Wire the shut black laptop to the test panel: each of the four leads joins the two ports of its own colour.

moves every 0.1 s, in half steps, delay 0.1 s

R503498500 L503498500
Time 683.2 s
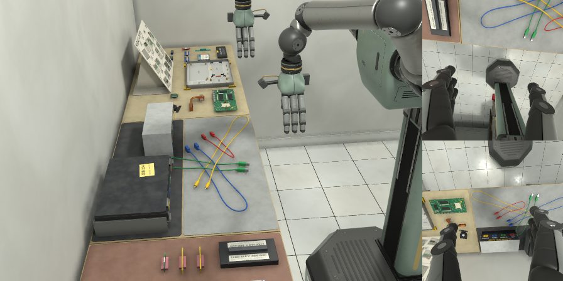C530 R526640672499600499507499400126t500425645i523574647m500574647r477574647e588567715 L553658561500600500493501600126t500576645i523426647m500426647r477426647e603568508

B503500504
B510500515
B521500531
B531500545
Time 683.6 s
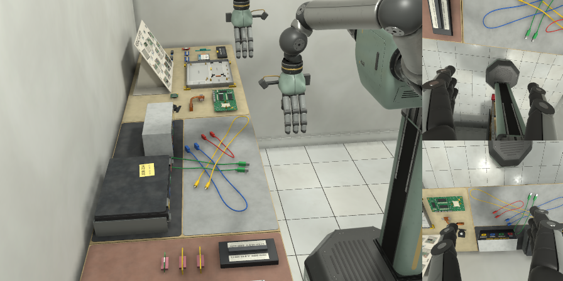C530 R520639667499600499512499401126t500425645i523574647m500574647r477574647e579567711 L553658557500600499488501599126t500576645i523426647m500426647r477426647e604568506

B539501556
B545501565
L502500496 B547501570
B548502571
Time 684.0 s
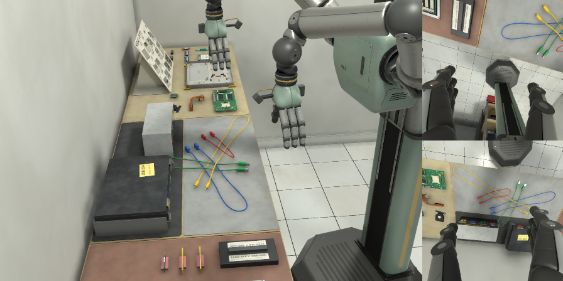C530 R493640636500600499530499405126t500425645i523574647m500574647r477574647e545567691 L545659534501600500470501595126t500576645i523426647m500426647r477426647e607568495

B547502570
B542502563
B537501557
B529501544
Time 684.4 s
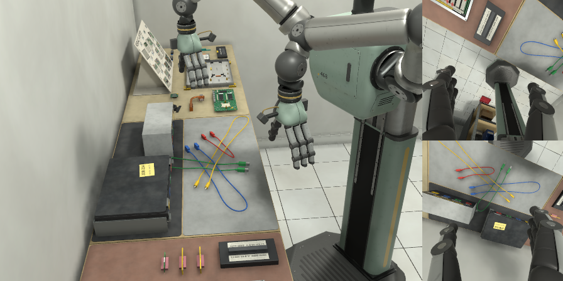C530 R475640600500600499548499412126t500425645i523574647m500574647r477574647e514567665 L546659510501600500452500587126t500576645i523426647m500426647r477426647e614568484

B520500529
R508496507 B510500515
hold
hold
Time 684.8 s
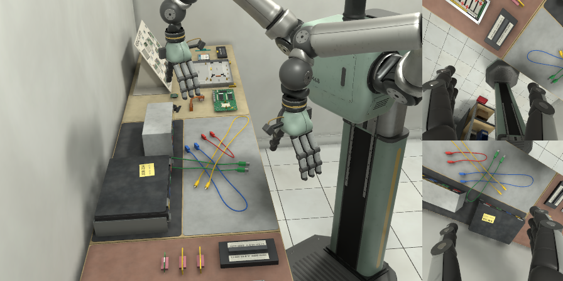C530 R471640589500600499553500415126t500425645i523574647m500574647r477574647e507567657 L547659504501600500447500585126t500576645i523426647m500426647r477426647e617568481

hold
hold
hold
hold
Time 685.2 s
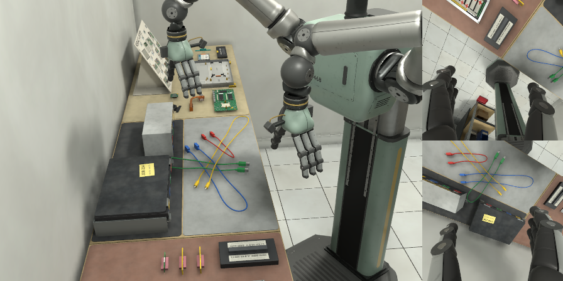C530 R471640590500600499553499415126t500425645i523574647m500574647r477574647e507567656 L547659504501600500447501585126t500576645i523426647m500426647r477426647e616568481

hold
hold
hold
hold
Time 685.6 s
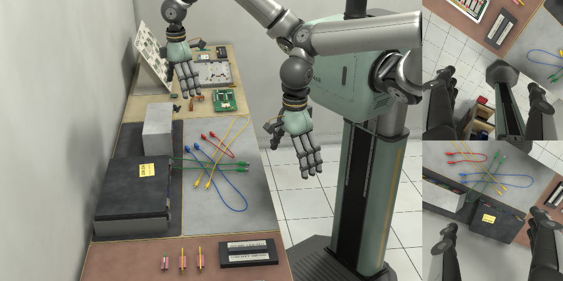C530 R471640590500600499553499415126t500425645i523574647m500574647r477574647e507567656 L547658504501600500447501585126t500576645i523426647m500426647r477426647e616568481

hold
R500498503
R497494510498500501500
R496488515
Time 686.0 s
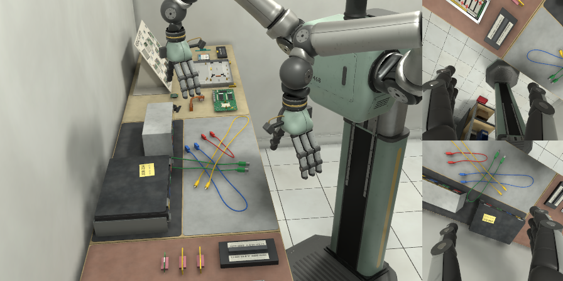C530 R470640590500600499553499415126t500425645i523574647m500574647r477574647e507567657 L547659504501600500447500585126t500576645i523426647m500426647r477426647e616568481

R494486519498502504500
R491484524496502505500e512492519
R489482528495502504500e514490525
R490480533495502504500e514492529
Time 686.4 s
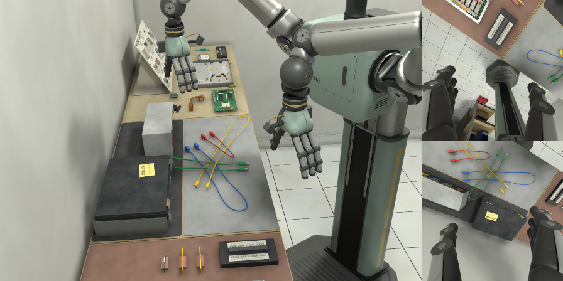C530 R468636595497600496552498415126t500425645i523574647m500574647r477574647e509565662 L547658504501600500447500585126t500576645i523426647m500426647r477426647e616568481

R488478537495500506500e516494535
R487476542493500508500e519496538
R487474547492502506500e522498543
R487476550492502506500e523498545
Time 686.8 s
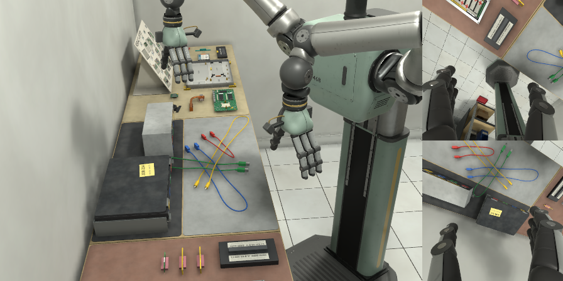C530 R465631604492599491551496414126t500425645i523574647m500574647r477574647e514564672 L547659504501600500447500585126t500576645i523426647m500426647r477426647e616568481

R488476551490502507500e524500549
R492478553489500506500e525504554
R493480555488500507500e527510557
R495482554488498507500e529514558
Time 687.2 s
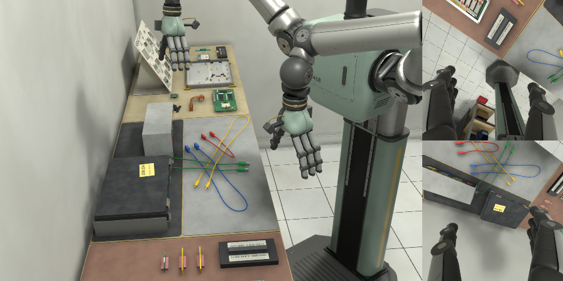C530 R462627615488598483551492414126t500425645i523574647m500574647r477574647e520566684 L547658504501600500447500585126t500576645i523426647m500426647r477426647e616568481

R498484554486498505500e529518558
R500488550484496505500e529522558
R502494546482496506500e527530560
R505498541482494506500e526536558
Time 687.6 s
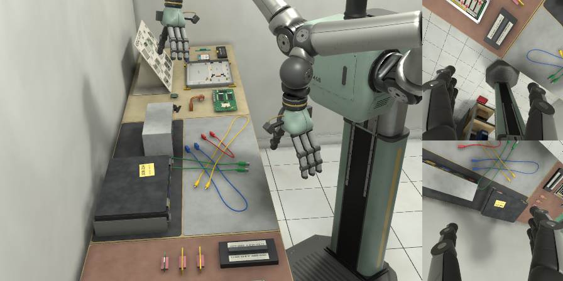C530 R461625626484594471554483417126t500425645i523574647m500574647r477574647e527571698 L547658504501600500447500585126t500576645i523426647m500426647r477426647e616568481

R508500534482492506500e523542555
R510504527482490506500e519546553
R512508516480488507500e515554551
R515510506478486507500e512558546
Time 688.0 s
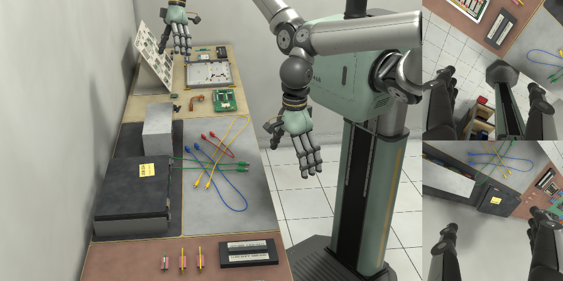C530 R463626632483588456561475425126t500425645i523574647m500574647r477574647e531582711 L547658504501600500447501585126t500576645i523426647m500426647r477426647e616568481

R516512498478482507500e507562540
R516514488478482507500e501564532
R516520478478484504500e495568526
R516524471478486501500e484572519
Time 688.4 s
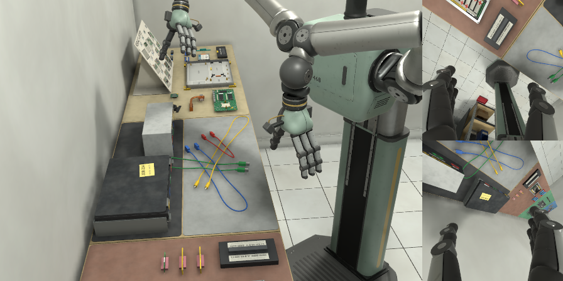C530 R465629630486578439571465439126t500425645i523574647m500574647r477574647e532597718 L547658504501600500447501585126t500576645i523426647m500426647r477426647e616568481

R514532465479490496500e476576511
R510546460480498487500e467578500
R505562454483504478500e457582489
R504572445490510470500e446576475
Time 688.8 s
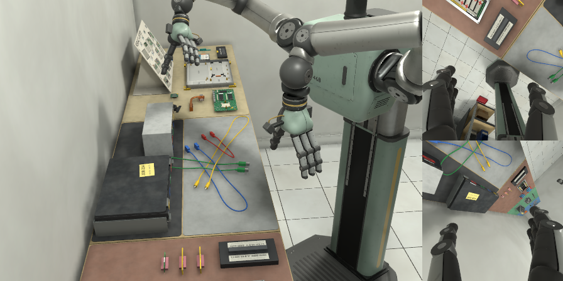C530 R467639621494569428569450447126t500425645i523574647m500574647r477574647e526614719 L547658504501600500447501585126t500576645i523426647m500426647r477426647e616568481

R508582437497512462500e439574465
R516588431503512460500e435566453 Le497502500
R521584427510510463500e435552446
R528572424513506470500e435542439
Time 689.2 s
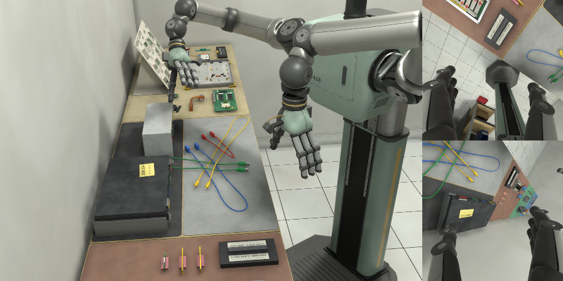C530 R469657607508570429547434441126t500425645i523574647m500574647r477574647e513627710 L547658504501600500447501585126t500576645i523426647m500426647r477426647e616568481

R536566421515498476500e434530432
R541554425515490484500e440514430
R542540429514484492500e446500431
R544530435514476499500e448488427
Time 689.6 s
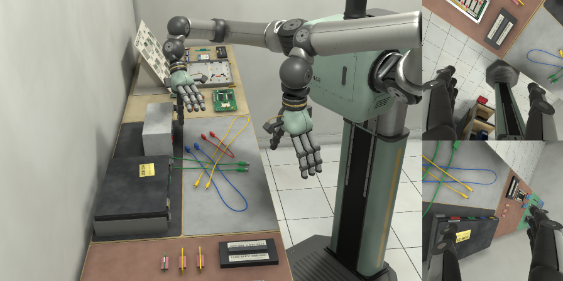C530 R477670590522575437542435437126t500425645i523574647m500574647r477574647e500631696 L547658504501600500447501585126t500576645i523426647m500426647r477426647e616568481

R543522441511470504500e452480429
R541516447510468507500e460474430
R536512458510468510500e467468435
R530508467510468513500e475460439
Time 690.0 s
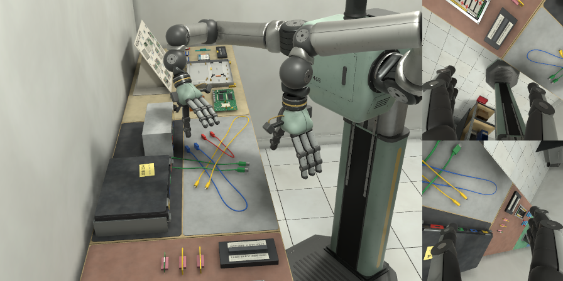C530 R485675579531581450559443443126t500425645i523574647m500574647r477574647e491625682 L547658504501600500447501585126t500576645i523426647m500426647r477426647e616568481

R526508475510470513500e479456446
R520506483512472513500e482454446
R514506489512474513500e488450447
R508504494512476513500e493448453
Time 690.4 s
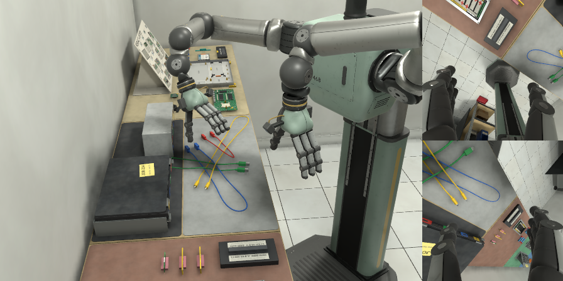C530 R489677575532588465575454453126t500425645i523574647m500574647r477574647e488615671 L547658504501600500447501585126t500576645i523426647m500426647r477426647e616568481

R503502500512478513500e497448455
R498500504514480515500e499450456
R493498508512484513500e503452460
R491496512514486512500e505454466
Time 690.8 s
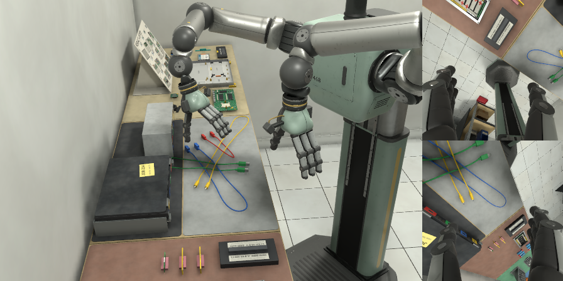C530 R488677575527594478586466462126t500425645i523574647m500574647r477574647e488604663 L547659504501600500447501585126t500576645i523426647m500426647r477426647e616568481

R490494513512488513500e506458468
R488494511511490512500e507462472
R487494512510490510500e508464474
R488492514509492508500e509468478
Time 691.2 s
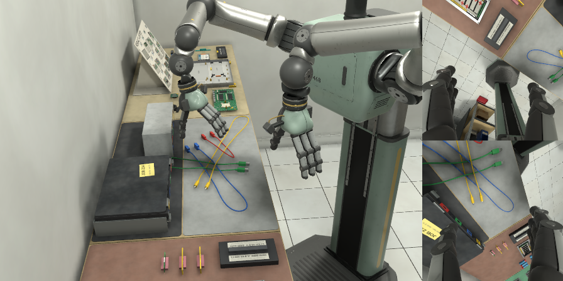C530 R485677578521597488591476467126t500425645i523574647m500574647r477574647e489596657 L547658504501600500447501585126t500576645i523426647m500426647r477426647e616568481

R490492513509494508500e508472481
R490492510508496507500e507478482
R492494509505496506500e505484486
R495496506e504488489
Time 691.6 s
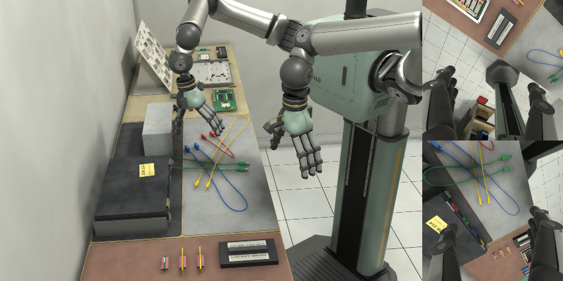C530 R482675580516598494593483469126t500425645i523574647m500574647r477574647e491590655 L547658504501600500447501585126t500576645i523426647m500426647r477426647e616568481

R498496504502498503500
hold
R502498503
hold
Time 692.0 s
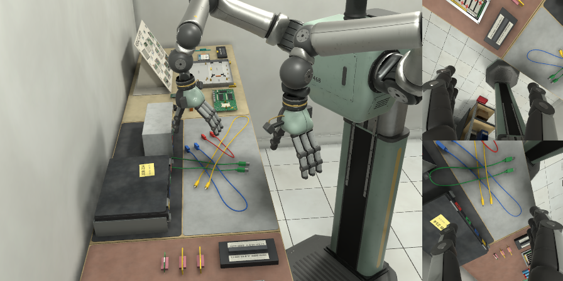C530 R482675581515599495594484470126t500425645i523574647m500574647r477574647e492589654 L547658504501600500447501585126t500576645i523426647m500426647r477426647e616568481

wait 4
R503498500
hold
R504498502
hold
hold
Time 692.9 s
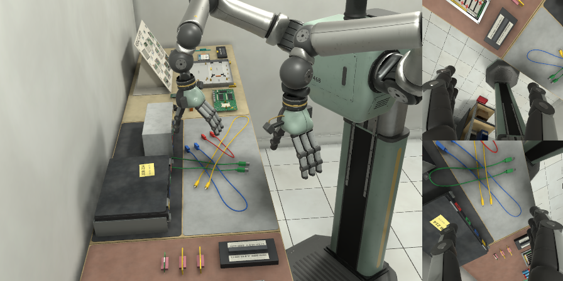C530 R482675581515599495594484470126t500425645i523574647m500574647r477574647e492589655 L547658504501600500447501585126t500576645i523426647m500426647r477426647e616568481

hold
Ri500504498r500504498
Ri500513494r500513494
Ri500518490r500518490
Ri500524485r500524485
Ri500516489r500516489
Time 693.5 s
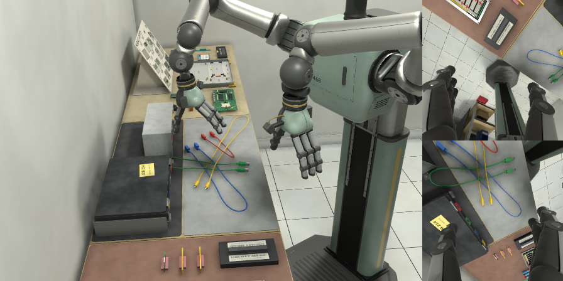C530 R482675581515599495594484470126t500425645i523591638m500574647r477591638e492589655 L547658504501600500447501585126t500576645i523426647m500426647r477426647e616568481

Ri500512491r500512491
hold
hold
R500520500t500502500m500499500e498502491 L511506484
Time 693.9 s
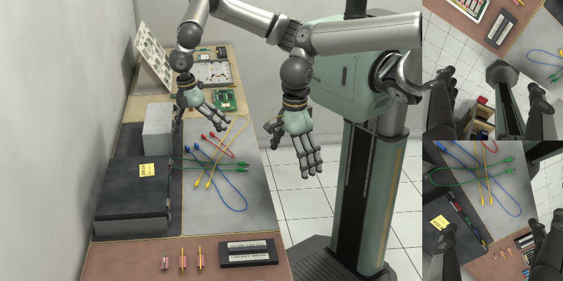C530 R482675581515599495594484470126t500424645i523602629m500574647r477602629e492589655 L547658504501600500447501585126t500576645i523426647m500426647r477426647e616568481

R497546500t500505500m500495500e493512488 L524514465
R493578498t500508500m500492500 L537524440
R489602498t500510500m500490500 L547530420
R487618500t500511500m500490500 L553536408e556534468
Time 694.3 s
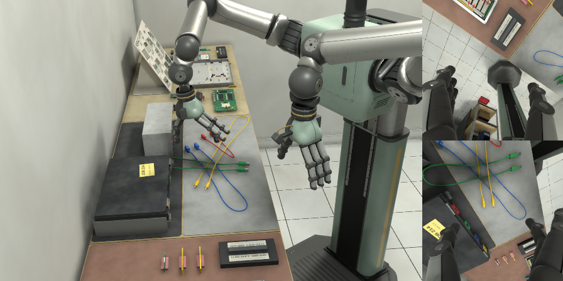C530 R480691581515599495594484469116t500432645i523603629m500565647r477603629e489596652 L554663492501600500447500585126t500576645i523426647m500426647r477426647e625573475

R489616498t500509500m500490500 L553536408e557534473
R493608500t500507499m500489499 L556536408e554540475
R496590501t500506499m500489499 L556536408e550542477
R497564502t500506500m500489500 L556536408e547540480
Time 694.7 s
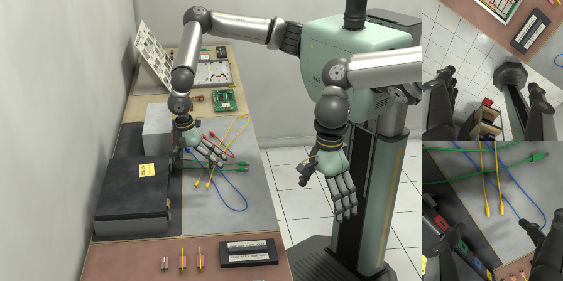C530 R478715580515599496594484469093t500441645i523603629m500552646r477603629e485608647 L566672472501600501447500585126t500576645i523426647m500426647r477426647e638582469

R500542503t500507500m500489498 L555536409
R501518502t500508500m500489493 L547530420
R501504502t500509499m500489488 L540524433e526542485
Rt500509498m500490486 L530518450
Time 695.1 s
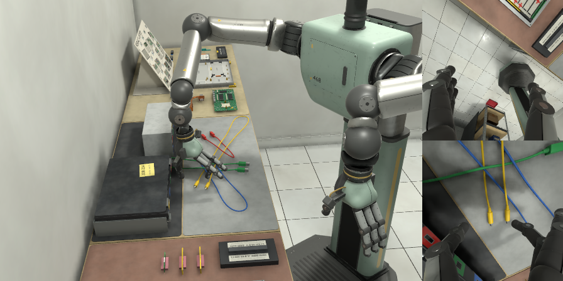C530 R477721580515599495594484469071t500449645i523603629m500538640r477603629e485612646 L576679454501600501447500585126t500576645i523426647m500426647r477426647e647592466

R501498502t500509495m500490490 L520512470
Rt500509492m500490495 L510504487
Rt500509490m500489499 L503500498498500501500
Rt500509488m500495500
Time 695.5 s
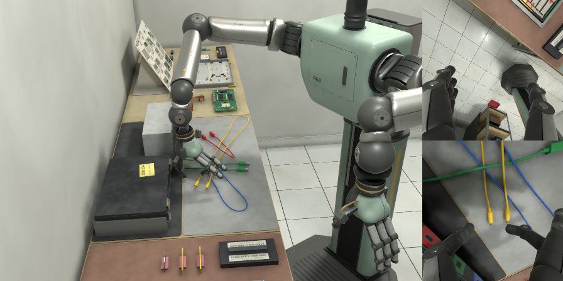C530 R477721580515599495594484469048t500461638i523603629m500526631r477603629e485612646 L579681449501600500447500585126t500576645i523426647m500426647r477426647e649594465

Rt500510491m500495500
Rt500509495m500496500
Rt500507498
Rt500506500
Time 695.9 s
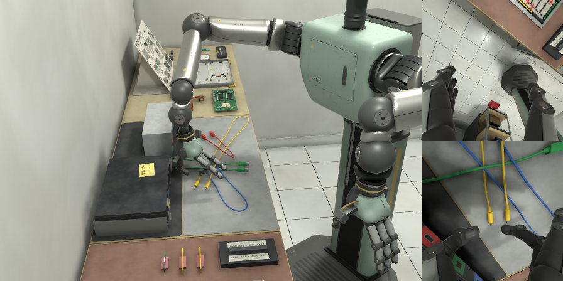C530 R477720580515599495594484469031t500471629i523603629m500520631r477603629e485612646 L579681449500600500447500585126t500576645i523426647m500426647r477426647e649594465

Rt500507500
hold
Rt500504500
Rt500500499m500496499
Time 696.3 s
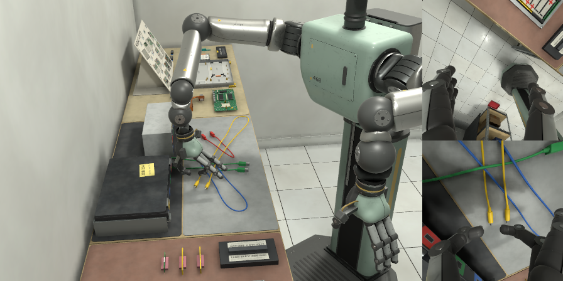C530 R477720580515599495594484469025t500477629i523603629m500519631r477603629e485612646 L579681449500600500447500585126t500576645i523426647m500426647r477426647e649594465

Rt500505497i500496504m500488494r500496504
Rt500501500i500500499m500501500r500500499
Rt500501501i500500499m500504501r500500499
Ri500502498r500502498
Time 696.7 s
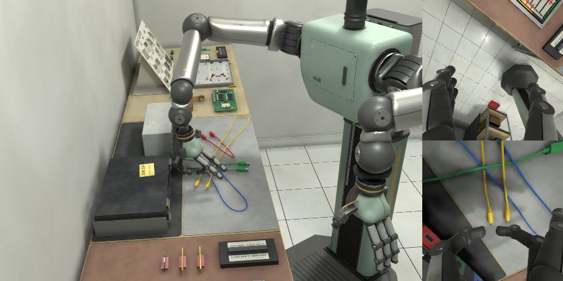C530 R477720580515599495594484469020t500479628i523601630m500516629r477601630e485612646 L579681449500600500447500585126t500576645i523426647m500426647r477426647e649594465

hold
hold
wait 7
L502496503
R500498503 L502494506
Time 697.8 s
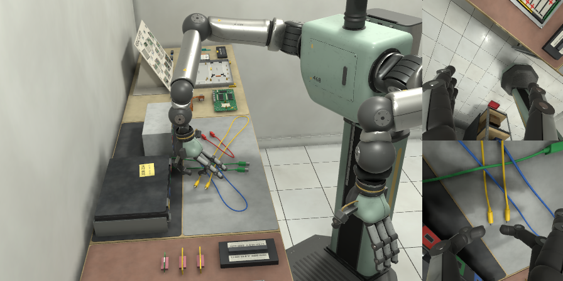C530 R477720580515599495594484469023t500479629i523603629m500519630r477603629e485612646 L579681449500600500447500585126t500576645i523426647m500426647r477426647e649594465

hold
hold
hold
R500508503
R501518504
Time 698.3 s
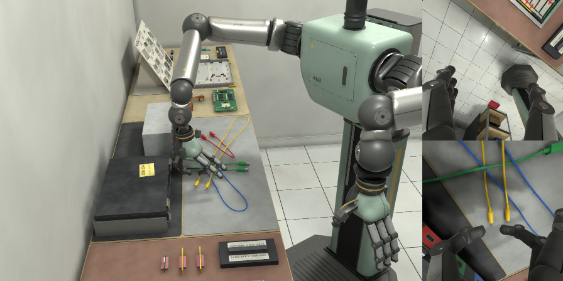C530 R477721580515599495594484469023t500479629i523603629m500519630r477603629e485612646 L579681449500600500447500585126t500576645i523426647m500426647r477426647e649594465

R504530505
R504536505499500498500
R504536502e496538498
R504528502
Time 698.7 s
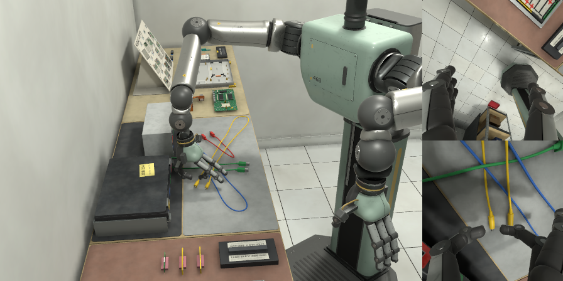C530 R477727581516599495594484469023t500479629i523603629m500519630r477603629e484617645 L579681449500600500447500585126t500576645i523426647m500426647r477426647e649594465

R504520502
R503512500
hold
hold
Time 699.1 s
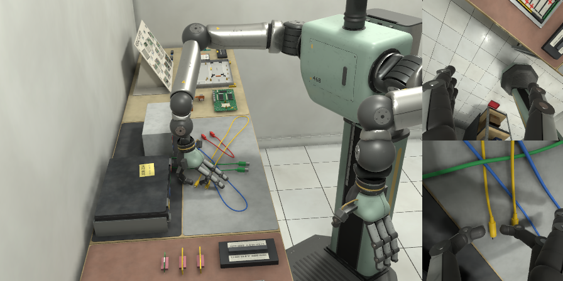C530 R478731581515599495594484469023t500479628i523603629m500519630r477603629e484620645 L579681449500600500447500585126t500576645i523426647m500426647r477426647e649594465

Rt500502501m500499501
Rt500505501m500496501
Rm500495500 L501498502
Rm500495500
R504502502t500503500m500495499
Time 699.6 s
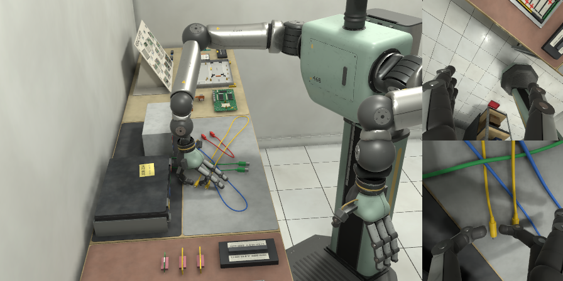C530 R478731581515599495594484469016t500483629i523603629m500516631r477603629e484620645 L579681449500600500447500585126t500576645i523426647m500426647r477426647e649594465

Rt500503500m500495500
Rt500503500m500495500
Rt500503500m500495500
Rt500501500m500500499
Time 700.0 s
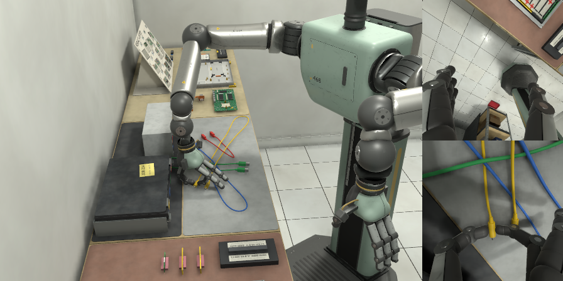C530 R478731581515599495594484469008t500485629i523603629m500511631r477603629e484620645 L579681449500600500447500585126t500576645i523426647m500426647r477426647e649594465

Ri500499501m500497498r500499501
Rt500501499i500495505m500495497r500495505
Ri500494505r500494505
Rt500502499i500494505m500495498r500494505
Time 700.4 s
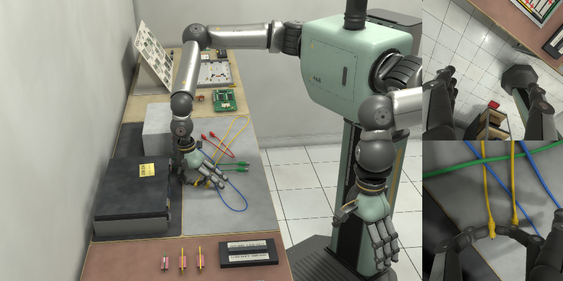C530 R478731581515599495594484469007t500485628i523601631m500510630r477601631e484620645 L579681449500600500447500585126t500576645i523426647m500426647r477426647e649594465

Ri500494505r500494505
Rt500503499i500494505r500494505
R501498502t500505498i500493505m500492496r500493505
R501488502t500513492i500499501m500480486r500499501
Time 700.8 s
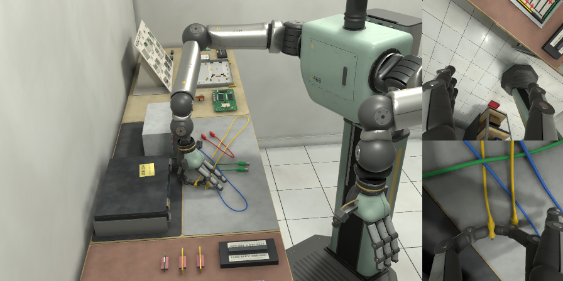C530 R478731581515599495594484469006t500486628i523594637m500509630r477594637e484620645 L579681449500600500447500585126t500576645i523426647m500426647r477426647e649594465

R501476502500502500500t500521485i500501499m500469473r500501499
R500458500500504500500t500524480i500499501m500466465r500499501
R499442496500510500500t500524481
R501434484498526501500t500524481i500496503m500465465r500496503
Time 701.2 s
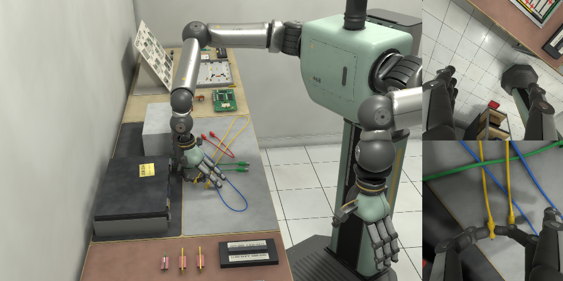C530 R478725580515599494593484467004t500487628i523592638m500509630r477592638e484616647 L579681449500600500447500585126t500576645i523426647m500426647r477426647e649594465

R501436474498542501500i500498501r500498501
R501448462497550500500i500499501m500464464r500499501
R503464453496554498500
R502478449493556498500e499504488
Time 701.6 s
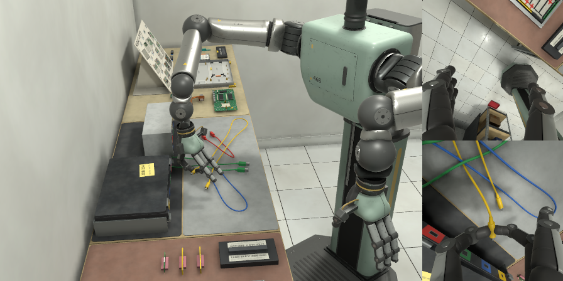C530 R478713573513599488578483440003t500488628i523588641m500509630r477588641e484614648 L579681449500600500447500585126t500576645i523426647m500426647r477426647e649594465

R501488447491556494500
R501494447487556492500
R502498449484556492500
R502500446482554493500
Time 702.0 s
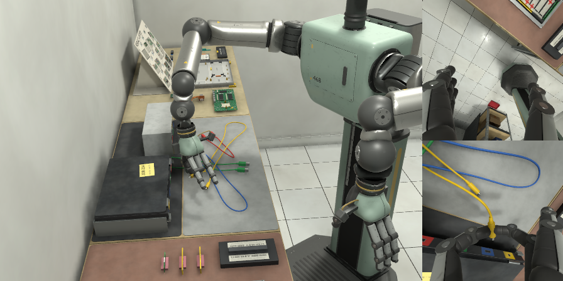C530 R478711561510597476546475415003t500488628i523589640m500509631r477589640e484618647 L579681449500600500447500585126t500576645i523426647m500426647r477426647e649594465

R501500442482552493500
R502500429480546493500
R501502422477536492500e498528477
R499512426479522496500
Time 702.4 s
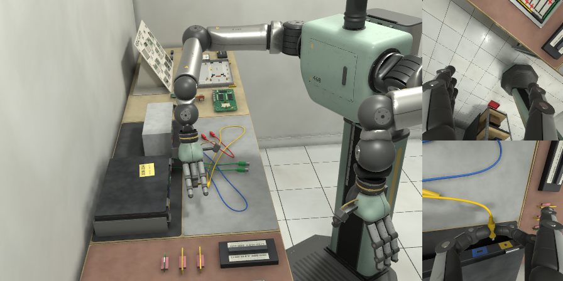C530 R478711546504592461512461409003t500488628i523589640m500509631r477589640e484624645 L579681449500600500447500585126t500576645i523426647m500426647r477426647e649594465

R496520441483510498500
R486520468
R478514491
R484508502
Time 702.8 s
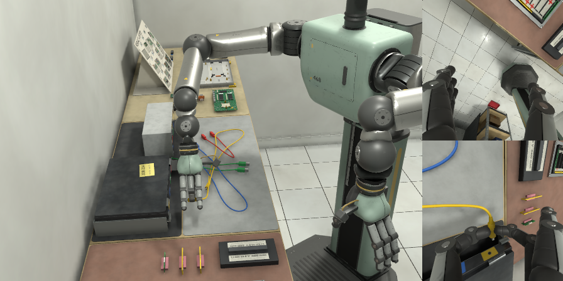C530 R475715535503588452504452412003t500488628i523589640m500509631r477589640e484629640 L579681449500600500447500585126t500576645i523426647m500426647r477426647e649594465

hold
hold
hold
hold
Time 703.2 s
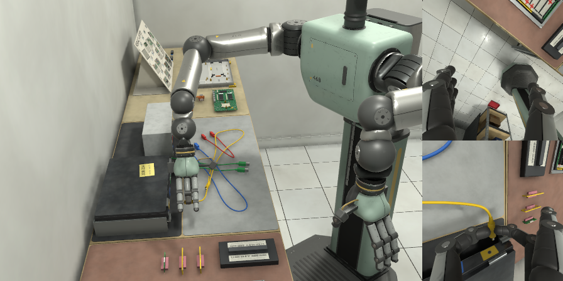C530 R474716535502588452505452412003t500488628i523589640m500509631r477589640e484629640 L579681449500600500447500585126t500576645i523426647m500426647r477426647e649594465

hold
R495500504499500498500
R488504507
R478508507498500497500
R470510507496500498500
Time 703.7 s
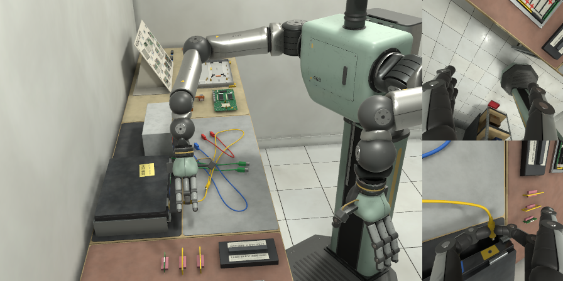C530 R472716536503588452504452413003t500488628i523589640m500509631r477589640e484630640 L579681449500600500447500585126t500576645i523426647m500426647r477426647e649594465

R472506506496498498500
R478504507
R485500504
R491500502
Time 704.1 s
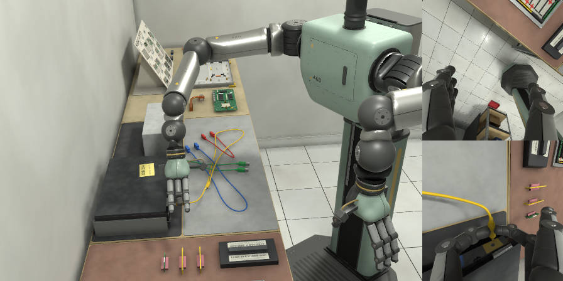C530 R466718536505587450504450414003t500488628i523589640m500509631r477589640e484631640 L579681449500600500447500585126t500576645i523426647m500426647r477426647e649594465

R496498501m500464462
hold
hold
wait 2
R498498501500502500500
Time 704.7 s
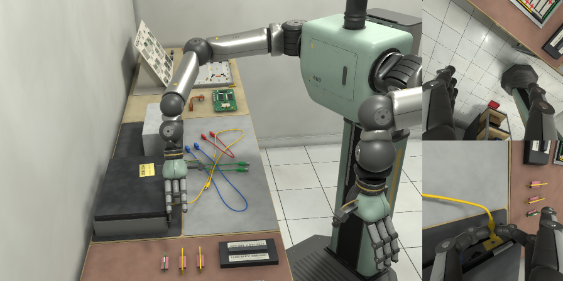C530 R465718536505587450504450414003t500488628i523589640m500509631r477589640e484631640 L579681449500600500447500585126t500576645i523426647m500426647r477426647e649594465

R496498501
R494498502
R492498503
R491498502
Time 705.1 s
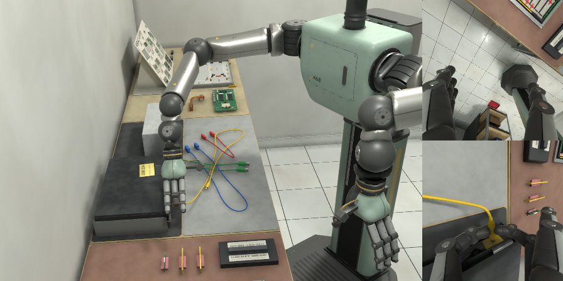C530 R464718536505587450504450413003t500488628i523589640m500509631r477589640e484631640 L579681449500600500447500585126t500576645i523426647m500426647r477426647e649594465

R491498502
R491498502
R488498501
hold
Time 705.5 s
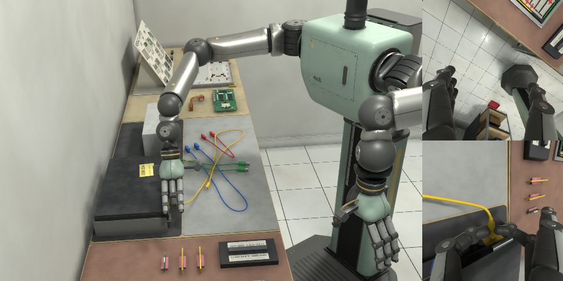C530 R462718536505587450504450413003t500488628i523589640m500509631r477589640e484631639 L579681449500600500447500585126t500576645i523426647m500426647r477426647e649594465

hold
R494498502
hold
hold
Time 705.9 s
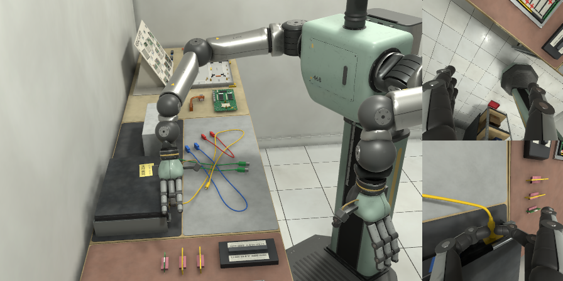C530 R462718536505587450504450413003t500488628i523589640m500509631r477589640e484631639 L579681449500600500447500585126t500576645i523426647m500426647r477426647e649594465

R494498502
R491498502
R491498502
R488498501
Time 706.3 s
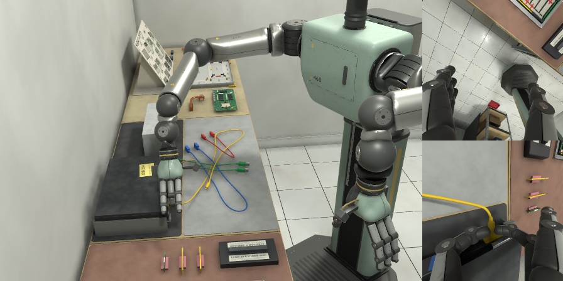C530 R461718536505587450504450413003t500488628i523589640m500509631r477589640e484631638 L579681449500600500447500585126t500576645i523426647m500426647r477426647e649594465

R488498501500502500500
hold
hold
hold
hold
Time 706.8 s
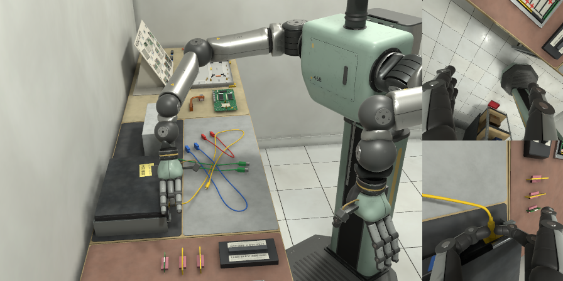C530 R461718536505587450503450413003t500488628i523589640m500509631r477589640e484631638 L579681449500600500447500585126t500576645i523426647m500426647r477426647e649594465

R492498503
R497498502
R501498502
R505498504
hold
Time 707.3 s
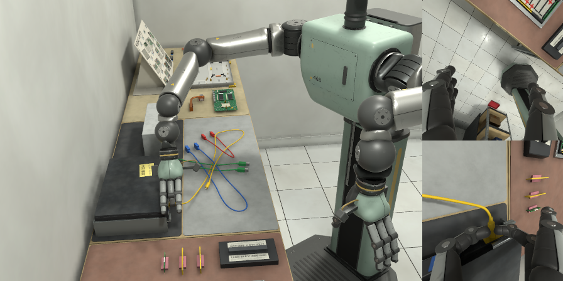C530 R461718536504587450503450413003t500488628i523589640m500509631r477589640e484631639 L579681449500600500447500585126t500576645i523426647m500426647r477426647e649594465

hold
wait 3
R504498502t500515489m500474479
R501496502t500503499m500494498
Rt500499500m500499500
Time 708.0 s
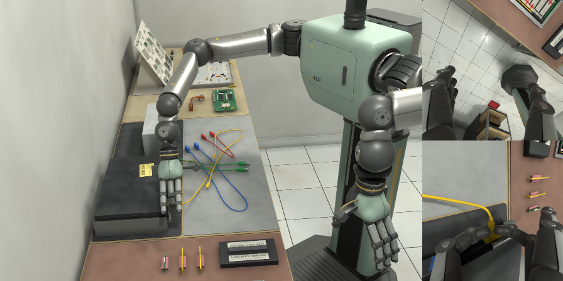C530 R461718536504587450503450413003t500488628i523589640m500509631r477589640e484631639 L579681449500600500447500585126t500576645i523426647m500426647r477426647e649594465

Rm500501500
Rt500500499
Rt500499499m500500499
Rt500496499m500503499
Rt500492500i500506496m500509499r500506496
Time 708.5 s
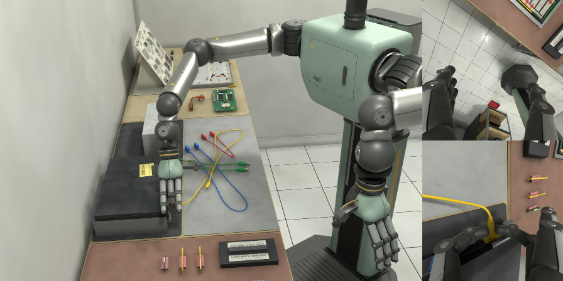C530 R461718536504587450503450413009t500485628i523589640m500511631r477589640e484631639 L579681449500600500447500585126t500576645i523426647m500426647r477426647e649594465

Rt500490500i500510493m500511499r500510493
Rt500494501i500510492m500507500r500510492
Rt500499501i500508493r500508493
Ri500504497r500504497
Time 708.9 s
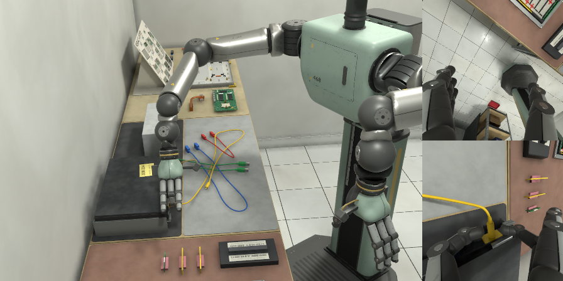C530 R462718536504587450503450413025t500477629i523597634m500520630r477597634e484631639 L579681449500600500447500585126t500576645i523426647m500426647r477426647e649594465

R501496504i500504497m500499500r500504497
R501478512i500504496r500504496e498486507
R504456522501500502500t500501500i500504497r500504497e496472518
R518442541505498504500i500504496r500504496e495458534
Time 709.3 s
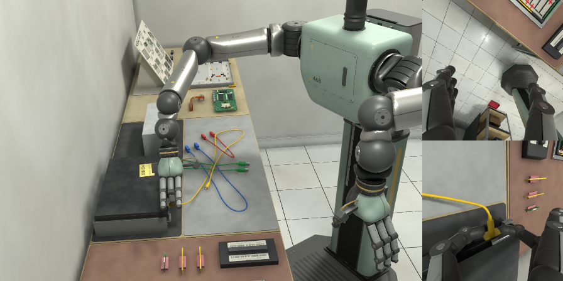C530 R462713538504587451503451413023t500478629i523599632m500519630r477599632e484628641 L579681449501600500447500585126t500576645i523426647m500426647r477426647e649595465

R531440559511490504500i500504496r500504496e499452538
R537462567523476508500i500502498r500502498
R537484562534462512500
R535494556538452514500
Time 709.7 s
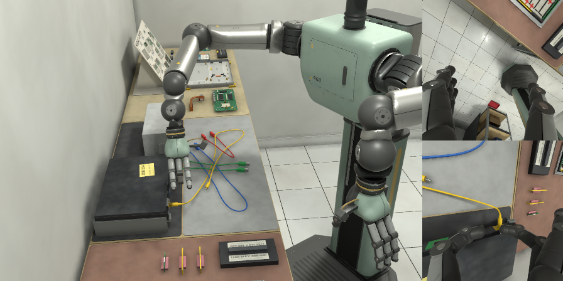C530 R469705551505594465521465409022t500479629i523603629m500519630r477603629e484618645 L579681450500600500447500585126t500576645i523426647m500426647r477426647e649594465

R531496552536448515500
R531496549532446516500
R533498550529446516500
R532500553524444515500e509464476
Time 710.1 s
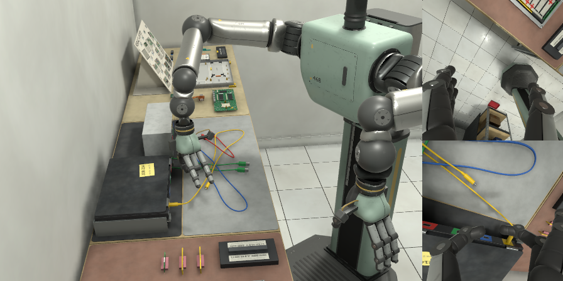C530 R476705562502600490558491419022t500479629i523603629m500519630r477603629e485610638 L579681449500600500447500585126t500576645i523426647m500426647r477426647e649594465

R532504556518442511500
R533512558511440504500
R534524559506442498500
R529544553505450496500
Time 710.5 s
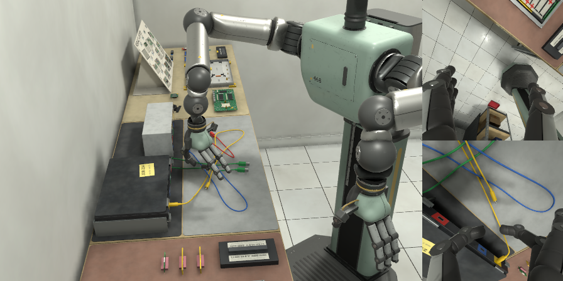C530 R483708574499600499587501452022t500479629i523603629m500519630r477603629e486606642 L579681449500600500447500585126t500576645i523426647m500426647r477426647e649594465

R520556537502464499500
R512554523502480499500
R506540508
R501520502
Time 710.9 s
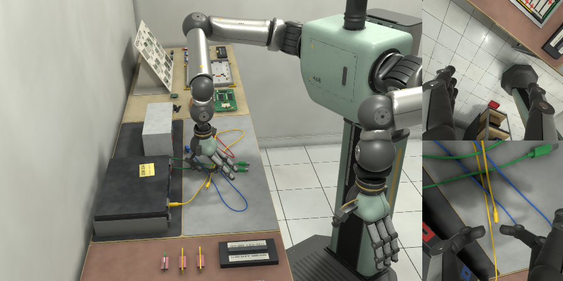C530 R486719579500600501595500468022t500479629i523603629m500519630r477603629e485611643 L579681449500600500447500585126t500576645i523426647m500426647r477426647e649594465

R501506502
hold
hold
hold
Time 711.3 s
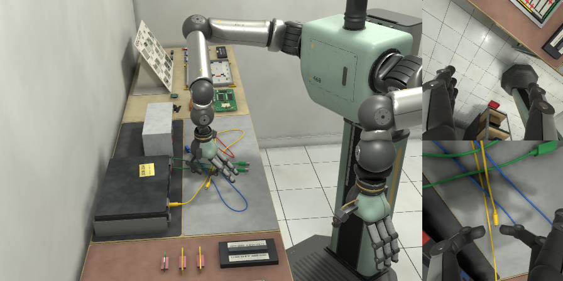C530 R486720579500600501595500467022t500479629i523603629m500519630r477603629e485612643 L579681449500600500447500585126t500576645i523426647m500426647r477426647e649594465

R503504490
R506510481497498500500
R508516471
R508518467e501510462
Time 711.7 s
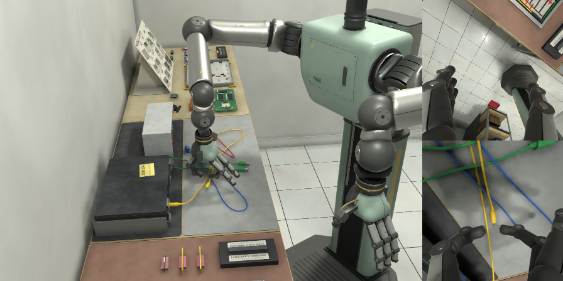C530 R487722575500600500595500468022t500479629i523603629m500519630r477603629e485614639 L579681449500600500447500585126t500576645i523426647m500426647r477426647e649594465

R509522466500498500500e504510452
R509524468
R509528478
R504528489
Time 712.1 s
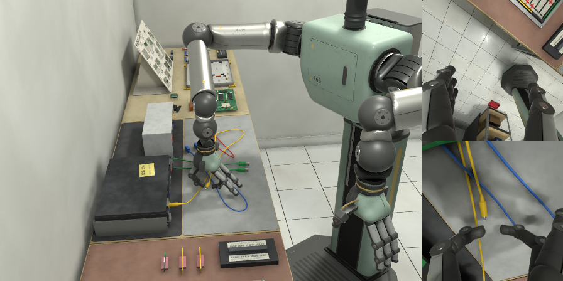C530 R489728568500600500595500469022t500479629i523603629m500519630r477603629e485617631 L579681449500600500447500585126t500576645i523426647m500426647r477426647e649594465

R502526499
R498516501
R498508504
R494500505
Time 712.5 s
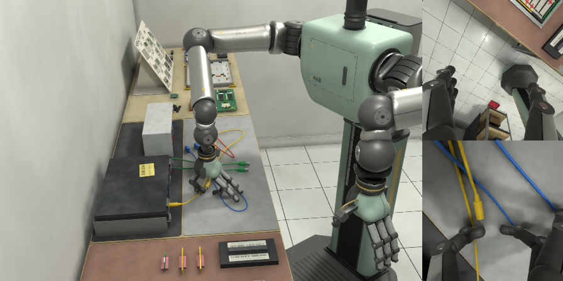C530 R489732568500600500595500469022t500479629i523604628m500519630r477603629e485619630 L579681449500600500447500585126t500576645i523426647m500426647r477426647e649594465

R489500508i500499501
R483500510i500498502
R486500511
R490498510i500499501
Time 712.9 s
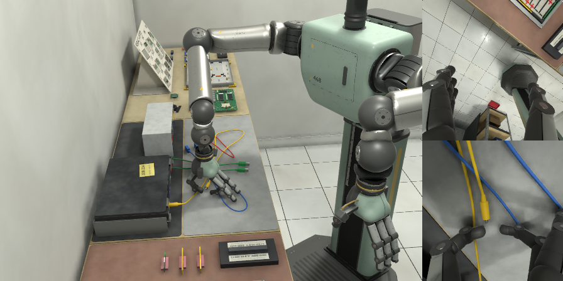C530 R486732569500600500595500469022t500479629i523603629m500519630r477603629e485619631 L579681449500600500447500585126t500576645i523426647m500426647r477426647e649594465

R496498511
R502498516
R507500520
R509500526
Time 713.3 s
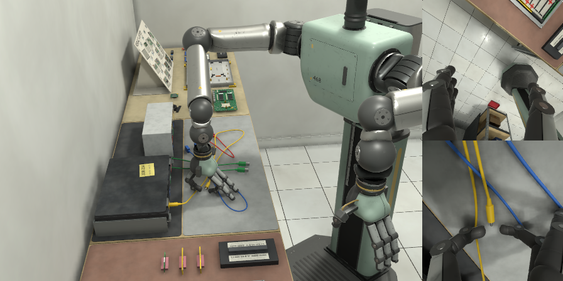C530 R486732571500600500595500469022t500479629i523602629m500519630r477603629e485619633 L579681449500600500447500585126t500576645i523426647m500426647r477426647e649594465

R509500528
R509500528
R507500522t500499501
R506500518
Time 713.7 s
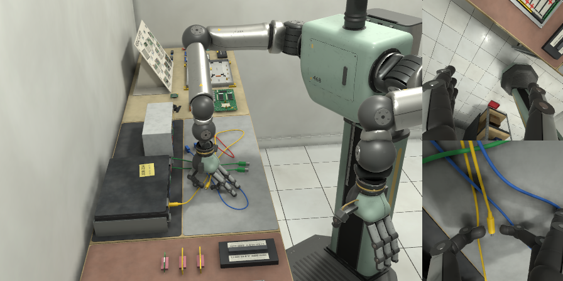C530 R487732576500600500595500469022t500480629i523602629m500519630r477603629e484619638 L579681449500600500447500585126t500576645i523426647m500426647r477426647e649594465

R504500512
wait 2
Rt500501500m500499500
Rt500505500m500495500
hold
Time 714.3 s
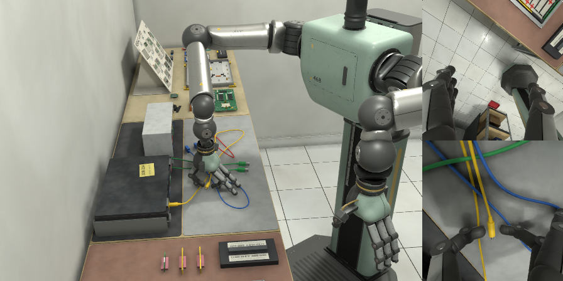C530 R488732577500600500595500469021t500480629i523602629m500519630r477603629e484619639 L579681449500600500447500585126t500576645i523426647m500426647r477426647e649594465

Rm500495500
Rt500504500m500495500
Rm500495500
Rt500504500m500495500
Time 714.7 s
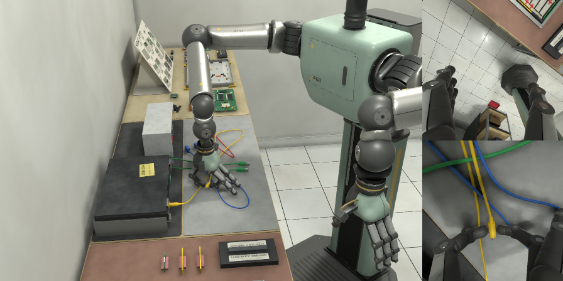C530 R488732577500600500595500469011t500483629i523603629m500512630r477603629e484619639 L579681449500600500447500585126t500576645i523426647m500426647r477426647e649594465

Rt500504499m500495500
Rt500500499m500499500
Rt500503498i500498502m500496498r500497503
Rt500504498i500494505m500494497r500494505
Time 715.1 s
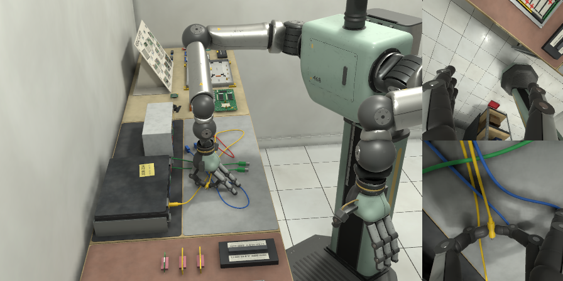C530 R488732577500600500595500469008t500484629i523603629m500510631r477603629e484619639 L579681449500600500447500585126t500576645i523426647m500426647r477426647e649594465

Ri500494505r500494505
Ri500494505r500494505
Ri500494505r500494505
Ri500494505r500494505
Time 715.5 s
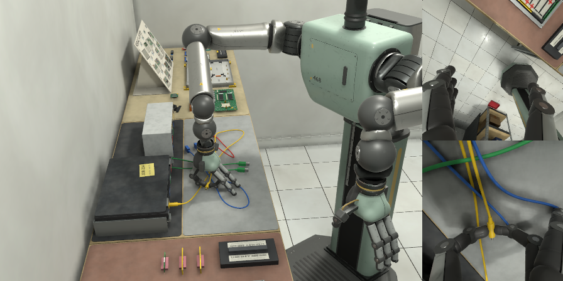C530 R488732577501600500595499469006t500485629i523600632m500509631r477598633e484619639 L579681449500600500447500585126t500576645i523426647m500426647r477426647e649594465

R500498503t500506497i500494505m500491495r500494505
R502486499t500514491i500495504m500479485r500496503
R503470490t500522483m500468471
R510456470t500526479i500496503m500465464r500497502
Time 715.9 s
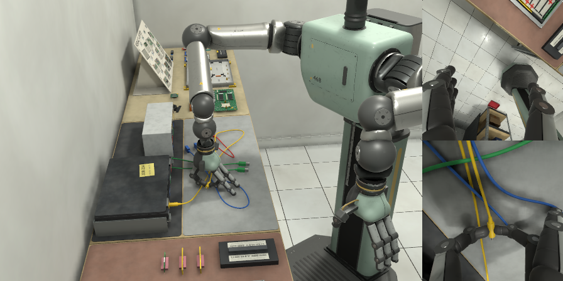C530 R488730577501600500595499469004t500486628i523595636m500508630r477594637e484617639 L579681449500600500447500585126t500576645i523426647m500426647r477426647e649594465

R515448449i500496503r500496503e508472457
R518454424r500494504e515474426
R519464401i500497502m500464463
R521478387r500498501
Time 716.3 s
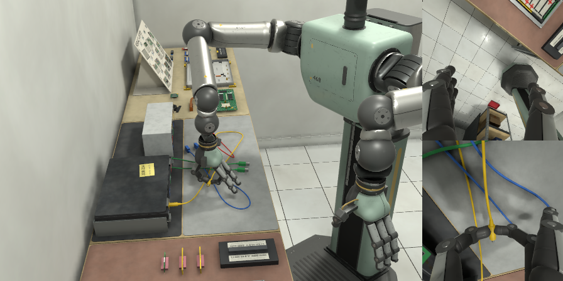C530 R491720563500600500595500469003t500488628i523591639m500509631r477589640e487612625 L579681449500600500447500585126t500576645i523426647m500426647r477426647e649594465

R521486384r500498501
R523488383497500502500i500499501r500498501
R525484389495502504500i500498501r500497502e547504405
R537470395494506502500e551498412
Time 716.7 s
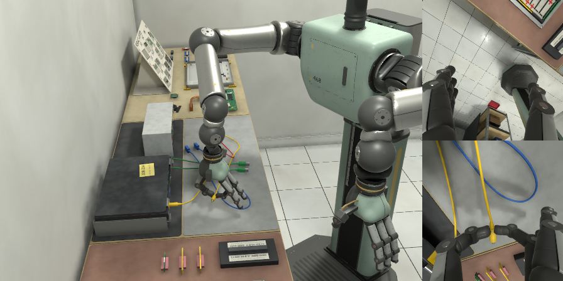C530 R495717538500600499595500469003t500488628i523589640m500509631r477586641e495614603 L579681449500600500447500585126t500576645i523426647m500426647r477426647e649594465

R545456417494510502500i500500499r500497501e544490435
R546442478492516503500r500499500e510474493
R541438545492520503500
R522454596492524499500i500505497r500497501
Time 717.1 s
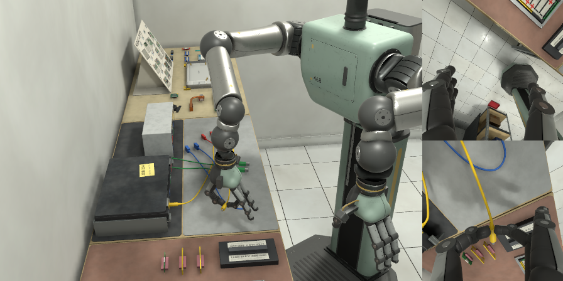C530 R505707526497600495592501460003t500488628i523584643m500509631r477583643e498608601 L579681449500600500447500585126t500576645i523426647m500426647r477426647e649594465

R506476618488526494500
R496492622486528491500r500496502
R494498619487528490500r500496502e460510640
R493498618487530490500 L503500500
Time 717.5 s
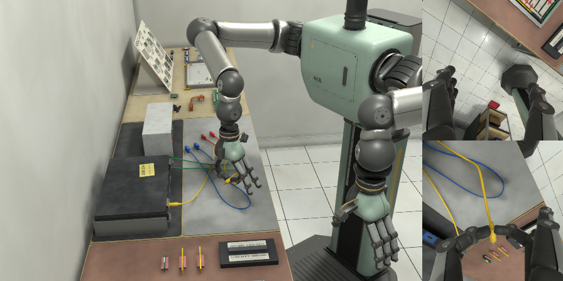C530 R506703550500599486582492443003t500488628i523588641m500509631r477580644e486609630 L579681450500600500447500585126t500576645i523426647m500426647r477426647e649594465

R494498619486532488500
R492498620483532488500
R492498620482532489500
R491500622480532487500e548530681
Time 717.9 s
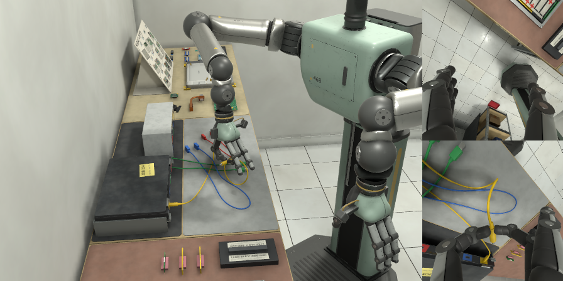C530 R505702572503597476567480429003t500488628i523588640m500509631r477578645e485613658 L579681449500600500447500585126t500576645i523426647m500426647r477426647e649594465

R492500620480532487500
R494498616479530488500
R495500614480530490500
R494500612480528490500
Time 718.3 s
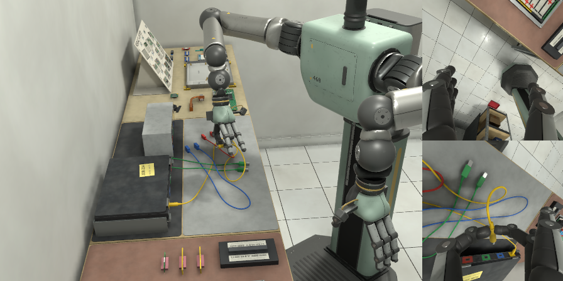C530 R503702600504591458544461419003t500488628i523588640m500509631r477578645e508623706 L579681450500600500447500585126t500576645i523426647m500426647r477426647e649594465

R495500614480526490500
R494498616478526491500
R493500618477524490500e665534571
R492500620477518490500e652530546
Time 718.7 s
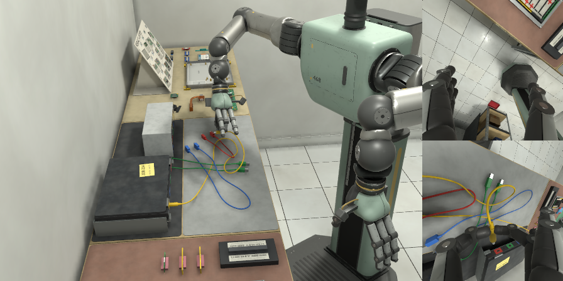C530 R502702624500583444525446420003t500488628i523588640m500509631r477578645e545631729 L579681450500600500447500585126t500576645i523426647m500426647r477426647e649594465

R494500619477512490500e629518526
R494500622480510490500e600502513
R492500620480508490500e563496508
R487502620480506490500e534486502
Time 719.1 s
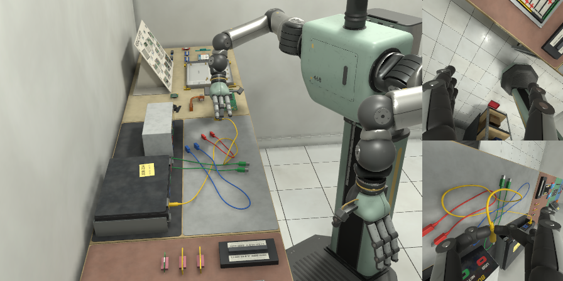C530 R500702650500572431513432428003t500488628i523588640m500509631r477578645e568633732 L579681449500600500447500585126t500576645i523426647m500426647r477426647e648594465

R481506619483504490500e501482502
R466512608484504492500
R446520598484502492500
R423530577486500491500
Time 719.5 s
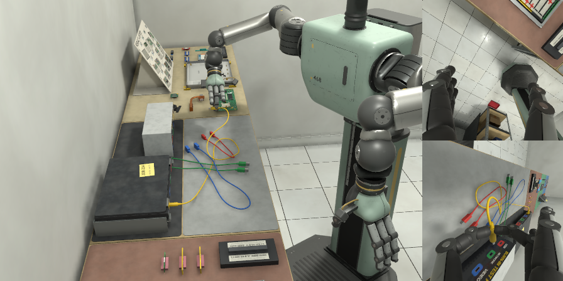C530 R494703675501562421507421438003t500488628i523589640m500509631r477578645e561628732 L579681450500600500447500585126t500576645i523426647m500426647r477426647e648594465

R405538551490500493500
R403540530494500495500
R410538517
R428530507500500500500
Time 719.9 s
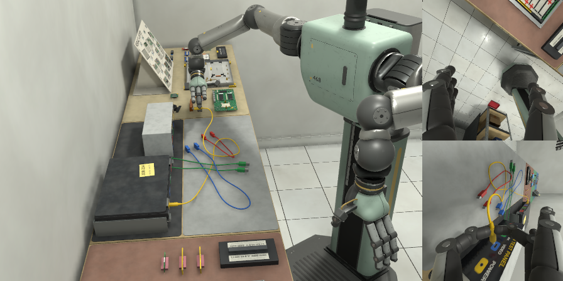C530 R474711686505555417503416445003t500488628i523589640m500509631r477578645e533628724 L578681450501600500447500585126t500576645i523426647m500426647r477426647e648594465

R448520501
R474510499
R492502499
hold
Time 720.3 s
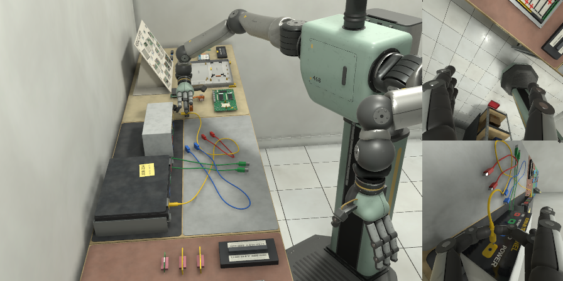C530 R465715687505555417503416445003t500488628i523589640m500509631r477578645e525629720 L579681450501600500447500585126t500576645i523426647m500426647r477426647e649594465

hold
hold
hold
hold
R502498496
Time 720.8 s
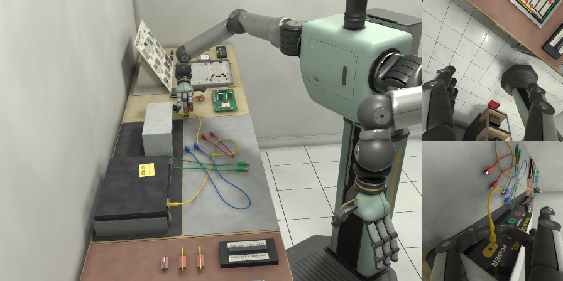C530 R465715687505555417503417445003t500488628i523589640m500509631r477578645e526629720 L579681450501600500447500585126t500576645i523426647m500426647r477426647e648594465

hold
hold
hold
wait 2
R500500500500502500500
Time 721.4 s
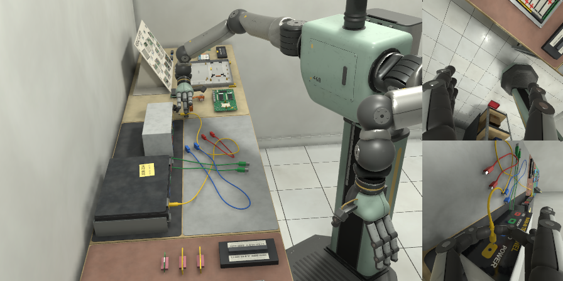C530 R465716686505555417503417445003t500488628i523589640m500509631r477578645e526629720 L579681450501600500447500585126t500576645i523426647m500426647r477426647e648594465

R497502500
R493502500500502500500
R490504500498504501500
R492506499
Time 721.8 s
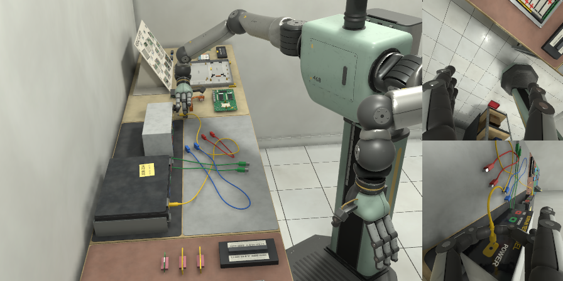C530 R463717686503555416502416445003t500488628i523589640m500509631r477578645e525630720 L579681450501600500447500585126t500576645i523426647m500426647r477426647e648594465

R494504499
R494502499
R497500500
hold
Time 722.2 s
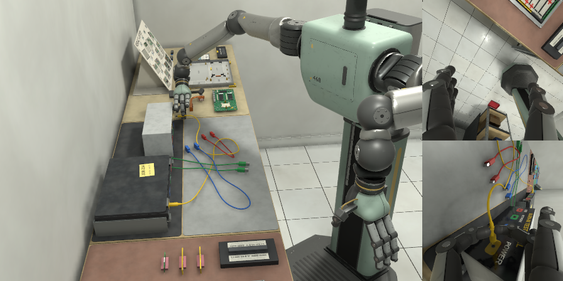C530 R461718686502554416502416446003t500488628i523589640m500509631r477578645e525630719 L579681450501600500447500585126t500576645i523426647m500426647r477426647e648594465

hold
R503498500
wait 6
R503496500
hold
hold
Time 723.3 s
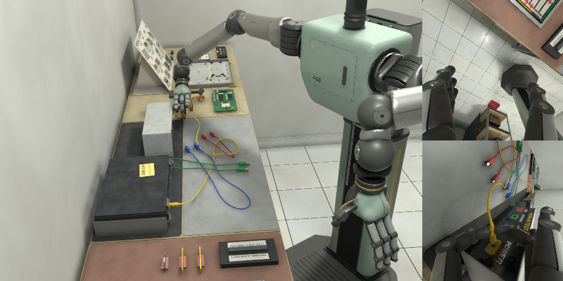C530 R461718686502555416502416446003t500488628i523589640m500509631r477578645e525630719 L579681450501600500447500585126t500576645i523426647m500426647r477426647e648594465

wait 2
R500498500
R497498500502500499500
R493498498
R492498499
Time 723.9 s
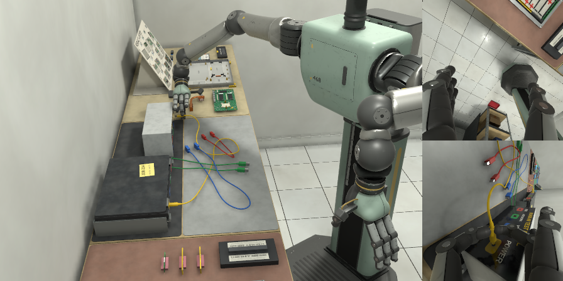C530 R460718686503555417501417445003t500488628i523589640m500509631r477578645e523630719 L579681450500600500447500585126t500576645i523426647m500426647r477426647e648594465

R493498500
R493498500
R492498499
R489498498
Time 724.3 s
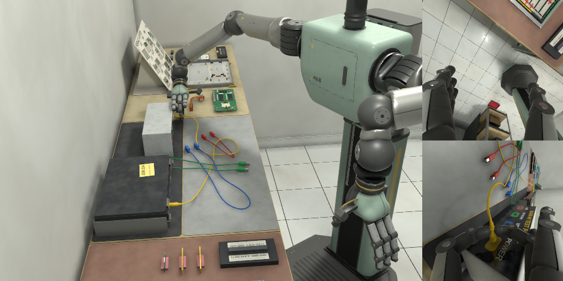C530 R459718686503555417501416445003t500488628i523589640m500509631r477578645e522630718 L579681450500600500447500585126t500576645i523426647m500426647r477426647e648594465

hold
hold
hold
R490496500
R487498500
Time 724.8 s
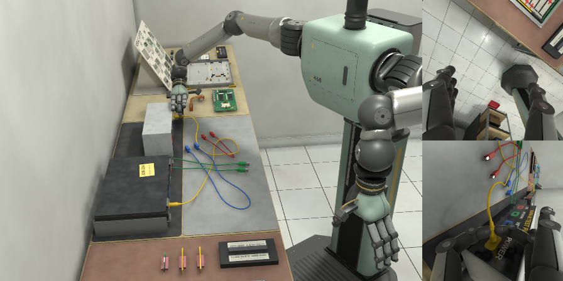C530 R458718686503555417501416445003t500488628i523589640m500509631r477578645e522630717 L579681450500600500447500585126t500576645i523426647m500426647r477426647e648594465

R484498499
hold
R487498500
hold
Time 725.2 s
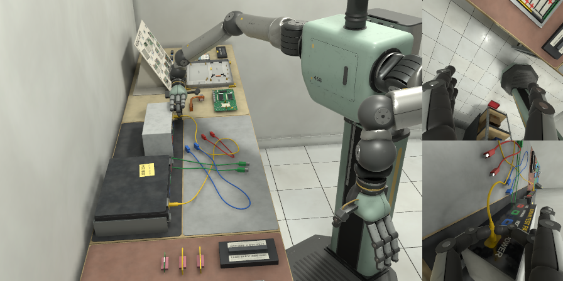C530 R457718686503555416501416445003t500488628i523589640m500509631r477579645e521630717 L579681449500600500447500585126t500576645i523426647m500426647r477426647e648594465

hold
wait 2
R494498499
R500498500
R503498500
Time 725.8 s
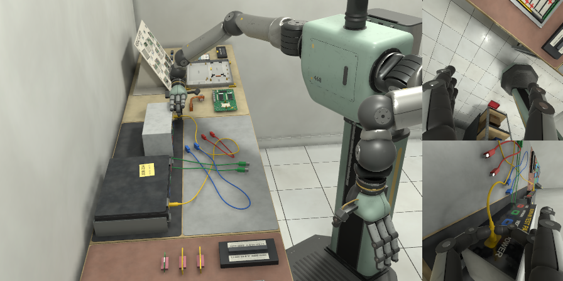C530 R457718686503555417501417445003t500488628i523589640m500509631r477579645e521630717 L579681449500600500447500585126t500576645i523426647m500426647r477426647e648594465

R507498500
hold
hold
hold
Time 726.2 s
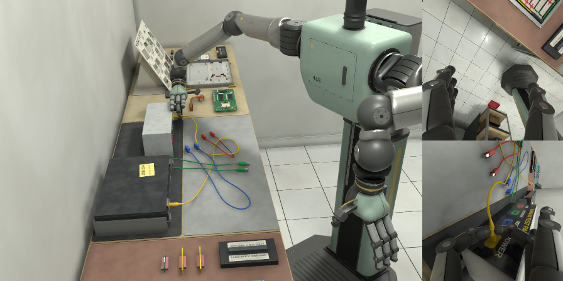C530 R457718686503555416501416445003t500488628i523589640m500509631r477579645e522630717 L579681450501600500447500585126t500576645i523426647m500426647r477426647e649594465

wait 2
R504498499t500518487m500471475r500499500
R503498498t500506497m500489495r500499500
Rt500499500m500499500r500500501
Rm500500501r500500501
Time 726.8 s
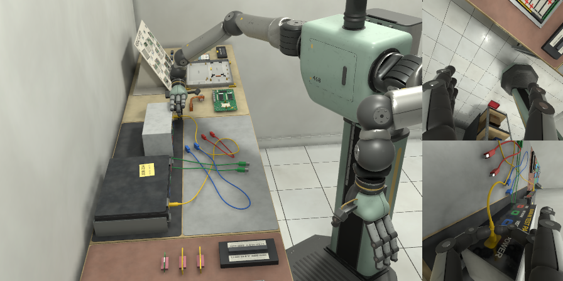C530 R458718686503555417501416445004t500488629i523589640m500509631r477579645e522630717 L579681450500600500447500585126t500576645i523426647m500426647r477426647e649594465

Rt500499499m500500499r500499500
Rm500500499r500499500
Rt500497499m500503499r500501499
Rt500493500i500505496m500508500r500506497
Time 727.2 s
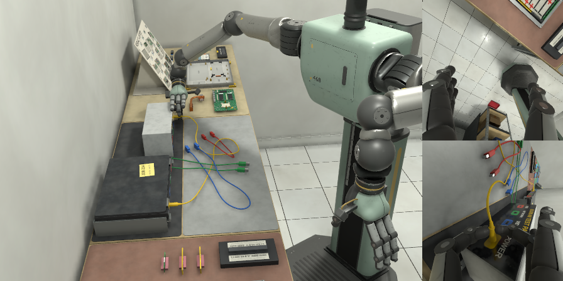C530 R458718686503555417501417445008t500486628i523589640m500511631r477579645e522630717 L579681450501600500447500585126t500576645i523426647m500426647r477426647e648594465

Rt500490501i500509493m500511500r500518489
Rt500493501i500508494m500507500
Rt500498501m500503500r500513491
Ri500511491r500509493
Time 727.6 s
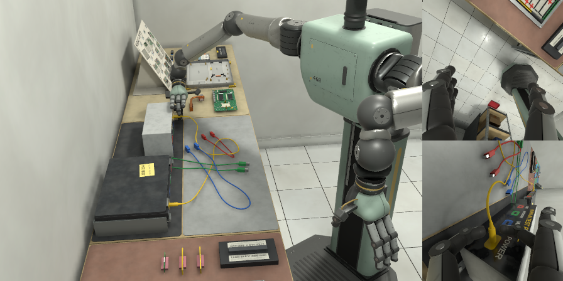C530 R458718686503555417501417445024t500478629i523593637m500520631r477594636e522630717 L579681450501600500447500585126t500576645i523426647m500426647r477426647e649594465

Rm500499500r500507495
Rt500501500i500507494
hold
hold
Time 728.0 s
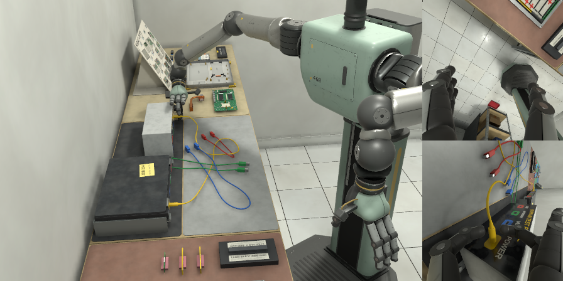C530 R458718686503555417501417445023t500479629i523602630m500519631r477602630e522630717 L579681450501600500447500585126t500576645i523426647m500426647r477426647e649594465

Rr500502498
hold
hold
R506486511
R513472518
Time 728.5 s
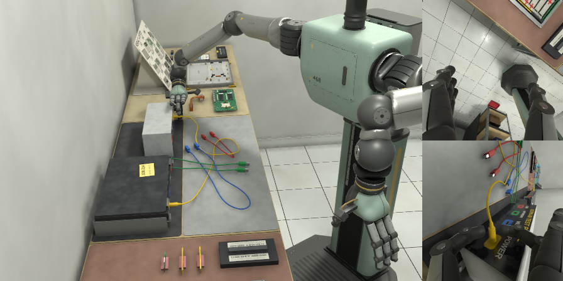C530 R458718686503555417501417445023t500479629i523602629m500519631r477601631e522630717 L579681450501600500447500585126t500576645i523426647m500426647r477426647e649594465

R531452512e521488514
R547434500e546478531
R556422495
R554416489
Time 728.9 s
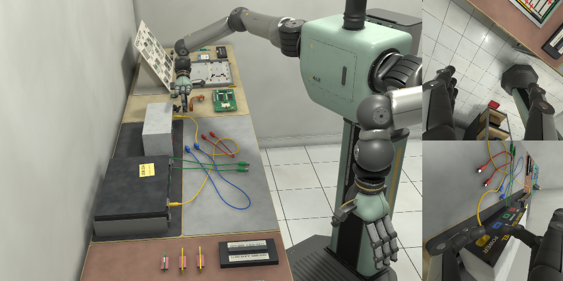C530 R466704688502555417501417445023t500479629i523602629m500519631r477601631e532626723 L579681450501600500447500585126t500576645i523426647m500426647r477426647e649594465

R540424490
R525434494e533478510
R515452496e518478504
R509468498e510480503
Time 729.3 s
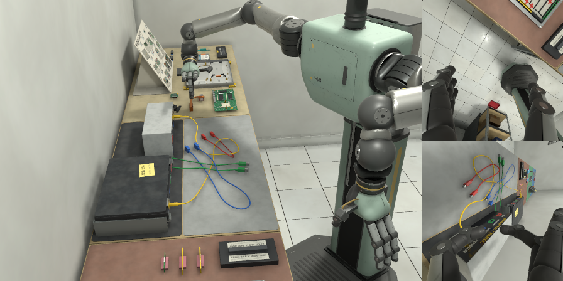C530 R472691686502556417501417444022t500479629i523602629m500519631r477601631e541621727 L579681450501600500447500585126t500576645i523426647m500426647r477426647e648594465

R504484499
hold
R503498500
hold
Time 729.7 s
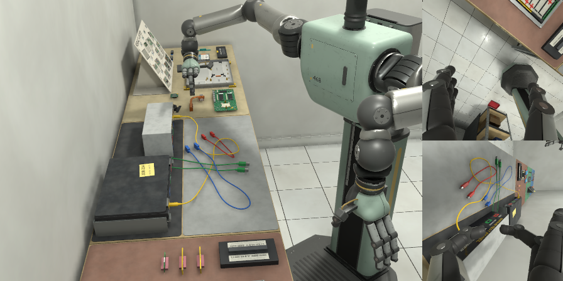C530 R473689687502555417501417445022t500479629i523602629m500519631r477601631e541620727 L579681450501600500447500585126t500576645i523426647m500426647r477426647e648594465

R502496499
R502488499e497490500 L503490500e497488500
R503472500e497474500 L503472500e497472500
R503458500e497460500 L503456500e497458500
R503450500e499454498 L503450500e497454500
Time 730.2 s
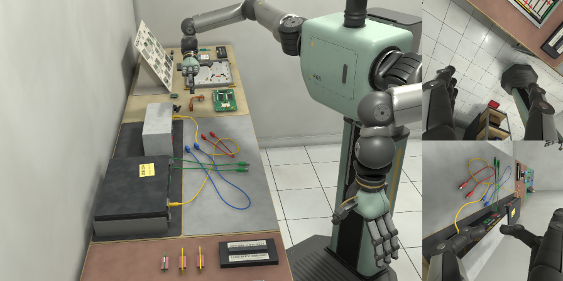C530 R473685686503555417501417445022t500479629i523602629m500519631r477601631e541615727 L579677450500600500447500585126t500576645i523426647m500426647r477426647e648589465

R503446500e499452498 L503448500e498452501
R503452500e499456498 L502454499e496454501
R502464499e497460500 L502466499e496458498
R502482499e496476498 L503484500e496476498
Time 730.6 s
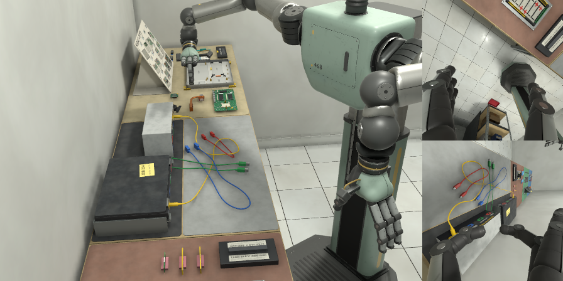C530 R473674687502555417501417445022t500479629i523602629m500519631r477601631e541605727 L579666450500600500447500585126t500576645i523426647m500426647r477426647e648579465

hold
L504500499
hold
hold
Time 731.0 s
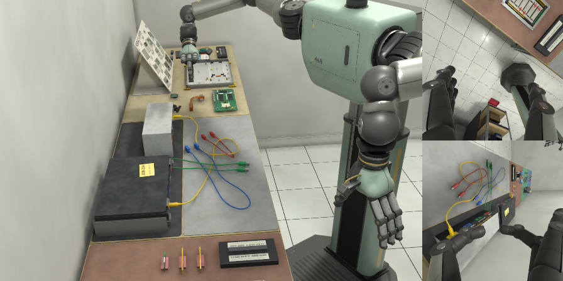C530 R472673686503555417501417445022t500479629i523602629m500519631r477601631e541604727 L579665450501600500447500585126t500576645i523426647m500426647r477426647e648579465

hold
B500505494
B500515482
B501529466
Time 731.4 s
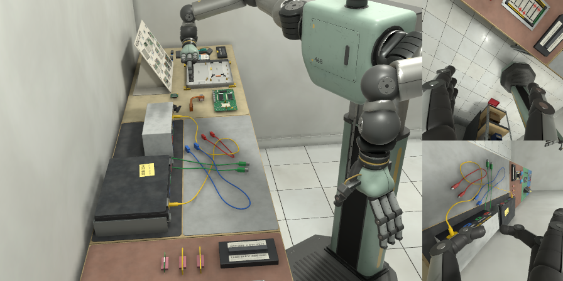C530 R474674688502555417501416445022t500479629i523602629m500519631r477601631e546604727 L577665449501600500448501586126t500576645i523426647m500426647r477426647e647579462

B501540453
B502549443
B503556435
B503560429
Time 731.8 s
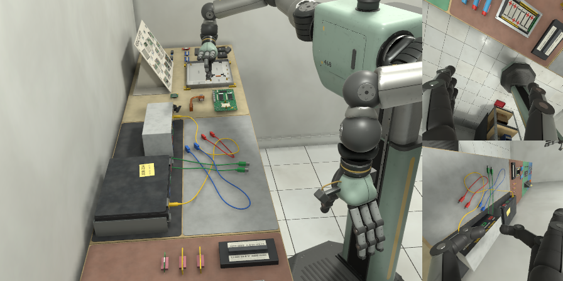C530 R497673691489555417493417445022t500479629i523602629m500519631r477601631e577604719 L564665440500600500462500592126t500576645i523426647m500426647r477426647e632579441

B503560428
B504559429
B503553437
B502545446
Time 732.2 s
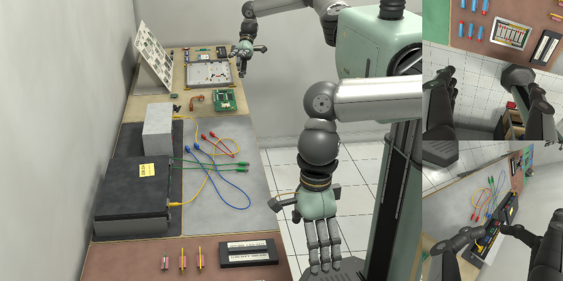C530 R530673691472555422481417448022t500479629i523602629m500519631r477601631e612604702 L541665432500600500482500598126t500576645i523426647m500426647r477426647e608579419

B501537455
B501525470
B500512486
hold
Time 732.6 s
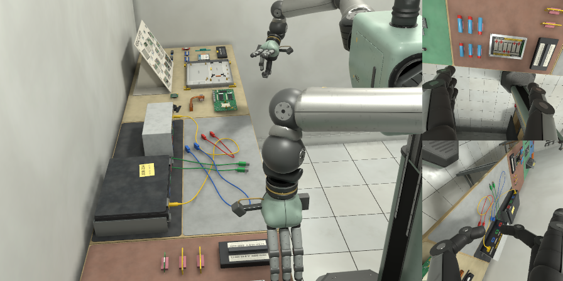C530 R547673688462555426475417450022t500479629i523602629m500519631r477601631e627604692 L528666429500600500494500600126t500576645i523426647m500426647r477426647e596579410

hold
hold
hold
hold
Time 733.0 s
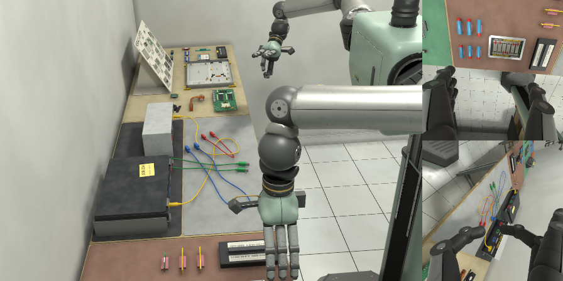C530 R547674689463555425475417451022t500479629i523602629m500519631r477601631e627604692 L528665431500600499494501600126t500576645i523426647m500426647r477426647e597579410

hold
hold
hold
hold
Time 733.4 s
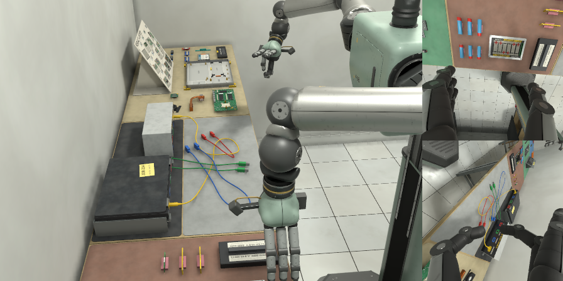C530 R547673688463555425475417451022t500479629i523602629m500519631r477601631e627604692 L528665429500600500494500600126t500576645i523426647m500426647r477426647e597579410

Rt500497504m500504504
Rt500484513m500517513
Rt500464518m500537517
Rt500452512m500547511
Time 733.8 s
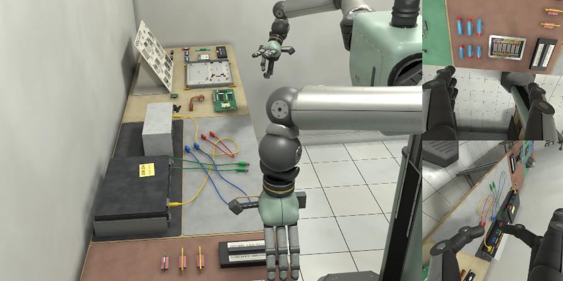C530 R547673689463555425475417451039t500472637i523602629m500529640r477601631e627604692 L528665430500600500494500600126t500576645i523426647m500426647r477426647e597579410

Rt500461505m500536504
Rt500474498m500522498
hold
hold
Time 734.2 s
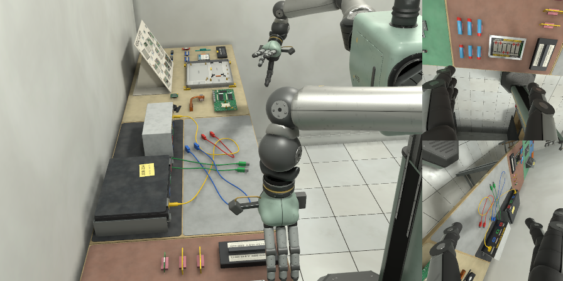C530 R547673689463555425475417451126t500428646i523602629m500572647r477601631e627604692 L528665430500600500494500600126t500576645i523426647m500426647r477426647e597579410

Rt500500499i500501499m500498500r500503497
Rt500511501m500491502
Rt500522505m500474506
Rt500521504i500501499m500471505
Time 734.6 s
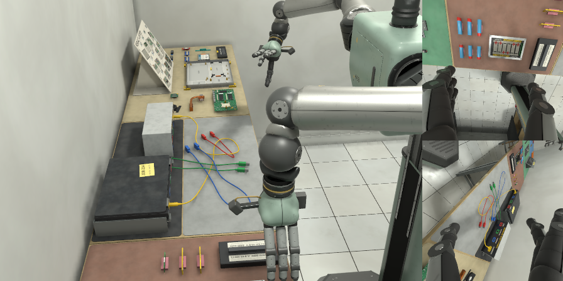C530 R547673689463555425475417451112t500434647i523603629m500564649r477601631e627604692 L528665430500600500494500600126t500576645i523426647m500426647r477426647e597579410

Rt500520502m500471503
Rt500515500m500471499
Rt500513499m500471497
Rt500513498m500472495
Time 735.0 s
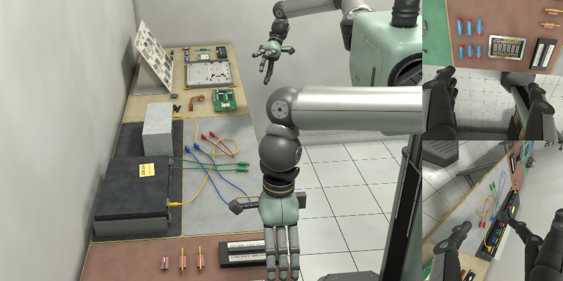C530 R547673689463555425475417451057t500454649i523604628m500528651r477601631e627604692 L528665430500600500494500600126t500576645i523426647m500426647r477426647e597579410

Rt500514496m500477493
hold
Rm500492497
hold
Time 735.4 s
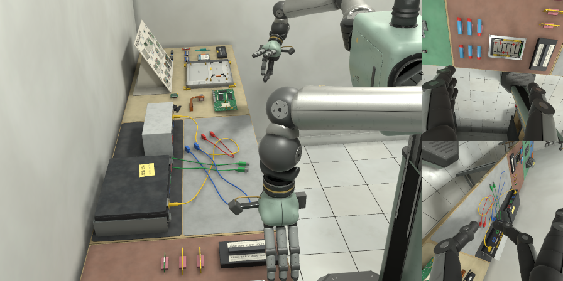C530 R547673689463555425475417451021t500467645i523604628m500506645r477601631e627604692 L528665430500600500494500600126t500576645i523426647m500426647r477426647e597579410

R500500497
R488506487506504501500
R472512473514510499500
R455520459523520498500
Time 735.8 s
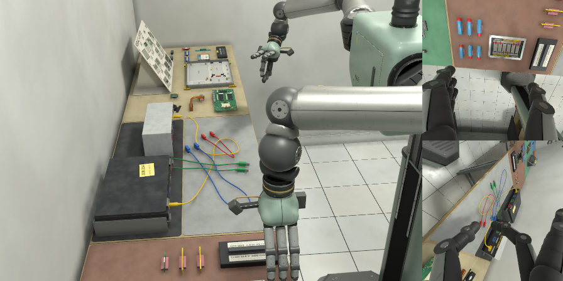C530 R544675686461559429473419448019t500468645i523604628m500504645r477601631e631606691 L528665430500600500494500600126t500576645i523426647m500426647r477426647e597579410

R441528447532528496500
R434530442539532499500
R437528442543534498500
R439528445546534495500
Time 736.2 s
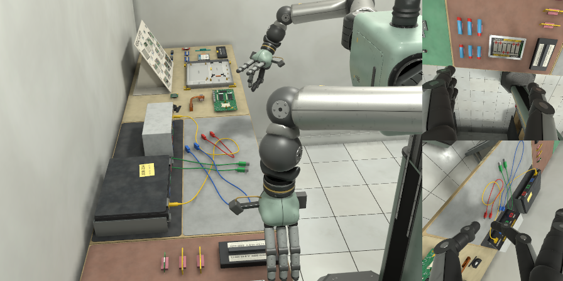C530 R529682675450575458457436436019t500468645i523604628m500504644r477601631e638611690 L528665430500600500494500600126t500576645i523426647m500426647r477426647e597579410

R441528447545534494500e447506512
R442530449546534491500e406500518
R443532450545532487500e360492517
R444534452541530485500
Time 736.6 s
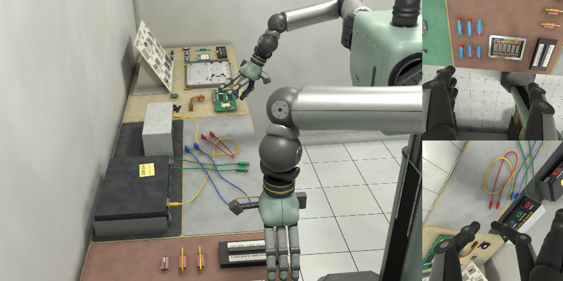C530 R516689665451587497436462433019t500468645i523604628m500504644r477601631e619611693 L528665430500600500494500600126t500576645i523426647m500426647r477426647e597579410

R445532453538528484500
R448534457534526482500
R445536456530526480500
R441544451527526480500e303502403
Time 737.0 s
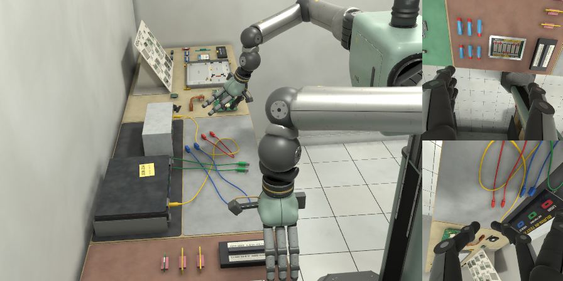C530 R504698656466590528420488441019t500468645i523604628m500504644r477601631e577612685 L528665430500600500494500600126t500576645i523426647m500426647r477426647e597579410

R436554448522526483500e323494380
R432558446518526487500e346492368
R441556451508520494500e393496383
R450550460502510499500e432506416
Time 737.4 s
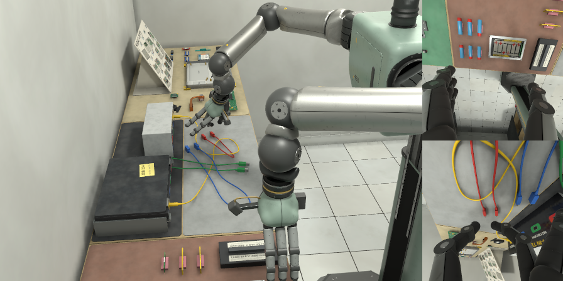C530 R490710645482588543410503456019t500468645i523604628m500504644r477601630e546610660 L528665429500600500494500600126t500576645i523426647m500426647r477426647e597579410

R468538474500504500500
R484526485
R492510493
hold
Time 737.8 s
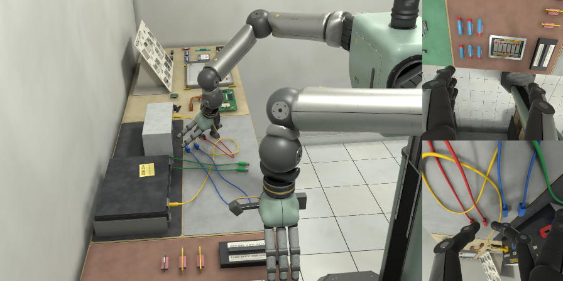C530 R485716641483588544410503457019t500468645i523604628m500504644r477601630e540613652 L528665429500600500494500600126t500576645i523426647m500426647r477426647e597579410

R501500502
hold
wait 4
R502498503
hold
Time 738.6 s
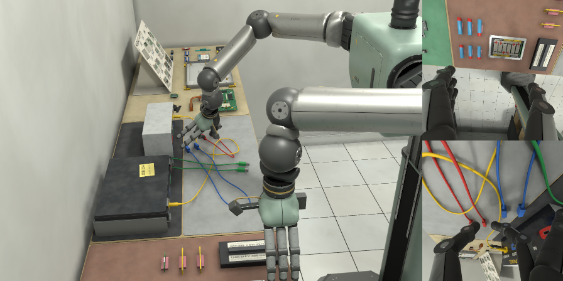C530 R485716641482588544410503457019t500468645i523604628m500504644r477601630e540613653 L528665429500600500494500600126t500576645i523426647m500426647r477426647e597579410

hold
Rt500495500i500498502m500506502r500499500
Rt500475500i500487510m500516502r500492506
Rt500483503i500480515m500520504r500486511
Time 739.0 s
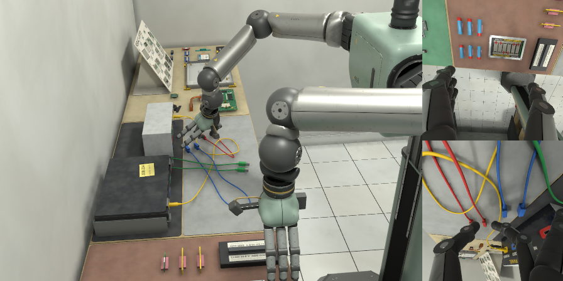C530 R485716641482588544410503457029t500462645i523601631m500509646r477597634e540613653 L528665429500600500494500600126t500576645i523426647m500426647r477426647e597579410

Rt500480501i500484511m500525505r500492506
Rt500478497i500486508m500526503r500496502
Rt500475495i500491504m500523501r500497502
Rt500477495i500491503m500520498r500494503
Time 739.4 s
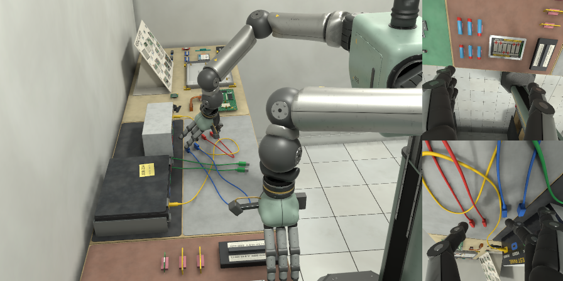C530 R485716641482588544410503457084t500437645i523582643m500538650r477588641e540613653 L528665429500600500494500600126t500576645i523426647m500426647r477426647e597579410

Rt500482495i500492502m500519496r500492503
Rt500485495i500491502m500514497r500496502
Rt500487495i500491502r500494502
Rt500488494i500490501r500492502
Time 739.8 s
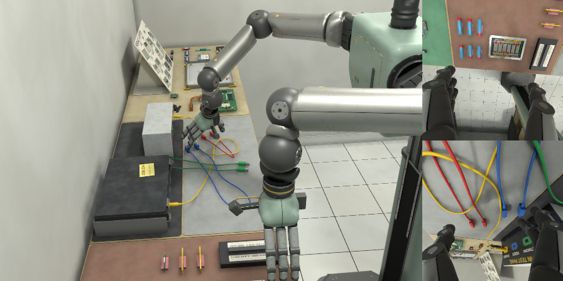C530 R485716641482588544410503457121t500418640i523571646m500556647r477581644e540613653 L528665429500600500494500600126t500576645i523426647m500426647r477426647e597579410

Rt500489494i500491501r500493502
R502500503t500491495i500491500r500493501
R502504509490498497500t500494496i500493500r500492501
R502508513480498493500r500492501
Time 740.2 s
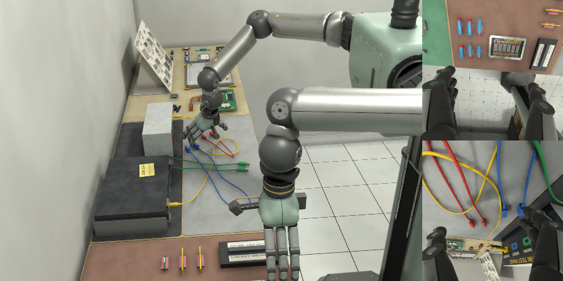C530 R484717641483590541410503457126t500407634i523560647m500557647r477570646e541613654 L528665429500600500494500600126t500576645i523426647m500426647r477426647e597579410

R503510520470498487500r500491500
R501514522464496482500r500491500
R501514522460496483500r500492500
R500516520460496483500r500496500
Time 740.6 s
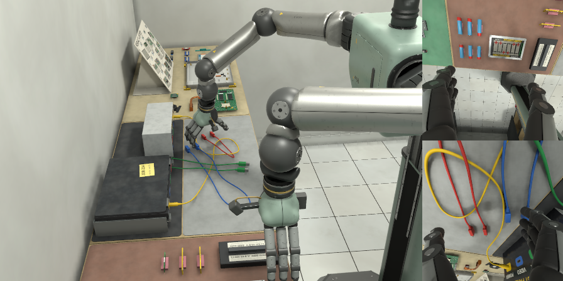C530 R485720645493598517411502454126t500406633i523558647m500557647r477559647e547614662 L528665430500600500494500600126t500576645i523426647m500426647r477426647e597579410

R500522517468496487500
R502530513480498493500
R502530509490500497500
R502522503
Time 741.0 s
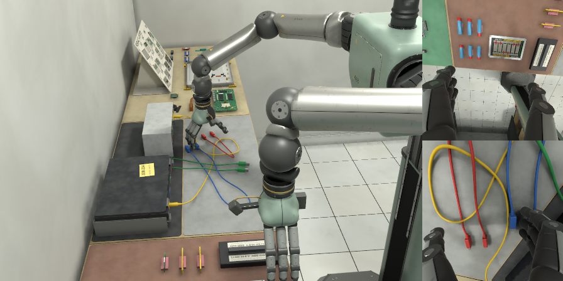C530 R485726648499600500412500452126t500406633i523558647m500557647r477558647e548618663 L528665430500600500494500600126t500576645i523426647m500426647r477426647e597579410

R510510503
R516502508500500500500
R522498513
R528498514e515494516
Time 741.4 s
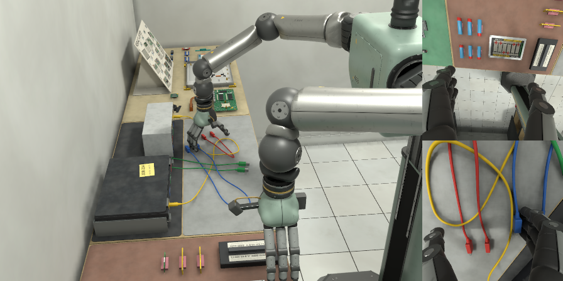C530 R487727649500600500412500452126t500406633i523558647m500558647r477558647e550619665 L528665429500600500494500600126t500576645i523426647m500426647r477426647e597579410

R529498516e515490516
R529498516
R525500514
R520498510
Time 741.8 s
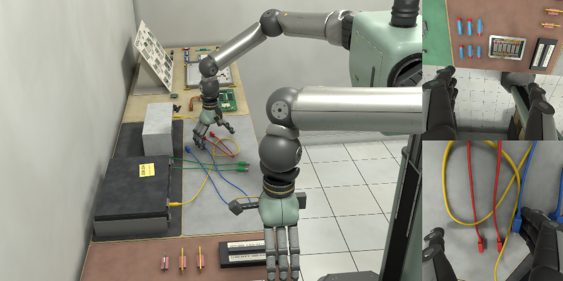C530 R493727652499600500412499452126t500406633i523558647m500558647r477558647e555617669 L528665430500600500494500600126t500576645i523426647m500426647r477426647e597579410

R510488503
R499476498m500499500
R488468487
R482468476504500502500
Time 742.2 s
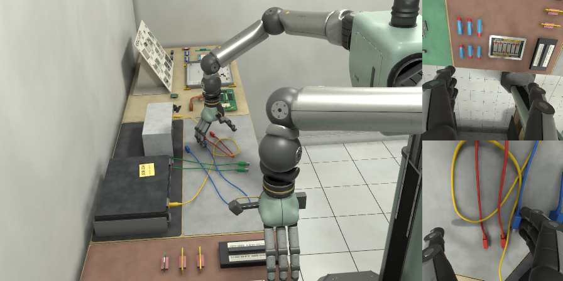C530 R493723652499600500412499452126t500406633i523558647m500557647r477558647e555615670 L528665430500600500494500600126t500576645i523426647m500426647r477426647e597579410

R481476472516500508500
R483484470528498514500
R484490472535498516500
R485490474536500518500
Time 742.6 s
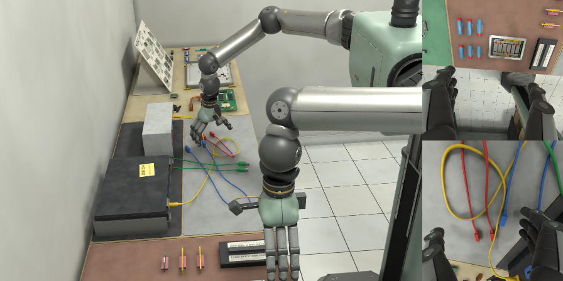C530 R488720646491598518413501452126t500406633i523558647m500557647r477558647e550614665 L528665430500600500494500600126t500576645i523426647m500426647r477426647e597579410

R488492474536500518500
R488494477532500516500
R490494480524500512500e465502454
R494494485516498508500e473498460
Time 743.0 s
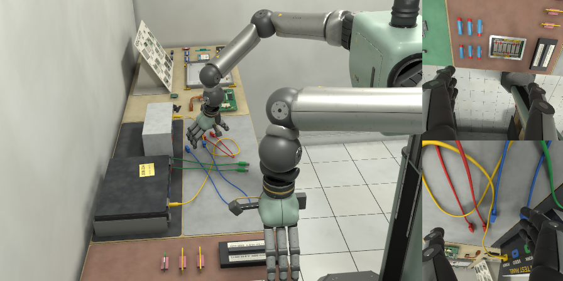C530 R485718641481590539412502452126t500406633i523558647m500557647r477558647e543614656 L528665429500600500494500600126t500576645i523426647m500426647r477426647e597579410

R498496494
R500498500503500500500
hold
hold
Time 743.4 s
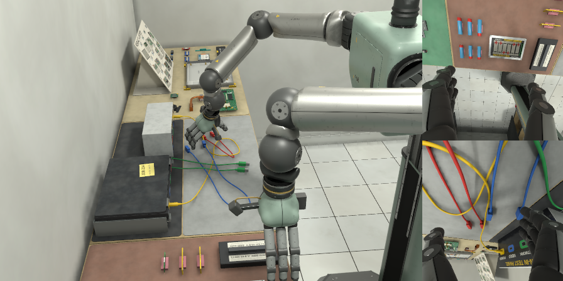C530 R484718641479588543412503452126t500406633i523558647m500557647r477558647e541614653 L528665429500600500494500600126t500576645i523426647m500426647r477426647e597579410

Rt500512507i500509500m500490500r500509500
Rt500528513i500512499m500472500r500511499
Rt500537515i500520495m500478502r500519495
Rt500533511i500525490m500479501r500524490
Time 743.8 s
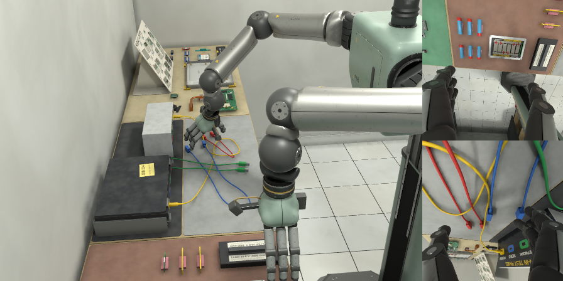C530 R484718641480588543412503452094t500426644i523569646m500538647r477569646e541614654 L528665429500600500494500600126t500576645i523426647m500426647r477426647e597579410

Rt500527506i500522490m500481500r500522490
Rt500520501i500517491m500480498r500517492
Rt500516499i500512493m500480497r500511494
Rt500514498i500510494m500482497r500509495
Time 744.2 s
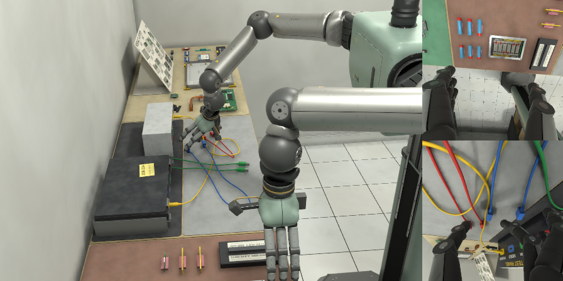C530 R484718641480588543412503452046t500453649i523593635m500516647r477592635e541614654 L528665429500600500494500600126t500576645i523426647m500426647r477426647e597579410

Rt500514496i500508495r500508495
Ri500507495r500507495
Rr500506496
Rr500504497
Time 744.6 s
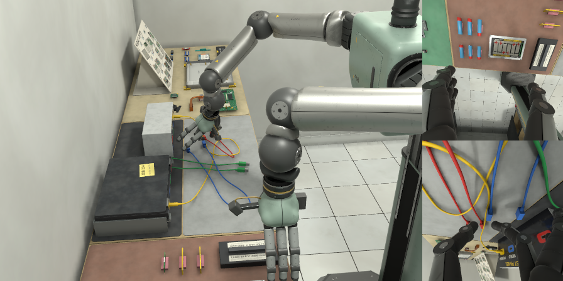C530 R484718641480588543412503452020t500466645i523603629m500504645r477603629e541614654 L528665429500600500494500600126t500576645i523426647m500426647r477426647e597579410

Rr500494505
Rr500480514
Rr500478515
Rr500477513
Rr500480509
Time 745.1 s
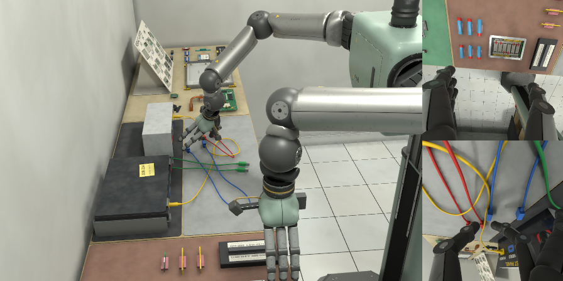C530 R484718641480588543412503452019t500467645i523603628m500504645r477585641e541614654 L528665429500600500494500600126t500576645i523426647m500426647r477426647e597579410

Rr500485505
Rr500488503
Rr500490501
Rr500490501
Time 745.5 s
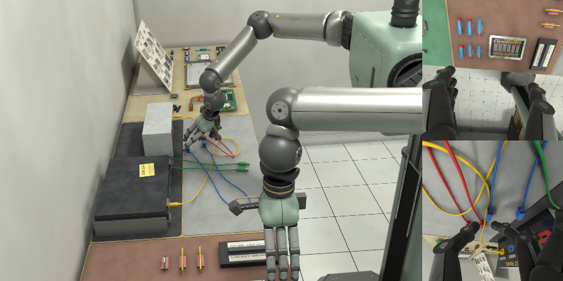C530 R484718641480588543412503452019t500467645i523603628m500504645r477566648e541614654 L528665429500600500494500600126t500576645i523426647m500426647r477426647e597579410

Rr500490500
Rr500490500
Rr500491499
Rr500491498
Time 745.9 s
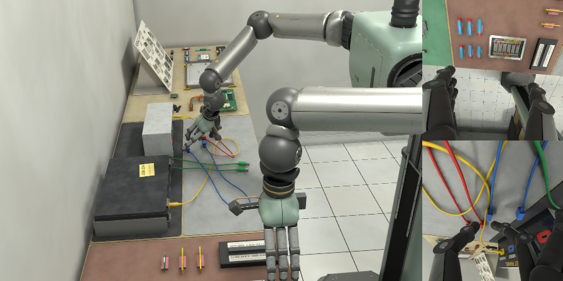C530 R484718641480588543412503452019t500467645i523603628m500504645r477554649e541614654 L528665429500600500494500600126t500576645i523426647m500426647r477426647e597579410

Rr500492498
R500504503500506500500
R496510505500514500500
R493514508500522500500
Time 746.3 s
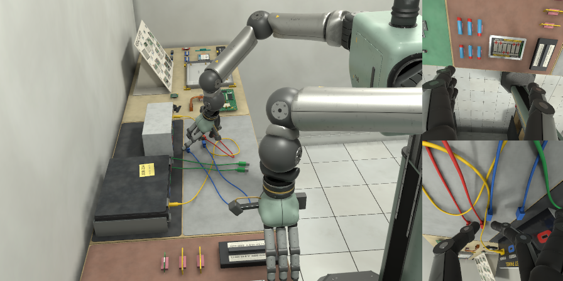C530 R484719641481588543411503455019t500467645i523603628m500504645r477545647e540615652 L528665429500600500494500600126t500576645i523426647m500426647r477426647e597579410

R490516510500526500500
R490518510498528501500
R493520510498526501500
R495520514
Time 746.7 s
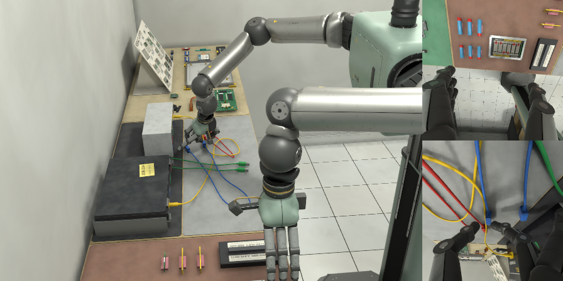C530 R482723643490589545404503473019t500467645i523603628m500504645r477545647e537620646 L528665429500600500494500600126t500576645i523426647m500426647r477426647e597579410

R498522514500504500500
R501516512
R502510506
R501504504
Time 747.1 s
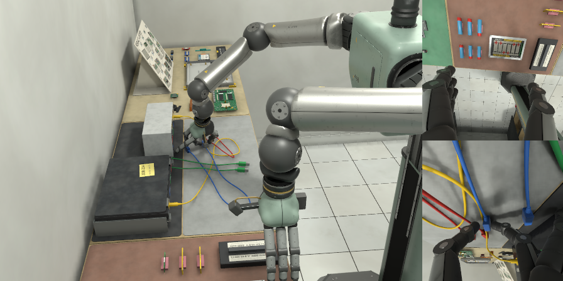C530 R481727645492589546403503477019t500467645i523603628m500504645r477545647e537622645 L528665429500600500494500600126t500576645i523426647m500426647r477426647e597579410

hold
hold
Rt500508500m500497497
hold
hold
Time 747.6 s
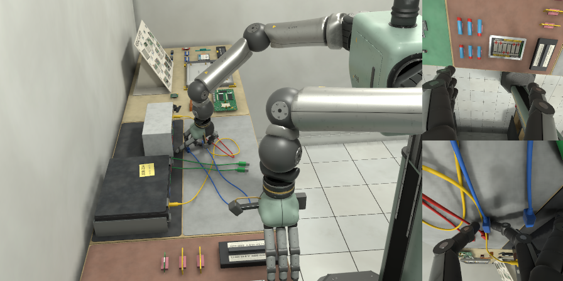C530 R481727645491588546403503477015t500470645i523603628m500503643r477545647e537622645 L528665429500600500494500600126t500576645i523426647m500426647r477426647e597579410

Rm500499499
Rt500503500
Rt500504500m500498499
Rt500505500m500497498
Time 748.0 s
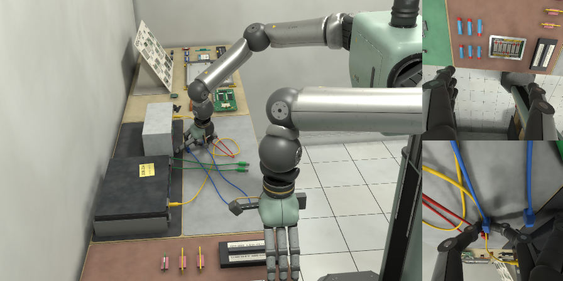C530 R481727645491588546403503477010t500475645i523603628m500502642r477545647e537622645 L528665429500600500494500600126t500576645i523426647m500426647r477426647e597579410

Rt500506500m500496498
Rm500495498
Rm500494497
Rt500504499m500493497
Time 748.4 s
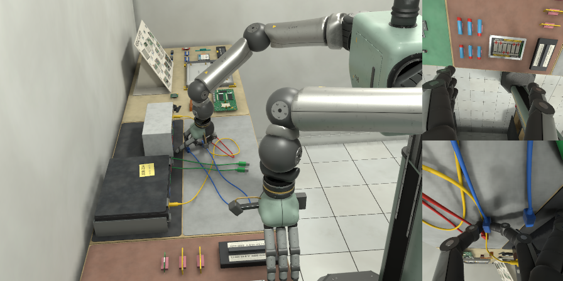C530 R481727645491588546403503477008t500476646i523603628m500502642r477545647e537622645 L528665429500600500494500600126t500576645i523426647m500426647r477426647e597579410

hold
Rt500510497i500499501m500498500r500525499
R503496500t500528487i500496503m500475484r500553487
R503494500t500542475i500494505m500459462r500543490
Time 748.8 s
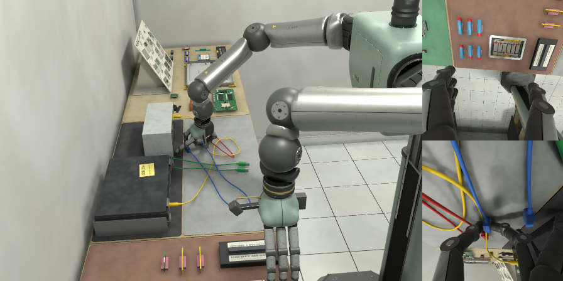C530 R481727645491588546403503476006t500479645i523602629m500503643r477568647e537622645 L528665429500600500494500600126t500576645i523426647m500426647r477426647e597579410

R501490502t500544470i500494505m500454451r500519494
R502488503i500494505r500496502
R504486502i500494505m500453452
R504484502i500493505r500494503
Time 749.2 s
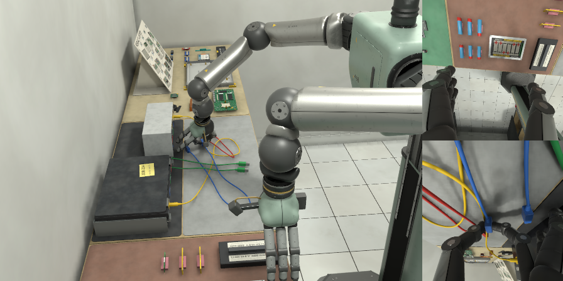C530 R481725645491588546403503476004t500481644i523595635m500503643r477585642e537621646 L528665429500600500494500600126t500576645i523426647m500426647r477426647e597579410

R501482502t500541472i500493504r500494503
R500482500i500493504r500494503
R502488499i500493504
R503494500i500493504
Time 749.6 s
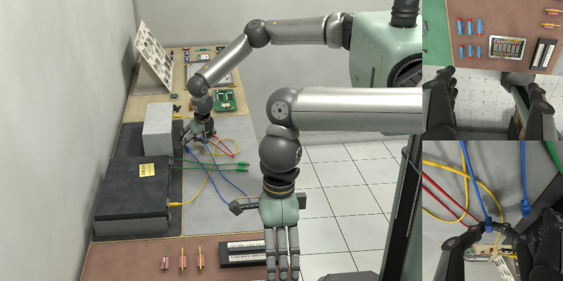C530 R481722645491589546403503476004t500481644i523587640m500503643r477579645e538619647 L528665429500600500494500600126t500576645i523426647m500426647r477426647e597579410

hold
Ri500494503
R501498502
R501488502
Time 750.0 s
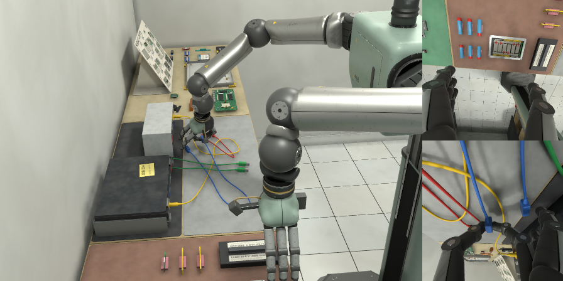C530 R481722645491588546403503477004t500481644i523580644m500503643r477578645e538619647 L528665429500600500494500600126t500576645i523426647m500426647r477426647e597579410

R502474499e495478496
R502458486501498502500e490460490
R501446472501492502500e494464492 Le494496502
R502450446500478500500e495474494
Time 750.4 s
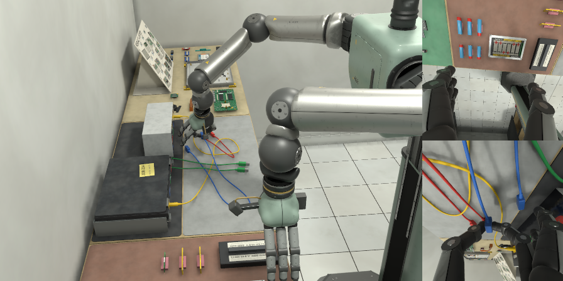C530 R481714642489588546404502474004t500481644i523579644m500503643r477578645e537613647 L528665429501600500494500600126t500576645i523426647m500426647r477426647e597579410

R503462423500466500500e492482486 Le494494502
R501478412500456500500e490488483
R499486408498450501500
R502498419493450510500
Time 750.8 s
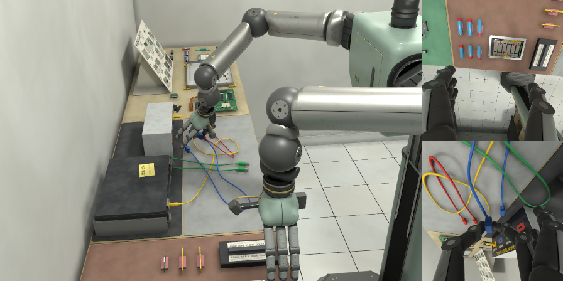C530 R480709624476588540416502446004t500481644i523579644m500503643r477578645e536609645 L528665429500600500494500600126t500576645i523426647m500426647r477426647e597579410

R501496424483450520500
R504496435474452525500
R506498441468456524500e550506580
R505500444464458522500e561514582
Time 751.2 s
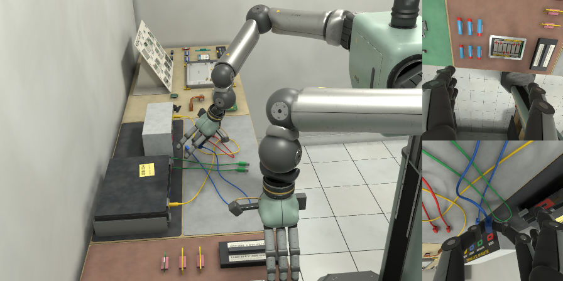C530 R480708608451586513442479422004t500481644i523579644m500503643r477578645e543609657 L528665429500600500494500600126t500576645i523426647m500426647r477426647e597579410

R501498444461458521500e565520581
R501498444458460521500e565526571
R501500447454462519500
R498498447452464516500
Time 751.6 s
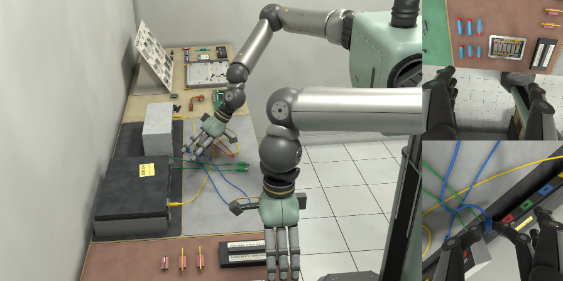C530 R480707594441576473471449419004t500481644i523579644m500503643r477578645e556614671 L528665429500600500494500600126t500576645i523426647m500426647r477426647e597579410

R496500448450464513500
R497498445448466511500
R497500442446468508500
R497500440446472505500e482554473
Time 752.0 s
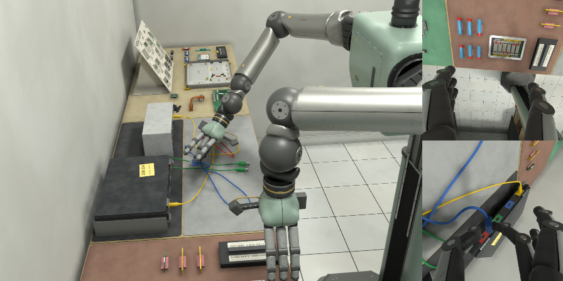C530 R479707581447554434494421439004t500481644i523579644m500503643r477578645e560623673 L528665430500600500494500600126t500576645i523426647m500426647r477426647e597579410

R497502435444476502500e475564459
R498500427446486501500
R499502416444494499500
R499506416452500499500
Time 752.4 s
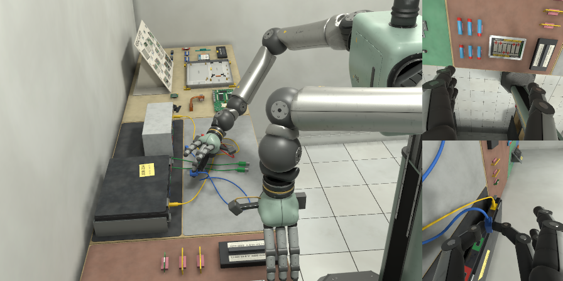C530 R478706564457522413501403476004t500481644i523579644m500503643r477578645e555640663 L528665430500600500494500600126t500576645i523426647m500426647r477426647e597579410

R498510427463502500500
R489514451477502500500
R478518481
R480510500
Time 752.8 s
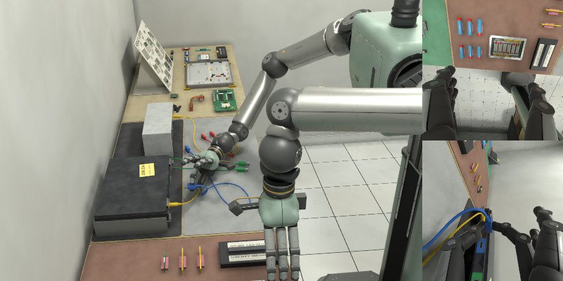C530 R475709553456506410500400493004t500481644i523579644m500503643r477578645e554653651 L528665429500600500494500600126t500576645i523426647m500426647r477426647e597579410

hold
R501498502
hold
hold
hold
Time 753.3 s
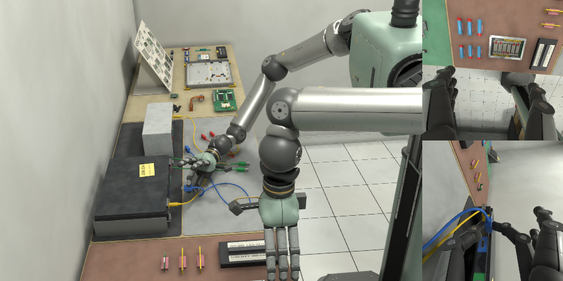C530 R474710553456506410500400493004t500481644i523579644m500503643r477578645e554654650 L528665429500600500494500600126t500576645i523426647m500426647r477426647e597579410

R495504506498500501500
R488510511
R482516516496498501500
R476518518
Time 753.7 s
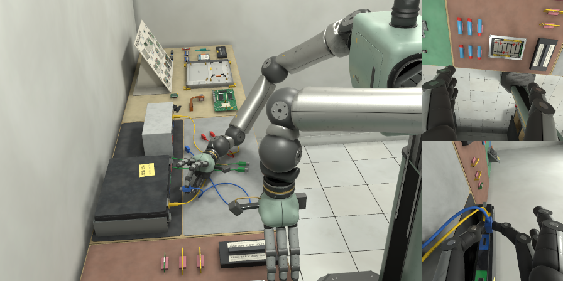C530 R471712555457504410501400495004t500481644i523579644m500503643r477578645e554656648 L528665429500600500494500600126t500576645i523426647m500426647r477426647e597579410

R475518516497500500500
R476510511497500500500
R484506505
R487500502
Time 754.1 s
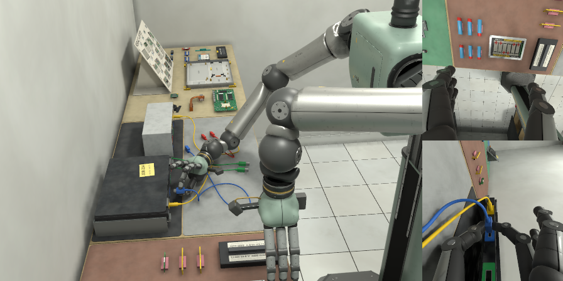C530 R466715557457503410500400497004t500481644i523579644m500503643r477578645e553660642 L528665429500600500494500600126t500576645i523426647m500426647r477426647e597579410

hold
hold
hold
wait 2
R500498503
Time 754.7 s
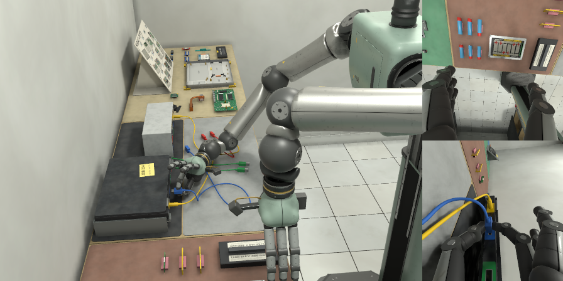C530 R465715557457503410500400496004t500481644i523579644m500503643r477578645e553660641 L528665429500600500494500600126t500576645i523426647m500426647r477426647e597579410

R497498502500502500500
R496498501
R496498501
R494498502
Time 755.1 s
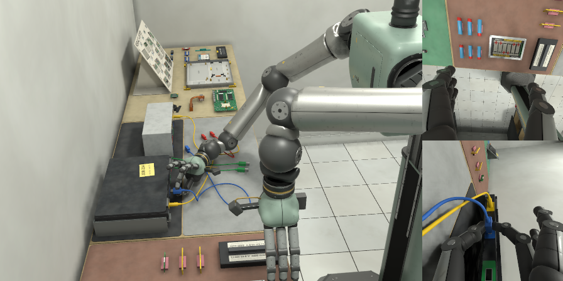C530 R464715557456503410500400496004t500481644i523579644m500503643r477578645e553661640 L528665429500600500494500600126t500576645i523426647m500426647r477426647e597579410

R491498502
R488498501
R488496501
R488496501
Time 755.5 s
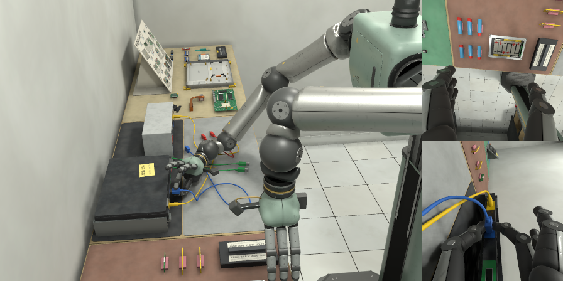C530 R463715557457503410500400497004t500482644i523579644m500503643r477578645e553661639 L528665429500600500494500600126t500576645i523426647m500426647r477426647e597579410

hold
hold
hold
R487496502
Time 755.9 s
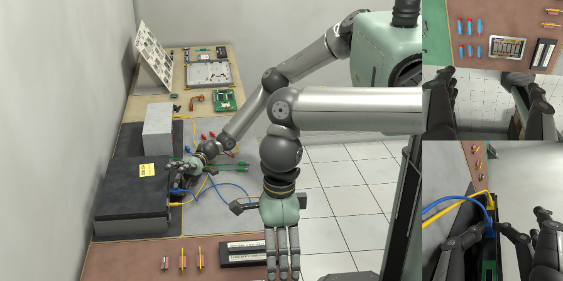C530 R463715557457503410500400497004t500482644i523579644m500503643r477578645e552661639 L528665429500600500494500600126t500576645i523426647m500426647r477426647e597579410

R484496502
R484496502
R481496502
R478496501
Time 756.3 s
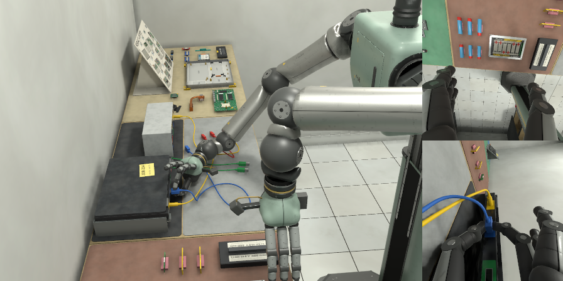C530 R462715557457503410500400497004t500482644i523579644m500504643r477578645e552662637 L528665429500600500494500600126t500576645i523426647m500426647r477426647e597579410

R481496502
R485496504
hold
hold
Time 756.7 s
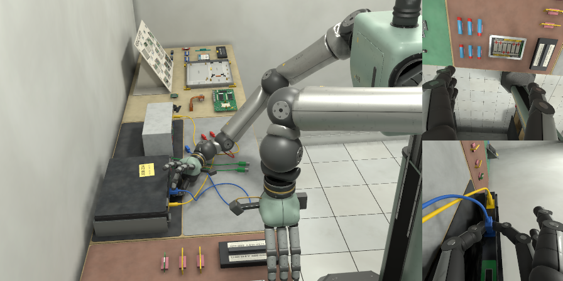C530 R461716557457503410500400497004t500482644i523579644m500504643r477578645e552662636 L528665429500600500494500600126t500576645i523426647m500426647r477426647e597579410

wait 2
R490496503
R497496502
R502496503
R507496502
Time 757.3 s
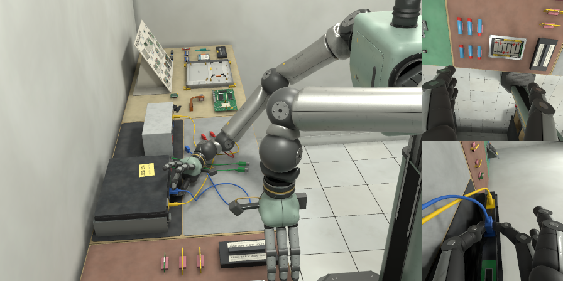C530 R461715557457503410500400496004t500482644i523579644m500504643r477578645e552662638 L528665429500600500494500600126t500576645i523426647m500426647r477426647e597579410

hold
hold
hold
hold
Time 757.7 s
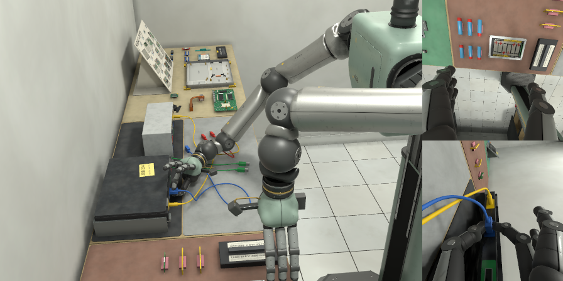C530 R461715557456503410500400496004t500482644i523579644m500503643r477578645e552661639 L528665429500600500494500600126t500576645i523426647m500426647r477426647e597579410

hold
Rt500508495i500513493m500483491r500512493
Rt500474498i500523485m500504503r500524485
Rt500472498i500522485m500506504r500523484
Rt500471497i500514489m500508505
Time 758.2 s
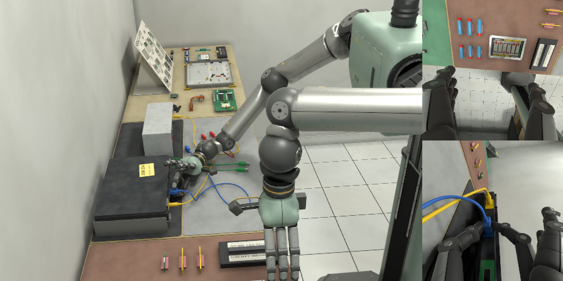C530 R462715557456503410500400496020t500467643i523597633m500505645r477598633e552661639 L528665429500600500494500600126t500576645i523426647m500426647r477426647e597579410

Rt500490500m500505503r500505495
Rt500503501m500498499
Rm500495497
hold
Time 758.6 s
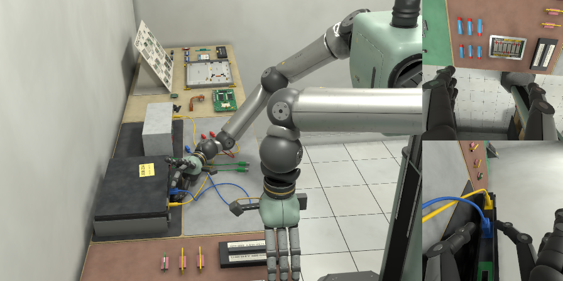C530 R462715557456504410500400496027t500463643i523603628m500507646r477599632e552661639 L528665429500600500494500600126t500576645i523426647m500426647r477426647e597579410

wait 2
Rt500500501
hold
R505500504t500501501
R514492519e501492514
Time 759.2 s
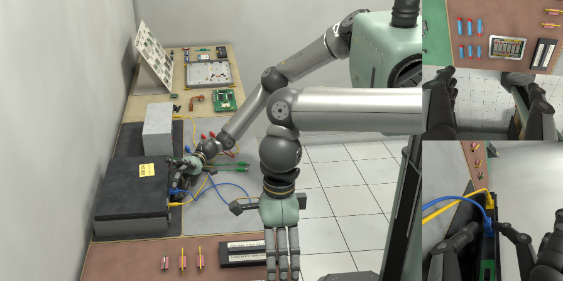C530 R462715558456504410500400496022t500465644i523603628m500505645r477599632e552661639 L528665429500600500494500600126t500576645i523426647m500426647r477426647e597579410

R525478536501500502500m500499499
R528444544508500501500
R531418542518498501500
R538430544535488504500
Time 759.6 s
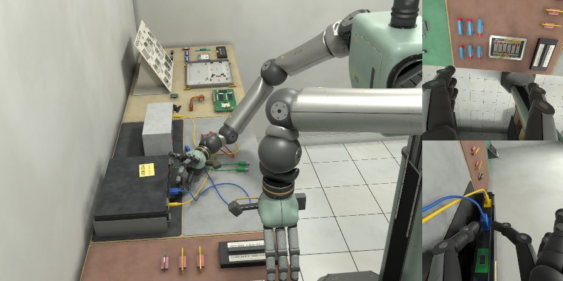C530 R466707564456508411500400491020t500466645i523603628m500504644r477599632e553647656 L528665429500600500494500600126t500576645i523426647m500426647r477426647e597579410

R543462545546476505500
R539480543549466509500e487390532
R533488538548460511500e475396506
R529492536547456513500e475416494
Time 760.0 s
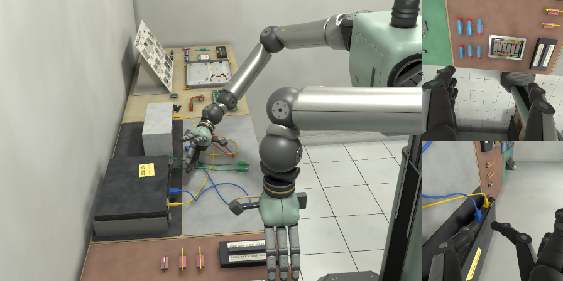C530 R475700573471535411510409461020t500466645i523603628m500504644r477599632e551623665 L528665430500600500494500600126t500576645i523426647m500426647r477426647e597579410

R527494532544454515500e478436487
R527494530540452517500e481454484
R526494528540450520500e477460480
R526494528535450524500e478458477
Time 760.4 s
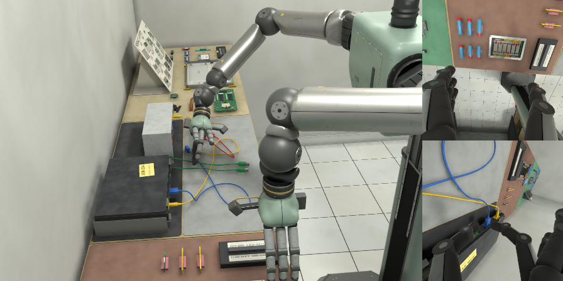C530 R481700580493560420537427442020t500466645i523603628m500504644r477599632e548611663 L528665429500600500494500600126t500576645i523426647m500426647r477426647e597579410

R525494526532450526500e479460476
R524496525529448528500e482470479
R524496525526448531500e487472482
R526496525521448532500e493476488
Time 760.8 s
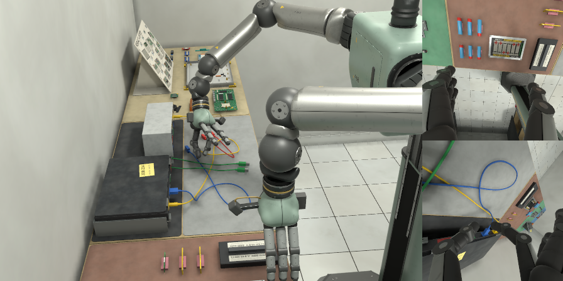C530 R487700586506576436570451448020t500466645i523603628m500504644r477599632e546604660 L528665429500600500494500600126t500576645i523426647m500426647r477426647e597579410

R526496525518448531500e497482492
R528498527516446531500e501492502
R526496525511446532500e506490508
R528498527504446529500e509494508
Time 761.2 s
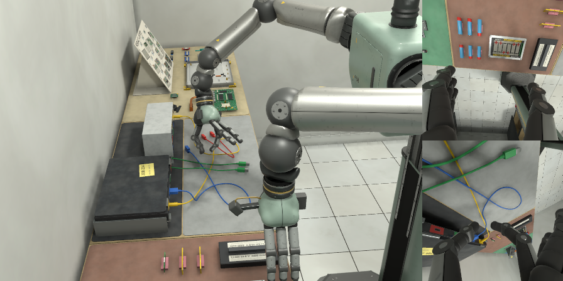C530 R492699592508586449594477477020t500466645i523603628m500504644r477599632e548601662 L528665429500600500494500600126t500576645i523426647m500426647r477426647e597579410

R529498528502444529500e512496513
R527498530499442526500e511500514
R527498530497442522500e508502507
R530500530496440515500e499498498
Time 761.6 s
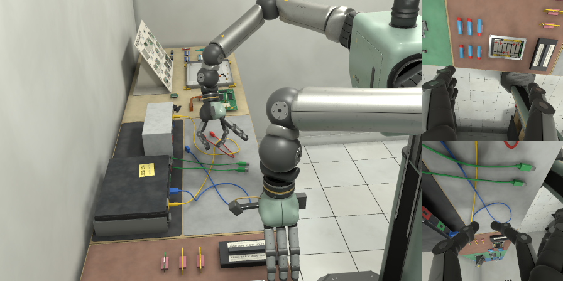C530 R498699598510588454598498518020t500466645i523603628m500504644r477599632e551600665 L528665429500600500494500600126t500576645i523426647m500426647r477426647e597579410

R531500532498436507500e484498482
R530500530498436501500e474500472
R531502532500438500500e472500466
R532506533500436500500e470502463
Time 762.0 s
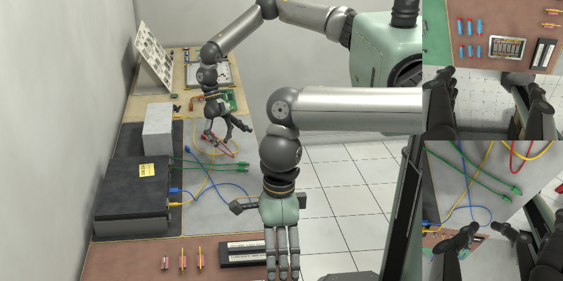C530 R505700605526588461580504560020t500466645i523603628m500504644r477599632e547600661 L528665429500600500494500600126t500576645i523426647m500426647r477426647e597579410

R534512535500436500500e469500458
R534526532500436500500
R530536530502438499500
R522548523502446499500e466518451
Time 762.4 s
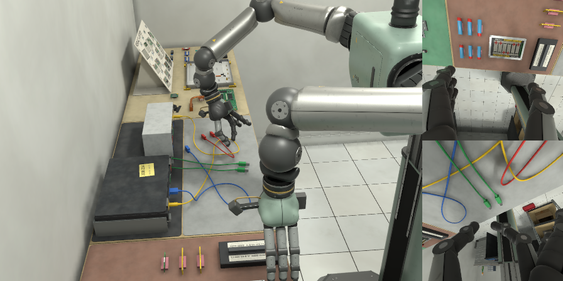C530 R512704612541588477543504590020t500466645i523603628m500504644r477599632e541600653 L528665429500600500494500600126t500576645i523426647m500426647r477426647e597579410

R515556514500456500500e472536456
R510554507500472500500
R504542502
R501522502
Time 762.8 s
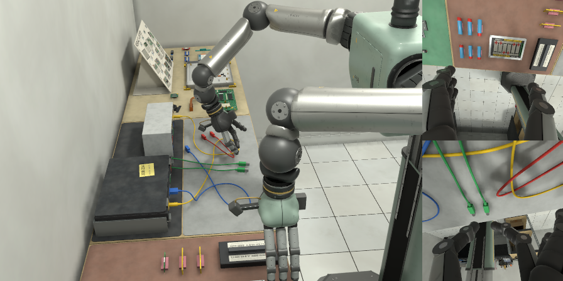C530 R515716615546588489517503598020t500466645i523603628m500504644r477599632e537606646 L528665429500600500494500600126t500576645i523426647m500426647r477426647e597579410

hold
hold
hold
hold
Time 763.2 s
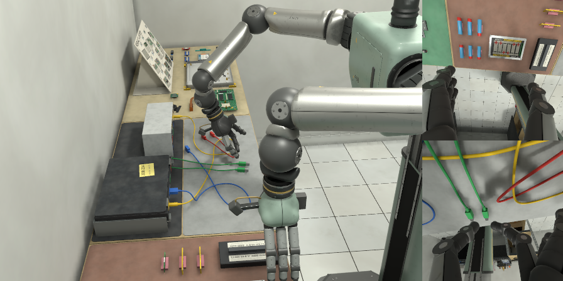C530 R515718615545588489517503598020t500466645i523603628m500504644r477599632e537607646 L528665429500600500494500600126t500576645i523426647m500426647r477426647e597579410

R505506496
R508516494500498500500e496524495
R512526493e498534497
R515532494500498500500
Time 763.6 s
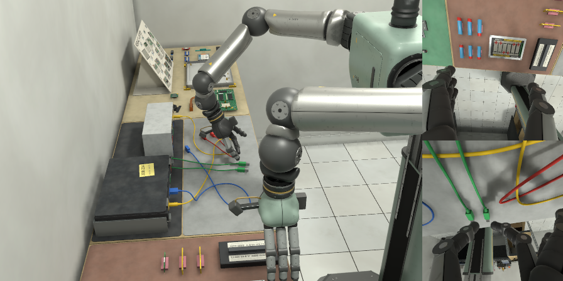C530 R516721614546588490516503599020t500466645i523603628m500504644r477599632e537610646 L528665429500600500494500600126t500576645i523426647m500426647r477426647e597579410

R515530494
R514526495
R512518499
R508512501
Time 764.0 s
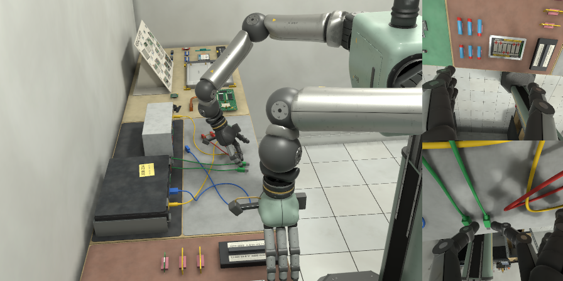C530 R518727612546588490516503599020t500466645i523603628m500504644r477599632e537614646 L528665429500600500494500600126t500576645i523426647m500426647r477426647e597579410

R506504501
R503500500
hold
hold
Rt500504501m500497498
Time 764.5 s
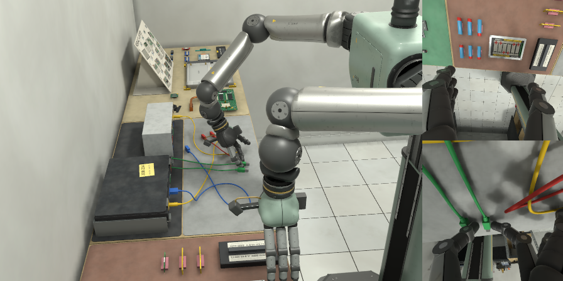C530 R519728612546588490516503599020t500466645i523603628m500504644r477599632e537615646 L528665429500600500494500600126t500576645i523426647m500426647r477426647e597579410

Rt500506500
Rt500507500
hold
hold
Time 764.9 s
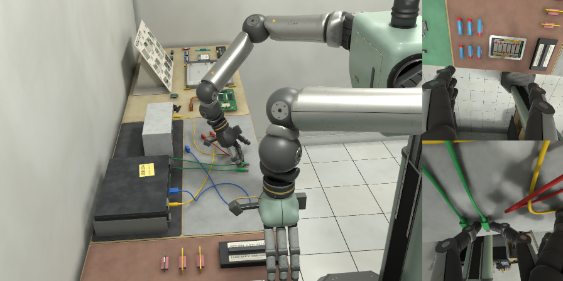C530 R519728612546588490516503599012t500472645i523603628m500501642r477599632e537615646 L528665429500600500494500600126t500576645i523426647m500426647r477426647e597579410

hold
Rt500503500m500499499
Rt500504500m500498499
Rt500505500
Rt500505499m500497498
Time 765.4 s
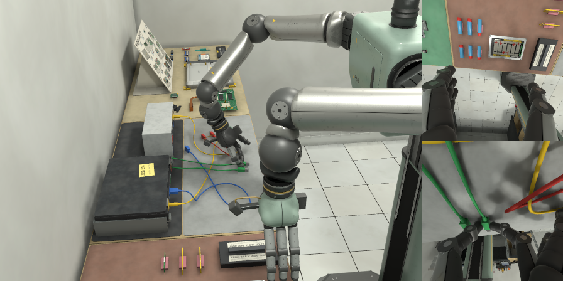C530 R519728612546588490516503599010t500474645i523603628m500502642r477599632e537615646 L528665429500600500494500600126t500576645i523426647m500426647r477426647e597579410

Rm500496498
Rm500495498
Rt500509498i500499501m500499501r500503497
R501496502t500526489i500497503m500476485r500501499
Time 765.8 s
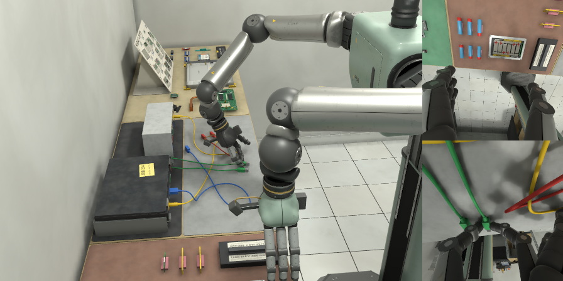C530 R519728612546588490516503599009t500475645i523603628m500502643r477599632e537615646 L528665429500600500494500600126t500576645i523426647m500426647r477426647e597579410

R501492502t500540477i500495504m500459462r500498502
R503484500t500542473i500494505m500454451r500495504
R503476500t500541473i500494505m500453450r500494504
R502462499500506500500t500540474i500494505r500494504
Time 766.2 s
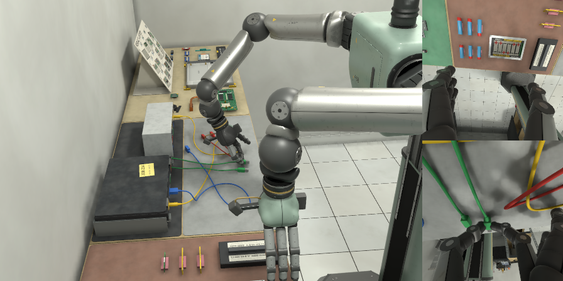C530 R519725612546588490516503599005t500480644i523597633m500503642r477594637e537613647 L528665429500600500494500600126t500576645i523426647m500426647r477426647e597579410

R500450500500516500500i500494505r500495504
R496448498500534500500i500493504r500493504
R494452495500550500500i500493504
R491460492500558500500i500493504m500453450r500496502
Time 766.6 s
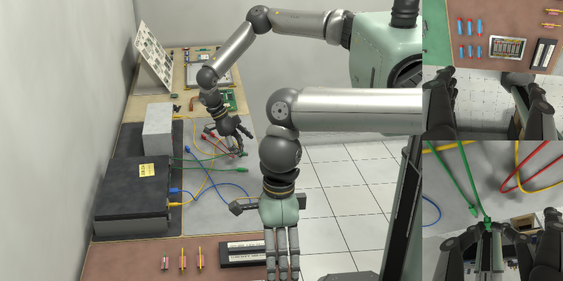C530 R517714611542589480539503592005t500480644i523589639m500503642r477586642e542609656 L528665429500600500494500600126t500576645i523426647m500426647r477426647e597579410

R489466488500558500500t500540475i500493504r500496502
R486472485498560501500i500494504r500495502
R486478481500562500500i500494503
R484484482502560496500i500494503m500453449r500496502
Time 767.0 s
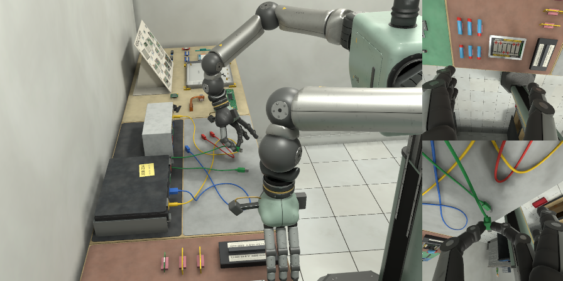C530 R514708607529589464575503566005t500480644i523582643m500503642r477580644e552610667 L528665430500600500494500600126t500576645i523426647m500426647r477426647e597579410

R483486480504560492500
R483490480506560488500
R483494480506558485500
R483496480504558482500
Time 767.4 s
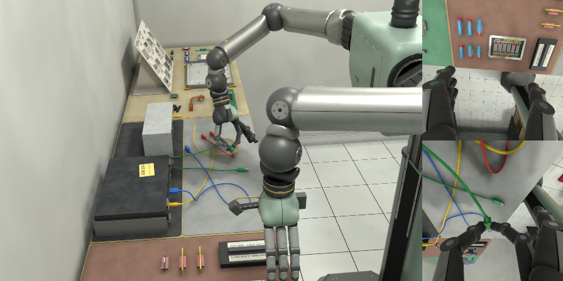C530 R509706603518588456596493527005t500480644i523578645m500502642r477579645e555613670 L528665429500600500494500600126t500576645i523426647m500426647r477426647e597579410

R483496480502556479500e495506496
R484496482500556477500e495508496
R483498480499556476500
R484500482496556475500
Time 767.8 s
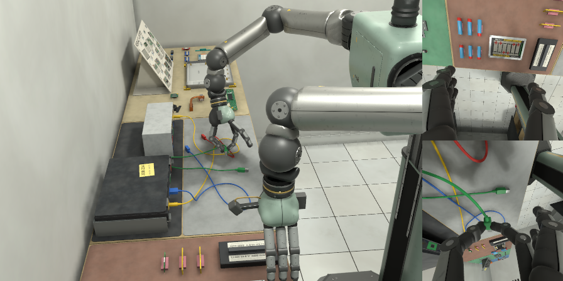C530 R505705599514586450596476486005t500480644i523578645m500502642r477579645e555615670 L528665429500600500494500600126t500576645i523426647m500426647r477426647e597578410

R484500482494556475500
R482500483489556476500
R484500482486554475500
R485500484484554475500m500453448r500499500
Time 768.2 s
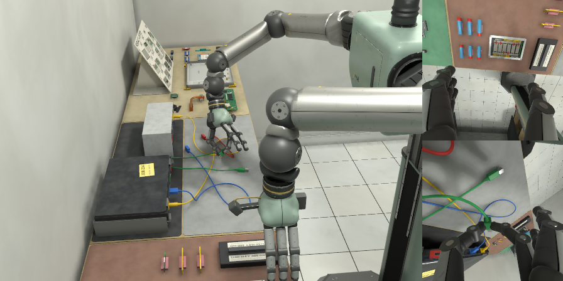C530 R501706594507579440576457452005t500480644i523578645m500502642r477579645e558621672 L528665429500600500494500600126t500576645i523426647m500426647r477426647e597579410

R484498482480552477500
R484500482476552478500
R484500482474552479500
R484500479471550482500
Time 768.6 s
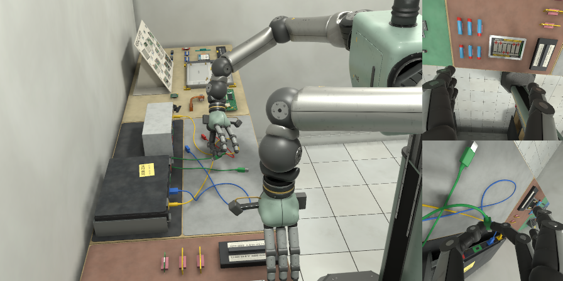C530 R497706590494568427545436437005t500479644i523578645m500502642r477578645e565627675 L528665429500600500494500600126t500576645i523426647m500426647r477426647e597579410

R484500479468550484500
R483502478465548486500e535532514
R480502477464548489500
R480502473461546491500
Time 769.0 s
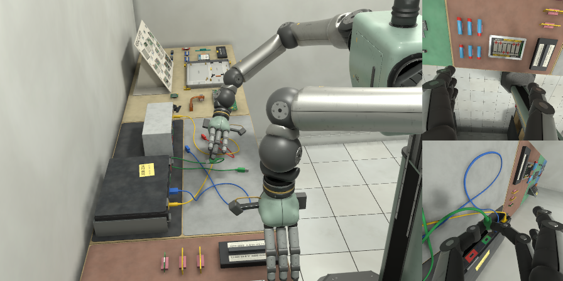C530 R492706585472550418515418445005t500479644i523578645m500502642r477578645e572634678 L528665430500600500494500600126t500576645i523426647m500426647r477426647e597579410

R476502471456542495500t500539476m500453447
R468504464449528495500
R461506457445512496500
R457512455452504499500
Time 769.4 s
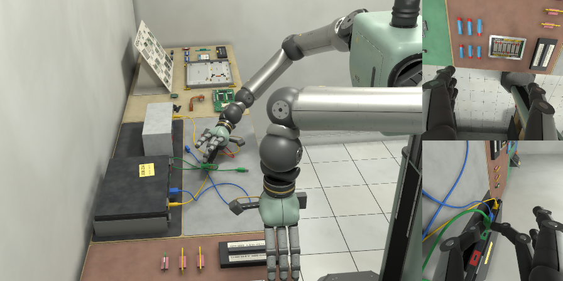C530 R484706578457521412502403476005t500479644i523578645m500502642r477578645e574649673 L528665430500600500494500600126t500576645i523426647m500426647r477426647e597579410

R457518459462502499500
R464518475477500500500
R473514490
R484506499
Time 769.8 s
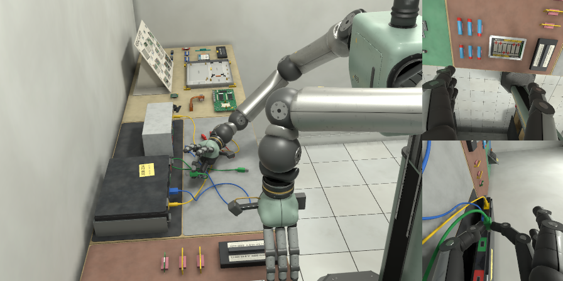C530 R476709572457505410501400494005t500479644i523578645m500502642r477578645e569660661 L528665429500600500494500600126t500576645i523426647m500426647r477426647e597579410

hold
R501498502500502500500
Rm500453446
hold
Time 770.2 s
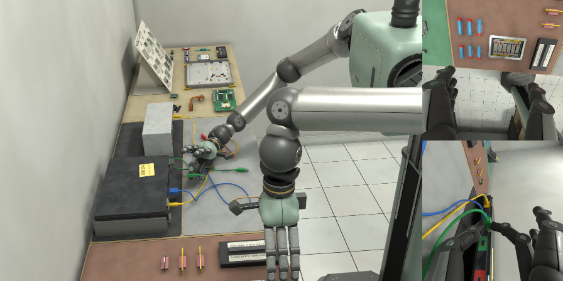C530 R475710572456505410501400494005t500479644i523578645m500502642r477578645e569660660 L528665429500600500494500600126t500576645i523426647m500426647r477426647e597579410

hold
R495504504
R487512510498500497500
R478516511495502496500
R472518513494502495500
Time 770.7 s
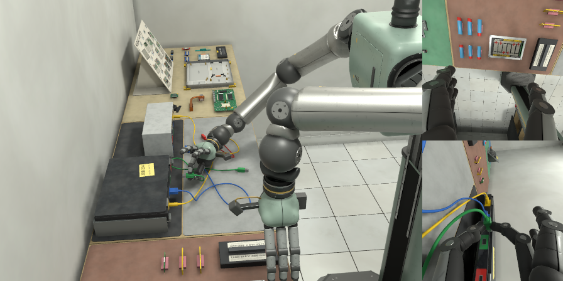C530 R473712573456504410500400495005t500479644i523578645m500502642r477578645e568662657 L528665429500600500494500600126t500576645i523426647m500426647r477426647e597579410

R471516512495502496500
R470510510
R479504506
R487500502
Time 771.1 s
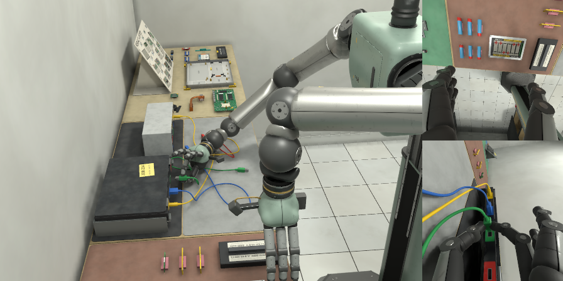C530 R466715575455502410498400498005t500479644i523578645m500502642r477578645e564664651 L528665429500600500494500600126t500576645i523426647m500426647r477426647e597579410

hold
Rt500539477m500453445
hold
hold
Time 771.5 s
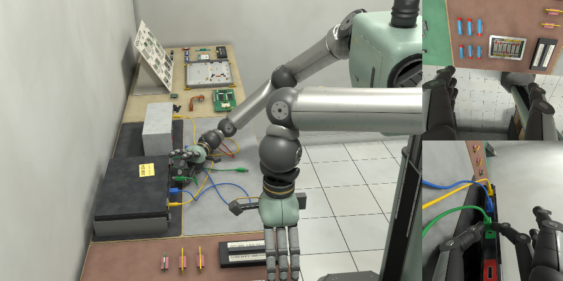C530 R465715576455503411498400498005t500479644i523578645m500502642r477578645e563664651 L528665429500600500494500600126t500576645i523426647m500426647r477426647e597579410

hold
R498498501499500498500
R496498501500498497500
R496498501
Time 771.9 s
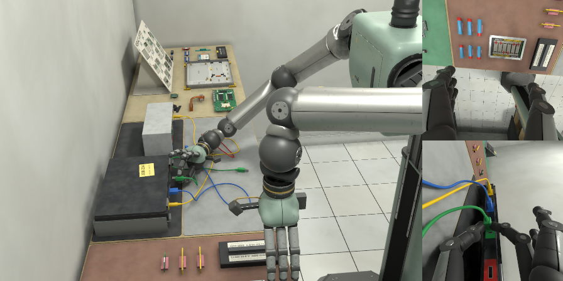C530 R464715576456503410497400498005t500479644i523578645m500502642r477578645e563664650 L528665429500600500494500600126t500576645i523426647m500426647r477426647e597579410

R494498502500500500500
R493498500
R493496500
R493498500
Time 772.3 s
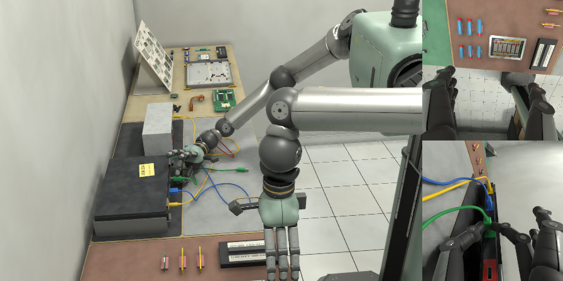C530 R463715575456503410496400498005t500479644i523578645m500502642r477578645e561664649 L528665429500600500494500600126t500576645i523426647m500426647r477426647e597579410

R490498500
R487498500
R487498500
hold
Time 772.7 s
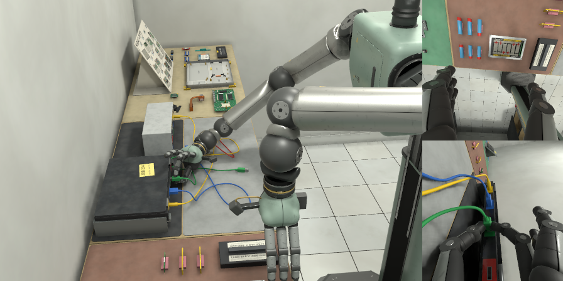C530 R461715575456503410496400498005t500479644i523578645m500502642r477578645e560664647 L528665429500600500494500600126t500576645i523426647m500426647r477426647e597579410

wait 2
R490496500
R486496501
R486498501
R483498500
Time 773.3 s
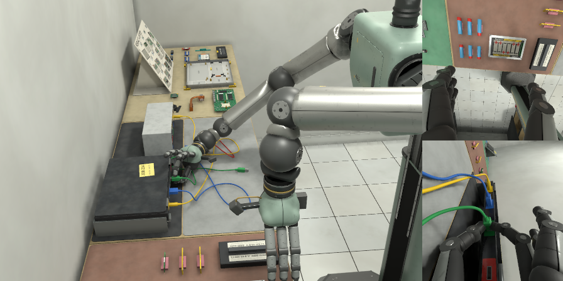C530 R461715576457503410496400498005t500479644i523578645m500502642r477578645e559664646 L528665430500600500494500600126t500576645i523426647m500426647r477426647e597579410

R482496499
R483496500
Rt500541473m500455455
hold
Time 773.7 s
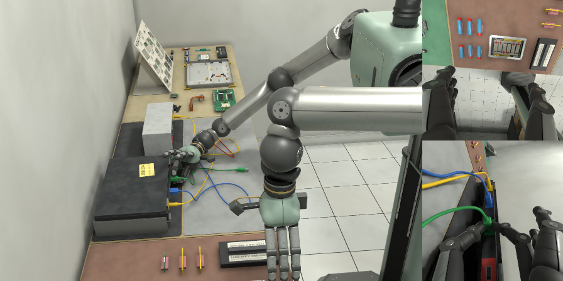C530 R460715575457503410496400498005t500479644i523578645m500502642r477578645e558664645 L528665429500600500494500600126t500576645i523426647m500426647r477426647e597579410

hold
R486496501
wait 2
R491496502
R496496501
R501496502
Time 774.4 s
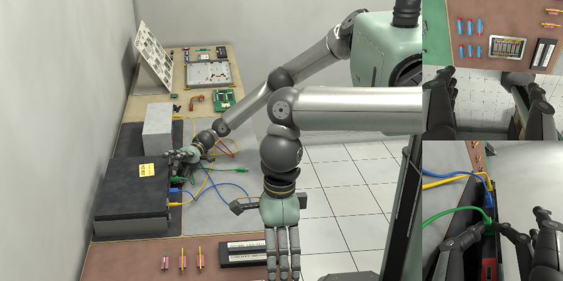C530 R460715575456503410496400498005t500480644i523578645m500502642r477578645e559664645 L528665429500600500494500600126t500576645i523426647m500426647r477426647e597579410

R506496501
R506496501
hold
hold
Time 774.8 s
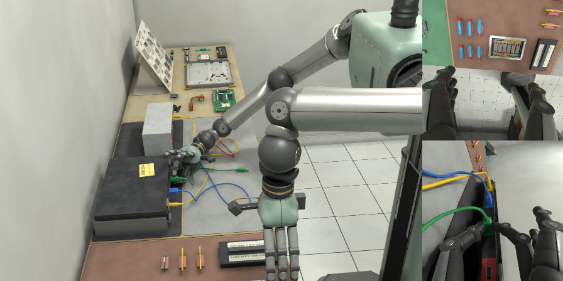C530 R460715575456503410496400498005t500479644i523578645m500502642r477578645e560664647 L528665429500600500494500600126t500576645i523426647m500426647r477426647e597579410

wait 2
Rt500507496i500513493m500484493r500513493
Rt500476499i500523485m500504504r500523486
Rt500471497i500523484m500506504r500523485
Rt500471496m500508504r500515488
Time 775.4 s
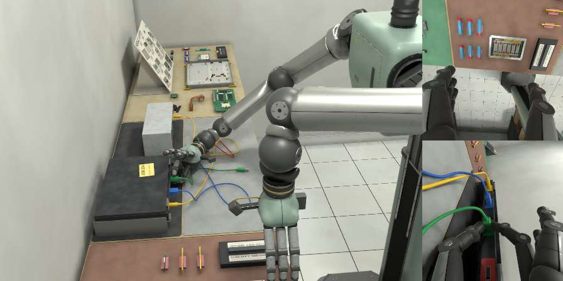C530 R461714576456503410497400498014t500471644i523593637m500502644r477593637e560664647 L528665429500600500494500600126t500576645i523426647m500426647r477426647e597579410

Rt500493500i500507494m500504502r500507494
Rt500506501m500498499
Rm500496498
Rm500496497
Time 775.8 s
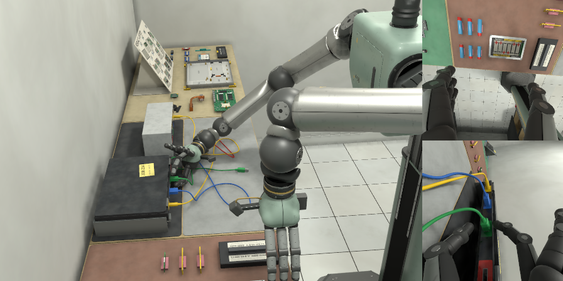C530 R461714575456503410497400498029t500460643i523603628m500507646r477604628e560663647 L528665429500600500494500600126t500576645i523426647m500426647r477426647e597579410

R503502500
hold
Rt500501501m500499500
Rt500502501m500498500
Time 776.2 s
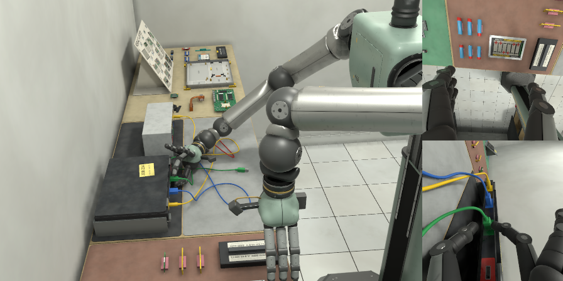C530 R461715576456504410496400498022t500464644i523603628m500504644r477604628e560664647 L528665429500600500494500600126t500576645i523426647m500426647r477426647e597579410

R504498502m500497500
R510496513t500502500m500496499
R520488523m500496498
R535466524
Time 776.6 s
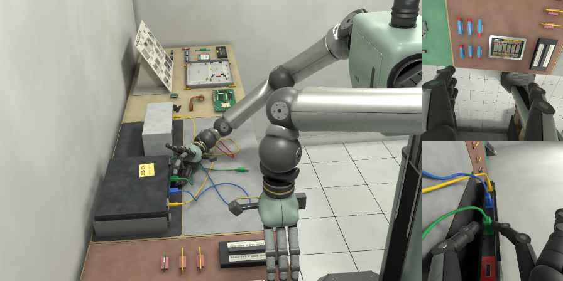C530 R463714578456503410496400498018t500466644i523603628m500502644r477604628e562663650 L528665429500600500494500600126t500576645i523426647m500426647r477426647e597579410

R546442515m500500499
R549424499m500503501e531460569
R542418483
R534424482
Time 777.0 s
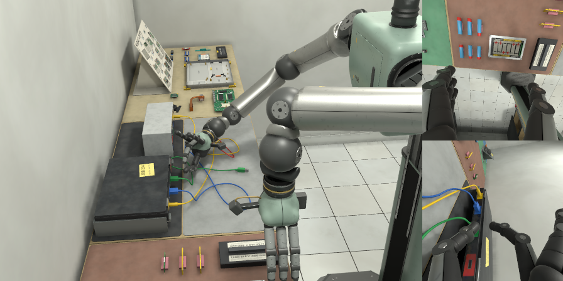C530 R472699578455503411496400498018t500466644i523603628m500503643r477604628e569655665 L528665430500600500494500600126t500576645i523426647m500426647r477426647e597579410

R524438489m500502501
R515454496
R510470500
R507484502
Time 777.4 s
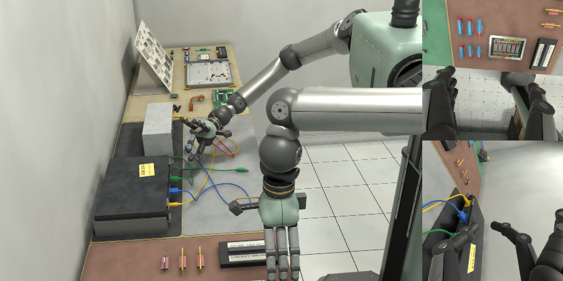C530 R476689576456503410496400498020t500466644i523603628m500504644r477604628e572651670 L528665429500600500494500600126t500576645i523426647m500426647r477426647e597579410

hold
hold
R502498499
hold
B502502495
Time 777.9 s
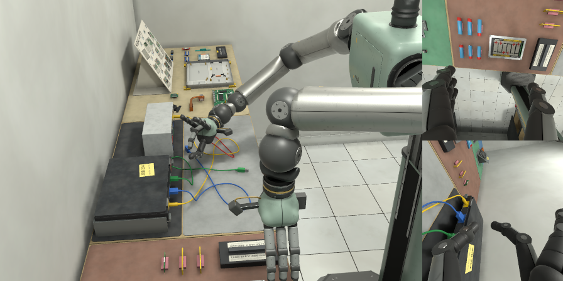C530 R476689576456503410496400498020t500466644i523603628m500504644r477604628e573651670 L528665429500600500494500600126t500576645i523426647m500426647r477426647e597579410

B504505490
B504505491
hold
R503498500
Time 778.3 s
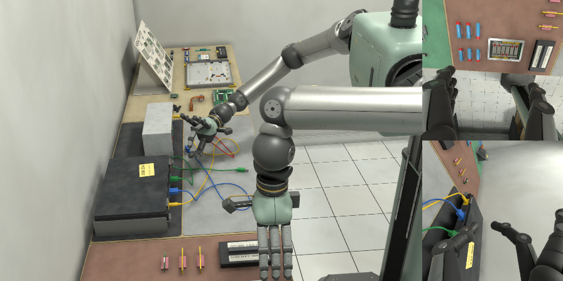C530 R475689578454503411496400498020t500466644i523603628m500504644r477604628e574651670 L524665430501600500496500600126t500576645i523426647m500426647r477426647e593579409

hold
hold
hold
hold
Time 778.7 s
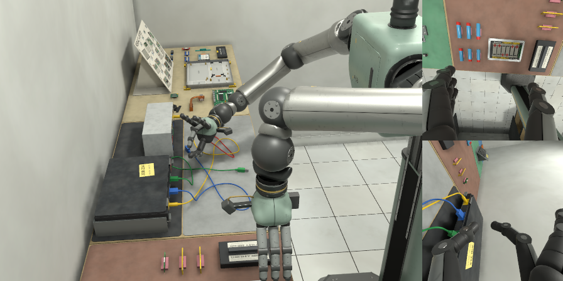C530 R475689578454503411497400499020t500466644i523603628m500504644r477604628e574651670 L525665430500600500496500600126t500576645i523426647m500426647r477426647e593579409

hold
hold
hold
hold
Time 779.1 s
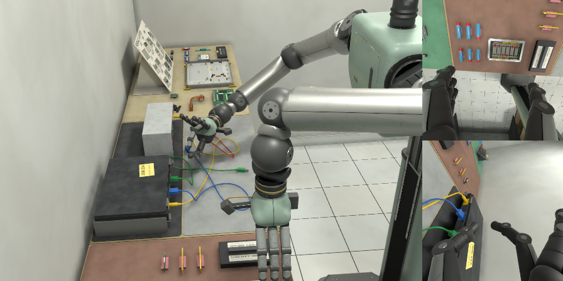C530 R475689578454503411496400499020t500466644i523603628m500504644r477604628e574651670 L524665430500600500496500600126t500576645i523426647m500426647r477426647e593579409

R507502522500506500500
R513506548500514500500
R523510575500526500500
R529512593501536502500
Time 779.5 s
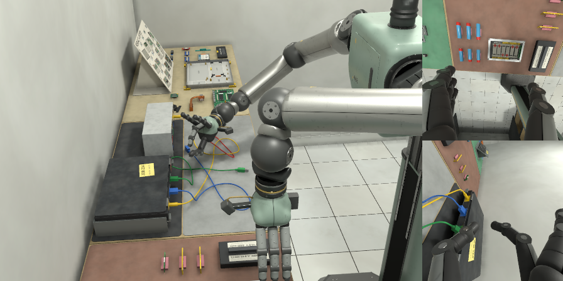C530 R477690584448503415496400499020t500466644i523603628m500504644r477604628e581649675 L524665430500600500496500600126t500576645i523426647m500426647r477426647e593579409

R530512597507544500500
R525510591515546496500
R524508582528544491500
R521506574536542485500
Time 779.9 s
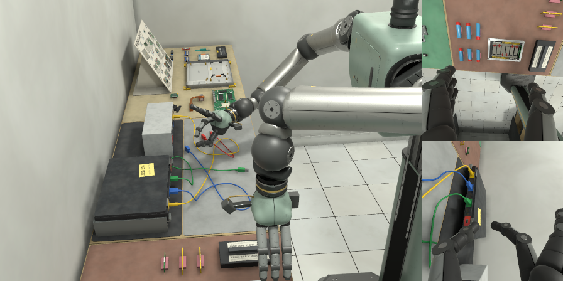C530 R482693605424511436493401492020t500466644i523603628m500504644r477604628e594641684 L525665430500600500496500600126t500576645i523426647m500426647r477426647e593579409

R519506566540538480500
R518506561541536475500
R517504560541534472500
R517504560540534467500
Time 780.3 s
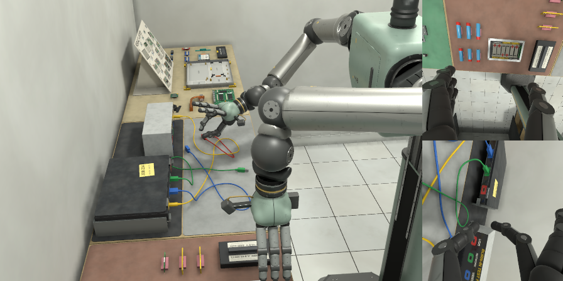C530 R486695620414539467471410468020t500466644i523603628m500504644r477604628e598629688 L524665430500600500496500600126t500576645i523426647m500426647r477426647e593579409

R515502556538530464500
R512504553534526465500
R509502553532524466500e460504490
R509502548529522466500e441512484
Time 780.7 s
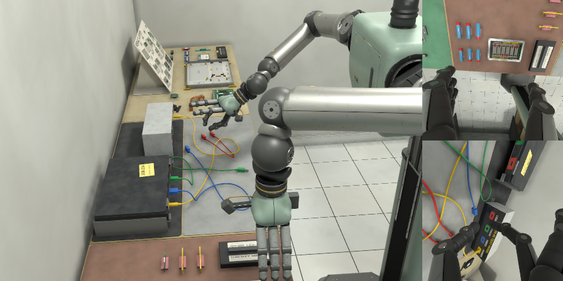C530 R489697632424565498443431456020t500467644i523603628m500504644r477604628e594626688 L524665430500600500496500600126t500576645i523426647m500426647r477426647e593579409

R509504548526520465500e425516473
R507510552526518461500e409510465
R504514559527518455500e397506455
R497528562529512451500e394504445
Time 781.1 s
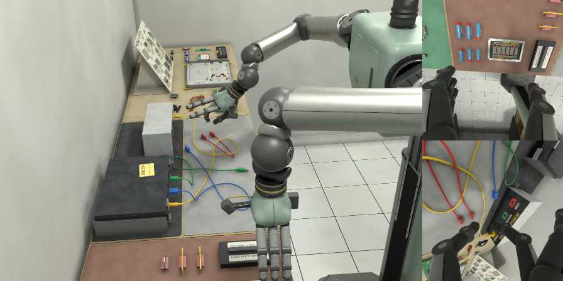C530 R491699644444580522422458454020t500467644i523603628m500504644r477604628e578628682 L524665430500600500496500600126t500576645i523426647m500426647r477426647e593579409

R489548558529506448500e395496439
R479562543525502454500e400496433
R469566526520502463500e404496425
R473558510512500479500e432502439
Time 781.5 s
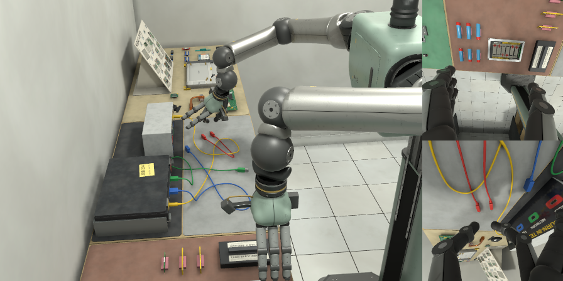C530 R488710655475588540412496453020t500467644i523603628m500504644r477604628e557627669 L524665430500600500496500600126t500576645i523426647m500426647r477426647e593579409

R478538501505500494500e464500465
R493522500e481498482
hold
hold
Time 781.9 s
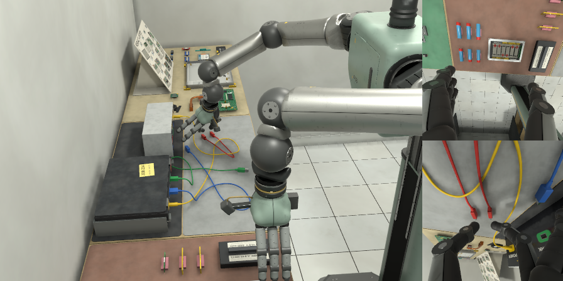C530 R484718656480588543412503453020t500467644i523603628m500504644r477604628e553626664 L524665430500600500496500600126t500576645i523426647m500426647r477426647e593579409

hold
R500500500
hold
hold
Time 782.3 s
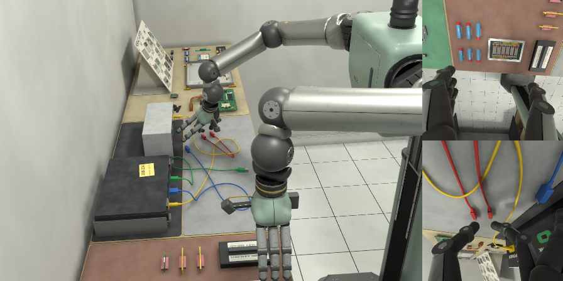C530 R484718656480588543412503453020t500467644i523603628m500504644r477604628e553626664 L524665430500600500496500600126t500576645i523426647m500426647r477426647e593579409

hold
Rt500498501r500492507
Rt500500501r500482513
Rr500481513
Rt500502500r500482511
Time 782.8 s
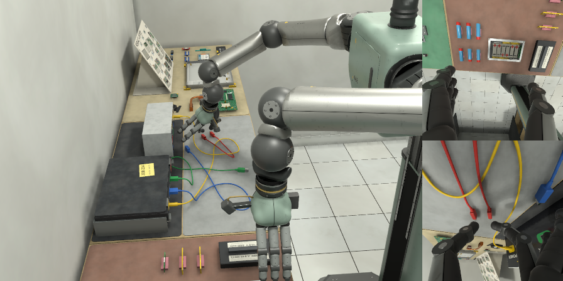C530 R484718656480588543412503453021t500466645i523603628m500504644r477590639e553626664 L524665430500600500496500600126t500576645i523426647m500426647r477426647e593579409

Rr500480509
Rt500501500r500482507
Rr500486505
Rr500488502
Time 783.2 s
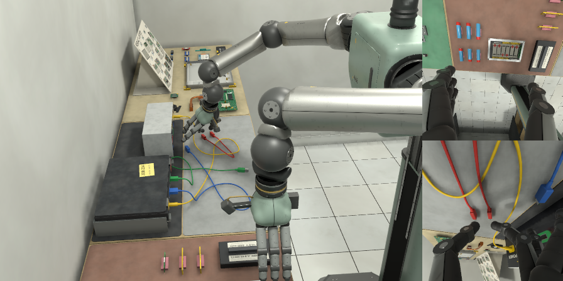C530 R484718656480588543412503453020t500467645i523603628m500504644r477569648e553626664 L524665430500600500496500600126t500576645i523426647m500426647r477426647e593579409

Rr500490501
Rr500491500
Rr500491500
Rr500491499
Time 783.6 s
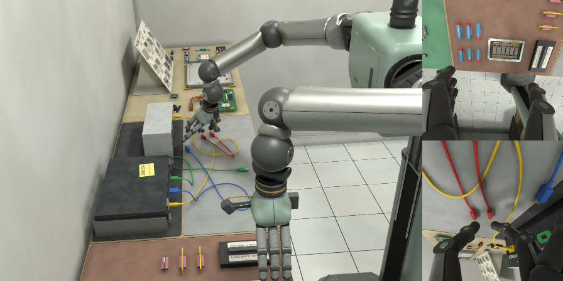C530 R484718656480588543412503453019t500467645i523603628m500504644r477557649e553626664 L524665430500600500496500600126t500576645i523426647m500426647r477426647e593579409

R503500500r500491499
R500506503r500491498
R496516505r500493498
R494526509
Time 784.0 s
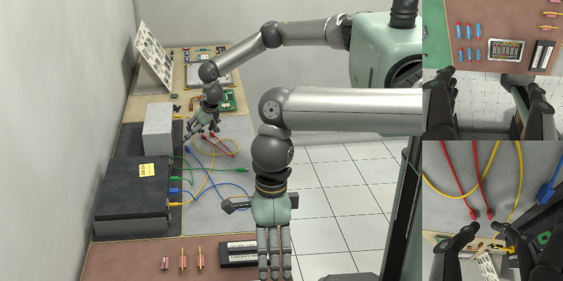C530 R483720657480588543412503453019t500467645i523603628m500504644r477546647e552627664 L524665430500600500496500600126t500576645i523426647m500426647r477426647e593579409

R492532513
R492530513
R496526511
R499518508
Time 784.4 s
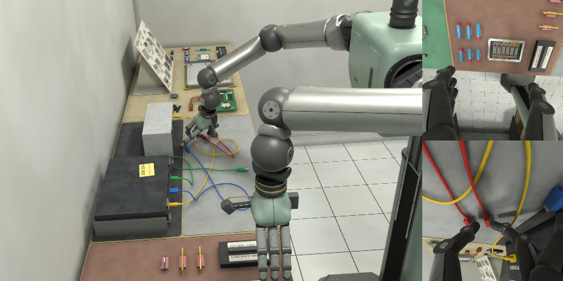C530 R481726659480588543412503453019t500467645i523604628m500504644r477544646e552630662 L524665430500600500496500600126t500576645i523426647m500426647r477426647e593579409

R500510507
Ri500498502
Ri500496504
R503502500i500493507
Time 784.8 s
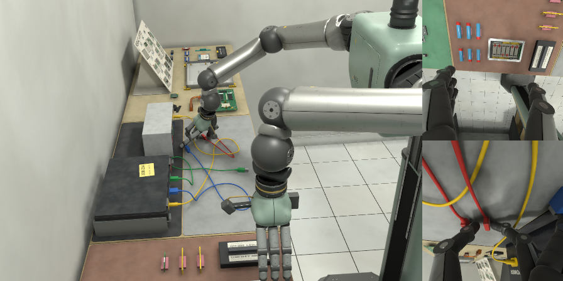C530 R481728660480588543411502454019t500467645i523605627m500504644r477544646e552631663 L524665430500600500496500600126t500576645i523426647m500426647r477426647e593579409

Ri500491508
Rt500510500i500491508m500497497
hold
Ri500495505m500497498
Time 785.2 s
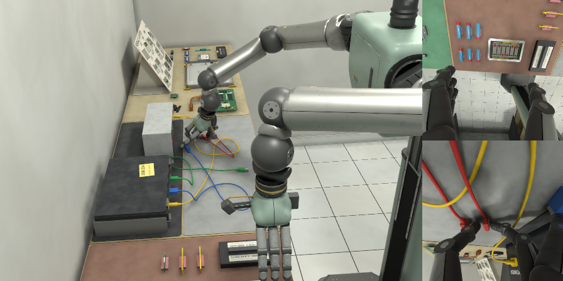C530 R481727660479588542411502454012t500473645i523602630m500502642r477544646e552631663 L524665430500600500496500600126t500576645i523426647m500426647r477426647e593579409

Ri500497503
Rt500503500i500500499
Rt500504500i500504496m500498500
Rt500504500i500501498m500497500
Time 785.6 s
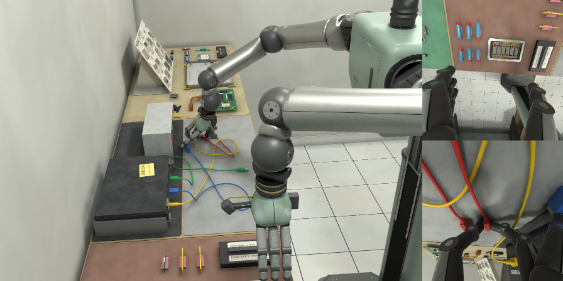C530 R481728660480588542411502454007t500477645i523602629m500502642r477544646e553631663 L524665430500600500496500600126t500576645i523426647m500426647r477426647e593579409

Rt500504500i500498500m500496499
Ri500498501m500495498
Ri500502499m500494496
Rt500503499i500507494m500493495
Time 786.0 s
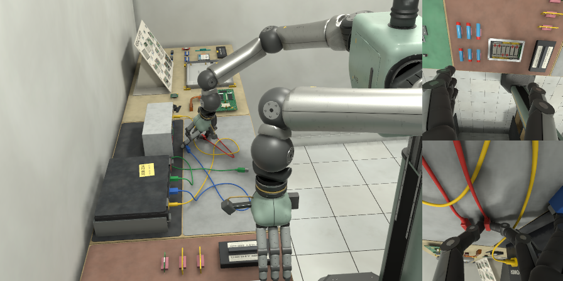C530 R481728660480588543412503453006t500478645i523602629m500502642r477544646e552631662 L524665430500600500496500600126t500576645i523426647m500426647r477426647e593579409

Rt500502499i500507493m500493495
Rt500502498i500508491m500493495
Rt500505499i500498503m500505504r500515501
R503498500t500523490i500494506m500482490r500555486
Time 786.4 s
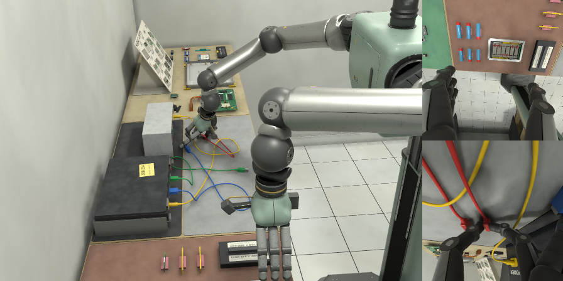C530 R481728660480588543412503453006t500477645i523609623m500501641r477547647e552631662 L524665430500600500496500600126t500576645i523426647m500426647r477426647e593579409

R503494500t500538479m500463469r500547489
R501488502t500542472i500491508m500454451r500525493
R501480502t500539473i500491507m500454450r500498501
R502460496500496500500t500539474i500491507m500453450
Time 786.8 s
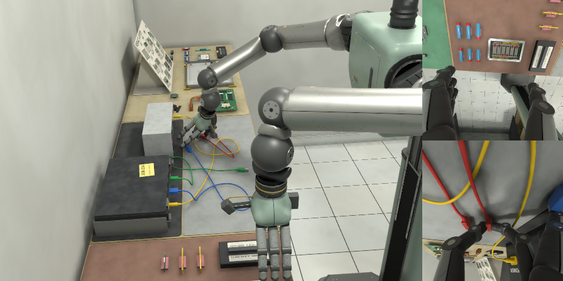C530 R481726660480588543412503453002t500483643i523596635m500503642r477589640e553630663 L524665430500600500496500600126t500576645i523426647m500426647r477426647e593579409

R500440487500492500500i500494504r500493504
R500432467500480500500i500497502r500494503
R500436443500464500500r500494503
R499450428495456504500
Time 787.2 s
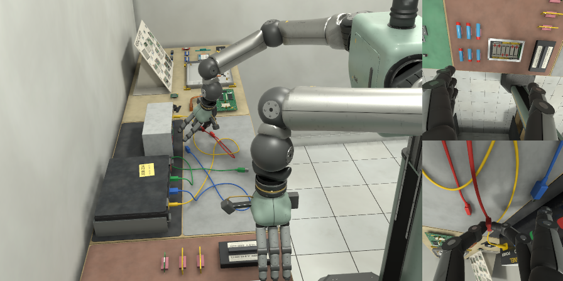C530 R481713653473588539420502440002t500483643i523586642m500503642r477581644e554624667 L524665430500600500496500600126t500576645i523426647m500426647r477426647e593579409

R500470423492452509500e524486525
R502488429481454514500e544492539
R504496435470456520500e567496553
R504498445462460523500t500538475m500453449e580500557
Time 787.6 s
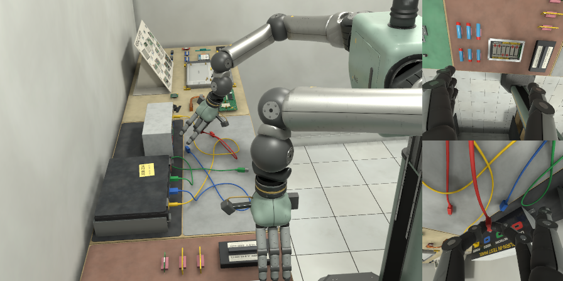C530 R480709636455588515445486417002t500483643i523586642m500503642r477579645e564622675 L524665430500600500496500600126t500576645i523426647m500426647r477426647e593579409

R502496449457462522500e576498548
R500496450454462519500
R499498451452464519500
R497500452449468515500
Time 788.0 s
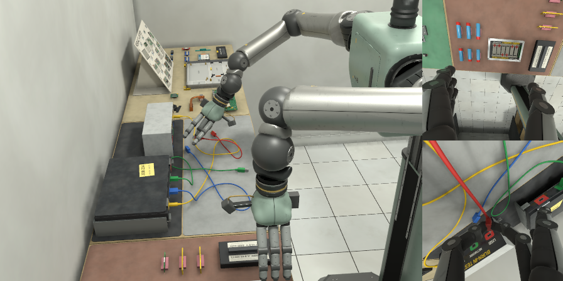C530 R480708624443578474473453416002t500483643i523586642m500503642r477579645e578623683 L525665430500600500496500600126t500576645i523426647m500426647r477426647e593579409

R497498452447470512500
R497498452446470511500
R497498452446472508500t500538476m500453448
R496498448444476505500
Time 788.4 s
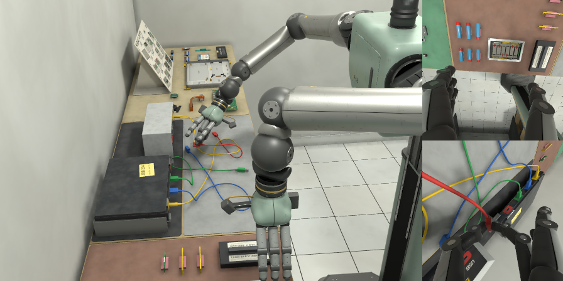C530 R479707613448556435495423437002t500483643i523586642m500503642r477579645e579628682 L524665430500600500496500600126t500576645i523426647m500426647r477426647e593579409

R497500442443480500500
R498502434443486500500
R497500430443494500500
R499504428449500498500
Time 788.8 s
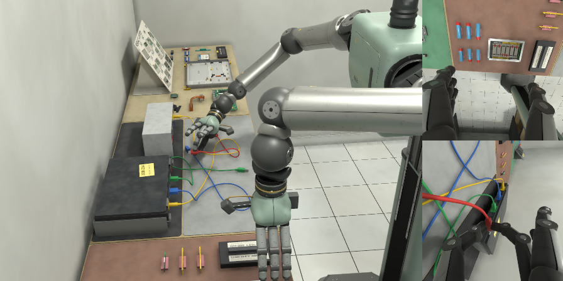C530 R477706599456523413501403474002t500482643i523586642m500502642r477578645e574642674 L524665430500600500496500600126t500576645i523426647m500426647r477426647e593579409

R497510432459502498500m500453447
R488514457477502500500
R478516481
R480508497498500501500
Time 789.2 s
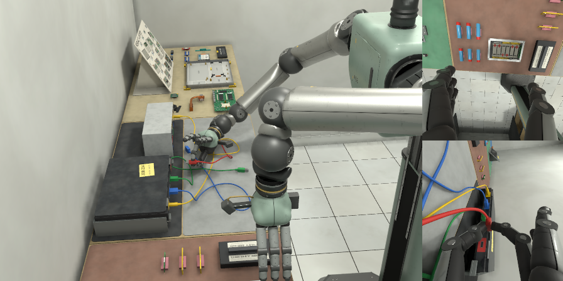C530 R475709589456506410500400493002t500482643i523586642m500502642r477578645e571655665 L524665430500600500496500600126t500576645i523426647m500426647r477426647e593579409

hold
hold
Rm500453446
hold
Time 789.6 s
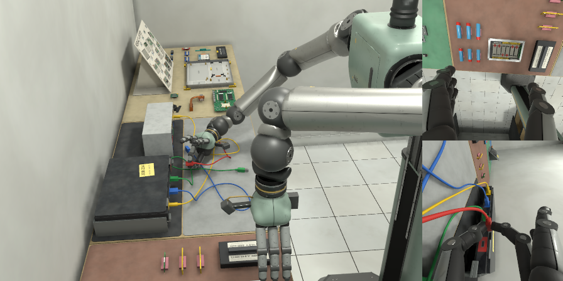C530 R474710589456506410500400493002t500482643i523586642m500502642r477578645e570655664 L524665430500600500496500600126t500576645i523426647m500426647r477426647e593579409

hold
R494506505498500501500
R486512511496500501500
R478518514494500499500
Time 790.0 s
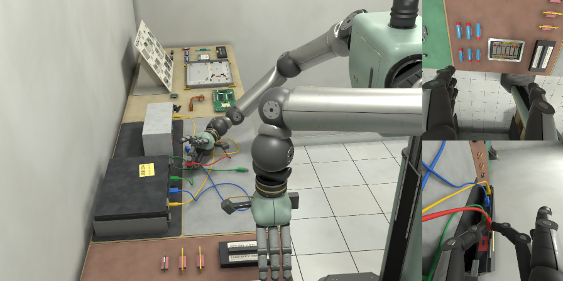C530 R472711590456504410501400495002t500482643i523586642m500502642r477578645e569657662 L524665430500600500496500600126t500576645i523426647m500426647r477426647e593579409

R472520516492500499500t500537477m500453445
R471518512
R473512508497502500500
R479504506
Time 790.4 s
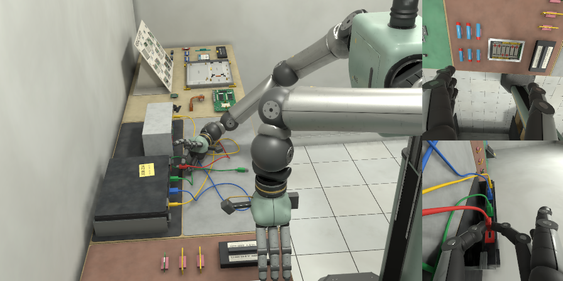C530 R466715592456501410500400499002t500482643i523586642m500502642r477578645e564662653 L524665430500600500496500600126t500576645i523426647m500426647r477426647e593579409

R487500502
R494498499500500500500
hold
R503498500
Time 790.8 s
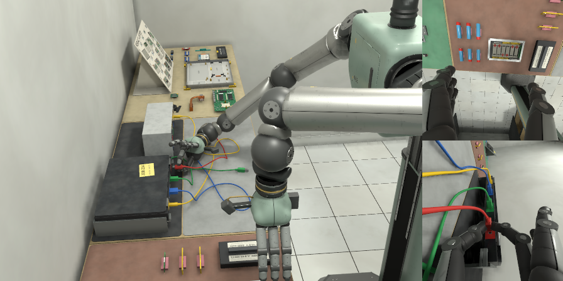C530 R463715593456501410500400499002t500482643i523586642m500502642r477578645e562662651 L524665430500600500496500600126t500576645i523426647m500426647r477426647e593579409

hold
Rm500454444
hold
hold
R501498502
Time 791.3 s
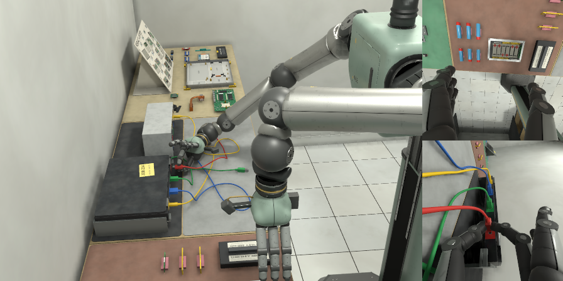C530 R463715593456501410500400499002t500482644i523587642m500502642r477578645e563662651 L524665430500600500496500600126t500576645i523426647m500426647r477426647e593579409

R498500501
R496498501500498500500
R493498500
R492498499
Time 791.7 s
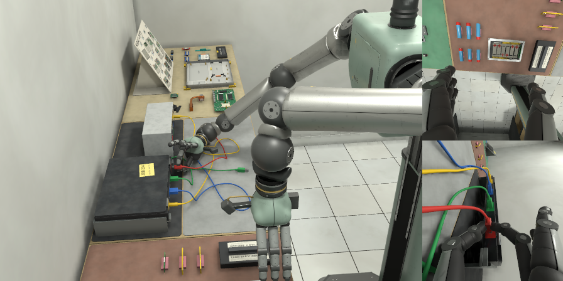C530 R462715593457501410500400499002t500482644i523587642m500502641r477578645e561662649 L524665430500600500496500600126t500576645i523426647m500426647r477426647e593579409

R492498499
R490496500
R488496501
hold
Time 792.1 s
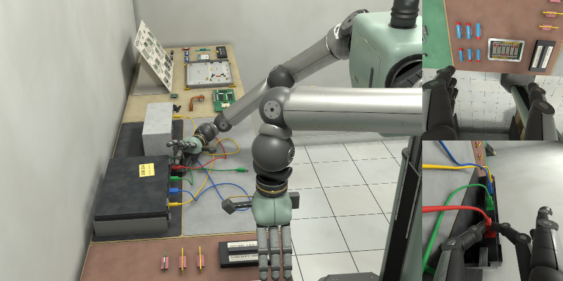C530 R461716593457501410499400499002t500482644i523587642m500502641r477578645e560663647 L525665430500600500496500600126t500576645i523426647m500426647r477426647e593579409

R490498500
hold
hold
R487496500506506501500
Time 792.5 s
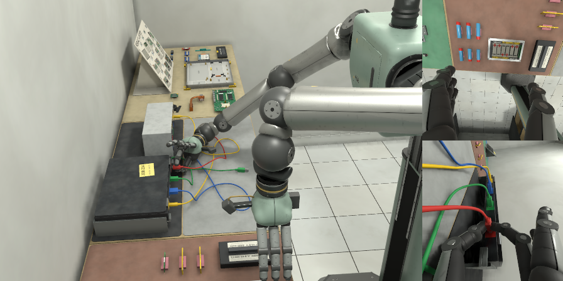C530 R461716593458501409500400499002t500482644i523587642m500502641r477578645e559663646 L525665430500600500496500600126t500576645i523426647m500426647r477426647e593579409

R484496499511508502500
R483496500t500540472m500455455
R480496500
hold
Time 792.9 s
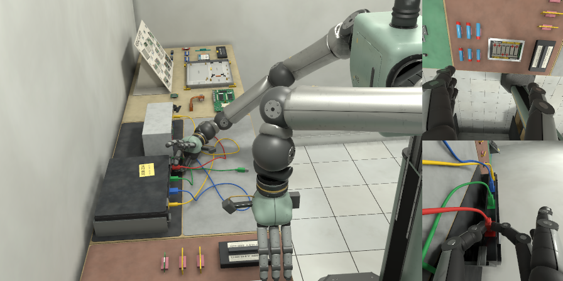C530 R460715593455505411500400494002t500482643i523587641m500502642r477578645e560661649 L525665430500600500496500600126t500576645i523426647m500426647r477426647e593579410

hold
R488496501
hold
hold
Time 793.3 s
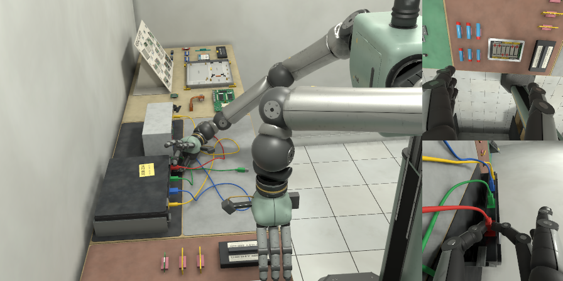C530 R460716592455505411499400494002t500483643i523587641m500503642r477578645e559661649 L525665430500600500496500600126t500576645i523426647m500426647r477426647e593579410

hold
R493496500
R498496501
R503496500
R506496501
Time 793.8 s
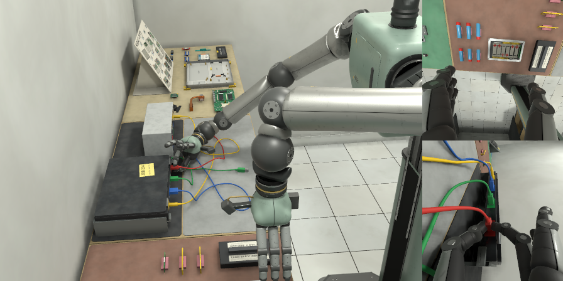C530 R460715592455506411500400494002t500483643i523587641m500502642r477578645e560661650 L524665430500600500496500600126t500576645i523426647m500426647r477426647e593579409

R506496501
hold
hold
hold
hold
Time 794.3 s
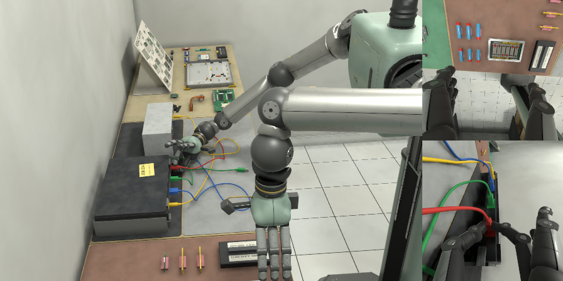C530 R460715592454505411500400494002t500483643i523587641m500502642r477578645e561661651 L524665430500600500496500600126t500576645i523426647m500426647r477426647e593579409

Rt500507495i500510493m500485493r500513493
Rt500472498i500511492m500504504r500523485
R506498501i500511491m500506505r500523485
Rt500472497i500510491m500508505
Rt500491500i500508493m500504502
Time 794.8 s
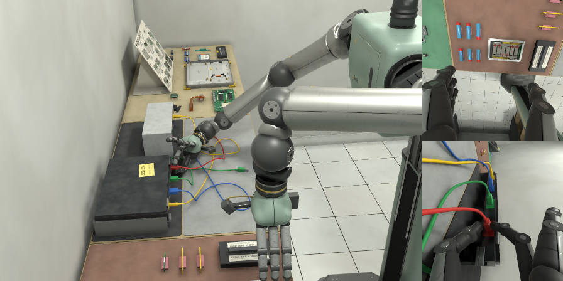C530 R461715592455505411500400494024t500464642i523596635m500506646r477600631e561660651 L525665430500600500496500600126t500576645i523426647m500426647r477426647e593579409

Rt500501501m500498498r500502498
Rm500496497
Rm500496497
hold
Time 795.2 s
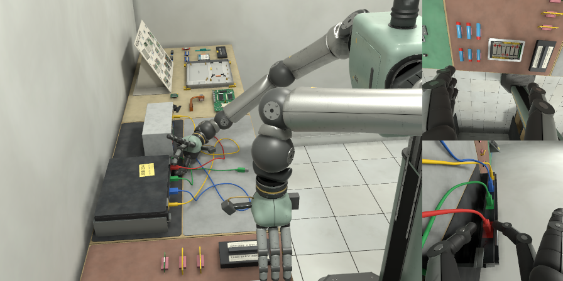C530 R460715592455506411500400494024t500463643i523603629m500505645r477603629e561660651 L524665430500600500496500600126t500576645i523426647m500426647r477426647e593579409

hold
Rt500499500
hold
R506500505
R518492517t500500501
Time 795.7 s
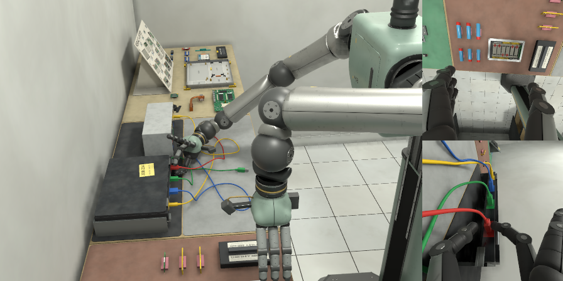C530 R461715592454506411500400494022t500464643i523603629m500504644r477603628e561660652 L524665430500600500496500600126t500576645i523426647m500426647r477426647e593579409

R530476530
R544442525503500500500e535454574
R554412512508500501500e542426593
R556400501520502503500m500500501e543402595
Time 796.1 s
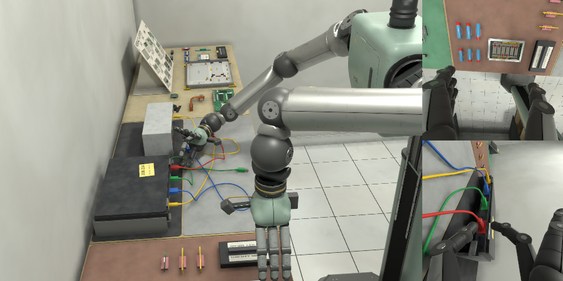C530 R469704597454508412500400491022t500464644i523603629m500504644r477603628e569650667 L524665430500600500496500600126t500576645i523426647m500426647r477426647e593579409

R553406498534504502500
R553412511545506504500
R559424529552504503500
R560442547555504504500
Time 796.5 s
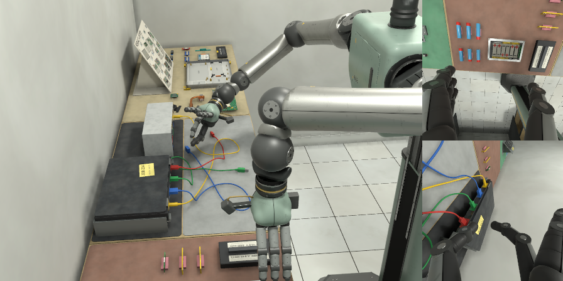C530 R480687599449534421500408461022t500464644i523603629m500504644r477603628e581627684 L524665430500600500496500600126t500576645i523426647m500426647r477426647e593579409

R557454563559504506500
R552468566558504507500
R545472567558504507500
R546476568559504509500
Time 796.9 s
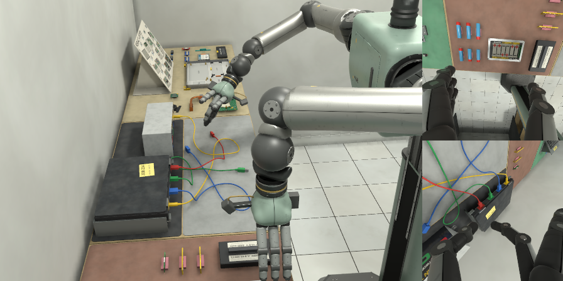C530 R491679614444561444502433426022t500464644i523603629m500504644r477603628e595615690 L525665430500600500496500600126t500576645i523426647m500426647r477426647e593579409

R545476571559502509500
R548476571557502510500
R549474573556502508500
R551474579553500508500
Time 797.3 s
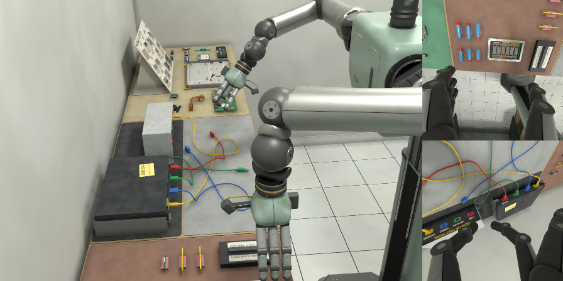C530 R502675630438575475503471404022t500464644i523603629m500504644r477603628e606609692 L524665430500600500496500600126t500576645i523426647m500426647r477426647e593579409

R553474585550500507500
R555476584538500504500
R550478577521500502500e578482497
R541484565e571488495
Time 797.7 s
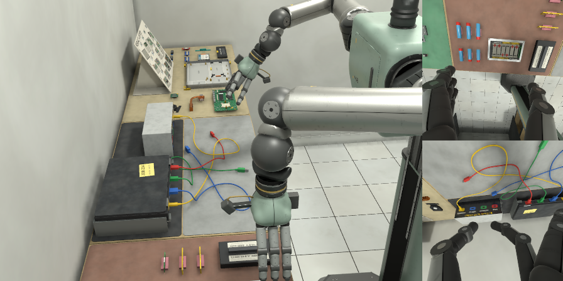C530 R513670648436576497504499400022t500464644i523603629m500504644r477603628e621604692 L524665430500600500496500600126t500576645i523426647m500426647r477426647e593579409

R529488546503500500500
R516492525
hold
hold
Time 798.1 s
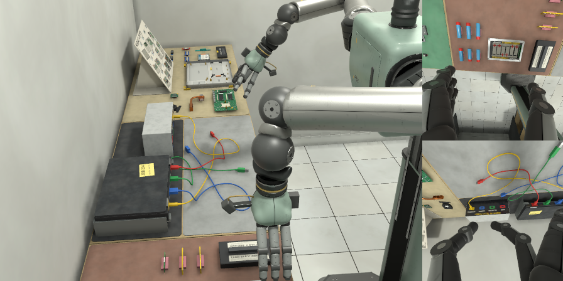C530 R517668655435576498504500400022t500464644i523603629m500504644r477603628e629603691 L525665430500600500496500600126t500576645i523426647m500426647r477426647e593579410

hold
R503498500
hold
hold
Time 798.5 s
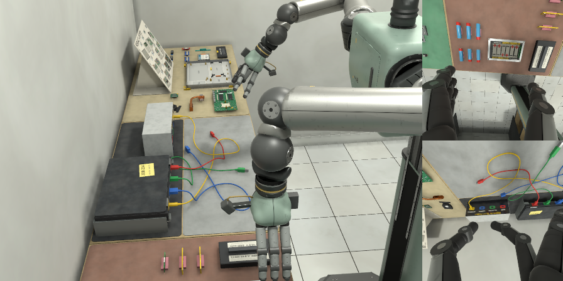C530 R517668655436576498504500400022t500464644i523603629m500504644r477603628e629603690 L524665430500600500496500600126t500576645i523426647m500426647r477426647e593579409

hold
hold
B500499499
B503494495
B507485487
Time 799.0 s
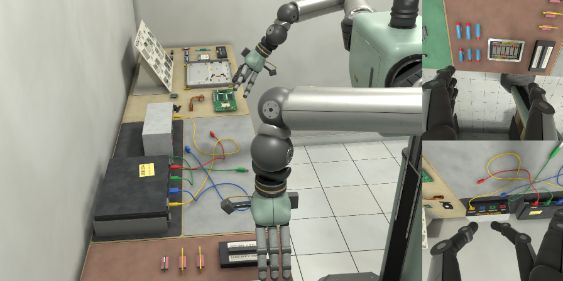C530 R517668656435576498503501400022t500464644i523603629m500504644r477603628e629603691 L524665431500600500496500600126t500576645i523426647m500426647r477426647e592579411

R501502504 B511474478
B514465471
B518457464
B521450458
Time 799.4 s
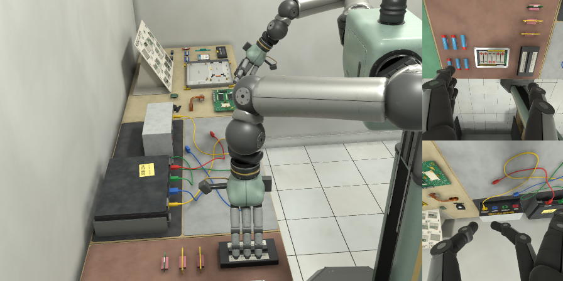C530 R520668679436576504495500400022t500464644i523603629m500504644r477603628e635603705 L508665455500600500505500600126t500576645i523426647m500426647r477426647e574578429

B522444453
B523440450
B524439448
B525437446
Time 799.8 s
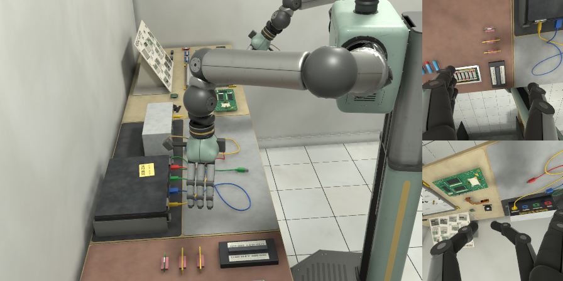C530 R531668720437576513480500402022t500464644i523603629m500504644r477603628e649603728 L485665500500600500520500598126t500576645i523426647m500426647r477426647e547579464

B524438447
B523440448
B522444452
B520450458
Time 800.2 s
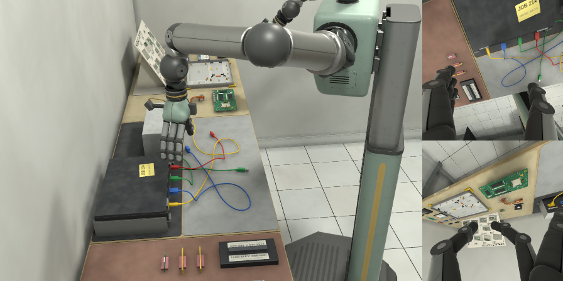C530 R549669760440577522465500406022t500464644i523603629m500504644r477603628e666603750 L470665550500600499534501594126t500576645i523426647m500426647r477426647e525579504

R504494492500500500500 B518456462
B515464469
B511473476
B507482485
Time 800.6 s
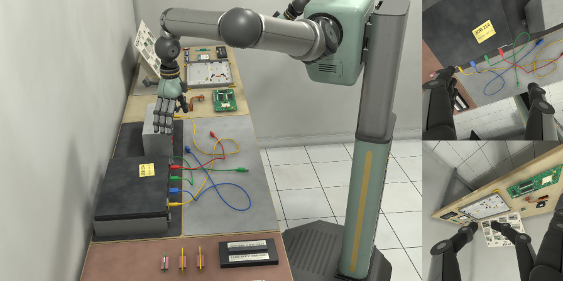C530 R563669784442577528456500410022t500464644i523603629m500504644r477603628e679603762 L464665582500600499543501590126t500576645i523426647m500426647r477426647e515579531

B503492493
hold
hold
hold
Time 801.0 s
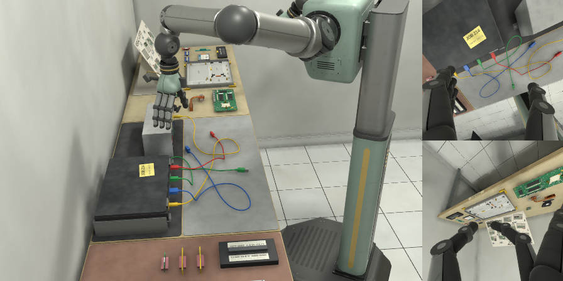C530 R565668785442576529455500411022t500464644i523603629m500504644r477603628e681603763 L464665585500600500544500590126t500576645i523426647m500426647r477426647e514579534

hold
hold
hold
hold
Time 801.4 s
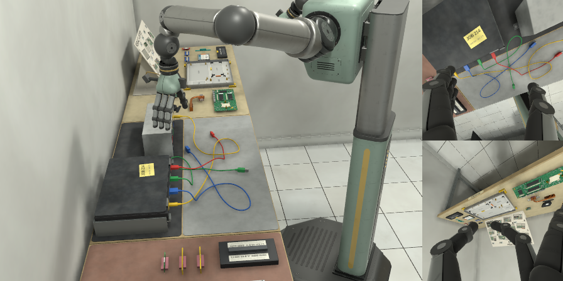C530 R565669786443577529455500411022t500464644i523603629m500504644r477603628e681603763 L463665586500600499545500590126t500576645i523426647m500426647r477426647e513579534

hold
hold
hold
Li500497499r500497499
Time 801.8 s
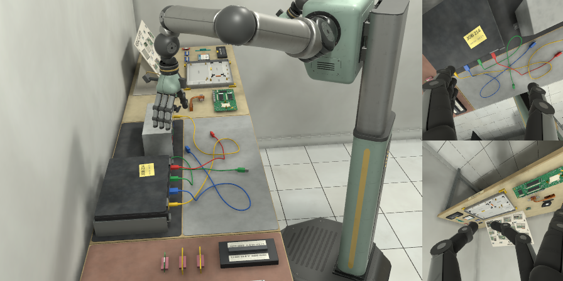C530 R565668786442577529455500411022t500464644i523603629m500504644r477603628e681603763 L463665585500600500544500590126t500576645i523426647m500426647r477426647e513579534

Li500488494r500488494
Li500482490r500482490
Li500481489r500481489
Li500486491r500486491
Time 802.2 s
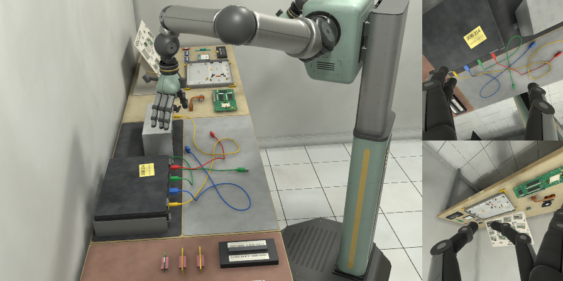C530 R565668786442577529455500411022t500464644i523603629m500504644r477603628e681603763 L463665585500600500544500590126t500576645i523410638m500426647r477410638e513579534

Li500490492r500490492
Li500492493r500492493
Li500494495r500494495
Lt500503499i500497498m500505500r500497498
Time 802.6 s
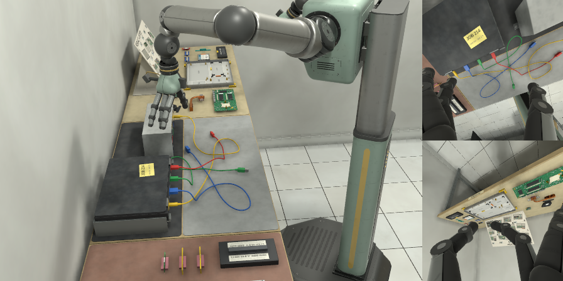C530 R565668786442577529455500411022t500464644i523603629m500504644r477603628e681603763 L463665585500600500544500590126t500576645i523399630m500426647r477399630e513579534

Lt500496499i500497498m500508501r500497498
Lt500491502m500525505
Lt500482505m500529505
Lt500480505m500529503
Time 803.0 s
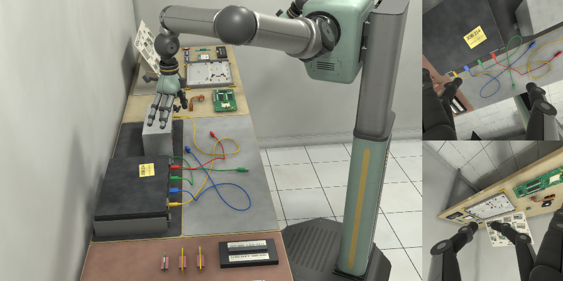C530 R565668786442577529455500411022t500464644i523603629m500504644r477603628e681603763 L463665585500600500544500590105t500569646i523396628m500446651r477396628e513579534

Lt500481503m500529499
Lt500485501m500528497
Lt500488499m500528494
Lt500486498m500524494
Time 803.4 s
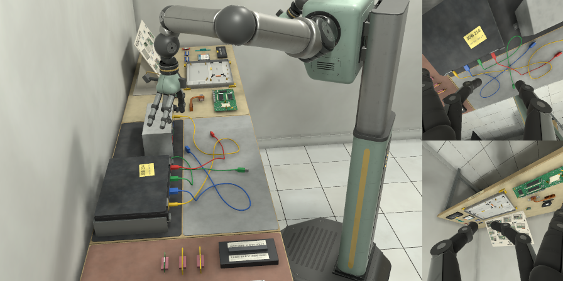C530 R565668786442577529455500411022t500464644i523603629m500504644r477603628e681603763 L463665585500600500544500590052t500550650i523396628m500480649r477396628e513579534

Lt500484496
Lt500486496
hold
hold
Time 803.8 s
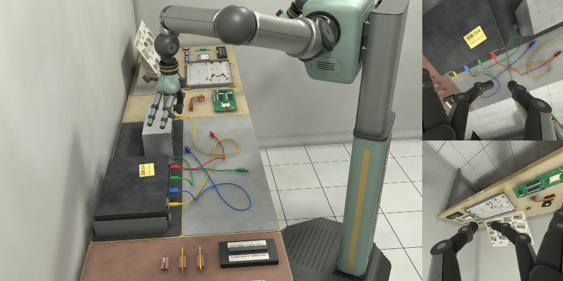C530 R565668786442577529455500411022t500464644i523603629m500504644r477603628e681603763 L463665585500600500544500590022t500535646i523396628m500495645r477396628e513579534

hold
hold
Rt500510501i500499500m500521502r500499501 L505514516
Rt500506501m500524502 L509528536500496500500
Rt500502501m500525502 L513540550500478497500
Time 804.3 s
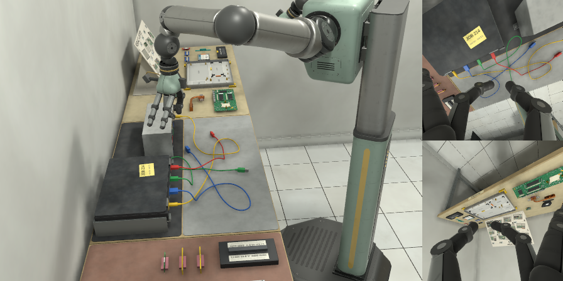C530 R565668786442577529455500411027t500467645i523602630m500512646r477603628e681603763 L464667588500600499544500590020t500533645i523396628m500496645r477396628e511579537

Rt500494500m500518500 L515544556501456494500e465518534
Rt500490500i500502498m500514500 L514542552501444492500
Rt500488500m500513500 L512538546502440489500
Rt500488500i500502498m500512500 L510532540502438486500
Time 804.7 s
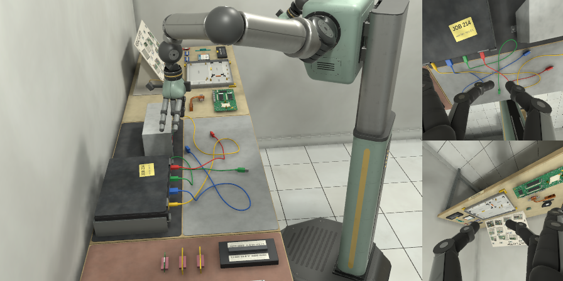C530 R565668786443577529455500411054t500464645i523598633m500535647r477603629e681603763 L466676599505600500513499599020t500533645i523396628m500496645r477396628e504582544

Rt500487500i500505496m500512500 L509530536504438485500
Rt500487500m500512500 L508528534505438486500
Rt500487500m500512500 L508528531508440487500e487540500
Rt500487500m500512500 L509526528508438487500
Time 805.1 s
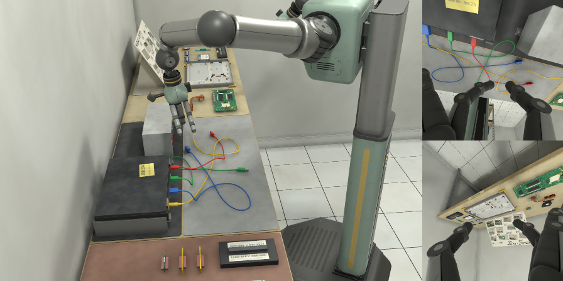C530 R565668786442577529455500411082t500450645i523600631m500549647r477602629e681603763 L468683608514599507467498594020t500533645i523396628m500496644r477396628e500588547

Rt500487500i500502498m500512500 L508526527509438488500
Rt500487500m500512500 L507526530512438489500
Rt500487499m500512499 L510526530513438490500e508548474
Rt500488500i500502498m500511500 L509524528513440490500
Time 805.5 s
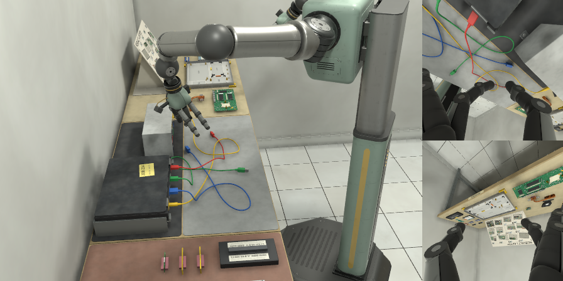C530 R565668786442577529455500411111t500435645i523601631m500564647r477602629e681603763 L470690615516596521428498569020t500533645i523396628m500496644r477396628e501596543

Rt500491500m500508500 L510526527514438492500
Ri500503497 L510528530514438495500
Rm500501500 L511528532514438495500
L511530532515438496500
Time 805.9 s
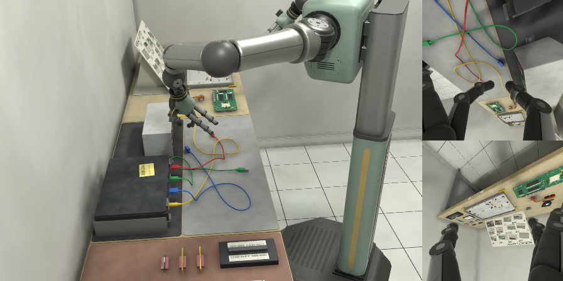C530 R565668786442577529455500411126t500425645i523601631m500574647r477602629e681603763 L472696622508593535404497529020t500533645i523396628m500496644r477396628e504604537

L511534532514438499500
L511542532513438500500
L513546530513440500500e498524501
L512552526508446501500e488520517
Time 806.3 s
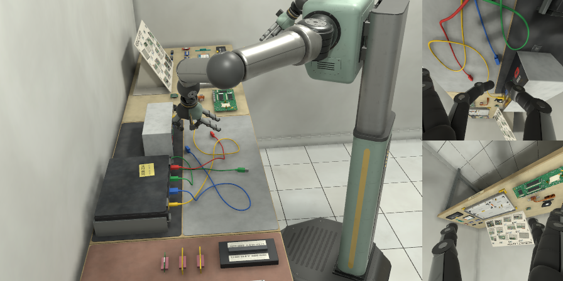C530 R565668786443577529455500411126t500424645i523601631m500574647r477602629e681603763 L473704629489589543402497482020t500533645i523396628m500496644r477396628e506610535

L508554521504458502500
L505550514501476502500
L502542503500492500500
L502522499
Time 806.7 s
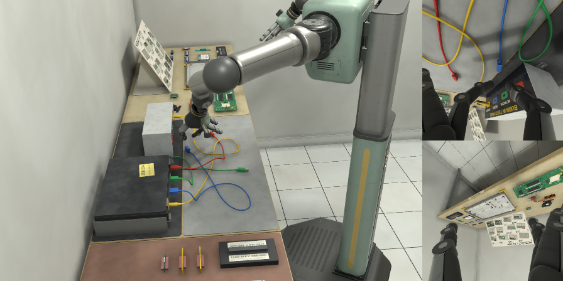C530 R565668786443577529455500411126t500424645i523601631m500574647r477602629e681603763 L474716634477588541410497457020t500533645i523396628m500496644r477396628e502614539

hold
L502498499
hold
hold
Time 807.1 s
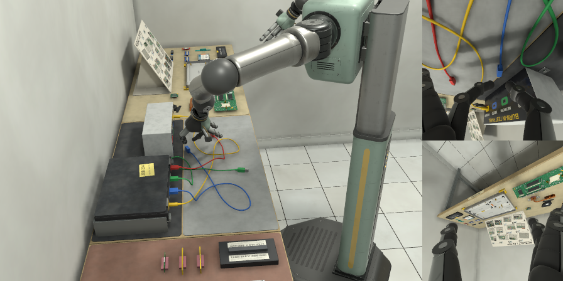C530 R565668786442577529455500411126t500424645i523601631m500574647r477602629e681603763 L474717633478588541410497457020t500533645i523396628m500496644r477396628e502614539

hold
hold
hold
R500498497 L500498497
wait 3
L500510500
L496522501
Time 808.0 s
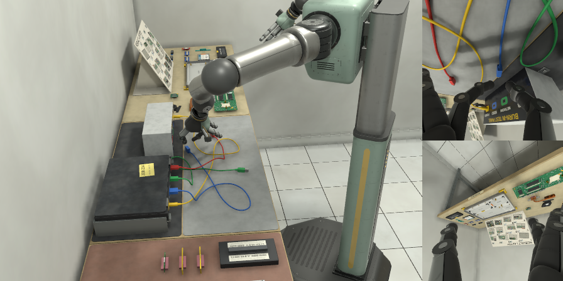C530 R565668786442577529455500411126t500424645i523601631m500574647r477602629e680603763 L474718633478588541410497458020t500533645i523396628m500496644r477396628e502615540

L492532503500498500500
L491536504
L490536507
L494532509
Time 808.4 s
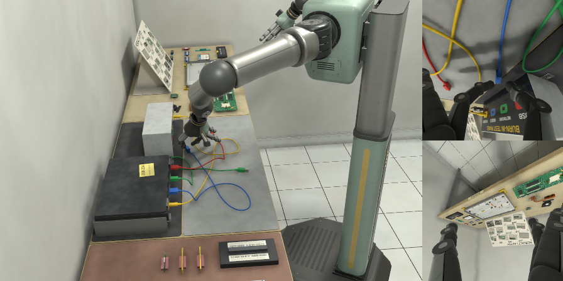C530 R565668786443577529455500411126t500424645i523601631m500574647r477602629e680603763 L472725634477588541410497457020t500533645i523396628m500496644r477396628e500618544

L496522508
L496512505e490502517
hold
hold
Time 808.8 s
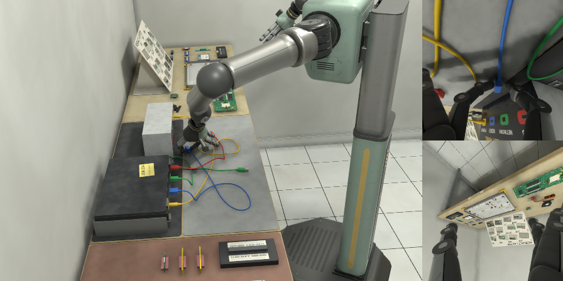C530 R565668786442577529455500411126t500424645i523601631m500574647r477602629e680603763 L471729636477588541410497457020t500533645i523396628m500496644r477396628e498619547

L502500499
hold
Lt500496500m500504497
Lt500486499
Lm500503498
hold
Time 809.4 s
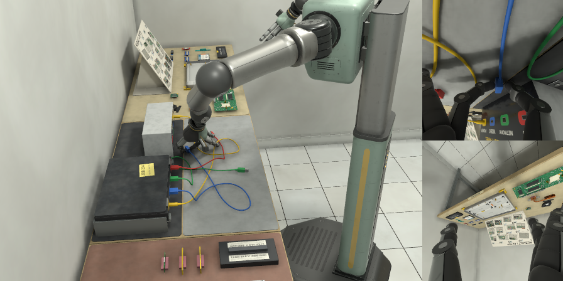C530 R565668786442577529455500411126t500424645i523601631m500574647r477602629e680603763 L471729636477588541410496457012t500528645i523396628m500499642r477396628e498619547

hold
Lm500502498
Lm500504497
Lm500506496
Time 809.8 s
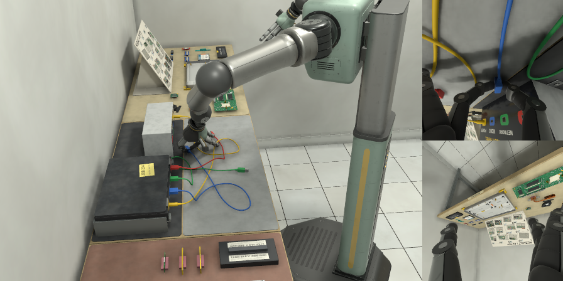C530 R565668786442577529455500411126t500424645i523601631m500574647r477602629e680603763 L471729636477588541410496457009t500524645i523396628m500497642r477396628e498619547

Lm500508496
Lm500509496
Lm500509496
Lm500509496
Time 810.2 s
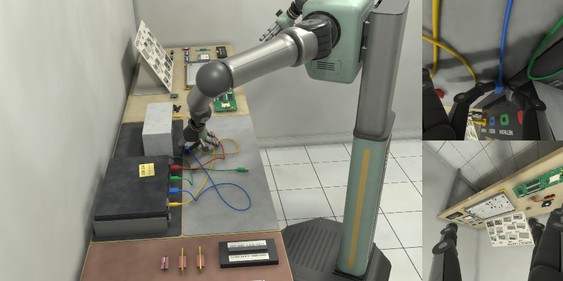C530 R565668786442577529455500411126t500424645i523601631m500574647r477602629e680603763 L471729636477588541410496457008t500524645i523396628m500499642r477396628e498619547

Lm500509496
Lt500491497i500502502m500501501r500502502
L502498499t500473488i500505504m500523485r500505504
L502494499t500459476i500506505m500540462r500506505
L502486499t500458472i500506505m500545450r500506505
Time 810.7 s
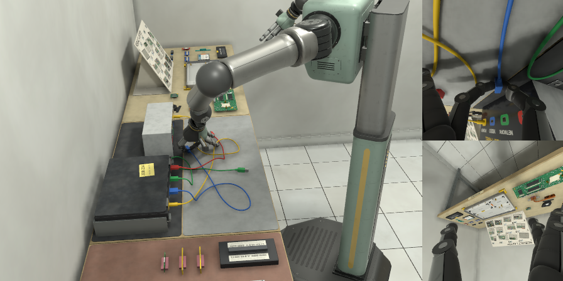C530 R565668786443577529455500411126t500424645i523601631m500574647r477602629e680603763 L471729636477588541410497457006t500521644i523399631m500498643r477399631e498619547

L502474499500498500500t500459474i500506505m500545455r500506505
L502456503500492500500t500465479i500506505m500541464r500506505
L503442510500482500500t500470484i500507505m500536472r500507505
L505442524500466500500t500475488i500507505m500530479r500507505
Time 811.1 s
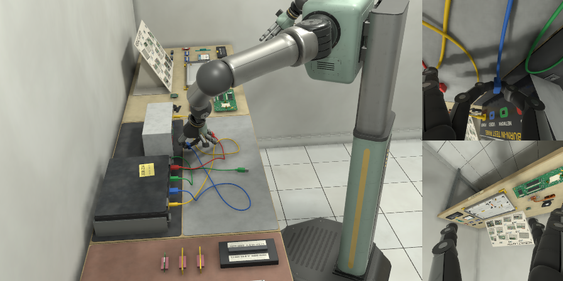C530 R565668786442577529455500411126t500424645i523601631m500574647r477602629e681603763 L471722637475588540412497453005t500520644i523406636m500498643r477406636e499616545

L506450535503450498500t500480492i500507504m500524486r500507504
L504462539512446489500t500477490i500507504m500527483r500507504e477490542
L504474535522448479500t500473487i500506503m500532476r500506503
L503482530531452474500t500469484i500506503m500537470r500506503
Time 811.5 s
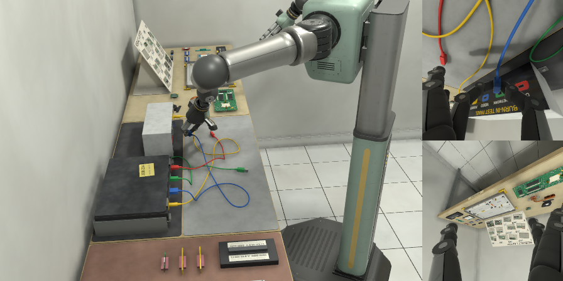C530 R565668786443577529455500411126t500424645i523601631m500574647r477602629e680603763 L472713644467588535433504426005t500520644i523414642m500497644r477414642e495614551

L504486529538456474500t500465480i500505503m500541463
L504492525542460476500t500462476i500505502m500544457r500505502
L502492526547460480500r500504502
L503494528550464483500t500467482i500503501m500540466r500505502
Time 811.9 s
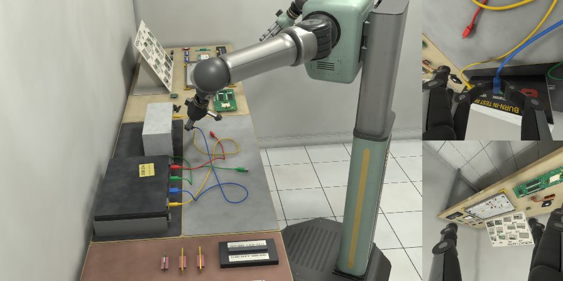C530 R565668786442577529455500411126t500424645i523601631m500574647r477602629e681603763 L472710651469582549465538414005t500519644i523421645m500497643r477420644e499619546

L503496528552466486500t500466481i500502501m500541464r500503501e524536472
L502496526554468489500t500463477m500544457r500501500e522538479
L504498525557470493500t500460473m500547450e519546488
L505500526559472496500
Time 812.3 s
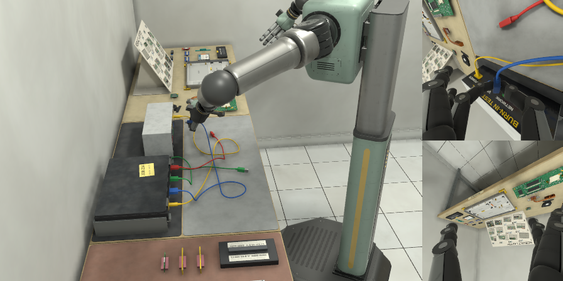C530 R565668786442577529455500411126t500424645i523601630m500574647r477602629e680603763 L473709658462562568491571430005t500519644i523423646m500497643r477424645e503628542

L504498529559476499500
L504500532563482501500i500499500
L502502536562490503500
L503506538555496504500
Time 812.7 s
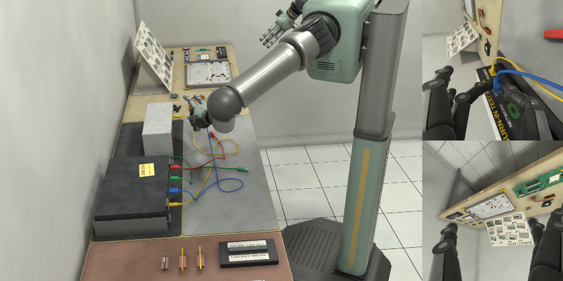C530 R565668786442577529455500411126t500424645i523601630m500574647r477602629e680603763 L473709666451530582502594467004t500519643i523423646m500497643r477423645e506645548

L502510536545498504500
L490514523527500502500
L479516506e498520527
L483508498e495504514
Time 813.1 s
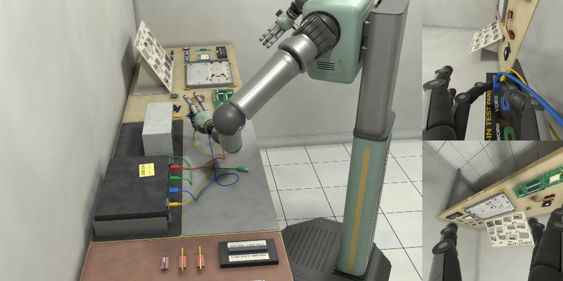C530 R565668786443577529455500411126t500424645i523601630m500574647r477602629e680603763 L471711672450506586500600493004t500519643i523422646m500497643r477423645e508656556

R500498497 L494502499500498500500t500464478m500544457r500501501e498502507
Lt500468482i500503501m500539467r500506502
L502498499500500500500t500473487i500504502m500534475r500507503
Lt500478490i500503501m500528482r500505502
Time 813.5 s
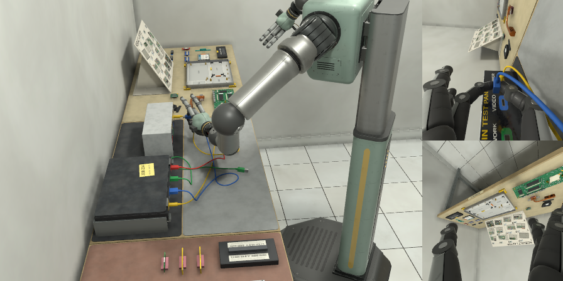C530 R565668786442577529455500411126t500424645i523601630m500574647r477602629e680603763 L470712672449506586500600493005t500519643i523423646m500497643r477426646e507656557

Lt500480492m500525485r500499500
Li500499499r500496499
hold
L500500497i500498499r500496498
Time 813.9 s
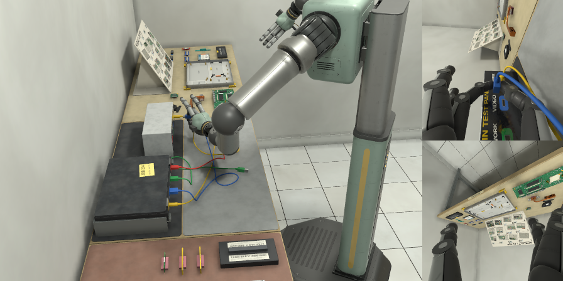C530 R565668786442577529455500411126t500424645i523602630m500574647r477602629e680603763 L470712672450506586500600493006t500520644i523425646m500497644r477425647e507656557

L496506495503498500500
L490512490504498502500
L485518486505496504500
L476522485507492502500
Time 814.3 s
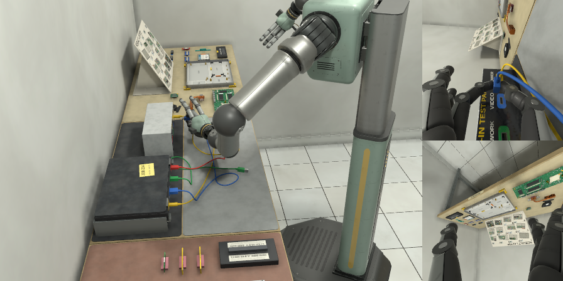C530 R565668786442577529455500411126t500424645i523602630m500574647r477602629e680603763 L468715671448504585499600495006t500520644i523424646m500497644r477423645e509658558

L475520486506494501500
L474512489
L482506493501498502500
L489500496
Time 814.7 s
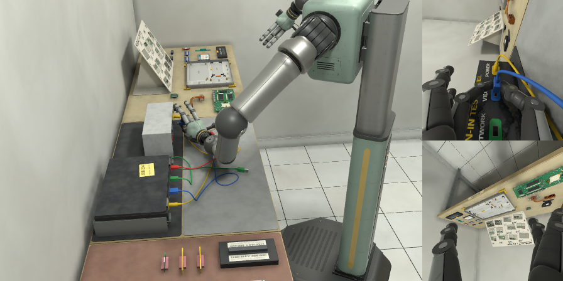C530 R565668786442577529455500411126t500424645i523602630m500574647r477602629e680603763 L462718669446501584498600498006t500520644i523424646m500497644r477423645e510661560

L493498498
Lt500477490i500498499m500528481r500499500
Lt500479491i500499499m500525484
hold
hold
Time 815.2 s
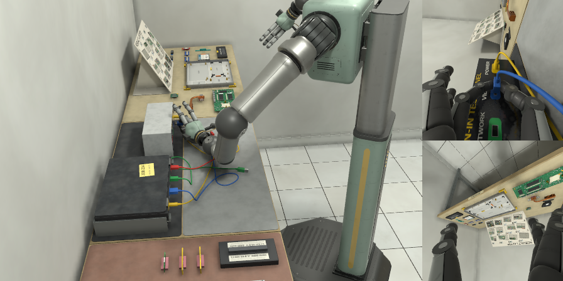C530 R565668786442577529455500411126t500424645i523602630m500574647r477602629e680603763 L461718669445501584498600498006t500520644i523423645m500497644r477422645e510661561

L498498497500502500500
L495498496503504500500
L495500496
L493500498
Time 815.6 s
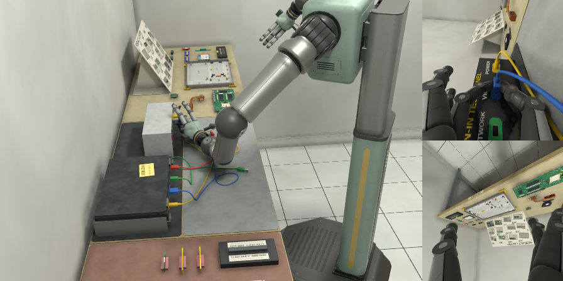C530 R565668786442577529455500411126t500424645i523602630m500574647r477602629e680603763 L460718669447500585498600499006t500520644i523423645m500497644r477422645e510661561

L490498497
L490498497t500475488i500499500m500531478
L488498497t500477490m500528481r500501500
L488498497t500473487m500533476
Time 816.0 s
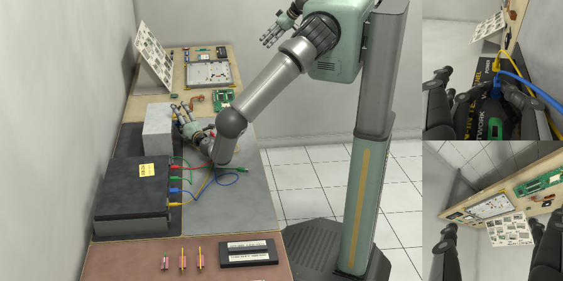C530 R565668786442577529455500411126t500424645i523602630m500574647r477602629e680603763 L459718669447500585498600499005t500520644i523422645m500497644r477422645e510661561

L488498497t500469483m500538469
Lt500465480m500542463
Lt500462476m500545456r500499500
Lt500459473m500548450
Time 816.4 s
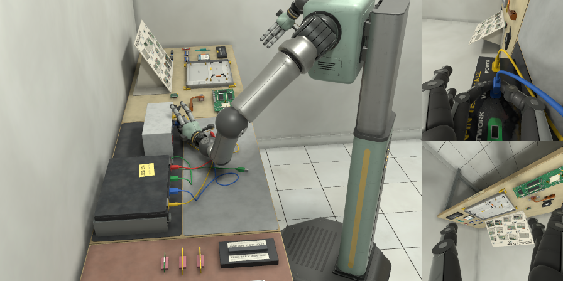C530 R565668786442577529455500411126t500424645i523602630m500574647r477602629e680603763 L459718669447500585499600499005t500519644i523422645m500497643r477423645e510661561

L489498496
L486498495
L484498495
L482498496
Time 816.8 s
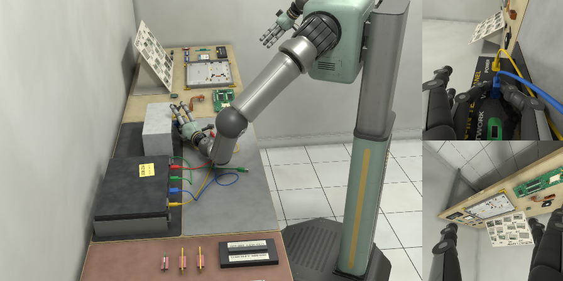C530 R565668786442577529455500411126t500424645i523602630m500574647r477602629e680603764 L459718669447500585499600499004t500519643i523422645m500497643r477422645e510661561

L481498494
L481498494
hold
hold
hold
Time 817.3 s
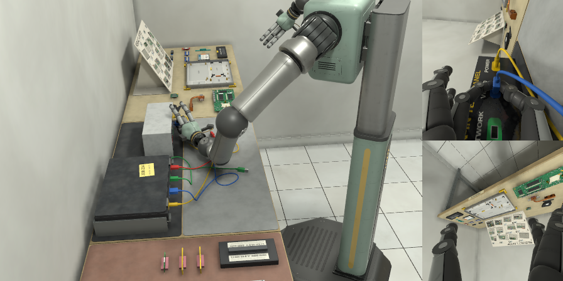C530 R565668786442577529455500411126t500424645i523602630m500574647r477602629e680603764 L458718669448500585499600499004t500518643i523422645m500497643r477422645e509661561

hold
L482496496500490503500
L482496499501484502500
L482498499501482502500
L482498499501484502500e500508517
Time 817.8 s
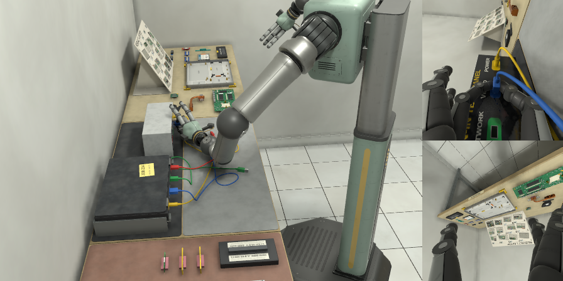C530 R565668786442577529455500411126t500424645i523602630m500574647r477602629e680603764 L458718669442500581499600499004t500518643i523422645m500497643r477422645e511663562

L480498497500484500500
L480498497500486500500
L483498498501490502500
hold
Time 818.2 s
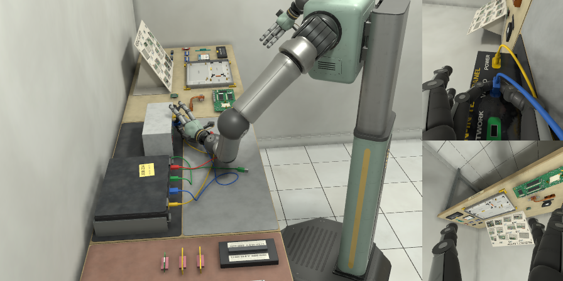C530 R565668786442577529455500411126t500424645i523602630m500574647r477602629e680603764 L458718669436500576499600499004t500518643i523422645m500496643r477422645e511664564

hold
hold
hold
L485498496498502501500
L484498495498506501500
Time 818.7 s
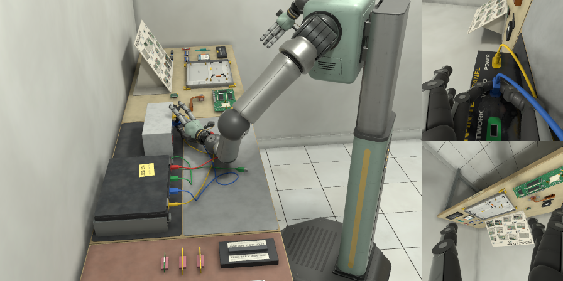C530 R565668786442577529455500411126t500424645i523602630m500574647r477602629e680603764 L458718669436500576499600499004t500518643i523422645m500496643r477422645e511664564

L484498495501510502500
L482498493501510502500
L482498493500510503500
L482498493500508503500
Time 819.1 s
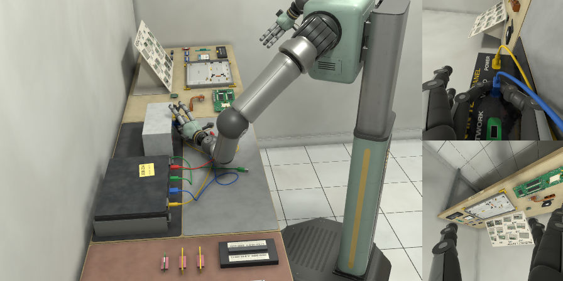C530 R565668786442577529455500411126t500424645i523602630m500574647r477602629e680603764 L458718669442500582499600499004t500518643i523422645m500496643r477422645e510662563

L482498493
hold
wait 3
L489496496
L492496496
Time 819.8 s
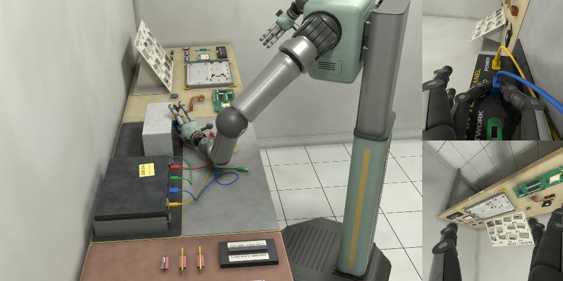C530 R565668786442577529455500411126t500424645i523602630m500574647r477602629e680603764 L457718669445500584499600499004t500518643i523422645m500497643r477422645e510662562

L496498498
L500496497
L503496498
L506498498500500500500
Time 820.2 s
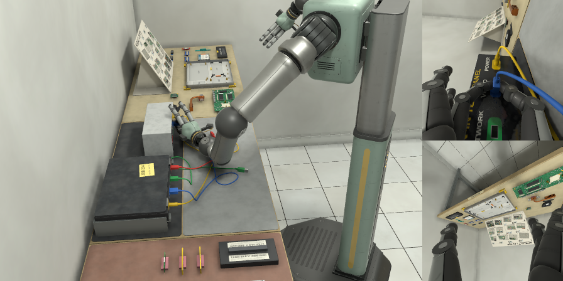C530 R565669786442577529455500411126t500424645i523602630m500574647r477602629e680603763 L458718669445500583499600499004t500519643i523422645m500497643r477422645e510662562

hold
L506498498t500463477i500501500m500545457r500501500
Lt500460473m500548450
hold
hold
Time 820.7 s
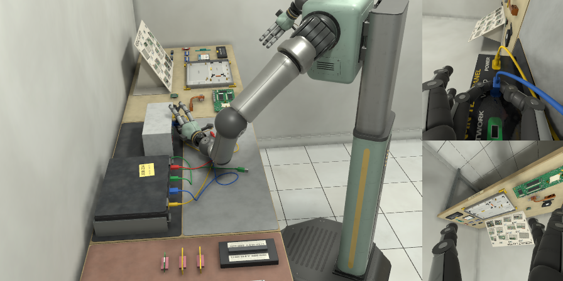C530 R565668786442577529455500411126t500424645i523602630m500574647r477602629e680603763 L458718669445500583499600499004t500519643i523423645m500497643r477423645e510662562

Lt500493496i500487494m500519489r500487493
Lt500526498i500478487m500496501r500477486
Lt500528498i500477485m500495502r500477485
L506502498t500528496i500484488m500492502r500484488
Lt500512500m500496502
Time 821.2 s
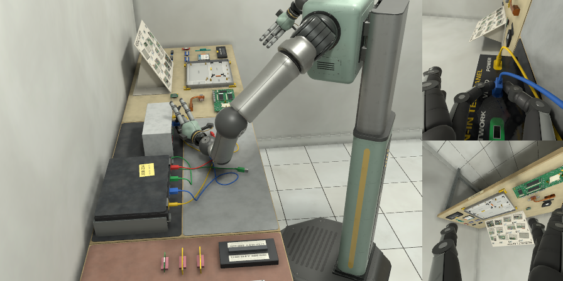C530 R565668786442577529455500411126t500424645i523602630m500574647r477602629e680603763 L457716669445499583498600500022t500534643i523402633m500494644r477402633e509661562

Lt500499502m500501500
Lt500489503m500504499
Lt500492502
Lt500498501
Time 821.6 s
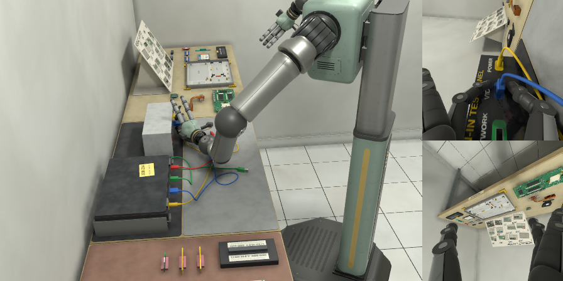C530 R565669786442577529455500411126t500424645i523602630m500574647r477602629e680603763 L458717669445499583498600499020t500532644i523396628m500494645r477397628e510661562

hold
hold
L520496480t500503500
L532482463
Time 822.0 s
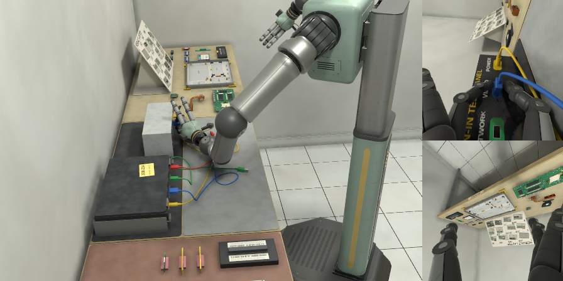C530 R565669786442577529455500411126t500424645i523602630m500574647r477602629e680603763 L459717668445500583498600499018t500530645i523396628m500495644r477397628e510661560

L537448455492500499500e492446439
L533420458482502499500
L536430451467510500500
L539460446456522498500
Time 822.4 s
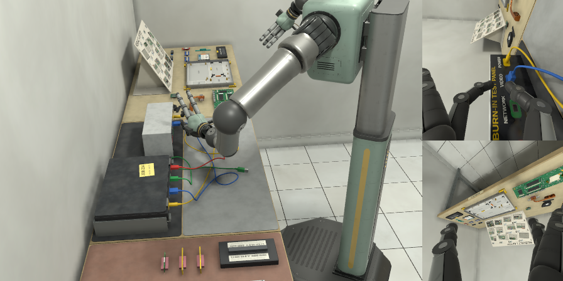C530 R565668786442577529455500411126t500424645i523602630m500574647r477602629e680603763 L467705658447512584499599485019t500532645i523396628m500495644r477397628e509645544

L536478448453534500500
L533490453455542503500
L528496457455548506500
L526498461457548509500
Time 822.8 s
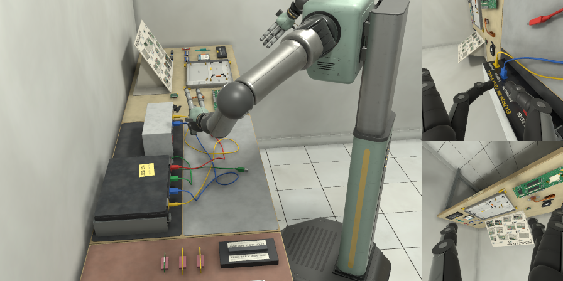C530 R565668786442577529455500411126t500424645i523602630m500574647r477602629e680603763 L474703648470540586488588455019t500532645i523396628m500495644r477397628e513625529

L521498462460550513500
L522498463461550514500
L519496466463550518500
L520496467466552521500
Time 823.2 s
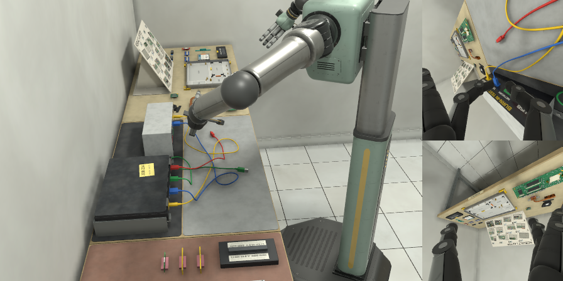C530 R565668786442577529455500411126t500424645i523602630m500574647r477602629e680603763 L479702641492560580464573442019t500532645i523396628m500495644r477397628e515619526

L519498468470550523500
L520498470472550526500e479478516
L521498472476552528500
L521498472479554528500
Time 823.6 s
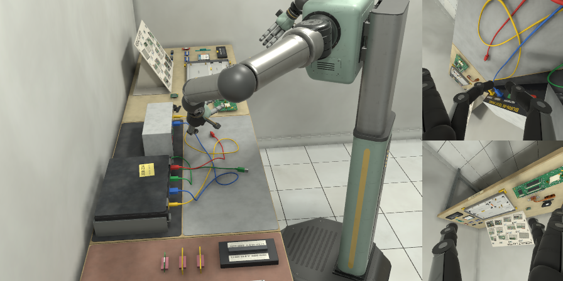C530 R565668786443577529455500411126t500424645i523602630m500574647r477602629e680603763 L484702633508577564427548451019t500532645i523396628m500495644r477397628e512613528

L522500469483554530500
L522498469486554531500
L523498470490554530500
L523498470494554529500
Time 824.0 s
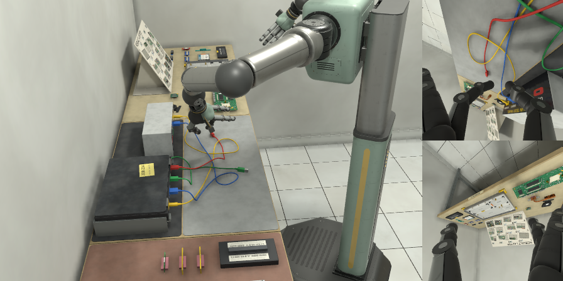C530 R565668786442577529455500411126t500424645i523602630m500574647r477602629e680603763 L489702626513585551405525483019t500532645i523396628m500495644r477397628e512611528

L522500469498556527500
L523500468499556526500
L523500468504558525500
L523498468506558521500
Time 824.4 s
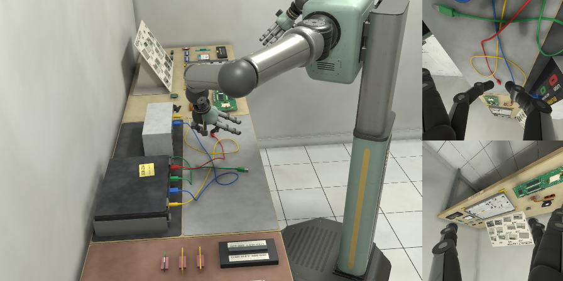C530 R565668786442577529455500411126t500424645i523602630m500574647r477602629e680603763 L494702619517588545403506524019t500532645i523396628m500495644r477397628e514611526

L525498466505560516500
L525500464504562512500
L525500464504562505500e486490511
L525500464501564502500e476486521
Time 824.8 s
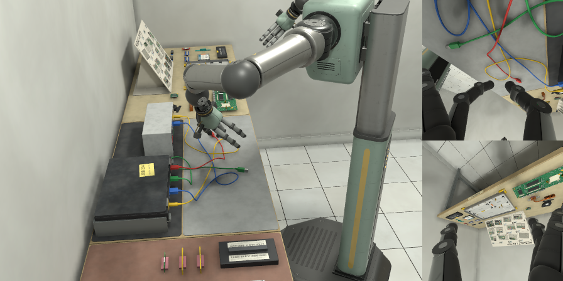C530 R565668786442577529455500411126t500424645i523602630m500574647r477602629e680603763 L499702612528588538424497565019t500532645i523396628m500495644r477397628e515610526

L526502465498564501500
L528504464498562501500
L530508463500562500500
L530516460500562500500
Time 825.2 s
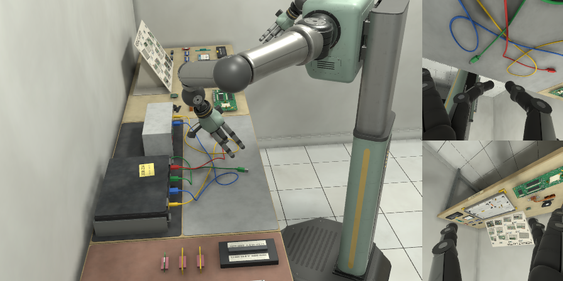C530 R565668786442577529455500411126t500424645i523602630m500574647r477602629e680602763 L505703604542588521462496593019t500532645i523396628m500495644r477397628e509609531

L529528461498562501500
L528540467498562501500e462496543
L520552477500554500500e459500548
L512556486500544500500e463516548
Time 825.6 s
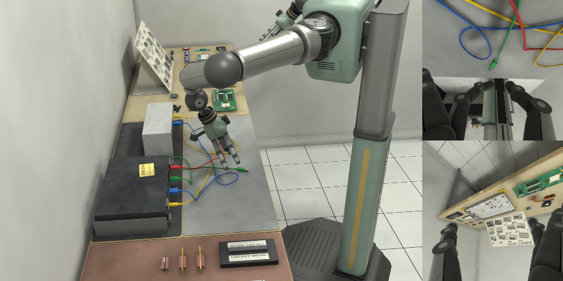C530 R565669786443577529455500411126t500424645i523602630m500574647r477602629e680603763 L510712596547588501506496600019t500532645i523396628m500495644r477397628e502609539

L508552491498526501500e475520536
L505542496e484516522
L502522499
L502506499
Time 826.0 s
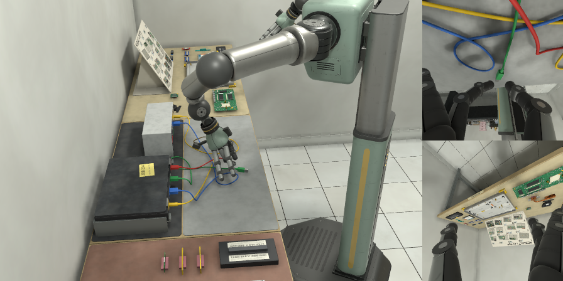C530 R565668786443577529455500411126t500424645i523602630m500574647r477602629e680603763 L511721595547588494517497598019t500532645i523396628m500495644r477397628e499612545

hold
L502500499
hold
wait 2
L507504502502506499500
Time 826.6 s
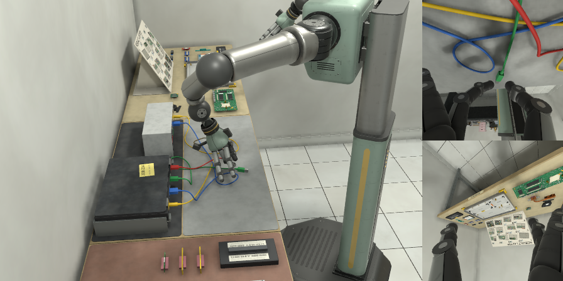C530 R565668786442577529455500411126t500424645i523602630m500574647r477602629e680603763 L511721595546588494517497599019t500532645i523396628m500495644r477397628e499612545

L512512506502514499500
L515518506500522500500
L518522507500526500500
L517524502500518500500
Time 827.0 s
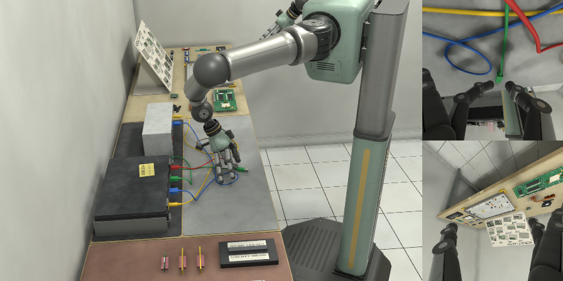C530 R565668786443577529455500411126t500424645i523602630m500574647r477602629e680603763 L514724596546588488531497595019t500532645i523396628m500495644r477397628e496614550

L516526498500510500500
L512520496
L509512496
L506504498
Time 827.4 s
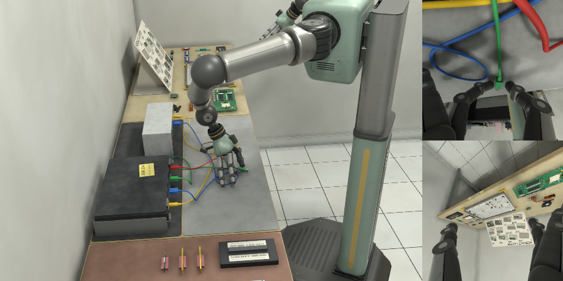C530 R565668786442577529455500411126t500424645i523602630m500574647r477602629e680603763 L516729596545588486535497593019t500532645i523396628m500495644r477397628e495616552

hold
L502500499t500501501
hold
Lt500502501
hold
Lt500493500m500504497
Lt500487499
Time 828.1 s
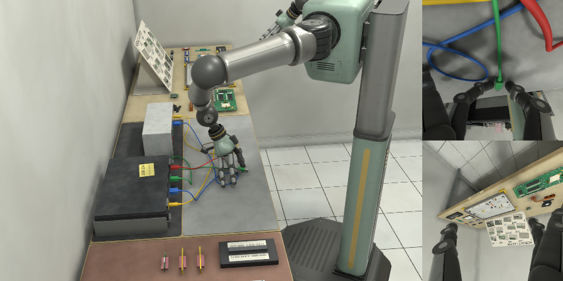C530 R565668786442577529455500411126t500424645i523602630m500574647r477602629e680603763 L516729596545588486535496593019t500532645i523396628m500495644r477397628e495616552

Lt500482498
Lt500480497
Lt500483497
Lt500488497m500506498
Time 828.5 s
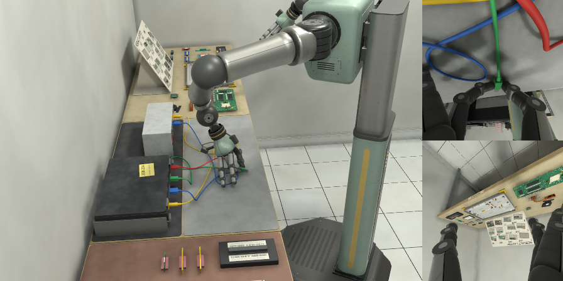C530 R565669786442577529455500411126t500424645i523602630m500574647r477602629e680603763 L517729597545588487535496593009t500522645i523396628m500495643r477397628e495616552

Lt500494497m500511496
Lt500500497m500516493
Lt500506497m500520490
Lt500509496m500522487
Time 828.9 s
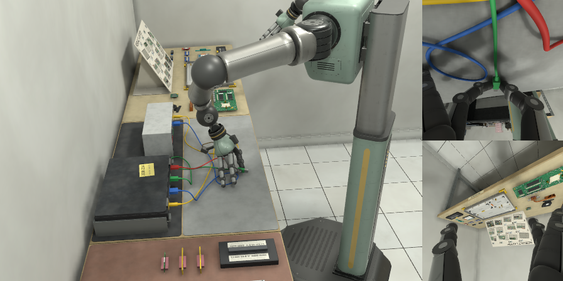C530 R565668786442577529455500411126t500424645i523602630m500574647r477602629e680603763 L517729596545588486535496593008t500522644i523396628m500497643r477397628e495616552

Lt500509497m500521486
Lt500504499m500515489
Lt500496501m500506494
Lt500491501i500502502m500493507r500501502
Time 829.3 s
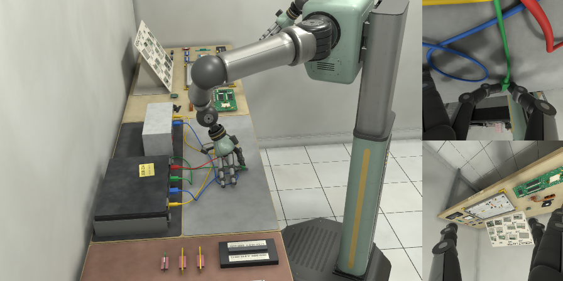C530 R565668786442577529455500411126t500424645i523602630m500574647r477602629e680603763 L516729596545588486535497594009t500537643i523396628m500510635r477397628e495616552

L502496499t500478496i500505504m500504500r500504503
L500490497t500478495i500507506m500511495r500506505
L500482497t500480495i500506505m500521486r500506505
L500472500500496500500t500481494i500506505m500525482r500506505
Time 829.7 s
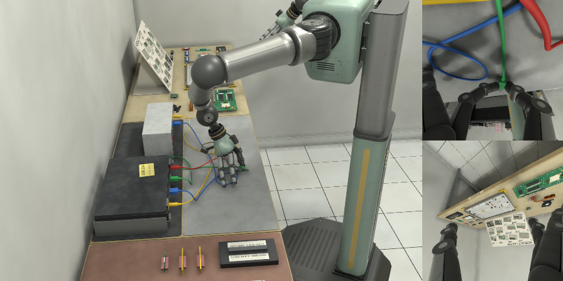C530 R565668786442577529455500411126t500424645i523602630m500574647r477602629e680603763 L516728596545588486535497593005t500528643i523402633m500505641r477401632e495615551

L498456501500490500500t500482495i500506505m500528479r500506505
L497446502500478500500i500507505m500529477r500507505
L493446508500460500500i500506504m500530476r500507504
L488454511500448500500t500482494m500530475r500507504
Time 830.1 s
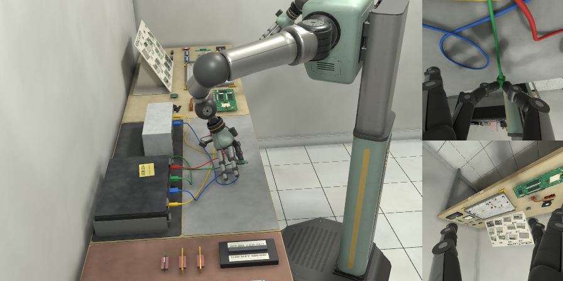C530 R565668786442577529455500411126t500424645i523602630m500574647r477602629e680603763 L516718597546588492523497597003t500526643i523409638m500506643r477408638e499612544

L486462515500442500500t500481494i500504502m500530474r500507504
L483468520502438499500i500504502m500530474r500507504e537490452
L484476522500438497500i500504502m500531473r500507504
L482484523499438498500i500505503r500507503
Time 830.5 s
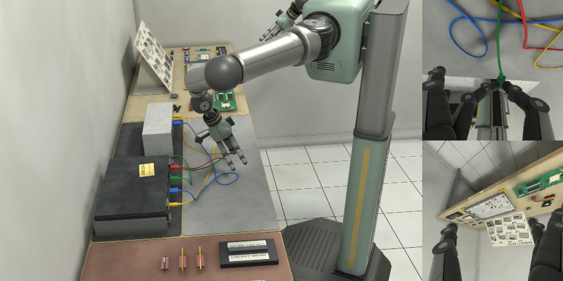C530 R565668786442577529455500411126t500424645i523602630m500574647r477602629e680603763 L512711602545588513479497598003t500526643i523414641m500506643r477417642e507610533

L484488525499438498500t500479493i500505502m500533469
L485490524499438498500t500477492i500504502m500535465
L485494524496440495500t500474491m500537462
L484496522493438490500i500503501m500537461
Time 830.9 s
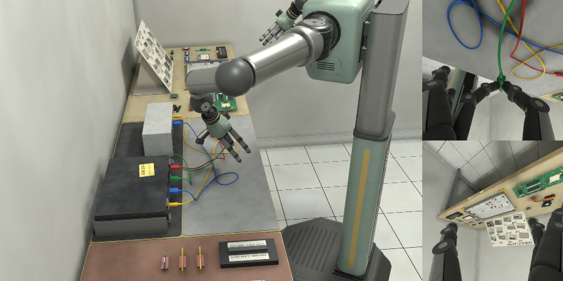C530 R565668786442577529455500411126t500424645i523602630m500574647r477602629e680603763 L509709608536588530437499578002t500526643i523419644m500506643r477422645e514611526

L485498524490440487500t500472488m500540455
L485498524489440486500t500468486m500543447
L485498524492442483500t500464482m500545439
L487498522494442482500t500461480m500545433
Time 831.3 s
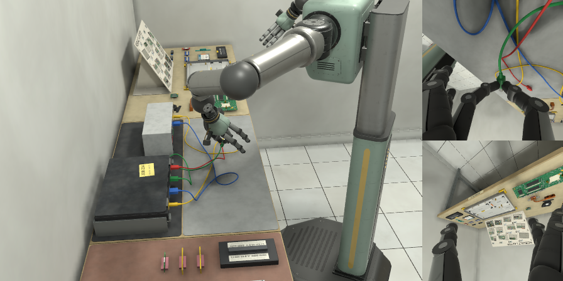C530 R565668786443577529455500411126t500424645i523602630m500574647r477602629e680603763 L505708613529588539410511543002t500525643i523422645m500506644r477423645e515612526

L486498521496440481500t500462480m500545432
L486498521499440478500t500464482m500546430
L486498521500442477500t500466483m500546429
L486498521502444476500
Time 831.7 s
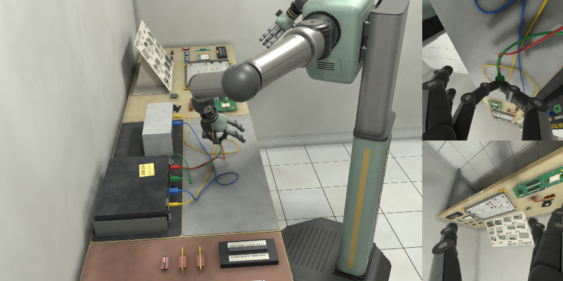C530 R565668786442577529455500411126t500424645i523602630m500574647r477602629e680603763 L501708618523585548403526500000t500522642i523422645m500505645r477423645e516613524

L486498521505444476500m500546428
L488500521508442477500
L488498521510444477500m500546427
L487498520513444478500
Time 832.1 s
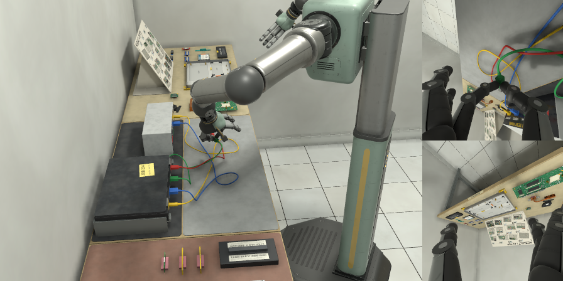C530 R565668786443577529455500411126t500424645i523602630m500574647r477602629e680603763 L498708624514580559418543462000t500522642i523422645m500505645r477423645e519615522

L486500521518444477500t500467484m500546426
L487500522520444477500
L487500522523446480500m500546424
L486500525524446482500
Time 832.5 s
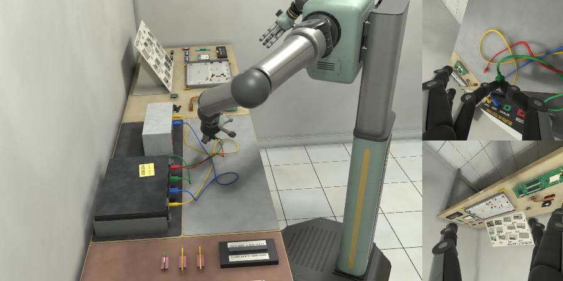C530 R565668786442577529455500411126t500424645i523602630m500574647r477602629e680603763 L494708629499570571448561440000t500522642i523422645m500505645r477423645e522616520

L486498525526446485500e495508504
L486498528530446487500t500467485m500545423
L483498530534448489500
L484502532536450491500m500545422
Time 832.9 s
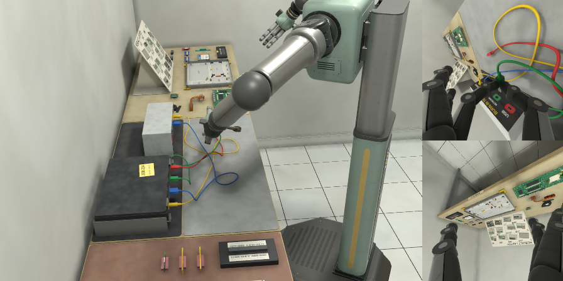C530 R565668786442577529455500411126t500424645i523602630m500574647r477602629e680603763 L490708635476556579481577439000t500522642i523422645m500505645r477423645e520619522

L481502534538450494500
L479502538542458496500
L470504550550474500500
L460506560552488503500
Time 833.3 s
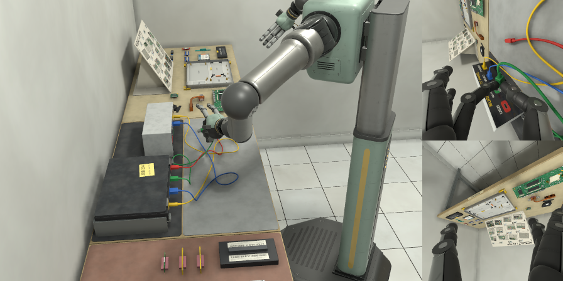C530 R565668786443577529455500411126t500424645i523602630m500574647r477602629e680603763 L484708644452534581502593462000t500523642i523422645m500505644r477422645e512635534

L460510560545496504500t500461477m500546442
L461514551535498504500e482570573
L466516528520500503500
L473514508t500465479m500548439
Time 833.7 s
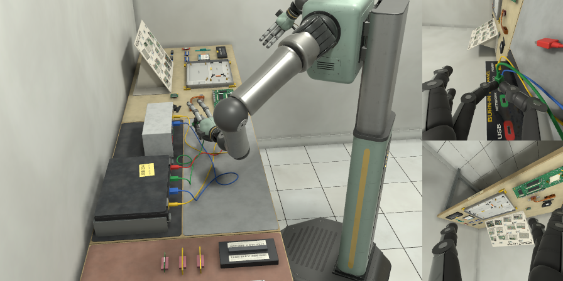C530 R565669786443577529455500411126t500424645i523602630m500574647r477602629e680603763 L475711656449508586501600491000t500517641i523422645m500503646r477422645e508649548

L486506498
Lt500470482m500549436
hold
hold
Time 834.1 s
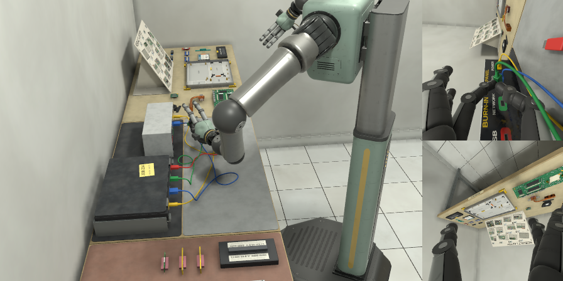C530 R565668786442577529455500411126t500424645i523602630m500574647r477602629e680603763 L473712656449507586500600492000t500513639i523422645m500502647r477422645e508649548

hold
L497504492499490498500
L492508489496480498500
L490508487494472495500
L490508487491466494500
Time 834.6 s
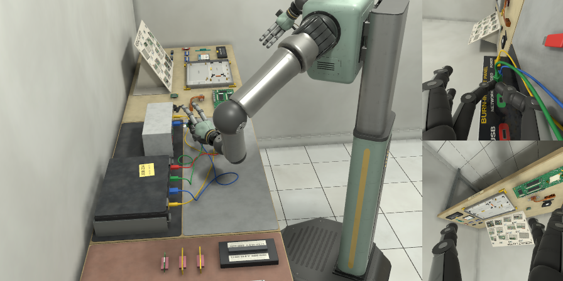C530 R565668786442577529455500411126t500424645i523602630m500574647r477602629e680603763 L471713655443508582502600491000t500513639i523422645m500502647r477422645e509651549

L488508487491462494500
L485510486492462496500e504532529
L482510486493472498500
L478508487496484498500
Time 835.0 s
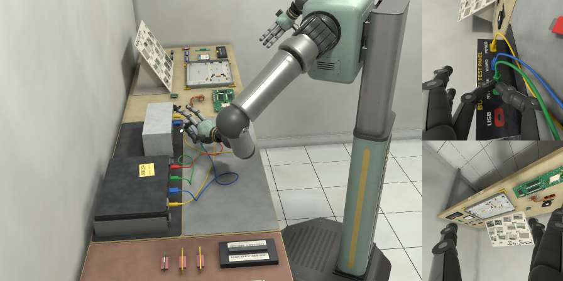C530 R565668786443577529455500411126t500424645i523602630m500574647r477602629e680603763 L468716652423516561509598485000t500513639i523422645m500502647r477422645e510657553

L479504488499492498500
L485502494
hold
L499498498
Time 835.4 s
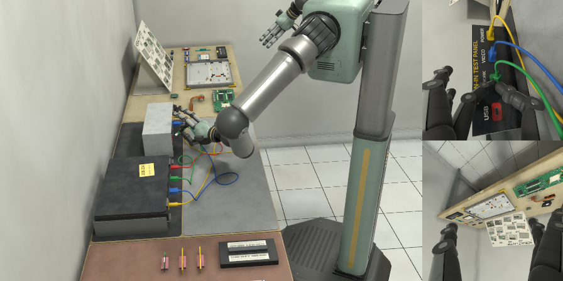C530 R565668786442577529455500411126t500424645i523602630m500574647r477602629e680603763 L463717650420518557511598485000t500513639i523422645m500502647r477422645e510657554

hold
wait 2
L500498500498502501500
L497496500
L494496499
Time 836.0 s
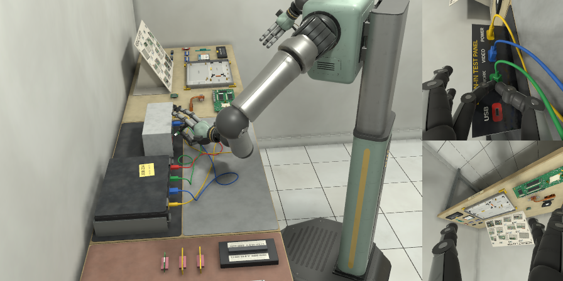C530 R565668786442577529455500411126t500424645i523602630m500574647r477602629e680603763 L463717650420518557510598484000t500513639i523422645m500502647r477422645e510657553

L492498499
L490498497
L488498497
L483498498
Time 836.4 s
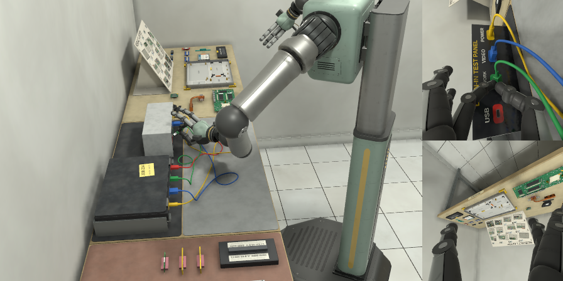C530 R565668786442577529455500411126t500424645i523602630m500574647r477602629e680603763 L462717650420518558511598484000t500513639i523422645m500501647r477422645e510656553

L480498497
L476498495
L475498494500500503500t500473485
hold
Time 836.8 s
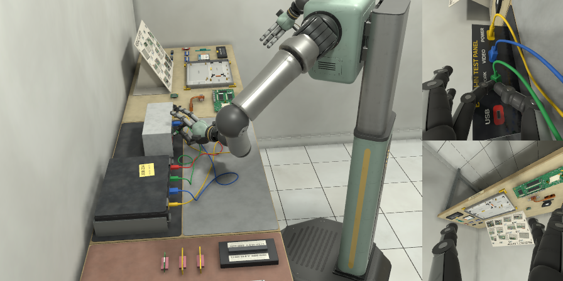C530 R566668786442577529455500411126t500424645i523602630m500574647r477602629e680603764 L462716651421519558511598484000t500510637i523422645m500500648r477422645e509655553

L482500496t500477488m500551434
Lt500480490m500551437
Lt500481490m500550437
Lt500515509i500481489m500498499r500480489
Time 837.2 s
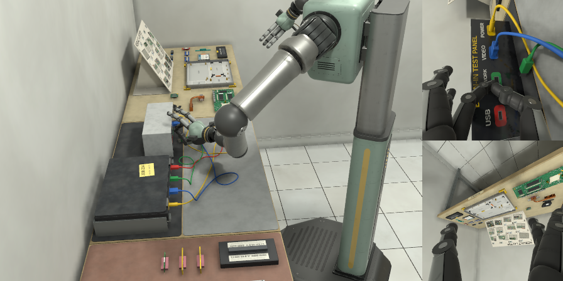C530 R564669786443577529455500411126t500424645i523602630m500574647r477602629e680603764 L458717650421518558510598483000t500507636i523422645m500502647r477422645e509655553

L502496496t500511509i500475484m500498500r500475484
L498498497t500510508m500494499
L493498498t500506506m500497499r500490492
L492500499t500500502
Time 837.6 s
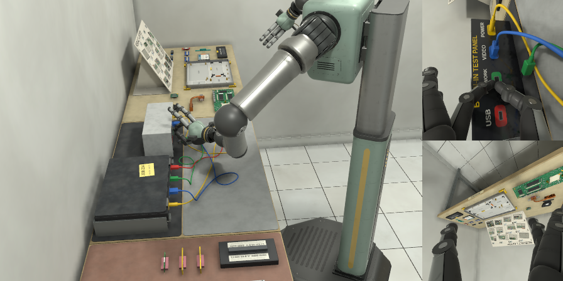C530 R565668786442577529455500411126t500424645i523602630m500574647r477602629e680603763 L458717650421518558510598483000t500516644i523400631m500498646r477400631e509655553

L492498496t500497501
L489498496t500496500
Lt500495500
Lt500495500
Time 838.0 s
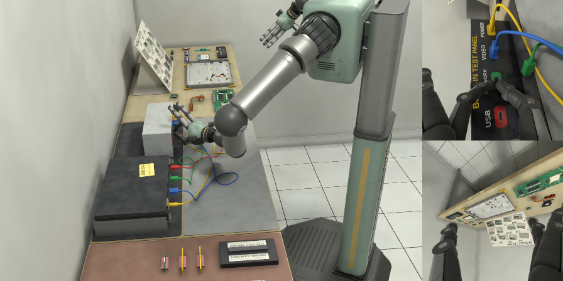C530 R565668786442577529455500411126t500424645i523602630m500574647r477602629e680603763 L458717650421518558510598483000t500515645i523398629m500498646r477397629e509655553

Lt500494500
Lt500494500
Lt500493499
Lt500493498m500502499
Lt500478488i500503503m500528482r500503503
Lt500464475i500506505m500545458r500506505
L490494497t500458465m500550442r500506505
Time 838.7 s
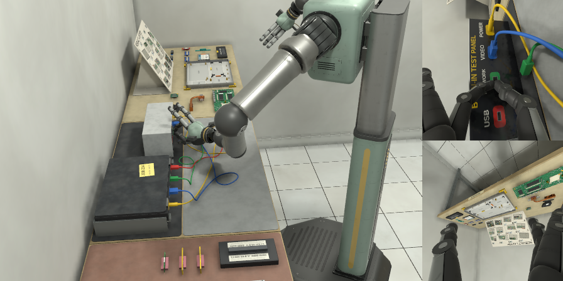C530 R565669786442577529455500411126t500424645i523602630m500574647r477602629e680603764 L458717650421519558511598483000t500510645i523400631m500499645r477400631e509655553

L503492498501500502500t500459467i500506505m500549444r500506505
L519492498500504500500t500460468i500506505r500506505
L528494501488516494500i500507505r500507505
L530494500475528484500i500507505r500507505e484426455
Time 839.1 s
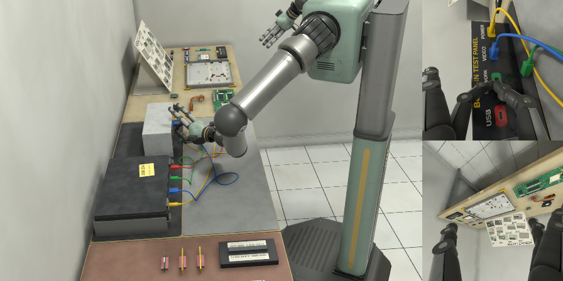C530 R565669786443577529455500411126t500424645i523602630m500574647r477602629e680603763 L461716650424522562512597479000t500508644i523407637m500498645r477407637e509652550

L523488500465530476500e480404450
L520490500460528473500t500465473i500507504m500547452r500507504e485404454
L518490501457526469500t500469478i500507504m500542461r500507504e488414467
L516490501457524469500t500475483i500507504m500536470r500507504e483426488
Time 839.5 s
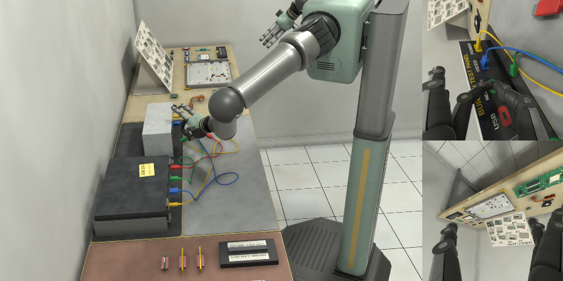C530 R565668786443577529455500411126t500424645i523602630m500574647r477602629e680603763 L466715651444552565522584451000t500508644i523415642m500498645r477415642e505633541

L514488499457522469500t500480487i500507504m500530478r500507504e476436508
L512490499457520469500t500486491i500507504m500522485r500507504e466444531
L511488502455518466500t500492495i500507503m500513492r500507503e453450557
L511486502454514465500t500499498i500505502m500503498r500505502e447454582
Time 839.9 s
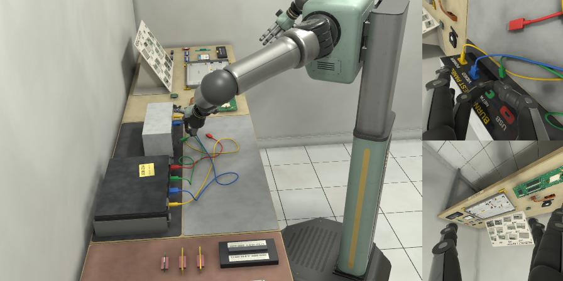C530 R565668786442577529455500411126t500424645i523602630m500574647r477602629e680603763 L468714651465577553528563427000t500510643i523422646m500498645r477421646e501624543

L511486502452512466500t500502500i500498499m500497501r500498499e445454601
L511484502449512465500i500494496r500494497
L514488499450508470500i500491495r500492495
L515494496454502479500t500493496i500490494m500510494r500490494
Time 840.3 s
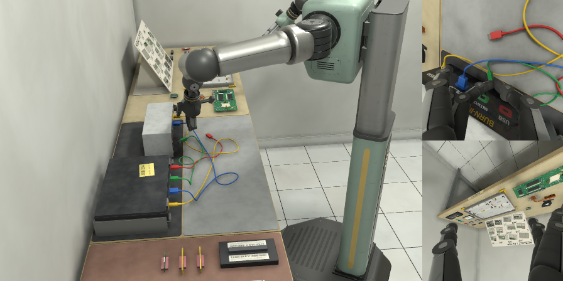C530 R565668786443577529455500411126t500424645i523602630m500574647r477602629e680603763 L471712650492598520532522408000t500512643i523420644m500495645r477420645e489613568

L514500495465500486500t500476485i500491495m500533474
L510502493476500491500t500464472i500497498m500545451r500496498
L505502494484500495500t500469477i500507504m500541459r500507503
Lt500476483i500507504m500535469r500507504
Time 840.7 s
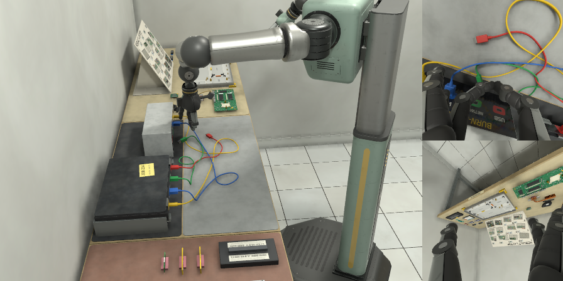C530 R565669786442577529455500411126t500424645i523602630m500574647r477602629e681603763 L473712649499600500533501406000t500508641i523414641m500498643r477414641e486611582

Lt500482488i500507504m500529477r500507504
Lt500488492i500507503m500522485r500507503
Lt500493496i500507503m500514492r500507503
Lt500521503i500486492m500480504r500505501
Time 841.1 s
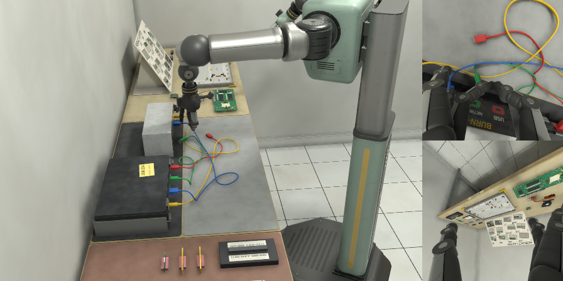C530 R565668786442577529455500411126t500424645i523602630m500574647r477602629e681603763 L473712649499600500533500406000t500510641i523424646m500498643r477424646e486611583

Lt500546504i500474484m500476505r500505500
Lt500541504i500475484m500470508r500505500
Lt500527503i500485488m500470505r500507500
L502500496t500515502m500473501r500508500
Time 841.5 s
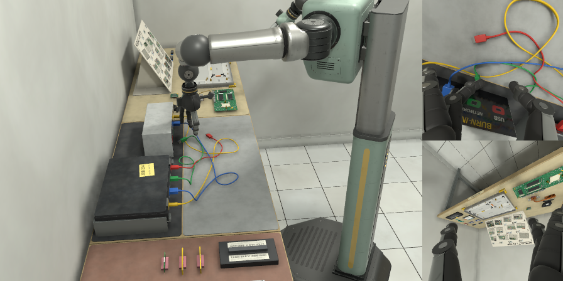C530 R565668786442577529455500411126t500424645i523602630m500574647r477602629e681603763 L473712649499600500533500405060t500547646i523399630m500469650r477431647e486611583

Lt500510502m500477498r500509500
Lt500510502m500480497r500509500
Lt500510501i500497497m500487497
Lt500511500r500503500
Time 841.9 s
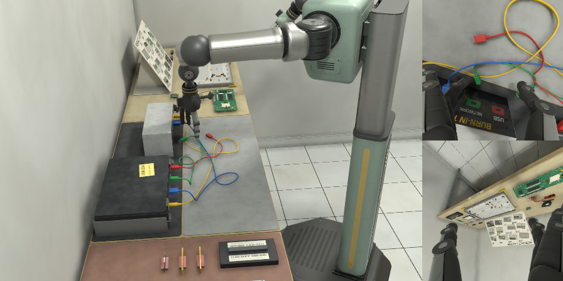C530 R565668786442577529455500411126t500424645i523602630m500574647r477602629e681603763 L473712649499600500533500405097t500559648i523400631m500444648r477441647e486611583

Lt500512499
Lt500513497m500499499
Lt500511497
Lm500501500
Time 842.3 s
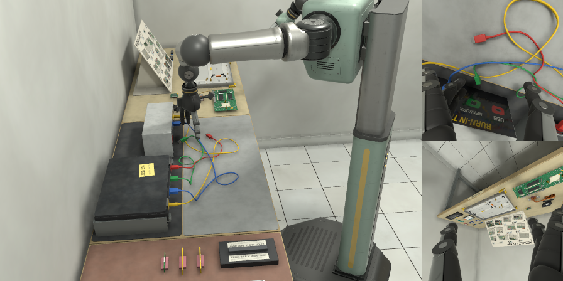C530 R565668786442577529455500411126t500424645i523602630m500574647r477602629e681603763 L473712649499600500533500405113t500572646i523400631m500442646r477442647e486611583

L499504498
L496516498500502500500
L493532498502504499500
L490544497502504499500
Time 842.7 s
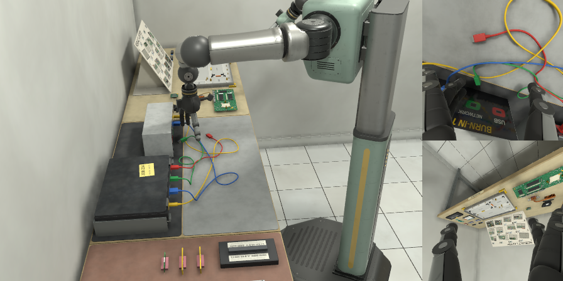C530 R565668786442577529455500411126t500424645i523602630m500574647r477602629e681603763 L472716649500600500531500405116t500576645i523400631m500442647r477442647e486613584

L490550497502504499500
L495550496
L499540498
L502528499
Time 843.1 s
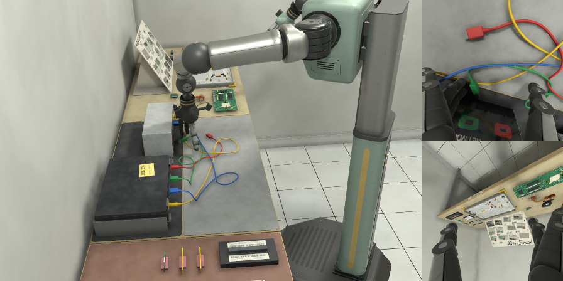C530 R565669786442577529455500411126t500424645i523602630m500574647r477602629e681603763 L471726649501600500530500404116t500576645i523400631m500442647r477442647e487619586

L501518494501504502500e499504508
L496506491501510502500
L493498488501518502500
L492498483500526500500
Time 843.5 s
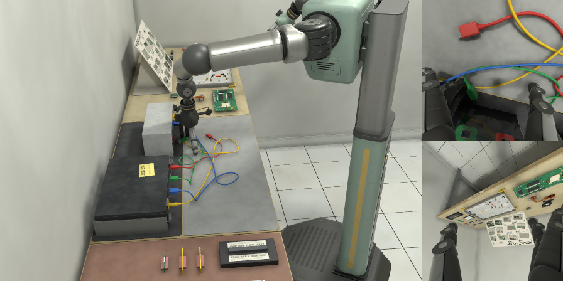C530 R565669786442577529455500411126t500424645i523602630m500574647r477602629e681603763 L470729647500600501522501403116t500576645i523400631m500442647r477442647e487619586

L491500482500532500500
L492500483500534500500
L492498483500534500500
L492498483501532502500
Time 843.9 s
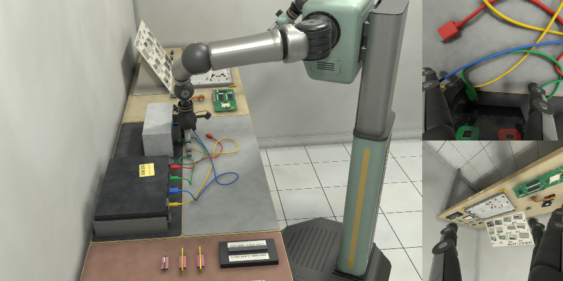C530 R565668786442577529455500411126t500424645i523602630m500574647r477602629e681603763 L468729644501600500497500400116t500576645i523400631m500442647r477442647e486617584

L492500483501532502500
L491500482500532500500
L490498480498526501500
L488498477498514501500
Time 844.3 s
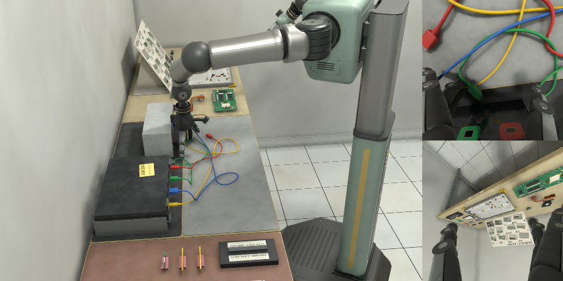C530 R565668786442577529455500411126t500424645i523602630m500574647r477602629e681603763 L466729641500600500475500403116t500576645i523400631m500442647r477442647e487616582

L489498478500506500500
L490500480
L495494486e501494494
L499482498e500488500
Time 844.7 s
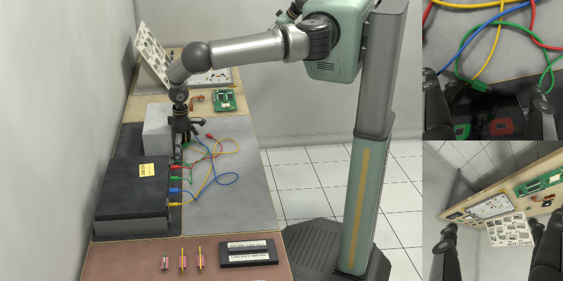C530 R565668786442577529455500411126t500424645i523602630m500574647r477602629e681603763 L464728637500600500472500404116t500576645i523400631m500442647r477442647e487615580

L500470507e499480506
L504460509501500502500
L508460514502500509500
L517476520505502524500
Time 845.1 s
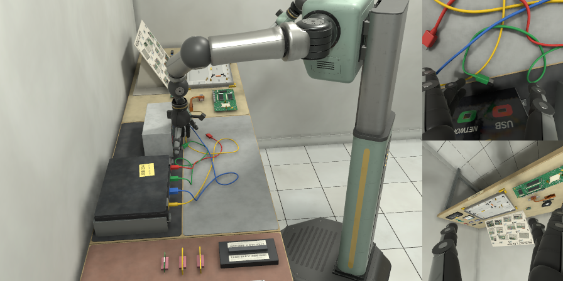C530 R565669786442577529455500411126t500424645i523602630m500574647r477602629e680602763 L464721639498600501472500404116t500576645i523400631m500442647r477442647e487610579

L519488526508504534500
L518494524510506537500
L519498526511506539500
L518500524510506537500e499508508
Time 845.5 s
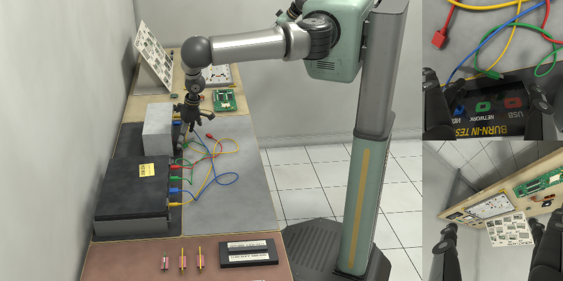C530 R565668786442577529455500411126t500424645i523602630m500574647r477602629e680602763 L467720645471595508469499405116t500576645i523400631m500442647r477442647e487611577

L516498521508504531500
L513498518507504522500
L510498510504502512500
L505500504
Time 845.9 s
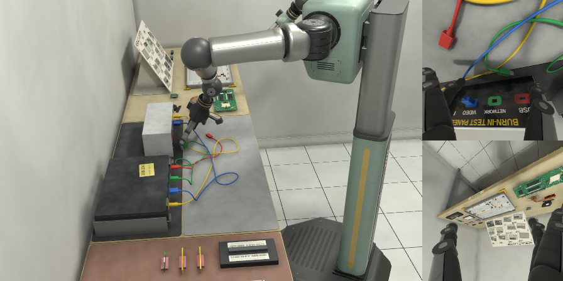C530 R565669786442577529455500411126t500424645i523602630m500574647r477602629e680603763 L470719650455589514466497406116t500576645i523400631m500442647r477442647e487612579

hold
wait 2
Lt500495499m500517500r500494501
Lt500489503m500528501r500486498
Lt500483505r500477493
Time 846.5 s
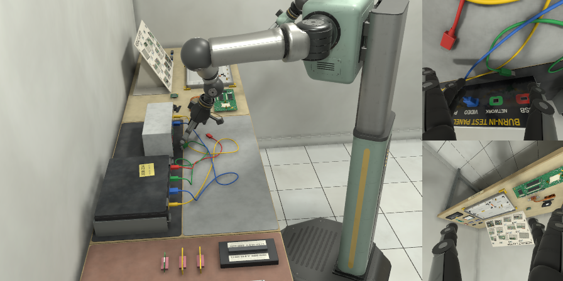C530 R565669786442577529455500411126t500424645i523602630m500574647r477602629e680603763 L470719650455588514466497406105t500573645i523400631m500450647r477439647e487613580

Lt500480504m500521500r500475490
Lt500483503m500519499r500479491
Lt500487501m500519499r500486493
Lt500488499m500519497r500489494
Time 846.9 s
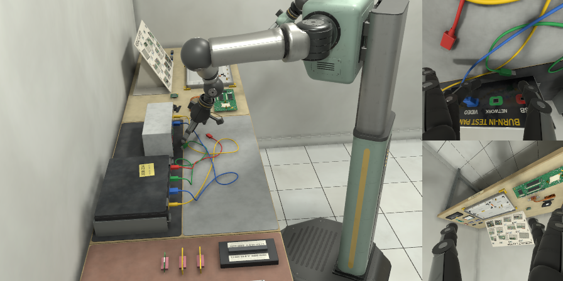C530 R565668786442577529455500411126t500424645i523602630m500574647r477602629e680603763 L470719650455588514466497406060t500555650i523400631m500477647r477412638e487613580

Lt500487498m500516497r500491495
Lt500484496r500492496
Lt500486496m500505499r500493495
Lr500495496
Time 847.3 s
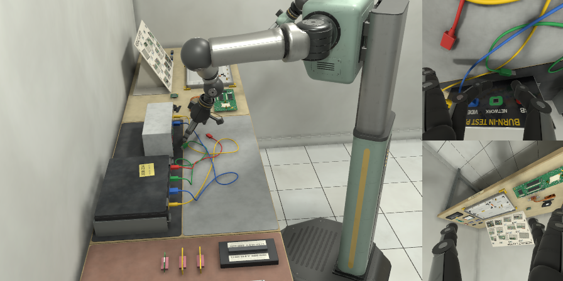C530 R565668786442577529455500411126t500424645i523602630m500574647r477602629e680603763 L470719650455588514466497406027t500540648i523400631m500495644r477400631e487613580

hold
L500496497
L504492495500498500500
L504486492500492497500
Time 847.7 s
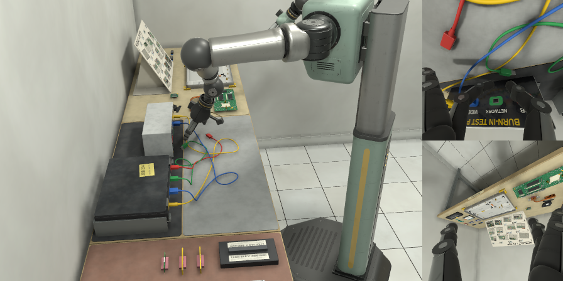C530 R565669786442577529455500411126t500424645i523602630m500574647r477602629e680603763 L470719650455588514466497406020t500533645i523400631m500495644r477397628e487612579

L506480491502480493500
L506476491504468489500
L506476491505462484500
L504478489505460484500
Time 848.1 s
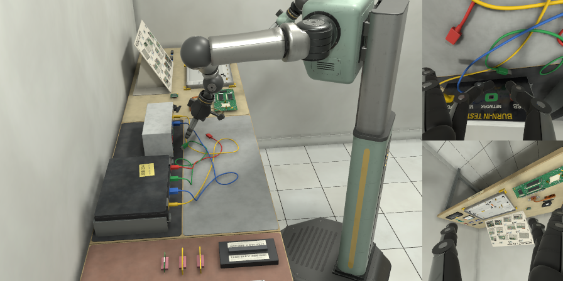C530 R565668786442577529455500411126t500424645i523602630m500574647r477602629e680603763 L471715648459591508483501401020t500533645i523400631m500495644r477397628e487611580

L504480489505464486500e497486510
L504482492502472489500
L502486493501480492500
L502488493502488496500
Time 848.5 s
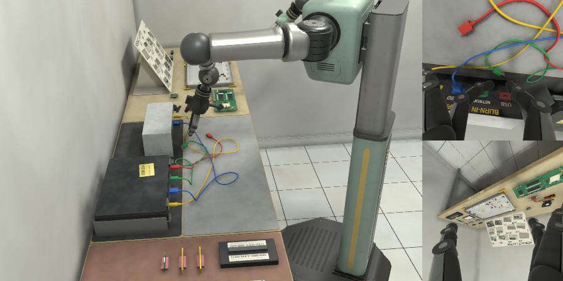C530 R565668786442577529455500411126t500424645i523602630m500574647r477602629e681604763 L472711647467594502508504400020t500533645i523399631m500495644r477397628e486608582

L502494493500494497500
hold
hold
hold
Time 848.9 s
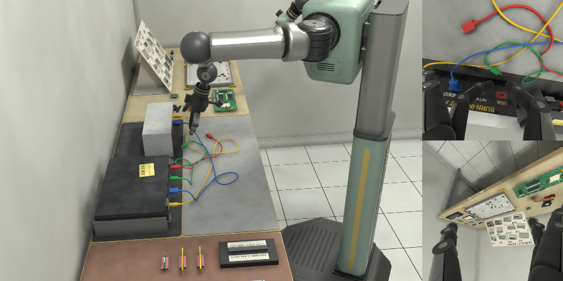C530 R565668786442577529455500411126t500424645i523602630m500574647r477602629e681604763 L472710646468595501512505401020t500533645i523399631m500495644r477397628e486608581

Lt500505500i500506505r500511508
Li500513510r500523515
Li500511508r500523515
Li500516510r500527513
Li500527513r500528510
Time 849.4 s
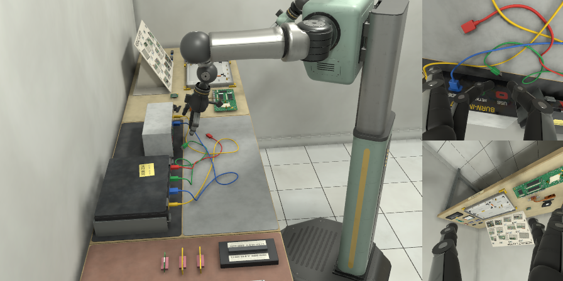C530 R565668786442577529455500411126t500424645i523602630m500574647r477602629e681604763 L472710646468595501512505401024t500537645i523412641m500495644r477417642e486608581

Li500528512r500529508
Li500529509r500529505
Li500530506r500529502
Li500530503r500529500
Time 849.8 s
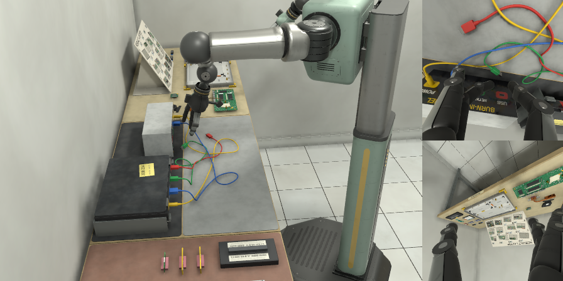C530 R565668786442577529455500411126t500424645i523602630m500574647r477602629e681604763 L472710646468595501512505401025t500538645i523448656m500495644r477451652e486608581

Li500527501r500529497
Li500521499r500528494
Li500516498r500527492
Li500488499r500504497
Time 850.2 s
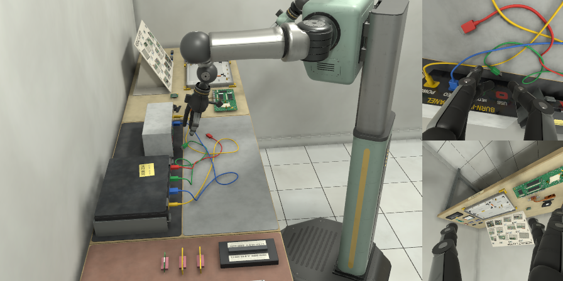C530 R565668786442577529455500411126t500424645i523602630m500574647r477602629e681604763 L472710646468595501512505401025t500538645i523479657m500495644r477486648e486608581

Li500489499r500514492
Li500501498r500517489
Li500520496r500523486
Li500526494r500519486
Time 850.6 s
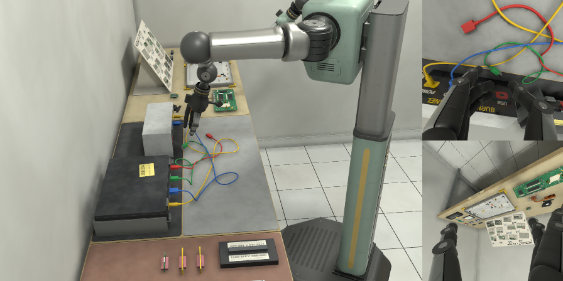C530 R565668786442577529455500411126t500424645i523602630m500574647r477602629e681604763 L472710646468595501512505401025t500538645i523477656m500495644r477504639e486608581

Li500521493r500512487
Li500513494r500507489
Li500509494r500504491
Li500508494r500503491
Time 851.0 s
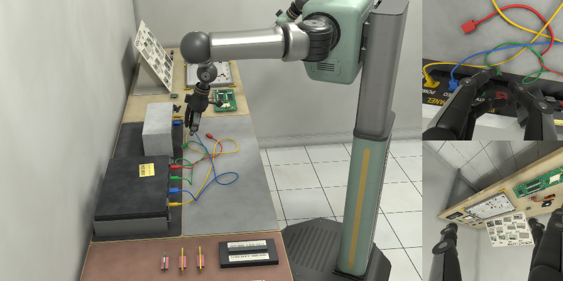C530 R565668786442577529455500411126t500424645i523602630m500574647r477602629e681604763 L472710646468595501512505401025t500538645i523501648m500495644r477519623e486608581

Li500507494r500503491
Li500507493r500502491
Li500506493r500501491
Li500506493r500500491
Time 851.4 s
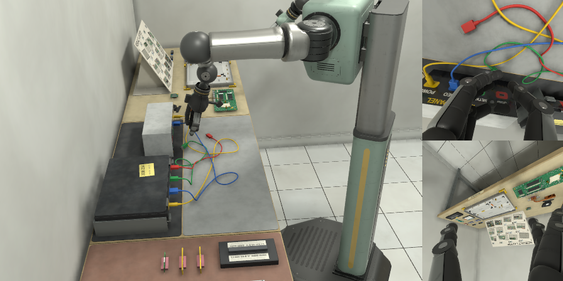C530 R565668786442577529455500411126t500424645i523602630m500574647r477602629e681604763 L472710646468595501512505401025t500538645i523510641m500495644r477522613e486608581

Li500497497r500499492
Li500503494r500499492
Li500505492r500499492
Li500508490
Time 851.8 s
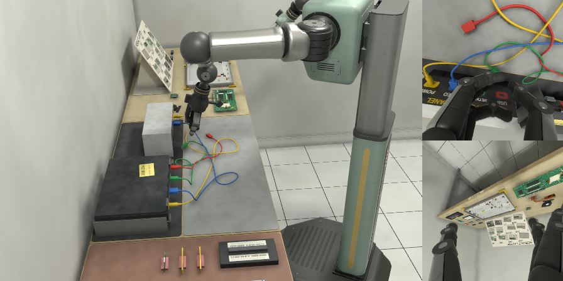C530 R565668786442577529455500411126t500424645i523602630m500574647r477602629e681604763 L472710646468595501512505401025t500538645i523513634m500495644r477522602e486608581

Li500506490
Li500504491
Li500503491
Li500502491
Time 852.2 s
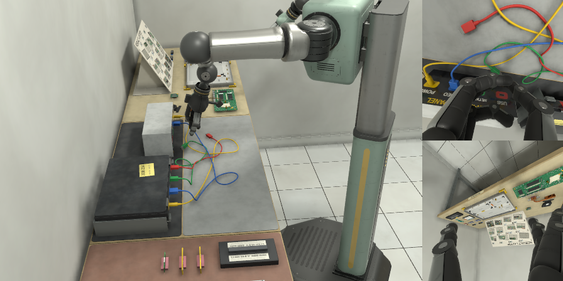C530 R565668786442577529455500411126t500424645i523602630m500574647r477602629e681604763 L472710646468595501512505401025t500538645i523520622m500495644r477521598e486608581

Li500502491
Lt500501500i500501491
Lt500500499i500501491
Lt500497499i500500491
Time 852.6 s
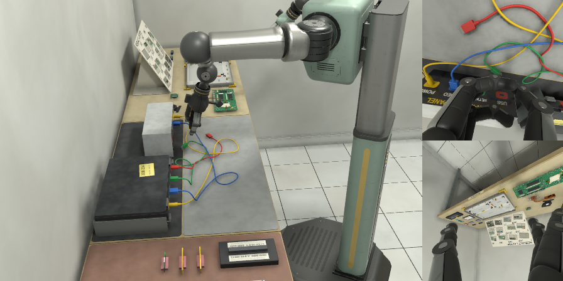C530 R565668786442577529455500411126t500424645i523602630m500574647r477602629e681604763 L472710646468595501512505401024t500537644i523523610m500495644r477521598e486608581

Lt500494498i500500491
L502500499501498502500t500494497i500499492
L497506500500492503500t500495497i500499494
L494512502498484504500
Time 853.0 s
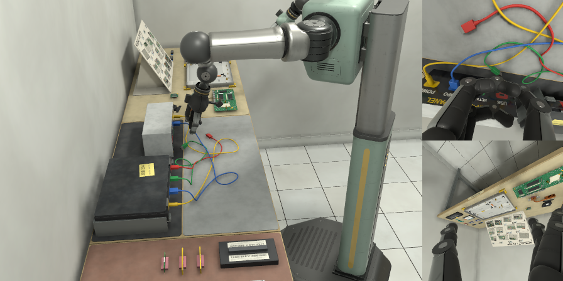C530 R565668786442577529455500411126t500424645i523602630m500574647r477602629e681604763 L472710646468595500514505401019t500532642i523522600m500495644r477521598e486608582

L489518506496470505500t500498499e495506554
L489524508494458509500e497500582
L489524508493454510500e501500592
L490524507493454510500e505502591
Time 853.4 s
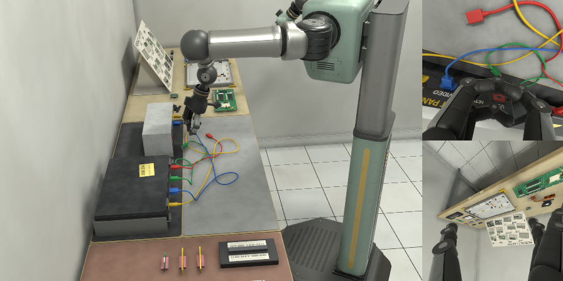C530 R565668786442577529455500411126t500424645i523602630m500574647r477602629e680603763 L469715648464593489537503407016t500530641i523522597m500495644r477521598e486609597

L489524506494454509500t500501500e511504584
L488526504494454509500e515512581
L484530502496466508500e514522559
L482536499496480505500e511526539
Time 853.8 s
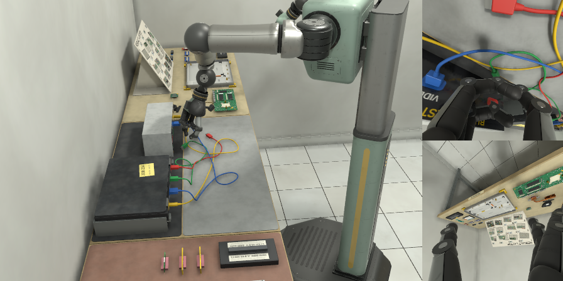C530 R565669786442577529455500411126t500424645i523602630m500574647r477602629e680603763 L466720649464589473565503424017t500530641i523522597m500495644r477521598e489612613

L482534493
L487530490500498500500
L490522490
L494514492
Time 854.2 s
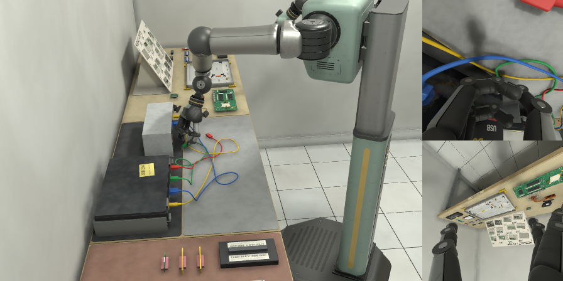C530 R565669786442577529455500411126t500424645i523602630m500574647r477602629e680603763 L463727648465588469570503428017t500530641i523522597m500495644r477521598e490616615

hold
hold
Lt500498498
hold
Lt500498498
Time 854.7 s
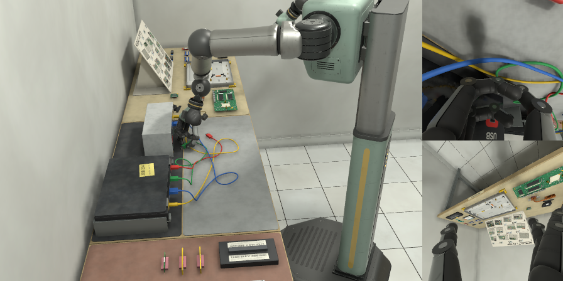C530 R565669786442577529455500411126t500424645i523602630m500574647r477602629e681603763 L462729648464588469570503428016t500529639i523522597m500496644r477521598e490617615

Lt500500501
Lt500506502
hold
Lt500506502
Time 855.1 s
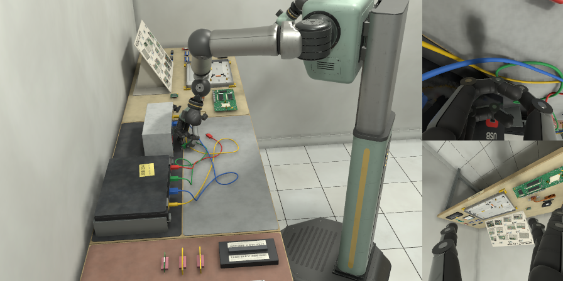C530 R565669786442577529455500411126t500424645i523602630m500574647r477602629e680603763 L462729648464588469570503428018t500532640i523522597m500496644r477521598e490617615

Lt500503501
Lt500501498
L502500496
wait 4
L500502500501504502500m500501499
L498504501501508502500
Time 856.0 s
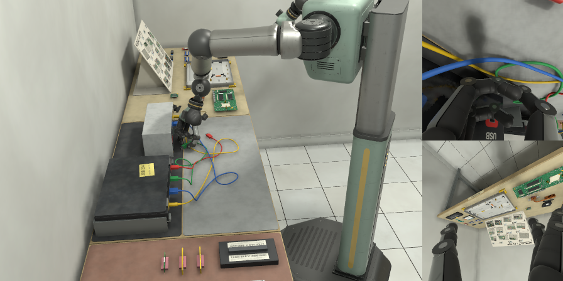C530 R565669786442577529455500411126t500424645i523602630m500574647r477602629e680603763 L462729647464588469569503428020t500533639i523522597m500496644r477521598e490617615

L498504501501512502500
L498504501501510502500m500498501
L498504501502506499500m500497503
Lm500495504
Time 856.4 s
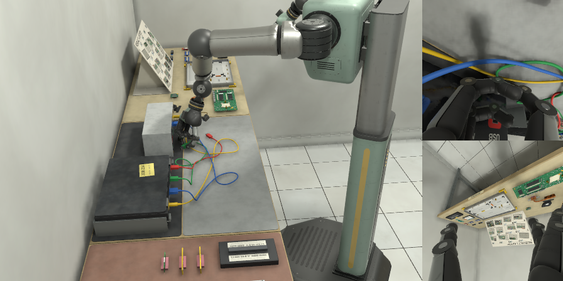C530 R565668786442577529455500411126t500424645i523602630m500574647r477602629e680603763 L462729648461588472564504423019t500534638i523522597m500498643r477521598e490616614

Lm500492505
L500504497501500502500m500489506
Lm500485507
Lm500482507
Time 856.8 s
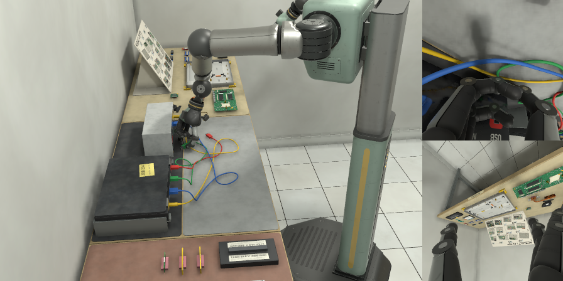C530 R565669786442577529455500411126t500424645i523602630m500574647r477602629e680603763 L462729648461588473564504423018t500534639i523522597m500499643r477521598e490616614

L499506498m500487504
Lm500489502
Lm500490501
Lm500493500
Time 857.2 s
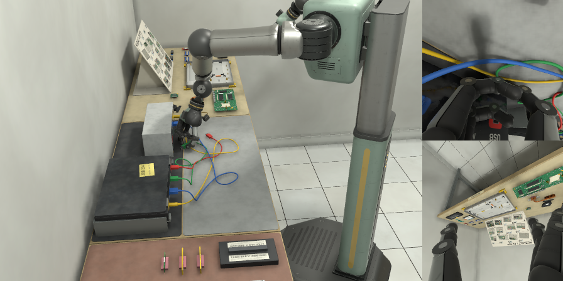C530 R565668786442577529455500411126t500424645i523602630m500574647r477602629e680603763 L462729648461588473564504423022t500534638i523522597m500495643r477521598e490616614

Lm500498499
Lm500505498
Lm500509498
Lt500499500m500507499
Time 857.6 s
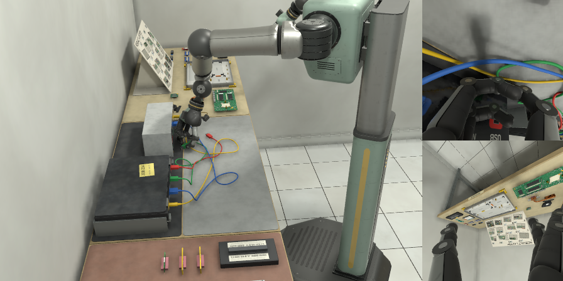C530 R565669786442577529455500411126t500424645i523602630m500574647r477602629e680603763 L462729648461588472564504423021t500534638i523522597m500496641r477521598e490616614

hold
hold
hold
L502504499499506498500
L502504499496512498500
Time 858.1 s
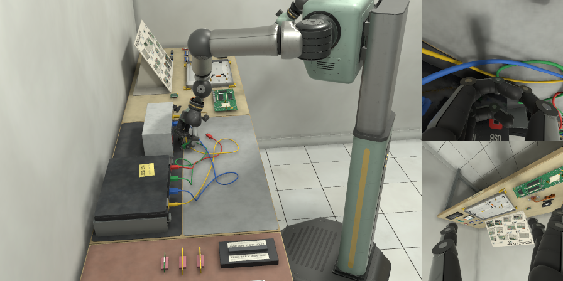C530 R565668786442577529455500411126t500424645i523602630m500574647r477602629e680603763 L462729648461588472563504423017t500534638i523522597m500500641r477521598e490616614

L502504499495516496500
L503504498494518495500m500499501
L503504498494518495500
L506504498494516495500m500497502
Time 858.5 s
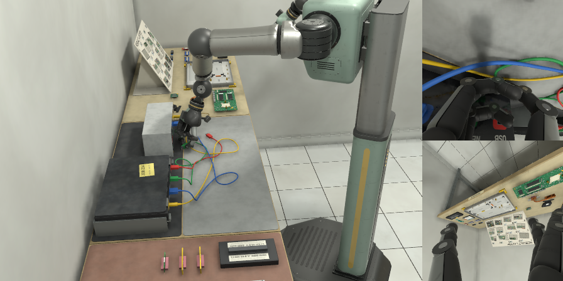C530 R565669786442577529455500411126t500424645i523602630m500574647r477602629e680603763 L462730648461588473554498416016t500534638i523522597m500500641r477521598e490616615

Lm500496503
Lm500496504
Lm500496504
Lm500495504
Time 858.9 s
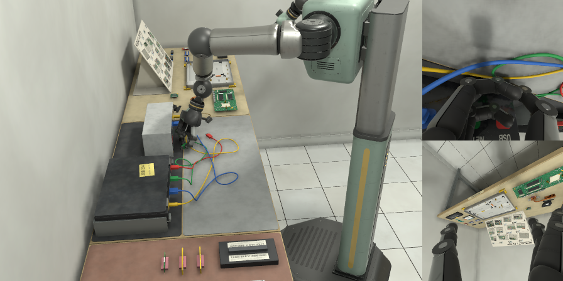C530 R565668786442577529455500411126t500424645i523602630m500574647r477602629e680603763 L462729648461588473549495413016t500534638i523522597m500500642r477521598e490615615

Lm500503497
Lm500507493
hold
L502500496500500500500
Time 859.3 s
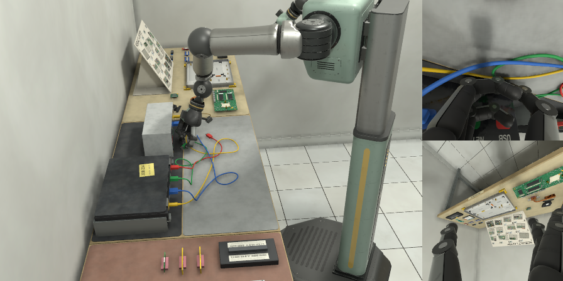C530 R565669786442577529455500411126t500424645i523602630m500574647r477602629e680603763 L462730648461588473549495413013t500533638i523522597m500503638r477521598e490616615

Lt500501500m500502497
hold
Lm500502497
Lt500499500
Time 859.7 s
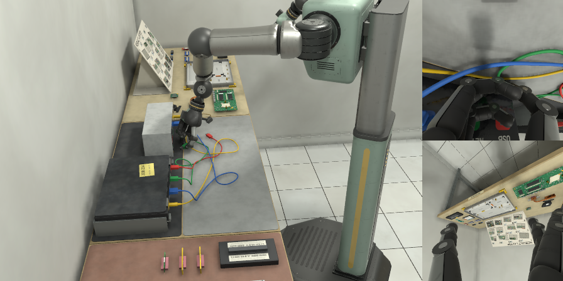C530 R565668786442577529455500411126t500424645i523602630m500574647r477602629e681603763 L462730648461588472549494413012t500534638i523522597m500504636r477521598e490616615

hold
Lm500501498
hold
hold
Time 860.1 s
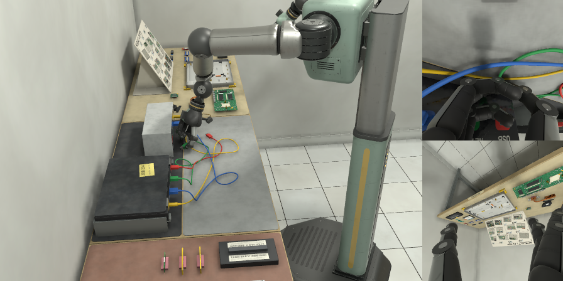C530 R565668786442577529455500411126t500424645i523602630m500574647r477602629e681603763 L462730648461588472549494413012t500534638i523522597m500504634r477521598e490616615

Lm500500498
L502500499500502500500
L502500499500510500500e501494504
L504500499497518500500m500500499
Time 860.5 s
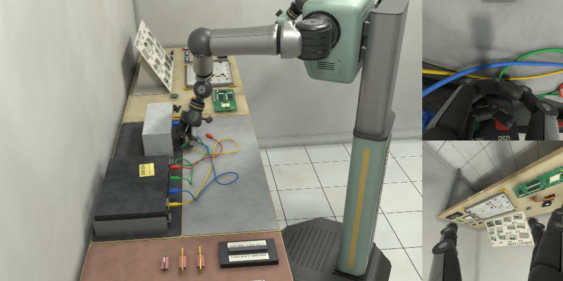C530 R565668786442577529455500411126t500424645i523602630m500574647r477602629e680603763 L462730648461588473548494412013t500534638i523522597m500504633r477521598e490615616

L504500499496528498500m500499500e495502484
L506500498496538498500m500499499
L506500498497542500500t500501500m500505493e492512463
L506498498498542501500t500501500e493510460
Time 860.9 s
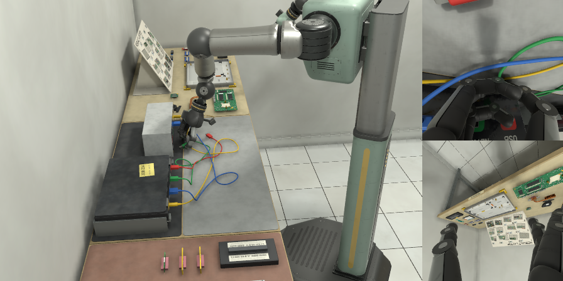C530 R565669786442577529455500411126t500424645i523602630m500574647r477602629e680603763 L463730649457588479527491404013t500534638i523522598m500503632r477521598e489615610

L508498497498542501500e491510452
L506498498498542501500t500499499m500502498e491508447
L505498496500542500500m501500500e493512438
L503498498501542502500
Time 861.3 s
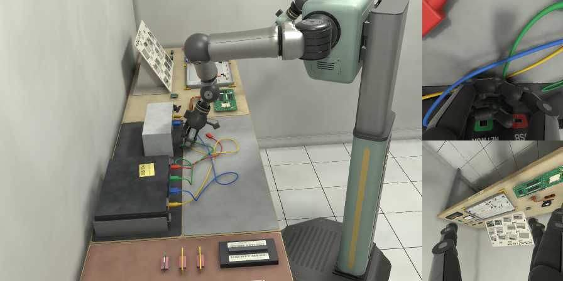C530 R565668786442577529455500411126t500424645i523602630m500574647r477602629e680603763 L465730649453588490499489401011t500535638i523522598m500506628r477521598e487617602

L504498495501542502500e498498444
L504498495501542502500e499504431
L501498494501540502500e502508429
L501498494500540500500e505508434
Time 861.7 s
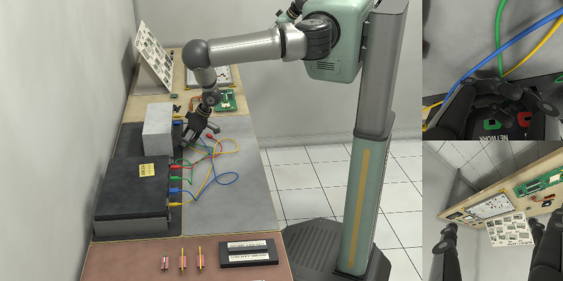C530 R565668786442577529455500411126t500424645i523602630m500574647r477602629e681603763 L465730649452587507465489407012t500534637i523522598m500505628r477521598e487618585

L501498494500534500500
L501498494500524500500
L500498497501514502500
hold
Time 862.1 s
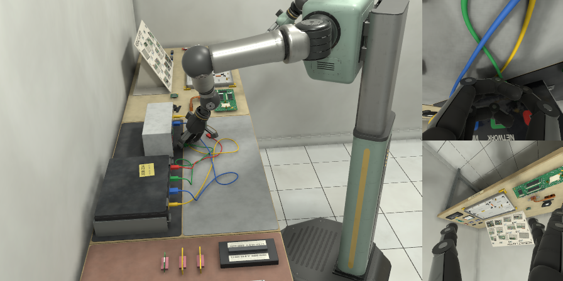C530 R565668786442577529455500411126t500424645i523602630m500574647r477602629e680603763 L466730648455588517446488417012t500534637i523522598m500505628r477521598e487618577

hold
hold
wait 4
L502500496
hold
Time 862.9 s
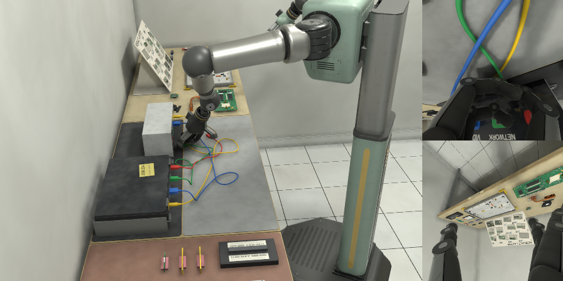C530 R565668786442577529455500411126t500424645i523602630m500574647r477602629e680603763 L465730648455587518445489417012t500534637i523522598m500505628r477521598e487618577

hold
hold
Lt500501500m500490509
Lt500501500m500487510
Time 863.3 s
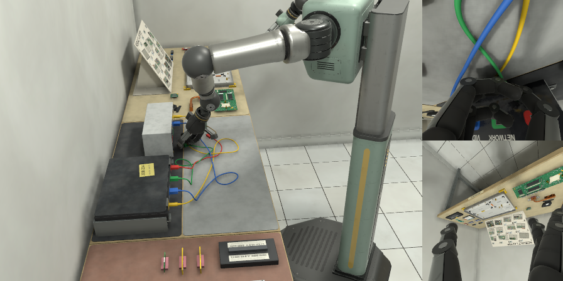C530 R565668786442577529455500411126t500424645i523602630m500574647r477602629e680603763 L466731648455587518445489417013t500535637i523522598m500504630r477521598e487618577

Lt500499500m500485510
Lt500499500m500493507
Lm500500505
Lm500503504
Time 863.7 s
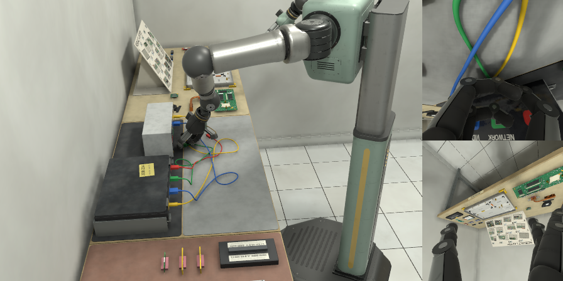C530 R565668786442577529455500411126t500424645i523602630m500574647r477602629e680603763 L466730648455587518445489417021t500534637i523522598m500495639r477521598e487618577

L500500500m500502504
hold
hold
L496504498500500500500
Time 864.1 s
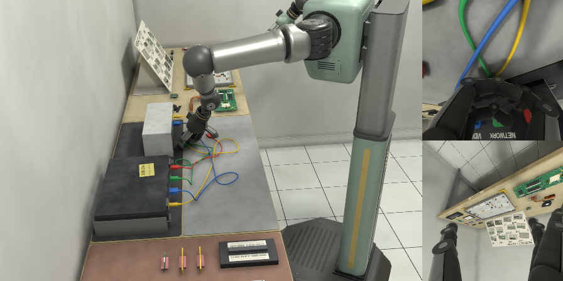C530 R565669786442577529455500411126t500424645i523602630m500574647r477602629e680603763 L466730648455587518445489417018t500534637i523522598m500499641r477521598e487617577

hold
hold
L495492496
L496480495500498500500
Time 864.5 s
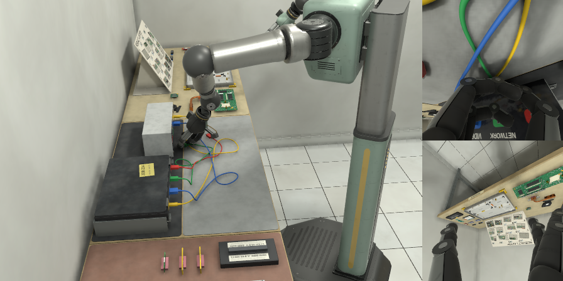C530 R565669786442577529455500411126t500424645i523602630m500574647r477602629e680603763 L466729648455587518445489417018t500534637i523522598m500498642r477521598e487617576

L502466493503494498500
L510456490505486496500
L512458486508478497500
L515466486509474496500
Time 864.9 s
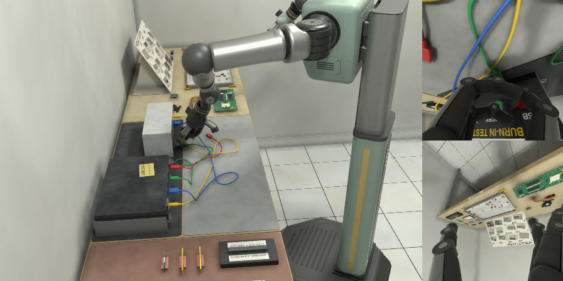C530 R565668786442577529455500411126t500424645i523602630m500574647r477602629e680603763 L467722647455588517453493412019t500534637i523522598m500497643r477521598e488614573

L510476487508478497500
L507484492503488498500
L504492495502494499500
hold
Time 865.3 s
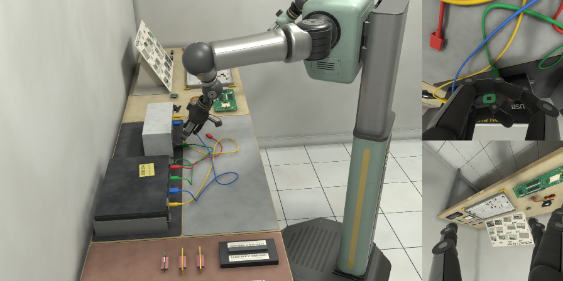C530 R565668786442577529455500411126t500424645i523602630m500574647r477602629e680603763 L469718645455588515463497407019t500534637i523522598m500497643r477521598e488613572

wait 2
Lt500492503i500496513m500498501r500496512
Li500491516r500492516
Lt500493503i500488518r500488518
Li500486517m500499501r500486517
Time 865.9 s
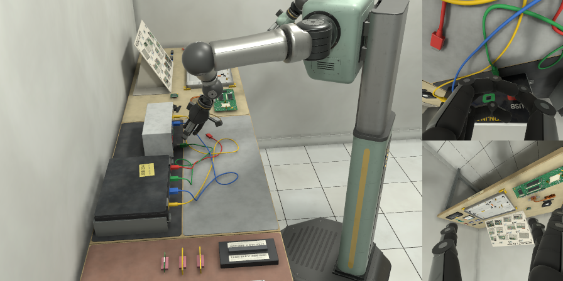C530 R565668786442577529455500411126t500424645i523602630m500574647r477602629e680603763 L469718645455588515463497407015t500529640i523517610m500496643r477517609e488613572

Li500484516m500500501r500484516
Li500482515r500482515
Lt500499500i500480513r500480513
Lt500501501i500479511r500479511
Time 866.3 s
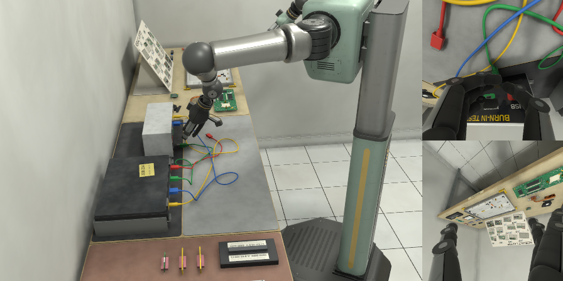C530 R565668786442577529455500411126t500424645i523602630m500574647r477602629e680603763 L469718645455588515463497407014t500527643i523498629m500496644r477498629e488613572

Lt500506502i500477509r500477509
Lt500506503i500476507r500476507
Li500475505r500475505
Li500474503r500474503
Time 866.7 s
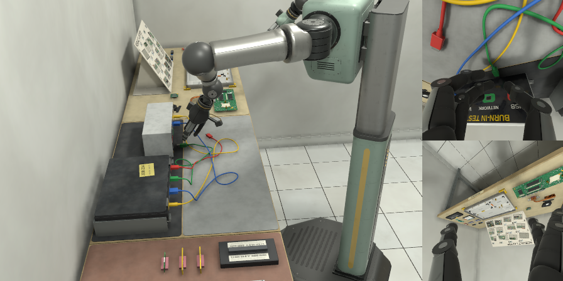C530 R565668786442577529455500411126t500424645i523602630m500574647r477602629e680603763 L469718645455588515463497407018t500531644i523472640m500496644r477472640e488613572

Li500496504r500496504
Li500490503r500497504
Li500495503r500500504
Li500483500
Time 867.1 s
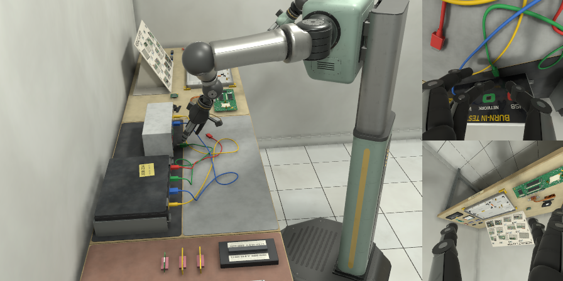C530 R565668786442577529455500411126t500424645i523602630m500574647r477602629e680603763 L469718645455588515463497407020t500533645i523456645m500496644r477458645e488613572

Li500475496
Li500474494
Li500479495
Li500485496
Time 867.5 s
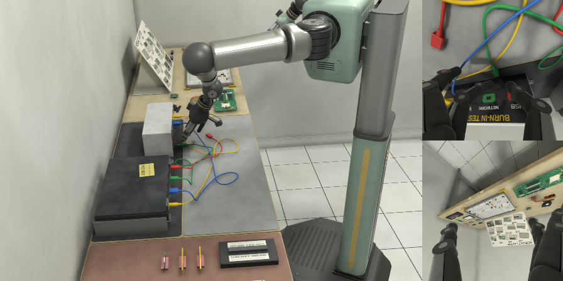C530 R565668786442577529455500411126t500424645i523602630m500574647r477602629e680603763 L469718645455588515463497407020t500533645i523430642m500496644r477456647e488613572

Li500489497
Li500490497
Li500491497
Li500492497
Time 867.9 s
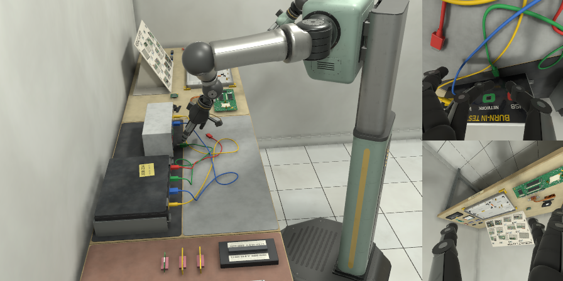C530 R565668786442577529455500411126t500424645i523602630m500574647r477602629e680603763 L469718645455588515463497407020t500533645i523415638m500496644r477456647e488613572

Li500492497
Li500492496
L501500502500494500500i500492496
L502500503500486500500i500492495
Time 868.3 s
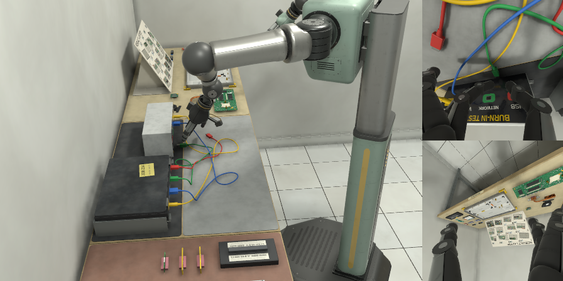C530 R565668786442577529455500411126t500424645i523602630m500574647r477602629e680603763 L469718645455588515464497407020t500533645i523405634m500496644r477456647e488613573

L502502506500476500500i500493495
L502504509499468498500
L502504509499466498500
L503502508500470500500e495506554
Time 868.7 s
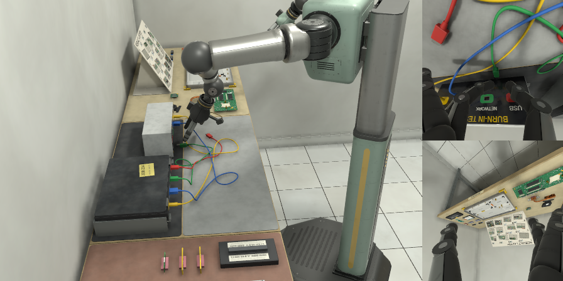C530 R565668786443577529455500411126t500424645i523602630m500574647r477602629e680603763 L469719647453588506482497402020t500533645i523397629m500496644r477456647e486616583

L502500503500478500500
L501500502500486500500
L500500500500492500500
L502500499
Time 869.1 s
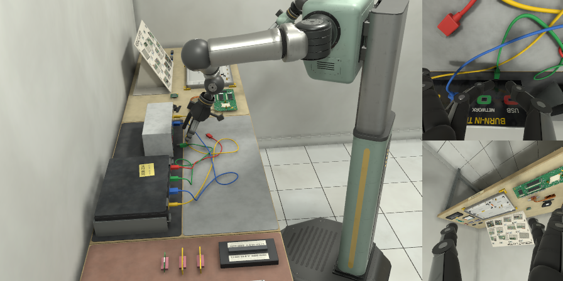C530 R565669786442577529455500411126t500424645i523602630m500574647r477602629e680603763 L469719648453588499497497400020t500533645i523397629m500496644r477456647e486616589

hold
hold
hold
L496506498
L490516497
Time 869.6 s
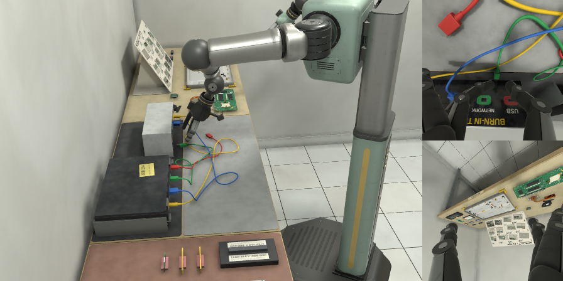C530 R565668786442577529455500411126t500424645i523602630m500574647r477602629e680603763 L469719648453588499497497400020t500533645i523397629m500496644r477456647e486617589

L486524498
L483530498500502500500
L483528498
L486526498
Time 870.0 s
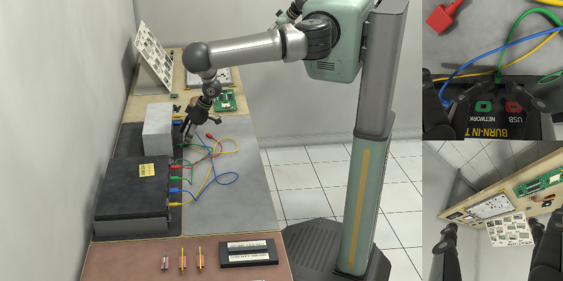C530 R565669786442577529455500411126t500424645i523602630m500574647r477602629e680603763 L466725648453588499496497400020t500533645i523397629m500496644r477456647e487620589

L492518499
L495510496
L498504497
hold
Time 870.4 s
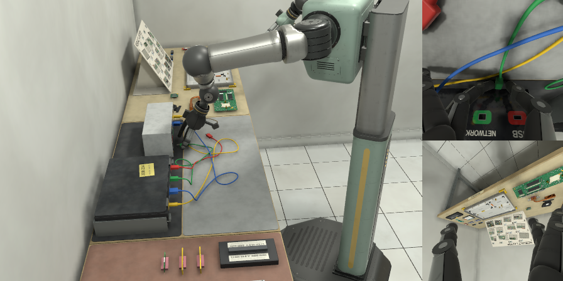C530 R565669786442577529455500411126t500424645i523602630m500574647r477602629e681603763 L464729648453588499496497400020t500533645i523397629m500496644r477456647e487622589

hold
L500502497
L500504497t500499500
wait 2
Lt500489500m500503497
Lt500486499
Lt500487500m500503498
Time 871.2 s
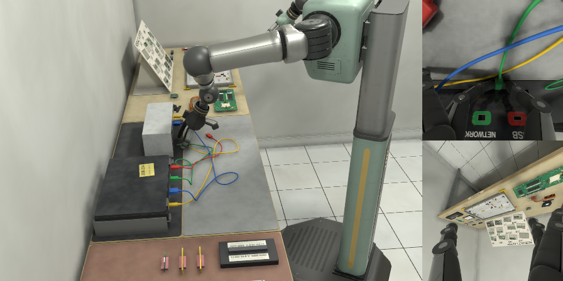C530 R565668786442577529455500411126t500424645i523602630m500574647r477602629e680603763 L464729648453588498496496400016t500531645i523397629m500497643r477456647e487622589

Lt500489499
hold
Lm500503499
Lm500504498
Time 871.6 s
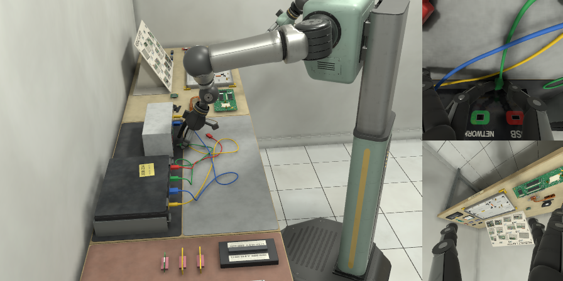C530 R565668786442577529455500411126t500424645i523602630m500574647r477602629e680603763 L464729647453588498496495400011t500527646i523397629m500498642r477456647e487622589

Lm500505497
Lm500505497
Lm500505497
Lm500505497
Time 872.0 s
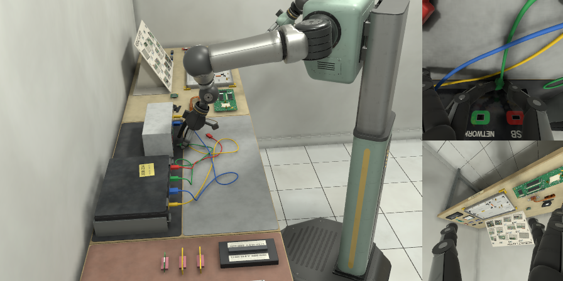C530 R565668786442577529455500411126t500424645i523602630m500574647r477602629e680603763 L464729647453588498496495400010t500527646i523397629m500499642r477456647e487622589

hold
Lm500504498
L501504502t500486496i500502502m500505499r500465496
L503500498504504499500t500469486i500506505m500526482r500448487
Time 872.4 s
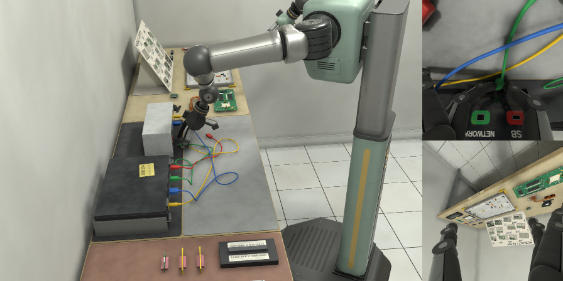C530 R565668786442577529455500411126t500424645i523602630m500574647r477602629e680603763 L464729648453588498496495400010t500527646i523397628m500500641r477455647e487622589

L505496494504510499500t500455473m500541460r500459490
L507492490503516500500t500456472i500506505m500544455r500486496
L507490490501522502500t500462478i500506505m500541463r500504503e501482474
L507490490500526500500t500467483i500506505m500536471
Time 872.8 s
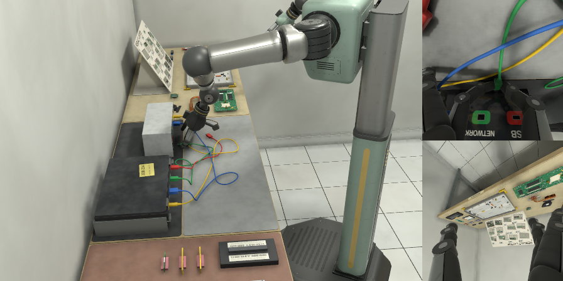C530 R565669786443577529455500411126t500424645i523602630m500574647r477602629e681603763 L465728647453588503488497401005t500521644i523403634m500498642r477411639e487619584

L507488492500526500500t500473487i500507505m500531479r500507504
L505488494501524502500t500478491i500507505m500524485r500507504
L506490495503518500500t500479491i500506504m500523486r500507503
L505494496502508499500
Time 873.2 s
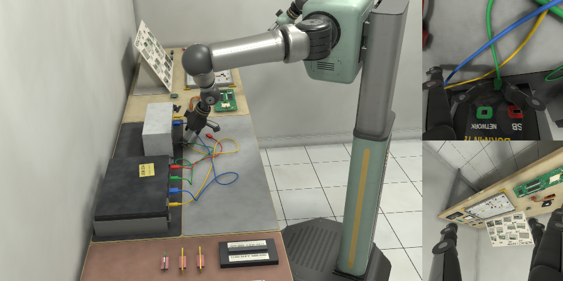C530 R565668786442577529455500411126t500424645i523602630m500574647r477602629e681603763 L466726646454588512470497405006t500521644i523410640m500497643r477419644e487616577

Lt500479492i500501501m500525485r500502501
hold
L502498499
L503496498
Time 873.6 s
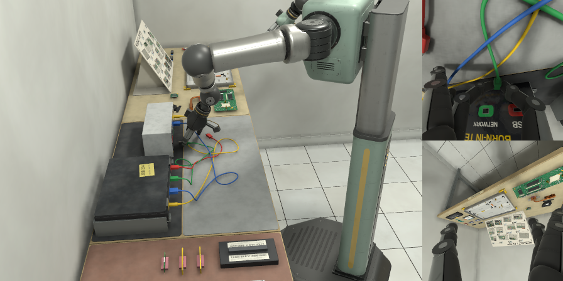C530 R565668786442577529455500411126t500424645i523602630m500574647r477602629e680603763 L466726646455588513468497405007t500521644i523413641m500497644r477422645e487616576

L509488498
L519478498
L530464500500496500500
L540454503502488499500t500478491i500498498m500526483r500500499
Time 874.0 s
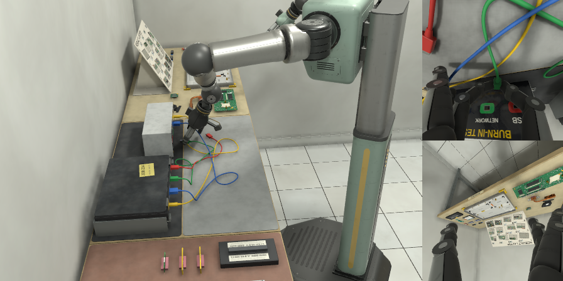C530 R565668786442577529455500411126t500424645i523602630m500574647r477602629e680603763 L469722646455588513468497405007t500521644i523414642m500497644r477423646e487614576

L543454508510476497500t500473487m500532477r500499499e494482519
L538462511524470495500t500469484m500537471
L530472510540472493500t500465480m500541464
L523480508552476493500t500462477m500545458
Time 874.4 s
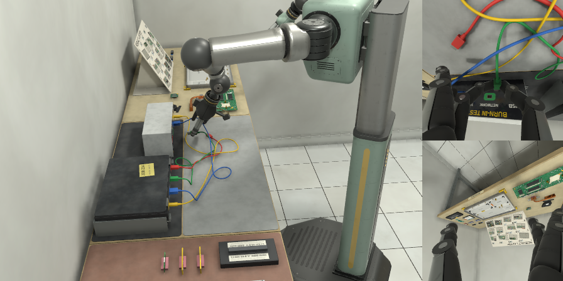C530 R565669786442577529455500411126t500424645i523602630m500574647r477602629e680603763 L477714648455588516485510402006t500521644i523416643m500497644r477424646e488613573

L518484504558480497500t500459473m500547451
L515486506557484500500m500548450
L510488507554486502500t500459473e564560388
L508490507552488503500e570572403
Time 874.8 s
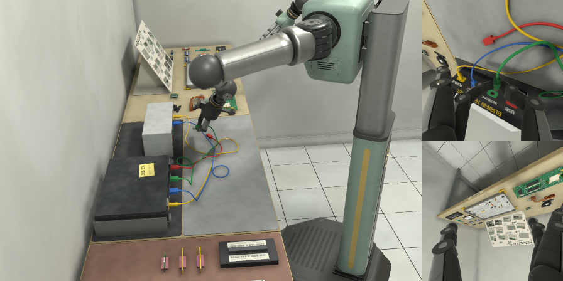C530 R565668786442577529455500411126t500424645i523602630m500574647r477602629e680603763 L481711651453577543500549413005t500520644i523416643m500497643r477422645e498622548

L506492505554488505500e565572429
L504490505552488506500e553568458
L499494506554488509500
L493498508558488511500
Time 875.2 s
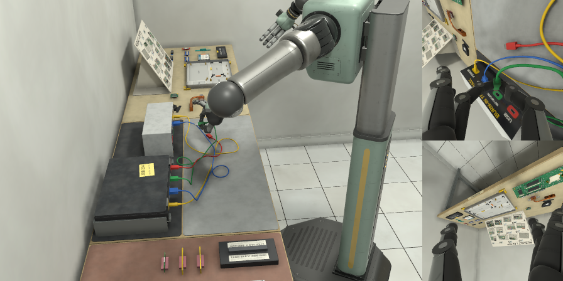C530 R565668786442577529455500411126t500424645i523602630m500574647r477602629e680603763 L483709654447556563507577437005t500520644i523416643m500497643r477422645e509636538

L486502505561490512500
L477508500561494512500
L471512494554498512500
L470512493544500512500
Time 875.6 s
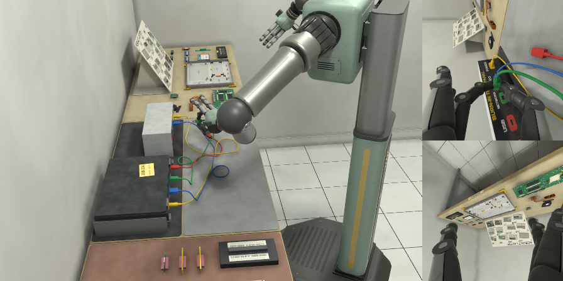C530 R565668786442577529455500411126t500424645i523602630m500574647r477602629e680603763 L479709656440521577504597476005t500520644i523416643m500497643r477422645e512650543

L468512494530500507500
L470512497514500502500t500461475i500495497m500547453r500501500
L478506497t500465480i500497498m500543462r500504502
L492504499t500470484i500499500m500538470r500507503
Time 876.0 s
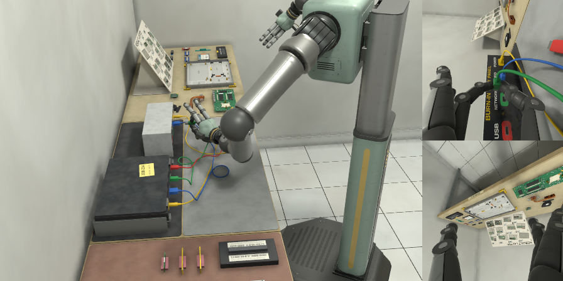C530 R565668786443577529455500411126t500424645i523602630m500574647r477602629e680603763 L472711655440504580500600495005t500520644i523415643m500497643r477423645e513655547

L499500498t500475489m500532478r500507503
Lt500480492i500499499m500526484r500503501
Li500498498r500498499
Li500499499r500495498
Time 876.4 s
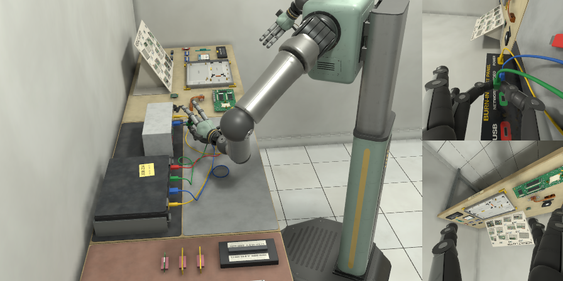C530 R565668786442577529455500411126t500424645i523602630m500574647r477602629e680603763 L472712655440504580500600494006t500521644i523416643m500497644r477429648e513655547

Li500502501
Li500504502r500496499
hold
L498502497501500502500
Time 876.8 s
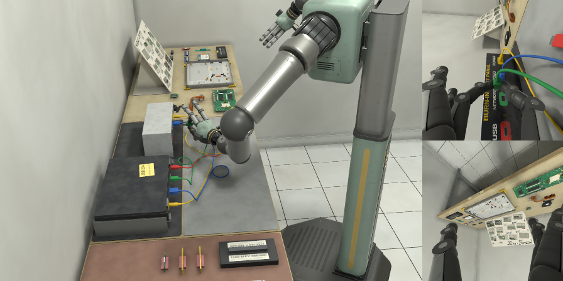C530 R565668786442577529455500411126t500424645i523602630m500574647r477602629e680603763 L472712655440504580500600494007t500521644i523417643m500497644r477423646e513655547

L492508493
L486516488504498502500i500502501r500500499e498510514
L478522484505496504500
L475522486505498504500
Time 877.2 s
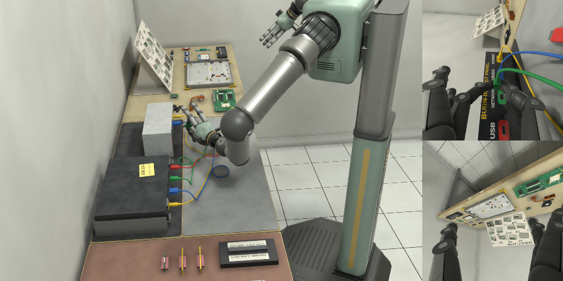C530 R565668786442577529455500411126t500424645i523602630m500574647r477602629e680603763 L469714654439502579498600496007t500521644i523419644m500497644r477423646e513658549

L474516489
L476508491
L484502495
L492500499
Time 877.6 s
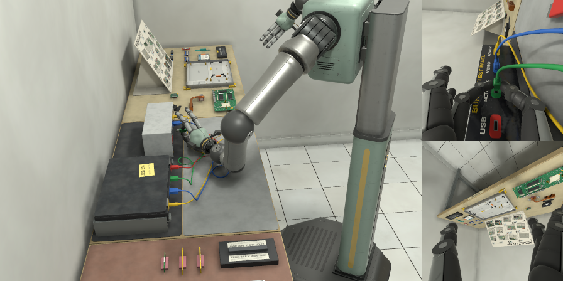C530 R565668786442577529455500411126t500424645i523602630m500574647r477602629e680603763 L464718652439500579497600498007t500521644i523420645m500497644r477423645e514659551

hold
L499498498
hold
hold
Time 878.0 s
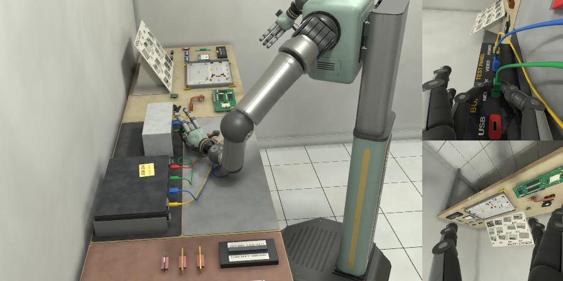C530 R565668786442577529455500411126t500424645i523602630m500574647r477602629e680603763 L463718652439500579497600498007t500521644i523420645m500497644r477423645e514659551

hold
L499498498501500502500
L496498498
L494498499
L493498498
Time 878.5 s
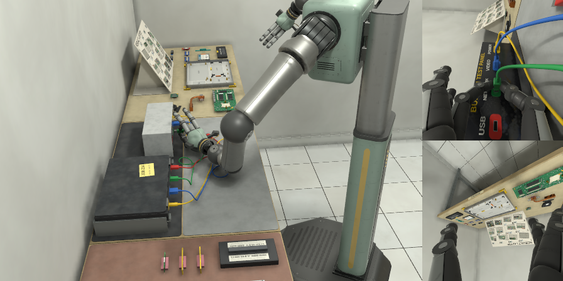C530 R565668786442577529455500411126t500424645i523602630m500574647r477602629e680603763 L462718652439499579497600498007t500521644i523420645m500497644r477423645e513659551

L493498498
L490498497
L489498498
L489498498t500475488m500532477
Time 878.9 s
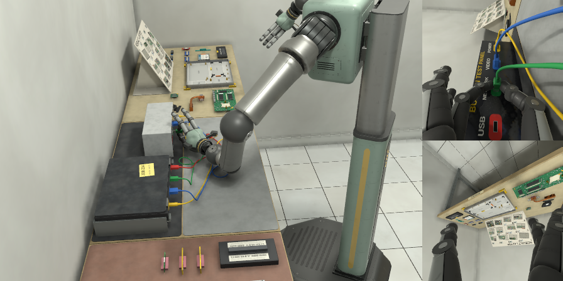C530 R565668786442577529455500411126t500424645i523602630m500574647r477602629e680603763 L461718652439499579497600498007t500521644i523420645m500497644r477423645e513659551

L488498497t500470485m500536472
L488496497t500467481m500541465
L488496497501498502500t500463478m500544459
Lt500460475m500547452
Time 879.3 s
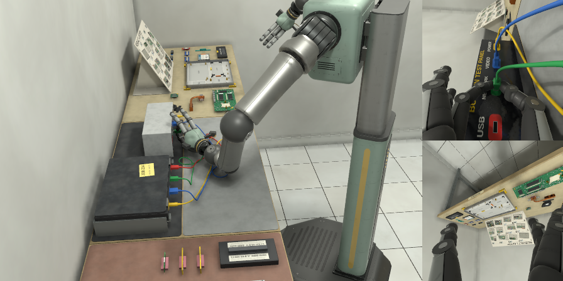C530 R565668786442577529455500411126t500424645i523602630m500574647r477602629e680603763 L460718652439500580497600498006t500520644i523420645m500497644r477423645e513659552

Lt500459473i500501500m500548448
hold
Li500501500m500548449
L488496497
L485496496
L482496496
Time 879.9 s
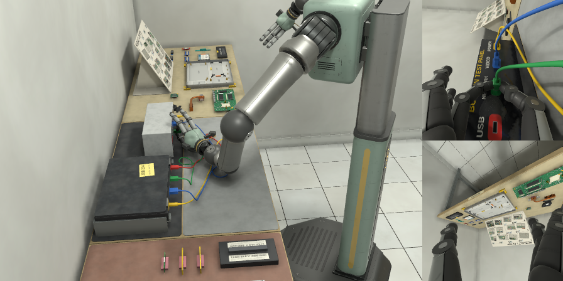C530 R565668786442577529455500411126t500424645i523602630m500574647r477602629e680603764 L459718652439499579497600499005t500519643i523422645m500496644r477423645e513659552

L479496496
hold
hold
hold
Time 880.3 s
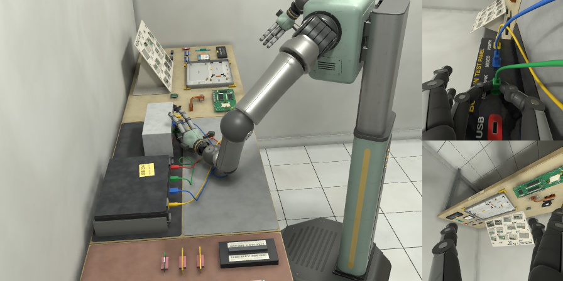C530 R565668786442577529455500411126t500424645i523602630m500574647r477602629e680603764 L458718652439499579497600499005t500519643i523422645m500496644r477423645e513659552

hold
hold
L485496496
L482496496
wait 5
L486494495
L492494496
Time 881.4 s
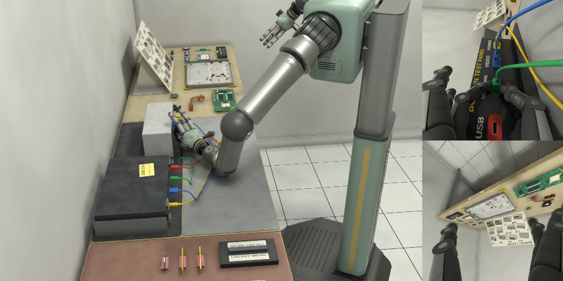C530 R565668786442577529455500411126t500424645i523602630m500574647r477602629e680603764 L458718652439499580497600499005t500519643i523422645m500496644r477423645e513659552

L495496496
L500496497
L503494498
L506496498
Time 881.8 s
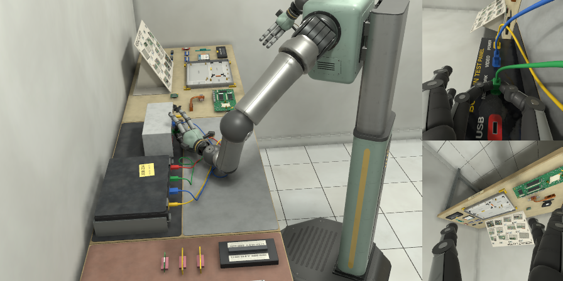C530 R565669786443577529455500411126t500424645i523602630m500574647r477602629e680603763 L458718652439499579497600499005t500519643i523422645m500496644r477423645e513659552

L506496498
Lt500460474i500501500m500548447
hold
L506496498
hold
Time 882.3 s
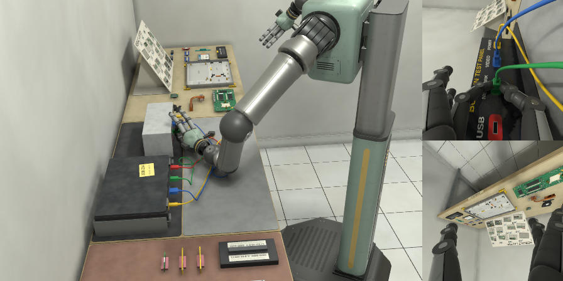C530 R565668786443577529455500411126t500424645i523602630m500574647r477602629e680603763 L458718652438499579496600499005t500519643i523423645m500497644r477423645e513660552

hold
Lt500494496i500488494m500521487r500488494
Lt500523499i500478487m500496501r500479487
Lt500529497i500478486m500495501r500478486
Lt500530496i500483488m500492502r500483488
Lt500517498m500495502
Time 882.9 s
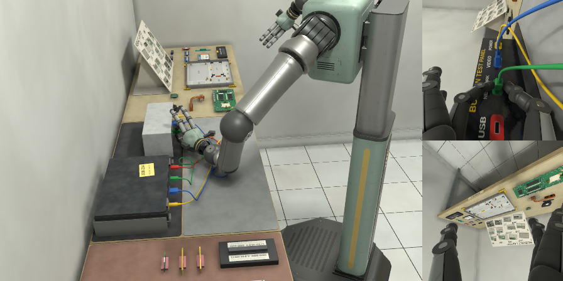C530 R565668786442577529455500411126t500424645i523602630m500574647r477602629e680603763 L459716652438498579496600499024t500536643i523403633m500494644r477403633e513659552

Lt500503501m500501501
Lm500504499
Lm500504499
hold
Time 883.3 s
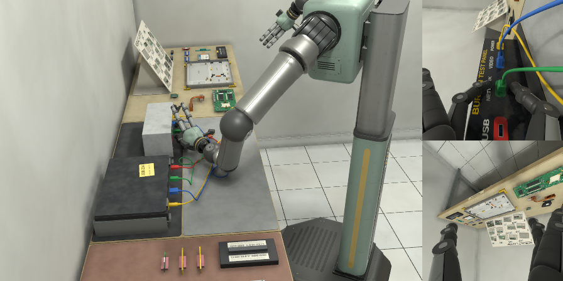C530 R565669786442577529455500411126t500424645i523602630m500574647r477602629e680603763 L459716652439498579496600499028t500540643i523397628m500494645r477396628e513659551

Lt500503500
Lt500504500m500501500
hold
L508506491
L521498482t500504500
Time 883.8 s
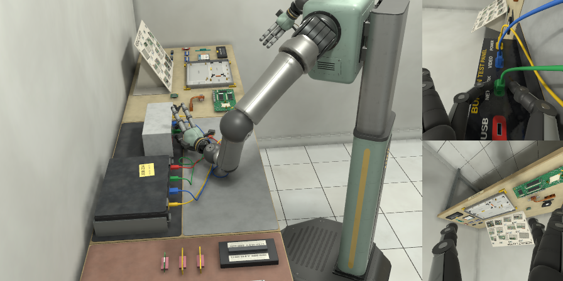C530 R565669786442577529455500411126t500424645i523602630m500574647r477602629e680603763 L459716652438499579496600499026t500539644i523396628m500496644r477396628e513659551

L540484473
L553448481496502498500e497454455
L555414494489504498500e491428444
L548396501473506498500e495400429
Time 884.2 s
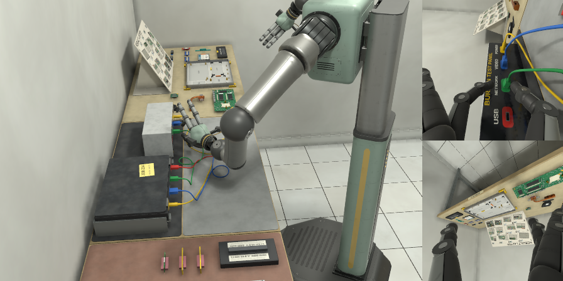C530 R565668786442577529455500411126t500424645i523602630m500574647r477602629e680603763 L468706648439503579497600495029t500543644i523396628m500496644r477396628e513650542

L540396500458508494500t500501500
L528408481449512495500
L518420457443514497500
L505440436440514503500
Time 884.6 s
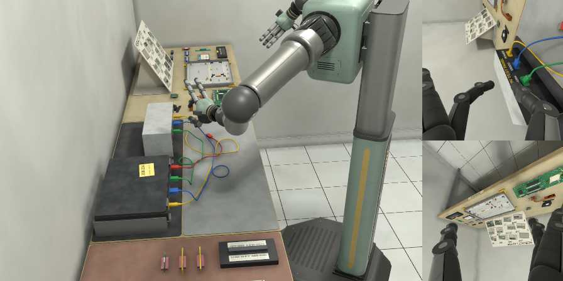C530 R565668786442577529455500411126t500424645i523602630m500574647r477602629e680603763 L474687644445533577499592460030t500543644i523396628m500496644r477396628e519624524

L496460428441514504500
L490470423440514507500
L487476422440514510500
L485478424441514511500
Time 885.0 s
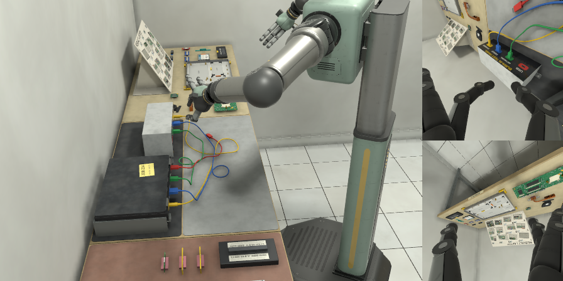C530 R565668786442577529455500411126t500424645i523602630m500574647r477602629e680603763 L473680629449560562488566426030t500543644i523396628m500496644r477396628e530611514

L483476420442514516500
L483476418443514517500
L485476416446516521500
L486474411448518521500
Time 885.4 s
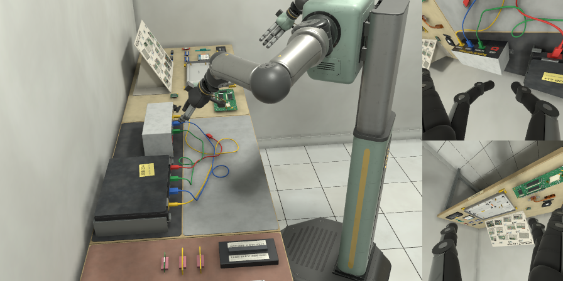C530 R565668786443577529455500411126t500424645i523602630m500574647r477602629e680603763 L470676611446574540472528408030t500543644i523396628m500496644r477396628e534608512

L485472406453518520500
L485474406468516514500e558494474
L485476414482514509500
L488482434494510505500
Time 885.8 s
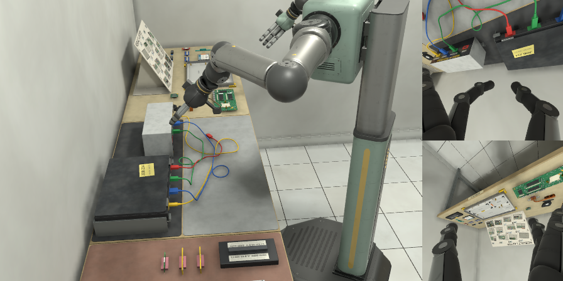C530 R565668786442577529455500411126t500424645i523602630m500574647r477602629e680603763 L466670591442576528458501409030t500543644i523396628m500496644r477396628e546607507

L493488453498506501500
L496492475
hold
hold
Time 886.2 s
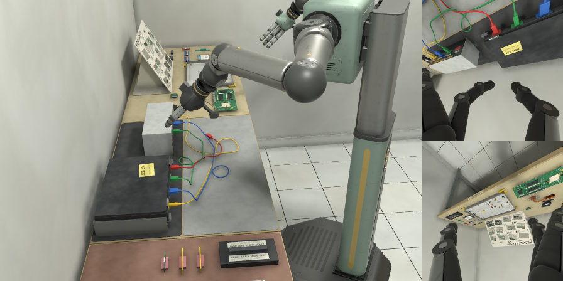C530 R565668786443577529455500411126t500424645i523602630m500574647r477602629e680603764 L465668585442576529456501410030t500543644i523396628m500496644r477396628e552606506

hold
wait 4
L503500500
hold
hold
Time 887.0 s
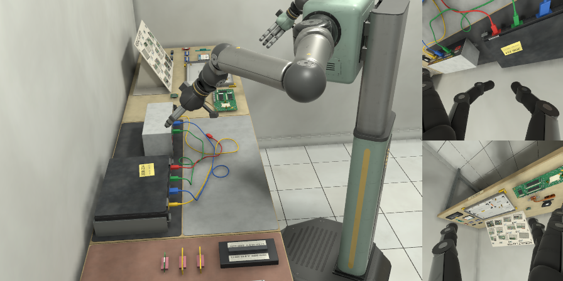C530 R565668786443577529455500411126t500424645i523602630m500574647r477602629e680603764 L465669585442576529456501410030t500543644i523396628m500496644r477396628e552606506

L502498499
B500501503
B500503511
B499506522
B498510534
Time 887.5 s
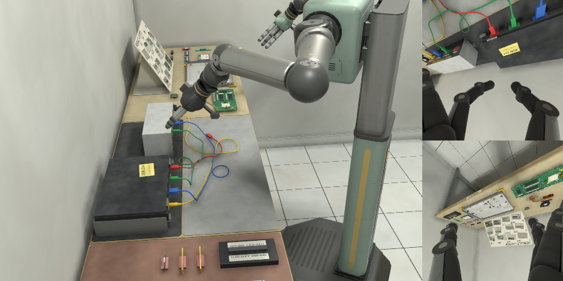C530 R560669783441577527458500409126t500424645i523602630m500574647r477602629e675603764 L467668580441576527459500409030t500543644i523396628m500496644r477396628e556606502

L501500494500502500500 B498513545
B498516555
B497518562
B496520569
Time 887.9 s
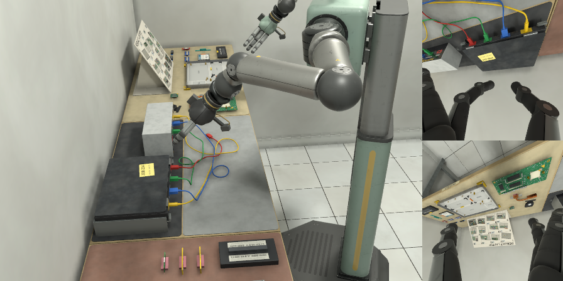C530 R535669766438577517473500404126t500424645i523602630m500574647r477602629e652603766 L475668550438577518473500404030t500543644i523396628m500496644r477396628e576606488

B496521573
L504498499 B496522577
B496523579
B496522577
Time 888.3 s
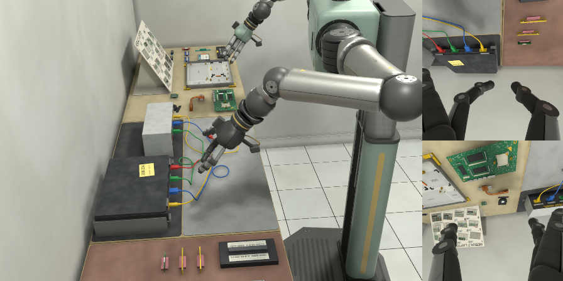C530 R505668735436577503495500400126t500424645i523602630m500574647r477602629e620603762 L496669511436576503495500400030t500543644i523396628m500496644r477396628e608606474

B496522576
B496520570
B496519565
B497516558
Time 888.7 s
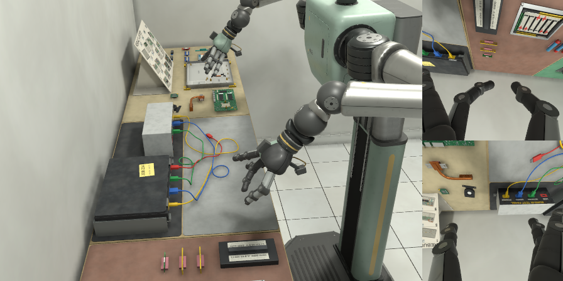C530 R484668700437577489517500401126t500424645i523602630m500574647r477602629e590603751 L523669479436576489517500401030t500543644i523396628m500496644r477396628e641606467

B498513548
B499510538
B499508526
B499505514
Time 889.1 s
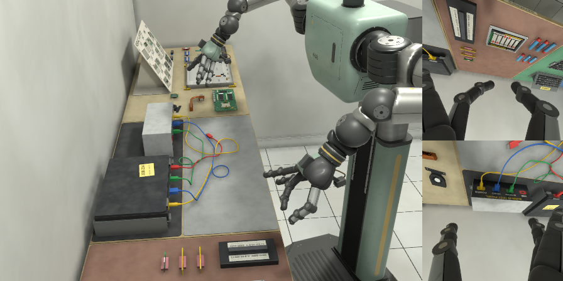C530 R476668679439577482529500404126t500424645i523602630m500574647r477602629e575603742 L541669465438576482529501404030t500543644i523396628m500496644r477396628e659606467

hold
hold
hold
hold
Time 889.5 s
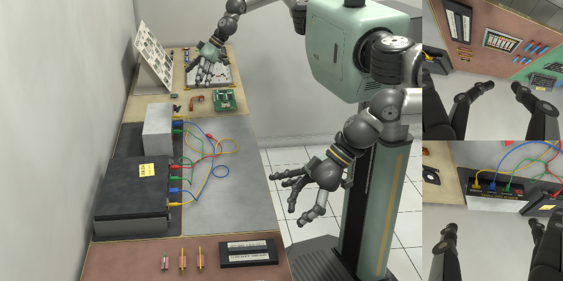C530 R476668678439577481529500404126t500424645i523602630m500574647r477602629e574603741 L542668464438576481529500404030t500543644i523396628m500496644r477396628e660606467

hold
hold
hold
hold
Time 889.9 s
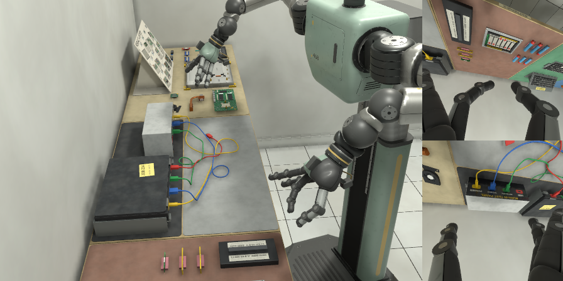C530 R476668678439577481530500404126t500424645i523602630m500574647r477602629e574603742 L542669464438576481529500404030t500543644i523396628m500496644r477396628e660606467

hold
hold
hold
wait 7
R512516496t500501500i500501499m500499500 Lt500488501i500501501m500485502r500501501
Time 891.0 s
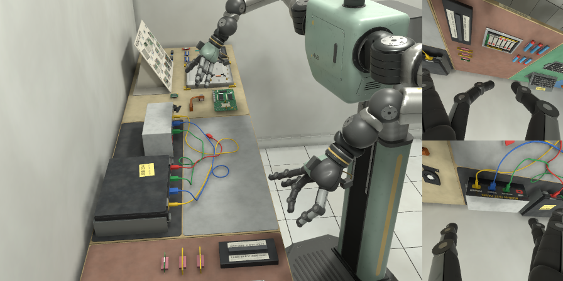C530 R476668678439577481529500404126t500424645i523602630m500574647r477602629e574603741 L542669464438576481529500404030t500543644i523396628m500496644r477396628e660606467

R523538490500504500500t500505500m500495500 Lm500475502
R529556486501522492500t500508500m500492500 Lt500493501m500473502
R532562479504540485500t500510499m500490499 Lt500502501m500478501
R529560478503550478500t500510499m500490499 Lt500508500m500484500
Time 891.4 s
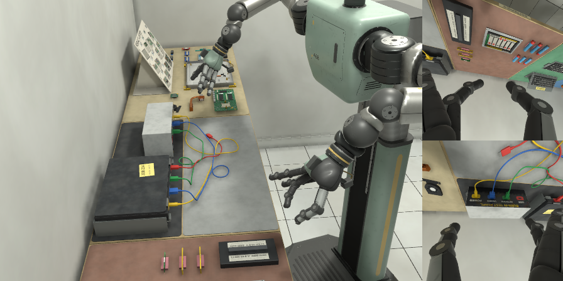C530 R481679675441580491514499401116t500432646i523601631m500565647r477602629e566605740 L543668464438576481529500404047t500535645i523397629m500470647r477397629e660606467

R522548483502550473500t500508499m500490499 Lt500511500m500487500
R514530489502538479500t500507500m500490500 Lt500512500m500488500
R511518494499524486500t500507500m500489500 Lt500512500m500488500
R510512500499518488500t500507500m500488501 Lt500512500m500488500
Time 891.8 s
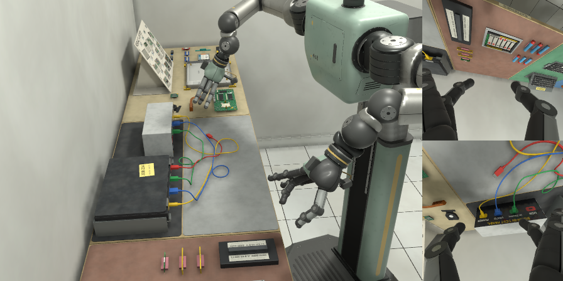C530 R484688672454589506487499401095t500441645i523601631m500553646r477602629e546611734 L542669464438577481529500404074t500547645i523397629m500455647r477397629e660606467

R510510500500518490500t500507500m500488497 Lt500513500m500488500
R508512497498516491500t500507500m500488492 Lt500513500m500488500
R505514494497516490500t500508499m500488487e467496482 Lt500513500m500488500
R508522494496524485500t500509499m500490487e458482477 Lt500513499m500488499
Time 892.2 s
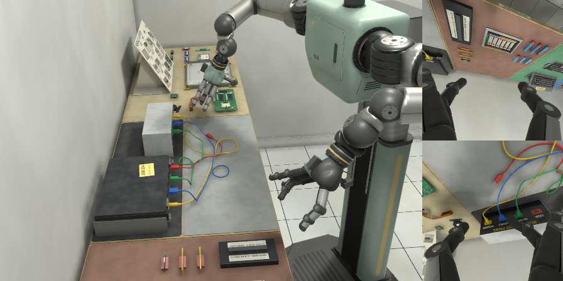C530 R486691672462592510474499403071t500448645i523601631m500537639r477602629e539613730 L542668464438576481529500404103t500561645i523397629m500440647r477397629e660606467

R512530493493538478500t500509495m500490491e449480468 Lt500512500m500488499
R520540493488548471500t500510492m500490496e454484469 Lt500510500m500489499e497496500
R521544492484552472500t500509490m500497499e465486476 Lt500508500m500493500
R518550491481552474500t500510487m500497500e478492484
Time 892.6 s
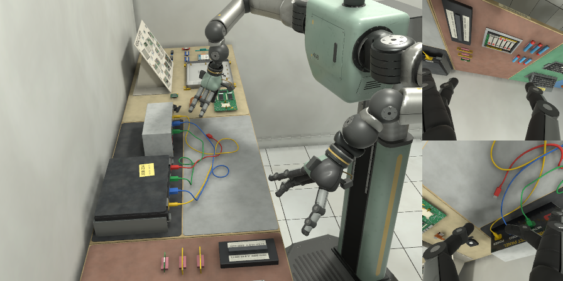C530 R490699669484598511444500417048t500460638i523601631m500526631r477602629e530609724 L542669464438577481529500404126t500573645i523397629m500426646r477397629e660605467

R520554493480552477500t500510491m500498500 Le500506500
R520560493482548483500t500509494
R518564494487540490500t500507498
R512558496491528494500t500498503i500501499m500494498r500499501
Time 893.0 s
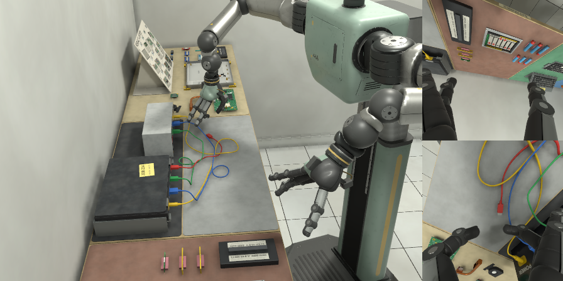C530 R494713667499600502418500442036t500471628i523601631m500524631r477602629e528612723 L542668464438576481529500404126t500576645i523397629m500426647r477397629e660606467

R506546498t500503501i500502498m500499500r500501500
R503528498t500503500
R503510500
hold
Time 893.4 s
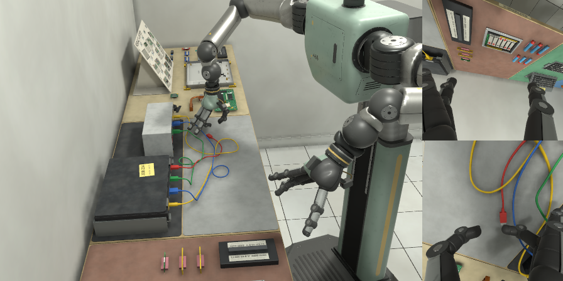C530 R494720667500600500416500446032t500473629i523601631m500523631r477602629e528614723 L542669464438576481529500404126t500576645i523397629m500426647r477397629e660606467

Rm500501500
hold
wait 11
Rr500493505
Rr500486511
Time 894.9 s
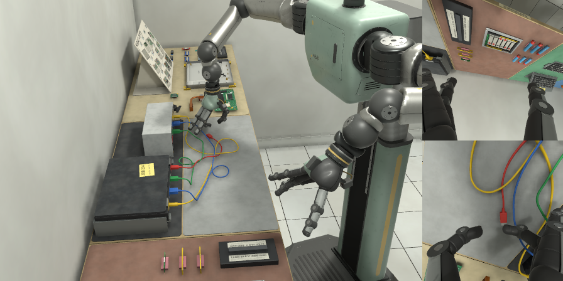C530 R494719667500600500416500446032t500474629i523601631m500524631r477602630e528614723 L542669464438576481529500404126t500576645i523397629m500426647r477397629e660606467

Rr500488509
Rr500493505
Rr500497502
hold
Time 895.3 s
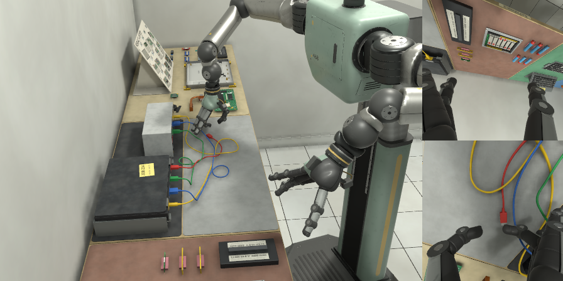C530 R494719667500600500416500446032t500474629i523601631m500524631r477587642e528614723 L542669464438576481529500404126t500576645i523397629m500426647r477397629e660606467

Rr500499500
hold
Rr500500499
Rr500504497
Rr500506496
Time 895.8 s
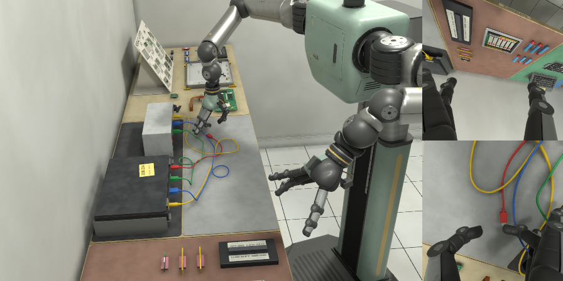C530 R494719667500600500416500446032t500474629i523601631m500524631r477583644e528614723 L542669464438576481529500404126t500576645i523397629m500426647r477397629e660606467

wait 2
Rr500507495
Rr500506496
hold
Rr500505497
hold
Rr500504497
Rr500501499
Rr500501499
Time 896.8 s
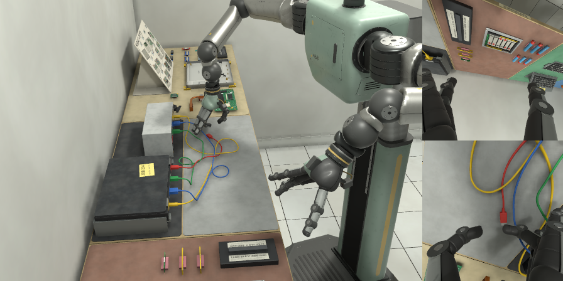C530 R494719667500600500416500446032t500474629i523601631m500524631r477584643e528614723 L542669464438576481529500404126t500576645i523397629m500426647r477397629e660606467

Rr500504498
hold
hold
Rr500501499
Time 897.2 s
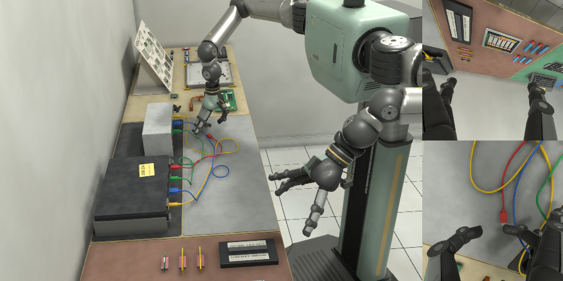C530 R494719667500600500416500446032t500474629i523601631m500524631r477585642e528614723 L542669464438576481529500404126t500576645i523397629m500426647r477397629e660606467

Rr500501499
Rr500502498
Rr500505497
hold
hold
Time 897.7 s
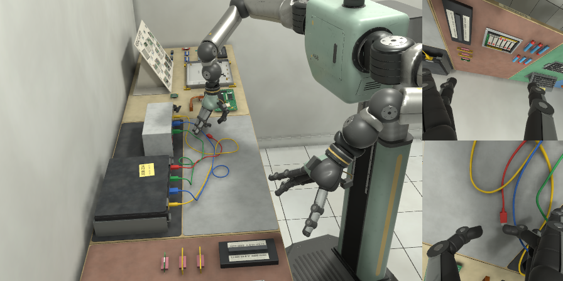C530 R494719667500600500416500446032t500474629i523601631m500524631r477583644e528614723 L542669464438576481529500404126t500576645i523397629m500426647r477397629e660606467

Rr500502498
hold
hold
R511504502r500504497
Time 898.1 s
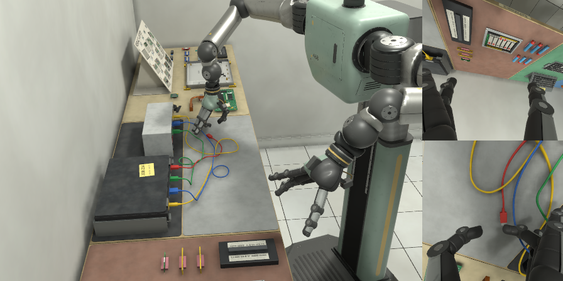C530 R494719667500600500416500446032t500474629i523601631m500524631r477583644e528614723 L542669464438576481529500404126t500576645i523397629m500426647r477397629e660606467

R525508504r500506496
R538512507
R545516507
R540526507
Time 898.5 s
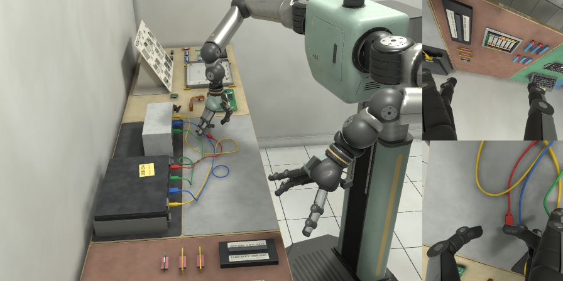C530 R499721668500600500416500446032t500474629i523601631m500524631r477582644e530615724 L542669464438576481529500404126t500576645i523397629m500426647r477397629e660606467

R529532506
R514530502
R506522501
R509510506
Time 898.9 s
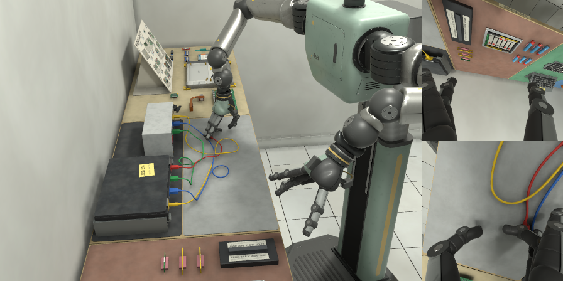C530 R505728669500600500416500446032t500474629i523601631m500524631r477583644e531617725 L542668464438576481529500404126t500576645i523397629m500426647r477397629e660606467

R517504510
R524502515502500499500
R530500520r500502499
R529500518r500502499
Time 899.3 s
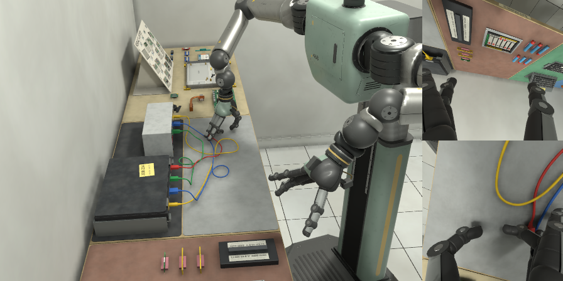C530 R508729671499600500416499446032t500474629i523601631m500524631r477587641e535617728 L542669464438577481529500404126t500576645i523397629m500426647r477397629e660606467

R520500513r500504497
R510498507r500507495
Rr500501499
Rr500502498
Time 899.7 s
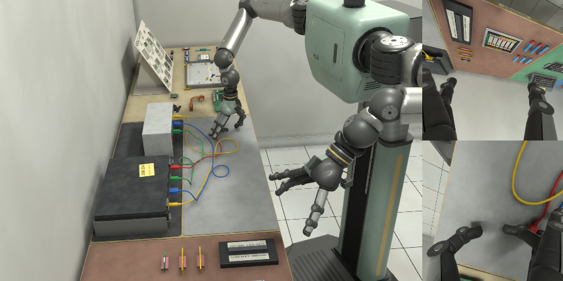C530 R512729673500600500416500446032t500474629i523601631m500524631r477589640e537617729 L542668464438576481529500404126t500576645i523397629m500426647r477397629e660606467

Rr500499500
Rr500504497
Rr500509494
hold
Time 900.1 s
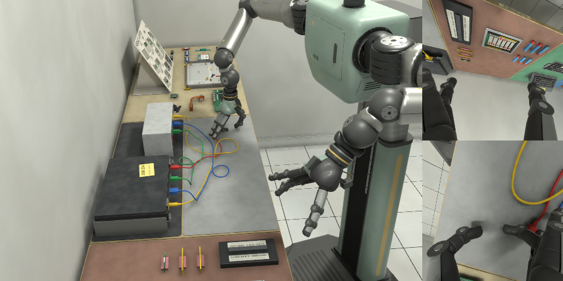C530 R512729673500600500416500446032t500474629i523601631m500524631r477588641e537617729 L542669464438576481529500404126t500576645i523397629m500426647r477397629e660606467

R502502503
hold
hold
hold
R499486498r500508493
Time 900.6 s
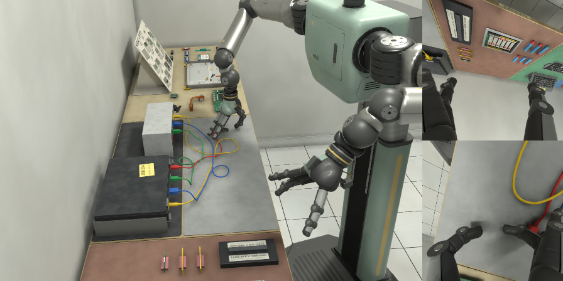C530 R512729673500600500416500446032t500474629i523601631m500524631r477595636e537617729 L542669464438576481529500404126t500576645i523397629m500426647r477397629e660606467

R494474495t500505498i500500499m500492497r500507494
R481470492t500501500i500502498m500499500r500507494
R467472490t500503499i500501499m500495498
R456480485t500510496i500500499m500486493r500501499
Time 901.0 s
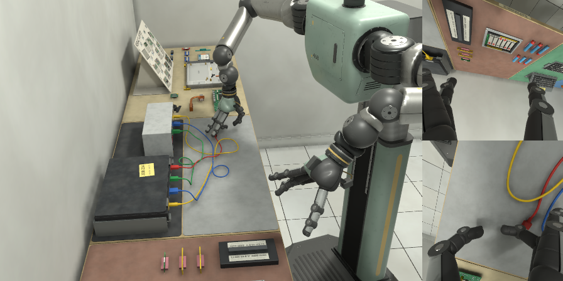C530 R509724672500600500416500446026t500477628i523599632m500520630r477600632e536616729 L542668464438576481529500404126t500576645i523397629m500426647r477397629e660606467

R452488483t500499500i500503497m500499500r500502498e465496476
R454490485t500499501m500504503r500503497e465492476
R456490488i500507494
R468494491i500504496m500505502
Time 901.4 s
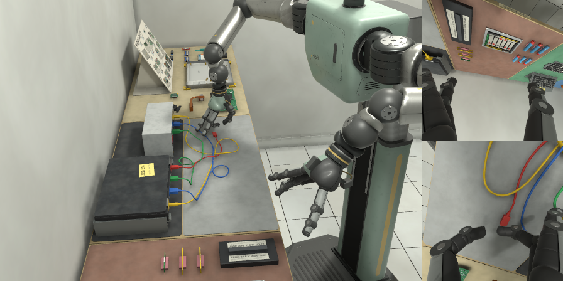C530 R498721669500600500416500446022t500478628i523598633m500518629r477600632e529615724 L542669464438577481529500404126t500576645i523397629m500426647r477397629e660606467

R480496493i500504496
R489496496i500501499
Ri500501499
hold
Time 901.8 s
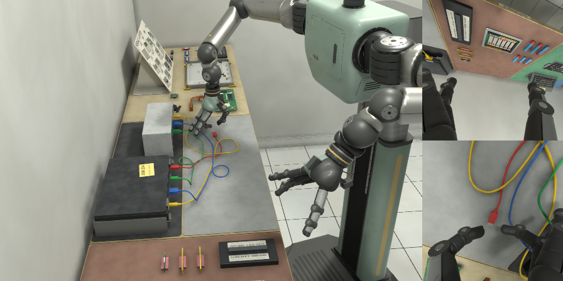C530 R494721667500600500416500446026t500477629i523603629m500521631r477600631e527614722 L542669464438576481529500404126t500576645i523397629m500426647r477397629e660606467

hold
hold
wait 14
R503504500500506500500
R503510500500516500500
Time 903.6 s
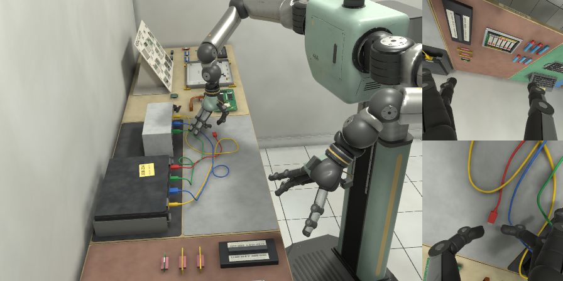C530 R494721667500600500415500448026t500477629i523602629m500521631r477600631e527615722 L542669464438576481529500404126t500576645i523397629m500426647r477397629e660606467

R502514499500524500500
R500514497500528500500
R502514499500532500500
R502512499498534501500
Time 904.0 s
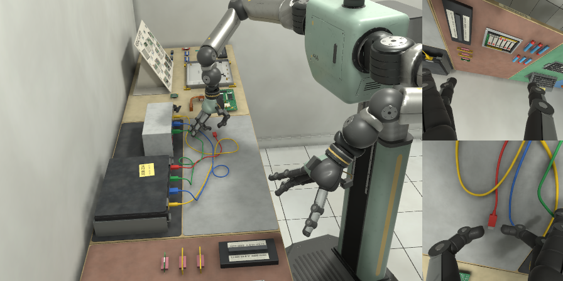C530 R494724667500600500406500466026t500477629i523602629m500521631r477600631e526616721 L542669464438576481529500404126t500576645i523397629m500426647r477397629e660606467

R503514500498532501500
R503518500501528502500
R503524500500518500500
R501526502500506500500
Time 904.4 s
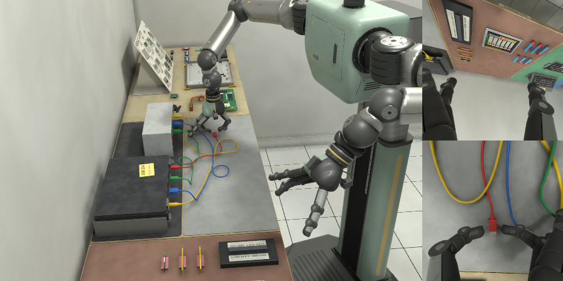C530 R494728666500600500401500486026t500477629i523605627m500521631r477600631e526618721 L542669464438576481529500404126t500576645i523397629m500426647r477397629e660606467

R501522502
R504514502i500496504r500504496
hold
Ri500494506r500505495
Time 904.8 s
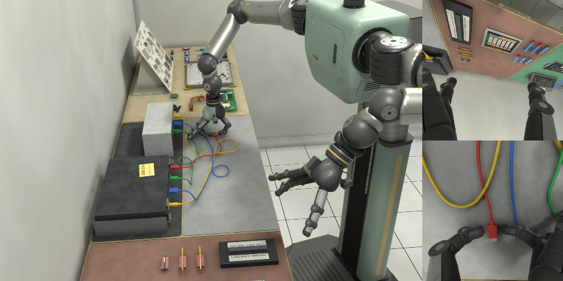C530 R494732666499600500401499486026t500477629i523607625m500521631r477601631e525619720 L542669464438576481529500404126t500576645i523397629m500426647r477397629e660606467

R502502503i500493507r500503497
Ri500492507
Rt500502500i500495505m500498500r500501499
Rt500505500i500497503m500495500
Ri500498502
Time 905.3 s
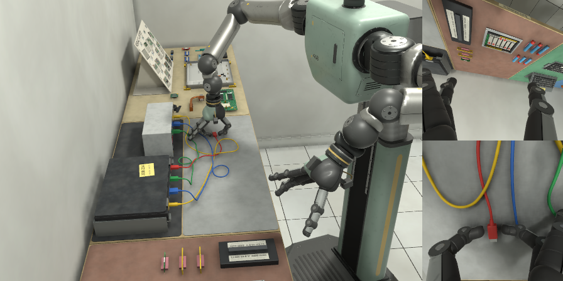C530 R494732666499600500401499486025t500478629i523605627m500520630r477601631e525619720 L542669464438576481529500404126t500576645i523397629m500426647r477397629e660606467

Rt500504500m500495500
Rt500503500m500495500
R501500502t500503500m500495500
Rt500503500m500495500
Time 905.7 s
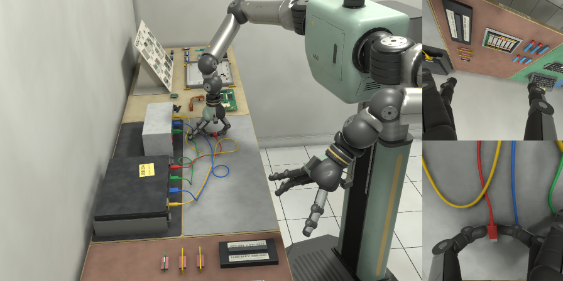C530 R494732666499600500401499486015t500482629i523606626m500515631r477601631e525619720 L542669464438576481529500404126t500576645i523397629m500426647r477397629e660606467

Rt500500499m500498499
Rt500502498i500495504m500495497r500500499
Rt500503498i500492507m500494497r500497503
Ri500493506r500495504
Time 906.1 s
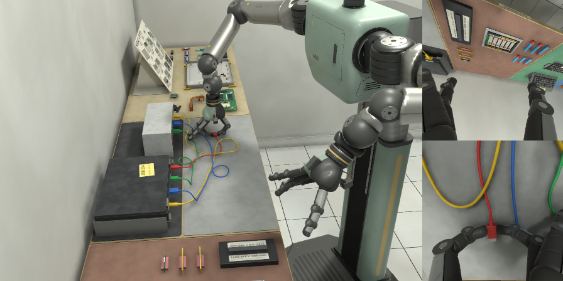C530 R494732666499600500401499486013t500483629i523605627m500513630r477599632e525619720 L542669464438576481529500404126t500576645i523397629m500426647r477397629e660606467

Rr500495504
Rr500494504
Ri500494505r500494504
Rr500494504
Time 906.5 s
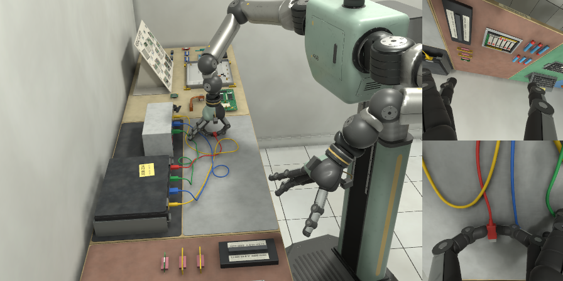C530 R494732666499600500401499486012t500483629i523603628m500512631r477596635e525619720 L542669464438576481529500404126t500576645i523397629m500426647r477397629e660606467

R504500502t500505498i500494505m500492496r500493505
R504490502t500513493i500494505m500480487
R504476502t500522485m500469473
R501456502500494497500t500526480i500494505m500464464r500494504
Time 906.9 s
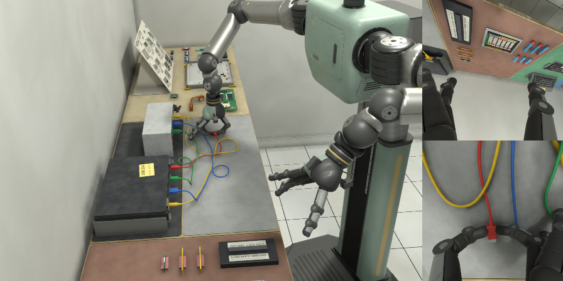C530 R494729666499600500401499486010t500484628i523600631m500512630r477591639e526619721 L542669464438576481529500404126t500576645i523397629m500426647r477397629e660606467

R500442500500484497500i500494505r500495503e503472508
R496438495499468498500i500494505m500463464r500495503
R492442489500452500500i500493505r500496502
R487448482500440500500i500493504r500496502
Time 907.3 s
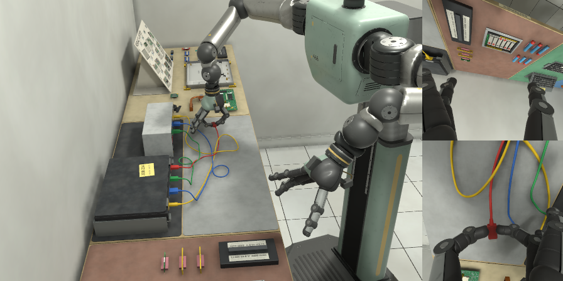C530 R493717665499600500407499463010t500485629i523593637m500512631r477585642e527614722 L542668464438576481529500404126t500576645i523397629m500426647r477397629e660606467

R483458478502438499500i500493504m500463463r500496502
R482468473502438499500t500525479i500493504r500496502
R480476470500436500500i500493504
R476482468499436498500i500493504r500497501
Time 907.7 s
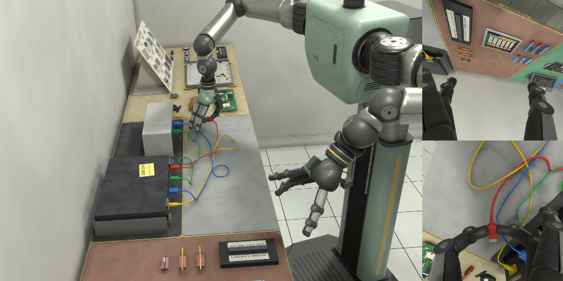C530 R489710659500600500435500424010t500485629i523584642m500512631r477581644e522611718 L542669464438576481529500404126t500576645i523397629m500426647r477397629e660606467

R475486466499438498500e465486466
R474492462500438500500i500496502r500498501
R472496459500438500500
R467500452500438500500
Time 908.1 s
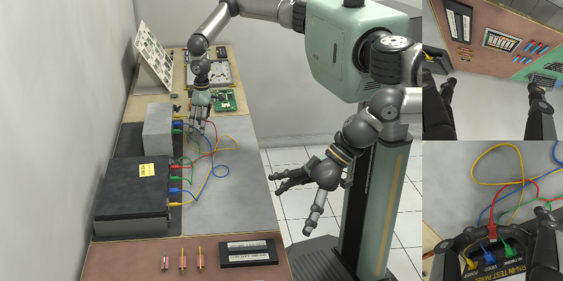C530 R483708651500600500476500403010t500485629i523579645m500512631r477579645e515609710 L542669464438576481529500404126t500576645i523397629m500426647r477397629e660605467

R461502447500442500500
R458514444500462500500
R458528447
R463530468
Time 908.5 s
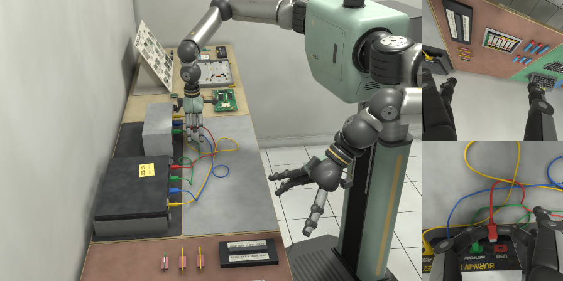C530 R474711639501600500504500400010t500485629i523579645m500512631r477578645e506611697 L542669464438576481529500404126t500576645i523397629m500426647r477397629e661605467

R470522490
R486512501
R497502502
R501498502
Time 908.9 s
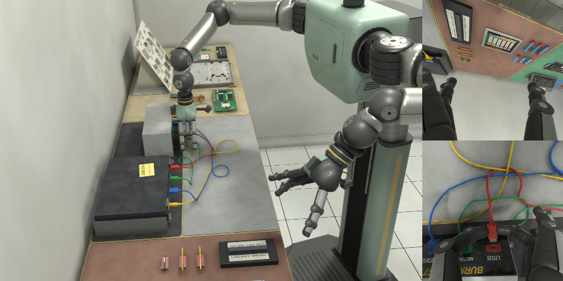C530 R469715638500600500504500400010t500485629i523578645m500512631r477578645e504613694 L542668464438576481529500404126t500576645i523397629m500426647r477397629e661605467

hold
hold
R497504502497500500500
R490508503496500498500
R482514503493500498500
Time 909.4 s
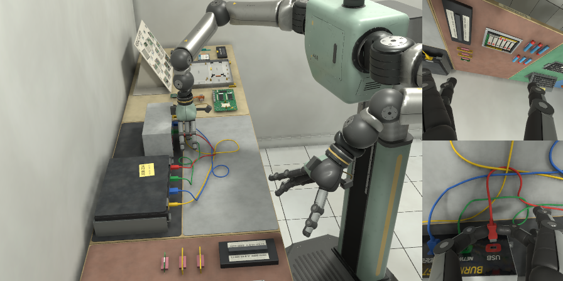C530 R469715638500600499504499400010t500485629i523578645m500512631r477578645e504613694 L542669464438576481529500404126t500576645i523397629m500426647r477397629e661605467

R477516502492500496500
R477512502493502498500
R480506500e492498486
R486502501
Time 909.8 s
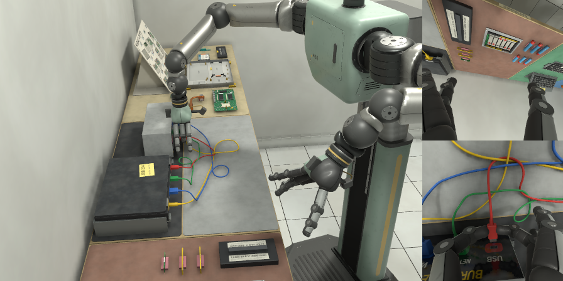C530 R463718638502600494503494400010t500485629i523578645m500512631r477578645e504614692 L542669464438576481529500404126t500576645i523397629m500426647r477397629e661606467

R490498500
hold
hold
hold
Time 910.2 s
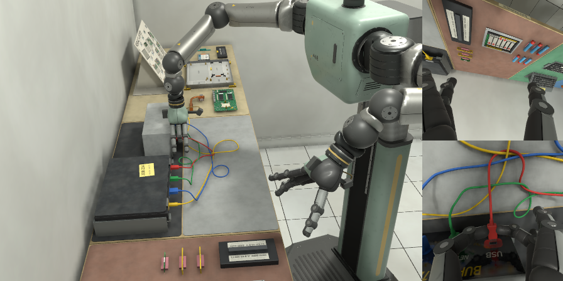C530 R462718638502600494503494400010t500485629i523578645m500512631r477578645e503614691 L542669464438576481529500404126t500576645i523397629m500426647r477397629e661606467

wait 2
R500500503499500498500
R497500502
R494500502499498498500
R491500502
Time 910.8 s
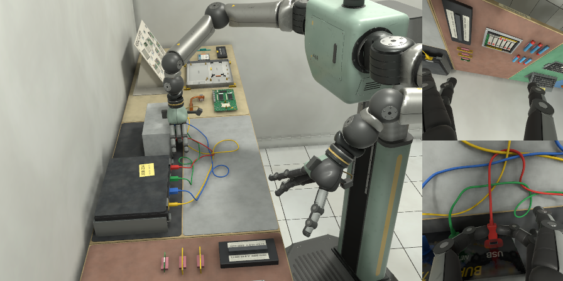C530 R461719638503600494504494400010t500485629i523578645m500512631r477578645e503614691 L542669464438576481529500404126t500576645i523397629m500426647r477397629e661606467

R491500502
R491498502
R490498503
R488500501
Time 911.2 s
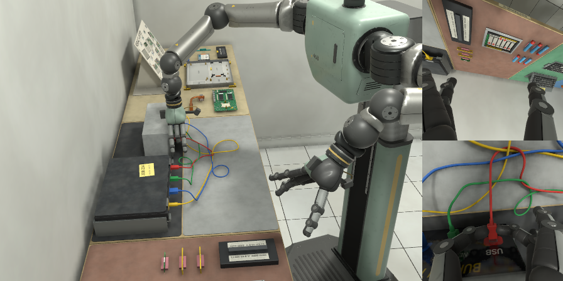C530 R459719638504600494504494400010t500485629i523578645m500512631r477578645e503614690 L543669464438576481529500404126t500576645i523397629m500426647r477397629e661606467

R488498501
R490498500500502500500
hold
hold
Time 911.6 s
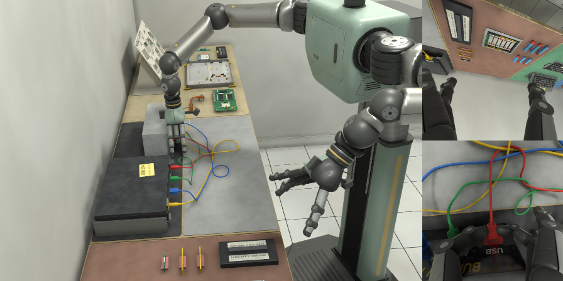C530 R459719638504600494504494400010t500485629i523578645m500512631r477578645e502615689 L543669464438576481529500404126t500576645i523397629m500426647r477397629e660606467

R488498501
R486498501
hold
hold
R491498502
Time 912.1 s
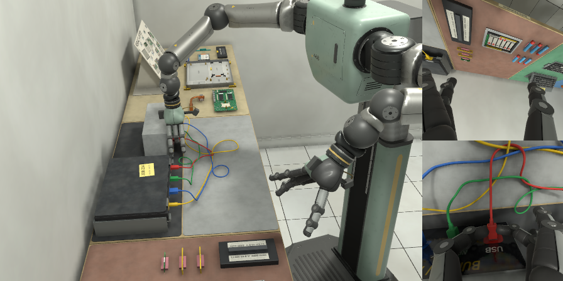C530 R458719638504600494504494400010t500485629i523578645m500512631r477578645e502615688 L543669464438576481529500404126t500576645i523397629m500426647r477397629e660606467

hold
hold
R490498500
R488498501
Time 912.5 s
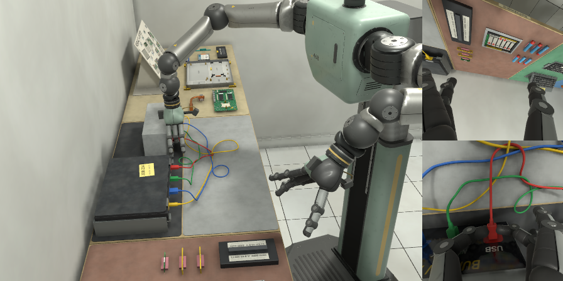C530 R458719638504600494504494400010t500485629i523578645m500512631r477578645e502615688 L543669464438576481529500404126t500576645i523397629m500426647r477397629e660606467

R488498501
hold
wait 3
R493498500
R497498502
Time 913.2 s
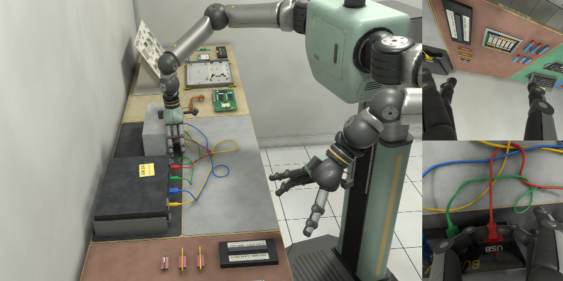C530 R458719638504600494504494400010t500485629i523578645m500512631r477578645e502615688 L543669464438576481529500404126t500576645i523397629m500426647r477397629e660606467

R501498502
R504498502
hold
R504498502
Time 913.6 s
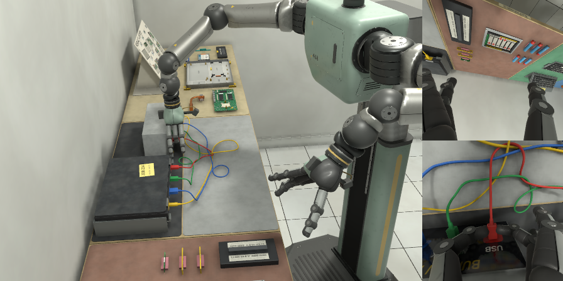C530 R458719638504600494504494400010t500485629i523578645m500512631r477578645e502615689 L542669464438577481529500404126t500576645i523397629m500426647r477397629e661606467

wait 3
R503498500t500514491m500476484
Rt500499500m500499500
R501498502
Rt500499500m500501500
Rt500499500
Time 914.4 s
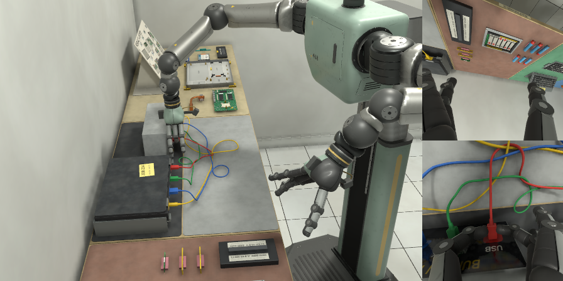C530 R458718638504600494504494400013t500483629i523578645m500514632r477578645e502614689 L542669464438576481529500404126t500576645i523397629m500426647r477397629e661606467

Rm500500499
Rt500495499i500502499m500504499r500502499
Rt500492500i500513493m500509499r500513493
Ri500516490m500509499r500515491
Rt500497500i500517489m500505499r500515491
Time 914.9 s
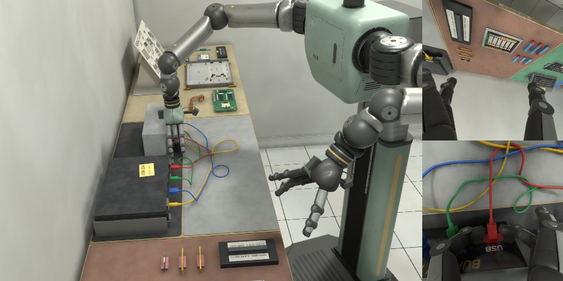C530 R458719638504600494504494400026t500477629i523588640m500521631r477587640e502615689 L542669464438576481529500404126t500576645i523397629m500426647r477397629e661606467

Ri500512491m500501500r500512491
Rt500501500i500509493m500499500r500510492
R503494500
R510478497i500504497r500503498
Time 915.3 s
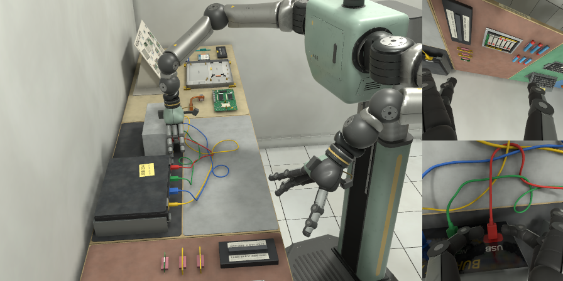C530 R458718638504600494504494400027t500477628i523600631m500522630r477597634e502614689 L542669464438576481529500404126t500576645i523397629m500426647r477397629e661606467

R522462493501500504500
R553452481505500516500r500504496
R585450467506500528500r500504496
R601450457505500526500
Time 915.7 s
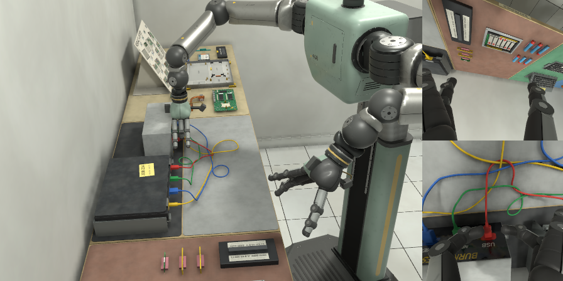C530 R468709633493600497504497400027t500477629i523603629m500522630r477600631e505610696 L542669464438576481529500404126t500576645i523397629m500426647r477397629e661606467

R605450454506498521500r500502498e497464490
R605452449504498512500e482444463
R603454451e480438450
R595458457e483436443
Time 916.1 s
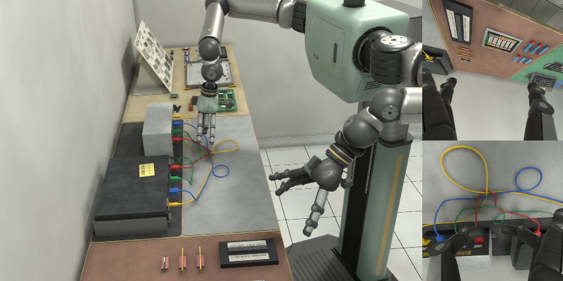C530 R490699622482598499505500400027t500477629i523603629m500522630r477602629e503600690 L542669464438577481529500404126t500576645i523397629m500426647r477397629e660605467

R583464468e487446445
R559474479e491464462
R539484486499500498500
R520492493
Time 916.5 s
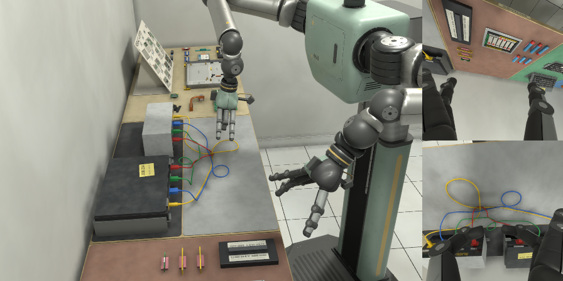C530 R504693616483598499505500400027t500477629i523603629m500522630r477602629e501592681 L543669464438576481529500404126t500576645i523397629m500426647r477397629e661606467

hold
hold
hold
hold
Rt500494506i500496503m500506506r500496503
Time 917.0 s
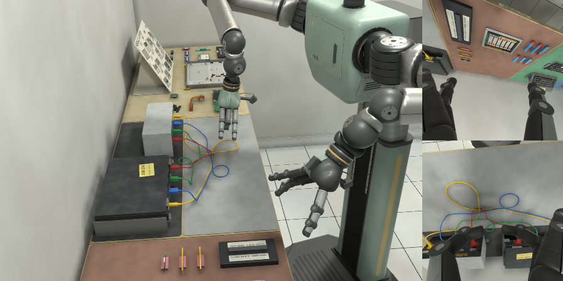C530 R505693616483599499505500400027t500477629i523603629m500522630r477602629e501592680 L542669464438576481529500404126t500576645i523397629m500426647r477397629e661606467

Rt500478516i500487510m500522515r500487510
Rt500462518i500478515m500540517r500478515
Rt500457511i500476513m500545509r500476514
Rt500468503i500482509m500531502
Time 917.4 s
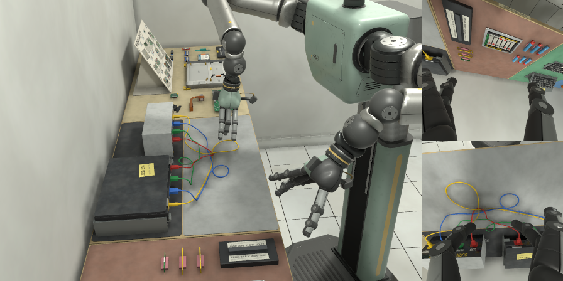C530 R505693616483599499505500400095t500445647i523584643m500558648r477584642e501592680 L542669464438576481529500404126t500576645i523397629m500426647r477397629e661606467

Rt500479498m500516498
Rr500496502
hold
hold
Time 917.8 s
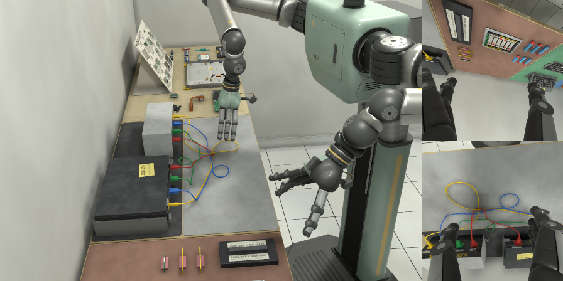C530 R505693616483599499505500400126t500425645i523574646m500574647r477574646e501592680 L542669464438576481529500404126t500576645i523397629m500426647r477397629e661606467

hold
hold
hold
hold
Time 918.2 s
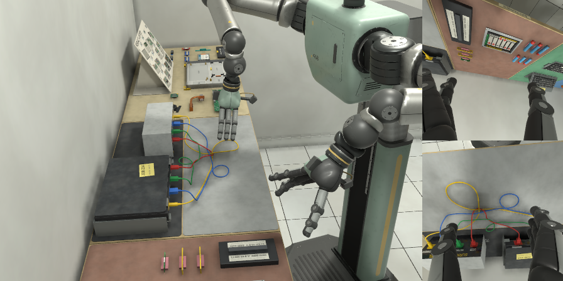C530 R505693616483599499505500400126t500424645i523574646m500574647r477574647e501592680 L542669464438576481529500404126t500576645i523397629m500426647r477397629e661606467

hold
hold
hold
hold
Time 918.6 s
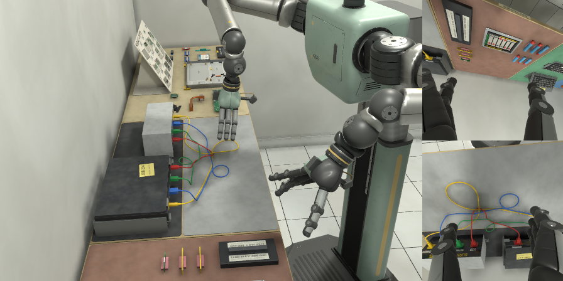C530 R505693616483599499505500400126t500424645i523574646m500574647r477574647e501592680 L542669464438576481529500404126t500576645i523397629m500426647r477397629e661606467

done
